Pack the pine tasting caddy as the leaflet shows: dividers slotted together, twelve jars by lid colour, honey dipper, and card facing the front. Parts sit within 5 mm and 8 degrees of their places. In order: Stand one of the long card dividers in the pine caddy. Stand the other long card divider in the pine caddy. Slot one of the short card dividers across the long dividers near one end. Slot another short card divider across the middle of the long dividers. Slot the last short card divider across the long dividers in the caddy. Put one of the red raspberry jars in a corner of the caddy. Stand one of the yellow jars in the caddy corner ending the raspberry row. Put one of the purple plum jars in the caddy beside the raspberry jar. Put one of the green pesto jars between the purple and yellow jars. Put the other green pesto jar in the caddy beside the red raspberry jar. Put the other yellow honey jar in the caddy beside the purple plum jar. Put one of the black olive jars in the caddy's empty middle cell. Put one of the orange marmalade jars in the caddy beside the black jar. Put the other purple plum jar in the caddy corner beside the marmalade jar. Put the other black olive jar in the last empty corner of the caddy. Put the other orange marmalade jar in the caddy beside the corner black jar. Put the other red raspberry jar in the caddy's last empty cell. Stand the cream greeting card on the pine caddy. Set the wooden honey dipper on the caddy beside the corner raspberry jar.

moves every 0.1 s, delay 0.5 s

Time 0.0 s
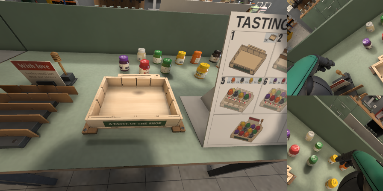C545 R548494326500600500489500599096t515488623i521606624m504606625r487607622l472604602e603500263 L443494302500600499511499401096t515512623i521394624m504394625r487393622l472396602e391497237 E493522

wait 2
R500501500 L500501500
Re502497498 Le498497498
Re504494496 Le497494496
Re505492495 Le497491494
Re505493495 Le497492494
R500502500e505491494 L500501501e496491493
Re506489493 Le496489492
Re506487492 L500501500e496487491
Re506486491 Le495486490
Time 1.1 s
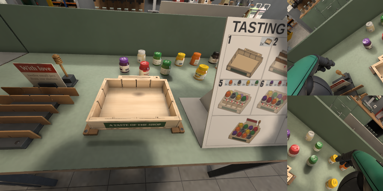C544 R548497328500600500489500599096t515488623i521606624m504606625r487607622l472604602e604501264 L443497304500600499511499401096t515512623i521394624m504394625r487393622l472396602e390498237 E493522

Re506485491 Le495485490
Re506483491 Le496483490
Re506483490 Le496483490
Re506483491 Le497483490
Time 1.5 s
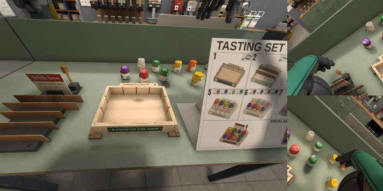C541 R547506332500600500489500599096t515488623i521606624m504606625r487607622l472604602e606505265 L443506308500600499511499401096t515512623i521394624m504394625r487393622l472396602e388502237 E493522

Re505483491 Le497483491
Re505483491 Le497483491
Re504482491 Le498482491
Re504484492 L500500500e498483492
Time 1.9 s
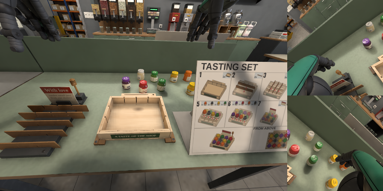C538 R546518338500600500489500599096t515488623i521606624m504606625r487607622l472604602e608510267 L442518314500600499511499401096t515512623i521394624m504394625r487393622l472396602e386507239 E493522

Re504484493 Le498483493
Re504482492 Le499482493
R501500499e503481492 Le499482493
Re503482493 Le499483494
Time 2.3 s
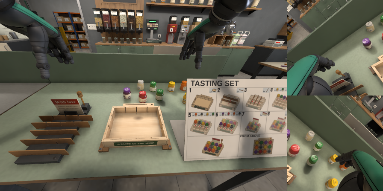C535 R546530344500600500488500599096t515488623i521606624m504606625r487607622l472604602e609515270 L441531319500600499511499401096t515512623i521394624m504394625r487393622l472396602e384512241 E493522

Re502482494 L500499500e499482494
Re502481494 Le500480494
R500500500e501481494 Le500481494
Re501484496 Le500484495
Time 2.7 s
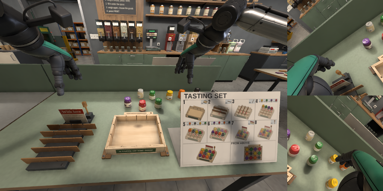C532 R545542350500600500488500599096t515488623i521606624m504606625r487607622l472604602e609520273 L440542325500600499511499401096t515512623i521394624m504394625r487393622l472396602e383517244 E493522

Re501488497 Le500488497
R500498500e501490497 L500499500e500490497
Re501492498 Le500492498
hold
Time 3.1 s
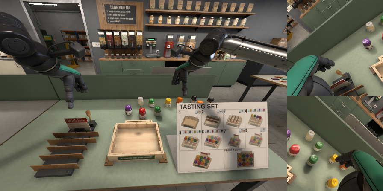C529 R544554355500600500488500599096t515488623i521606624m504606625r487607622l472604602e609523275 L440554330500600499511499401096t515512623i521394624m504394625r487393622l472396602e382520246 E493522

Re500494498 L500497500e500494499
Le500496499
hold
hold
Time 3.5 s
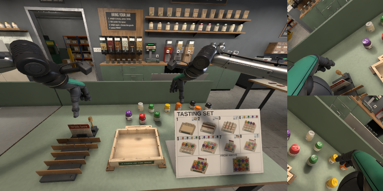C528 R544560358500600500488500599096t515488623i521606624m504606625r487607622l472604602e609526277 L439561333500600499511499401096t515512623i521394624m504394625r487393622l472396602e381523248 E493522

hold
hold
R511494499500502500500 L489502501t500498501i500502501m500502500r500502500l500501501
R523490499500505500500 L477506502t500493501i500507501m500508500r500508500l500505503
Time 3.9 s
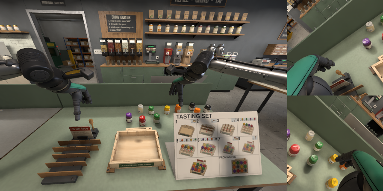C527 R544563359500600500488500599096t515488623i521606624m504606625r487607622l472604602e609527278 L439563334500600499511499401096t515512623i521394624m504394625r487393622l472396602e381524249 E493522

R537485499500508500500 L464510504500501500500t500489501i500511501m500512500r500512500l500508504
R545482499500510500500 L457511506t500487500i500513500m500512500r500512500l500508504
R551480499500511500500 L451513507500501500500t500488500i500511500m500512500r500512500l501508504
R553479499500511499500 L450514507501501500500t500488500i500511500m500512500r500512500l501508503
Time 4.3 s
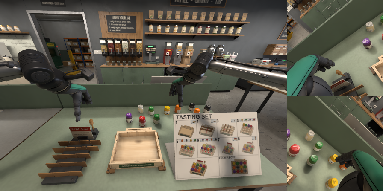C527 R544563359500600500488500599096t515488623i521606624m504606625r487607622l472604602e610527277 L439564334500600499511499401096t515512623i521394624m504394625r487393622l472396602e381525248 E493522

R554480499500511499500 L450514506501501501500t500486500i500512500m500512500r500512500l500509502
R553479500500511500500e509500485 L450514506501501501500t500487500i500511500m500512500r500512500l500512501e496507485
R551480500500511500500 L451517507500501500500t500489500i500512500m500512500r500512500l500512500
R548481499500510499500 L454521507500501500500t500491500i500512500m500512500r500512500l500511500
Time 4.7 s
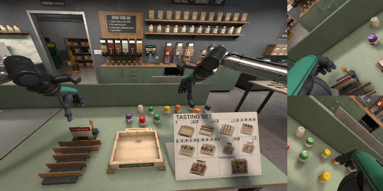C527 R560557359500600500500500600096t515488623i521606624m504606625r487607622l472604602e615529271 L423568336500600499510499401075t515498624i521409625m504407625r488407622l472404607e377531241 E493522

R540486499500508499500 L462532505500501500500t500491500i500511500m500511500r500511500l500511500
R529489500500506499500 L471539504501501501500t500492500i500506500m500505500r500505500l500510500
R515494500500504500500 L482544502501501501500t500497500i500504500m500504500r500504500l500504500
R505497500 L490544501t500497500l500503500
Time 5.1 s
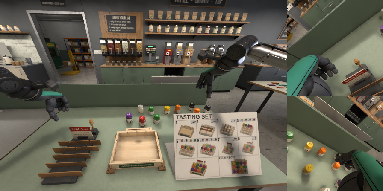C527 R582549358499600500516500599096t515488623i521606624m504606625r487607622l472604602e619530264 L403575340500600500508500400045t515483624i521423626m504423625r488423622l473418610e374535235 E493522

L495537500t500494498i500505499m500503499
L499527500500501500500t500498500i500500499m500501500
L501514500i500499500
hold
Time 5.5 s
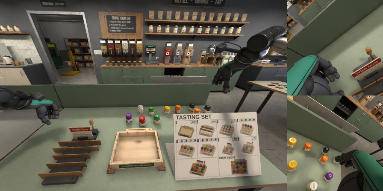C527 R597544358500600500527500596096t515488623i521606624m504606625r487607622l472604602e620531263 L388589342500600500507500400023t515472624i521435626m504434625r488434622l472432609e374539234 E493522

hold
hold
hold
hold
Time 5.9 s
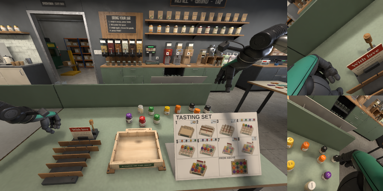C527 R597544358500600500528500596096t515488623i521606624m504606625r487607622l472604602e620531263 L386603342500600500505500400017t515469624i521438625m504437625r488436622l472434609e374542235 E493522

hold
L500499500
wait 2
L501510502
L502521503
L502527503e502501509
L502527503501501500500
L502526504
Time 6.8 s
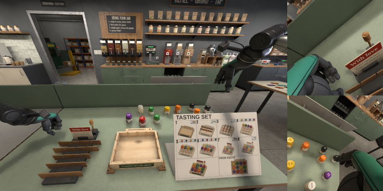C527 R597544358500600500528500596096t515488623i521606624m504606625r487607622l472604602e620531263 L386603342500600500506500400019t515470624i521436625m504437625r488436622l472434609e374542235 E493522

L502527502500501500500
L503526503
L502526503
L501521502
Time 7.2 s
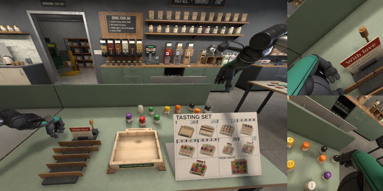C527 R597544358500600500528500596096t515488623i521606624m504606625r487607622l472604602e620531263 L387613344500600500505500400018t515470624i521436625m504437625r488436622l472434609e374543238 E493522

L500516501
R500499499 L500510500
L500507500
hold
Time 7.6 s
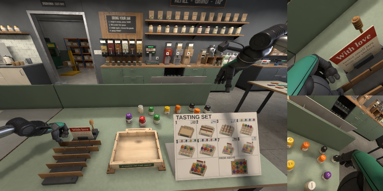C527 R597544358500600500528500596096t515488623i521606624m504606625r487607622l472604602e620531263 L388624345500600500504500400018t515470624i521436625m504437625r488436622l472434609e376545242 E493522

hold
hold
Lt500495500i500505500m500505500r500505500l500506500
hold
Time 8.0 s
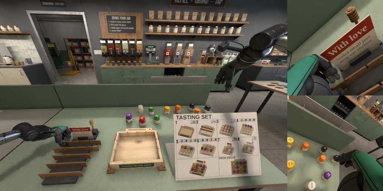C527 R597544358500600500528500596096t515488623i521606624m504606625r487607622l472604602e620531263 L388629345500600500504500400018t515470624i521436625m504437625r488436622l472434609e376547244 E493522

Lt500495500i500505500m500506500r500505500l500506500
Lt500495500i500506500m500506500r500505500l500506500
Lt500495500i500505500m500506500r500505500l500506500
Lt500495500i500506500m500506500r500506500l500506500
Lt500495500i500505500r500505500
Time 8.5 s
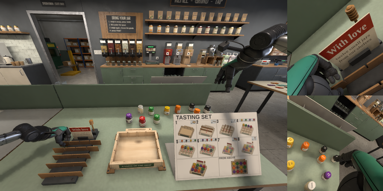C527 R597544358500600500528500596096t515488623i521606624m504606625r487607622l472604602e620531263 L388630345500600500504500400011t515467624i521440626m504440626r488440622l472438610e376547244 E493522

Lt500496499i500502499m500501499r500506500l501504500
Lt501491497i500503498m500501498r500502499
Lt501491496i500502498r500502499
L500499500t501491497i500500499r500502499
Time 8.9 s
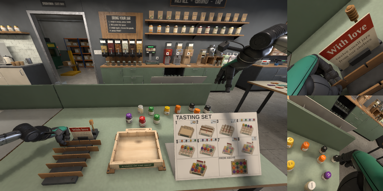C527 R597544358500600500528500596096t515488623i521606624m504606625r487607622l472604602e620531263 L388630345500600500504500400001t515462625i521446626m504446626r488446622l472445610e376547244 E493522

L500497500i500500499r500501499
L500492500i500500499r501502499
L500487500i500500499
L500481500i500500499r500501500
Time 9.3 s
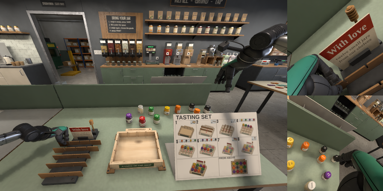C527 R597544358500600500528500596096t515488623i521606624m504606625r487607622l472604602e620531263 L388629345500600500504500400000t515463625i521449626m504448625r487448622l473449610e376547244 E493522

L500475500
L500473499
L500476499e498492494
L501483500e499493497
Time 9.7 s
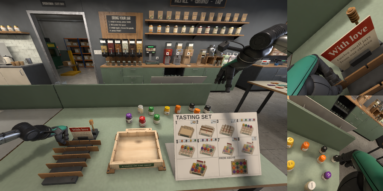C527 R597544358500600500528500596096t515488623i521606624m504606625r487607622l472604602e620531263 L388627345500600500504500400000t515463625i521449626m504448625r488449622l473449610e376546243 E493522

L500492500
hold
L500499500
hold
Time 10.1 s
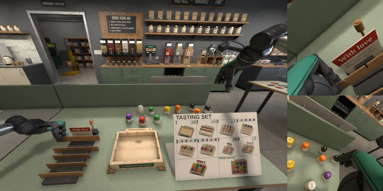C527 R597544358500600500528500596096t515488623i521606624m504606625r487607622l472604602e620531263 L388617345500600501504501400000t515463625i521449626m504448625r487449622l473449610e375544240 E493522

L504494500
L511486500
L524480501
L538480502
L549482503
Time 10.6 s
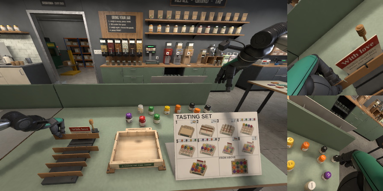C527 R597543358500600500528500596096t515488623i521606624m504606625r487607622l472604602e620530263 L388614345500600500504500400000t515463625i521449626m504448625r487449622l473449610e375542240 E493522

L554486503500500499500e506491516
L556489502
L556490502
L555490502501501500500
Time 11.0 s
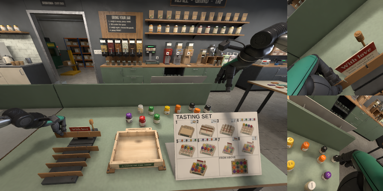C527 R597543358500600500528500596096t515488623i521606624m504606625r487607622l472604602e620530263 L395608345500600500504500400000t515463625i521449626m504448625r487449622l473449610e375541240 E493522

L555490502t500491497i500500499m500500501r501502499e514491526
L556490502
L556490503500500499500i500500498m500501499
L556492502
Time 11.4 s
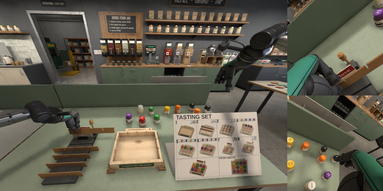C527 R597544358500600500528500596096t515488623i521606624m504606625r487607622l472604602e620531263 L417603346500600500504500400000t515463625i521449626m504448625r487449622l473449610e378538248 E493522

L555493502i500503498r500501500e527492532
L552499502501500500500e529493531
L548509502
L539523501
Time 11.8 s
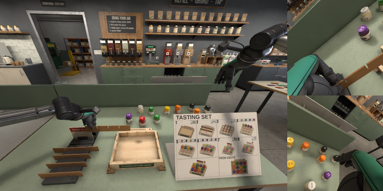C527 R597544358500600500528500596096t515488623i521606624m504606625r487607622l472604602e620531263 L440599347500600501503501400000t515462625i521448626m504447626r488449622l473449610e385535260 E493522

L527534502
L515539500
L506534499e509514508
L501522499501500499500
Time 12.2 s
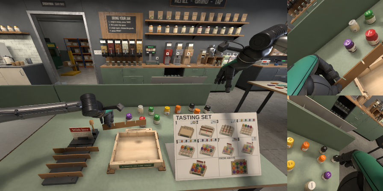C527 R597544358500600500528500596096t515488623i521606624m504606625r487607622l472604602e620531263 L462598347501600502504502400000t515461624i521446626m504447625r488449622l473449610e396534272 E493522

hold
Li499506498m500501500
L500499500
hold
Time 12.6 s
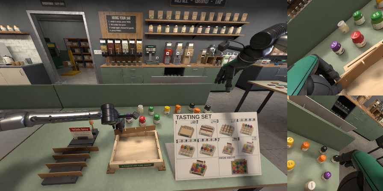C527 R597543358500600500528500596096t515488623i521606624m504606625r487607622l472604602e620530263 L473613347501600501504501400000t515461624i521446626m504447625r488449622l473449610e403540278 E493522

L500500500500501500500
L500501498501504500500
L500502496502506499500
L500503495502506499500
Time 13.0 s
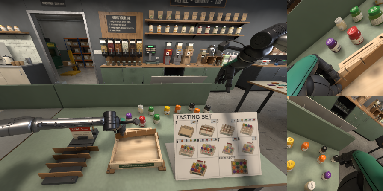C527 R597543358500600500528500596096t515488623i521606624m504606625r487607622l472604602e620531263 L473616347501600502504502400000t515461624i521446626m504447625r488449622l473449610e403541278 E493522

L500502495502506499500
L500502495502506499500
L500502497501505499500
L500501498501503500500
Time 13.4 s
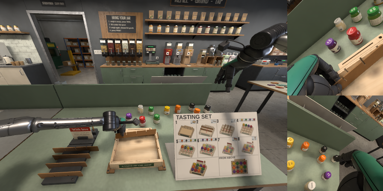C527 R597543358500600500528500596096t515488623i521606624m504606625r487607622l472604602e620530263 L473616347502600503500503400000t515461624i521446626m504447625r488449622l473449610e402541277 E493522

hold
L500500500500500500500
L500500500
hold
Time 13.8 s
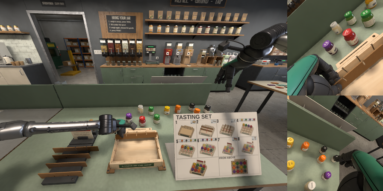C527 R597543358500600500528500596096t515488623i521606624m504606625r487607622l472604602e620531263 L473617345503600506492506401000t515461624i521446626m504447625r488449622l473449610e399542275 E493522

L500500500
L500502500
L501503500
L500504500
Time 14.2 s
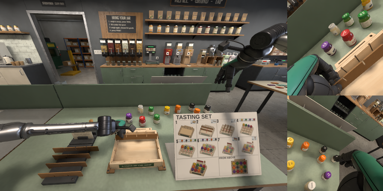C527 R597543358500600500528500596096t515488623i521606624m504606625r487607622l472604602e620530263 L473617345503600506490506401000t515461624i521446626m504447625r488449622l473449610e399542275 E493522

L500503500
L500503500500499500500
L500504500
L500505500
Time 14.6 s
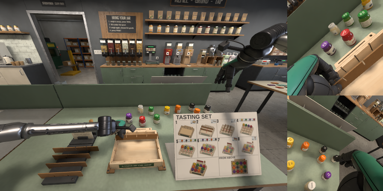C527 R597543358500600500528500596096t515488623i521606624m504606625r487607622l472604602e620531263 L473618345504600506490506401000t515461624i521446626m504447625r488449622l473449610e399543275 E493522

L500504500
hold
hold
hold
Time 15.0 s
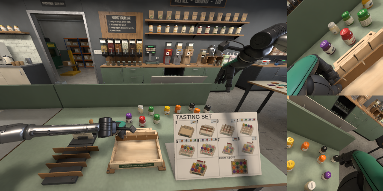C527 R597543358500600500528500596096t515488623i521606624m504606625r487607622l472604602e620530263 L473620345503600506491506401000t515461624i521446626m504447625r488449622l473449610e400544276 E493522

L500505499501500501500
L500511499502500501500e501504501
L500515499t499494498r500502499e504505503
L500514500501500500500
L500512500
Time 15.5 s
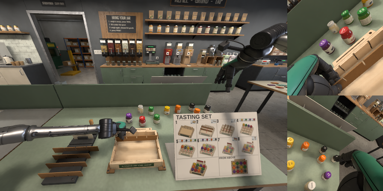C527 R597543358500600500528500596096t515488623i521606624m504606625r487607622l472604602e620530263 L473621345503600506491506401000t515461624i521446626m504447625r488449622l473449610e400544276 E493522

L500509500
L500505500
L500503500t500495498i500504498
L500503499t500498499i500501499m501500500r500501500
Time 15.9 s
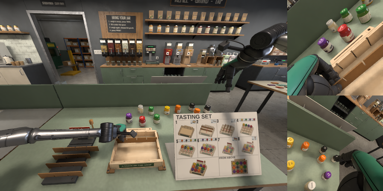C527 R597543358500600500528500596096t515488623i521606624m504606625r487607622l472604602e620530263 L473626345502600508491508401000t515461624i521446626m504447625r487450622l473449610e401546277 E493522

L500504499t500501500i500499500m500499500r500499500l500499500
Lt500501500i500498500m500498500r500498500l500498500
Lt500502500i500498500m499497500r500497500
Lt500502500i500497500m500497500r500497500l500497500
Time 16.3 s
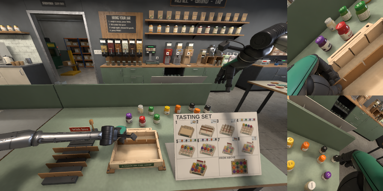C527 R597543358500600500528500596096t515488623i521606624m504606625r487607622l472604602e620531263 L473628346502600508491509401000t515461624i521446625m504447625r487450622l473450609e401548277 E493522

Lt500505500i500493500m500493500r500493500l500492501
Lr500492500l501486501
Lm500495500r500492500l501482501
Li500499500l500486500
Lt500501500l501490499
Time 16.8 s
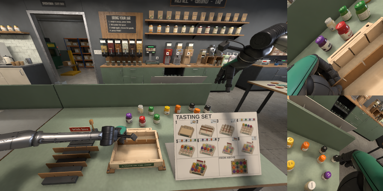C527 R597543358500600500528500596096t515488623i521606624m504606625r487607622l472604602e620531263 L473629345502600509491509401005t515464624i521444625m504444625r487447622l473449609e401548277 E493522

Ll501493499
Ll500496500
Ll499496500
hold
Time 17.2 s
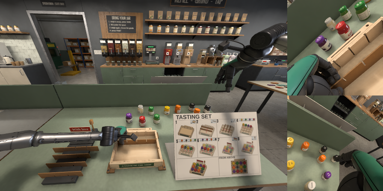C527 R597543358500600500528500596096t515488623i521606624m504606625r487607622l472604602e620531263 L473629345502600509491509401015t515468624i521438625m504438625r487438622l473434609e401548277 E493522

R502500500 L499499500l499498500
R511500498498502500500 L499489500l499499501
R523500494496505501500 L499476500l500504501
R537501490495508503500 L496464499499499500500l500507501
R546501487494510503500 L489459498l500507500e490476491
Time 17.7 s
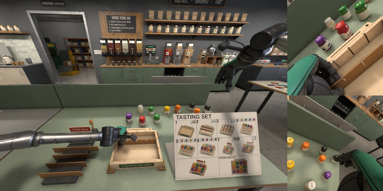C527 R597543358500600500528500596096t515488623i521606624m504606625r487607622l472604602e620531263 L473629345502600508491509401016t515468624i521438625m504438625r487437622l473428608e401548277 E493522

R551501487493511503500 L477464496499498500500
R552501486492511503500 L465473495498498500500
R552502486492511504500e500498497 L455484493498498500500
R551502486493511503500e499494501 L449491493498498500500
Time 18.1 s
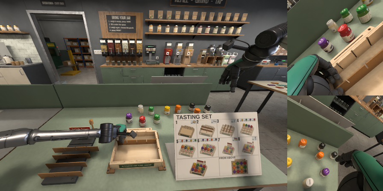C527 R606544355498600496534505594096t515488623i521606624m504606625r487607622l472604602e621531261 L472621345502600508491508401016t515469624i521438625m504438625r487437622l473431609e399544275 E493522

R550501487493511503500 L447496492498498500500
R548501487493511503500 L447498492498498501500e478498466
R539501490494509502500 L448497492498498501500
R528501493496506501500 L448498492498497501500
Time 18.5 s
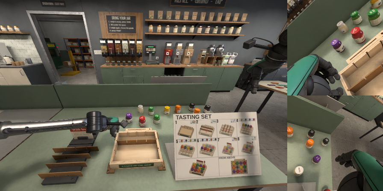C527 R627545349490599486547517587096t515488623i521606624m504606625r487607622l472604602e621532260 L459609343502600506494506400016t515469624i521438625m504438625r487437622l472435609e390538266 E493522

R514500496498503500500 L447500492498497500500
L447500493498498500500
R500499500 L449504492499498500500
L453511493499498501500
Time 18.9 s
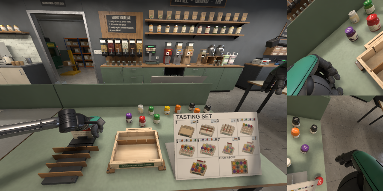C527 R646545344482596479558528577096t515488623i521606624m504606625r487607622l472604602e619528262 L437607340501600504497504400016t515469624i521438625m504438625r487437622l472435609e380537252 E493522

L464522494498498501500
L476529497498498501500e499503498
L488530498e501502504
L495525500
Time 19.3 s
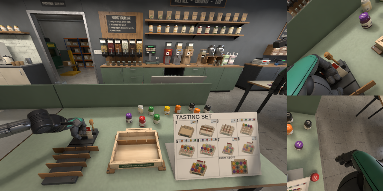C527 R649545343481596477560529574096t515488623i521606624m504606625r487607622l472604602e619527264 L416608337501600502500502400016t515469624i521438625m504438625r487437622l472435609e375540239 E493522

L499515500500499500500
hold
hold
hold
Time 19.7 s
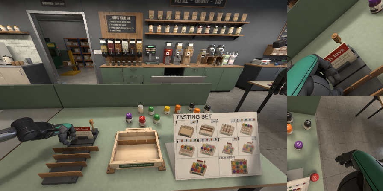C527 R650545343482596477560529574096t515488623i521606624m504606625r487607622l472604602e619527264 L404618336500600500503500400016t515469624i521438625m504438625r487437622l472435609e374542236 E493522

L500506499
L500513499
L500516499
L500514499
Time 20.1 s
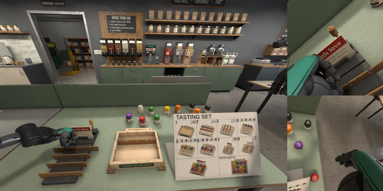C527 R649545343482596477560529574096t515488623i521606624m504606625r487607622l472604602e619527264 L404622336500600500504500400016t515469624i521438625m504438625r487437622l472435609e374543238 E493522

L501511499
L500507500
hold
L500501500
hold
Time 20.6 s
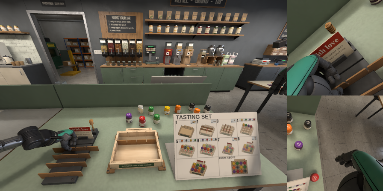C527 R649545343482596477560529574096t515488623i521606624m504606625r487607622l472604602e619527264 L404627335500600500504500400016t515469624i521438625m504438625r487437622l472435609e375544239 E493522

Lt500496500i500505500m500505500r500505500l500505500
hold
Lt500496500i500505500m500505500r500505500l500505500
Lt500496500i500506500m500505500r500506500l500505500
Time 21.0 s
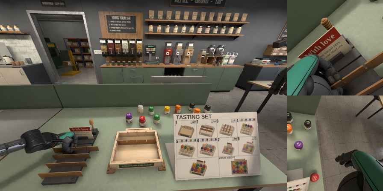C527 R649545343482596477560529574096t515488623i521606624m504606625r487607622l472604602e619527264 L404630335500600500504500400016t515469624i521438625m504438625r487437622l472435609e375545240 E493522

Lt500496500i500505500m500505500r500505500l500505500
Lt500496500i500506500m500505500r500506500l500505500
Lt500499500i500503500m500502500l501504500
Lt500496498i500503498m500500499r500505500l501505500
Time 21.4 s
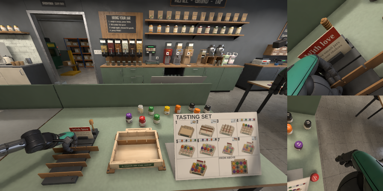C527 R649545343482596477560529574096t515488623i521606624m504606625r487607622l472604602e619527264 L404630335500600500504500400007t515465624i521443626m504443625r487442622l472440609e375545240 E493522

Lt501492497i499503498m500500499r501502499
Lt501491497r501502499
L500499500t501489497i500502499m500502500r501502499l500502500
L500496500t501490498r500501499
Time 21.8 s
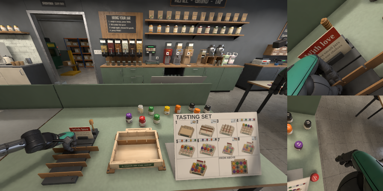C527 R649545343482596477560529574096t515488623i521606624m504606625r487607622l472604602e619527264 L404630335500600500504500400001t515463625i521447626m504447626r487448622l472446609e375545240 E493522

L500492500
L499487499
L500483499
L501478500
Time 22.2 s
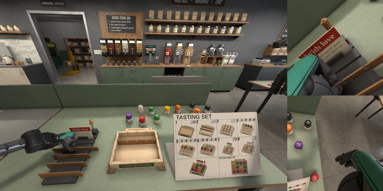C527 R649545343482596477560529574096t515488623i521606624m504606625r487607622l472604602e619527264 L404630335500600500504500400000t515463624i521449626m504448625r488449622l473450609e375545240 E493522

L500477500
L500480500
L500487500
L500494500t501490497r501500500
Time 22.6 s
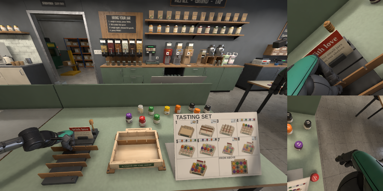C527 R649545343482596477560529574096t515488623i521606624m504606625r487607622l472604602e619527264 L404624335500600500504500400000t515463625i521450626m504448625r487449622l473451609e374544238 E493522

hold
hold
L507490500
L516480500500500499500
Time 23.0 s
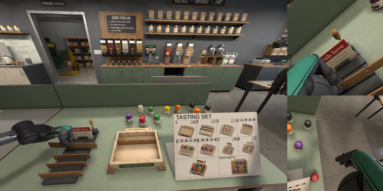C527 R649545343482596477560529574096t515488623i521606624m504606625r487607622l472604602e619527264 L404617335500600500504500400000t515463625i521450626m504448625r487449622l473451609e374543236 E493522

L531476499e501491505
L544480498500500499500e504489514
L553483499500500498500i500501499r499500500
L555486499499500498500
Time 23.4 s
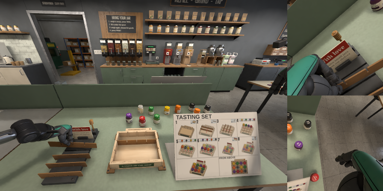C527 R649545343482596477560529574096t515488623i521606624m504606625r487607622l472604602e619527264 L405616335500600500504500400000t515463625i521450626m504448625r488448622l473451609e374543235 E493522

L555487499499501498500
L555487498e514489531
L555487498500500498500e517488532
L555487498500500498500e520488533
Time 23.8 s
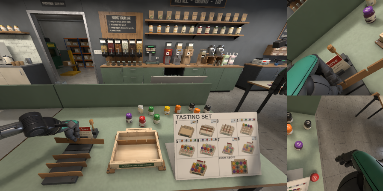C527 R649545343482596477560529574096t515488623i521606624m504606625r487607622l472604602e619527264 L422607335502600500504500400000t515463625i521450626m504448625r488448622l473451609e375539240 E493522

L555488499500500498500
L556489498500500498500
L556490498500500498500
L555492499500500498500e532490533
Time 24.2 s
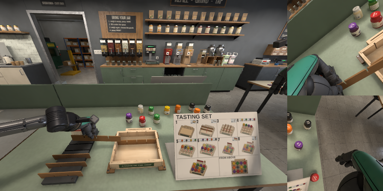C528 R649545343482596477560529574096t515488623i521606624m504606625r487607622l472604602e619527264 L445602334504600499503499400000t515463625i521450626m504448625r487448622l473451609e381534252 E493522

L551501499500500498500
L545512499500501498500
L533527499500501498500
L521537499500500498500e518518516
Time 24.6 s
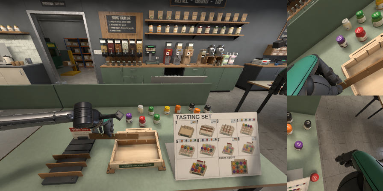C527 R649545343482596477560529574096t515488623i521606624m504606625r487607622l472604602e619528264 L468597333507600499503499400000t515463625i521450626m504448625r487448622l473451609e391532267 E493522

L509537499e511517510
L503529500500500499500e505514505
L500516500e502508502
hold
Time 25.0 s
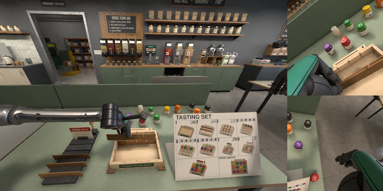C527 R649545343482596477560529574096t515488623i521606624m504606625r487607622l472604602e618528264 L486602332509600499503498400000t515463625i521450626m504448625r487448622l473451609e404533278 E493522

hold
hold
L500503500501499500500
L500506499501498500500
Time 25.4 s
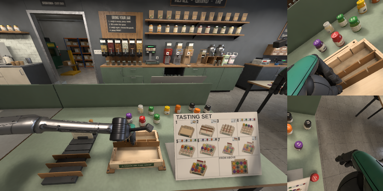C527 R649545343482596477560529575096t515488623i521606624m504606625r487607622l472604602e619527264 L489614332510599498503498400000t515463625i521450626m504448625r487448622l473451609e407538281 E493522

L500505499
hold
hold
hold
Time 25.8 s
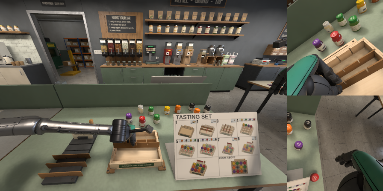C527 R649545343482596477560529574096t515488623i521606624m504606625r487607622l472604602e619527264 L489615332510599499503499400000t515463625i521450626m504448625r487448622l473451609e407538281 E493522

L500502500
L499503500
L499504499
L500503499
L500503500
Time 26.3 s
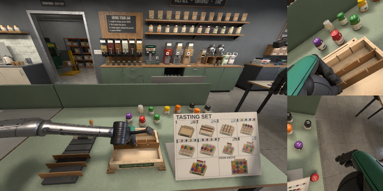C527 R649545343482596477560529574096t515488623i521606624m504606625r487607622l472604602e619527264 L489616332510599499505499400000t515463625i521450626m504448625r487448622l473451609e408539281 E493522

L500503500
L500504500
L500505500
hold
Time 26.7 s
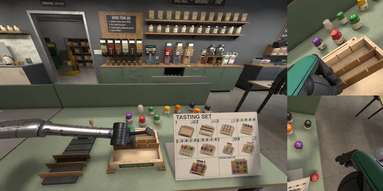C527 R649545343482596477560529574096t515488623i521606624m504606625r487607622l472604602e619527264 L489618332510599499505499400000t515463625i521450626m504448625r487448622l473451609e408540281 E493522

hold
hold
L500505499501500500500
L500511499
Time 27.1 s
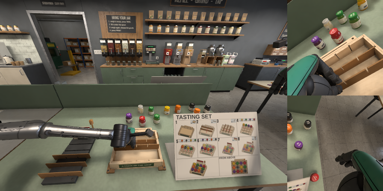C527 R649545343482596477560529574096t515488623i521606624m504606625r487607622l472604602e619527264 L489619332510599499505499400000t515463625i521450626m504448625r487448622l473451609e408541282 E493522

L500515499
L500514500
L500512500m500502499e503504502
L500509500
L500505500
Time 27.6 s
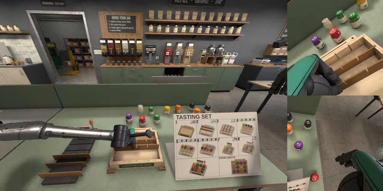C527 R649545343482596477560529574096t515488623i521606624m504606625r487607622l472604602e619527264 L489621332510599500505500400000t515463625i521450626m504448625r487448622l473451609e408543282 E493522

L500504500t501492497i500500499
Lt500497499m500501500
Lt500501500i500499500m500499500r500499500
L500501499t500501500i500498501m500498500r500498500l500498500
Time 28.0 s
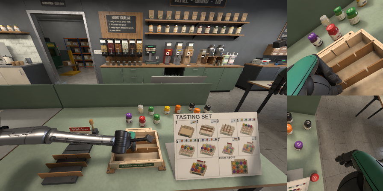C528 R649545343482596477560529574096t515488623i521606624m504606625r487607622l472604602e619527264 L489626332510599500505500400000t515463625i521450626m504448625r487448622l473451609e409545282 E493522

Lt500501500i500497501m500497500r500497500l500497500
Lt500502500i500495501m500497500r500497500l500496500
Lt500505500i500492500m500494500r500493500l500493500
Lt500505499i500491499m500492500r500492500l500490500
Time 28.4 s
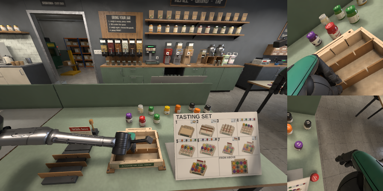C527 R649545343482596477560529574096t515488623i521606624m504606625r487607622l472604602e619527264 L489628332510599500505500400000t515464625i521450625m504449625r487448622l473451609e410546283 E493522

Lt500502499i500489500
Li500494500l500493500
Lt500499500i500498500
hold
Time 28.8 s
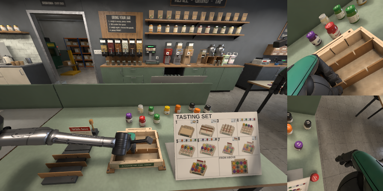C528 R649545343482596477560529574096t515488623i521606624m504606625r487607622l472604602e619527264 L489628331510599500505500400005t515466625i521448626m504445625r487445622l473447609e410546282 E493522

Ll500499500
hold
hold
L500487500
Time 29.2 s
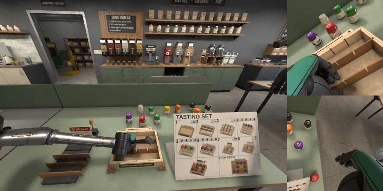C528 R649545343482596477560529574096t515488623i521606624m504606625r487607622l472604602e619527264 L489628331510599500505500400017t515469624i521437626m504438625r487437622l473437609e410546282 E493522

L498473500t500501500i500499500m500499500r500498500l500498500
L492461500e488478492
L483459498500500501500e482475487
L470465497500500502500e474479480
L457476496e467485472
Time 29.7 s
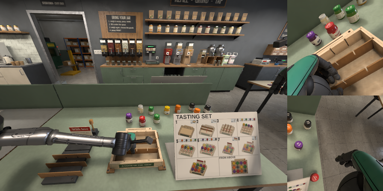C528 R649545343482596477560529574096t515488623i521606624m504606625r487607622l472604602e619527264 L489626331511599500505500400016t515469624i521438626m504438625r487437622l473436609e409545282 E493522

R499499500 L448486495500500502500e462492465
L444493495500501502500e463496461
L442498494499500502500e466500459
L443497495499500502500
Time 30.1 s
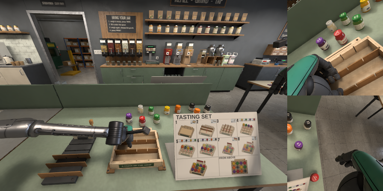C527 R649545343482596477560529574096t515488623i521606624m504606625r487607622l472604602e618527264 L480610331509600501505500400018t515470624i521437626m504437625r487435622l472434609e402536277 E493522

L444499494499500502500
L443499495500500502500
L443499495500500502500
L443500495500501502500
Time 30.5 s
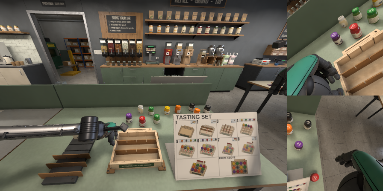C527 R649545343482596477560529574096t515488623i521606624m504606625r487607622l472604602e619528264 L460608330507600501505501400018t515470624i521437626m504437625r487435622l472434609e387535262 E493522

L444504494499501502500
L447510494499500502500
L457520496500500502500
L468529498500500502500
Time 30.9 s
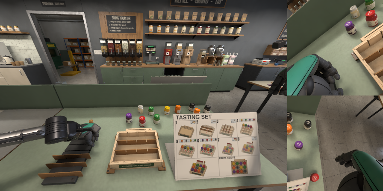C527 R649545343482596477560529574096t515488623i521606624m504606625r487607622l472604602e619528264 L436607328504600501504500400018t515470624i521437626m504437625r487435622l472434609e376538243 E493522

L483532498500500502500
L493527499
L499516500
hold
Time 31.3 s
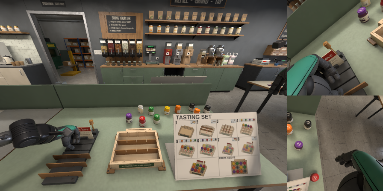C527 R649545343482596477560529574096t515488623i521606624m504606625r487607622l472604602e619528264 L415611326502600500503500400018t515470624i521437626m504437625r487435622l472434609e373543229 E493522

hold
hold
L500507500
L500514500
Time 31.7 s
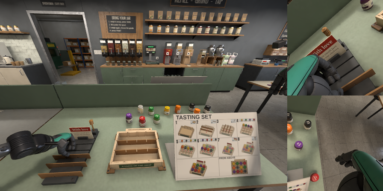C527 R649545343482596477560529574096t515488623i521606624m504606625r487607622l472604602e619528264 L410622326500600500503500400018t515470624i521437626m504437625r487435622l472434609e373544230 E493522

L500516500
L500514500
L500510500
L500507500
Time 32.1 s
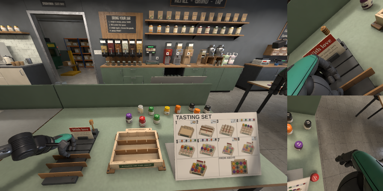C527 R649545343482596477560529574096t515488623i521606624m504606625r487607622l472604602e619528264 L410623326500600501503500400018t515470624i521437626m504437625r487435622l472434609e373545230 E493522

L500503500
hold
hold
Lt500497500i500504500m500502500r500504500l500503500
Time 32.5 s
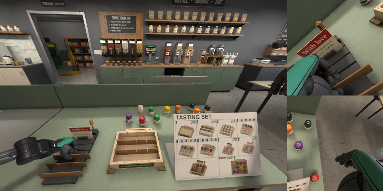C527 R649545343482596477560529574096t515488623i521606624m504606625r487607622l472604602e619528264 L410629326500600500503500400018t515470624i521437626m504437625r487435622l472434609e373546232 E493522

Lt500495500i500506500m500505500r500506500l500505500
Lt500495500i500506500r500506500l500505500
Lt500495500i500506500m500505500r500506500l500505500
Lt500495500i500506500m500505500r500506500l500505500
Lt500495500i500506499m500505500r500506500l500505500
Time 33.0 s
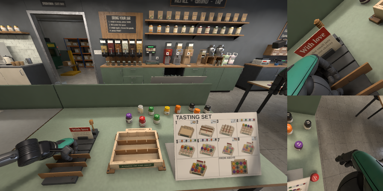C527 R649545343482596477560529574096t515488623i521606624m504606625r487607622l472604602e619528264 L410630326500600500503500400017t515469624i521437626m504437625r487436622l472434609e373546233 E493522

Lt500495500m500505500r500505499l500505500
Lt500497499m501500500r501506499l500507500
Lt501493497i500504498m501500499r501502499
Lt501491497i500505499
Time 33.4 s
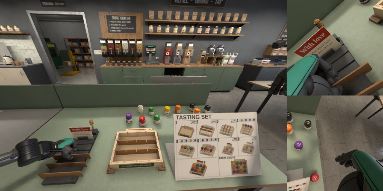C527 R649545343482596477560529574096t515488623i521606624m504606625r487607622l472604602e619528264 L410630326500600500503500400003t515463625i521445626m504444625r487444622l472441609e373546233 E493522

Lt501490497m500501500l501502500
L500498500
L500495500t500492498i499506498
L500490500m500501499r500501499
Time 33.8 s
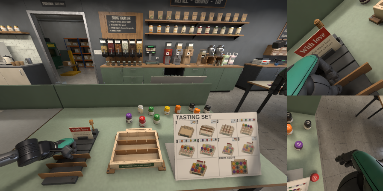C527 R649545343482596477560529574096t515488623i521606624m504606625r487607622l472604602e619528264 L410630326500600500503500400000t515462625i521448625m504446625r487448622l472449609e373546233 E493522

L500485500i499505498
L500480500
L500477499
L500478499t501491497r500499500l500501500
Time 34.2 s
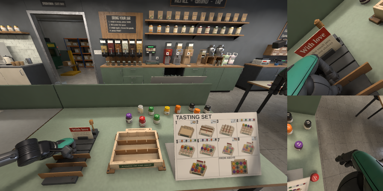C527 R649545343482596477560529574096t515488623i521606624m504606625r487607622l472604602e619528264 L410629326500600500503500400000t515462625i522448626m504447625r488448622l472450610e373546232 E493522

L500483500
L500490500
hold
L500500500
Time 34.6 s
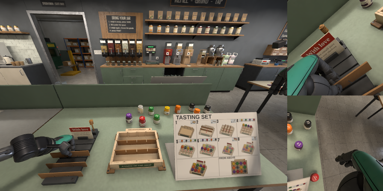C527 R649545343482596477560529574096t515488623i521606624m504606625r487607622l472604602e619528264 L410622326500600501503501400000t515462625i521447626m504447625r487448621l473450609e373545229 E493522

hold
hold
hold
hold
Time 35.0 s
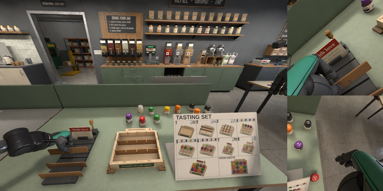C527 R649545343482596477560529574096t515488623i521606624m504606625r487607622l472604602e619528264 L410617326500600501503501400000t515461625i521447626m504446625r487447621l472451610e372544228 E493522

L500501499
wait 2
L500499500
hold
L505498501500502500500
L513497502500506500500
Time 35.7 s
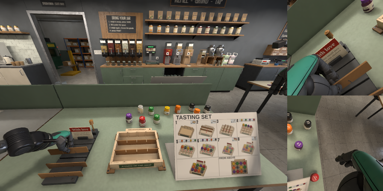C527 R649545343482596477560529574096t515488623i521606624m504606625r487607622l472604602e619528264 L410617326500600500503500400000t515461625i521447626m504446625r487447621l472451610e372544228 E493522

L524496503500511500500
L533494504500515500500e503494517
L540493505501518500500e504492520
L542492506501519500500e505492522
L543492506500519500500e507494525
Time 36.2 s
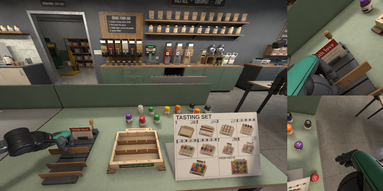C527 R649545343482596477560529574096t515488623i521606624m504606625r487607622l472604602e619528264 L413617326500600500500500400000t515461625i521447626m504446625r487447621l472451610e373544229 E493522

L543492506500519500500e508492526
L543492505501519500500e510491527
L542493505501519500500
L542492506501519499500
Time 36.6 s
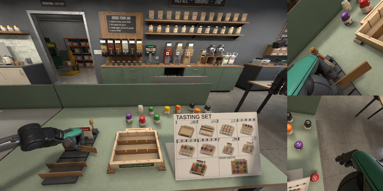C527 R649545343482596477560529574096t515488623i521606624m504606625r487607622l472604602e619527264 L428614328500600501476501403000t515461625i521447626m504446625r487447621l472451610e374541237 E493522

L542492506501519499500
L542492505500518500500
L543492505500518500500
L543492506501519500500e520495528
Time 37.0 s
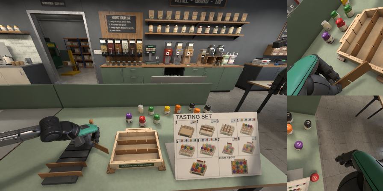C528 R649545343482596477560529574096t515488623i521606624m504606625r487607622l472604602e619527264 L446611330500600502450501413000t515461625i521447626m504446625r487447621l472451610e378538248 E493522

L543492506501519499500t500492497i499506498m500501500l499500500e522498528
L542492506501519499500e523501527
L542494505500519500500e524505526
L542493506501519500500e527506526
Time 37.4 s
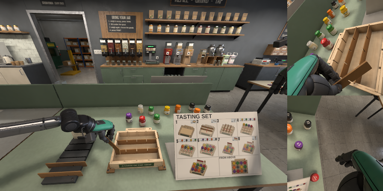C528 R649545343482596477560529574096t515488623i521606624m504606625r487607622l472604602e619527264 L463608332501600502429502429000t515461625i521447626m504446625r487447621l472451610e385536260 E493522

L543494505501519500500e529508525
L542499505501519499500e530513524
L542503506501518499500e533515523
L536513505501518500500e533519520
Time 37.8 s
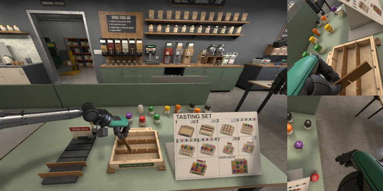C528 R649545343482596477560529574096t515488623i521606624m504606625r487607622l472604602e619527264 L481605334501600502412502452000t515461624i521447626m504446625r487446622l471451610e395536271 E493522

L529520504501517500500e529522515
L518526502500514500500e523523510
L508526501500510500500e514519505
L502517500501505500500
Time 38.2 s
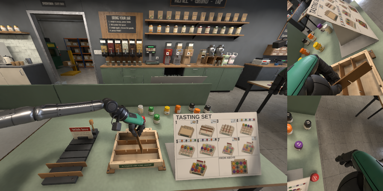C527 R649545343482596477560529574096t515488623i521606624m504606625r487607622l472604602e619528264 L501605337503600502402503480000t515461624i521447626m504446625r487446622l471451610e408541282 E493522

L499509499l501500499
hold
hold
hold
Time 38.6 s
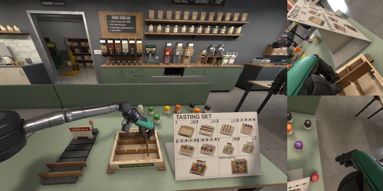C527 R649545343482596477560529574096t515488623i521606624m504606625r487607622l472604602e619527264 L508614337503600502400503497000t515461624i521447626m504446625r487446622l471451610e418549286 E493522

L501502501499501496500
L502504502498501494500
L501504502498500495500
hold
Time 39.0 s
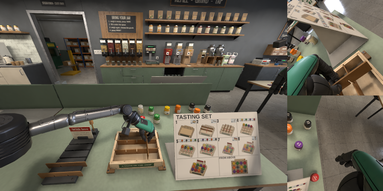C527 R649545343482596477560529574096t515488623i521606624m504606625r487607622l472604602e619527264 L508616337503600503400503499000t515461624i521447626m504446625r487446621l472451609e419550286 E493522

hold
hold
L500501499
L500502500
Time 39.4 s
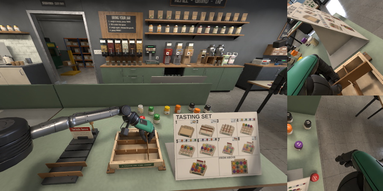C527 R649545343482596477560529574096t515488623i521606624m504606625r487607622l472604602e619527264 L508617338509600501400509499000t515461624i521447626m504446625r487446621l472451609e419554286 E493522

L500503500499500500500i500506498m500502499l499499501
L500504500
L500504500l501500500
L500503501
L500503500
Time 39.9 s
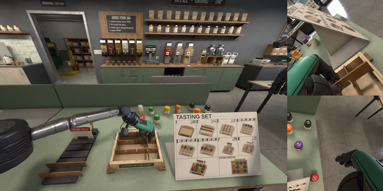C527 R649545343482596477560529574096t515488623i521606624m504606625r487607622l472604602e619527264 L508618338509600501400509499000t515461624i521447626m504446625r487446621l472451609e418554286 E493522

L500503498
L499503498
L499503500
hold
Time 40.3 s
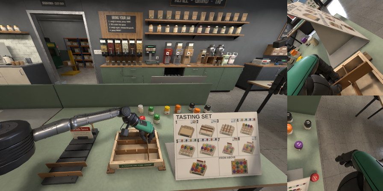C527 R649545343482596477560529574096t515488623i521606624m504606625r487607622l472604602e619527264 L508619338509600500400509499000t515461624i521447626m504447625r487446622l472450609e419555286 E493522

hold
hold
L500504500501500500500
L500510500
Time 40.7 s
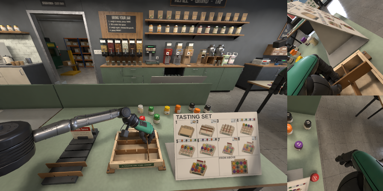C527 R649545343482596477560529574096t515488623i521606624m504606625r487607622l472604602e619527264 L508621338509600500400509499000t515461624i521447626m504447625r487446622l473451609e419556286 E493522

L500514500
L500514500
L499512500
L499510500
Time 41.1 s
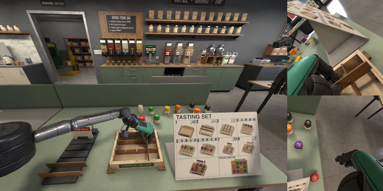C527 R649545343482596477560529574096t515488623i521606624m504606625r487607622l472604602e619527264 L508621338509600500400509499000t515461624i521447626m504447625r487446622l473451609e419557286 E493522

L500506500
L500503500t500494498i500504498m500501499
L500502500t500498500i500501500m500501500
Lt500501500i500499500m500499500r500499500l500499500
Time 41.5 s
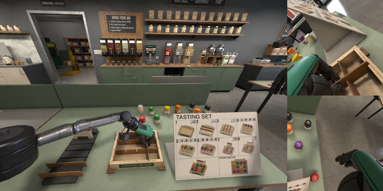C527 R649545343482596477560529574096t515488623i521606624m504606625r487607622l472604602e619527264 L508627338509600500400509499000t515461624i521447626m504447625r487446622l473451609e420560285 E493522

Lt500501500i500499500m500498500r500498500
Lt500502500i500496501m500498500r500497500l500497500
Lt500502500i500496500m500497500r500496500l500497500
Lt500505499i500491499m500494500r500494500l500493500
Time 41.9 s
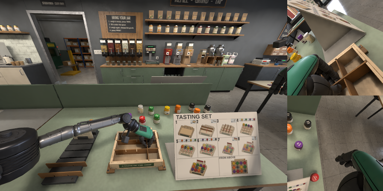C527 R649545343482596477560529574096t515488623i521606624m504606625r487607622l472604602e619527264 L508629338509600501400509499001t515462625i522446627m504446625r488447621l473451609e421561285 E493522

Li500492498m500494500r500493500l500490500
Lt500503500r500492501
Li500498500r500494501l500493500
Lr500496501
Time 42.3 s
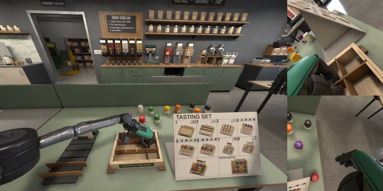C527 R649545343482596477560529574096t515488623i521606624m504606625r487607622l472604602e619527264 L508629338509600501400509499005t515464625i521445627m504444625r488444621l473448609e421561285 E493522

Lr499500500
Lr500502500
Lr500503500
hold
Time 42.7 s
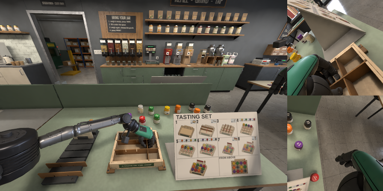C527 R649545343482596477560529574096t515488623i521606624m504606625r487607622l472604602e619527264 L508629338509600501400509499015t514468624i521437625m504438625r488436622l473438609e421561285 E493522

L500498500
L500488500e497491500
L499476499500498499500t500502500i500499500m500498500r500499500l500498500e492483500
L494466498500492500500
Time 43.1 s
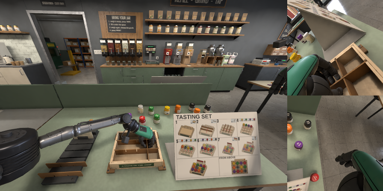C527 R649545343482596477560529574096t515488623i521606624m504606625r487607622l472604602e619527264 L508629338509600501400509499015t515468625i521438625m504438625r488437622l473436609e421561285 E493522

L488464496499486500500
L476466494499483500500
L465473491499481501500
L456481490499480501500e461471476
L453489488499480500500e463474472
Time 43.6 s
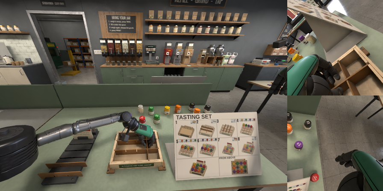C527 R649545343482596477560529574096t515488623i521606624m504606625r487607622l472604602e619528264 L508623338510600501401510497017t515469625i521437625m504437625r488437622l473435609e417555285 E493522

L452494488498480501500
L452496488498481501500
L452498488498481501500
L452499488499480501500
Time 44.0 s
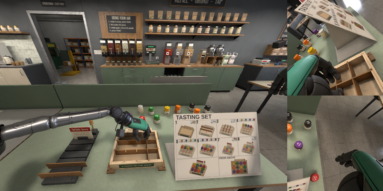C527 R649545343482596477560529574096t515488623i521606624m504606625r487607622l472604602e619528264 L497610335508600502404508472019t514470625i521437625m504436625r488436622l473434609e402543278 E493522

L452499488499480501500e475494462
L451499488498480501500
L452498489498480501500
L452499488498480502500
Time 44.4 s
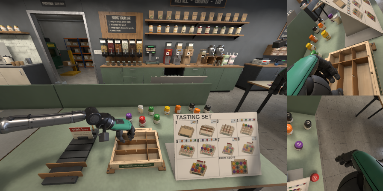C527 R649545343482596477560529574096t515488623i521606624m504606625r487607622l472604602e619528264 L476608331507600503416507446019t514470625i521437625m504436625r488436622l473434609e388537264 E493522

L452498489499481502500
L451499488499481501500
L451500488498480501500
L451502488498480501500
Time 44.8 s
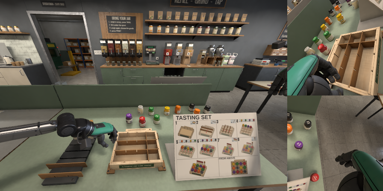C527 R649546343482596477560529574096t515488623i521606624m504606625r487607622l472604602e619528264 L454608326505600503438505422019t514470625i521437625m504436625r488436622l473434609e378538248 E493522

L452506489498480502500
L454511489499481502500
L462520491499481501500
L471528493499483501500
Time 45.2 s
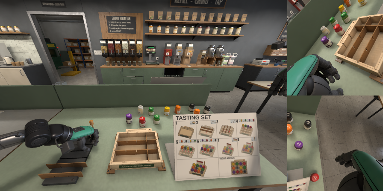C527 R649546343482596477560529574096t515488623i521606624m504606625r487607622l472604602e619528264 L436608322503600503459504409019t514470625i521437625m504436625r488436622l473434609e373542231 E493522

L483530496499487501500
L493526499499492501500
L499515500499496501500
hold
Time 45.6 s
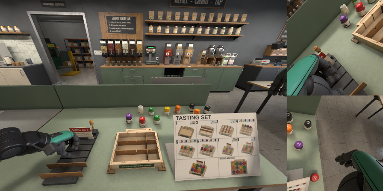C527 R649546343482596477560529574096t515488623i521606624m504606625r487607622l472604602e619528264 L416611317501600501486502401019t514470625i521437625m504436625r488436622l473434609e372546219 E493522

hold
hold
hold
L501507500
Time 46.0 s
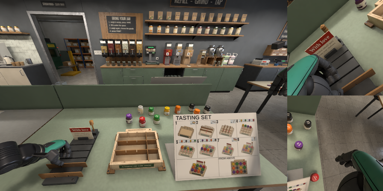C527 R649546343482596477560529574096t515488623i521606624m504606625r487607622l472604602e619528264 L410623316500600500503500400019t514470625i521437625m504436625r488436622l473434609e372546220 E493522

L501514500
L500517500
L500515500
L500511499
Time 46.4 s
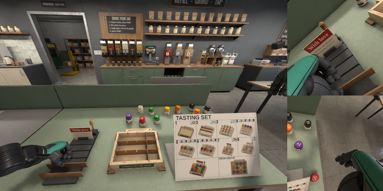C527 R649546343482596477560529574096t515488623i521606624m504606625r487607622l472604602e619528264 L410623316500600500504500400019t514470625i521437625m504436625r488436622l473434609e372546221 E493522

L500507500
hold
L500501500
hold
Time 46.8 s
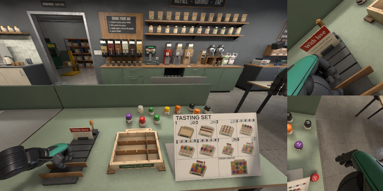C527 R649546343482596477560529574096t515488623i521606624m504606625r487607622l472604602e619528264 L410628316500600499504499400019t514470625i521437625m504436625r488436622l473434609e372547223 E493522

Lt501494500i500505500m500504500r500506500l500504500
hold
Lt500494500i500505500m500504500r500506500l500504500
Lt500495500i500505500m500504500r500506499l500504500
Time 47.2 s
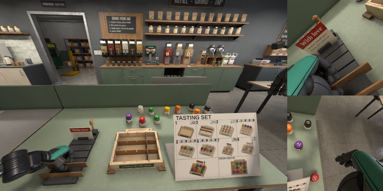C527 R649546343482596477560529574096t515488623i521606624m504606625r487607622l472604602e619528264 L410631316500600500503500400019t514470625i521437625m504436625r488436622l473434609e372547224 E493522

Lt500495500i500505500m500504500r500506500l500504500
Lt500495500i500506500m500505500r500505500l500504500
Lt500498500i500505500m500505500r500501500l500505500
Lt500500499i500501499m500505500l500505500
Lt500494498i499503499m500499500r500502499l500507500
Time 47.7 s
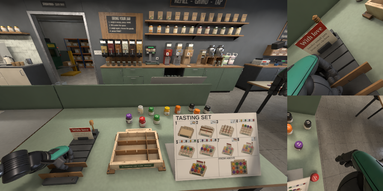C527 R649546343482596477560529574096t515488623i521606624m504606625r487607622l472604602e619528264 L411631316500600500503500400008t515464625i521442626m504441625r488443622l473438609e372547224 E493522

Lt501488496i499504498m500499499
L500498500t501488497
L500496500t501490497i500505498m500501499
L500492500i500506498
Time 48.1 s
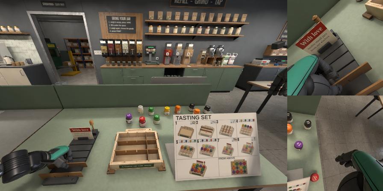C527 R649546343482596477560529574096t515488623i521606624m504606625r487607622l472604602e619528264 L411631316500600500503500400001t515462625i522447626m504446625r487447622l473444609e372547224 E493522

L500488500r501503499
L500483500
L500478500
L500477500
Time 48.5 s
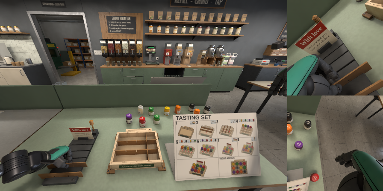C527 R649546343482596477560529574096t515488623i521606624m504606625r487607622l472604602e619528264 L411630316500600500503500400000t515461625i521447626m504446625r487447622l472449609e372547224 E493522

L500480500
L500487500
L500494500
hold
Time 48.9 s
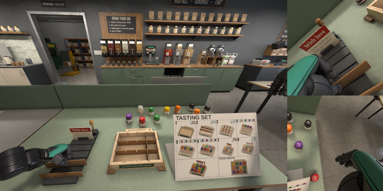C527 R649546343482596477560529574096t515488623i521606624m504606625r487607622l472604602e619528264 L411624316500600500503500400000t515460625i522446626m504446624r488448622l473450609e372547221 E493522

hold
L507498502501504500500
L516496504501509500500
L526495507500514500500
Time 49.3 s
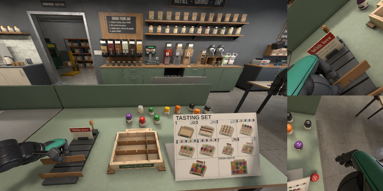C527 R649546343482596477560529574096t515488623i521606624m504606625r487607622l472604602e619528264 L410618316500600500503500400000t515460625i522446626m504446624r488448622l473450609e372546219 E493522

L532494509500517500500
L535493510500519500500
L536492510500519500500
L537491510500519499500
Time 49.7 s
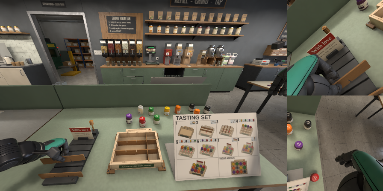C527 R649546343482596477560529574096t515488623i521606624m504606625r487607622l472604602e619528264 L413617317500600500500500400000t515460625i522446626m504446624r488448622l473450609e372546220 E493522

L537492510501520499500
L537492510501520500500
L537492510501519500500e509492531
L536492510500519500500
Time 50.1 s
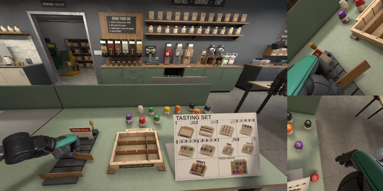C527 R649546343482596477560529574096t515488623i521606624m504606625r487607622l472604602e619528264 L426615320500600500475500403000t515460625i522446626m504446624r488448622l473450609e373545230 E493522

L536492510500519500500
L537491510500519499500
L536493509500519499500
L536492510501519499500
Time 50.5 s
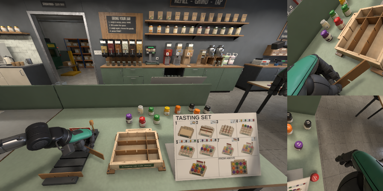C527 R649546343482596477560529574096t515488623i521606624m504606625r487607622l472604602e619528264 L441612324500600501449501414000t515460625i522446626m504446624r488448622l473450609e376542242 E493522

L536492510501519500500e520498531
L537492510500519500500e522499531
L537493510500520500500t500492497e524502530
L537495510501520500500e526504529
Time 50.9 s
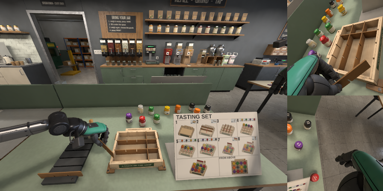C527 R649545343482596477560529574096t515488623i521606624m504606625r487607622l472604602e619527264 L457608328501600501428501431000t515460625i522446626m504446624r488448622l473450609e381539254 E493522

L536497510501519499500
L536503509500519499500
L534508509501519500500
L527518508501518500500
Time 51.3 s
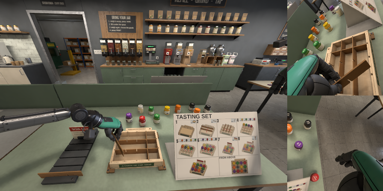C528 R649545343482596477560529574096t515488623i521606624m504606625r487607622l472604602e619527264 L472604331501600501411501454000t515460625i522446626m504446624r488448622l473450609e390539267 E493522

L518524506501517500500
L508526502500512500500
L502520500500507500500
L499512500501503500500e503504502
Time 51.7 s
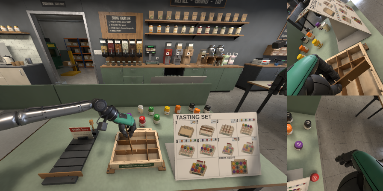C527 R649545343482596477560529574096t515488623i521606624m504606625r487607622l472604602e619528264 L487605336502600501402502480000t515461624i522447626m504446624r488448622l473450609e403544278 E493522

hold
hold
hold
hold
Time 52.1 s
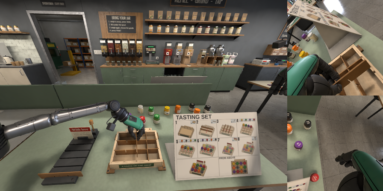C527 R649545343482596477560529574096t515488623i521606624m504606625r487607622l472604602e619528264 L494614337502600501400502501000t515461624i522447626m504446624r488448622l473450609e410552282 E493522

hold
L499503499499500499500
L499506500498501498500
L499506500498501498500
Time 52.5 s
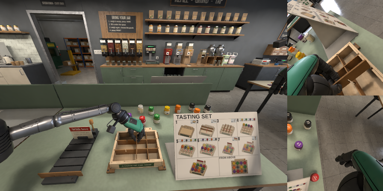C527 R649545343482596477560529574096t515488623i521606624m504606625r487607622l472604602e619527264 L494616337502600502400502503000t515461624i522447626m504446624r488448622l473450609e410551283 E493522

L500502500
hold
hold
hold
L500501500
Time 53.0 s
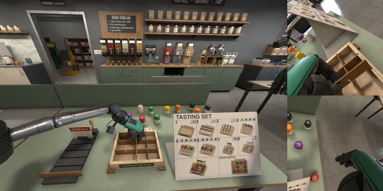C527 R649545343482596477560529574096t515488623i521606624m504606625r487607622l472604602e619527264 L494617337504600500400504504000t515461624i522447626m504446624r488448622l473450609e411553283 E493522

L500502500
L500503500
L500504500
L500504500
L499503500
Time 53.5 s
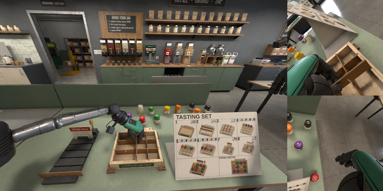C527 R649545343482596477560529574096t515488623i521606624m504606625r487607622l472604602e619527264 L494618337504600499400504504000t515461624i522447626m504446624r488448622l473450609e411553283 E493522

L499502499
L500502498
L500503499
L500504500
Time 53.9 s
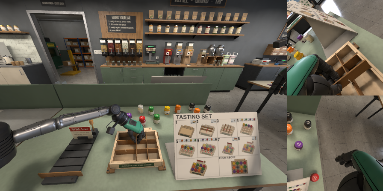C527 R649545343482596477560529574096t515488623i521606624m504606625r487607622l472604602e619527264 L494619337504600499400504504000t515461624i522447626m504446624r488448622l473450609e411554283 E493522

hold
hold
hold
L500504500
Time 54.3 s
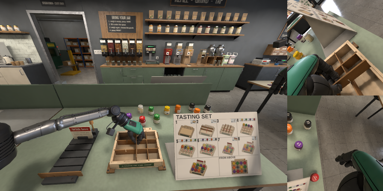C527 R649545343482596477560529574096t515488623i521606624m504606625r487607622l472604602e619527264 L493620337504600500400504504000t515461624i522447626m504446624r488448622l473450609e411555282 E493522

L500510500501500500500
L500514500
L500514500
L500512500
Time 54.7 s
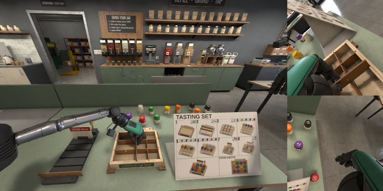C527 R649545343482596477560529574096t515488623i521606624m504606625r487607622l472604602e619527264 L494621337504600499400504504000t515461624i522447626m504446624r488448622l473450609e411555282 E493522

L500509500
L500506500
L500504500t500494499i499505498
Lt500498499i500502499r500501500
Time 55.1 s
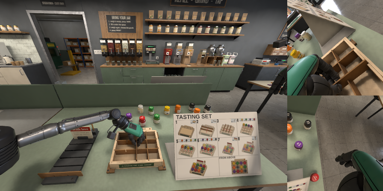C527 R649545343482596477560529574096t515488623i521606624m504606625r487607622l472604602e619527264 L494626337504600500400504504000t515461624i522447626m504446624r488448622l473450609e412558282 E493522

L500501500t500501500i500499500m500499500r500499500l500499500
Li500498500m500498500r500498500l500498500
Lt500501500i500498500m500497500r500497500l500497500
Lt500502500i500497500m500497500r500496500l500497500
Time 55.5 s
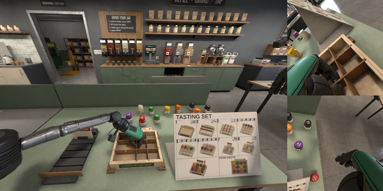C527 R649545343482596477560529574096t515488623i521606624m504606625r487607622l472604602e619527264 L494629337504600500400504504000t515461625i521447626m504446624r488448622l473450609e413559282 E493522

Lt500505500i500493500m500494501r500491500l500494500
Lt500506500i500493500l500490500
Lt500504500r500491500
Li500499500l500493500
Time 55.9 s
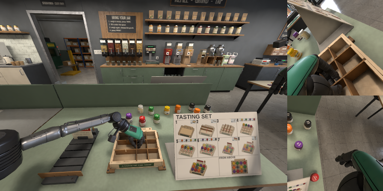C527 R649545343482596477560529574096t515488623i521606624m504606625r487607622l472604602e619527264 L494629337504600500400504504003t515463625i522445626m504444624r488447621l473448609e413560282 E493522

Lm500499500r500498500l500497500
Lr500501500
hold
hold
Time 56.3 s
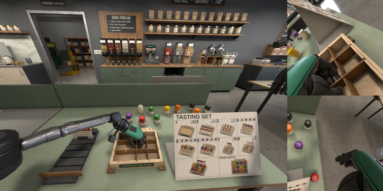C527 R649545343482596477560529574096t515488623i521606624m504606625r487607622l472604602e619527264 L494629337504600500400504504015t515468625i522438626m504439625r488438621l473438609e413560282 E493522

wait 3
L500489500e498491501
L499478500500499500500t500502500i499498500m500498500r499499500l500498500e495486500
L498471499500494500500e490481498
L495471497499489500500m500499500r500499500
L487470494500485500500
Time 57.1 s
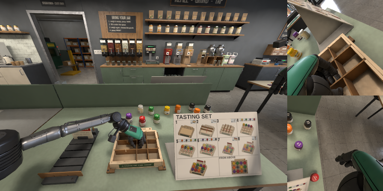C527 R649545343482596477560529574096t515488623i521606624m504606625r487607622l472604602e619527264 L494629337504600500400504504016t515469625i522438626m504438625r488437621l473436609e413560282 E493522

L478470491500482500500
L470476488499481500500
L465483486499481500500e468479473
L462490485499481501500e469481470
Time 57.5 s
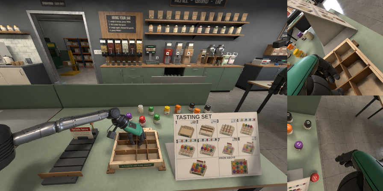C527 R649545343482596477560529574096t515488623i521606624m504606625r487607622l472604602e619527264 L493620337504600500400504496019t515470625i521436626m504436625r487436621l473434609e409553281 E493522

L462494484499481501500e471485468
L462498483499481500500e473492466
L461497484499481500500e475495464
L461497484499481500500e477496462
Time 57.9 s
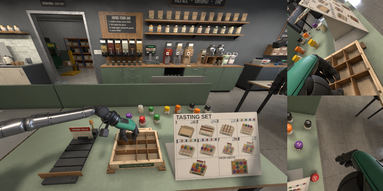C527 R649545343482596477560529574096t515488623i521606624m504606625r487607622l472604602e619528264 L481610333504600501405504470019t515470625i521436626m504436625r488436621l473434609e395544272 E493522

L461499484499481500500
L461499484500481501500
L461499484499482501500
L462498484499482501500
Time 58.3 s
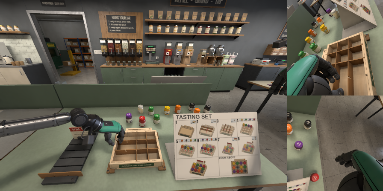C527 R649545343482596477560529574096t515488623i521606624m504606625r487607622l472604602e619527264 L465608326503600501417503445019t515470625i521436626m504436625r488436621l473434609e383539258 E493522

L461498485499481501500
L461498485499481500500
L461499484499481500500
L461501483499481501500
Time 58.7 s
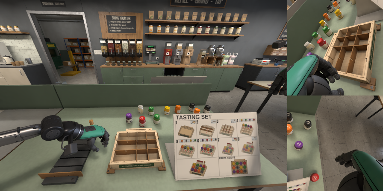C527 R649545343482596477560529574096t515488623i521606624m504606625r487607622l472604602e619528264 L449608320502600501435503424019t515470625i521436626m504436625r488436621l473434609e375541241 E493522

L461503484499481501500
L462507485499481501500
L465513486499481501500e504509471
L472522489500482501500e503509481
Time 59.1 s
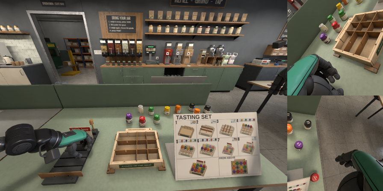C527 R649545343482596477560529574096t515488623i521606624m504606625r487607622l472604602e619528264 L432607314502600501458502409019t515470625i521436626m504436625r488436621l473434609e372544224 E493522

L480528492500483500500
L489528495499488500500
L496522499500493501500
L500513500500497501500
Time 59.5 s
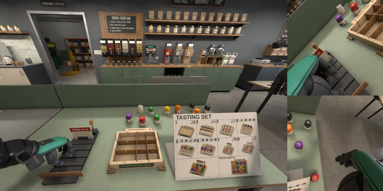C527 R649545343482596477560529574096t515488623i521606624m504606625r487607622l472604602e619528264 L417610308501600500484500401019t515470625i521436626m504436625r488436621l473434609e372547209 E493522

hold
hold
L500500500500500500500
L500500500
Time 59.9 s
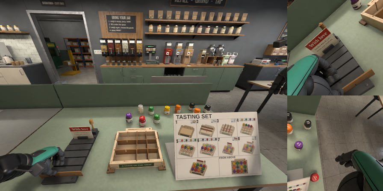C527 R649545343482596477560529574096t515488623i521606624m504606625r487607622l472604602e619527264 L411620305500600500502500400019t515470625i521436626m504436625r488436621l473434609e373548208 E493522

L500501500
L500506500
L500513500
L500516500
L500515500
L500511500
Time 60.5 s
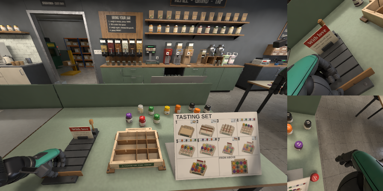C527 R649545343482596477560529574096t515488623i521606624m504606625r487607622l472604602e619527264 L411621305500600500503500400019t515470625i521436626m504436625r488436621l473434609e372548209 E493522

L500507500
hold
hold
hold
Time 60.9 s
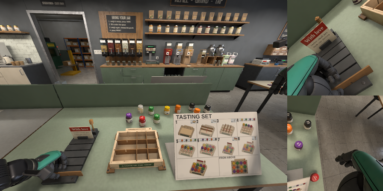C527 R649545343482596477560529574096t515488623i521606624m504606625r487607622l472604602e619527264 L411627305500600500503500400019t515470625i521436626m504436625r488436621l473434609e372548211 E493522

Lt500493500i500507500m500505500r500504500l500505500
hold
Lt500494499i500507499m500505500r500504500l500505500
Lt500494499i500507499m500505500r500504500l500505500
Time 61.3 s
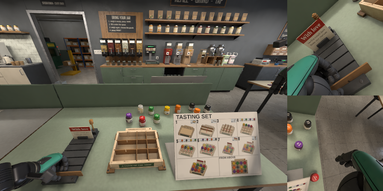C527 R649545343482596477560529574096t515488623i521606624m504606625r487607622l472604602e619527264 L411629305500600500503500400019t515470625i521436626m504436625r488436621l473434609e372548212 E493522

Lt500495500i500506500m500505500r500504500l500505500
Li500505500m500505500r500505500l500505500
Lt500500499i500502500r500505500l500505500
Lt500495498i500503498m500500499r500508500l500506500
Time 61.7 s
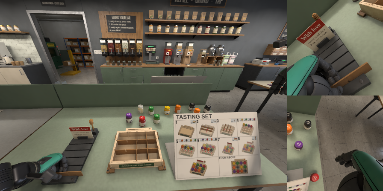C527 R649545343482596477560529574096t515488623i521606624m504606625r487607622l472604602e619527264 L411629305500600500503500400007t515464625i521443626m504441625r488440621l473439609e372548212 E493522

Lt501492497i500504498m500500499
Lr500501500
L500499500i500504499m500501500r500502499l500502500
L500497500
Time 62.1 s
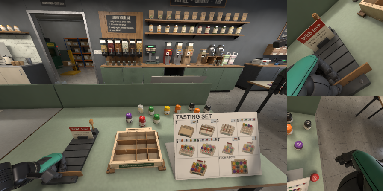C527 R649545343482596477560529574096t515488623i521606624m504606625r487607622l472604602e619527264 L411629305500600500503500400001t515462625i521447626m504446626r488445622l472445609e372548212 E493522

L500492500
L500487500
L500483499
L500478500
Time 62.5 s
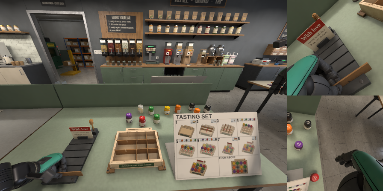C527 R649545343482596477560529574096t515488623i521606624m504606625r487607622l472604602e619527264 L411629305500600500503500400000t515462624i521447626m504446625r487448622l472450609e372548212 E493522

L500477500
L501480500
L500487500
L500494500
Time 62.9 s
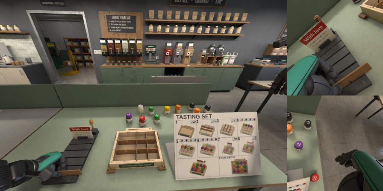C527 R649545343482596477560529574096t515488623i521606624m504606625r487607622l472604602e619527264 L411625305500600500503500400000t515462624i521447626m504447625r487449622l472450609e372548210 E493522

hold
hold
L506498503500504500500
L513496506500509500500
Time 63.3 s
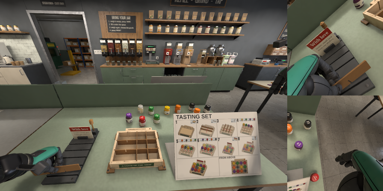C527 R649545343482596477560529574096t515488623i521606624m504606625r487607622l472604602e619527264 L411617305500600500503500400000t515461624i521447626m504447625r487449622l472450609e373548207 E493522

L521494510500514500500
L526494513500517500500
L529493515501519500500
L530492514501519500500
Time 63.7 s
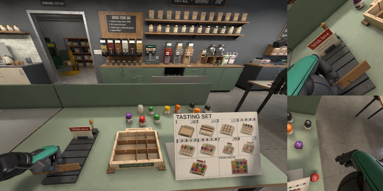C527 R649545343482596477560529574096t515488623i521606624m504606625r487607622l472604602e619527264 L412616306500600500501500400000t515461624i521447626m504447625r487449622l472451609e373548208 E493522

L531492514501520499500
L530492514501520499500
L530492514501519499500
L530492514500519500500t500492498i499505498r501503499e505491533
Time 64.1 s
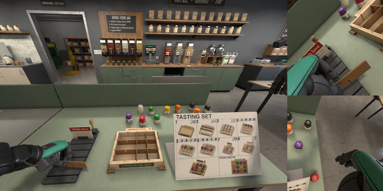C527 R649545343482596477560529574096t515488623i521606624m504606625r487607622l472604602e619527264 L422614311500600500479500402000t516461624i521447626m504447625r487449622l472451609e372546216 E493522

L530492515500519500500e506490533
L530491515501520500500e509491534
L530492514501520499500
L530491514501519499500
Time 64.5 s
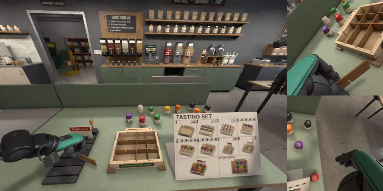C527 R649545343482596477560529574096t515488623i521606624m504606625r487607622l472604602e619527264 L435611316501600501452502412000t516461624i521447626m504447625r487449622l472451609e372544228 E493522

L530492514501519499500
L530493514501519500500
L530493514501519500500
L530493514501520500500
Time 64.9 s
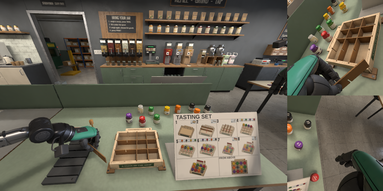C527 R649545343482596477560529574096t515488623i521606624m504606625r487607622l472604602e619527264 L448608322501600501429502429000t516461624i521446626m504447625r488450622l472451609e376541242 E493522

L531495514500520499500e522502533
L531498514500519499500e524503532
L529504514501519500500
L526510513501519500500
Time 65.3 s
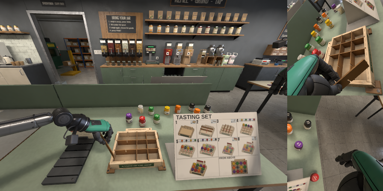C527 R649545343482596477560529574096t515488623i521606624m504606625r487607622l472604602e619528264 L460605328502600502413503451000t516461624i521446626m504447625r488450622l472451609e382540256 E493522

L519519509501518500500t499493498i500506498r500501499
L512524506501517500500
L505524503501512500500
L502519501500507500500
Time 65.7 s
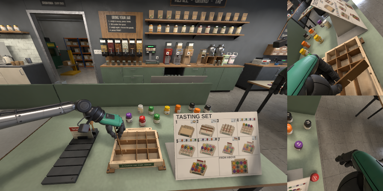C528 R649545343482596477560529574096t515488623i521606624m504606625r487607622l472604602e619527264 L473603334503600501403504478000t516461624i521446626m504447625r488450622l472451609e392542269 E493522

L500510500
L500503499501501500500
hold
hold
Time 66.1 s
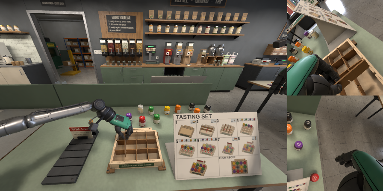C528 R649545343482596477560529574096t515488623i521606624m504606625r487607622l472604602e619527264 L479612337504600501400504501000t515461625i521446626m504447625r488450621l472451609e400549276 E493522

L499503501497502501500
L499506501495504501500
L500505501497504501500
hold
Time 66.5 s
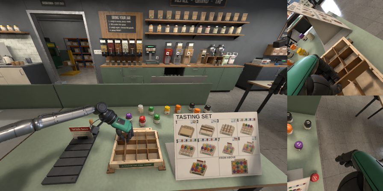C527 R649545343482596477560529574096t515488623i521606624m504606625r487607622l472604602e619527264 L479615337504600502400504504000t515461625i521446626m504447625r488450621l472451609e401551277 E493522

hold
L500499499
hold
L500501500
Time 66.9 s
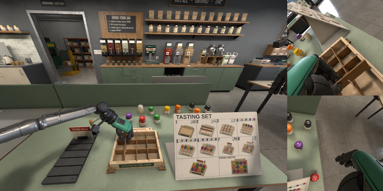C528 R649545343482596477560529574096t515488623i521606624m504606625r487607622l472604602e619527264 L479617337503600497400503508000t515461625i521446626m504447625r488450621l472451609e404552278 E493522

L500503500e501498501
L500504499
L500503499
L500503500
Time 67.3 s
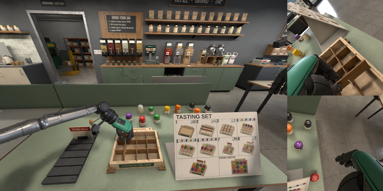C527 R649545343482596477560529574096t515488623i521606624m504606625r487607622l472604602e619527264 L479617337502600498400503508000t515461625i521446626m504447625r488450621l472451609e404552279 E493522

L499503501
L500503499
L500503498
L500503499
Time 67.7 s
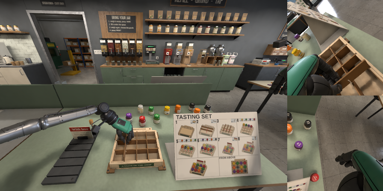C527 R649545343482596477560529574096t515488623i521606624m504606625r487607622l472604602e619527264 L479618336503600498400503508000t515461625i521446626m504447625r488450621l472451609e404552279 E493522

L500503501
L500502501
hold
hold
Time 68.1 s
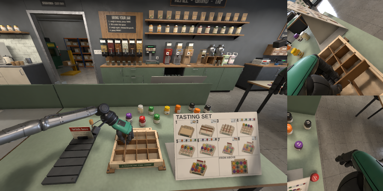C527 R649545343482596477560529574096t515488623i521606624m504606625r487607622l472604602e619527264 L479620336502600498400503508000t515461625i521446626m504447625r488450621l472451609e404552279 E493522

L500504500499500500500
L500510499
L500514499
L500514500r500501500
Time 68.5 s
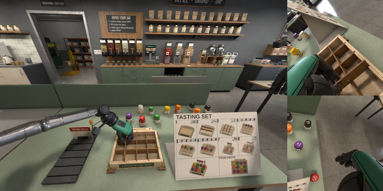C527 R649545343482596477560529574096t515488623i521606624m504606625r487607622l472604602e619527264 L479621337502600498400503508000t515461625i521446626m504447625r488450621l472451609e405553279 E493522

L500512500
L500509500
L500506500
L500503500t500495498i500505498
L500501500t500498500i500502500r500501500
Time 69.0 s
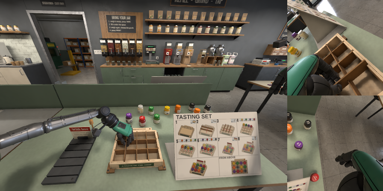C527 R649545343482596477560529574096t515488623i521606624m504606625r487607622l472604602e619527264 L479626336502600497400503508000t515461625i521446626m504447625r487450622l472451609e406556279 E493522

L500501500t500501500i500499500m500499500r500499500l500499500
Lt500501500i500499500m500498500r500498500l500498500
Lt500502499i500498499m500497500r500497500l500497500
Lt500502500i500497500m500497500r500497500l500497500
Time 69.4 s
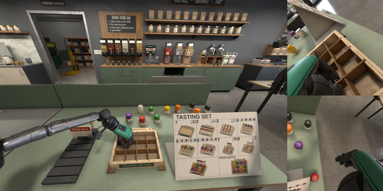C527 R649545343482596477560529574096t515488623i521606624m504606625r487607622l472604602e619527264 L479629337503600497400503508000t515461625i521446626m504447625r487450622l472451609e406557279 E493522

Lt500505500i500493500m500494500r500491501l500495500
Lt500505500i500493500m500494500r500492500l500489500
Lr500491499l500491500
Li500498500r500496499l500493500
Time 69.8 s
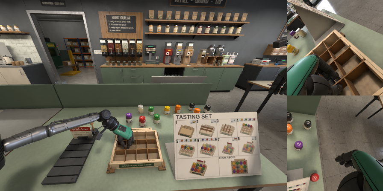C527 R649545343482596477560529574096t515488623i521606624m504606625r487607622l472604602e619527264 L479629337503600497400503508002t515463625i521445626m504445625r487449622l472449609e406558279 E493522

Lr500498500
Ll500498500
hold
hold
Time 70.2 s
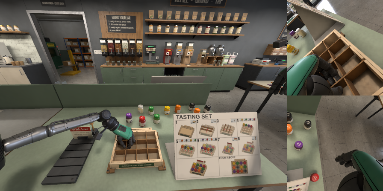C527 R649545343482596477560529574096t515488623i521606624m504606625r487607622l472604602e619527264 L479629337503600497400503508014t515468625i521438626m504439625r487440622l472440609e406558279 E493522

L500489500
L499478499500499500500e495486499
L498466499501494500500e488478495
L495460497501488501500e482475491
L487459493501485501500e475475484
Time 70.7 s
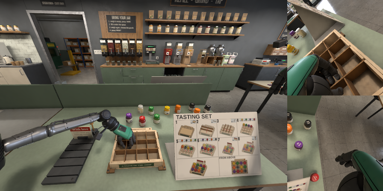C527 R649545343482596477560529574096t515488623i521606624m504606625r487607622l472604602e619527264 L479629337503600497400503508016t515469624i521437626m504438625r487437622l472435609e406558279 E493522

L479462490501484501500e471476477
L474467489501484501500e472480474
L474472488500485501500e476482474
L479479490500488500500
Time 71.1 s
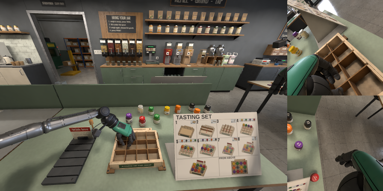C527 R649545343482596477560529574096t515488623i521606624m504606625r487607622l472604602e619528264 L478619337502600498400502503016t515469624i521437626m504438625r487437622l472435609e402550277 E493522

L486485493500492500500
L493494497500496501500
hold
hold
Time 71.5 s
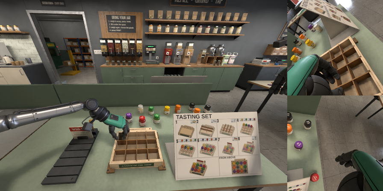C528 R649545343482596477560529574096t515488623i521606624m504606625r487607622l472604602e619527264 L470604333501600500402501480016t515469624i521437626m504438625r487437622l472435609e390541267 E493522

hold
hold
B502495499
B505485498
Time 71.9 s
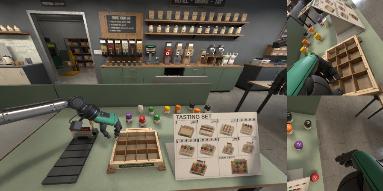C527 R649545343482596477560529574096t515488623i521606624m504606625r487607622l472604602e619527264 L465599331500600500405500470016t515469624i521437626m504438625r487437622l472435609e387539263 E493522

B510474497
B513464496
B517455495
B519448494
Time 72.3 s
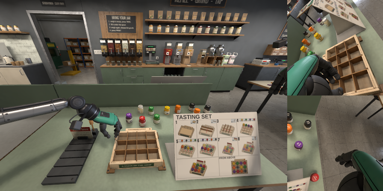C527 R649545343482596477560529574096t515488623i521606624m504606625r487607622l472604602e619527264 L465599331500600500405500470016t515469624i521437626m504438625r487437622l472435609e387539263 E493522

L501499500 B522442493
B523437493
B524435493
B523435492
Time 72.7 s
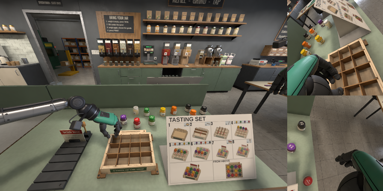C527 R649545343482596477560529574096t515488623i521606624m504606625r487607622l472604602e619528264 L465599331500600500405500470016t515469624i521437626m504438625r487437622l472435609e387539263 E493522

B523436492
B522440493
B520446494
B517453494
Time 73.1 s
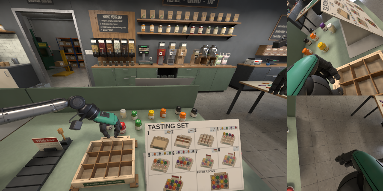C527 R649545343482596477560529574096t515488623i521606624m504606625r487607622l472604602e619527264 L465599331500600500405500470016t515469624i521437626m504438625r487437622l472435609e387539263 E493522

B514461495
B511471497
B507482498
hold
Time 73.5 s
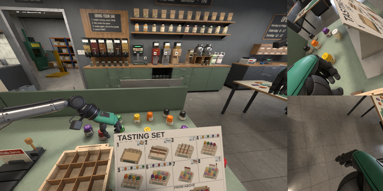C528 R649546343481596477560529574096t515488623i521606624m504606625r487607622l472604602e618527263 L464599330500600500405500470016t515469624i521437626m504438625r487437622l472435609e386539262 E493522

hold
hold
hold
hold
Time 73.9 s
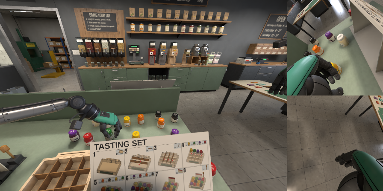C528 R649546343481596477560530574096t515488623i521606624m504606625r487607622l472604602e617527263 L464599330499600500405499470016t515469624i521437626m504438625r487437622l472435609e386539262 E493522

hold
E510509
E533529
E560551
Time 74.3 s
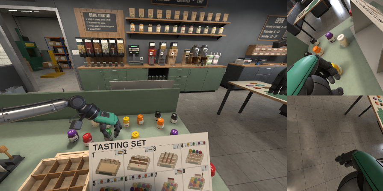C527 R649545343482596477560529575096t515488623i521606624m504606625r487607622l472604602e619527264 L465599331500600500405500470016t515469624i521437626m504438625r487437622l472435609e387539263 E493522

E574563
E566556
hold
hold
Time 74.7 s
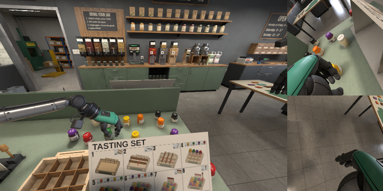C529 R654544338481596478563529572096t515488623i521606624m504606625r487607622l472604602e620527259 L468598332500600500404500473016t515469624i521437626m504438625r487437622l472435609e388538267 E495524

R499499500
hold
hold
hold
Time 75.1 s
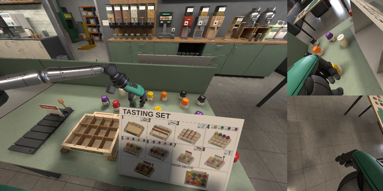C543 R678539292475596484580529552096t515488623i521606624m504606625r487607622l472604602e624521226 L499593338500600500400500501016t515469624i521437626m504438625r487437622l472435609e404533297 E511538

hold
Lt500501500i500499500
Lt499509502i500489502m500494502r500504498l500501500
Lt499524502i501474502m501480503r502517486l503510495
Lt500535500i502465500m502470503r503524467l506522481
Lt501533496i502470496m502464498r502518456l507524463
Lt501521496r501505466l505512462
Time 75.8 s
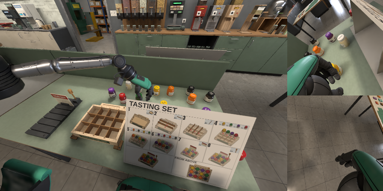C544 R679538290475596484581529551096t515488623i521606624m504606625r487607622l472604602e624521225 L500593338500600500400500503016t515469624i521437626m504438625r487437622l472435609e405532299 E512538

Lm501487497r500499482l501503474
Lr500498493l500499487
Li500499500r500499496l500500495
Lr500499497
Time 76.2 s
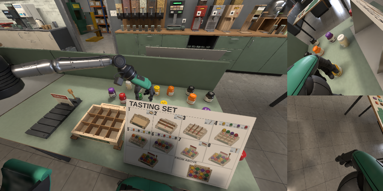C544 R679538290475596484581529551096t515488623i521606624m504606625r487607622l472604602e625521225 L500593338500600500400500503073t515498626i523406627m505413629r489460596l476454596e405532299 E512538

Ll500500498
Ll500500499
L498500502500499500500t499491501i500503501m500504500
L491500508500495500500t499486501i500509501m500509500
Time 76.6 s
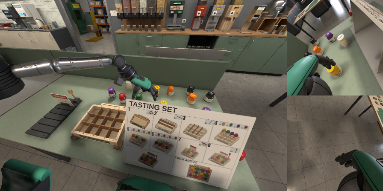C544 R679538290475596484581529551096t515488623i521606624m504606625r487607622l472604602e625521225 L500593338500600500400500503096t516512623i524395624m506394625r490460568l479461562e405532299 E512538

L482500515500491500500t500484501i500512501m500513500
L472500523500486500500t500486500i500512500m500512500
L466500529500483500500t500493500i500511500m500512500
L463500532500481500500t500496500i500501500m500501500e487498489
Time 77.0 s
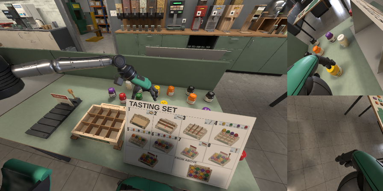C544 R679538290475596484581529551096t515488623i521606624m504606625r487607622l472604602e624521225 L500593338500600500400500502096t515510623i524395624m506395625r490460566l479461560e405532299 E512538

L462500533500480500500t500492500i500503500m500503500r500500498l500500498e489496490
L462499533500480500500t500498500i500502500m500503500r499500500l501500500
L462502532500481500500i500504500m500505500r500500501l500500501
L464506531500482500500i500499500m500500501r500500501l500500501
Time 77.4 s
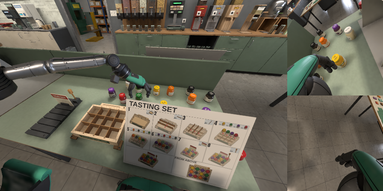C544 R679538290475596485581529551096t515488623i521606624m504606625r487607622l472604602e624521225 L490593347500600500401500484066t515492624i524411626m506411625r490460566l479461560e400533295 E512538

L468514528501482500500t500496500i500501500m500501500r500500499l500500499
L476525521501482500500t500501500i500502500m500502500r500500499l501500500
L485533513500484501500t500498500i500501500
L493533506500489501500t500503500i500502500r500500501e502504502
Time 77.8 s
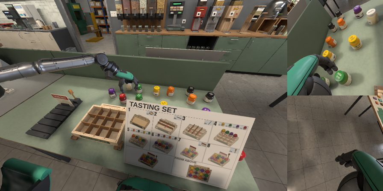C543 R679539290475596484581529551096t515488623i521606624m504606625r487607622l472604602e625521225 L475594361500600499410500457059t515488624i524414626m506415625r490460566l479461560e396533292 E512538

L499526502501493500500e502502502
L500514500
hold
hold
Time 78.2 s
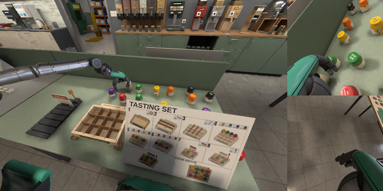C544 R679539290475596484581529551096t515488623i521606624m504606625r487607622l472604602e625521225 L464603370500600499423500436057t515488624i523415626m506416625r490460565l479461560e395536291 E512538

L500500500t500499500m500501500
L498505501t500498500
L497510501t500493500i500502500m500503500r500500499l500500499
L497513500500499500500t500498500m500502500r500500499
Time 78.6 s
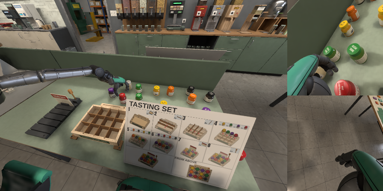C544 R679539290475596485581529551096t515488623i521606624m504606625r487607622l472604602e624521224 L464610371500600500427500431058t515490624i523416626m506417625r490460566l479461560e396536291 E512538

L499513500t500498500m500502500
L500510500t500493499i500504499m500505499r500500499l500500499
L500506500t500496500i500504500m500505500r500500501l500500501
L500504500t500496500i500505500m500505500r500500501l500500501
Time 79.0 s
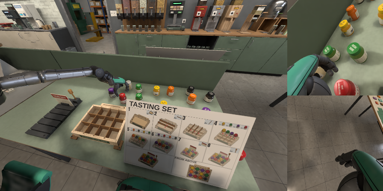C544 R679539290475596484581529551096t515488623i521606624m504606625r487607622l472604602e624521225 L463612371500600500427500431055t515487624i523417626m506418625r490460566l479461560e396537292 E512538

Lt500503500i500505500m500504500
L500501500i500505500m500505500
L500500500t500502500i500505500m500505500
Li500504500m500505500
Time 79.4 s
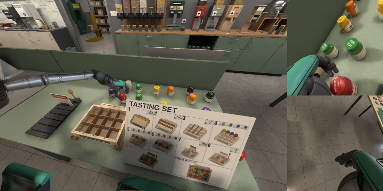C544 R679539290475596484581529551096t515488623i521606624m504606625r487607622l472604602e625521225 L463616371500600500428500431045t515482624i523421625m506423625r490460565l479461559e396539292 E512538

Li500505500m500499500
Li500505500m500499500
L500498499i500505500
L500488499t500495500i500501499m500503499l500500499
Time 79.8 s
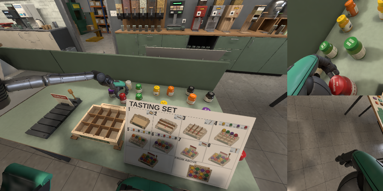C544 R679539290475596484581529551096t515488623i521606624m504606625r487607622l472604602e625521225 L463617371500600500428500431042t515484624i523427625m506428625r490460566l479461560e396539292 E512538

L500476499t501490499i500503499m500506499r500500497l501500497
L501464494m500505499
L501459487t500492499i500503500m500504499r500500497l501499497e489486489
L503461475t500493499i499504499m500504499r500500497l501500497e484486482
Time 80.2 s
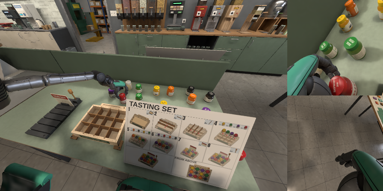C544 R679539290475596484581529551096t515488623i521606624m504606625r487607622l472604602e625521225 L463617371500600500428500431040t515485624i524431626m506428625r490460566l479461560e396539292 E512538

L504469464t499500501i500502501m500503501r500500503l500500503e482491479
L505475456500501500500t500500502i500502501e480495474
L505481452t500500501i501502501m500503501
L506481451t500496500i500505500m500504500
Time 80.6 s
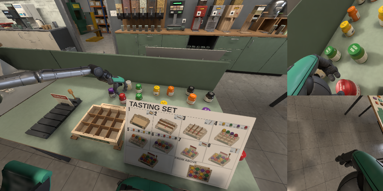C544 R679538290475596484581529551096t515488623i521606624m504606625r487607622l472604602e625521225 L463603368500600500428500431026t516475623i524434625m506434624r490460563l479461557e393534289 E512538

L506485451t500494500i500505500m500505500
L505495457i500506500m500505500
L504506467t500496500i500506500m500505500
L502516481t500495500i500506500m500505500
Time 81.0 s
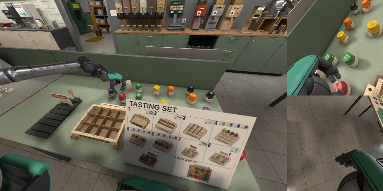C544 R679538290475596485581529551096t515488623i521606624m504606625r487607622l472604602e624521225 L465592352500600501427501431021t515473624i524437626m506437625r490460566l479461559e385532278 E512538

L501520492t500495500i500506500m500505500
L500515498t500495500m500505500
L500506499t500495500m500503500
Lt500495500
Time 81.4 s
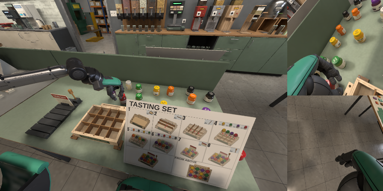C544 R679539290475596485581529551096t515488623i521606624m504606625r487607622l472604602e625521225 L466590335500600501427501431009t515467624i524444626m506443625r490460566l479461560e379535269 E512538

Lt500498500
L500498500t500493497i499503498m500503498r500500499l500500499
L500489501t501490496i498505498m500505498r500500497l500500498
L500480503500499500500t501488495i498505497m499506497r500500498
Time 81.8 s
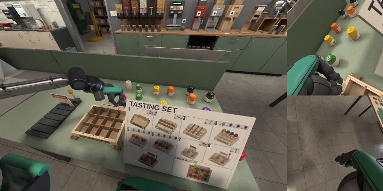C544 R679539290475596484581529551096t515488623i521606624m504606625r487607622l472604602e625521224 L467596332500600500427500431000t515461625i524450626m506449625r490460566l479461560e379536268 E512538

L498478512500498500500t500499499i500496500m500496500
L497483523500496500500t500518501i502481502m501481501r500500501l500500501
L496495536499495500500t500531501i501470501m501470501r500500502l500500502
L495505544499495500500t500529501i501473500m500477501e513491524
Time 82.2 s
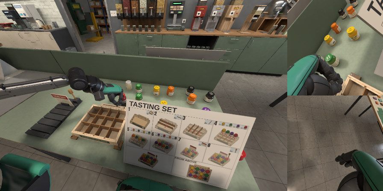C544 R679539290475596484581529551096t515488623i521606624m504606625r487607622l472604602e625521225 L467594332500600500427500431000t515458624i524450625m506450625r490460565l479461559e379536268 E512538

L494511548500494500500i499484499m499484500e515492525
L493512548501494500500i499494499e517494525
L493517545501494500500m500496499e518497525
L494520541501495500500e518499522
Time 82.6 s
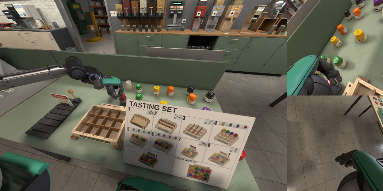C544 R679539290475596485581529551096t515488623i521606624m504606625r487607622l472604602e625521225 L466587341500600500431500428026t515473625i525432627m507433626r490460565l478461559e381534273 E512538

L495528531501495500500e514505517
L497533520501495500500
L498534508
L499525503501498500500
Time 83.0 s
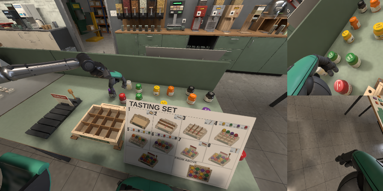C544 R679538290475596485581529551096t515488623i521606624m504606625r487607622l472604602e624521225 L463592360500600499437499423058t515490625i524417626m506417626r490460566l478461560e388531283 E512538

L499514500
hold
hold
L500507500t500497500i500503500m500502500
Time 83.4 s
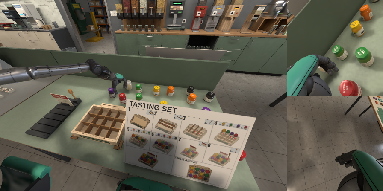C544 R679539290475596484581529551096t515488623i521606624m504606625r487607622l472604602e625521224 L462605370500600499442499419058t515490625i524417625m506417625r490460566l478461560e394534290 E512538

L500514501t500495500i500502500
L499516501t500498500
L500513500t500496500i500502500m500502500
L500510499t500491499i500505500m500505500r500499498l501500498
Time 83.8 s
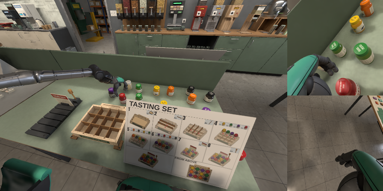C544 R679539290475596485581529551096t515488623i521606624m504606625r487607622l472604602e625521225 L462609370500600500442500418058t515490625i524417625m506417625r490460566l478461560e394535290 E512538

L500507500t500496500r499500500l501500500
L499504500500499500500t500496500i500505500m500505500r500500501
L500502500t500497500i500505500m500505500l500500501
Li500505500m500505500
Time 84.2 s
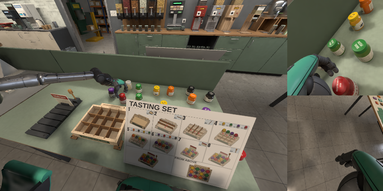C544 R679539290475596484581529551096t515488623i521606624m504606625r487607622l472604602e625521224 L462615370500600500442500418051t515485625i524420625m506419625r490460566l478461560e395537291 E512538

L500500500t500501500i500505500m500505500
Li500505500m500499500
Lt500494499i500502499m500502499r500500499
L499498500t501486498i499504499m500504499r500500497l500500497
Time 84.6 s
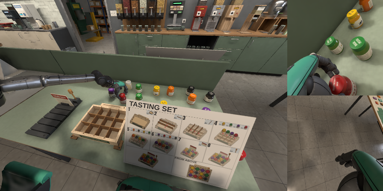C544 R679539290475596484581529551096t515488623i521606624m504606625r487607622l472604602e625521225 L462617370500600499443500418040t515480624i524425625m506425625r490460566l479461559e395538291 E512538

L499489499500501500500t501483497i499505498m500507498
L500476499t501489498i499506499m500506499r500500497l501500497e496490496
L501463494501503500500t501488498i499508499m500507498r500500497l501499498
L503457487500505500500t501487497m500508498r500500497l501499498
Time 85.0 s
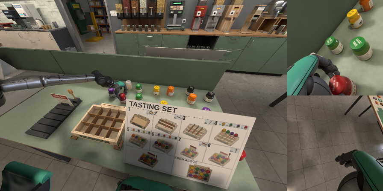C544 R679539290475596484581529551096t515488623i521606624m504606625r487607622l472604602e624521225 L462617370500600500443500418038t515481624i524429626m506427625r490460566l479461560e395538291 E512538

L504460475500505500500t501484496i499509498r500500497l500500498
L505467465500505500500t501483496i499509498m500509497r500500497l500500498
L505475456500506500500l500500498
L506479453499506500500r500499498l500499498
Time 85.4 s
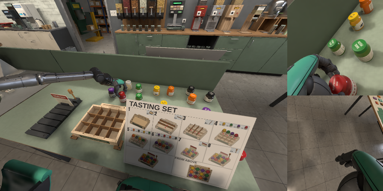C544 R679539290475596484581529551096t515488623i521606624m504606625r487607622l472604602e625521224 L462608369500600500441500419036t516479624i524428625m506427625r490460562l479461556e394534289 E512538

L506481451499506500500r499499498l500499498
L506484452499506500500
L506493458499505500500
L505505467499504500500r500499499l500499499
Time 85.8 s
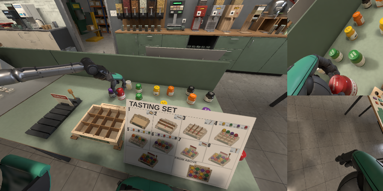C544 R679539290475596484581529551096t515488623i521606624m504606625r487607622l472604602e625521225 L464595356500600501435501424035t515479624i524429625m507428625r491460559l479460553e386533281 E512538

L502516481499503500500
L501519492499502500500
L500514498r500498499
L500505500500501500500
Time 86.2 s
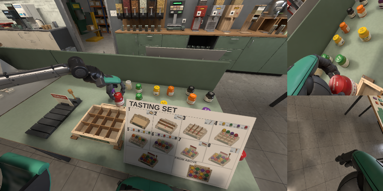C544 R679539290475596484581529551096t515488623i521606624m504606625r487607622l472604602e625521225 L466589337500600501429501429035t516479624i524429625m507428625r490459557l478459551e380535270 E512538

hold
hold
L500502500
L499506501
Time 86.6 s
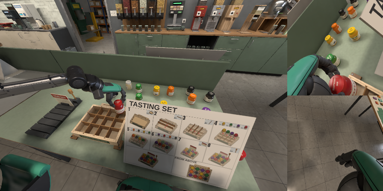C544 R679539290475596484581529551096t515488623i521606624m504606625r487607622l472604602e625521224 L466595332500600500427500431035t516479624i524429625m507428625r490458556l478458551e379536268 E512538

L499513501
L500518501
L500524500e502500506
L500527500
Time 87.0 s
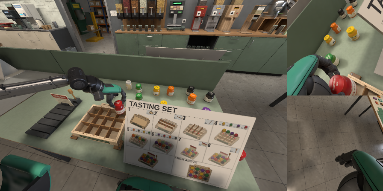C544 R679538290475596485581529551096t515488623i521606624m504606625r487607622l472604602e625521225 L466596332500600500427500432035t516479624i524429625m507428625r490457555l478458551e379537268 E512538

L500525500
L500522499t500487497i499507498m499506498
L500515500t500496500i500502500m500502500
L500509500t500501500i500499500m500499500
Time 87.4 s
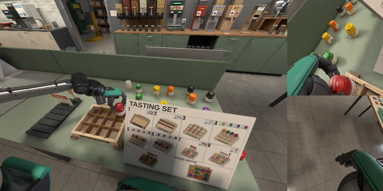C544 R679538290475596484581529551096t515488623i521606624m504606625r487607622l472604602e625521225 L466603333500600500427500432035t516479624i524429625m507428625r490457555l478458551e380537270 E512538

L500504500t500501500i500499500
L500502499t500501500i500498500m500498500
Lt500502500i500497500m500498500
L499501500t500505500i500494500m500495500r500501501l500501501
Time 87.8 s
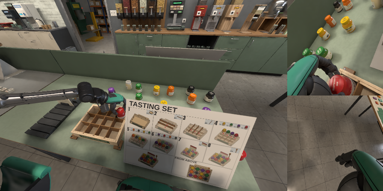C544 R679538290475596484581529551096t515488623i521606624m504606625r487607622l472604602e625521224 L466613333500600500427500432036t515479624i524429625m506428625r490457555l478458551e381538272 E512538

Lt500504500r500501502
Lr500502506l501502505
L500497500r500501504l501501504
L500486500r500501506l501501506
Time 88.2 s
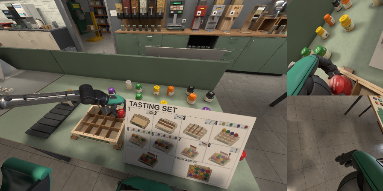C544 R679538290475596485581529551096t515488623i521606624m504606625r487607622l472604602e624521225 L466614333500600500427500432041t515481624i524426626m506425625r490457555l478458551e381538272 E512538

L502473501t500502500i500498500m500498500r500501505
L507463506500498500500t500505500i500496500m500495500l500501503
L514461513500497500500t500504500
L524468524500497500500r500500501l500500501e517483529
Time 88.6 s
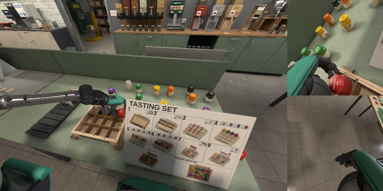C544 R679538290475596484581529551096t515488623i521606624m504606625r487607622l472604602e625521225 L466614333500600500427500432049t515485624i524421626m506421625r490459560l479460555e381538272 E512538

L533477534500497500500e528482540
L539487540500496500500e537484546
L541494541500496500500e541488544
L541498541500497500500e544491540
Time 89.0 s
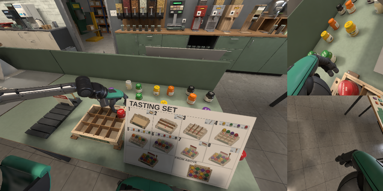C544 R679538290475596485581529551096t515488623i521606624m504606625r487607622l472604602e625521225 L469601335500600500429500430056t515489624i524418626m506417625r490460565l479461559e381536273 E512538

L541498541501497500500
L541498541501496500500
L541500541501496500500
L541500542501496499500
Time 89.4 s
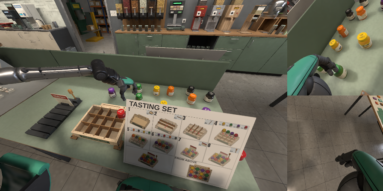C544 R679539290475596484581529551096t515488623i521606624m504606625r487607622l472604602e624521224 L484594350500600500432499427058t515489624i524417626m506416625r490460566l479461559e395529290 E512538

L541501542501496499500e556506521
L540504542501496500500e559509516
L538509541502496500500e562516512
L531520533502496500500e555522506
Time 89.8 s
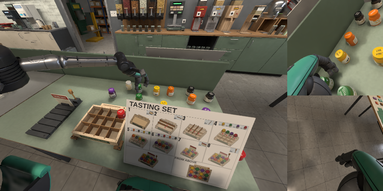C544 R679539290475596484581529551096t515488623i521606624m504606625r487607622l472604602e625521225 L501594367499600499436499423058t515489624i524417626m506416625r490460566l479461559e415529304 E512538

L523530524502497500500e546525501
L512534514e531523499
L504530507501498500500
L499518502
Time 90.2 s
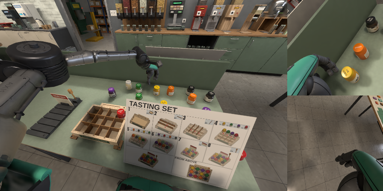C544 R679538290475596485581529551096t515488623i521606624m504606625r487607622l472604602e624521224 L518595384500600499440499420058t515489625i524417626m506416625r490460566l479461559e440532311 E512538

hold
hold
hold
L500507499t500498500i500502500m500503500
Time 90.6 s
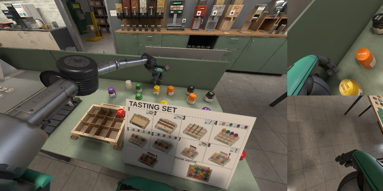C544 R679538290475596485581529551096t515488623i521606624m504606625r487607622l472604602e624521224 L525608391500600499443499418058t515489625i524417626m506416625r490460566l479461559e454541310 E512538

L501513498t500495500m500502500
L501516498t500498500m500502500
L500513499t500496500i499502500m500502500
L499510500t500491499i499505499m500505499r500500498l500500498
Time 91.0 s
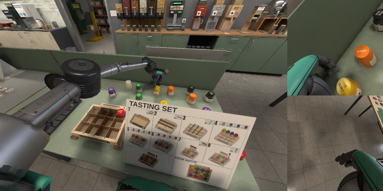C544 R679538290475596485581529551096t515488623i521606624m504606625r487607622l472604602e625521225 L525609391500600500443500418058t515489625i524417626m506416625r490460566l479461559e454542311 E512538

L500507500t500496500i500505500m500505500r499500500l501500500
L500504500t500496500i500505500m500505500r500500501l500500501
Lt500502500i500504500m500504500l500500501
L500500500i500505500m500505500
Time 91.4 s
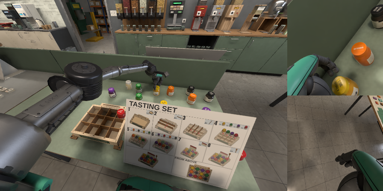C544 R679538290475596484581529551096t515488623i521606624m504606625r487607622l472604602e624521225 L525615390500600500443500418052t515486625i524419626m506419625r490460566l479461559e455545310 E512538

Li500505500m500505500
Li500504500m500504500
Lt500497500i500501500m500501500
L500498499t500490499i500503499m500503499r500500498l500500499
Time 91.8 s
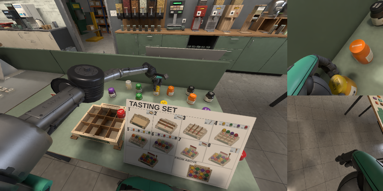C544 R679538290475596484581529551096t515488623i521606624m504606625r487607622l472604602e624521225 L525617390500600500443500418041t515481624i523426625m506425625r490460566l479461560e456547310 E512538

L499488499t501484498i499506499m500506498r500500497l501500497
L498474499t501483497i499508498m500508497
L492459497501499499500t501483496i499510498m499510497r500500497l501499497
L484453492500498499500t501483496r500500497e467468502
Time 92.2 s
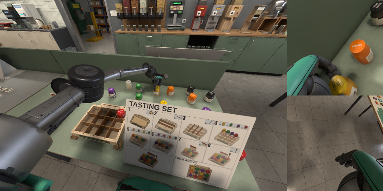C544 R679538290475596484581529551096t515488623i521606624m504606625r487607622l472604602e624521225 L525617390500600500443500418039t515483624i524429625m506429625r490460566l479461560e456547310 E512538

L471456486500498500500r500500497l500500498e456466499
L462464481500498500500r500500497l500500498e449470495
L454474478499498500500e445476490
L451482477499498500500r500499497l500499498
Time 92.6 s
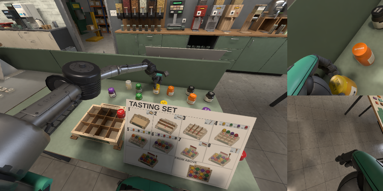C544 R679539290475596484581529551096t515488623i521606624m504606625r487607622l472604602e624521224 L523605389500600501444501417035t515480624i524430625m506429625r490460562l479460556e451541311 E512538

L450487476499498500500
L449491475499498500500
L449492475499498500500r499499499l500499498
L449492476499498500500e454497472
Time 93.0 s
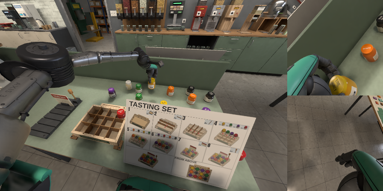C544 R679539290475596484581529551096t515488623i521606624m504606625r487607622l472604602e624521225 L510593383500600501446501416035t515480624i524430625m506430625r491460559l479460554e431529309 E512538

L449492476499498500500
L449492475499498500500r500499499
L448494475499498501500
L448493476499498501500
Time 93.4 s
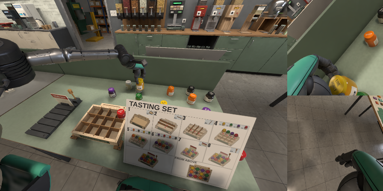C544 R679539290475596484581529551096t515488623i521606624m504606625r487607622l472604602e625521225 L489589373500600501449501414035t515480624i524430625m506430625r490459557l479459552e409526300 E512538

L449492476499498500500
L449493475499498500500
L449493475499498500500
L449495476499497500500
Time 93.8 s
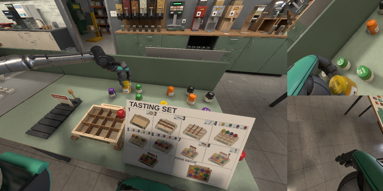C544 R679539290475596484581529551096t515488623i521606624m504606625r487607622l472604602e625521225 L468586364500600501451501413035t515480624i524430625m506430625r490458556l478458551e391528287 E512538

L449500476
L450507477499498501500e489521456
L459516481499498501500e493521463
L470524486499498500500
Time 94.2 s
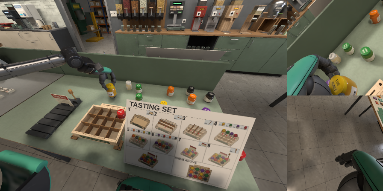C544 R679539290475596484581529551096t515488623i521606624m504606625r487607622l472604602e625521225 L447583354501600501454501411035t515480624i524430625m506430625r490458556l478458551e379534268 E512538

L483527492
L492526496
L499515499
hold
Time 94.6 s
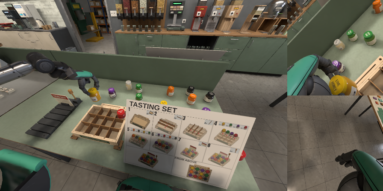C544 R679539290475596484581529551096t515488623i521606624m504606625r487607622l472604602e625521225 L427586345500600501457501410035t515480624i524430625m506430625r490458556l478458551e374542250 E512538

hold
hold
hold
hold
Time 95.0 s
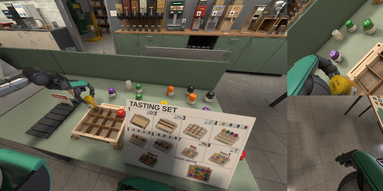C544 R679539290475596484581529551096t515488623i521606624m504606625r487607622l472604602e625521225 L423596343500600500458500409035t515480624i524430625m506430625r490458556l478458551e373544246 E512538

L500502500
L500505500
L500512500
L500519500
L500525500t500482496m501508497
L500527500
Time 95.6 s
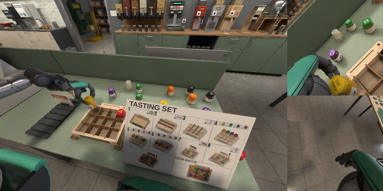C544 R679539290475596484581529551096t515488623i521606624m504606625r487607622l472604602e625521225 L423596343500600500458500409035t515480624i524430625m506430625r490458556l478458551e373544246 E512538

L500525500
L500521500t500487498i499507499m500507499
L500515500t500496500i500502500m500502500
L500509499t500501500i500499500m499500500
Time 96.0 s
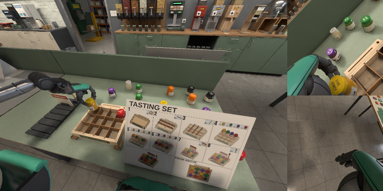C544 R679539290475596484581529551096t515488623i521606624m504606625r487607622l472604602e625521225 L423603343500600500458500409035t515480624i524430625m506430625r490458556l478458551e373544247 E512538

L500504499t501501500m500499500
L500502500t501501499i500498499m500498499
Lt500502500i500497500m500498500
Lt500505500i500493500m500494500r500501501l500501501
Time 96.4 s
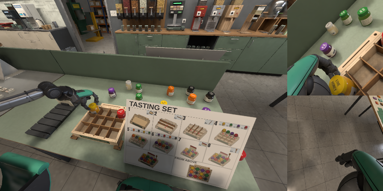C544 R679539290475596484581529551096t515488623i521606624m504606625r487607622l472604602e625521224 L423612343500600500458500409036t514481624i524430626m507429626r490458556l478458551e373543249 E512538

Lr500503503
Lt500501500m500496500r500502506l500501504
L500498499l500501503
L500487499l501501506
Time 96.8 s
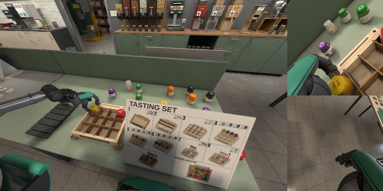C544 R679539290475596485581529551096t515488623i521606624m504606625r487607622l472604602e625521225 L423614343500600500458500409040t515483624i524428625m507427625r490458556l478458551e373543250 E512538

L500475501500499500500t500501500i500497500m500497500r500500502l501501504
L503467508500498500500t500504500i500495500m500495500r500500502l501501504
L507467518500496500500r500500502l500500502
L512476533500495500500r500500502
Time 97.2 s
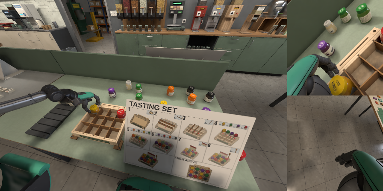C544 R679539290475596484581529551096t515488623i521606624m504606625r487607622l472604602e625521225 L423614343500600500458500409050t515486624i524422625m507422626r490460561l478460553e373543250 E512538

L516487545500494500500r500500502
L518494552500494500500
L519497553500494500500
L519498553501493501500
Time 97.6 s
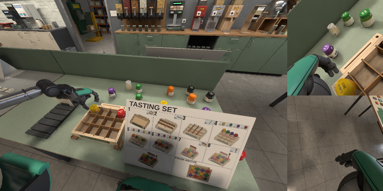C544 R679539290475596485581529551096t515488623i521606624m504606625r487607622l472604602e625521225 L424604345500600500460501408055t514488624i524418625m507418626r490460564l479461559e374542251 E512538

L519500551501493501500
L516509544501494500500e530494540
L512520534501495500500e527499532
L506525520e518504520
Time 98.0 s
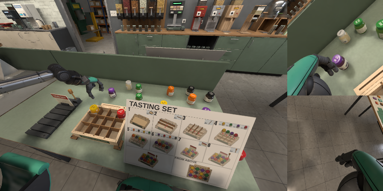C544 R679539290475596484581529551096t515488623i521606624m504606625r487607622l472604602e625521224 L431599364501600499468500405058t514490624i524417625m507417626r490460566l478461559e380535271 E512538

L501525508501498501500
L499516502
L499507500501499500500
hold
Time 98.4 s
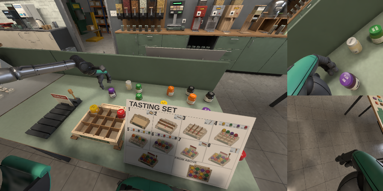C544 R679539290475596484581529551096t515488623i521606624m504606625r487607622l472604602e624521225 L438601383500600499476499403058t515490624i524417625m507417626r490460566l478461559e393533289 E512538

hold
L499506500t500497500i500502500m500502500
L499512500t501494500i499503500m500503499
L499515500t500498500i500502500m500502500
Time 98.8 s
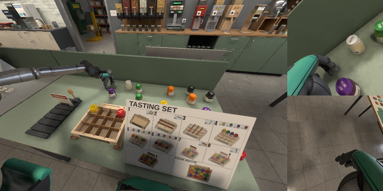C544 R679538290475596485581529551096t515488623i521606624m504606625r487607622l472604602e625521225 L439609387500600500479500402058t515490624i524417625m507417626r490460566l478461559e396535291 E512538

L500513501t500495500i500503500m500503500r500500499
L500510500t500499500m500502500r500499500
L500507500t500496500i500505500m500505500
L500504500t500496500i500505500m500505500r500500501
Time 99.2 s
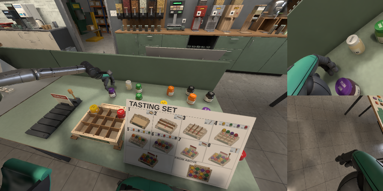C544 R679539290475596485581529551096t515488623i521606624m504606625r487607622l472604602e624521225 L439611387500600500479500402056t515488624i524418625m507418625r490460566l478461559e396536292 E512538

Li500505500m500505500
Lt500496500i500505500m500505500
Lt500501500i500505500m500505500
Li500505500m500502500
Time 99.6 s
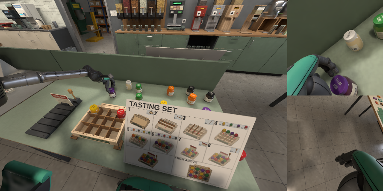C544 R679538290475596484581529551096t515488623i521606624m504606625r487607622l472604602e625521225 L439616387500600500479500402047t515484624i524422625m507422625r490459566l478461559e397537292 E512538

Lt500495499i500501499r500500499
L500498499t501486498i499503499m500503499r500500497l501500498
L500488499500501500500t502480496i499506498m499507497
L500474498500502500500t501483497i499508499r500500497l501500497
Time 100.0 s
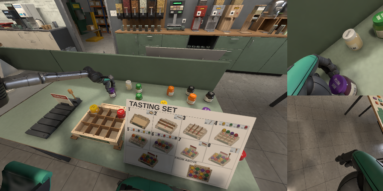C544 R679538290475596485581529551096t515488623i521606624m504606625r487607622l472604602e625521225 L439617387500600500479500402039t515481624i524427625m507427625r490460566l478461559e397538293 E512538

L502459494500505500500t501483496i499509498m500509497r500500497e490487490
L504452486500507500500r500500497l500500498e486485485
L507456473500509500500r500500497l500500498e480488477
L510465462500509500500r500500497l500500498e478494473
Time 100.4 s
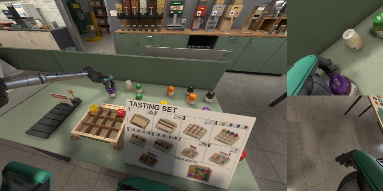C544 R679538290475596484581529551096t515488623i521606624m504606625r487607622l472604602e625521224 L439616387500600500479500402037t515479624i524428625m507428625r490460565l479461558e396537292 E512538

L512475453499509500500e477500470
L513480449499510500500r500499497l500499498e478503468
L514484447499510500500
L514484447499510500500
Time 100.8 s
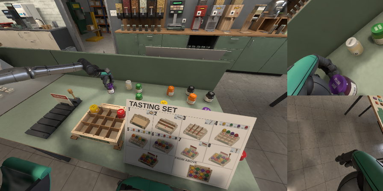C544 R679538290475596484581529551096t515488623i521606624m504606625r487607622l472604602e625521224 L440600383500600501472500404036t515479624i524428625m506428625r490460561l479461555e390532286 E512538

L514487447499509500500r499499499l500499499
L514490449499509499500
L511502457499508499500
L508515468499507500500r500498499l500499499
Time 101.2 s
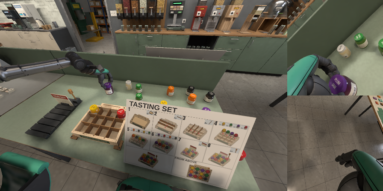C544 R679539290475596484581529551096t515488623i521606624m504606625r487607622l472604602e625521225 L445590364500600501459501409036t515479624i524428625m506428625r490460558l479460553e381533273 E512538

L505523482499506500500
L502524493499504500500
L500515499
hold
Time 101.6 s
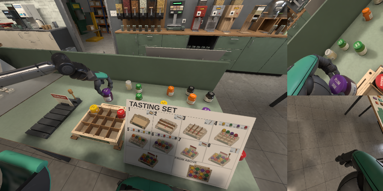C544 R679539290475596485581529551096t515488623i521606624m504606625r487607622l472604602e625521225 L450586341500600501447501415036t515479624i524428625m506428625r490459557l478459552e376537261 E512538

hold
L500499499
L500500499
L501503500
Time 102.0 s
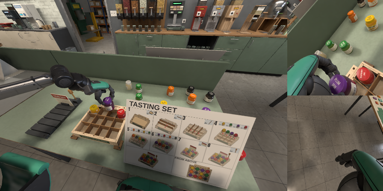C544 R679539290475596484581529551096t515488623i521606624m504606625r487607622l472604602e625521224 L452595336500600500442500419036t515479624i524428625m506428625r490457556l478458551e375539258 E512538

L501507500
L500513500
L500519500
L500524500
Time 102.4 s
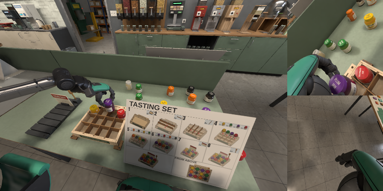C544 R679539290475596485581529551096t515488623i521606624m504606625r487607622l472604602e625521225 L452595336500600500442500419036t515479624i524428625m506428625r490457556l478458551e375539259 E512538

L500527500
L500525500
L500521500t500487498i499507499m500507499
L500515499t500496500i500502500m500502500
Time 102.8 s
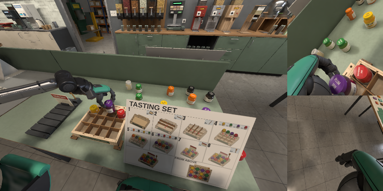C544 R679539290475596484581529551096t515488623i521606624m504606625r487607622l472604602e625521225 L452600336500600500442500418036t515479624i524428625m506428625r490457556l478458551e375539259 E512538

L500510499t500501500i500499500m500499500
L500505500t500501500i500499500
L500502500t500501500i500498500m500498500
Lt500502500i500498500m500497500
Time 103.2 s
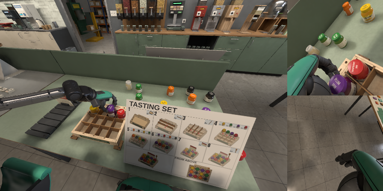C544 R679539290475596484581529551096t515488623i521606624m504606625r487607622l472604602e625521224 L452612336500600500442500418036t515479624i524428625m507428625r490457556l478458551e376540262 E512538

Lt500504500i500495500m500495500r500501501l500501501
Lr500501502l500500503
Lr500502506l500501504
L500498500r500501504l501502506
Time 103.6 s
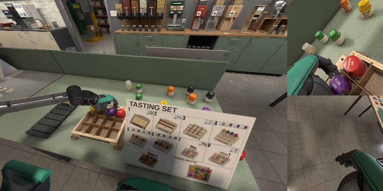C544 R679539290475596485581529551096t515488623i521606624m504606625r487607622l472604602e625521225 L452614336500600500442500419040t515481625i524427625m507426625r490457556l478458551e377540263 E512538

L500488500r500501507
L501477500500501500500t500502500i500498500m500498500l500500502
L505468504500502500500t500505500i500495500m500495500r500501503l500500502
L511465510500503500500r500500501
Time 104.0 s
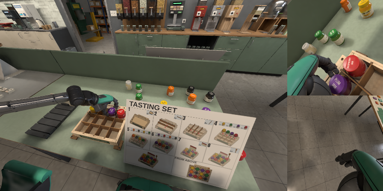C544 R679539290475596484581529551096t515488623i521606624m504606625r487607622l472604602e625521225 L452615336500600500442500418048t515485625i524422625m507422625r490458559l478458554e377540263 E512538

L522472519500504500500r500500501e510489527
L531482527500504500500l501501501e517485540
L537491533500504500500e526482548
L540496535500504500500e531484548
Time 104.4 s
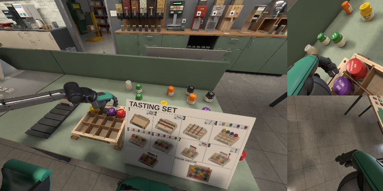C544 R679539290475596485581529551096t515488623i521606624m504606625r487607622l472604602e625521225 L453607337500600500441500419052t515487625i524420625m507419625r490460565l478460558e376539262 E512538

L541496535501505500500
L540498534501505500500
L539500534501504500500
L538504533501504500500
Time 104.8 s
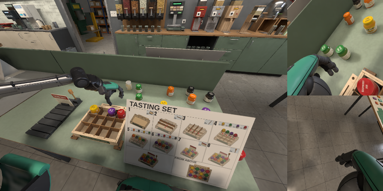C544 R679539290475596484581529551096t515488623i521606624m504606625r487607622l472604602e625521225 L464598347500600500437500423058t515490625i524417625m507417625r490460566l479461560e383534276 E512538

L531514528501504499500
L522524520500503499500e527509519
L511527511501502500500e517509511
L504524504501502500500e509509506
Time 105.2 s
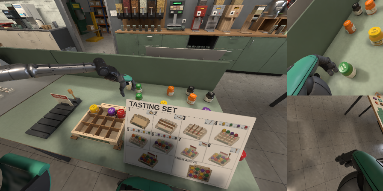C544 R679538290475596485581529551096t515488623i521606624m504606625r487607622l472604602e625521225 L481598361499600500432499427058t515490625i524417625m507417625r490460566l479461560e398530293 E512538

L500515500
hold
hold
hold
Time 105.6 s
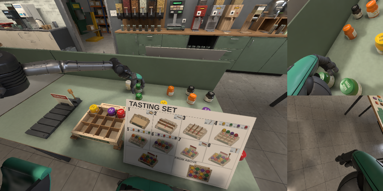C544 R679539290475596484581529551096t515488623i521606624m504606625r487607622l472604602e624521224 L491605369500600499428499430058t515490625i524417625m507417625r490460566l479461560e410532302 E512538

L500506500t500497500i500502500m500502500
L500512500t500495500r500500499
L500515500t500498500r500500499
L500514500t500496500i499502500m500502500l500500499
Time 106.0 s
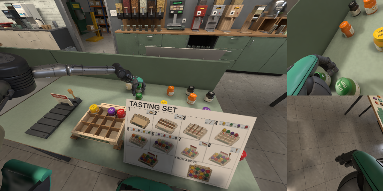C544 R679538290475596485581529551096t515488623i521606624m504606625r487607622l472604602e624521225 L491609369500600500427500431058t515490625i524417625m507417625r490460566l479461560e411534302 E512538

L500510500t500491499i499505500m500505499r500500498l500500498
L500507500t500496500i500505500m500505500r500500501l500499500
Lt500496500i500505500m500505500r500500501l500500501
L499502500t500502500i500505500m500504500
Li500505500m500505500
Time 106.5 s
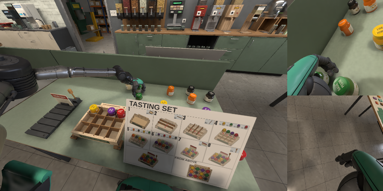C544 R679538290475596484581529551096t515488623i521606624m504606625r487607622l472604602e624521225 L492614369500600500427500431053t515487625i524419625m507418625r490460566l479461560e412536303 E512538

Li500505500m500505500
Li501500500m500505500
L500500499t500497500i500501500m500501500
Lt501490499i499504499m500503499r500500498l500500498
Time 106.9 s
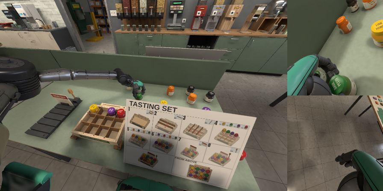C544 R679538290475596484581529551096t515488623i521606624m504606625r487607622l472604602e624521225 L492616370500600500427500431042t515481624i523425625m507424625r490460566l479461560e412537303 E512538

L500498499t501490499r500500497l501500497
L500487500500499500500t501492499r500500497
L499473499500498500500t500491498i500504499m500504498r500500497l501499497
L495458497500496500500t500489498i500505499m500505498r500500497e488480492
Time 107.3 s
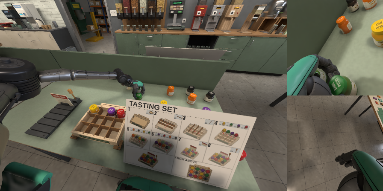C544 R679538290475596484581529551096t515488623i521606624m504606625r487607622l472604602e624521225 L491617370500600500427500431040t515483624i524428625m507429625r490460566l478461560e412537303 E512538

L488452492500494500500t500488498i500506499m499506498r500500497l501500498e483477488
L477454487500493500500t501486498i499507499m499507498r500500497l500500498e474480481
L468463481500493500500t501485497i499508498l500500498e466488474
L459474476499492500500r500499497l500500498e461494468
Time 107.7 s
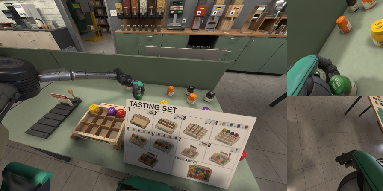C544 R679538290475596484581529551096t515488623i521606624m504606625r487607622l472604602e624521224 L491614369500600500428500430037t515481624i523429625m507429625r490460563l479461557e411535302 E512538

L454481474499492500500t501483497i499510498m500510498l500499498
L452485473499493500500
L452488472499493500500r499499499
L452487472500493500500
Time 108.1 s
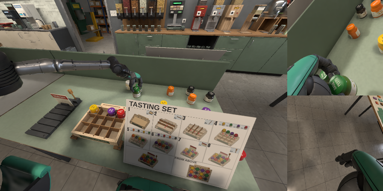C544 R679539290475596484581529551096t515488623i521606624m504606625r487607622l472604602e624521225 L485596366500600501434500425036t515480624i524429625m506429625r490460559l479460554e401528295 E512538

L452488472499492501500t501482496i499508498m500508497r500498499l500499499
L453491473499493501500
L456498474499493500500
L464510480499494500500
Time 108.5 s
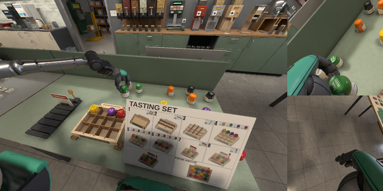C544 R679539290475596484581529551096t515488623i521606624m504606625r487607622l472604602e625521225 L466588355500600500443501418035t515481624i524430625m506430625r490459557l479459552e385530279 E512538

L475521486499495500500
L487527492499496501500
L495525497
L499515499
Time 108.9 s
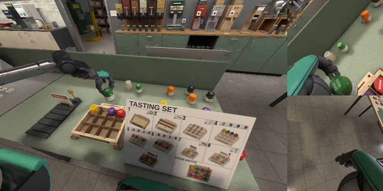C544 R679539290475596484581529551096t515488623i521606624m504606625r487607622l472604602e625521225 L447584345500600501452501412035t515480624i524431625m506430625r490457556l478458551e375538259 E512538

hold
hold
L500499500
hold
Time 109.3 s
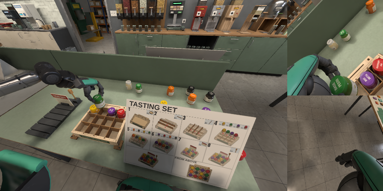C544 R679538290475596485581529551096t515488623i521606624m504606625r487607622l472604602e625521225 L438593339500600500458500409035t515480624i524430625m506430625r490457556l478458551e374541251 E512538

L500501500501500500500
L500504500502500499500
L500511500502500499500e501504498
L500518500e500503500
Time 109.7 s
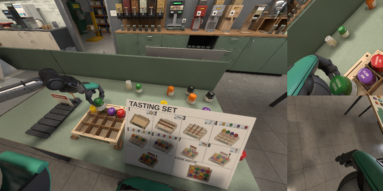C544 R679539290475596484581529551096t515488623i521606624m504606625r487607622l472604602e625521225 L437595339500600500458500409035t515480624i524430625m506430625r490457556l478458551e374541251 E512538

L500524500e501502503
L500528500
L500525500
L500521500t501486498i499506499m500506498
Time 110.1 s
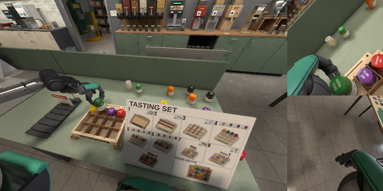C544 R679539290475596484581529551096t515488623i521606624m504606625r487607622l472604602e625521224 L437597340501600502458502409035t515480624i524430625m506430625r490457556l478458551e373542251 E512538

L500515500t500495499i500502499m500502499
L500510499t500501500i500499500m500499500
L500505499t500501500i500499500m500499500
L500502500t500502500i500498500m500498500
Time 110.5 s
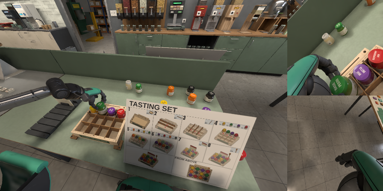C544 R679538290475596484581529551096t515488623i521606624m504606625r487607622l472604602e625521225 L437607340501600502458502409035t515480624i524430625m506430625r490457556l478458551e374542252 E512538

Lt500502500i500498500m500498500
Lt500505500i500494500m500493500r500501501l500501501
Li500494500r500503503
Lt501501500r500502506l500501504
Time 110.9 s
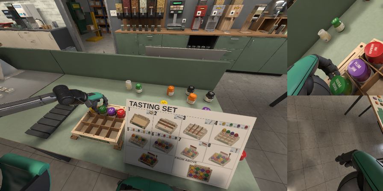C544 R679538290475596484581529551096t515488623i521606624m504606625r487607622l472604602e625521225 L437613340501600502458502409038t514482624i524429625m506429626r490457556l478458551e374542254 E512538

L500498500i499498500r500501504
L500487500r500500503l501501506
L501474501t500501500i500497500m500498500r500500502
L505464505t500504500i500495500m500495500l501501504
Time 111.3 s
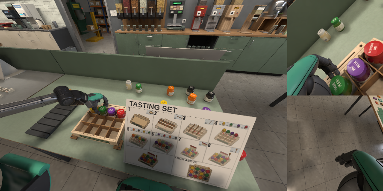C544 R679538290475596484581529551096t515488623i521606624m504606625r487607622l472604602e625521225 L437614340501600502458502409046t514486624i524425625m506424626r490458557l478459551e374542254 E512538

L512461512r500500502
L522467524r500500502
L530477534499499500500r500500502
L535488540r499500502
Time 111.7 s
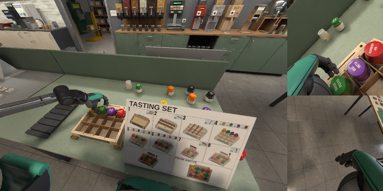C544 R679538290475596484581529551096t515488623i521606624m504606625r487607622l472604602e625521225 L437610340501600502458502409049t515486624i524422625m506421626r491460562l479460557e374542253 E512538

L538494542
L538497542r500500501
L538498542e536484548
L538499542501499501500e540487544
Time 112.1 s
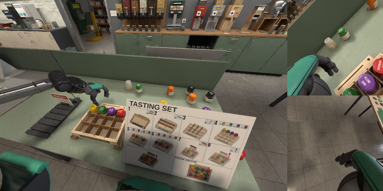C544 R679538290475596485581529551096t515488623i521606624m504606625r487607622l472604602e625521225 L444596347501600502458502409058t515489624i524417625m506417626r491460564l479461559e377537264 E512538

L538498543
L538499543500499500500
L537500543
L536505542
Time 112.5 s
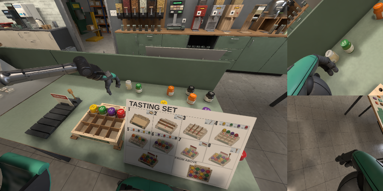C544 R679538290475596484581529551096t515488623i521606624m504606625r487607622l472604602e625521225 L460594364501600500459501409058t515490624i524417625m506416626r490460566l479461560e390530285 E512538

L534510540e552509525
L527521532
L519529524
L509534513501499501500
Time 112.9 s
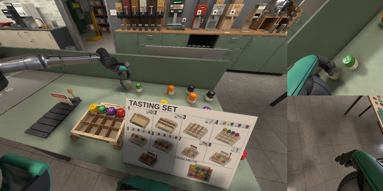C544 R679537289475596485581529551096t515488623i521606624m504606625r487607622l472604602e624520224 L478593383500600500460500408058t515490624i524417625m506416626r490460566l479461560e409528300 E512538

L503528506
L498517502
hold
hold
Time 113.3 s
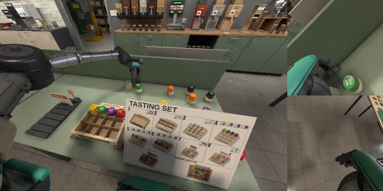C544 R679538290475596485581529551096t515488623i521606624m504606625r487607622l472604602e624521225 L489599395500600499460500408058t515490624i524417625m506416626r490460566l479461560e428535309 E512538

L500500500
hold
L500502500t500498500i500502500m500503500
L498507500t500495500
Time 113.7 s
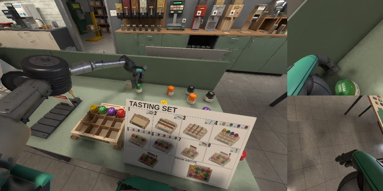C544 R679538290475596484581529551096t515488623i521606624m504606625r487607622l472604602e624521224 L491609398500600500461500408058t515490624i524417625m506416626r490460566l479461560e432539310 E512538

L497513500t500498500i500502500
L498515500t500494500i500503500m500503499r500500499
L499513500t500498500m500503500r499500500
L500510500t500496500i500505500m500505500
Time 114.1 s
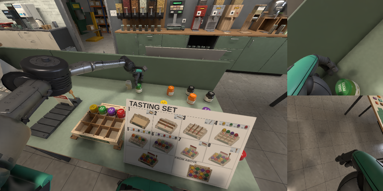C544 R679538290475596484581529551096t515488623i521606624m504606625r487607622l472604602e624521225 L491609398500600500461500408058t515490624i524417625m506416626r490460566l479461560e432539310 E512538

L500506500t500496500i500505500m500505500
L500504500i500505500m500505500
Lt500496500i500505500m500505500r501500500
L500501500t500501500i500505500m500505500
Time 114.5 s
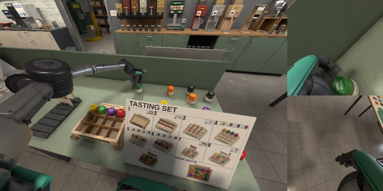C544 R679538290475596484581529551096t515488623i521606624m504606625r487607622l472604602e625521225 L490614398500600500461500408049t515485625i524420625m506420625r490460566l479461560e432542310 E512538

Li500505500m500505500
Lt500495499i500501499m500501499
Lt501487498i500502499m500503499r500499498l500500498
L500498499500501500500t501480496i499505499m500505498r500500497
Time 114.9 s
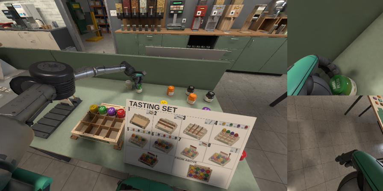C544 R679538290475596485581529551096t515488623i521606624m504606625r487607622l472604602e624521225 L490617398500600500461500408040t515481625i524426625m506426625r490460566l479461560e433543310 E512538

L500487499500502500500i499507499m500507498l501500497e497492500
L499474499500504499500i499509498m500509497r499500497e493485500
L497460494500508500500i499510498m500510497l501499497
L495453486500512500500r500500497
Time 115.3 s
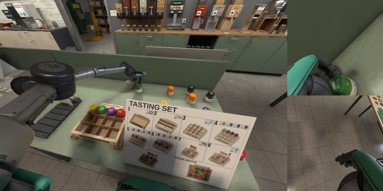C544 R679538290475596484581529551096t515488623i521606624m504606625r487607622l472604602e624521225 L490617398500600500461500408038t515481624i524428625m506429625r491460566l479461560e433543310 E512538

L492453474500514500500r500500497l500500498
L488461464499515500500l500500498
L485472456499516500500t501483496r500499497l500500498
L483480451499516499500e455493476
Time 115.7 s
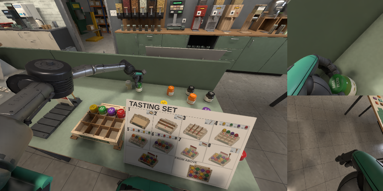C544 R679538290475596484581529551096t515488623i521606624m504606625r487607622l472604602e624521224 L490611398500600500457500410036t515479624i524428625m506428625r490460562l479461556e429539309 E512538

L482486448499515500500l500499498e457495473
L483488447499515500500e460498471
L483489447499516500500r499499499e464500470
L482491447499516500500e467503469
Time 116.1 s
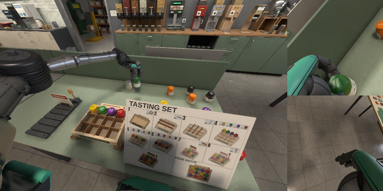C544 R679539290475596484581529551096t515488623i521606624m504606625r487607622l472604602e624521225 L486594386500600501440500420035t515479624i524428625m506429625r490460559l479460553e413532303 E512538

L483488448499515500500e469503467
L482492447498515500500r500498499l500499500e472506466
L483491447498515500500e475507465
L483491447499516500500e476506463
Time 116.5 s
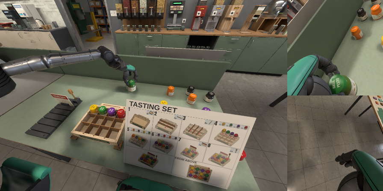C544 R679538290475596484581529551096t515488623i521606624m504606625r487607622l472604602e625521225 L479588365500600501424501435035t515479624i524428625m506429625r490459557l478459551e396531291 E512538

L482497448499516500500
L483504451499515500500
L487516461499513501500
L491525473499511501500
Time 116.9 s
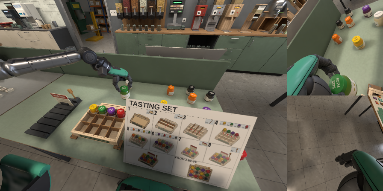C544 R679538290475596485581529551096t515488623i521606624m504606625r487607622l472604602e624521224 L471583341500600501411501455035t515479624i524428625m506429625r490457556l478458551e384533277 E512538

L495528486499509500500
L498525494499506500500
L499515498
L500505500
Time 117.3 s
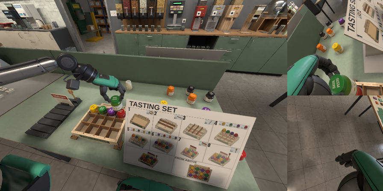C544 R679538290475596484581529551096t515488623i521606624m504606625r487607622l472604602e625521225 L464584324500600501404501473035t515479624i524429625m506429625r490457556l478458551e377537263 E512538

hold
hold
L501502500
L502507501
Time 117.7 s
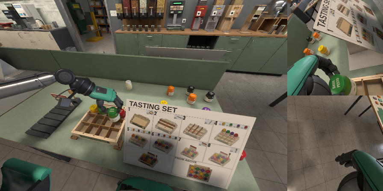C544 R679538290475596484581529551096t515488623i521606624m504606625r487607622l472604602e625521225 L462595318500600500401500484035t515479624i524428625m506429625r490457556l478458551e376538261 E512538

L501514501
L500520500
L500525500
L500526500
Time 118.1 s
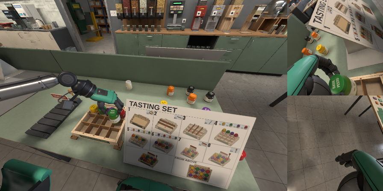C544 R679538290475596485581529551096t515488623i521606624m504606625r487607622l472604602e625521225 L463596318500600500401500484035t515479624i524428625m506429625r490457556l478458551e376538262 E512538

L500525500
L500521499t501487498i499507499m500507498
L500515500t500496500i500502500m500502500
L499510500t500501500i500499500m500499500
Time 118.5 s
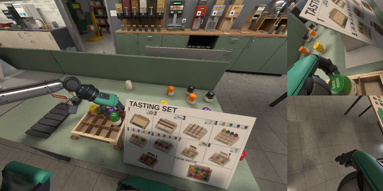C544 R679538290475596484581529551096t515488623i521606624m504606625r487607622l472604602e625521225 L463604319500600500401500484035t515479624i524429625m506429625r490457556l478458551e377539263 E512538

L500505499t500501500m500499500
L500502499t500501500i500498500m500498500
Lt500501500i500497500m500497500
Lt500504500i500495500m500494500r500501501l500501501
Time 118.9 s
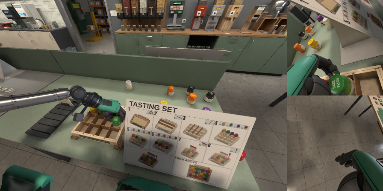C544 R679538290475596484581529551096t515488623i521606624m504606625r487607622l472604602e625521224 L463613319500600500401500483037t515480625i524428625m506428625r490457556l478458551e378540265 E512538

Lr500500503l500500503
Li500497500r500501504l501502505
L500497500t500501500r500504505l501501503
L500487500r500502506l501502505
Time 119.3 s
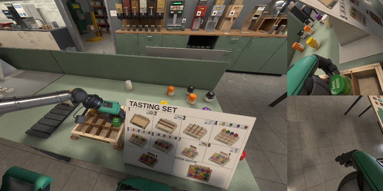C544 R679538290475596485581529551096t515488623i521606624m504606625r487607622l472604602e625521225 L463615319500600500401500483041t515482625i524426625m506426626r490457556l478458551e378540266 E512538

L501475501t500502500i500498500m500498500
L506465503t500504500i500495500m500495500r500499503
L514461506r500500502l500500501
L527466512l500500501e511491526
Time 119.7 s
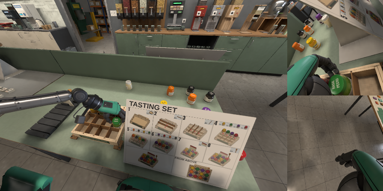C544 R679539290475596484581529551096t515488623i521606624m504606625r487607622l472604602e625521225 L463614319500600500401500483049t515485625i524422625m506421626r490459560l478460555e378540266 E512538

L538476518e519488539
L546486522
L549493523
L550496524
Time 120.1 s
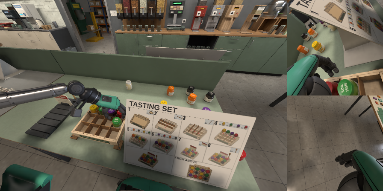C544 R679538290475596485581529551096t515488623i521606624m504606625r487607622l472604602e625521225 L466602320500600500401500483056t515489625i524417625m506417626r490459565l479461559e378539266 E512538

L550498523
L550499523e542494537
L551499524e544495533
L551499524e546497529
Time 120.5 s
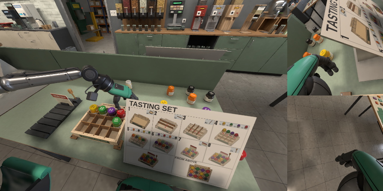C544 R679538290475596484581529551096t515488623i521606624m504606625r487607622l472604602e624521224 L483594328499600500401499484058t515489625i524417625m506416626r490460566l478461560e388534283 E512538

L550500523e547500525
L549505523e548503521
L546511522
L536521518
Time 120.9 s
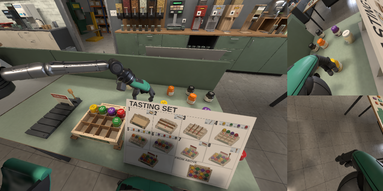C544 R679538290475596485581529551096t515488623i521606624m504606625r487607622l472604602e625521225 L504594337499600499401499484058t515489625i524417625m506416626r490460566l478461560e406532299 E512538

L525530513501500499500
L512532507
L504527503
L499517501
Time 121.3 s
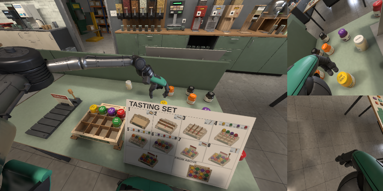C544 R679539290475596484581529551096t515488623i521606624m504606625r487607622l472604602e625521225 L525596346499600499401499484058t515489625i524417625m506416626r490460566l478461560e426533309 E512538

L499507500
hold
hold
L500507500t500498500i500501500m500501500e501500500
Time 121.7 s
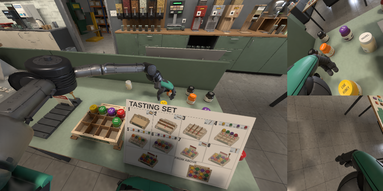C544 R679539290475596484581529551096t515488623i521606624m504606625r487607622l472604602e625521224 L532608350500600499401500484058t515489625i524417625m506416626r490460566l478461560e435540310 E512538

L500513500t500492499i499504500m500504499r500500499l501500499e502503500
L500515500t500498500i500501500m500501500r500501500l501500500e503506500
L500513500t500493500i500504500m500504500r500500499l500500499
L500510500t500499500i500502500m500502500r500500501l500500501
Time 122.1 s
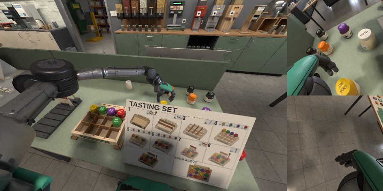C544 R679539290475596485581529551096t515488623i521606624m504606625r487607622l472604602e625521225 L532609350500600500401500484058t515489625i524417625m506416626r490460566l478461560e435541310 E512538

L499507500t500496500i500505500m500505500
L499504500t500496500i500505500m500505500
Li500505500m500505500
L500501500t500502500i500505500m500505500
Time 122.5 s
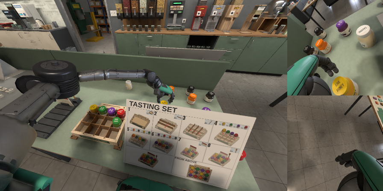C544 R679539290475596485581529551096t515488623i521606624m504606625r487607622l472604602e624521225 L532615350500600500401500484050t515484624i524419625m506419625r490460566l479461559e436543310 E512538

Lt500502500i500505500m500505500
Li500505500m500505500
Li500501500m500505500
L499498500t500493499i499502499m500502499r500500499l500500499
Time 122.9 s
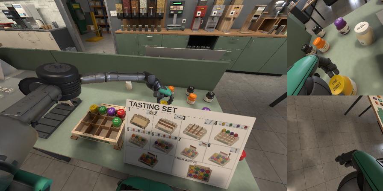C544 R679539290475596484581529551096t515488623i521606624m504606625r487607622l472604602e625521225 L532617350500600500401500484041t515481625i524425625m506425625r490460566l479461560e436545310 E512538

L499487499t501486498i499505499m500504499r500500497l501500497
L498473499500499500500t501483497i499507499m500505498
L493458497500497500500i499508498m500507497r500500497l501500497e486476499
L486451494500495500500t501485497r500500497l501500497e478469496
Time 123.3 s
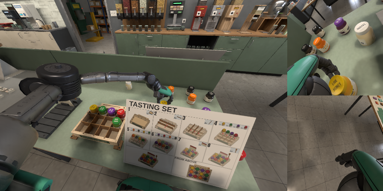C544 R679539290475596484581529551096t515488623i521606624m504606625r487607622l472604602e624521225 L532617350500600500401500484039t515484625i524429626m506430626r490460567l479461560e436545310 E512538

L473454490500494500500t501484497i499509498m500508497r500500497e466470491
L462462487500494500500r500500497l500500498e458476486
L453474484499494500500m500507498r500500497l500500498e452485481
L450481482499494500500e452489477
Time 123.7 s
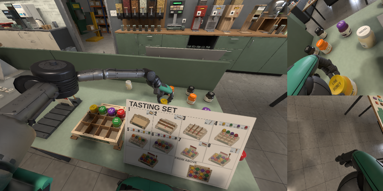C544 R679539290475596484581529551096t515488623i521606624m504606625r487607622l472604602e624521224 L531608349500600500402500482036t515480624i523429625m506430625r490460563l479461557e433539310 E512538

L448487481499494500500i499508498r500499498l500499498e451493472
L447489481499494500500
L446490481499494501500
L446491481499495501500r499499499l500499499
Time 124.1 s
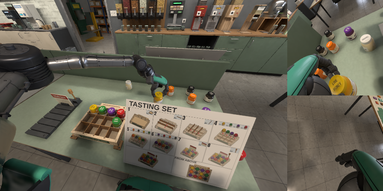C544 R679539290475596484581529551096t515488623i521606624m504606625r487607622l472604602e624521225 L516592345500600501404501473036t515481624i524430625m506430625r490460560l479461554e417529305 E512538

L446491481499495501500
L446491481499494500500
L447490481499494500500r500499499l500499499
L447492480499495501500
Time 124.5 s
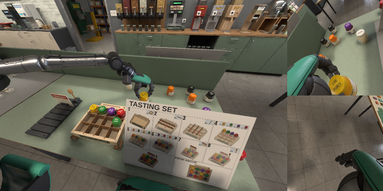C544 R679538290475596484581529551096t515488623i521606624m504606625r487607622l472604602e624521225 L495587338500600500406501465036t515481624i524430625m506430625r490459558l479460552e397528292 E512538

L447497480499495501500
L449504482500494501500
L458515486499495501500
L470524490499496501500e495514467
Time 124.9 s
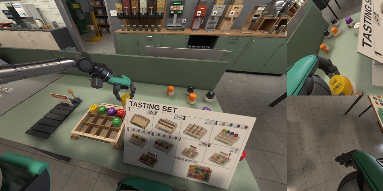C544 R679538290475596484581529551096t515488623i521606624m504606625r487607622l472604602e625521225 L473583330501600500410501457036t515481624i524430625m506430625r490459557l478459551e381533272 E512538

L484528494499497500500
L494526498500498500500
L498517499
hold
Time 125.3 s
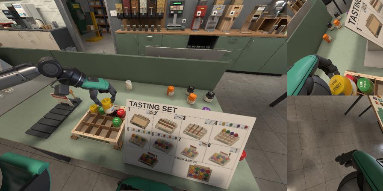C544 R679538290475596485581529551096t515488623i521606624m504606625r487607622l472604602e625521225 L451586323500600500414500450036t515481624i524430625m506430625r490458556l478458551e374540251 E512538

hold
hold
hold
L501503501499500500500
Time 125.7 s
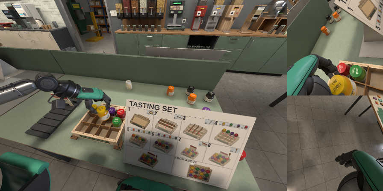C544 R679538290475596484581529551096t515488623i521606624m504606625r487607622l472604602e625521224 L448595322500600500415500448036t515481624i524430625m506430625r490458556l478458551e373543246 E512538

L501508502498500499500
L501514501
L500519500
L500525500
L500527500
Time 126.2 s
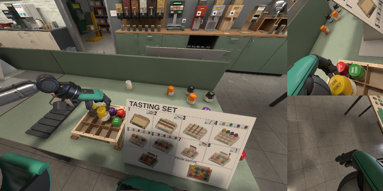C544 R679538290475596485581529551096t515488623i521606624m504606625r487607622l472604602e625521225 L448596322500600500415500448036t515481624i524430625m506430625r490458556l478458551e373542247 E512538

L500525499
L500521500t501488498i500506499m500505498r500499500
L500515500t500496500i500502500m500502500
L500509500t500501500i500499500m500499500r500501500
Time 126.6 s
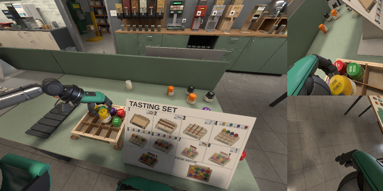C544 R679538290475596484581529551096t515488623i521606624m504606625r487607622l472604602e625521225 L449602322501600498415500448036t515481624i524430625m506430625r490458556l478458551e373542249 E512538

L500505500t500501500i499499500m500499500r500501500
Lt500501500i500498500m500498500
L499501499t500502500i500497500m500497500
Lt500505500i500494500m500493500r500500501l500501501
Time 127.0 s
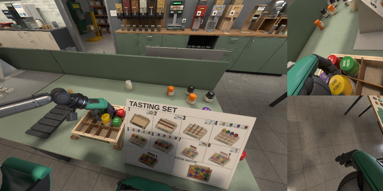C544 R679538290475596484581529551096t515488623i521606624m504606625r487607622l472604602e625521225 L449612322501600498415500447036t515481624i524430625m506430625r490458556l478458551e374541251 E512538

Lt500503500r500502503
Lt500501500i500496500r500501506l500501504
hold
Rr500499500 Lr500500503l501501506
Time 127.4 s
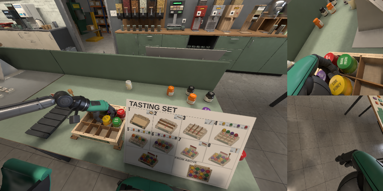C544 R679538290475596485581529551096t515488623i521606624m504606625r487607622l472604602e625521225 L449614322501600498415500447040t515483625i524428625m506428625r490458556l478458551e374541252 E512538

Ri501500500m501500500r500480501l501492504 Lr500500502
Ri502500500m502500500r501448487l503463506 Lr500500502l501501504
Ri502500500r502438457l507439486 Lr500500502
Rr502460447l506448460 Lr500500502
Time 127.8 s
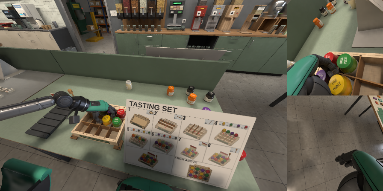C544 R679538290475596484581529551096t515488623i521606624m504606625r487607622l472604602e625521225 L449615322501600498415500447049t515486625i524422625m506421625r490460561l478460553e374541251 E512538

Rl504475456 Lr500500502
Rr501499488
Rr500500498
R499500501t500502501i500494501m500497500r500500497l500501495 L500498500
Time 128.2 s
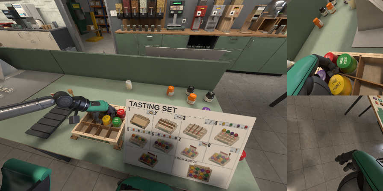C544 R679538290475596484581529551096t515488623i523605624m505606625r488566616l474578609e625521225 L449615322501600498415500447049t515486625i524421625m506421625r490460564l479461559e374541251 E512538

R493504509501498500500t500508501i500489501m500492500 L500491500
R485508519501495499500t500511501i501486501m500488500 L500481500
R477512529502493498500t500512501i501488500m500488500 L498470502501497500500
R471515536503492498500t500512500i500489500m500488500 L496463505501494500500
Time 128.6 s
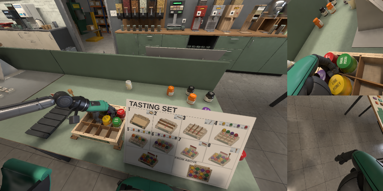C544 R679538290475596484581529551096t515488623i523606624m506606625r490540569l479538563e625521225 L448615322501600498415500447049t515486625i524421625m506421625r490460566l479461560e374541251 E512538

R468517540503491498500t500511500i500496500m500489500 L491464511500492501500e500503494
R468517541503491499500t500505500i500497500m500495500 L486469516500493501500
R467517542504491499500i500499500m501500500 L486477516500494501500
R467517541504490498500t500509500i500494500m500496500r500500499l501500499 L490484512500495500500
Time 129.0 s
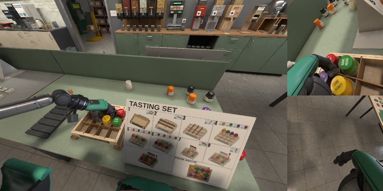C544 R675541295477596484579528555082t515497624i524592626m506596625r490540566l478539560e625522225 L448609322501600498415500447049t515486625i524421625m506421625r490460566l479461560e373541249 E512538

R467518541504490498500t500501500i500499500m500498500r500501500l501500500e496497514 L495491507
R468518540503491498500t500507500i500496500m500495500e495498519
R468517541503491498500t500498500i500502500m500501500e493499521
R467518541504491498500t500498500m500501500
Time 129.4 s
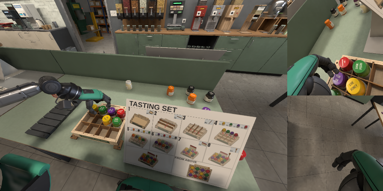C544 R663548311482597485572524565062t515508625i524585626m506585625r490540566l478539560e624524229 L444595327500600500421500439049t515486625i524421625m506421625r490460566l479461560e373542247 E512538

R468517541504491498500
R468517541504491498500
R468518540503491498500
R468520539503491498500
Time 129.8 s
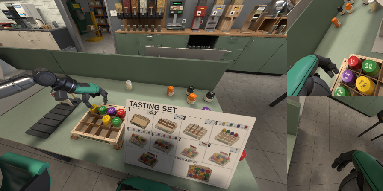C544 R649555329487598487563518576053t515513625i524581626m506582625r490541566l479539559e622524237 L442592330500600500423500436049t515486625i524421625m506421625r490460566l479461560e373542248 E512538

R470524538504490498500
R472529535504490498500
R476537530504491498500e487510522
R480543525504491498500e489514517 Le499501500
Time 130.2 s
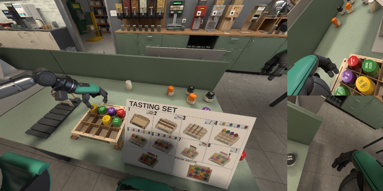C544 R636563346491599490552513584058t515511625i524583626m506583625r490541566l479539560e618525248 L442592330500600500423500436049t515486625i524421625m506421625r490460566l479461560e373542248 E512538

R485547519504491498500e492518514
R490552513503491498500
R494551508503492498500
R496550504503492498500
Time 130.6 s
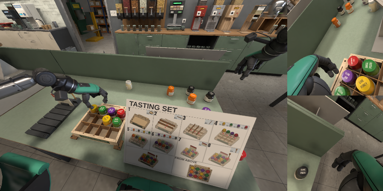C544 R624574362494600493540508591058t515510625i524583626m506583625r490541566l479539560e612529259 L442592330500600500423500436049t515486625i524421625m506421625r490460566l479461560e373541248 E512538

R499541501503494498500
R500529500502496499500
R500515500
hold
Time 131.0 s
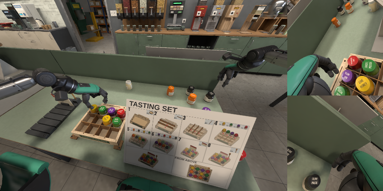C544 R618594369498600497528504596058t515510625i524583626m506583625r490541566l479539560e609537264 L442592330500600500423500436049t515486625i524421625m506421625r490460566l479461560e373542248 E512538

R500500500
hold
Rt500502500i500498500m500497500
R498501500t500504500m500498500
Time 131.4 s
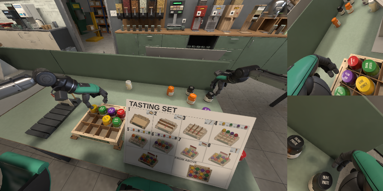C544 R617609370500600499521501598058t515510625i524583626m506583625r490541566l479539560e608544264 L442592330500600500423500436049t515486625i524421625m506421625r490460566l479461560e373542248 E512538

R496504501t500502500m500498500
R496508501t500505500i500498500m500497500r500500499
R498510500t500502500i500497500r500499500
R500509500501500500500t500504500i500495500m500495500
R500507500t500504500i500495500m500495500
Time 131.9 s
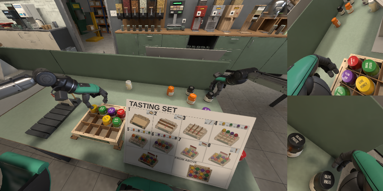C544 R617610370500600500521501598055t515512625i524582626m506582625r490541566l479539560e608544264 L442592330500600500423500436049t515486625i524421625m506421625r490460566l479461560e373542248 E512538

R501504500i500494500m500495500
R500502500t500504500i500494500m500495500
Rt500504500i500494500m500495500
Rt500505500i500499500m500498500
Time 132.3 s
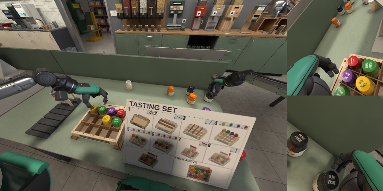C544 R616614371500600500521500598048t515516625i524578626m506578625r490540566l479539560e607546265 L442593330500600500423500436049t515486625i524421625m506421625r490460566l479461560e373542248 E512538

R500500499t500506499i499496499m500498499r500500499
Rt501512497i499493498m500495498r500500497l500500498
R500498499t501517496i499490498m500491497
R500487500500499500500r500500497l501500497
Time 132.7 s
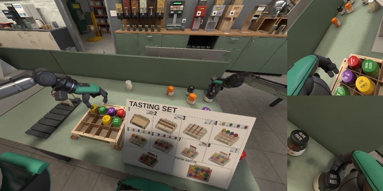C544 R616615371500600500521500598038t515519625i524572626m506572626r490540566l479539560e607547265 L442592330500600500423500436049t515486625i524421625m506421625r490460566l479461560e373542248 E512538

R500472500500497500500t501517496i499489498m500491497r500500497e505485497
R500457499500495500500r500500497l501501498
R499447497500493500500r500500497l500500498
R498442495500492500500
R497442492500491500500t502518496m500492498r500501497l500500498
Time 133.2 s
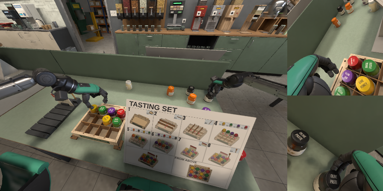C544 R616615370500600500521500598036t515521624i524572625m506572625r490540564l479539558e607546264 L442593330500600500423500436049t515486625i524421625m506421625r490460566l479461560e373542248 E512538

R496444486500491500500e511479485
R494446481500491501500r500501498l500501498e512480482
R491450473499491501500e514484476
R488454467499491501500e515487472
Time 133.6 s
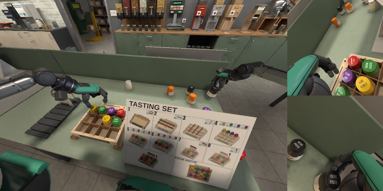C544 R616596370500600500513500599035t515521624i524571626m506571625r490540560l479540555e611538261 L442592330500600500423500436049t515486625i524421625m506421625r490460566l479461560e373542248 E512538

R487460461499491500500r499501499l500501499e516488468
R487461459500491500500
R486464457499491501500
R486464457499491501500t503518496r500502499
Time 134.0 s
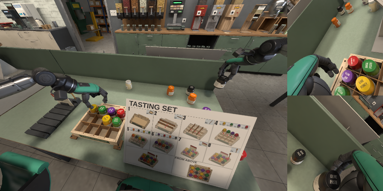C544 R614574363500600501500499600035t515521624i524571626m506571625r490541558l479540553e616530253 L442592329500600500423500436049t515486625i524421625m506421625r490460566l479461560e373542247 E512538

R486464457499490501500
R486464457499490501500
R486465458499491501500
R486466460499492500500
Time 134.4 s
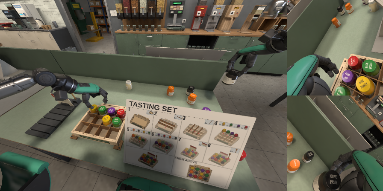C544 R608558348501600501487499599035t515521624i524571626m506571625r490541557l478541552e622527240 L442593330500600500423500436049t515486625i524421625m506421625r490460566l479461560e373542248 E512538

R489473467499493500500
R492480476499494501500
R496489488499497501500
R498495496
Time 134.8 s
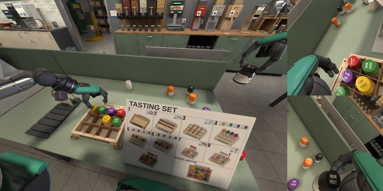C544 R602542328500600501473499596035t516521624i524571626m506571625r490543556l478541551e625526229 L442592330500600500423500436049t515486625i524421625m506421625r490460566l479461560e373542248 E512538

hold
hold
R500500500
Re500497497
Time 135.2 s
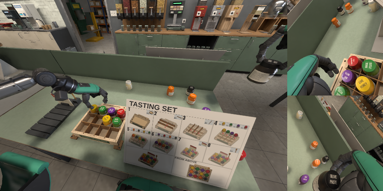C544 R599534317500600500465500594035t516521624i524571626m506571625r490543556l478541551e626526224 L442592330500600500423500436049t515486625i524421625m506421625r490460566l479461560e373542248 E512538

hold
R500499500e500493496 L500501500e500493500
Re500492495 Le500490501
Re500489494 Le500485501
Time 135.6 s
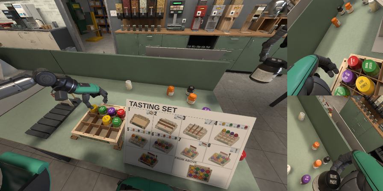C544 R598534317500600500465500594035t516521624i524571626m506571625r490543556l478541551e626526224 L442592330500600500423500436049t515486625i524421625m506421625r490460566l479461560e373542248 E512538

Re500489494 Le500484501
Re500487493 Le500481502
Re500485493 Le500479503
R500501500e500485493 Le500479503
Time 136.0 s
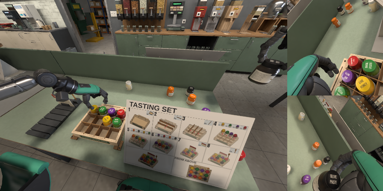C543 R599536318500600500465500594035t516521624i524571626m506571625r490543556l478541551e626525223 L442595330500600499423500436049t515486625i524421625m506421625r490460566l479461560e373542249 E512538

Re500486493 Le501480503
R500500499e500487494 Le501481504
Re500486494 Le501481504
Re500486495 Le501481505
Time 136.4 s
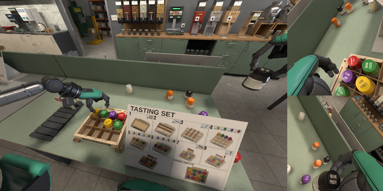C542 R599543320500600500465500594035t516521624i524571626m506571625r490543556l478541551e626527223 L443601333500600500423500436049t515486625i524421625m506421625r490460566l479461560e374541252 E512538

Re500485495 Le501481505
Re500485495 Le502481506
Re500485495 Le502480506
Re500484495 Le502479507
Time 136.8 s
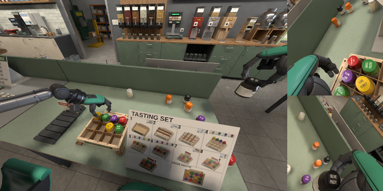C541 R600551322500600500465500594035t516521624i524571626m506571625r490543556l478541551e627529223 L444610335500600499423500436049t515486625i524421625m506421625r490460566l479461560e374541256 E512538

Re500483495 Le503478508
Re500482496 L499499500e503477509
R500499500e500480496 Le504476510
Re500483497 Le504480509
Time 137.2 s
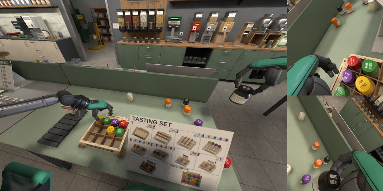C540 R600559324500600500465500594035t516521624i524571626m506571625r490543556l478541551e627531223 L444618337500600499423500436049t515486625i524421625m506421625r490460566l479461560e375541260 E512538

R500499499e500488497 L500500500e503485507
Re500493498 Le501492505
hold
Le500497501
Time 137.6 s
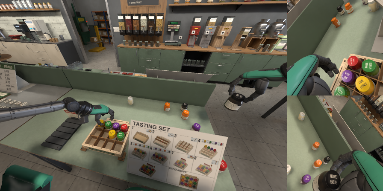C539 R600568325500600500465500594035t516521624i524571626m506571625r490543556l478541551e627533223 L444627338500600499423500436049t515486625i524421625m506421625r490460566l479461560e377541265 E512538

hold
hold
hold
hold
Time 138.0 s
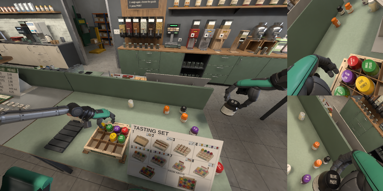C539 R600575326500600500465500594035t516521624i524571626m506571625r490543556l478541551e627535222 L444633339500600499423500436049t515486625i524421625m506421625r490460566l479461560e378543269 E512538

L500498500
B499500503
B495501513
B489502529
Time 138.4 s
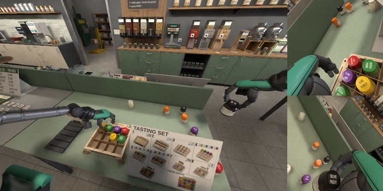C539 R600575326500600500465500594035t516521624i524571626m506571625r490543556l478541551e627535222 L444634339500600500423500436049t515486625i524421625m506421625r490460566l479461560e378543269 E512538

B483502546
L498499497501500500500 B479502559
B476502567
B474503569
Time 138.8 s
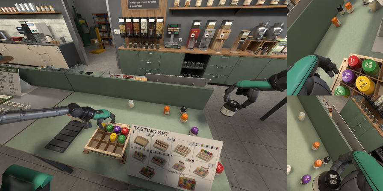C539 R600575326499600500465500594035t516521624i524571626m506571625r490543556l478541551e627535222 L444634338500600499423500436049t515486625i524421625m506421625r490460566l479461560e378543268 E512538

B475503566
B479502558
B484502546
L501499501 B490502529
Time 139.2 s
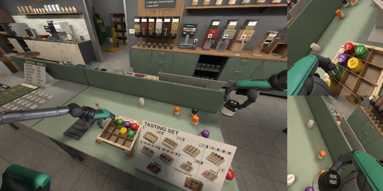C539 R600575326500600500465500594035t516521624i524571626m506571625r490543556l478541551e628535222 L444634339500600500423500436049t515486625i524421625m506421625r490460566l479461560e379543269 E512538

R502500502500500500500 B495501514
B498499512
R501500502 B499498522
B498497537
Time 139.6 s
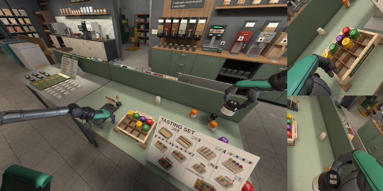C539 R600575326500600500465500594035t516521624i524571626m506571625r490543556l478541551e628535223 L445634339500600500423500436049t515486625i524421625m506421625r490460566l479461560e379543269 E512538

B497495550
B497494561
B497494569
Rt501518496 B496494575
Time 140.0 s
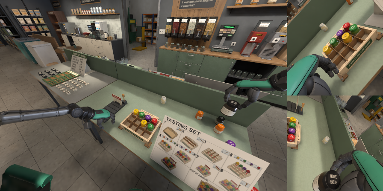C539 R600575326500600500465500594035t516521624i524571626m506571625r490543556l478541551e627535222 L444634339500600500423500436049t515486625i524421625m506421625r490460566l479461560e378543268 E512538

B496493577
B496493575
B496494570
B496495563
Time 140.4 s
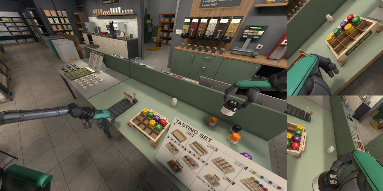C539 R600575326500600500465500594035t516521624i524571626m506571625r490543556l478541551e628535223 L444633339500600500423500436049t515486625i524421625m506421625r490460566l479461560e378543269 E512538

B497496553
B498497540
B499498525
hold
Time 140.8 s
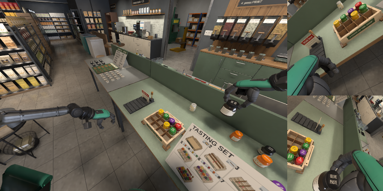C539 R600575326500600500465500594035t516521624i524571626m506571625r490543556l478541551e627535222 L444634339500600500423500436049t515486625i524421625m506421625r490460566l479461560e378543268 E512538

hold
hold
hold
E497500
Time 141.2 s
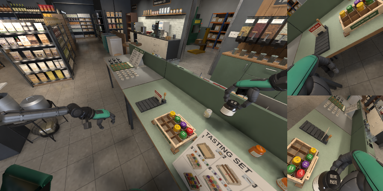C539 R600575326500600500465500594035t516521624i524571626m506571625r490543556l478541551e628535223 L444634339500600500423500436049t515486625i524421625m506421625r490460566l479461560e378543268 E512538

E480503
E451507
E415512
E385516
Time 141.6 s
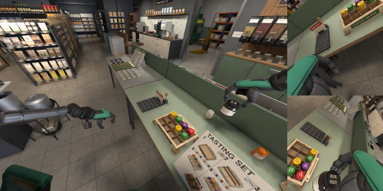C539 R600575326500600500465500594035t516521624i524571626m506571625r490543556l478541551e627535223 L444634339500600500423500436049t515486625i524421625m506421625r490460566l479461560e378543268 E512538

E367519
E365520
E378518
E406514
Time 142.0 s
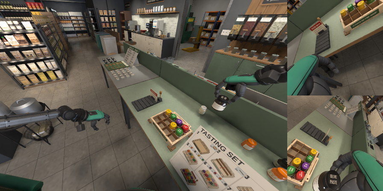C541 R577574345500600500446500584035t516521624i524571626m506571625r490543556l478541551e625535250 L422633324500600500438500421049t515486625i524421625m506421625r490460566l479461560e372542242 E499540

E443508
hold
hold
hold
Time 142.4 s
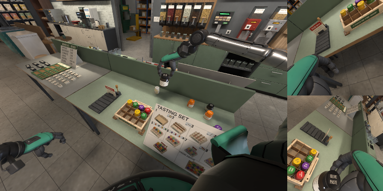C545 R513573368500600500413500549035t516521624i524571626m506571625r490543556l478541551e600533307 L385631277500600500483500402049t515486625i524421625m506421625r490460566l479461560e381540181 E471544

hold
hold
hold
R490504497500503500500
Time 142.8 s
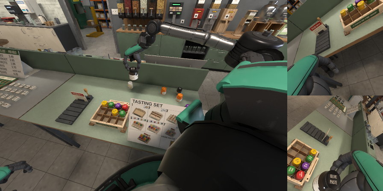C546 R485572368500600500405500531035t516521624i524571626m506571625r490543556l478541551e583532325 L378631254500600500502500400049t515486625i524421625m506421625r490460566l479461560e392540159 E460546

R479511494500506500500
R467518491500509500500
R460521489500511500500
R455523487500512500500
R453524487501512500500
R453525487501512500500e458497515
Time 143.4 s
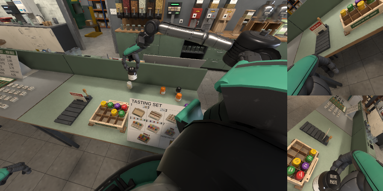C546 R482573368500600500406500534035t515521624i524571626m506571625r490543556l478541551e580532327 L378631254500600500502500400049t515486625i524421625m506421625r490460566l479461560e392540158 E460546

R453525487500513501500
R454525487500513501500
R455528487501513500500
R460533489501513500500
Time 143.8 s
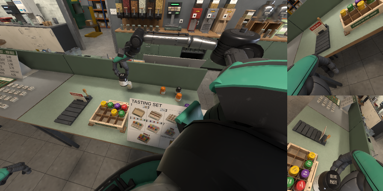C546 R466583364501600499412501548035t515521624i524571626m506571625r490543556l478541551e567532334 L378631254500600500502500400049t515486625i524421625m506421625r490460566l479461560e392540158 E460546

R466539490501513500500e456514500
R476546493501513501500e462518498 Le500500500
R483549495501512501500e469521496
R492554497500512500500e475528495
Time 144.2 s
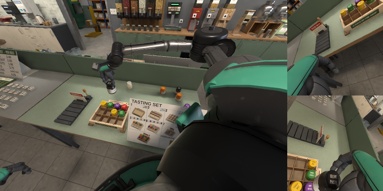C546 R446593359500600499422501563035t515521624i524571626m506571625r490543556l478541551e547533338 L378631254500600500502500400049t515486625i524421625m506421625r490460566l479461560e392540158 E460546

R495546499501511500500e479523494
R499539499501508500500
R500529499500505500500
R501515499
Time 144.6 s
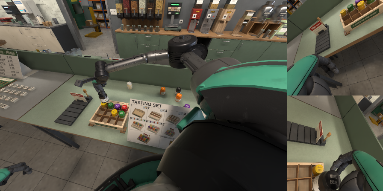C546 R434611356500600500435500576035t516521624i524571626m506571625r490543556l478541551e531541338 L378631254500600500502500400049t515486625i524421625m506421625r490460566l479461560e392541159 E460546

hold
R500499500
hold
hold
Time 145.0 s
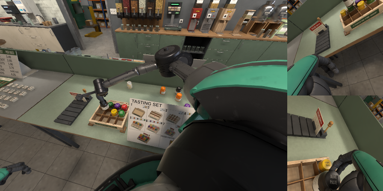C546 R432629355500600500446500584035t516521624i524571626m506571625r490543556l478541551e524549336 L378630254500600500502500400049t515486625i524421625m506421625r490460566l479461560e392540158 E460546

hold
hold
R500502501502500500500
R499507502503500499500
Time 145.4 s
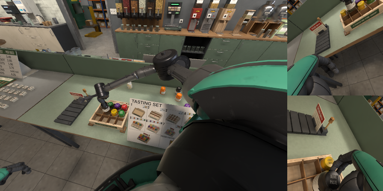C546 R432632355500600500447500585035t516521624i524571626m506571625r490543556l478541551e524550335 L378630254500600500502500400049t515486625i524421625m506421625r490460566l479461560e392540158 E460546

R499514502
R500519501
R501525500
R500527499e492512494
R500525499
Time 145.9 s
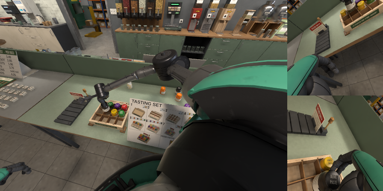C546 R431633355501600502447499585035t516521624i524571626m506571625r490543556l478541551e523551335 L378630254500600500502500400049t515486625i524421625m506421625r490460566l479461560e392540158 E460546

R500520500t502514497i499493498m500494498
R501515500t501505499i500498499m500498499
R501510500t500499500i500501500m500501500
R500505500i500501500m500501500
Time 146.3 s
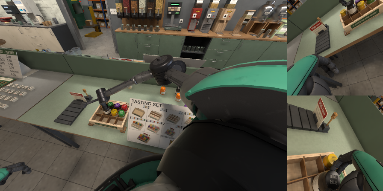C546 R431643356502600502447499585035t516521624i524571626m506571625r490543556l478541551e520556333 L378631254500600500502500400049t515486625i524421625m506421625r490460566l479461560e392540158 E460546

R500502500t500498500i500502500m500502500
Rt500498500i500502500m500503500
Rt500495500i500506500m500506500r500499501l500499501
Ri499505500r500500503l500499504
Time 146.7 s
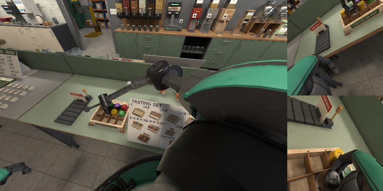C546 R431650356501600502447499585037t516520624i525572625m506572625r490543556l478541551e518560331 L378631254500600500502500400049t515486625i524421625m506421625r490460566l479461560e392540158 E460546

Rt499498500r500499504l500499503
R501498499r500498507l501499506
R501487499l501499504
R502474501500501500500t500498500i500502500m500503500r500499504l501499504
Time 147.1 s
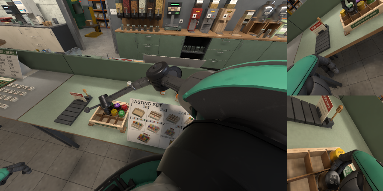C546 R431651356501600502447499585044t516517624i525575625m506575625r490543556l478541552e518560331 L378631254500600500502500400049t515486625i524421625m506421625r490460566l479461560e392540158 E460546

R509466506500502500500t500496500i500505500m500505500r500500502e515479511
R520465512500503500500r500500502e523476513
R533471519499504500500
R544479524499504500500
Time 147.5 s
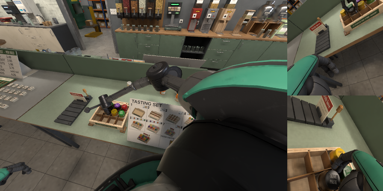C546 R431649356501600502447499585049t515514624i524579625m506578625r490540563l478539558e519559331 L378631254500600500502500400049t515486625i524421625m506421625r490460566l479461560e392540158 E460546

R550487527499504500500
R551492528500504500500e545490503
R551496528500504500500e542490500
R551498528499504499500e538491498
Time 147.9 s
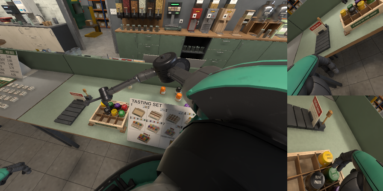C546 R439635360501600502450498587057t515511624i524583625m506583625r490540566l479539560e528551336 L378631254500600500502500400049t515486625i524421625m506421625r490460566l479461560e392540158 E460546

R551500528499504500500e539494495
R551500529500504500500e538494493
R552500528500504500500
R551499528500504500500
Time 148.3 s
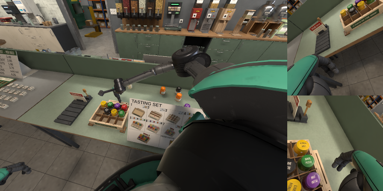C546 R460632371501600502455498590058t515511624i524583625m506583625r490540566l479539560e547547338 L378631254500600500502500400049t515486625i524421625m506421625r490460566l479461560e392540158 E460546

R551499528500505500500
R551499528500505500500
R552500528500504500500
R551500528500504500500
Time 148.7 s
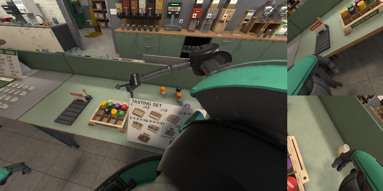C546 R481632383500600501461499592058t515511624i524583625m506583625r490540566l479539560e562544335 L378631254500600500502500400049t515486625i524421625m506421625r490460566l479461560e392540158 E460546

R551499528500504500500e515495493
R551499528500504500500
R551500529500505500500
R552503528500505500500
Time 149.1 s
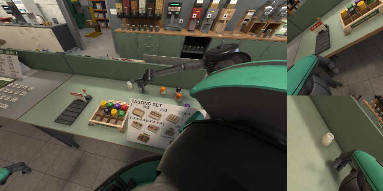C546 R502632394500600501466499594058t515511624i524583625m506583625r490540566l479539560e574543330 L378631254500600500502500400049t515486625i524421625m506421625r490460566l479461560e392540158 E460546

R551506528500504500500
R549510527500504500500
R542519523500504500500
R534527518501504500500
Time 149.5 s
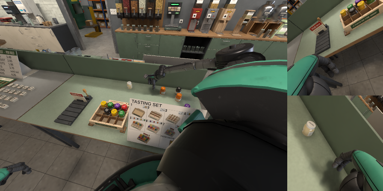C546 R523632406500600500472500596058t515511624i524583625m506583625r490540566l479539560e580542327 L378631254500600500502500400049t515486625i524421625m506421625r490460566l479461560e392540158 E460546

R520530511
R509526505500502499500
R502516501
R500506500
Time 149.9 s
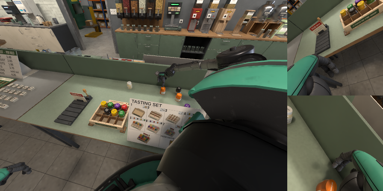C546 R543637416500600500478500597058t515511624i524583625m506583625r490540566l479539560e579544328 L378631254500600500502500400049t515486625i524421625m506421625r490460566l479461560e392540158 E460546

R499501500501500500500
R500500500
hold
hold
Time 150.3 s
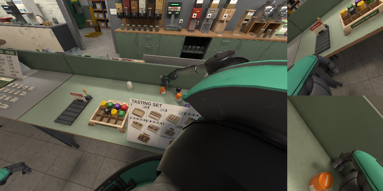C546 R549647419500600499481501598058t515511624i524583625m506583625r490540566l479539560e573550330 L378631254500600500502500400049t515486625i524421625m506421625r490460566l479461560e392540158 E460546

hold
hold
R499499500
hold
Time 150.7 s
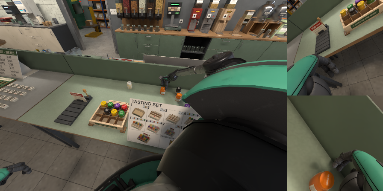C546 R549647419500600500481500598058t515511624i524583625m506583625r490540566l479539560e573550330 L378631254500600500502500400049t515486625i524421625m506421625r490460566l479461560e392540158 E460546

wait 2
R497502499t500503500i500499500m500499500
R495505498t501508500i500496500m500496500r500500499l500500499
R496509498t500503500i500499500m500499500r500499500l500501500
R499511499t500507499i500496500m500496499r500500499l500500499e491504504
R500510500t500501500i500498500m500498500r500500501l500500501
R500506501t500504500i500495500m500495500
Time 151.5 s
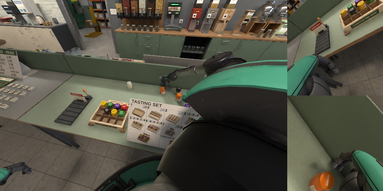C546 R548647419500600500481500598058t515511624i524583625m506583625r490540566l479539560e573550330 L378631254500600500502500400049t515486625i524421625m506421625r490460566l479461560e392540158 E460546

R500504500t500503500i500495500m500496500
R500503500t500504500i500495500m500495500
Rt500503500i500495500m500501500
Rt500503500i500495500m500501500
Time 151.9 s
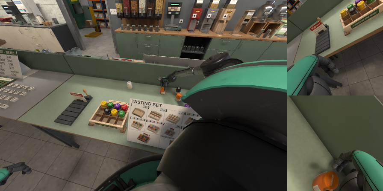C546 R547651418500600500481500598047t515518624i524580625m506580625r490540565l479539559e570551331 L378631254500600500502500400049t515486625i524421625m506421625r490460566l479461560e392540158 E460546

Rt500503500i500499500
Rt500501500i500498500m500498500
R500497500t500507499i499495499m500496499r500500498l501500498
R500486500500499500500t501512497i499492498m500493498r500500497l501500497
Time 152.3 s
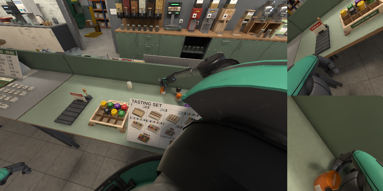C546 R547653419500600500481500598039t515521624i524574625m506576625r490540566l478539560e569553331 L378631254500600500502500400049t515486625i524421625m506421625r490460566l479461560e392540158 E460546

R498473499500498500500t501514496i499492498r500500497
R489461495500497501500t501512497i499494499m500495499r500500497l501500497
R478455489499495501500t501510498r500500497
R466458484499494500500t501512498i499493499r500500497l501500498
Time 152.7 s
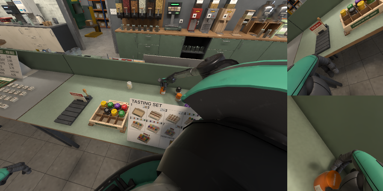C546 R547653419500600500481500598038t515522624i524574626m506576625r490540566l478539560e569552331 L378631254500600500502500400049t515486625i524421625m506421625r490460566l479461560e392540158 E460546

R457466480499494500500t501514497m500493498r500500497l500500498
R451476477500494500500i499492498l500500498
R449484476500494500500t501516496i499490498m500491498r500501497l500500498
R447489475499494500500l500501498
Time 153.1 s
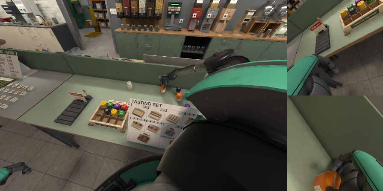C546 R544641417500600500478500597035t515524624i524572625m506575625r490540562l479539556e577544328 L378631253500600500502500400049t515486625i524421625m506421625r490460566l479461560e392540158 E460546

R447491475499494501500e488496508
R447492475499493501500e485496509
R447493475500493500500i499491498m499492498r499501499l500501499e480498511
R447494475500494500500
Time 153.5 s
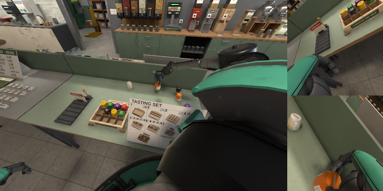C546 R527629409500600501469500595034t515524624i523571625m506575625r490540559l479539554e580541327 L378631254500600500502500400049t515486625i524421625m506421625r490460566l479461560e392540158 E460546

R447493475500494500500
R448494475499494500500t502517496r500502499l500501499
R447494475499494500500
R448494475500494501500e469498510
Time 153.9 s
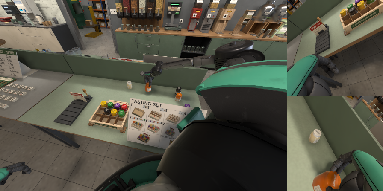C546 R505625399500600500461500592034t515524624i524571625m507574625r490541557l479540552e574540330 L378630254500600500502500400049t515486625i524421625m506421625r490460566l479461560e392540158 E460546

R448493475500494501500e466497509
R448492475500494500500e465499507
R447492475500494500500e461500506
R448495475500494500500e460501504
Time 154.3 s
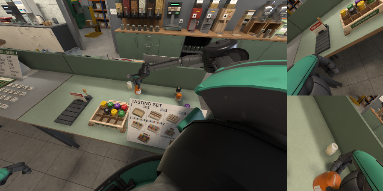C546 R483623389500600500453500588034t515524624i524571625m506574625r490542556l478542551e564541335 L378631254500600500502500400049t515486625i524421625m506421625r490460566l479461560e392540158 E460546

R448495475500494500500e461501501
R448494475500494501500e460501499
R447495475500494501500e458501496
R448502475500494500500e456506493
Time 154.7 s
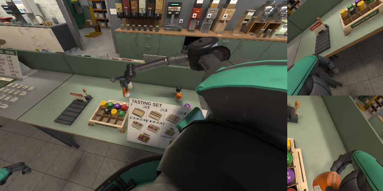C546 R461621379500600499446501584034t515524624i524571625m506574625r490543556l478542551e549540338 L378631254500600500502500400049t515486625i524421625m506421625r490460566l479461560e392540158 E460546

R449505476501494500500e455509490
R457516479501495500500e459513488
R466522483500495501500
R481526490
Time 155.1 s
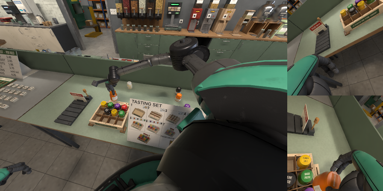C546 R437619368500600499438501578034t515524624i524571625m506574625r490543556l478542551e532541338 L378631253500600500502500400049t515486625i524421625m506421625r490460566l479461560e392540158 E460546

R493524496501498501500
R500516500
hold
hold
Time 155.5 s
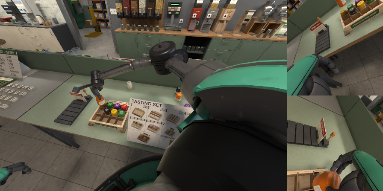C546 R420623360501600499433501574034t516524624i524571625m506574625r490543556l478542551e515545333 L378630254500600500502500400049t515486625i524421625m506421625r490460566l479461560e393540158 E460546

R501499500
hold
hold
R501499500t500517496m501492498
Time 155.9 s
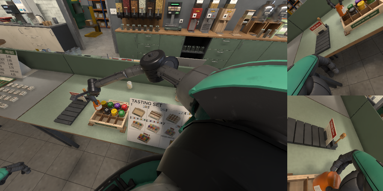C546 R416631358500600500430500572034t516524624i524571625m506574625r490543556l478542551e511549331 L378630254500600500502500400049t515486625i524421625m506421625r490460566l479461560e392540158 E460546

hold
hold
hold
R500500499501500498500
R500501498503500497500
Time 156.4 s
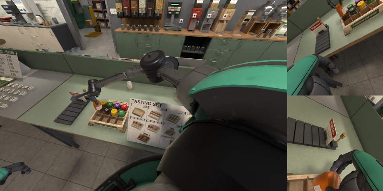C546 R416631358500600500431500572034t516524624i524571625m506574625r490543556l478542551e512549331 L378630254500600500502500400049t515486625i524421625m506421625r490460566l479461560e393540158 E460546

R499502498504500496500
R499503498504500496500
R499510498t503517496
R500518499
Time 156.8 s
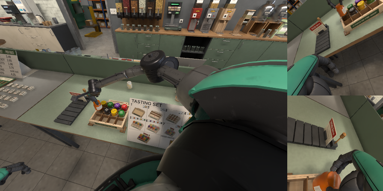C546 R416631358500600500431500572034t514524624i524571625m507574625r490543556l478542551e511549331 L378630254500600500502500400049t515486625i524421625m506421625r490460566l479461560e392540158 E460546

R501525499e492512493
R500526499
R500525500
R500521500t501513497i499493498m499494498
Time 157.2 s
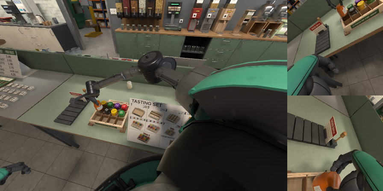C546 R416633358505600505430500572034t514524624i524571625m507574625r490543556l478542551e509550330 L378630254500600500502500400049t515486625i524421625m506421625r490460566l479461560e392540158 E460546

R500515500t500504500i500498500m500498500
R501509499t500499500i500501500m500501500
R500505500t500499500i500501500
Rt500499500i500502500m500502500
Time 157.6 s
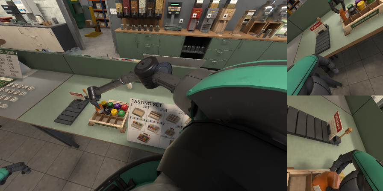C546 R416643357506600505431500572034t516524624i524571625m507574625r490543556l478542551e505557326 L378630254500600500502500400049t515486625i524421625m506421625r490460566l479461560e392540158 E460546

Rt500498500i500502500m500502500
Rt500493500i500506500m500506500r500499501l500499501
Rm500504500r500499502l501497503
Rt500496500m500501500r500498506l500499504
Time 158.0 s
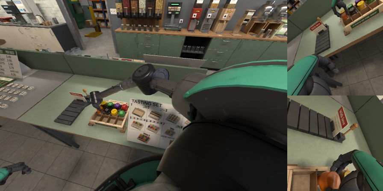C546 R416649357506600505431500572037t515522625i524572625m507575625r490543556l478542551e504560324 L378630254500600500502500400049t515486625i524421625m506421625r490460566l479461560e392540158 E460546

R501498500m500498500r500499504l500499503
R501488500l501499505
R502476500t500498500i499502500m500501500r500500502l501499504
R510469501500501500500t500495500i499505500m500505500l501500504e516477516
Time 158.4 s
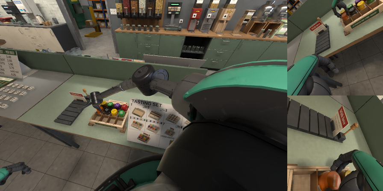C546 R416650358505600505431500572046t515517625i524577625m507580625r490542556l478541551e504560324 L378630254500600500502500400049t515486625i524421625m506421625r490460566l479461560e392540158 E460546

R521468502500502500500r500500502l500500502
R535473503499503500500r500500502
R547479504499503500500r500500502
R554486505499503500500r500500502e550484517
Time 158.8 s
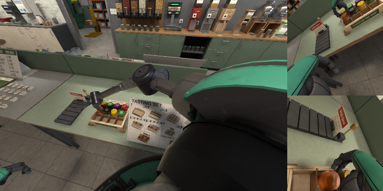C546 R416647358505600505430500572049t515515625i524579625m507579625r490541561l479539557e506557326 L378630254500600500502500400049t515486625i524421625m506421625r490460566l479461560e392540158 E460546

R556491506499504500500e552487512
R556496506499504500500r500499501e549489508
R556498506499503500500
R556500506499503500500
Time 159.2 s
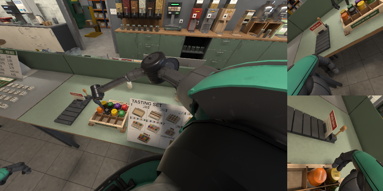C546 R427635358505600505433499574058t515510625i523583625m507584625r490541564l478539559e521548335 L378631254500600500502500400049t515486625i524421625m506421625r490460566l479461560e392540158 E460546

R556499508499503500500
R557500509499503499500
R557500509499503500500e547493489
R556501509499503500500e547494485
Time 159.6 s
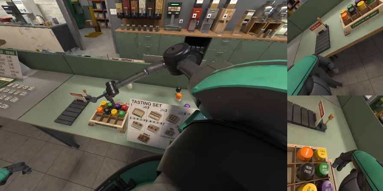C546 R449631360504600505437499577059t515510625i523584625m507584625r490540566l478539559e541544338 L378631254500600500502500400049t515486625i524421625m506421625r490460566l479461560e392540158 E460546

R555500510499503500500e547497481
R555500511499504500500e545498478
R555500511499504500500
R555500510499503500500
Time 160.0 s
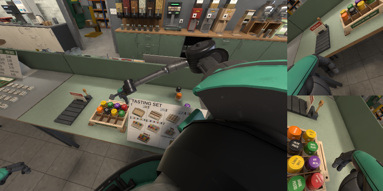C546 R472631363504600504440499580059t515510625i523584625m507584625r490540566l479539559e563542335 L378630254500600500502500400049t515486625i524421625m506421625r490460566l479461560e392540158 E460546

R555500510500503500500
R555500509500503500500
R555500507500503501500
R555499506499503501500e530500464
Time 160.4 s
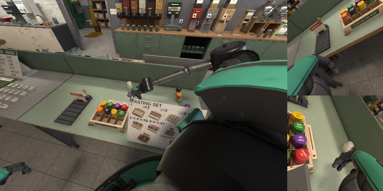C546 R495631367503600503444499583059t515510625i523584625m507584625r490540566l479539559e582541326 L378631254500600500502500400049t515486625i524421625m506421625r490460566l479461560e392540158 E460546

R556499504499504500500
R555500502500504500500
R556500500500503500500
R556500498500503500500
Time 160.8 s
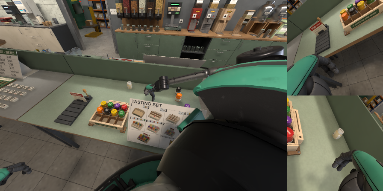C546 R518631371503600502448500585059t515510625i523584625m507584625r490540566l479539559e596540313 L378631254500600500502500400049t515486625i524421625m506421625r490460566l479461560e392540158 E460546

R556501497499503500500
R555503495499503500500
R555505494500504501500e506485483
R554508493500504501500e503483489
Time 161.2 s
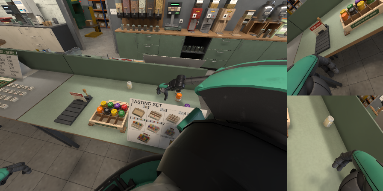C546 R540631372502600502452499588059t515510625i523584625m507584625r490540566l479539559e606539299 L378631254500600500502500400049t515486625i524421625m506421625r490460566l479461560e392540158 E460546

R553512493500503500500e502489492
R547519494500503499500e504508490
R538525494499503500500e505523488
R522527496499502500500e503524494
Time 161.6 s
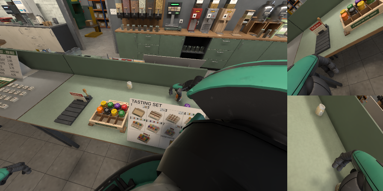C546 R563632370501600500455500590059t515510625i523584625m507584625r490540566l479539559e610533290 L378631254500600500502500400049t515486625i524421625m506421625r490460566l479461560e392540158 E460546

R510525497500501500500e500520501 Le501501499
R502515500e499510502
Re499502502
hold
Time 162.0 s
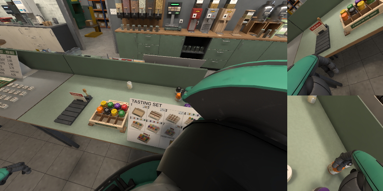C546 R584639367500600500460500592059t515510625i523584625m507584625r490540566l479539559e611535286 L378631254500600500502500400049t515486625i524421625m506421625r490460566l479461560e392540158 E460546

hold
R499505497t500503500i500497500m500497500
R499509496t500504500i500498500m500498500
R499511497t500502500
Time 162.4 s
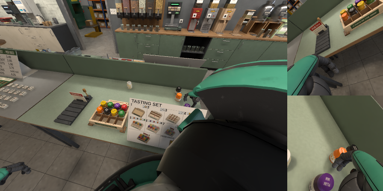C546 R588646366500600500461500592059t515510625i523584625m507584625r490540566l479539559e611540286 L378630254500600500502500400049t515486625i524421625m506421625r490460566l479461560e392540158 E460546

R499511500t500504500i500498500m500498500
R500509500t500509499i500495500m500495499r500501498l500501498
R500507500t500504500m500495500r500501500l501500500
R501504499t500504500i500495500m500495500r500500501
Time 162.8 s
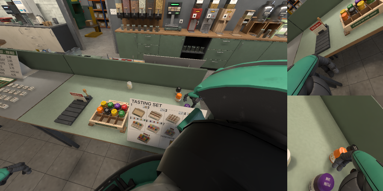C546 R587648366500600500461500592056t515511625i523582625m507582625r490540566l479539559e611541286 L378631254500600500502500400049t515486625i524421625m506421625r490460566l479461560e392540158 E460546

R500502500t499503500i500495500m500496500l500500501
Ri500495500m500495500
Rt500504500i500495500m500501500
Rt500501500i500499500m500499500
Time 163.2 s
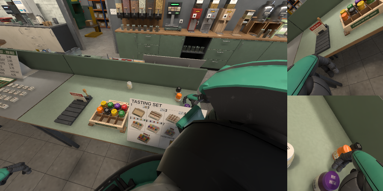C546 R587653365500600500461500592045t515518624i523578625m507578625r490540565l478539558e611545287 L378631254500600500502500400049t515486625i524421625m506421625r490460566l479461560e392540158 E460546

Rt501508499i500497499m500496499r500500498l501500499
R500498500t501511498i500494499m500494499r500500497l501500497
R499488500r500500497
R496475500500498500500t501512498i499493499m499494499r500500497l501500497
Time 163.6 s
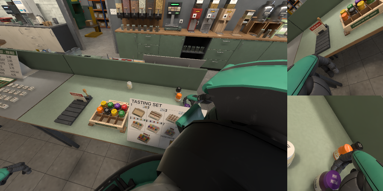C546 R587653365500600500461500592038t515521624i523573626m507575625r490540566l478539559e611545287 L378631254500600500502500400049t515486625i524421625m506421625r490460566l479461560e392540158 E460546

R485464499500495500500m499493499r500500497
R473459499500493500500t501513497i499493498m500493498r500500497l500500498e500470500
R460464498500492500500t501515497i499492499m500493498r500500497l500500498e496468508
R452472498499492500500t501517496i499491498m500492497l500500498e494476512
R445480497499492501500t501518495r500501497l500501498
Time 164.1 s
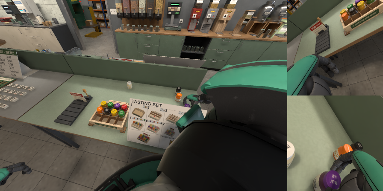C546 R587650365500600500461500592036t515522624i524572626m507574625r490540563l479539557e611541286 L378631254500600500502500400049t515486625i524421625m506421625r490460566l479461560e392540158 E460546

R444483498500492501500t501518496
R443487497500492501500l500501499
R444490497500492501500r499501499l500501499
R444492496499492500500
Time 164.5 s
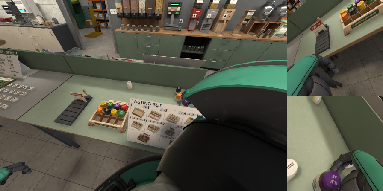C546 R575635365501600500452500588036t515522624i524572626m506573625r490540560l479539554e610528289 L378630254500600500502500400049t515486625i524421625m506421625r490460566l479461560e392540158 E460546

R443493496500492500500
R442494496500492501500r500501499l500501499
R443495496500491501500
R444495496500491500500
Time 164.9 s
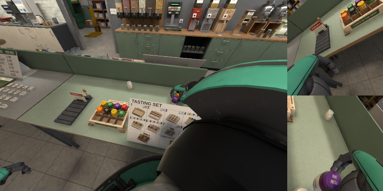C546 R552629364500600500442500582035t515522624i524572625m506573625r490541557l479541552e609531293 L378630254500600500502500400049t515486625i524421625m506421625r490460566l479461560e392540158 E460546

R444495496500492500500
R443495495500492500500
R443495495500492501500
R443495495500492501500
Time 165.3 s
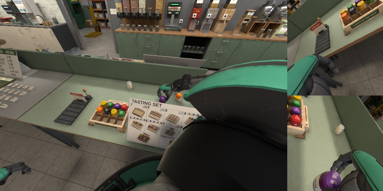C546 R529626362500600500433500575035t515522624i524572625m506573625r490542556l478542551e604536303 L378630254500600500502500400049t515486625i524421625m506421625r490460566l479461560e392540158 E460546

R444495494500492500500e464507530
R444494493501492500500e461505528
R444494493501492501500e458502526
R444494491500492501500e456503523
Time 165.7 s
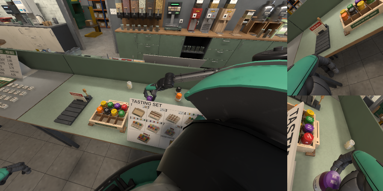C546 R506625361500600500425501566035t515522624i524572625m506573625r490542556l478542551e593540317 L378630254500600500502500400049t515486625i524421625m506421625r490460566l479461560e392540158 E460546

R445493491500492500500
R445493490500492500500
R445494489500492501500
R445493488501492501500
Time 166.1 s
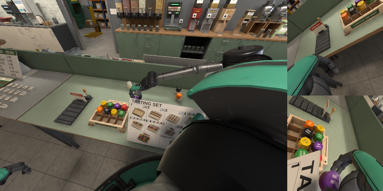C546 R479623358500600500417500555035t515522624i524572625m506573625r490542556l478542551e577543329 L378631254500600500502500400049t515486625i524421625m506421625r490460566l479461560e392540158 E460546

R445493487501492501500
R445494487500492501500e449499504
R446496486500492500500e450501500
R446500486501492500500e448503496
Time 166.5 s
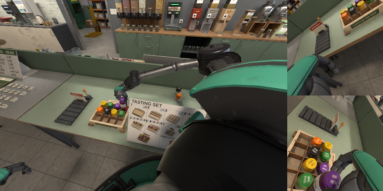C546 R459621355501600499412501547035t515522624i524572625m506573625r490542556l478542551e558544336 L378631254500600500502500400049t515486625i524421625m506421625r490460566l479461560e392540158 E460546

R448505485501492501500
R458515488501492501500
R469523490500493501500
R483527495500496501500
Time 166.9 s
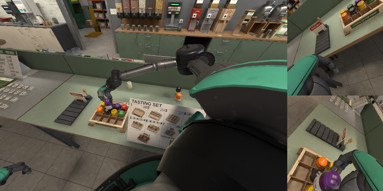C546 R436619350500600499407501536035t515522624i524572625m506573625r490542556l478542551e537545338 L378631254500600500502500400049t515486625i524421625m506421625r490460566l479461560e392540158 E460546

R494525498500498501500
R501516501
hold
hold
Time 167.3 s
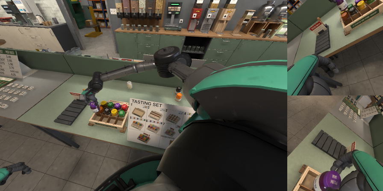C546 R417623345501600500403501525035t515522624i524572625m506573625r490542556l478542551e519550334 L378631254500600500502500400049t515486625i524421625m506421625r490460566l479461560e393540158 E460546

hold
R500503499504500498500
R500506498506500497500
R500513498505500498500
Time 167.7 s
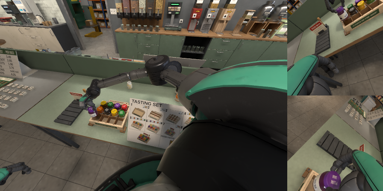C546 R413632343500600500402500522035t515523624i524571625m506573625r490542556l478542551e516554332 L378630254500600500502500400049t515486625i524421625m506421625r490460566l479461560e392540158 E460546

R500519499e493506495
R500525499
R500526500
R501526499
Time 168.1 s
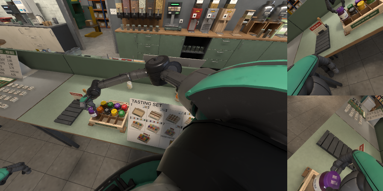C546 R413633344502600503402501522035t515523624i524571625m506573625r490542556l478542551e515554332 L378631254500600500502500400049t515486625i524421625m506421625r490460566l479461560e392540158 E460546

R501521500t501513497i499494499m500494498r500501500
R500514500t500504500i500498500m500498500
R500509500t500499500i500501500m500501500r500499500
R500505500t500499500i500501500m500501500r500499500
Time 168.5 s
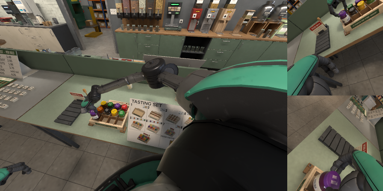C546 R413642343503600506402502522035t515523624i524571625m506573625r490542556l478542551e512559329 L378631254500600500502500400049t515486625i524421625m506421625r490460566l479461560e392540158 E460546

Rt500499500i500502500m500502500
R501501500t500498500i500503500m500502500
Rt500494500i500506500m500505500r500500501l500499501
Ri500504500m500503500r500498503
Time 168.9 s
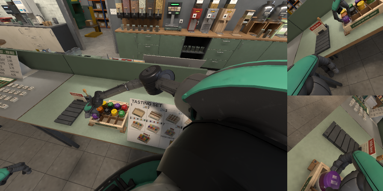C546 R413650343503600506402502522036t515522625i524572625m506574625r490543556l478542551e510563327 L378631254500600500502500400049t515486625i524421625m506421625r490460566l479461560e392540158 E460546

R500500500r500499506l501498505
R500498500i500501500r500499504l501499504
R500487500500501500500r500500503l501499506
R502475501500502500500t500498500i500503500m500502500r500500502
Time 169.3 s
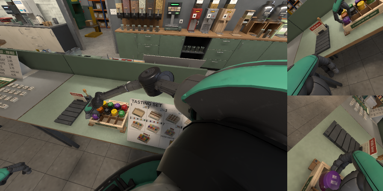C546 R413651343503600506402501522041t515519625i524575625m506576625r490542556l478542551e510563326 L378631254500600500502500400049t515486625i524421625m506421625r490460566l479461560e392540158 E460546

R510468505500506500500t500496500i500505500m500504500r500500502l500499503e516480515
R520468509500510500500m500504500r500500502e525479517
R534474515499513500500r500500502l500500501e535482518
R544479519499515500500r500500502
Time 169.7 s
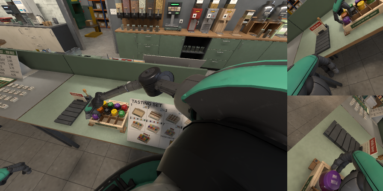C546 R414650343503600506402501522049t515515625i524578625m506579625r490540561l479540555e511562327 L378631254500600500502500400049t515486625i524421625m506421625r490460566l479461560e392540158 E460546

R550487522499516500500
R551491523500516500500
R553496523500516500500
R552497523499516500500e542492502
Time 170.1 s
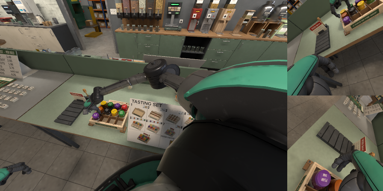C546 R419638346503600506405501532057t515511625i524583625m506583625r490540564l478539559e521554334 L378631254500600500502500400049t515486625i524421625m506421625r490460566l479461560e392540158 E460546

R552498523499516500500
R552498523500516500500
R553500522500516499500
R552500523500516500500
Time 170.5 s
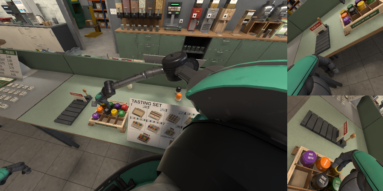C546 R439632355503600505415500553058t515511625i524583625m506583625r490540566l479539559e540552337 L378630254500600500502500400049t515486625i524421625m506421625r490460566l479461560e392540158 E460546

R551500523499515500500
R552500523499515500500e532493490
R551500522500516500500e528492490
R551500523500516500500e527492489
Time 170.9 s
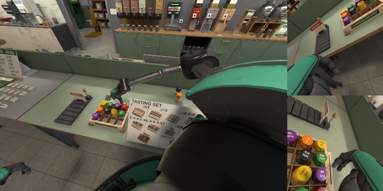C546 R461631364503600504429499571058t515511625i524583625m506583625r490540566l479539559e557549336 L378631254500600500502500400049t515486625i524421625m506421625r490460566l479461560e392540158 E460546

R551500523500516500500
R552499523500516500500
R552499522500516500500
R552500522500516500500
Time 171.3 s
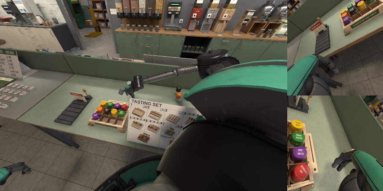C546 R482631373503600503447499585058t515511625i524583625m506583625r490540566l479539559e571547331 L378630254500600500502500400049t515486625i524421625m506421625r490460566l479461560e392540158 E460546

R552500523500515500500
R551499523500515500500
R551499523500516500500
R551500522500516501500
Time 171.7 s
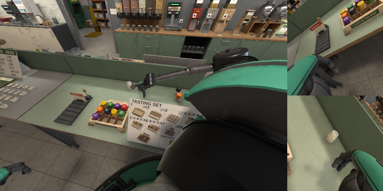C546 R504631383503600502468499595058t515511625i524583625m506583625r490540566l479539559e581544326 L378631254500600500502500400049t515486625i524421625m506421625r490460566l479461560e392540158 E460546

R552499523500516501500
R552499523500516500500
R552500523500516500500
R552501522500516500500
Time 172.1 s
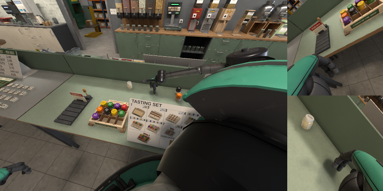C546 R525631392502600501490499599058t515511625i524583625m506583625r490540566l479539559e588542321 L378630254500600500502500400049t515486625i524421625m506421625r490460566l479461560e392540158 E460546

R551503522500516500500
R551505522501515500500
R550507523501515500500
R549511522500516500500
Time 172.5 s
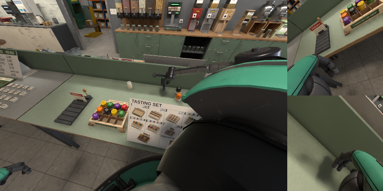C546 R547631401501600500513500599058t515511625i524583625m506583625r490540566l479539559e591541319 L378630254500600500502500400049t515486625i524421625m506421625r490460566l479461560e392540158 E460546

R543518519500515500500e480509515
R535525515501514500500e476513515
R521525511501510500500
R509526504500506499500
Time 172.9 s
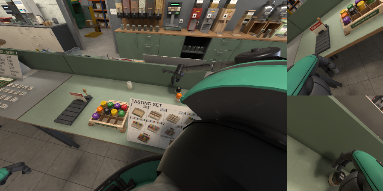C546 R568633410501600500535500594058t515511625i524583625m506583625r490540566l479539559e590543320 L378630254500600500502500400049t515486625i524421625m506421625r490460566l479461560e392540158 E460546

R502515501500503499500
hold
hold
hold
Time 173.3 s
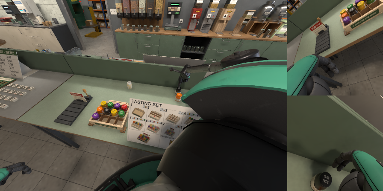C546 R585641417500600500554500584058t515511625i524583625m506583625r490540566l479539559e581548326 L378631254500600500502500400049t515486625i524421625m506421625r490460566l479461560e392540158 E460546

hold
hold
R499501501
hold
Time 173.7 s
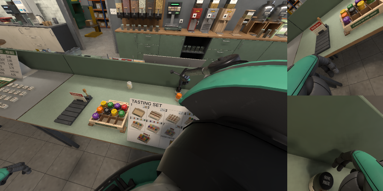C546 R586647418500600499557500582058t515511625i524583625m506583625r490540566l479539559e578551327 L378631254500600500502500400049t515486625i524421625m506421625r490460566l479461560e392540158 E460546

hold
hold
R498504501t500502500i500498500m500498500
R497510502501500500500t500504500
R497513502t500502500m500498500
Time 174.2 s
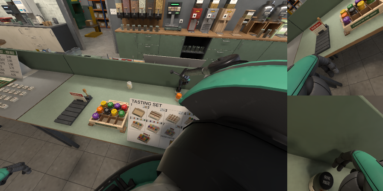C546 R586647418500600499557500582058t515511625i524583625m506583625r490540566l479539559e577551327 L378631254500600500502500400049t515486625i524421625m506421625r490460566l479461560e392540158 E460546

R499512501t500504500i500497500m500497500
R500510500t500501500i500498500
R500506500t500504500i500495500m500495500
R500504500t500504500i500495500m500495500
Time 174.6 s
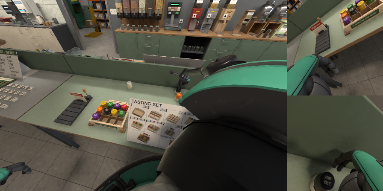C546 R585649419500600500557500582055t515512625i524582625m506582625r490540566l479539559e575553328 L378631254500600500502500400049t515486625i524421625m506421625r490460566l479461560e392540158 E460546

Rt500504500i500495500m500495500
Rt500504500i500495500m500495500
R500500500t500505500i500495500m500495500
Rt500505500i500495500m500500499
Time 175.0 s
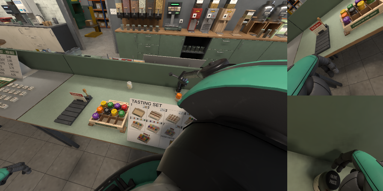C546 R585653419500600500557500582049t515515625i524579625m506578625r490540566l479539559e573556328 L378631254500600500502500400049t515486625i524421625m506421625r490460566l479461560e392540158 E460546

Rt500503499i500498499m500498499
Rt500510498i499496499m500494498r500500499l500500498
Rt501515496i499493498m500491498r500500497l501500497
R500494500t501512498i499494499m500493499 L494500500500498500500
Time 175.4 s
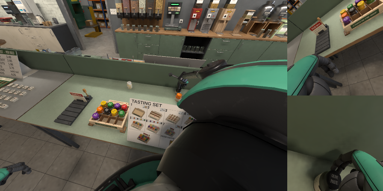C546 R585654419500600500557500582038t515520625i524573626m506573626r490540566l479539559e572557328 L378631254500600500502500400049t515486625i524421625m506421625r490460566l479461560e392540158 E460546

R500484500r500500497l501501497 L483499499500495500500
R500472499t501512498i499493499m500493498r500500497 L469499498500492500500
R499461496t501514497l500500498 L457499497500489500500
R498457488t501516496m500492497r500500497l500500498 L451499497500487500500
R496458479t501517496i499492498l500500498 L450498498500487500500
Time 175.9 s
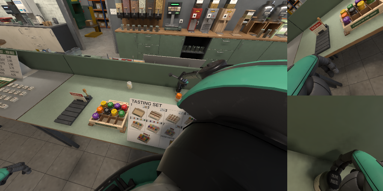C546 R585653419500600500557500582036t515521624i524572625m506573625r490540563l479539557e572557328 L377631254500600500503500400049t515486625i524421625m506421625r490460566l479461560e392540158 E460546

R494463472499500501500r500501497l500501498 L457498498500488500500
R494467469l500501498 L466498498500490501500
R494472472 L478499498500494501500
R495479478r499501499l500501499
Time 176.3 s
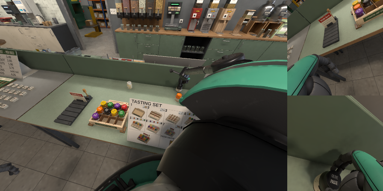C546 R585640417501600501557499582036t516521624i524572625m506572625r491540560l479540554e583547324 L361630253500600500518500402049t515486625i524421625m506421625r490460566l479461560e390540161 E460546

R497487486
L500500500
Rr500502499
hold
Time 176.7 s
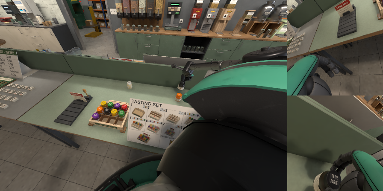C546 R582626405500600501557499582035t516521624i524571625m506572625r491541557l479541552e596539313 L347630253501600500531500405049t515486625i524421625m506421625r490460566l479461560e388540166 E460546

hold
B501500498
B503502491
B505504480
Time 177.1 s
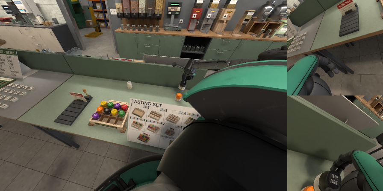C546 R582623402500600500557500582035t516521624i524571625m506572625r490542556l478542551e599537310 L346630253500600500531500405049t515486625i524421625m506421625r490460566l479461560e388540166 E460546

B508507469
B512508459
B515510449
B517512440
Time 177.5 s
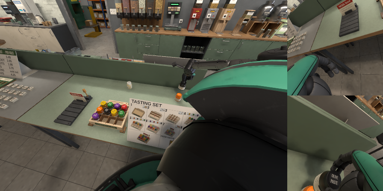C546 R581623402500600500557500582035t516521624i524571625m506572625r490543556l478542551e598537311 L346630253500600500531500405049t515486625i524421625m506421625r490460566l479461560e388540166 E460546

B519513432
B522514426
B523515421
B524516418
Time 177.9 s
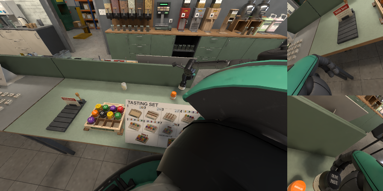C546 R582623402500600500557500582035t516521624i524571625m506572625r490543556l478542551e598537311 L346630253500600500531500405049t515486625i524421625m506421625r490460566l479461560e388540166 E460546

B524515416
B524516416
B524516418
R500499500 B523515421
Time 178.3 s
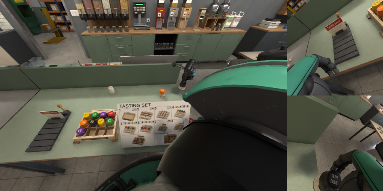C546 R582623402500600500557500582035t516521624i524571625m506572625r490543556l478542551e598537311 L346630253500600500531500405049t515486625i524421625m506421625r490460566l479461560e388540166 E460546

B522514425
B520513431
B518512439
B515510447
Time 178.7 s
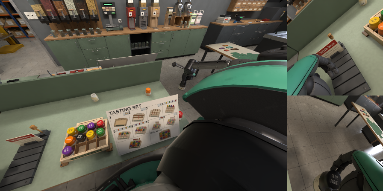C546 R582623402500600500557500582035t516521624i524571625m506572625r490543556l478542551e599537311 L346630253500600500531500405049t515486625i524421625m506421625r490460566l479461560e388540166 E460546

B512509456
B509507466
B506505478
B503502489
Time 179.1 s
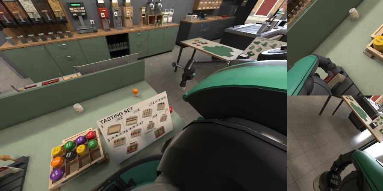C546 R582622402500600500557500582035t516521624i524571625m506572625r490543556l478542551e599537310 L346630253500600500531500405049t515486625i524421625m506421625r490460566l479461560e389540166 E460546

hold
hold
hold
hold
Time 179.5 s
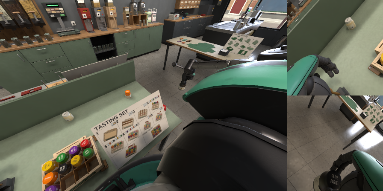C546 R582623402500600500557500582035t516521624i524571625m506572625r490543556l478542551e599537310 L346630253500600500531500405049t515486625i524421625m506421625r490460566l479461560e389540166 E460546

hold
E504500
Rt500516496 E523503
E554506
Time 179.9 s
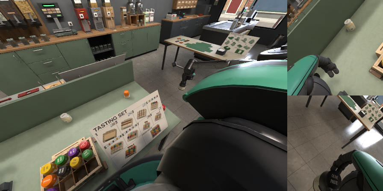C546 R581623402500600500557500582035t516521624i524571625m506572625r490543556l478542551e598537310 L346630253500600500531500405049t515486625i524421625m506421625r490460566l479461560e388540166 E460546

E588510
E612512
E619513
E606511
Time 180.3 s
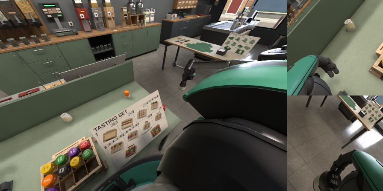C546 R585622400500600500558500581035t516521624i524571625m506572625r490543556l478542551e600537308 L347630256500600500529500404049t515486625i524421625m506421625r490460566l479461560e387540168 E461546

E575508
hold
hold
hold
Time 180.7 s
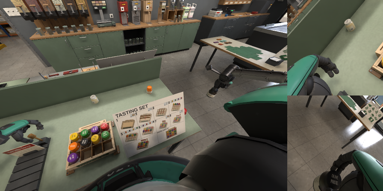C549 R645622353500600500586500552036t515521624i524571625m506572625r490543556l478542551e624536263 L370629314500600500490500401049t515486625i524421625m506421625r490460566l479461560e373539217 E484548

hold
hold
hold
R498498500
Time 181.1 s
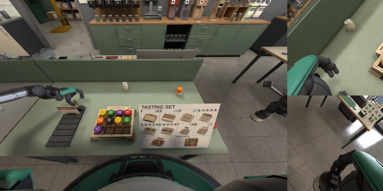C551 R672621313500600500596500528036t515521624i524571625m506572625r490543556l478542551e628536231 L396628344500600500465500406049t515486625i524421625m506421625r490460566l479461560e374538250 E499550

R488496504500496500500
R476493509500493500500
R462489513500489500500
R453486515500487500500
R448485517500485500500
R447485517500485501500
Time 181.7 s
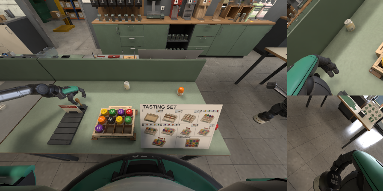C551 R672621312500600500596500528036t515521624i524571625m506572625r490543556l478542551e628535230 L396628345500600500464500407049t515486625i524421625m506421625r490460566l479461560e374538251 E499550

R447485517500485501500
R447486516500485500500
R446486515500485500500
R446485515500485501500
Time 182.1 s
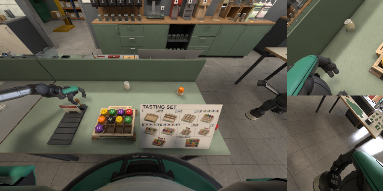C551 R656616318500600500590500544036t515521624i524571625m506572625r490543556l478542551e628534228 L396628345500600500464500407049t515486625i524421625m506421625r490460566l479461560e374538251 E499550

R446485514500485501500
R446485513500485501500
R446485511499485500500
R446484510500485500500
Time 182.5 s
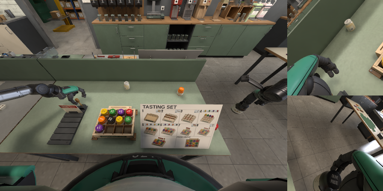C551 R634610325501600500578499562036t515521624i524571625m506572625r490543556l478542551e628534229 L396628345500600500464500407049t515486625i524421625m506421625r490460566l479461560e374538251 E499550

R445484509500484501500
R445485507500484501500
R444484504500485500500
R445484502500485500500
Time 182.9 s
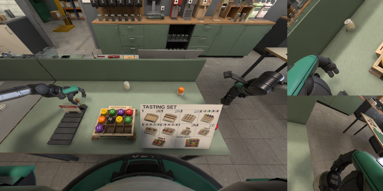C551 R612604330500600500563500577036t515521624i524571625m506572625r490543556l478542551e628535235 L396628345500600500464500407049t515486625i524421625m506421625r490460566l479461560e374538251 E499550

R445484500500485501500t502516497e495501526
R445485498500485501500e493499527
R444484496500485500500
R445485493500485500500
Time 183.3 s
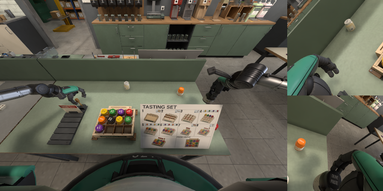C551 R589598334500600500545500590036t515521624i524571625m506572625r490543556l478542551e627537243 L396628345500600500464500407049t515486625i524421625m506421625r490460566l479461560e374538251 E499550

R445484492500485501500
R445484490500485501500
R446484488500485501500
R446485486500485500500e480496534
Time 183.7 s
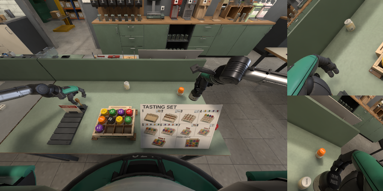C551 R566592333500600500524500597036t516521624i524571625m506572625r490543556l478542551e625538255 L396628345500600500464500407049t515486625i524421625m506421625r490460566l479461560e374538251 E499550

R447485484500485500500e479494533
R447486483500485500500e476495533
R447488482499485501500e470497533
R446490482500485501500e469498532
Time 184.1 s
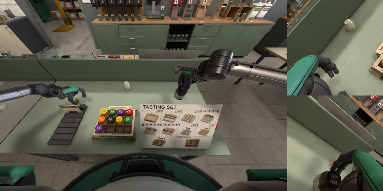C551 R543586330500600500503500600036t516521624i524571625m506572625r490543556l478542551e619539268 L396628345500600500464500407049t515486625i524421625m506421625r490460566l479461560e374538251 E499550

R446495481500485501500e465499531
R447499480500485500500e463500529
R448509479500485500500e463505526
R450515480500485501500e464509521
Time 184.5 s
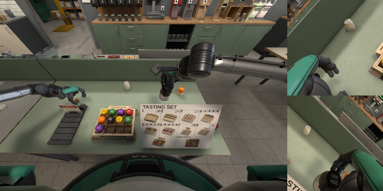C551 R522580323501600500481500598036t516521624i524571625m506572625r490543556l478542551e608537282 L396628345500600500464500407049t515486625i524421625m506421625r490460566l479461560e374538251 E499550

R456528481500485501500e467515516
R462535484500485501500
R471545487500485500500
R477548489500485501500
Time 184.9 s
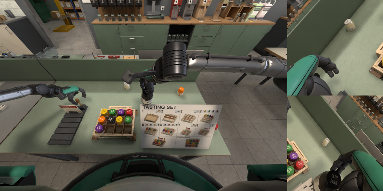C551 R499580316501600500461500592036t516521624i524571625m506572625r490543556l478542551e593538295 L396629345500600500464500407049t515486625i524421625m506421625r490460566l479461560e374538251 E499550

R484553492500485501500e493524498
R489556494500485501500e496523496
R494555497501485501500e499523494
R497552498501486501500t500517496m499492498e500521494
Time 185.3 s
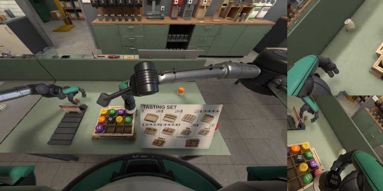C551 R482592309501600500442501581036t516521624i524571625m506572625r490543556l478542551e580544300 L396628345500600500464500407049t515486625i524421625m506421625r490460566l479461560e374538251 E499550

R500543499500490501500e500516495
R501532499500494501500
R502517500
R502506499500499500500
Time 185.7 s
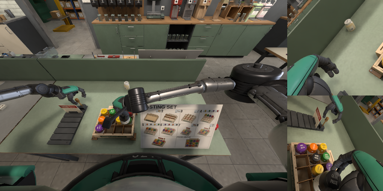C551 R475614306501600500426501567036t516521624i524571625m506572625r490543556l478542551e577554299 L396628345500600500464500407049t515486625i524421625m506421625r490460566l479461560e374538251 E499550

hold
R500499500
R500500500
R500502499502500500500
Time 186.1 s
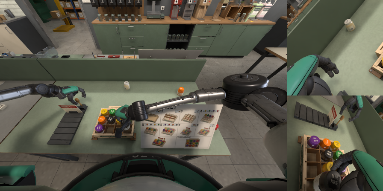C551 R474630305500600500418500557035t515521624i524571625m505572625r490543556l478542551e577560297 L396628345500600500464500407049t515486625i524421625m506421625r490460566l479461560e374538251 E499550

R500506498504500500500
R500513498504500500500
R500519499
R501524499
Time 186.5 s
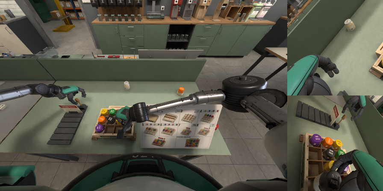C551 R474630306500600500417500556035t515521624i524571625m505572625r490543556l478542551e577560297 L396628345500600500464500407049t515486625i524421625m506421625r490460566l479461560e374538251 E499550

R501527499
R500526499e495511496
R500522500t500512497i500494499m500494498
R500515500t500504500i500498500m500498500
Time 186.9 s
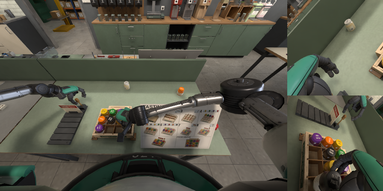C551 R474635305500600504417498556035t515521624i524571625m505572625r490543556l478542551e576564296 L396628345500600500464500407049t515486625i524421625m506421625r490460566l479461560e374538251 E499550

R501509500t500499500i500501500m500501500
R500504500500500500500t500499500i500501500m500501500
R500502500t500499500i500502500m500502500
Rt500498500i500503500m500503500
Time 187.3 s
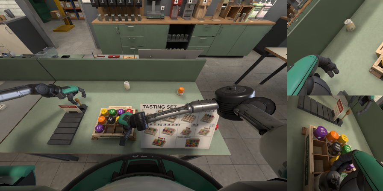C551 R474645305500600504417498556035t515521624i524571625m505572625r490543556l478542551e574569294 L396628345500600500464500407049t515486625i524421625m506421625r490460566l479461560e374538251 E499550

Rt500495500i500505500m500505500r500499501l500499501
Rr500499502l500500503
Rt500497500m501502500r500498506l500499504
Ri500501500r500499504l501497504
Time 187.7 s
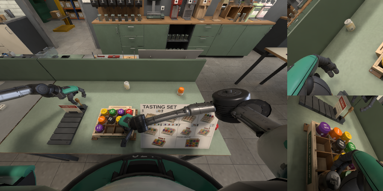C551 R474649305500600504417498556039t515519624i524573625m505574626r490543556l478542551e573570294 L396628345500600500464500407049t515486625i524421625m506421625r490460566l479461560e374538251 E499550

Rr500497504l501498505
R501500499r500498503
Rr500499503
R501500499l500500502
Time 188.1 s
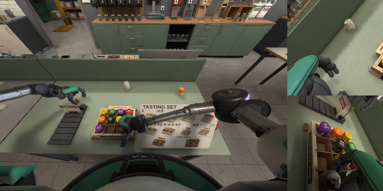C551 R474649305500600504417498556048t515515624i524578625m506578626r490542558l478541553e574570293 L396628345500600500464500407049t515486625i524421625m506421625r490460566l479461560e374538251 E499550

hold
Rr500501501
Rr500501501
R500493500r500501501
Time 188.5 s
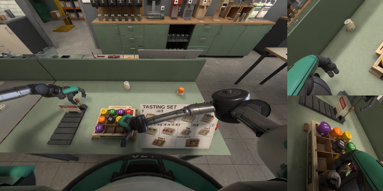C551 R474649305500600504417498556049t515514625i524578625m506579626r490539563l479539558e574570293 L396628345500600500464500407049t515486625i524421625m506421625r490460566l479461560e374538251 E499550

R500481500
R499468505500502500500t500496500i500505500m500505500
R498460512500505500500e502479510
R498459524499508500500
R499466537499511500500
R504476547499512500500
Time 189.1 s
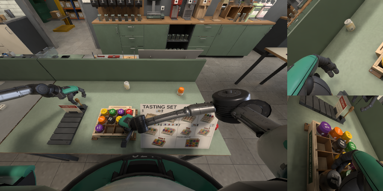C551 R474648305500600504417498556049t515514625i524578625m506579626r490540566l478539560e575569294 L396628345500600500464500407049t515486625i524421625m506421625r490460566l479461560e374538251 E499550

R511485550500512500500e502487504
R521492549500512500500e508489501
R531496545500512500500e515491498
R539497540500512500500e522493494
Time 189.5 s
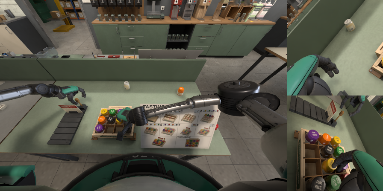C551 R474632312500600504422498563057t515511625i524583625m506583626r490540566l478539560e575561298 L396628345500600500464500407049t515486625i524421625m506421625r490460566l479461560e374538251 E499550

R545498534500512500500e525494492
R548499529500512500500e527494490
R550501526500512501500e528495488
R550500524500512501500
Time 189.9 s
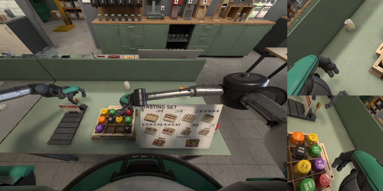C551 R480627332501600503435499576058t515511625i524583625m506583626r490540566l478539560e578556298 L396628345500600500464500407049t515486625i524421625m506421625r490460566l479461560e374538251 E499550

R551500523500512500500
R551500523500512500500
R551501523500512500500
R551501523499512500500e517493489
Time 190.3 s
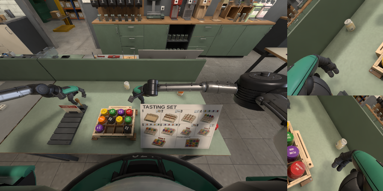C551 R498626345501600502449498586058t515511625i524583625m506583626r490540566l478539560e589554294 L396628345500600500464500407049t515486625i524421625m506421625r490460566l479461560e374538251 E499550

R551500524499512500500e514492491
R550499525500511500500e511495492
R549500526500511500500e509496493
R548501527500512500500e505497496
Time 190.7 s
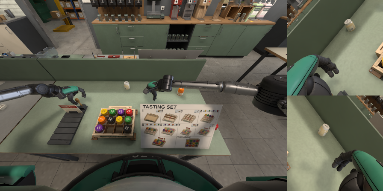C551 R522626356500600502466498594058t515511625i524583625m506583626r490540566l478539560e599553288 L396628345500600500464500407049t515486625i524421625m506421625r490460566l479461560e374538251 E499550

R548502529500512499500e502499498
R547503529500512500500e499500501
R546505530500512500500
R545508531500512500500
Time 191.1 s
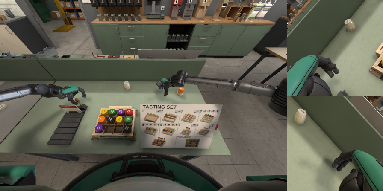C551 R541626365500600501480499598058t515511625i524583625m506583626r490540566l478539560e604550284 L396628345500600500464500407049t515486625i524421625m506421625r490460566l479461560e374538251 E499550

R544513531500512500500
R539520528500512500500
R531529523500511499500
R520532516501509499500
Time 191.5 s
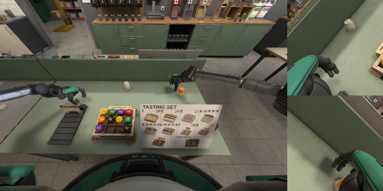C551 R560627377500600500497500600058t515511624i524583625m506583626r490540566l478539560e604550285 L396628345500600500464500407049t515486625i524421625m506421625r490460566l479461560e374538251 E499550

R510531507
R503522502
R500510500
hold
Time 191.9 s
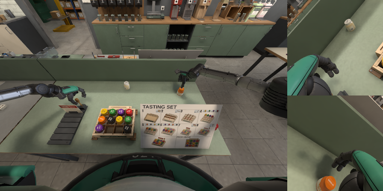C551 R578634389499600499514501599058t515511624i524583625m506583626r490540566l478539560e595555290 L396628345500600500464500407049t515486625i524421625m506421625r490460566l479461560e374538251 E499550

hold
R502504499t500503500i499499500m500499500
R503508498t501509499i499496500m500496499r500500499l500500498
R502512498t500503500i500498500m500498500r499500500l501500500
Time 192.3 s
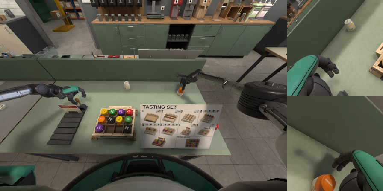C551 R582645392500600500520500598058t515511624i524583625m506583626r490540566l478539560e588561292 L396628345500600500464500407049t515486625i524421625m506421625r490460566l479461560e374538251 E499550

R501512499t500508499i500496500m500496499r500500499l501500498
R500509500t500503500i500496500m500496500r500500501l500500501
R500506500500501500500t500503500i500495500m500495500
R500504500t500502500i500495500m500496500l500500501
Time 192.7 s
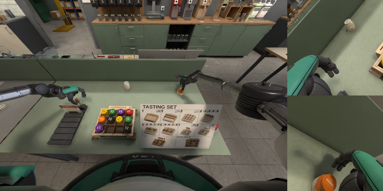C551 R582646392500600500520500598056t515512624i524582625m506583626r490540566l478539560e588562292 L396628345500600500464500407049t515486625i524421625m506421625r490460566l479461560e374538251 E499550

Rt500503500i500495500m500496500
R501501500i500495500m500500501
Rt500499500i501500500m500501500
Rt500505499i500498499m500497499r500500499l500500499
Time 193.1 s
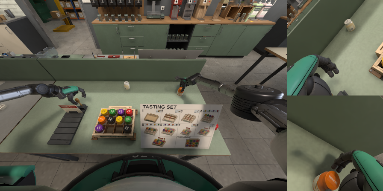C551 R583650392500600500520500598042t515519624i523577625m506577625r490540566l478539560e585564292 L396628345500600500464500407049t515486625i524421625m506421625r490460566l479461560e374538251 E499550

Rt501511498i499495499m500494498r500500497l501500497
Rt501512498i499494499
Ri499493499m500494499r500500497l501501497
R500493499500499500500t501512498i499492499m500493499r500500497l501500497
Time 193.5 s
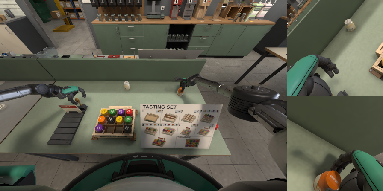C551 R583651392500600500521500598039t515520624i524573625m506576625r490540566l479539560e584565292 L396628345500600500464500407049t515486625i524421625m506421625r490460566l479461560e374538251 E499550

R499481499500498500500t501513498r500500497l500500498e516485498
R495467497500495500500t501515497i499492499m500493498r500500497l500500498e527477496
R486457491500492500500t501517496i499492498m500492498r500500497l500500498e534473490
R476457483500490501500i499491498l500501498e534475487
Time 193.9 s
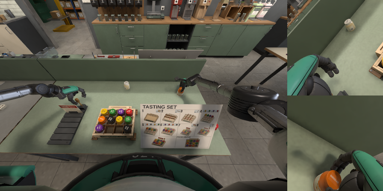C551 R583651392500600500521500598036t515522624i524573625m506574625r490540563l479539557e584565292 L396628345500600500464500407049t515486625i524421625m506421625r490460566l479461560e374538251 E499550

R466462477500489501500r500501498l500501498
R459472473499488500500
R454480471499488500500
R452485470499488501500r499501499l500501499
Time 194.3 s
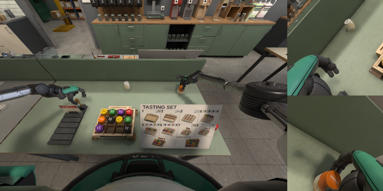C551 R580640390501600500514500599035t515522624i524572625m507573625r490540559l479540554e594557290 L396628345500600500464500407049t515486625i524421625m506421625r490460566l479461560e374538251 E499550

R451490470499488501500e505495497
R451492470499488501500e501495501
R450493470499488500500i499492498r500502499
R450494470500488500500
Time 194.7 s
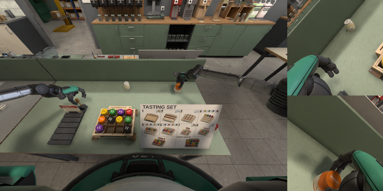C551 R565628380501600501498499600035t515522624i524572625m507573625r490541557l479541552e603551285 L396629345500600500464500407049t515486625i524421625m506421625r490460566l479461560e374538251 E499550

R450494471500489501500
R450494472499489501500
R451494472499488500500e486502511
R450495472500488500500e485500512
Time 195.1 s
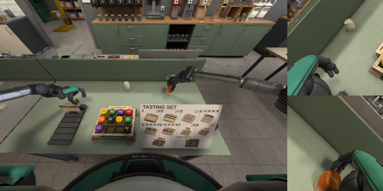C551 R545625367500600500482500598035t515522624i524572625m507573625r490542556l478541551e604549284 L396628345500600500464500407049t515486625i524421625m506421625r490460566l479461560e374538251 E499550

R450495472500489500500e482501513
R450495472500489500500e480504513
R451494472499489501500e479503513
R452495470499488501500e477503513
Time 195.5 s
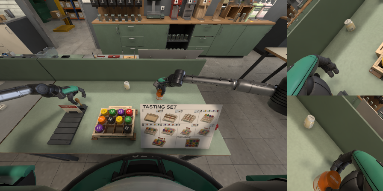C551 R524623356500600500466500594035t515522624i524572625m507573625r490543556l478542551e601550287 L396628345500600500464500407049t515486625i524421625m506421625r490460566l479461560e374538251 E499550

R453494469500488500500e475503513
R453493467500488500500e474503512
R455493466500489501500e473503511
R456493464500489501500e473502510
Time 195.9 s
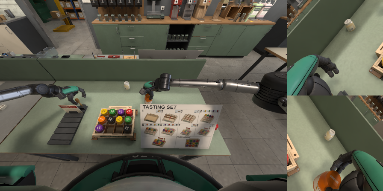C551 R504621344500600500451500587035t515522624i524572625m507573625r490543556l478542551e593551293 L396628345500600500464500407049t515486625i524421625m506421625r490460566l479461560e374538251 E499550

R458495462500489500500
R460497460500488500500
R462502459500488501500
R468510462500489501500
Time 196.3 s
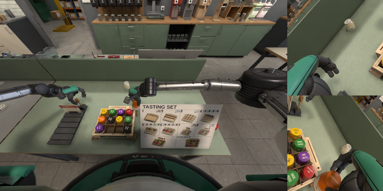C551 R484619331500600500437500578035t515522624i524572625m507573625r490543556l478542551e582553298 L396628345500600500464500407049t515486625i524421625m506421625r490460566l479461560e374538251 E499550

R476519469500491500500e477512500
R485526480500492500500e483512498
R493527490500494500500e491512497
R498521497e497510497
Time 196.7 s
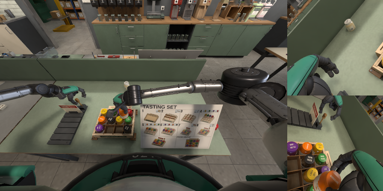C551 R467618315500600500425500566035t515522624i524572625m507573625r490543556l478542551e570555301 L396628345500600500464500407049t515486625i524421625m506421625r490460566l479461560e374538251 E499550

R500510499500499501500e500505498
hold
hold
hold
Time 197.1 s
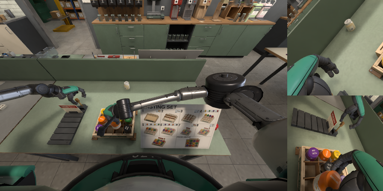C551 R460628306501600500418500557035t515522624i524572625m507573625r490543556l478542551e563560300 L396628345500600500464500407049t515486625i524421625m506421625r490460566l479461560e374538251 E499550

R500501499502500499500
R499505498504500498500
R499512498503500498500
R500519499
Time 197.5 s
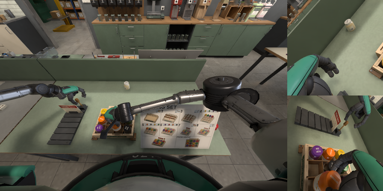C551 R460631306500600500417500556035t515522624i524572625m507573625r490543556l478542551e563562300 L396628345500600500464500407049t515486625i524421625m506421625r490460566l479461560e374538251 E499550

R501524500
R501527500
R500525500e495511495
R500521499t501512497i499494499m499494498
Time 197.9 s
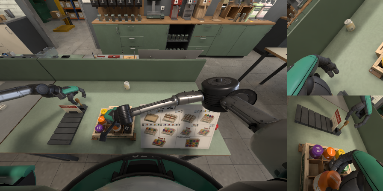C551 R459633305502600503417500556035t515522624i524572625m507573625r490543556l478542551e561563299 L396628345500600500464500407049t515486625i524421625m506421625r490460566l479461560e374538251 E499550

R500515499t500504500i500498500m500498500
R500509500t500499500i500501500m500501500
R500505500t500499500i500501500
Rt500499500i500502500m500502500
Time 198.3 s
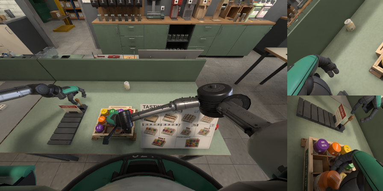C551 R459644305502600503417500556035t515522624i524572625m507573625r490543556l478542551e559569297 L396628345500600500464500407049t515486625i524421625m506421625r490460566l479461560e374538251 E499550

R501501500t500498500i500502500m500503500
Rt500495500i500505500m500505500r500499501l500499501
Rm500503500r500500503l501498503
Rr500499504l501498505
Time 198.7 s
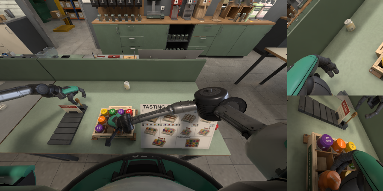C551 R459649305502600503417500556039t515520624i524573625m506575626r490543556l478542551e559571296 L396628345500600500464500407049t515486625i524421625m506421625r490460566l479461560e374538251 E499550

R500498500i499501500r500497505l500499503
R500487500t500499500r500498505l500500502
R501473500t500497500i500502500m500502500r500499505l500500502
R502458501500502500500t500495500i500505500m500504500e507479510
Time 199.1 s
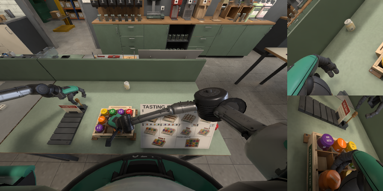C551 R460649305502600503417500556047t515516624i524578625m506579626r490542557l478540552e559571296 L396628345500600500464500407049t515486625i524421625m506421625r490460566l479461560e374538251 E499550

R505450502500504500500r500500502l501500502e509474511
R510446503500505500500r500500501e513473510
R515446504499505499500l500500502e517473508
R522448507499506499500l500500502e523475505
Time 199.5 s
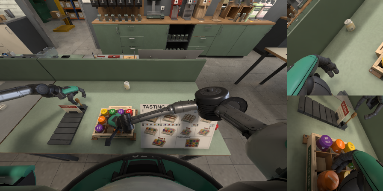C551 R460644305502600504417499556050t515515624i524579625m506579626r490540564l478539556e560569297 L396628345500600500464500407049t515486625i524421625m506421625r490460566l479461560e374538251 E499550

R528451509499506500500e529474502
R535457510499506500500e535475498
R541462512499506500500e540476493
R547469514500506500500e545479487
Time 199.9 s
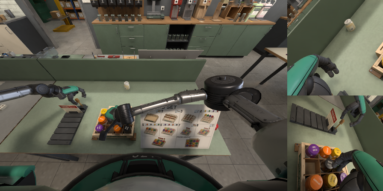C551 R464623306502600504421499562058t515511624i524583625m506583626r490540566l479539558e566558301 L396628345500600500464500407049t515486625i524421625m506421625r490460566l479461560e374538251 E499550

R550475515500505500500e549482481
R553481515499505499500e548485476
R555485515499506499500e546486471
R555490515499506500500
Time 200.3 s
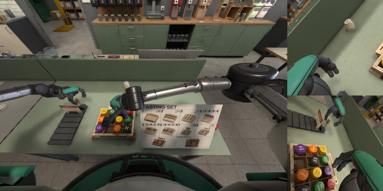C551 R477605310502600503427499568058t515510624i524583625m506583626r490540566l479539560e580548300 L396628345500600500464500407049t515486625i524421625m506421625r490460566l479461560e374538251 E499550

R555493516500506500500
R556497516500506500500
R557500515500506500500
R557502514499506500500
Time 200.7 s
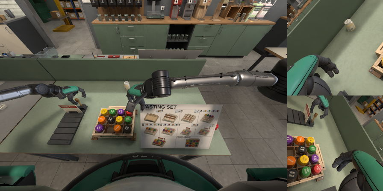C551 R498596316502600503432499574058t515510624i524583625m506583626r490540566l479539560e599542290 L396628345500600500464500407049t515486625i524421625m506421625r490460566l479461560e374538251 E499550

R556503514499506499500
R556504514500506499500
R556506514500506500500
R556507513500506500500
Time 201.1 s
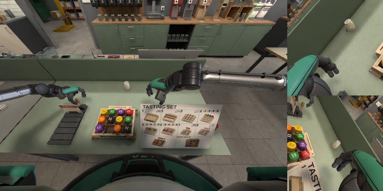C551 R521594322501600503439499579058t515510624i524583625m506583626r490540566l479539560e616539273 L396628345500600500464500407049t515486625i524421625m506421625r490460566l479461560e374538251 E499550

R556507513500506500500
R555507512500506500500
R556508511499506500500
R556508510499506500500
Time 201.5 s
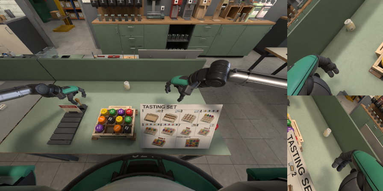C551 R545596328501600502446499584058t515510624i524583625m506583626r490540566l479539560e625538255 L396628345500600500464500407049t515486625i524421625m506421625r490460566l479461560e374538251 E499550

R556508509500506500500
R556509507500506500500
R557510504500506499500
R556512499500506499500
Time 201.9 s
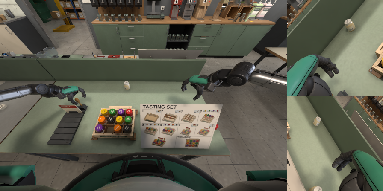C551 R568599332501600501453500588058t515510624i524583625m506583626r490540566l479539560e628537243 L396628345500600500464500407049t515486625i524421625m506421625r490460566l479461560e374538251 E499550

R554515493500506500500
R548518482500506500500e500500478 Le501500500
R541521472500506500500e500499473
R528526463500506500500e499497470
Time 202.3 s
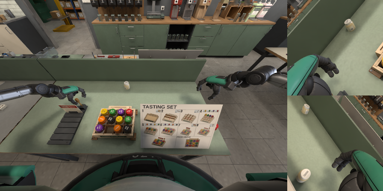C551 R591603335501600500461500592058t515510624i524583625m506583626r490540566l479539560e628536236 L396628345500600500464500407049t515486625i524421625m506421625r490460566l479461560e374538251 E499550

R516532458500505500500e498497471
R506539461500505500500
R502545468500506500500
R499549477499506500500
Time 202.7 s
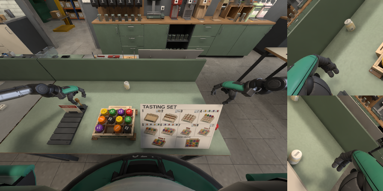C551 R611610329500600500468500595058t515510624i524583625m506583626r490540566l479539560e628535227 L396628345500600500464500407049t515486625i524421625m506421625r490460566l479461560e374538251 E499550

R498549486499504500500
R499542493500502500500
R500531497
R500516499
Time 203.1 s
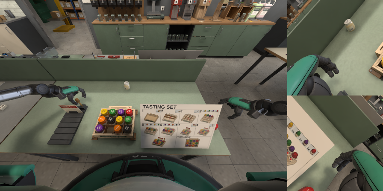C551 R615626314500600501476500597058t515510624i524583625m506583626r490540566l479539560e627534219 L396628345500600500464500407049t515486625i524421625m506421625r490460566l479461560e374538252 E499550

R500505499
hold
hold
R502504502t500502500i500497500m500498500
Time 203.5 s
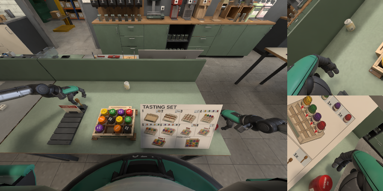C551 R614644309500600500480500598058t515510624i524583625m506583626r490540566l479539560e628537227 L396628345500600500464500407049t515486625i524421625m506421625r490460566l479461560e374538251 E499550

R503510503t500505500i500498500
R502513502t500502500i500498500
R501513500t500505500i500498500m500497499l500500499
R500510500t500501500m500497500l501500500
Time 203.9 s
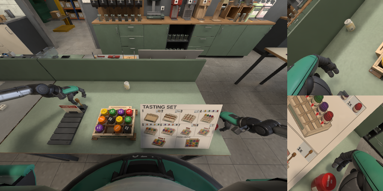C551 R615645309500600500480500598058t515510624i524583625m506583626r490540566l479539560e628537228 L396628345500600500464500407049t515486625i524421625m506421625r490460566l479461560e374538251 E499550

R500506500t500504500i500495500m500495500
R500503500t500504500i500495500m500495500
Ri500495500m500495500
Rt500504500i500495500m500495500
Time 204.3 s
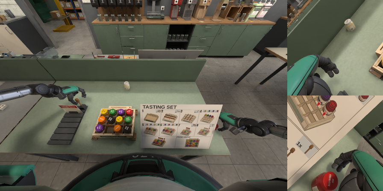C551 R615650310500600500480500598052t515514624i524581625m506581625r490540566l478539560e628539232 L396628345500600500464500407049t515486625i524421625m506421625r490460566l479461560e374538251 E499550

R500500500t500504500i500495500m500495500
Rt500504500i500495500m500500499
Rt500503499i500499499m500498499
Rt500509498i499496499m500495498r500500498l500500498 E502500
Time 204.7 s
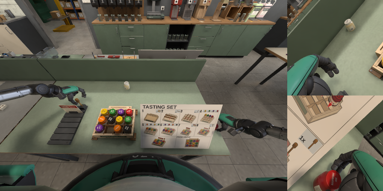C551 R615652310500600500480500598042t515518624i524575625m506575625r490540566l479539560e628540233 L396628345500600500464500407049t515486625i524421625m506421625r490460566l479461560e374538251 E499550

Rt501515497i499493499m500491498r500500497 E519501
Rt501517497i499491499m500491498r500500497l500500497 E548503
R500500500i499491498m500491497r500500497 E582505
Rt501517496r500500497l501501498 E606507
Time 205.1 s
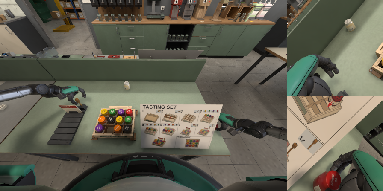C551 R615652310500600500480500598038t515520625i524572626m506573625r490540566l479539560e628540233 L396628345500600500464500407049t515486625i524421625m506421625r490460566l479461560e374538251 E499550

Rr500500497l501501498 E612507
Rm499491498r500500497l500501498 E597506
E564504
Rr500501497l500500498
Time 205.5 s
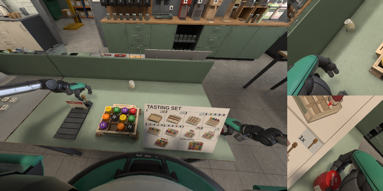C551 R626652292500600500495500600036t515521624i524571626m507572625r490540562l479539556e628539214 L415628359500600500451500413049t515486625i524421625m506421625r490460566l479461560e379538270 E508551

hold
Rl500501498
hold
Rr499501499l500501499
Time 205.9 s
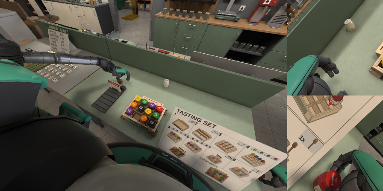C553 R641651235500600500536500593035t515521624i524571625m506572625r490540559l479540554e610539164 L475628383500600500420500441049t515486625i524421625m506421625r490460566l479461560e406537316 E532552

hold
R500499500
R501488500r500502499
R502475502
R507462510500499500500
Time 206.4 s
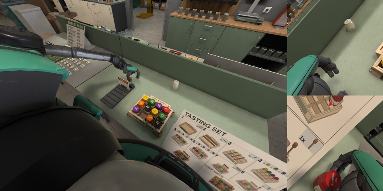C553 R641651229500600500540500591035t515521624i523571625m506572625r490541556l478542552e607539159 L482628384500600500417500444049t515486625i524421625m506421625r490460566l479461560e410537320 E534552

R511454519500497500500
R514454530500496500500
R515458538500496501500
R511463545500496501500
R505465546500496500500
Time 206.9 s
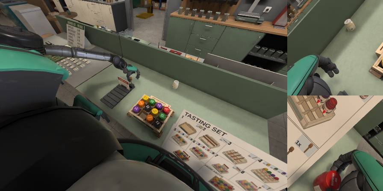C553 R641645230500600500541500591035t515521624i523571625m506572625r490543556l478542551e604536155 L482628384500600500417500444049t515486625i524421625m506421625r490460566l479461560e410537320 E534552

R493466545500496500500
R483465543501496500500
R472466539501496500500
R466468535500496500500
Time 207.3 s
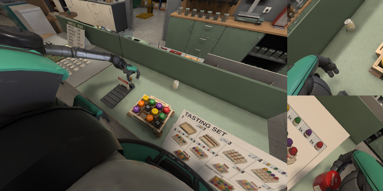C553 R647627242500600500536500593035t515521624i523571625m506572625r490543556l478542551e607536157 L482628384500600500417500444049t515486625i524421625m506421625r490460566l479461560e410537320 E534552

R460471531500496500500
R457473530500496500500
R455475527500496500500
R453476526500496500500
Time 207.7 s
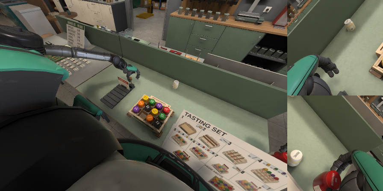C553 R644613260500600500530500595035t515521624i523571625m506572625r490543556l478542551e610536163 L482628384500600500417500444049t515486625i524421625m506421625r490460566l479461560e410537320 E534552

R451478524500496501500
R450478523500495501500
R449480522500495500500
R449481522500496500500e510497530
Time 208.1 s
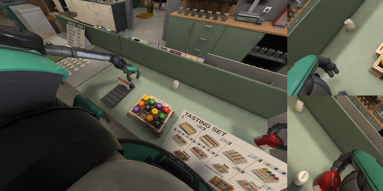C553 R625600275501600500524500597035t515521624i523571625m506572625r490543556l478542551e613536168 L482628384500600500417500444049t515486625i524421625m506421625r490460566l479461560e410537320 E534552

R448483522500496501500e509497535
R448483521500496501500e508495538
R447484520500496501500
R447485520500496500500
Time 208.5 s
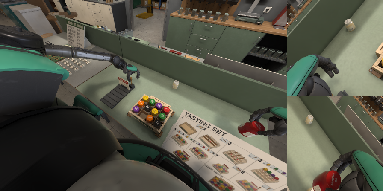C553 R607592283500600500519500598035t515521624i523571625m506572625r490543556l478542551e616537177 L482628384500600500417500444049t515486625i524421625m506421625r490460566l479461560e410537320 E534552

R446487520500495500500
R446487520500495500500
R446489520500496500500
R446491520501496500500
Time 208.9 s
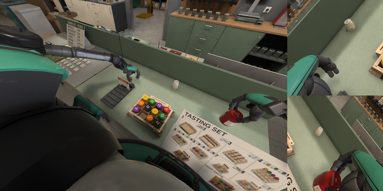C553 R586585292500600500513500599035t515521624i523571625m506572625r490543556l478542551e620535193 L482627384500600500417500444049t515486625i524421625m506421625r490460566l479461560e410537320 E534552

R446494520501496501500
R445497519500496501500
R445501519500496500500
R445505519500496500500
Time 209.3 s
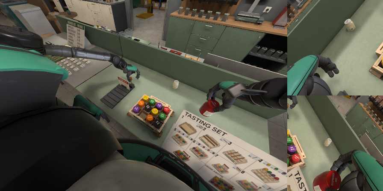C553 R561580302500600499506501600035t515521624i523571625m506572625r490543556l478542551e618534215 L482627384500600500417500444049t515486625i524421625m506421625r490460566l479461560e410537320 E534552

R447510518501496500500e467503544
R448516517501496500500e466504539
R452524516501496500500
R455531514500496501500
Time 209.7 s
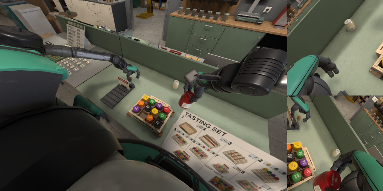C553 R541579309500600499501501600035t515521624i523571625m506572625r490543556l478542551e609535238 L482627384500600500417500444049t515486625i524421625m506421625r490460566l479461560e410537320 E534552

R462539512500495501500
R468545511501495501500
R476550508501496500500e478522510
R482553505501496500500e481523506
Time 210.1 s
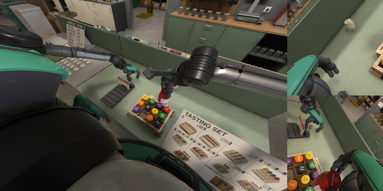C553 R520584317501600499496501600035t515521624i523571625m506572625r490543556l478542551e595537255 L482627384500600500417500444049t515486625i524421625m506421625r490460566l479461560e410537320 E534552

R489554503501496500500e485525502
R493554502501497501500e489533496
R498545501e493536491
R500534499e495533489
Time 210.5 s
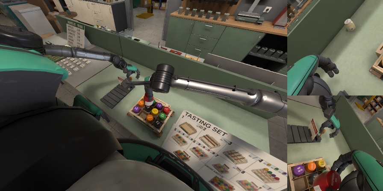C553 R504601322500600499489501599035t515521624i523571625m506572625r490543556l478542551e583546262 L482627384500600500417500444049t515486625i524421625m506421625r490460566l479461560e410537320 E534552

R502520499e498521492
Re499509496
hold
hold
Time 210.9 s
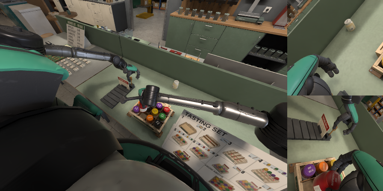C553 R499623324500600500485500599035t515521624i523571625m506572625r490543556l478542551e578559262 L482628384500600500417500444049t515486625i524421625m506421625r490460566l479461560e410537320 E534552

R500503499501500497500
R499507499501500495500e493509499
R498513499e492518495
R499519500e493524490
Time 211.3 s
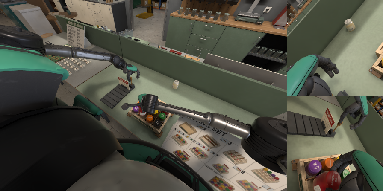C553 R499630324500600500485500599035t515521624i523571625m506572625r490543556l478542551e577564259 L482628384500600500417500444049t515486625i524421625m506421625r490460566l479461560e410537320 E534552

R501525499e492528485
R501527499e490530482
R500525499e490527483
R500522499t500513498i499493499m500493498e490523486
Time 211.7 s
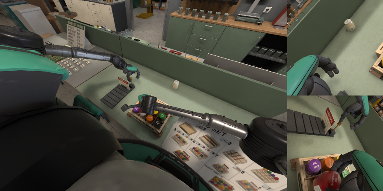C553 R499632324504600501484500599035t515521624i523571625m506572625r490543556l478542551e575568259 L482628384500600500417500444049t515486625i524421625m506421625r490460566l479461560e410537320 E534552

R500515499t500504499i500498499m500498499e493516489
R500509500t500499500i500501500m500501500e495511492
R500505500t500499500e496508494
R500503500t500499500i500502500m500502500e496507495
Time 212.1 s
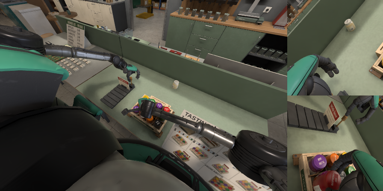C553 R499643324504600501485500599035t515521624i523571625m506572625r490543556l478542551e571579252 L482628384500600500417500444049t515486625i524421625m506421625r490460566l479461560e410537320 E534552

Rt500498500i500503500m500503500e498504496
Rt500495500i500505500m500505500r500499501l500499501
Rt500496500r500499502l500500503
Ri500503500r500498506l501498505
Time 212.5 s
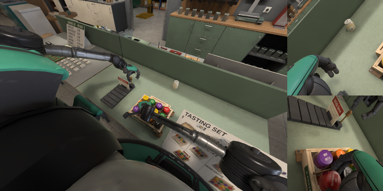C553 R499648324504600501485500599038t515519624i524572625m506573625r490543556l478542551e568584249 L482628384500600500417500444049t515486625i524421625m506421625r490460566l479461560e410537320 E534552

R500498499r500499504l500499503 L498500501500499500500t500497500i500503500m500503500
R500487499r500499507 L489499505500496500500t500491500i500508500m500508500
R500474500r500499505l501499503 L477498511500492500500t500488500i500512500m500512500
R501461501500499500500r500499503 L464498518500488500500t500488500i500512500m500512500
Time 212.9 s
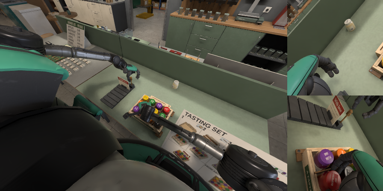C553 R499649324504600501485499599046t515516624i523576625m506577626r490543556l478541552e568586248 L482628384500600500417500444049t515486625i524421625m506421625r490460566l479461560e410537320 E534552

R503453500r500500501 L457499523500485500500t501497499i500502499m500502499
R507448500500499500500r500500501l500500502e516483508 L457505523500484500500t501491498i499505499m500504499r500500498l500500498
R511447499499498500500e518480508 L463512519500485500500t500499500i500501500m501500500r499500500l500499500
R518448499499498500500e521481505 L477520512500489500500t500495499i500504500m500504500r500500499l500500499
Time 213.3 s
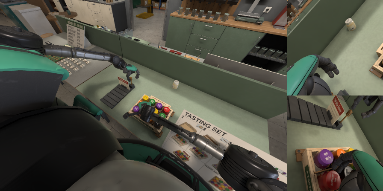C553 R499646324504600501485499599049t515515624i524578625m506578626r490541563l478540556e569585248 L479627385500600500419500441039t515480625i524427626m506427625r490460566l479461560e408537319 E534552

R525451498499498501500e524482500 L491523505501493501500t501491498i500505499m500506499r500500497l500499498
R534458496 L498516501t500501500i500499500m499500500r500500501l500500501
R541465495 L501505500t500496499i500502499m500502499r500500501l501500500
R548474494499498500500 L500500499500500500500t499505502i500498501m500498501r500500502l500500501
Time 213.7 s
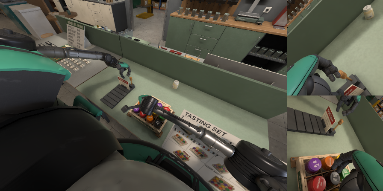C553 R501626324504600502483499599049t515514624i524578625m506579626r490540566l479539559e576578251 L463629394500600500433500426020t515470624i523435625m506435625r490460565l479461559e406538317 E534552

R551480493 Ll500500501
R553483494499498501500 Li500498501
R553485494
R554486494500499501500e530486469
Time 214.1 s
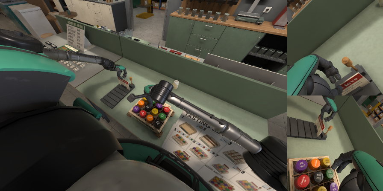C553 R512607322503600501481499598049t515514624i524578625m506579626r490540566l479539560e587572248 L458636397500600500440500420014t516466623i523438625m506438625r490460565l478461559e408539318 E534552

R554486494500499500500
R554486494500498500500
R553486493
R553486493499499501500
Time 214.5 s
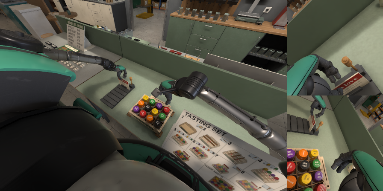C553 R533599320502600501478500598049t515514624i524578625m506579626r490540566l479539560e600568237 L459636397500600500440500420018t515470625i523437625m506437625r490460566l478461560e408539318 E534552

R553487494499499501500
R552490494499498500500
R549495494
R537504495500499500500
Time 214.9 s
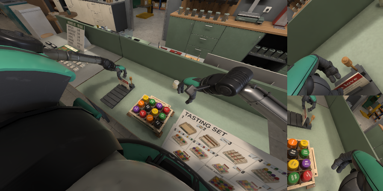C553 R555593317502600501476499597049t515514624i524578625m506579626r490540566l479539560e610562224 L459636397500600500440500420018t515470625i524437625m506437625r490460566l478461560e408539318 E534552

R523511497
R511509498
R503503500500500500500
hold
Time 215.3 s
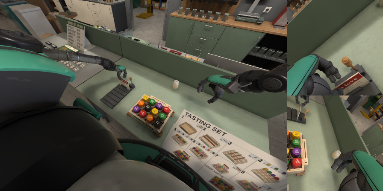C553 R576588314501600500474500596049t515514624i524578625m506579626r490540566l479539560e615557213 L459636397500600500440500420018t515470625i524437625m506437625r490460566l478461560e408539318 E534552

hold
hold
hold
L501499500
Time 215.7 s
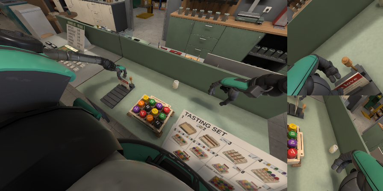C553 R585591313500600500473500596049t515514624i524578625m506579626r490540566l479539560e615558210 L458636397500600500440500420018t515470625i524437625m506437625r490460566l478461560e408539318 E534552

hold
L501500500
hold
L500500500
hold
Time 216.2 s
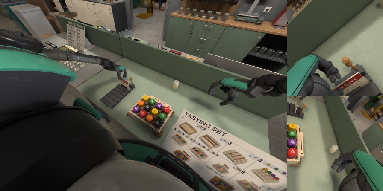C553 R585591313500600500473500596049t515514624i524578625m506579626r490540566l479539560e615558210 L459636397500600500440500420018t515470625i524437625m506437625r490460566l478461560e408539318 E534552

L500503500
L500510501500499500500
L500514502
L500515501
L500513501
L500509500
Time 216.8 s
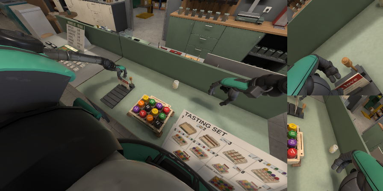C553 R585591313500600500473500596049t515514624i524578625m506579626r490540566l479539560e615558210 L459636397500600500440500420018t515470625i524437625m506437625r490460566l478461560e409539319 E534552

L499505500
hold
hold
hold
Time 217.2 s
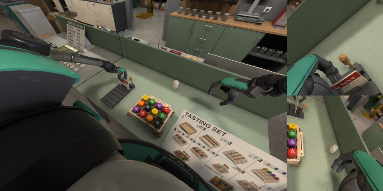C553 R585591313500600500473500596049t515514624i524578625m506579626r490540566l479539560e615558210 L459643397500600500441500419018t515470625i524436625m506437625r490460566l478461560e411541321 E534552

Lt500494500i500505500m500505500
hold
Lt500494500i500506500m500505500
Lt500494500i500506500m500505500
Lt500495500i500506500m500505500
Lt500494500i500506500m500505500
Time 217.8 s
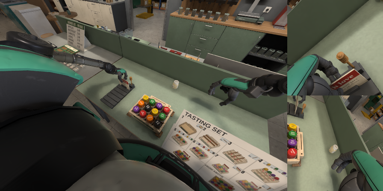C553 R585591313500600500473500596049t515514624i524578625m506579626r490540566l479539560e615558210 L459643397500600500441500419018t515470625i524437625m506437625r490460566l478461560e412542321 E534552

L500498500t500497499i500502499m500501499
L500496499t501492497i499503498m500502498r500500499l501500499
L500493499t501488495i499504497m499504497r500500497l501500497
L500488500i499505498
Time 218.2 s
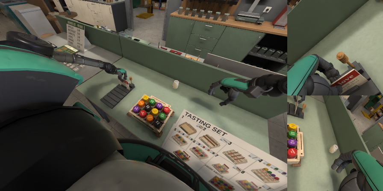C553 R585591313500600500473500596049t515514624i524578625m506579626r490540566l479539560e615558210 L459643397500600500441500419003t515462625i524444626m506444626r490460566l478461560e412542321 E534552

L500483500r500500497l501500497
L500480499t501490497i498506498r500500497l500500498
L500481500l500500498
L500484500r500500497l500500498
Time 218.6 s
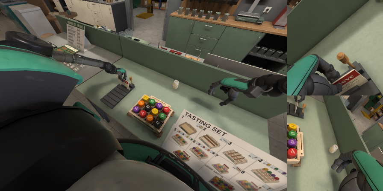C553 R585591313500600500473500596049t515514624i524578625m506579626r490540566l479539560e615558210 L459642397500600500441500419000t515460625i524446626m506445625r490460565l479461559e411541321 E534552

L500489500
Lr500499497l500499498
hold
hold
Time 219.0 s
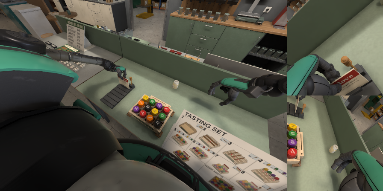C553 R585591313500600500473500596049t515514624i524578625m506579626r490540566l479539560e615558210 L459635397500600500441500419000t515459624i524446625m506445625r490460561l479460555e408539318 E534552

L501488499r500499499l500499498
L504475497
L511463493
L520460487501500501500r499499499
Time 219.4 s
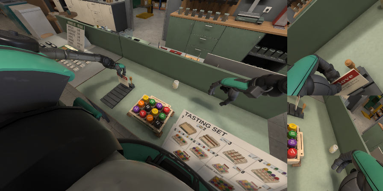C553 R585591313500600500473500596049t515514624i524578625m506579626r490540566l479539560e615558210 L459632397500600500441500419000t515459624i523446625m506445625r490460558l479460553e407538317 E534552

L530463482
L538471478
L543479475500500501500
L545484474501500501500
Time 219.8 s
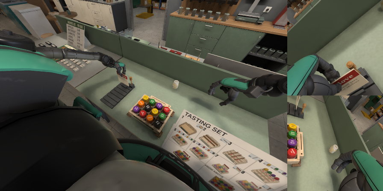C553 R585591313500600500473500596049t515514624i524578625m506579626r490540566l479539560e615558210 L460625396500600500441500419000t515459624i523446625m506445625r490459557l478459551e403537314 E534552

L546487473
L546488472
L547488472500500501500e517493518
L546488473e521492520
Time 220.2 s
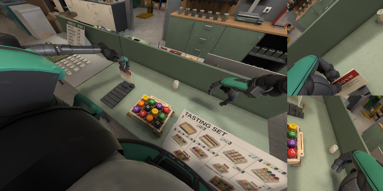C553 R585591313500600500473500596049t515514624i524578625m506579626r490540566l479539560e615558210 L473611389499600502441501419000t515459624i523446625m506445625r490458556l478459551e402536312 E534552

L546487473501500501500e523492520
L546489472e528493520
L547489473501500500500e532492521
L546493473501500500500e537493521
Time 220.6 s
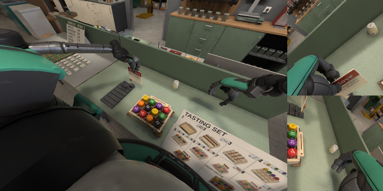C553 R585591313500600500473500596049t515514624i524578625m506579626r490540566l479539560e615558210 L491606377498600503441501419000t515459624i523446625m506445625r490458556l478459551e407535317 E534552

L542503475501500501500e539497520
L538514477e539501517
L530528482e537506514
Re501499500 L522541487501500501500
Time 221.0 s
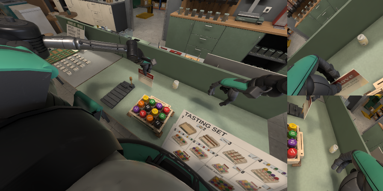C553 R585591313500600500473500596049t515514624i524578625m506579626r490540566l479539560e615558210 L510601365497600504441501419000t515459624i523446625m506445625r490458556l478459551e418532326 E534552

L514546492
L507546495501500500500
L502541497
L500529499
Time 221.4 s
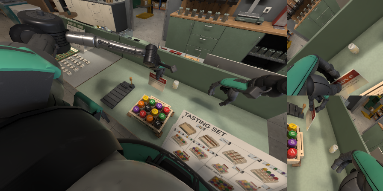C553 R585591313501600500473500596049t515514624i524578625m506579626r490540566l479539560e615558210 L527604356496600505441501419000t515459624i523446625m506445625r490458556l478459551e434532333 E534552

L499515500
L499505500
hold
hold
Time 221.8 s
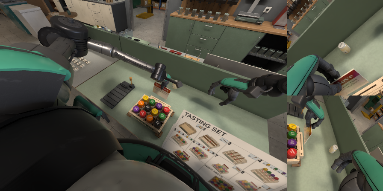C553 R585592313500600500473500596049t515514624i524578625m506579626r490540566l479539560e615557210 L532623352494600506441501419000t515459624i523446625m506445625r490458556l478459551e443539335 E534552

L500500500
hold
L499503499
L499507498501499499500
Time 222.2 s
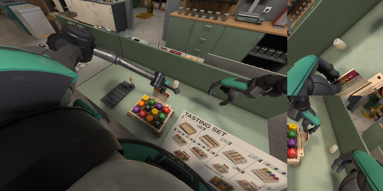C553 R585591313500600500473500596049t515514624i524578625m506579626r490540566l479539560e616557210 L532629352495600506441502419000t515459624i523446625m506445625r490458556l478459551e444541335 E534552

L499508499
L499506499
L500504500
L500504500
L500503500
L500502499499500499500
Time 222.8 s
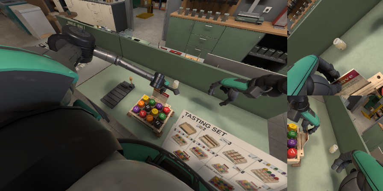C553 R585591313500600500473500596049t515514624i524578625m506579626r490540566l479539560e616557210 L532631352495600506442503419000t515459624i523446625m506445625r490458556l478459551e444543335 E534552

L499502500498500497500
L498503501497500496500
L497503502498500497500
L497503502498500497500
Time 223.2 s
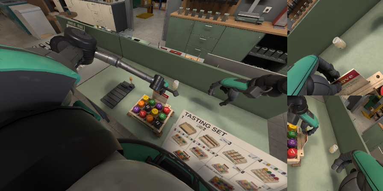C553 R585591313500600500473500596049t515514624i524578625m506579626r490540566l479539560e616557210 L532633352495600507442503419000t515459624i523446625m506445625r490458556l478459551e444544335 E534552

L498504502
L499505501
hold
hold
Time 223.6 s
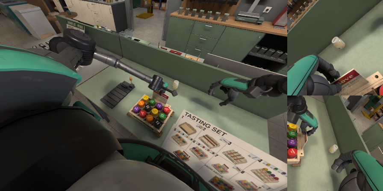C553 R585591313500600500473500596049t515514624i524578625m506579626r490540566l479539560e616557210 L532634352499600503442502419000t515459624i523446625m506445625r490458556l478459551e442545334 E534552

hold
L500504499
L501507499501500500500
L501509500
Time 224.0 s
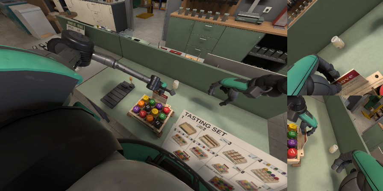C553 R585591313500600500473500596049t515514624i524578625m506579626r490540566l479539560e616557210 L531636352501600502442502418000t515459624i523446625m506445625r490458556l478459551e441545334 E534552

L500508500
L499506500e503499501
L500503500t500492497i499505498m500503499r500499500e503499501
L500501500t500497499i500502499m500501499
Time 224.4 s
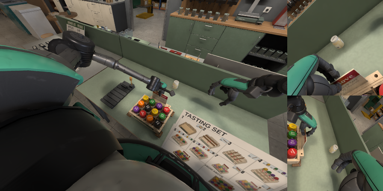C553 R585591313500600500473500596049t515514624i524578625m506579626r490540566l479539560e616557210 L532638352501600503442503419000t515459624i523446625m506445625r490458556l478459551e442546334 E534552

L500501500t500501500i500499500m500499500r500501500
Lt500501500i500498500m500499500r500501500
Lt500502500i500498500m500498500
Lt500502500i500497500m500497500
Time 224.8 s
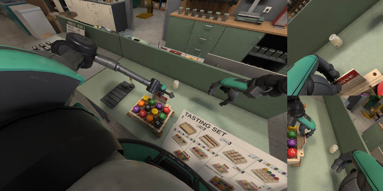C553 R585591313500600500473500596049t515514624i524578625m506579626r490540566l479539560e616557210 L531640352501600503442503418000t514459624i523446625m506445625r490458556l478459551e443547334 E534552

Lt500506500i500495500m500494500r500500501l500501501
Lt501507500i500495500r500502503l501502503
Lt501505500r500501506l501502505
Lr500501504
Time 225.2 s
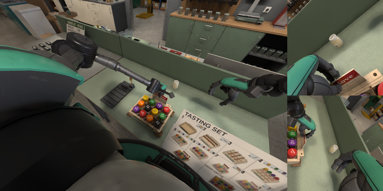C553 R585591313500600500473500596049t515514624i524578625m506579626r490540566l479539560e616557210 L532640352501600503442503418003t514461625i524444625m506444625r490458556l478459551e443547334 E534552

Lr500500503
Lr500500502l500500502
Lr500500502
Lr500500502l500500502
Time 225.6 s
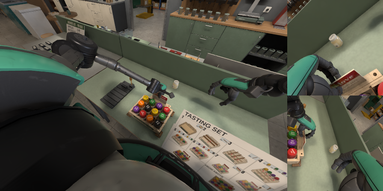C553 R585591313500600500473500596049t515514624i524578625m506579626r490540566l479539560e616557210 L531640352501600503442503418015t515468625i524439625m506438625r490460560l479461554e443547334 E534552

Lr500500502
L500498499r500500502l501500502
L500488499
L499475500t500503500i500497500m501498500
L495463504t500508500i500492500m501492500
L489458509t500510500i500490500m500490500e478478497
L479462517499500500500e473478494
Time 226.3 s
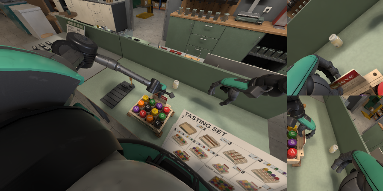C553 R585591313500600500473500596049t515514624i524578625m506579626r490540566l479539560e616557210 L531640352501600503442503418015t515468625i524438625m506438625r490460565l478461558e443547334 E534552

L470472524e469481491
L462484530499500501500
L459491534499500501500
L457494535
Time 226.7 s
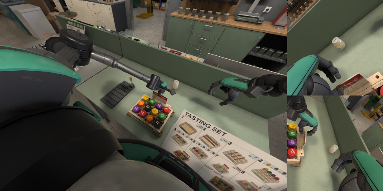C553 R585591313500600500473500596049t515514624i524578625m506579626r490540566l479539560e615557210 L530629353501600503442503418025t515473625i524433625m507433625r490460566l479461559e437541333 E534552

L457497535
L457497535499500500500
L457497535e481496488
L457497535
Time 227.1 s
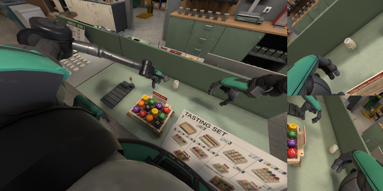C553 R585591313500600500473500596049t515514624i524578625m506579626r490540566l479539560e616557210 L517618364501600502442502418036t515479625i524428625m506427625r490460566l479461559e424535329 E534552

L457498535500500501500
L458504533
L461510531
L469520525
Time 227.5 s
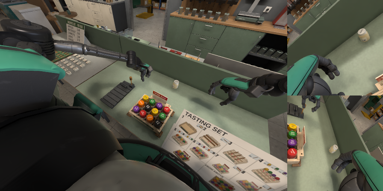C553 R585591313500600500473500596049t515514624i524578625m506579626r490540566l479539560e616557210 L500617379501600501442501419036t515479625i524428625m506427625r490460566l479461559e414535323 E534552

L478528518
L488530510
L496526504500500500500
L499515500
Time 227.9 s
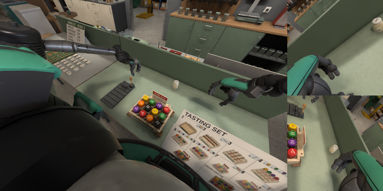C553 R585591313500600500473500596049t515514624i524578625m506579626r490540566l479539560e616557210 L482618393500600501442501418036t515479625i524428625m506427625r490460566l479461559e411535321 E534552

hold
hold
hold
L500508501
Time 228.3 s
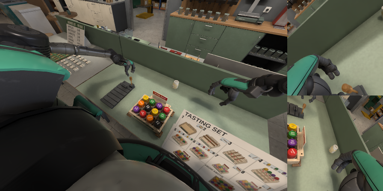C553 R585591313500600500473500596049t515514624i524578625m506579626r490540566l479539560e616557210 L475629400500600500442501419036t515479625i524428625m506427625r490460566l479461559e415538323 E534552

L500515502
L500518502499500501500
L500514501
L499510500
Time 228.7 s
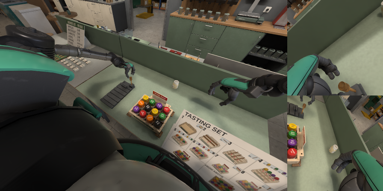C553 R585591313500600500473500596049t515514624i524578625m506579626r490540566l479539560e616557210 L475631400500600500442501418036t515479625i524428625m506427625r490460566l479461559e415539324 E534552

L499507500
hold
hold
hold
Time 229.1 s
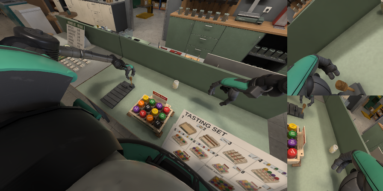C553 R585591313500600500473500596049t515514624i524578625m506579626r490540566l479539560e616557210 L474637400500600499442499418036t515479625i524428625m506427625r490460566l479461559e418541326 E534552

Lt500494500i500505500m500505500
hold
Lt500494500i500505500m500505500
Lt500495500i500505500m500505500
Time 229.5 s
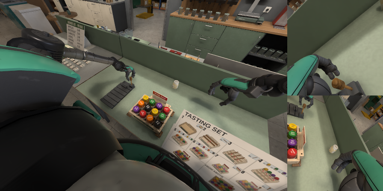C553 R585591313500600500473500596049t515514624i524578625m506579626r490540566l479539560e616557210 L474640400500600500442499418036t515479625i524428625m506427625r490460566l479461559e419542326 E534552

Lt500495500i500505500m500505500
Lt500496500i500505500m500505500
Lt500495500i500505500m500505500
Lt500500499i500500499m500505500
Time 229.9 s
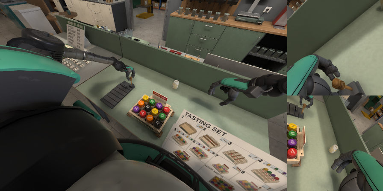C553 R585591313500600500473500596049t515514624i524578625m506579626r490540566l479539560e616557210 L474640400500600500442499418026t515473625i524433625m506432625r490460566l479461559e419542326 E534552

Lt500498499i500502499m500500499
Lt501492498i499504499m500501499r500500499l500500499
Lt501488497i499506499m500503498r500500497l500500497
hold
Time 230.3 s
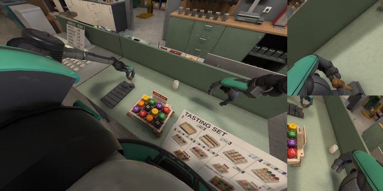C553 R585591313500600500473500596049t515514624i524578625m506579626r490540566l479539560e616557210 L474640400500600500442499418017t515469625i524437626m506438625r490460566l479461559e419542326 E534552

L501499500r500500497l501500497
L500496500r500500497l501499497
L500492500i499506498m500504498
L500487499r500500497l500500498
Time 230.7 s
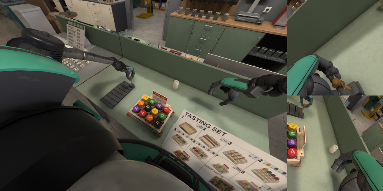C553 R585591313500600500473500596049t515514624i524578625m506579626r490540566l479539560e616557210 L474640400500600500442499418015t515468624i524438626m506439625r490460565l479461558e419542326 E534552

L500483499t502489497l500500498
L500480500m500504499r500499497
L500480500i499506498l500499498
L500483499t501489497
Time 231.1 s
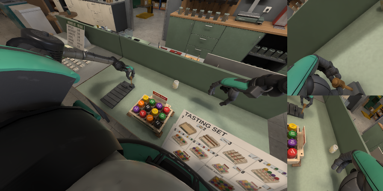C553 R585591313500600500473500596049t515514624i524578625m506579626r490540566l479539560e616557210 L474638400500600500442500418015t515468624i524438625m506439625r490460561l479460554e419541326 E534552

L500488500i499507498r500499499l500499499
Lm500505498l500499499
Lt501488497r500499499
hold
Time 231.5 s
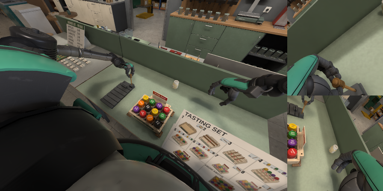C553 R585591313500600500473500596049t515514624i524578625m506579626r490540566l479539560e616557210 L474631400500600500442500418014t515468624i524438625m506439625r490459558l479460552e415539324 E534552

Li498507498r499499499
L506498498r499499499
L518495495t502488496
L533492491
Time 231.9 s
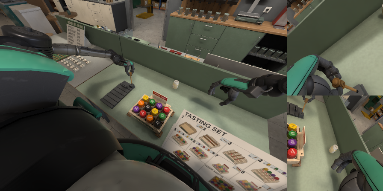C553 R585591313500600500473500596049t515514624i524578625m506579626r490540566l479539560e616557210 L474628400500600500442499418014t515467624i524438625m506439625r490458557l478459551e414538323 E534552

L545491486
L552492483501499500500e518496511
L554494481501498500500e523496513
L554497480500497500500
L553500478500496500500
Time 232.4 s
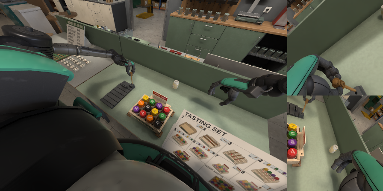C553 R585591313500600500473500596049t515514624i524578625m506579626r490540566l479539560e616557210 L479627399500600500442499418013t515467624i524438625m506439625r490457556l478459551e416538324 E534552

L552503475500496500500
L550504472501497500500
L548504468501497500500e531505509
L545504465501496500500e532503508
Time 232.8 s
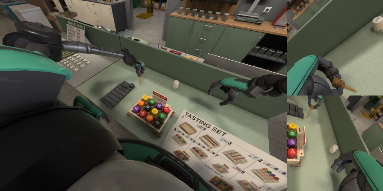C553 R585591313500600500473500596049t515514624i524578625m506579626r490540566l479539560e615557210 L500624392499600500444500417014t515467624i524438625m506439625r490457556l478459551e425537329 E534552

L542503461500496500500
L538500457500497500500
L533497453500497500500
L528495451501497500500e525502502
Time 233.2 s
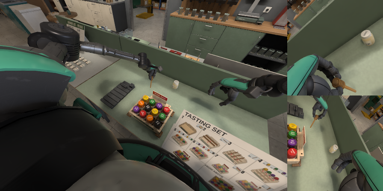C553 R585591313500600500473500596049t515514624i524578625m506579626r490540566l479539560e616557210 L521626380499600501448500415014t515467624i524438625m506439625r490457556l478459551e437540333 E534552

L523494451500497500500
L518494454500497500500
L512499463
L507506477500499501500
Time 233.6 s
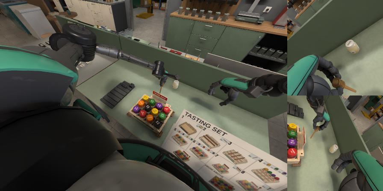C553 R585591313500600500473500596049t515514624i524578625m506579626r490540566l479539560e615557210 L538626364499600501452500412014t515467624i524438625m506439625r490457556l478459551e449542335 E534552

L503508490
L500505497
hold
L500500500
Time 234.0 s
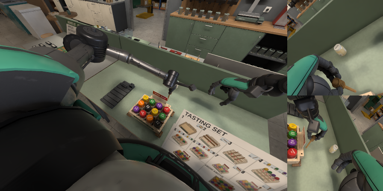C553 R585591313500600500473500596049t515514624i524578625m506579626r490540566l479539560e616557210 L546624344499600502456501410014t515467624i524438625m506439625r490457556l478459551e458543336 E534552

hold
L500501500500500499500
L499504500499500497500
L499505500499500496500
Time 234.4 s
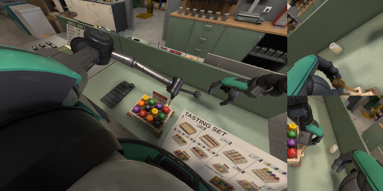C553 R585591313500600500473500596049t515514624i524578625m506579626r490540566l479539560e616557210 L547626340498600502457501410014t515467624i524438625m506439625r490457556l478459551e460545335 E534552

L499503501
hold
Lt500488497
hold
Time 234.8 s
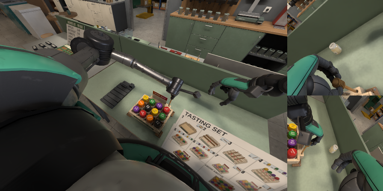C553 R585591313500600500473500596049t515514624i524578625m506579626r490540566l479539560e615557210 L548627340500600501457501410014t515467624i524438625m506439625r490457556l478459551e459545335 E534552

hold
L500501500
L500502500
L500503500
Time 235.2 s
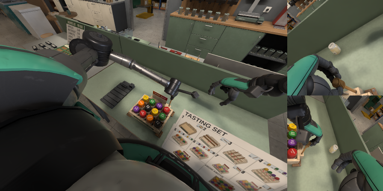C553 R585591313500600500473500596049t515514624i524578625m506579626r490540566l479539560e616557210 L548628340502600501457501410014t515467624i524438625m506439625r490457556l478459551e458546335 E534552

L500503500
L500503500
L500503500
L500503500e503498500
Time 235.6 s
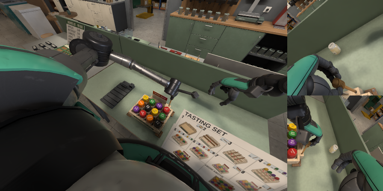C553 R585591313500600500473500596049t515514624i524578625m506579626r490540566l479539560e616557210 L548628340502600501457501410014t515468625i524438625m506439625r490457556l478459551e458546335 E534552

L500502500
hold
hold
hold
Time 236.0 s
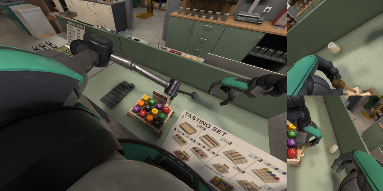C553 R585591313500600500473500596049t515514624i524578625m506579626r490540566l479539560e616557210 L548630340502600501457501410014t515468625i524438625m506439625r490457556l478459551e458547335 E534552

L500507499t502487496
L499513499500500499500
L499514499
L500509500
L500506500
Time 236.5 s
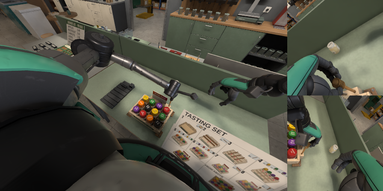C553 R585591313500600500473500596049t515514624i524578625m506579626r490540566l479539560e616557210 L548630340502600501457501410014t515468625i524438625m506439625r490457556l478459551e459547335 E534552

L500503500t501491497i499506498m500504498
L500502500t500497499i500502499m500501499
Lt500501500i500499500m500499500
Lt500501500i500498500m500498500
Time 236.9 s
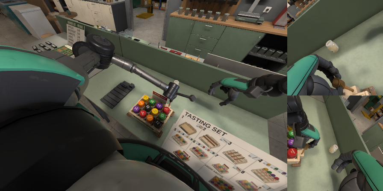C553 R585591313500600500473500596049t515514624i524578625m506579626r490540566l479539560e616557210 L547635340503600500457502410014t515467624i524438625m506439625r490457556l478459551e460549334 E534552

Lt500502500i500498500m500498500
Lt500502500i500498500m500498500
Lt500506500i500495500m500495500r500501501l500501501
Lt500508500i500493500m500492500r501503503
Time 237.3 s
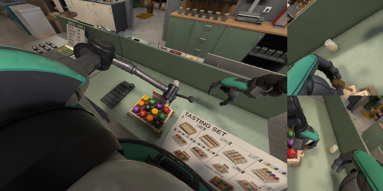C553 R585591313500600500473500596049t515514624i524578625m506579626r490540566l479539560e616557210 L548636340503600500457502410018t515470625i524436625m506437625r490457556l478459551e460550334 E534552

Lr500502506l500501504
hold
Lr500500503l501501506
Lr500500502
Lr500500502l501501504
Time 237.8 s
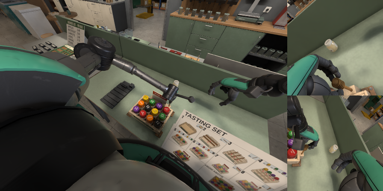C553 R585591313500600500473500596049t515514624i524578625m506579626r490540566l479539560e616557210 L548637340503600500457502410028t515475625i524431625m506432625r490459557l478459551e460550334 E534552

Lr500500502
Lr500500502
Lr500500502
hold
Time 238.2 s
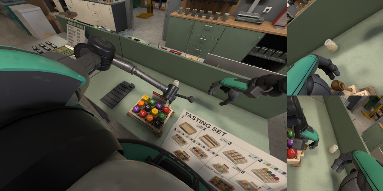C553 R585591313500600500473500596049t515514624i524578625m506579626r490540566l479539560e616557210 L548637340503600500457502410035t514478624i524429625m506429625r490460562l478461557e460550334 E534552

L500498500
L500488499
L499475499t501503500i499497500m500497501
L496462501t501508500i499492500m500491501e489479504
L491456502t500513500i500487500m500486500e483474504
L480458503t500516500i500484500m500484500
L468466505
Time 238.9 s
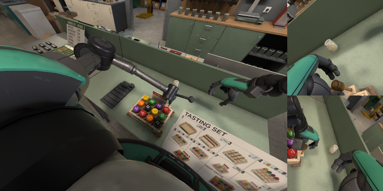C553 R585591313500600500473500596049t515514624i524578625m506579626r490540566l479539560e616557210 L547636340503600500457502410035t514478624i524429625m506429625r490460566l479461560e459549334 E534552

L457476508m500495500
L451483509
L449486509
L452487508e448493480
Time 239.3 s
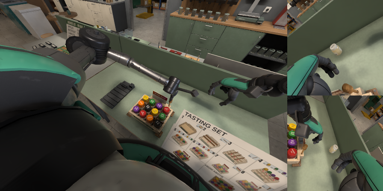C553 R585591313500600500473500596049t515514624i524578625m506579626r490540566l479539560e615557210 L545620340503600501457502410056t515488625i524418626m506417625r490460566l479461560e452541336 E534552

L462489506e459494481
L473492504e472495485
L486496502e485499491
Le495501497
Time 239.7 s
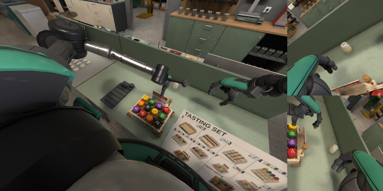C553 R585591313500600500473500596049t515514624i524578625m506579626r490540566l479539560e616557210 L527611344503600501457502410073t515497624i524409625m506409625r490460566l479461560e430537331 E534552

L500500501
hold
L500500500
hold
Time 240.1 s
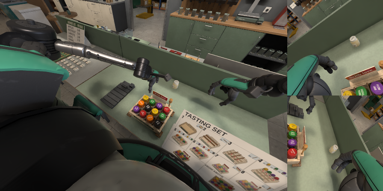C553 R585591313500600500473500596049t515514624i524578625m506579626r490540566l479539560e616557210 L513606346503600501457502410073t515497624i524409625m506409625r490460566l479461560e417535325 E534552

hold
hold
hold
hold
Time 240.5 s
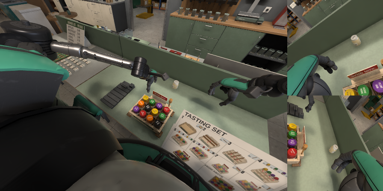C553 R585591313500600500473500596049t515514624i524578625m506579626r490540566l479539560e615557210 L512607347503600501457502410073t515497624i524409625m506409625r490460566l479461560e417535325 E534552

hold
hold
hold
hold
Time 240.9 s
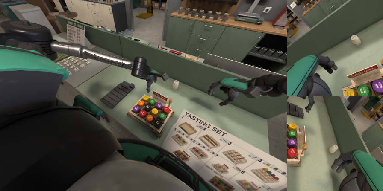C553 R585591313500600500473500596049t515514624i524578625m506579626r490540566l479539560e616557210 L512607347503600501457502410073t515497624i524409625m506409625r490460566l479461560e417535325 E534552

hold
hold
hold
hold
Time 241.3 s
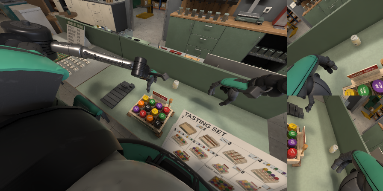C553 R585591313500600500473500596049t515514624i524578625m506579626r490540566l479539560e616557210 L512607347503600501457502410073t515497624i524409625m506409625r490460566l479461560e417535325 E534552

done
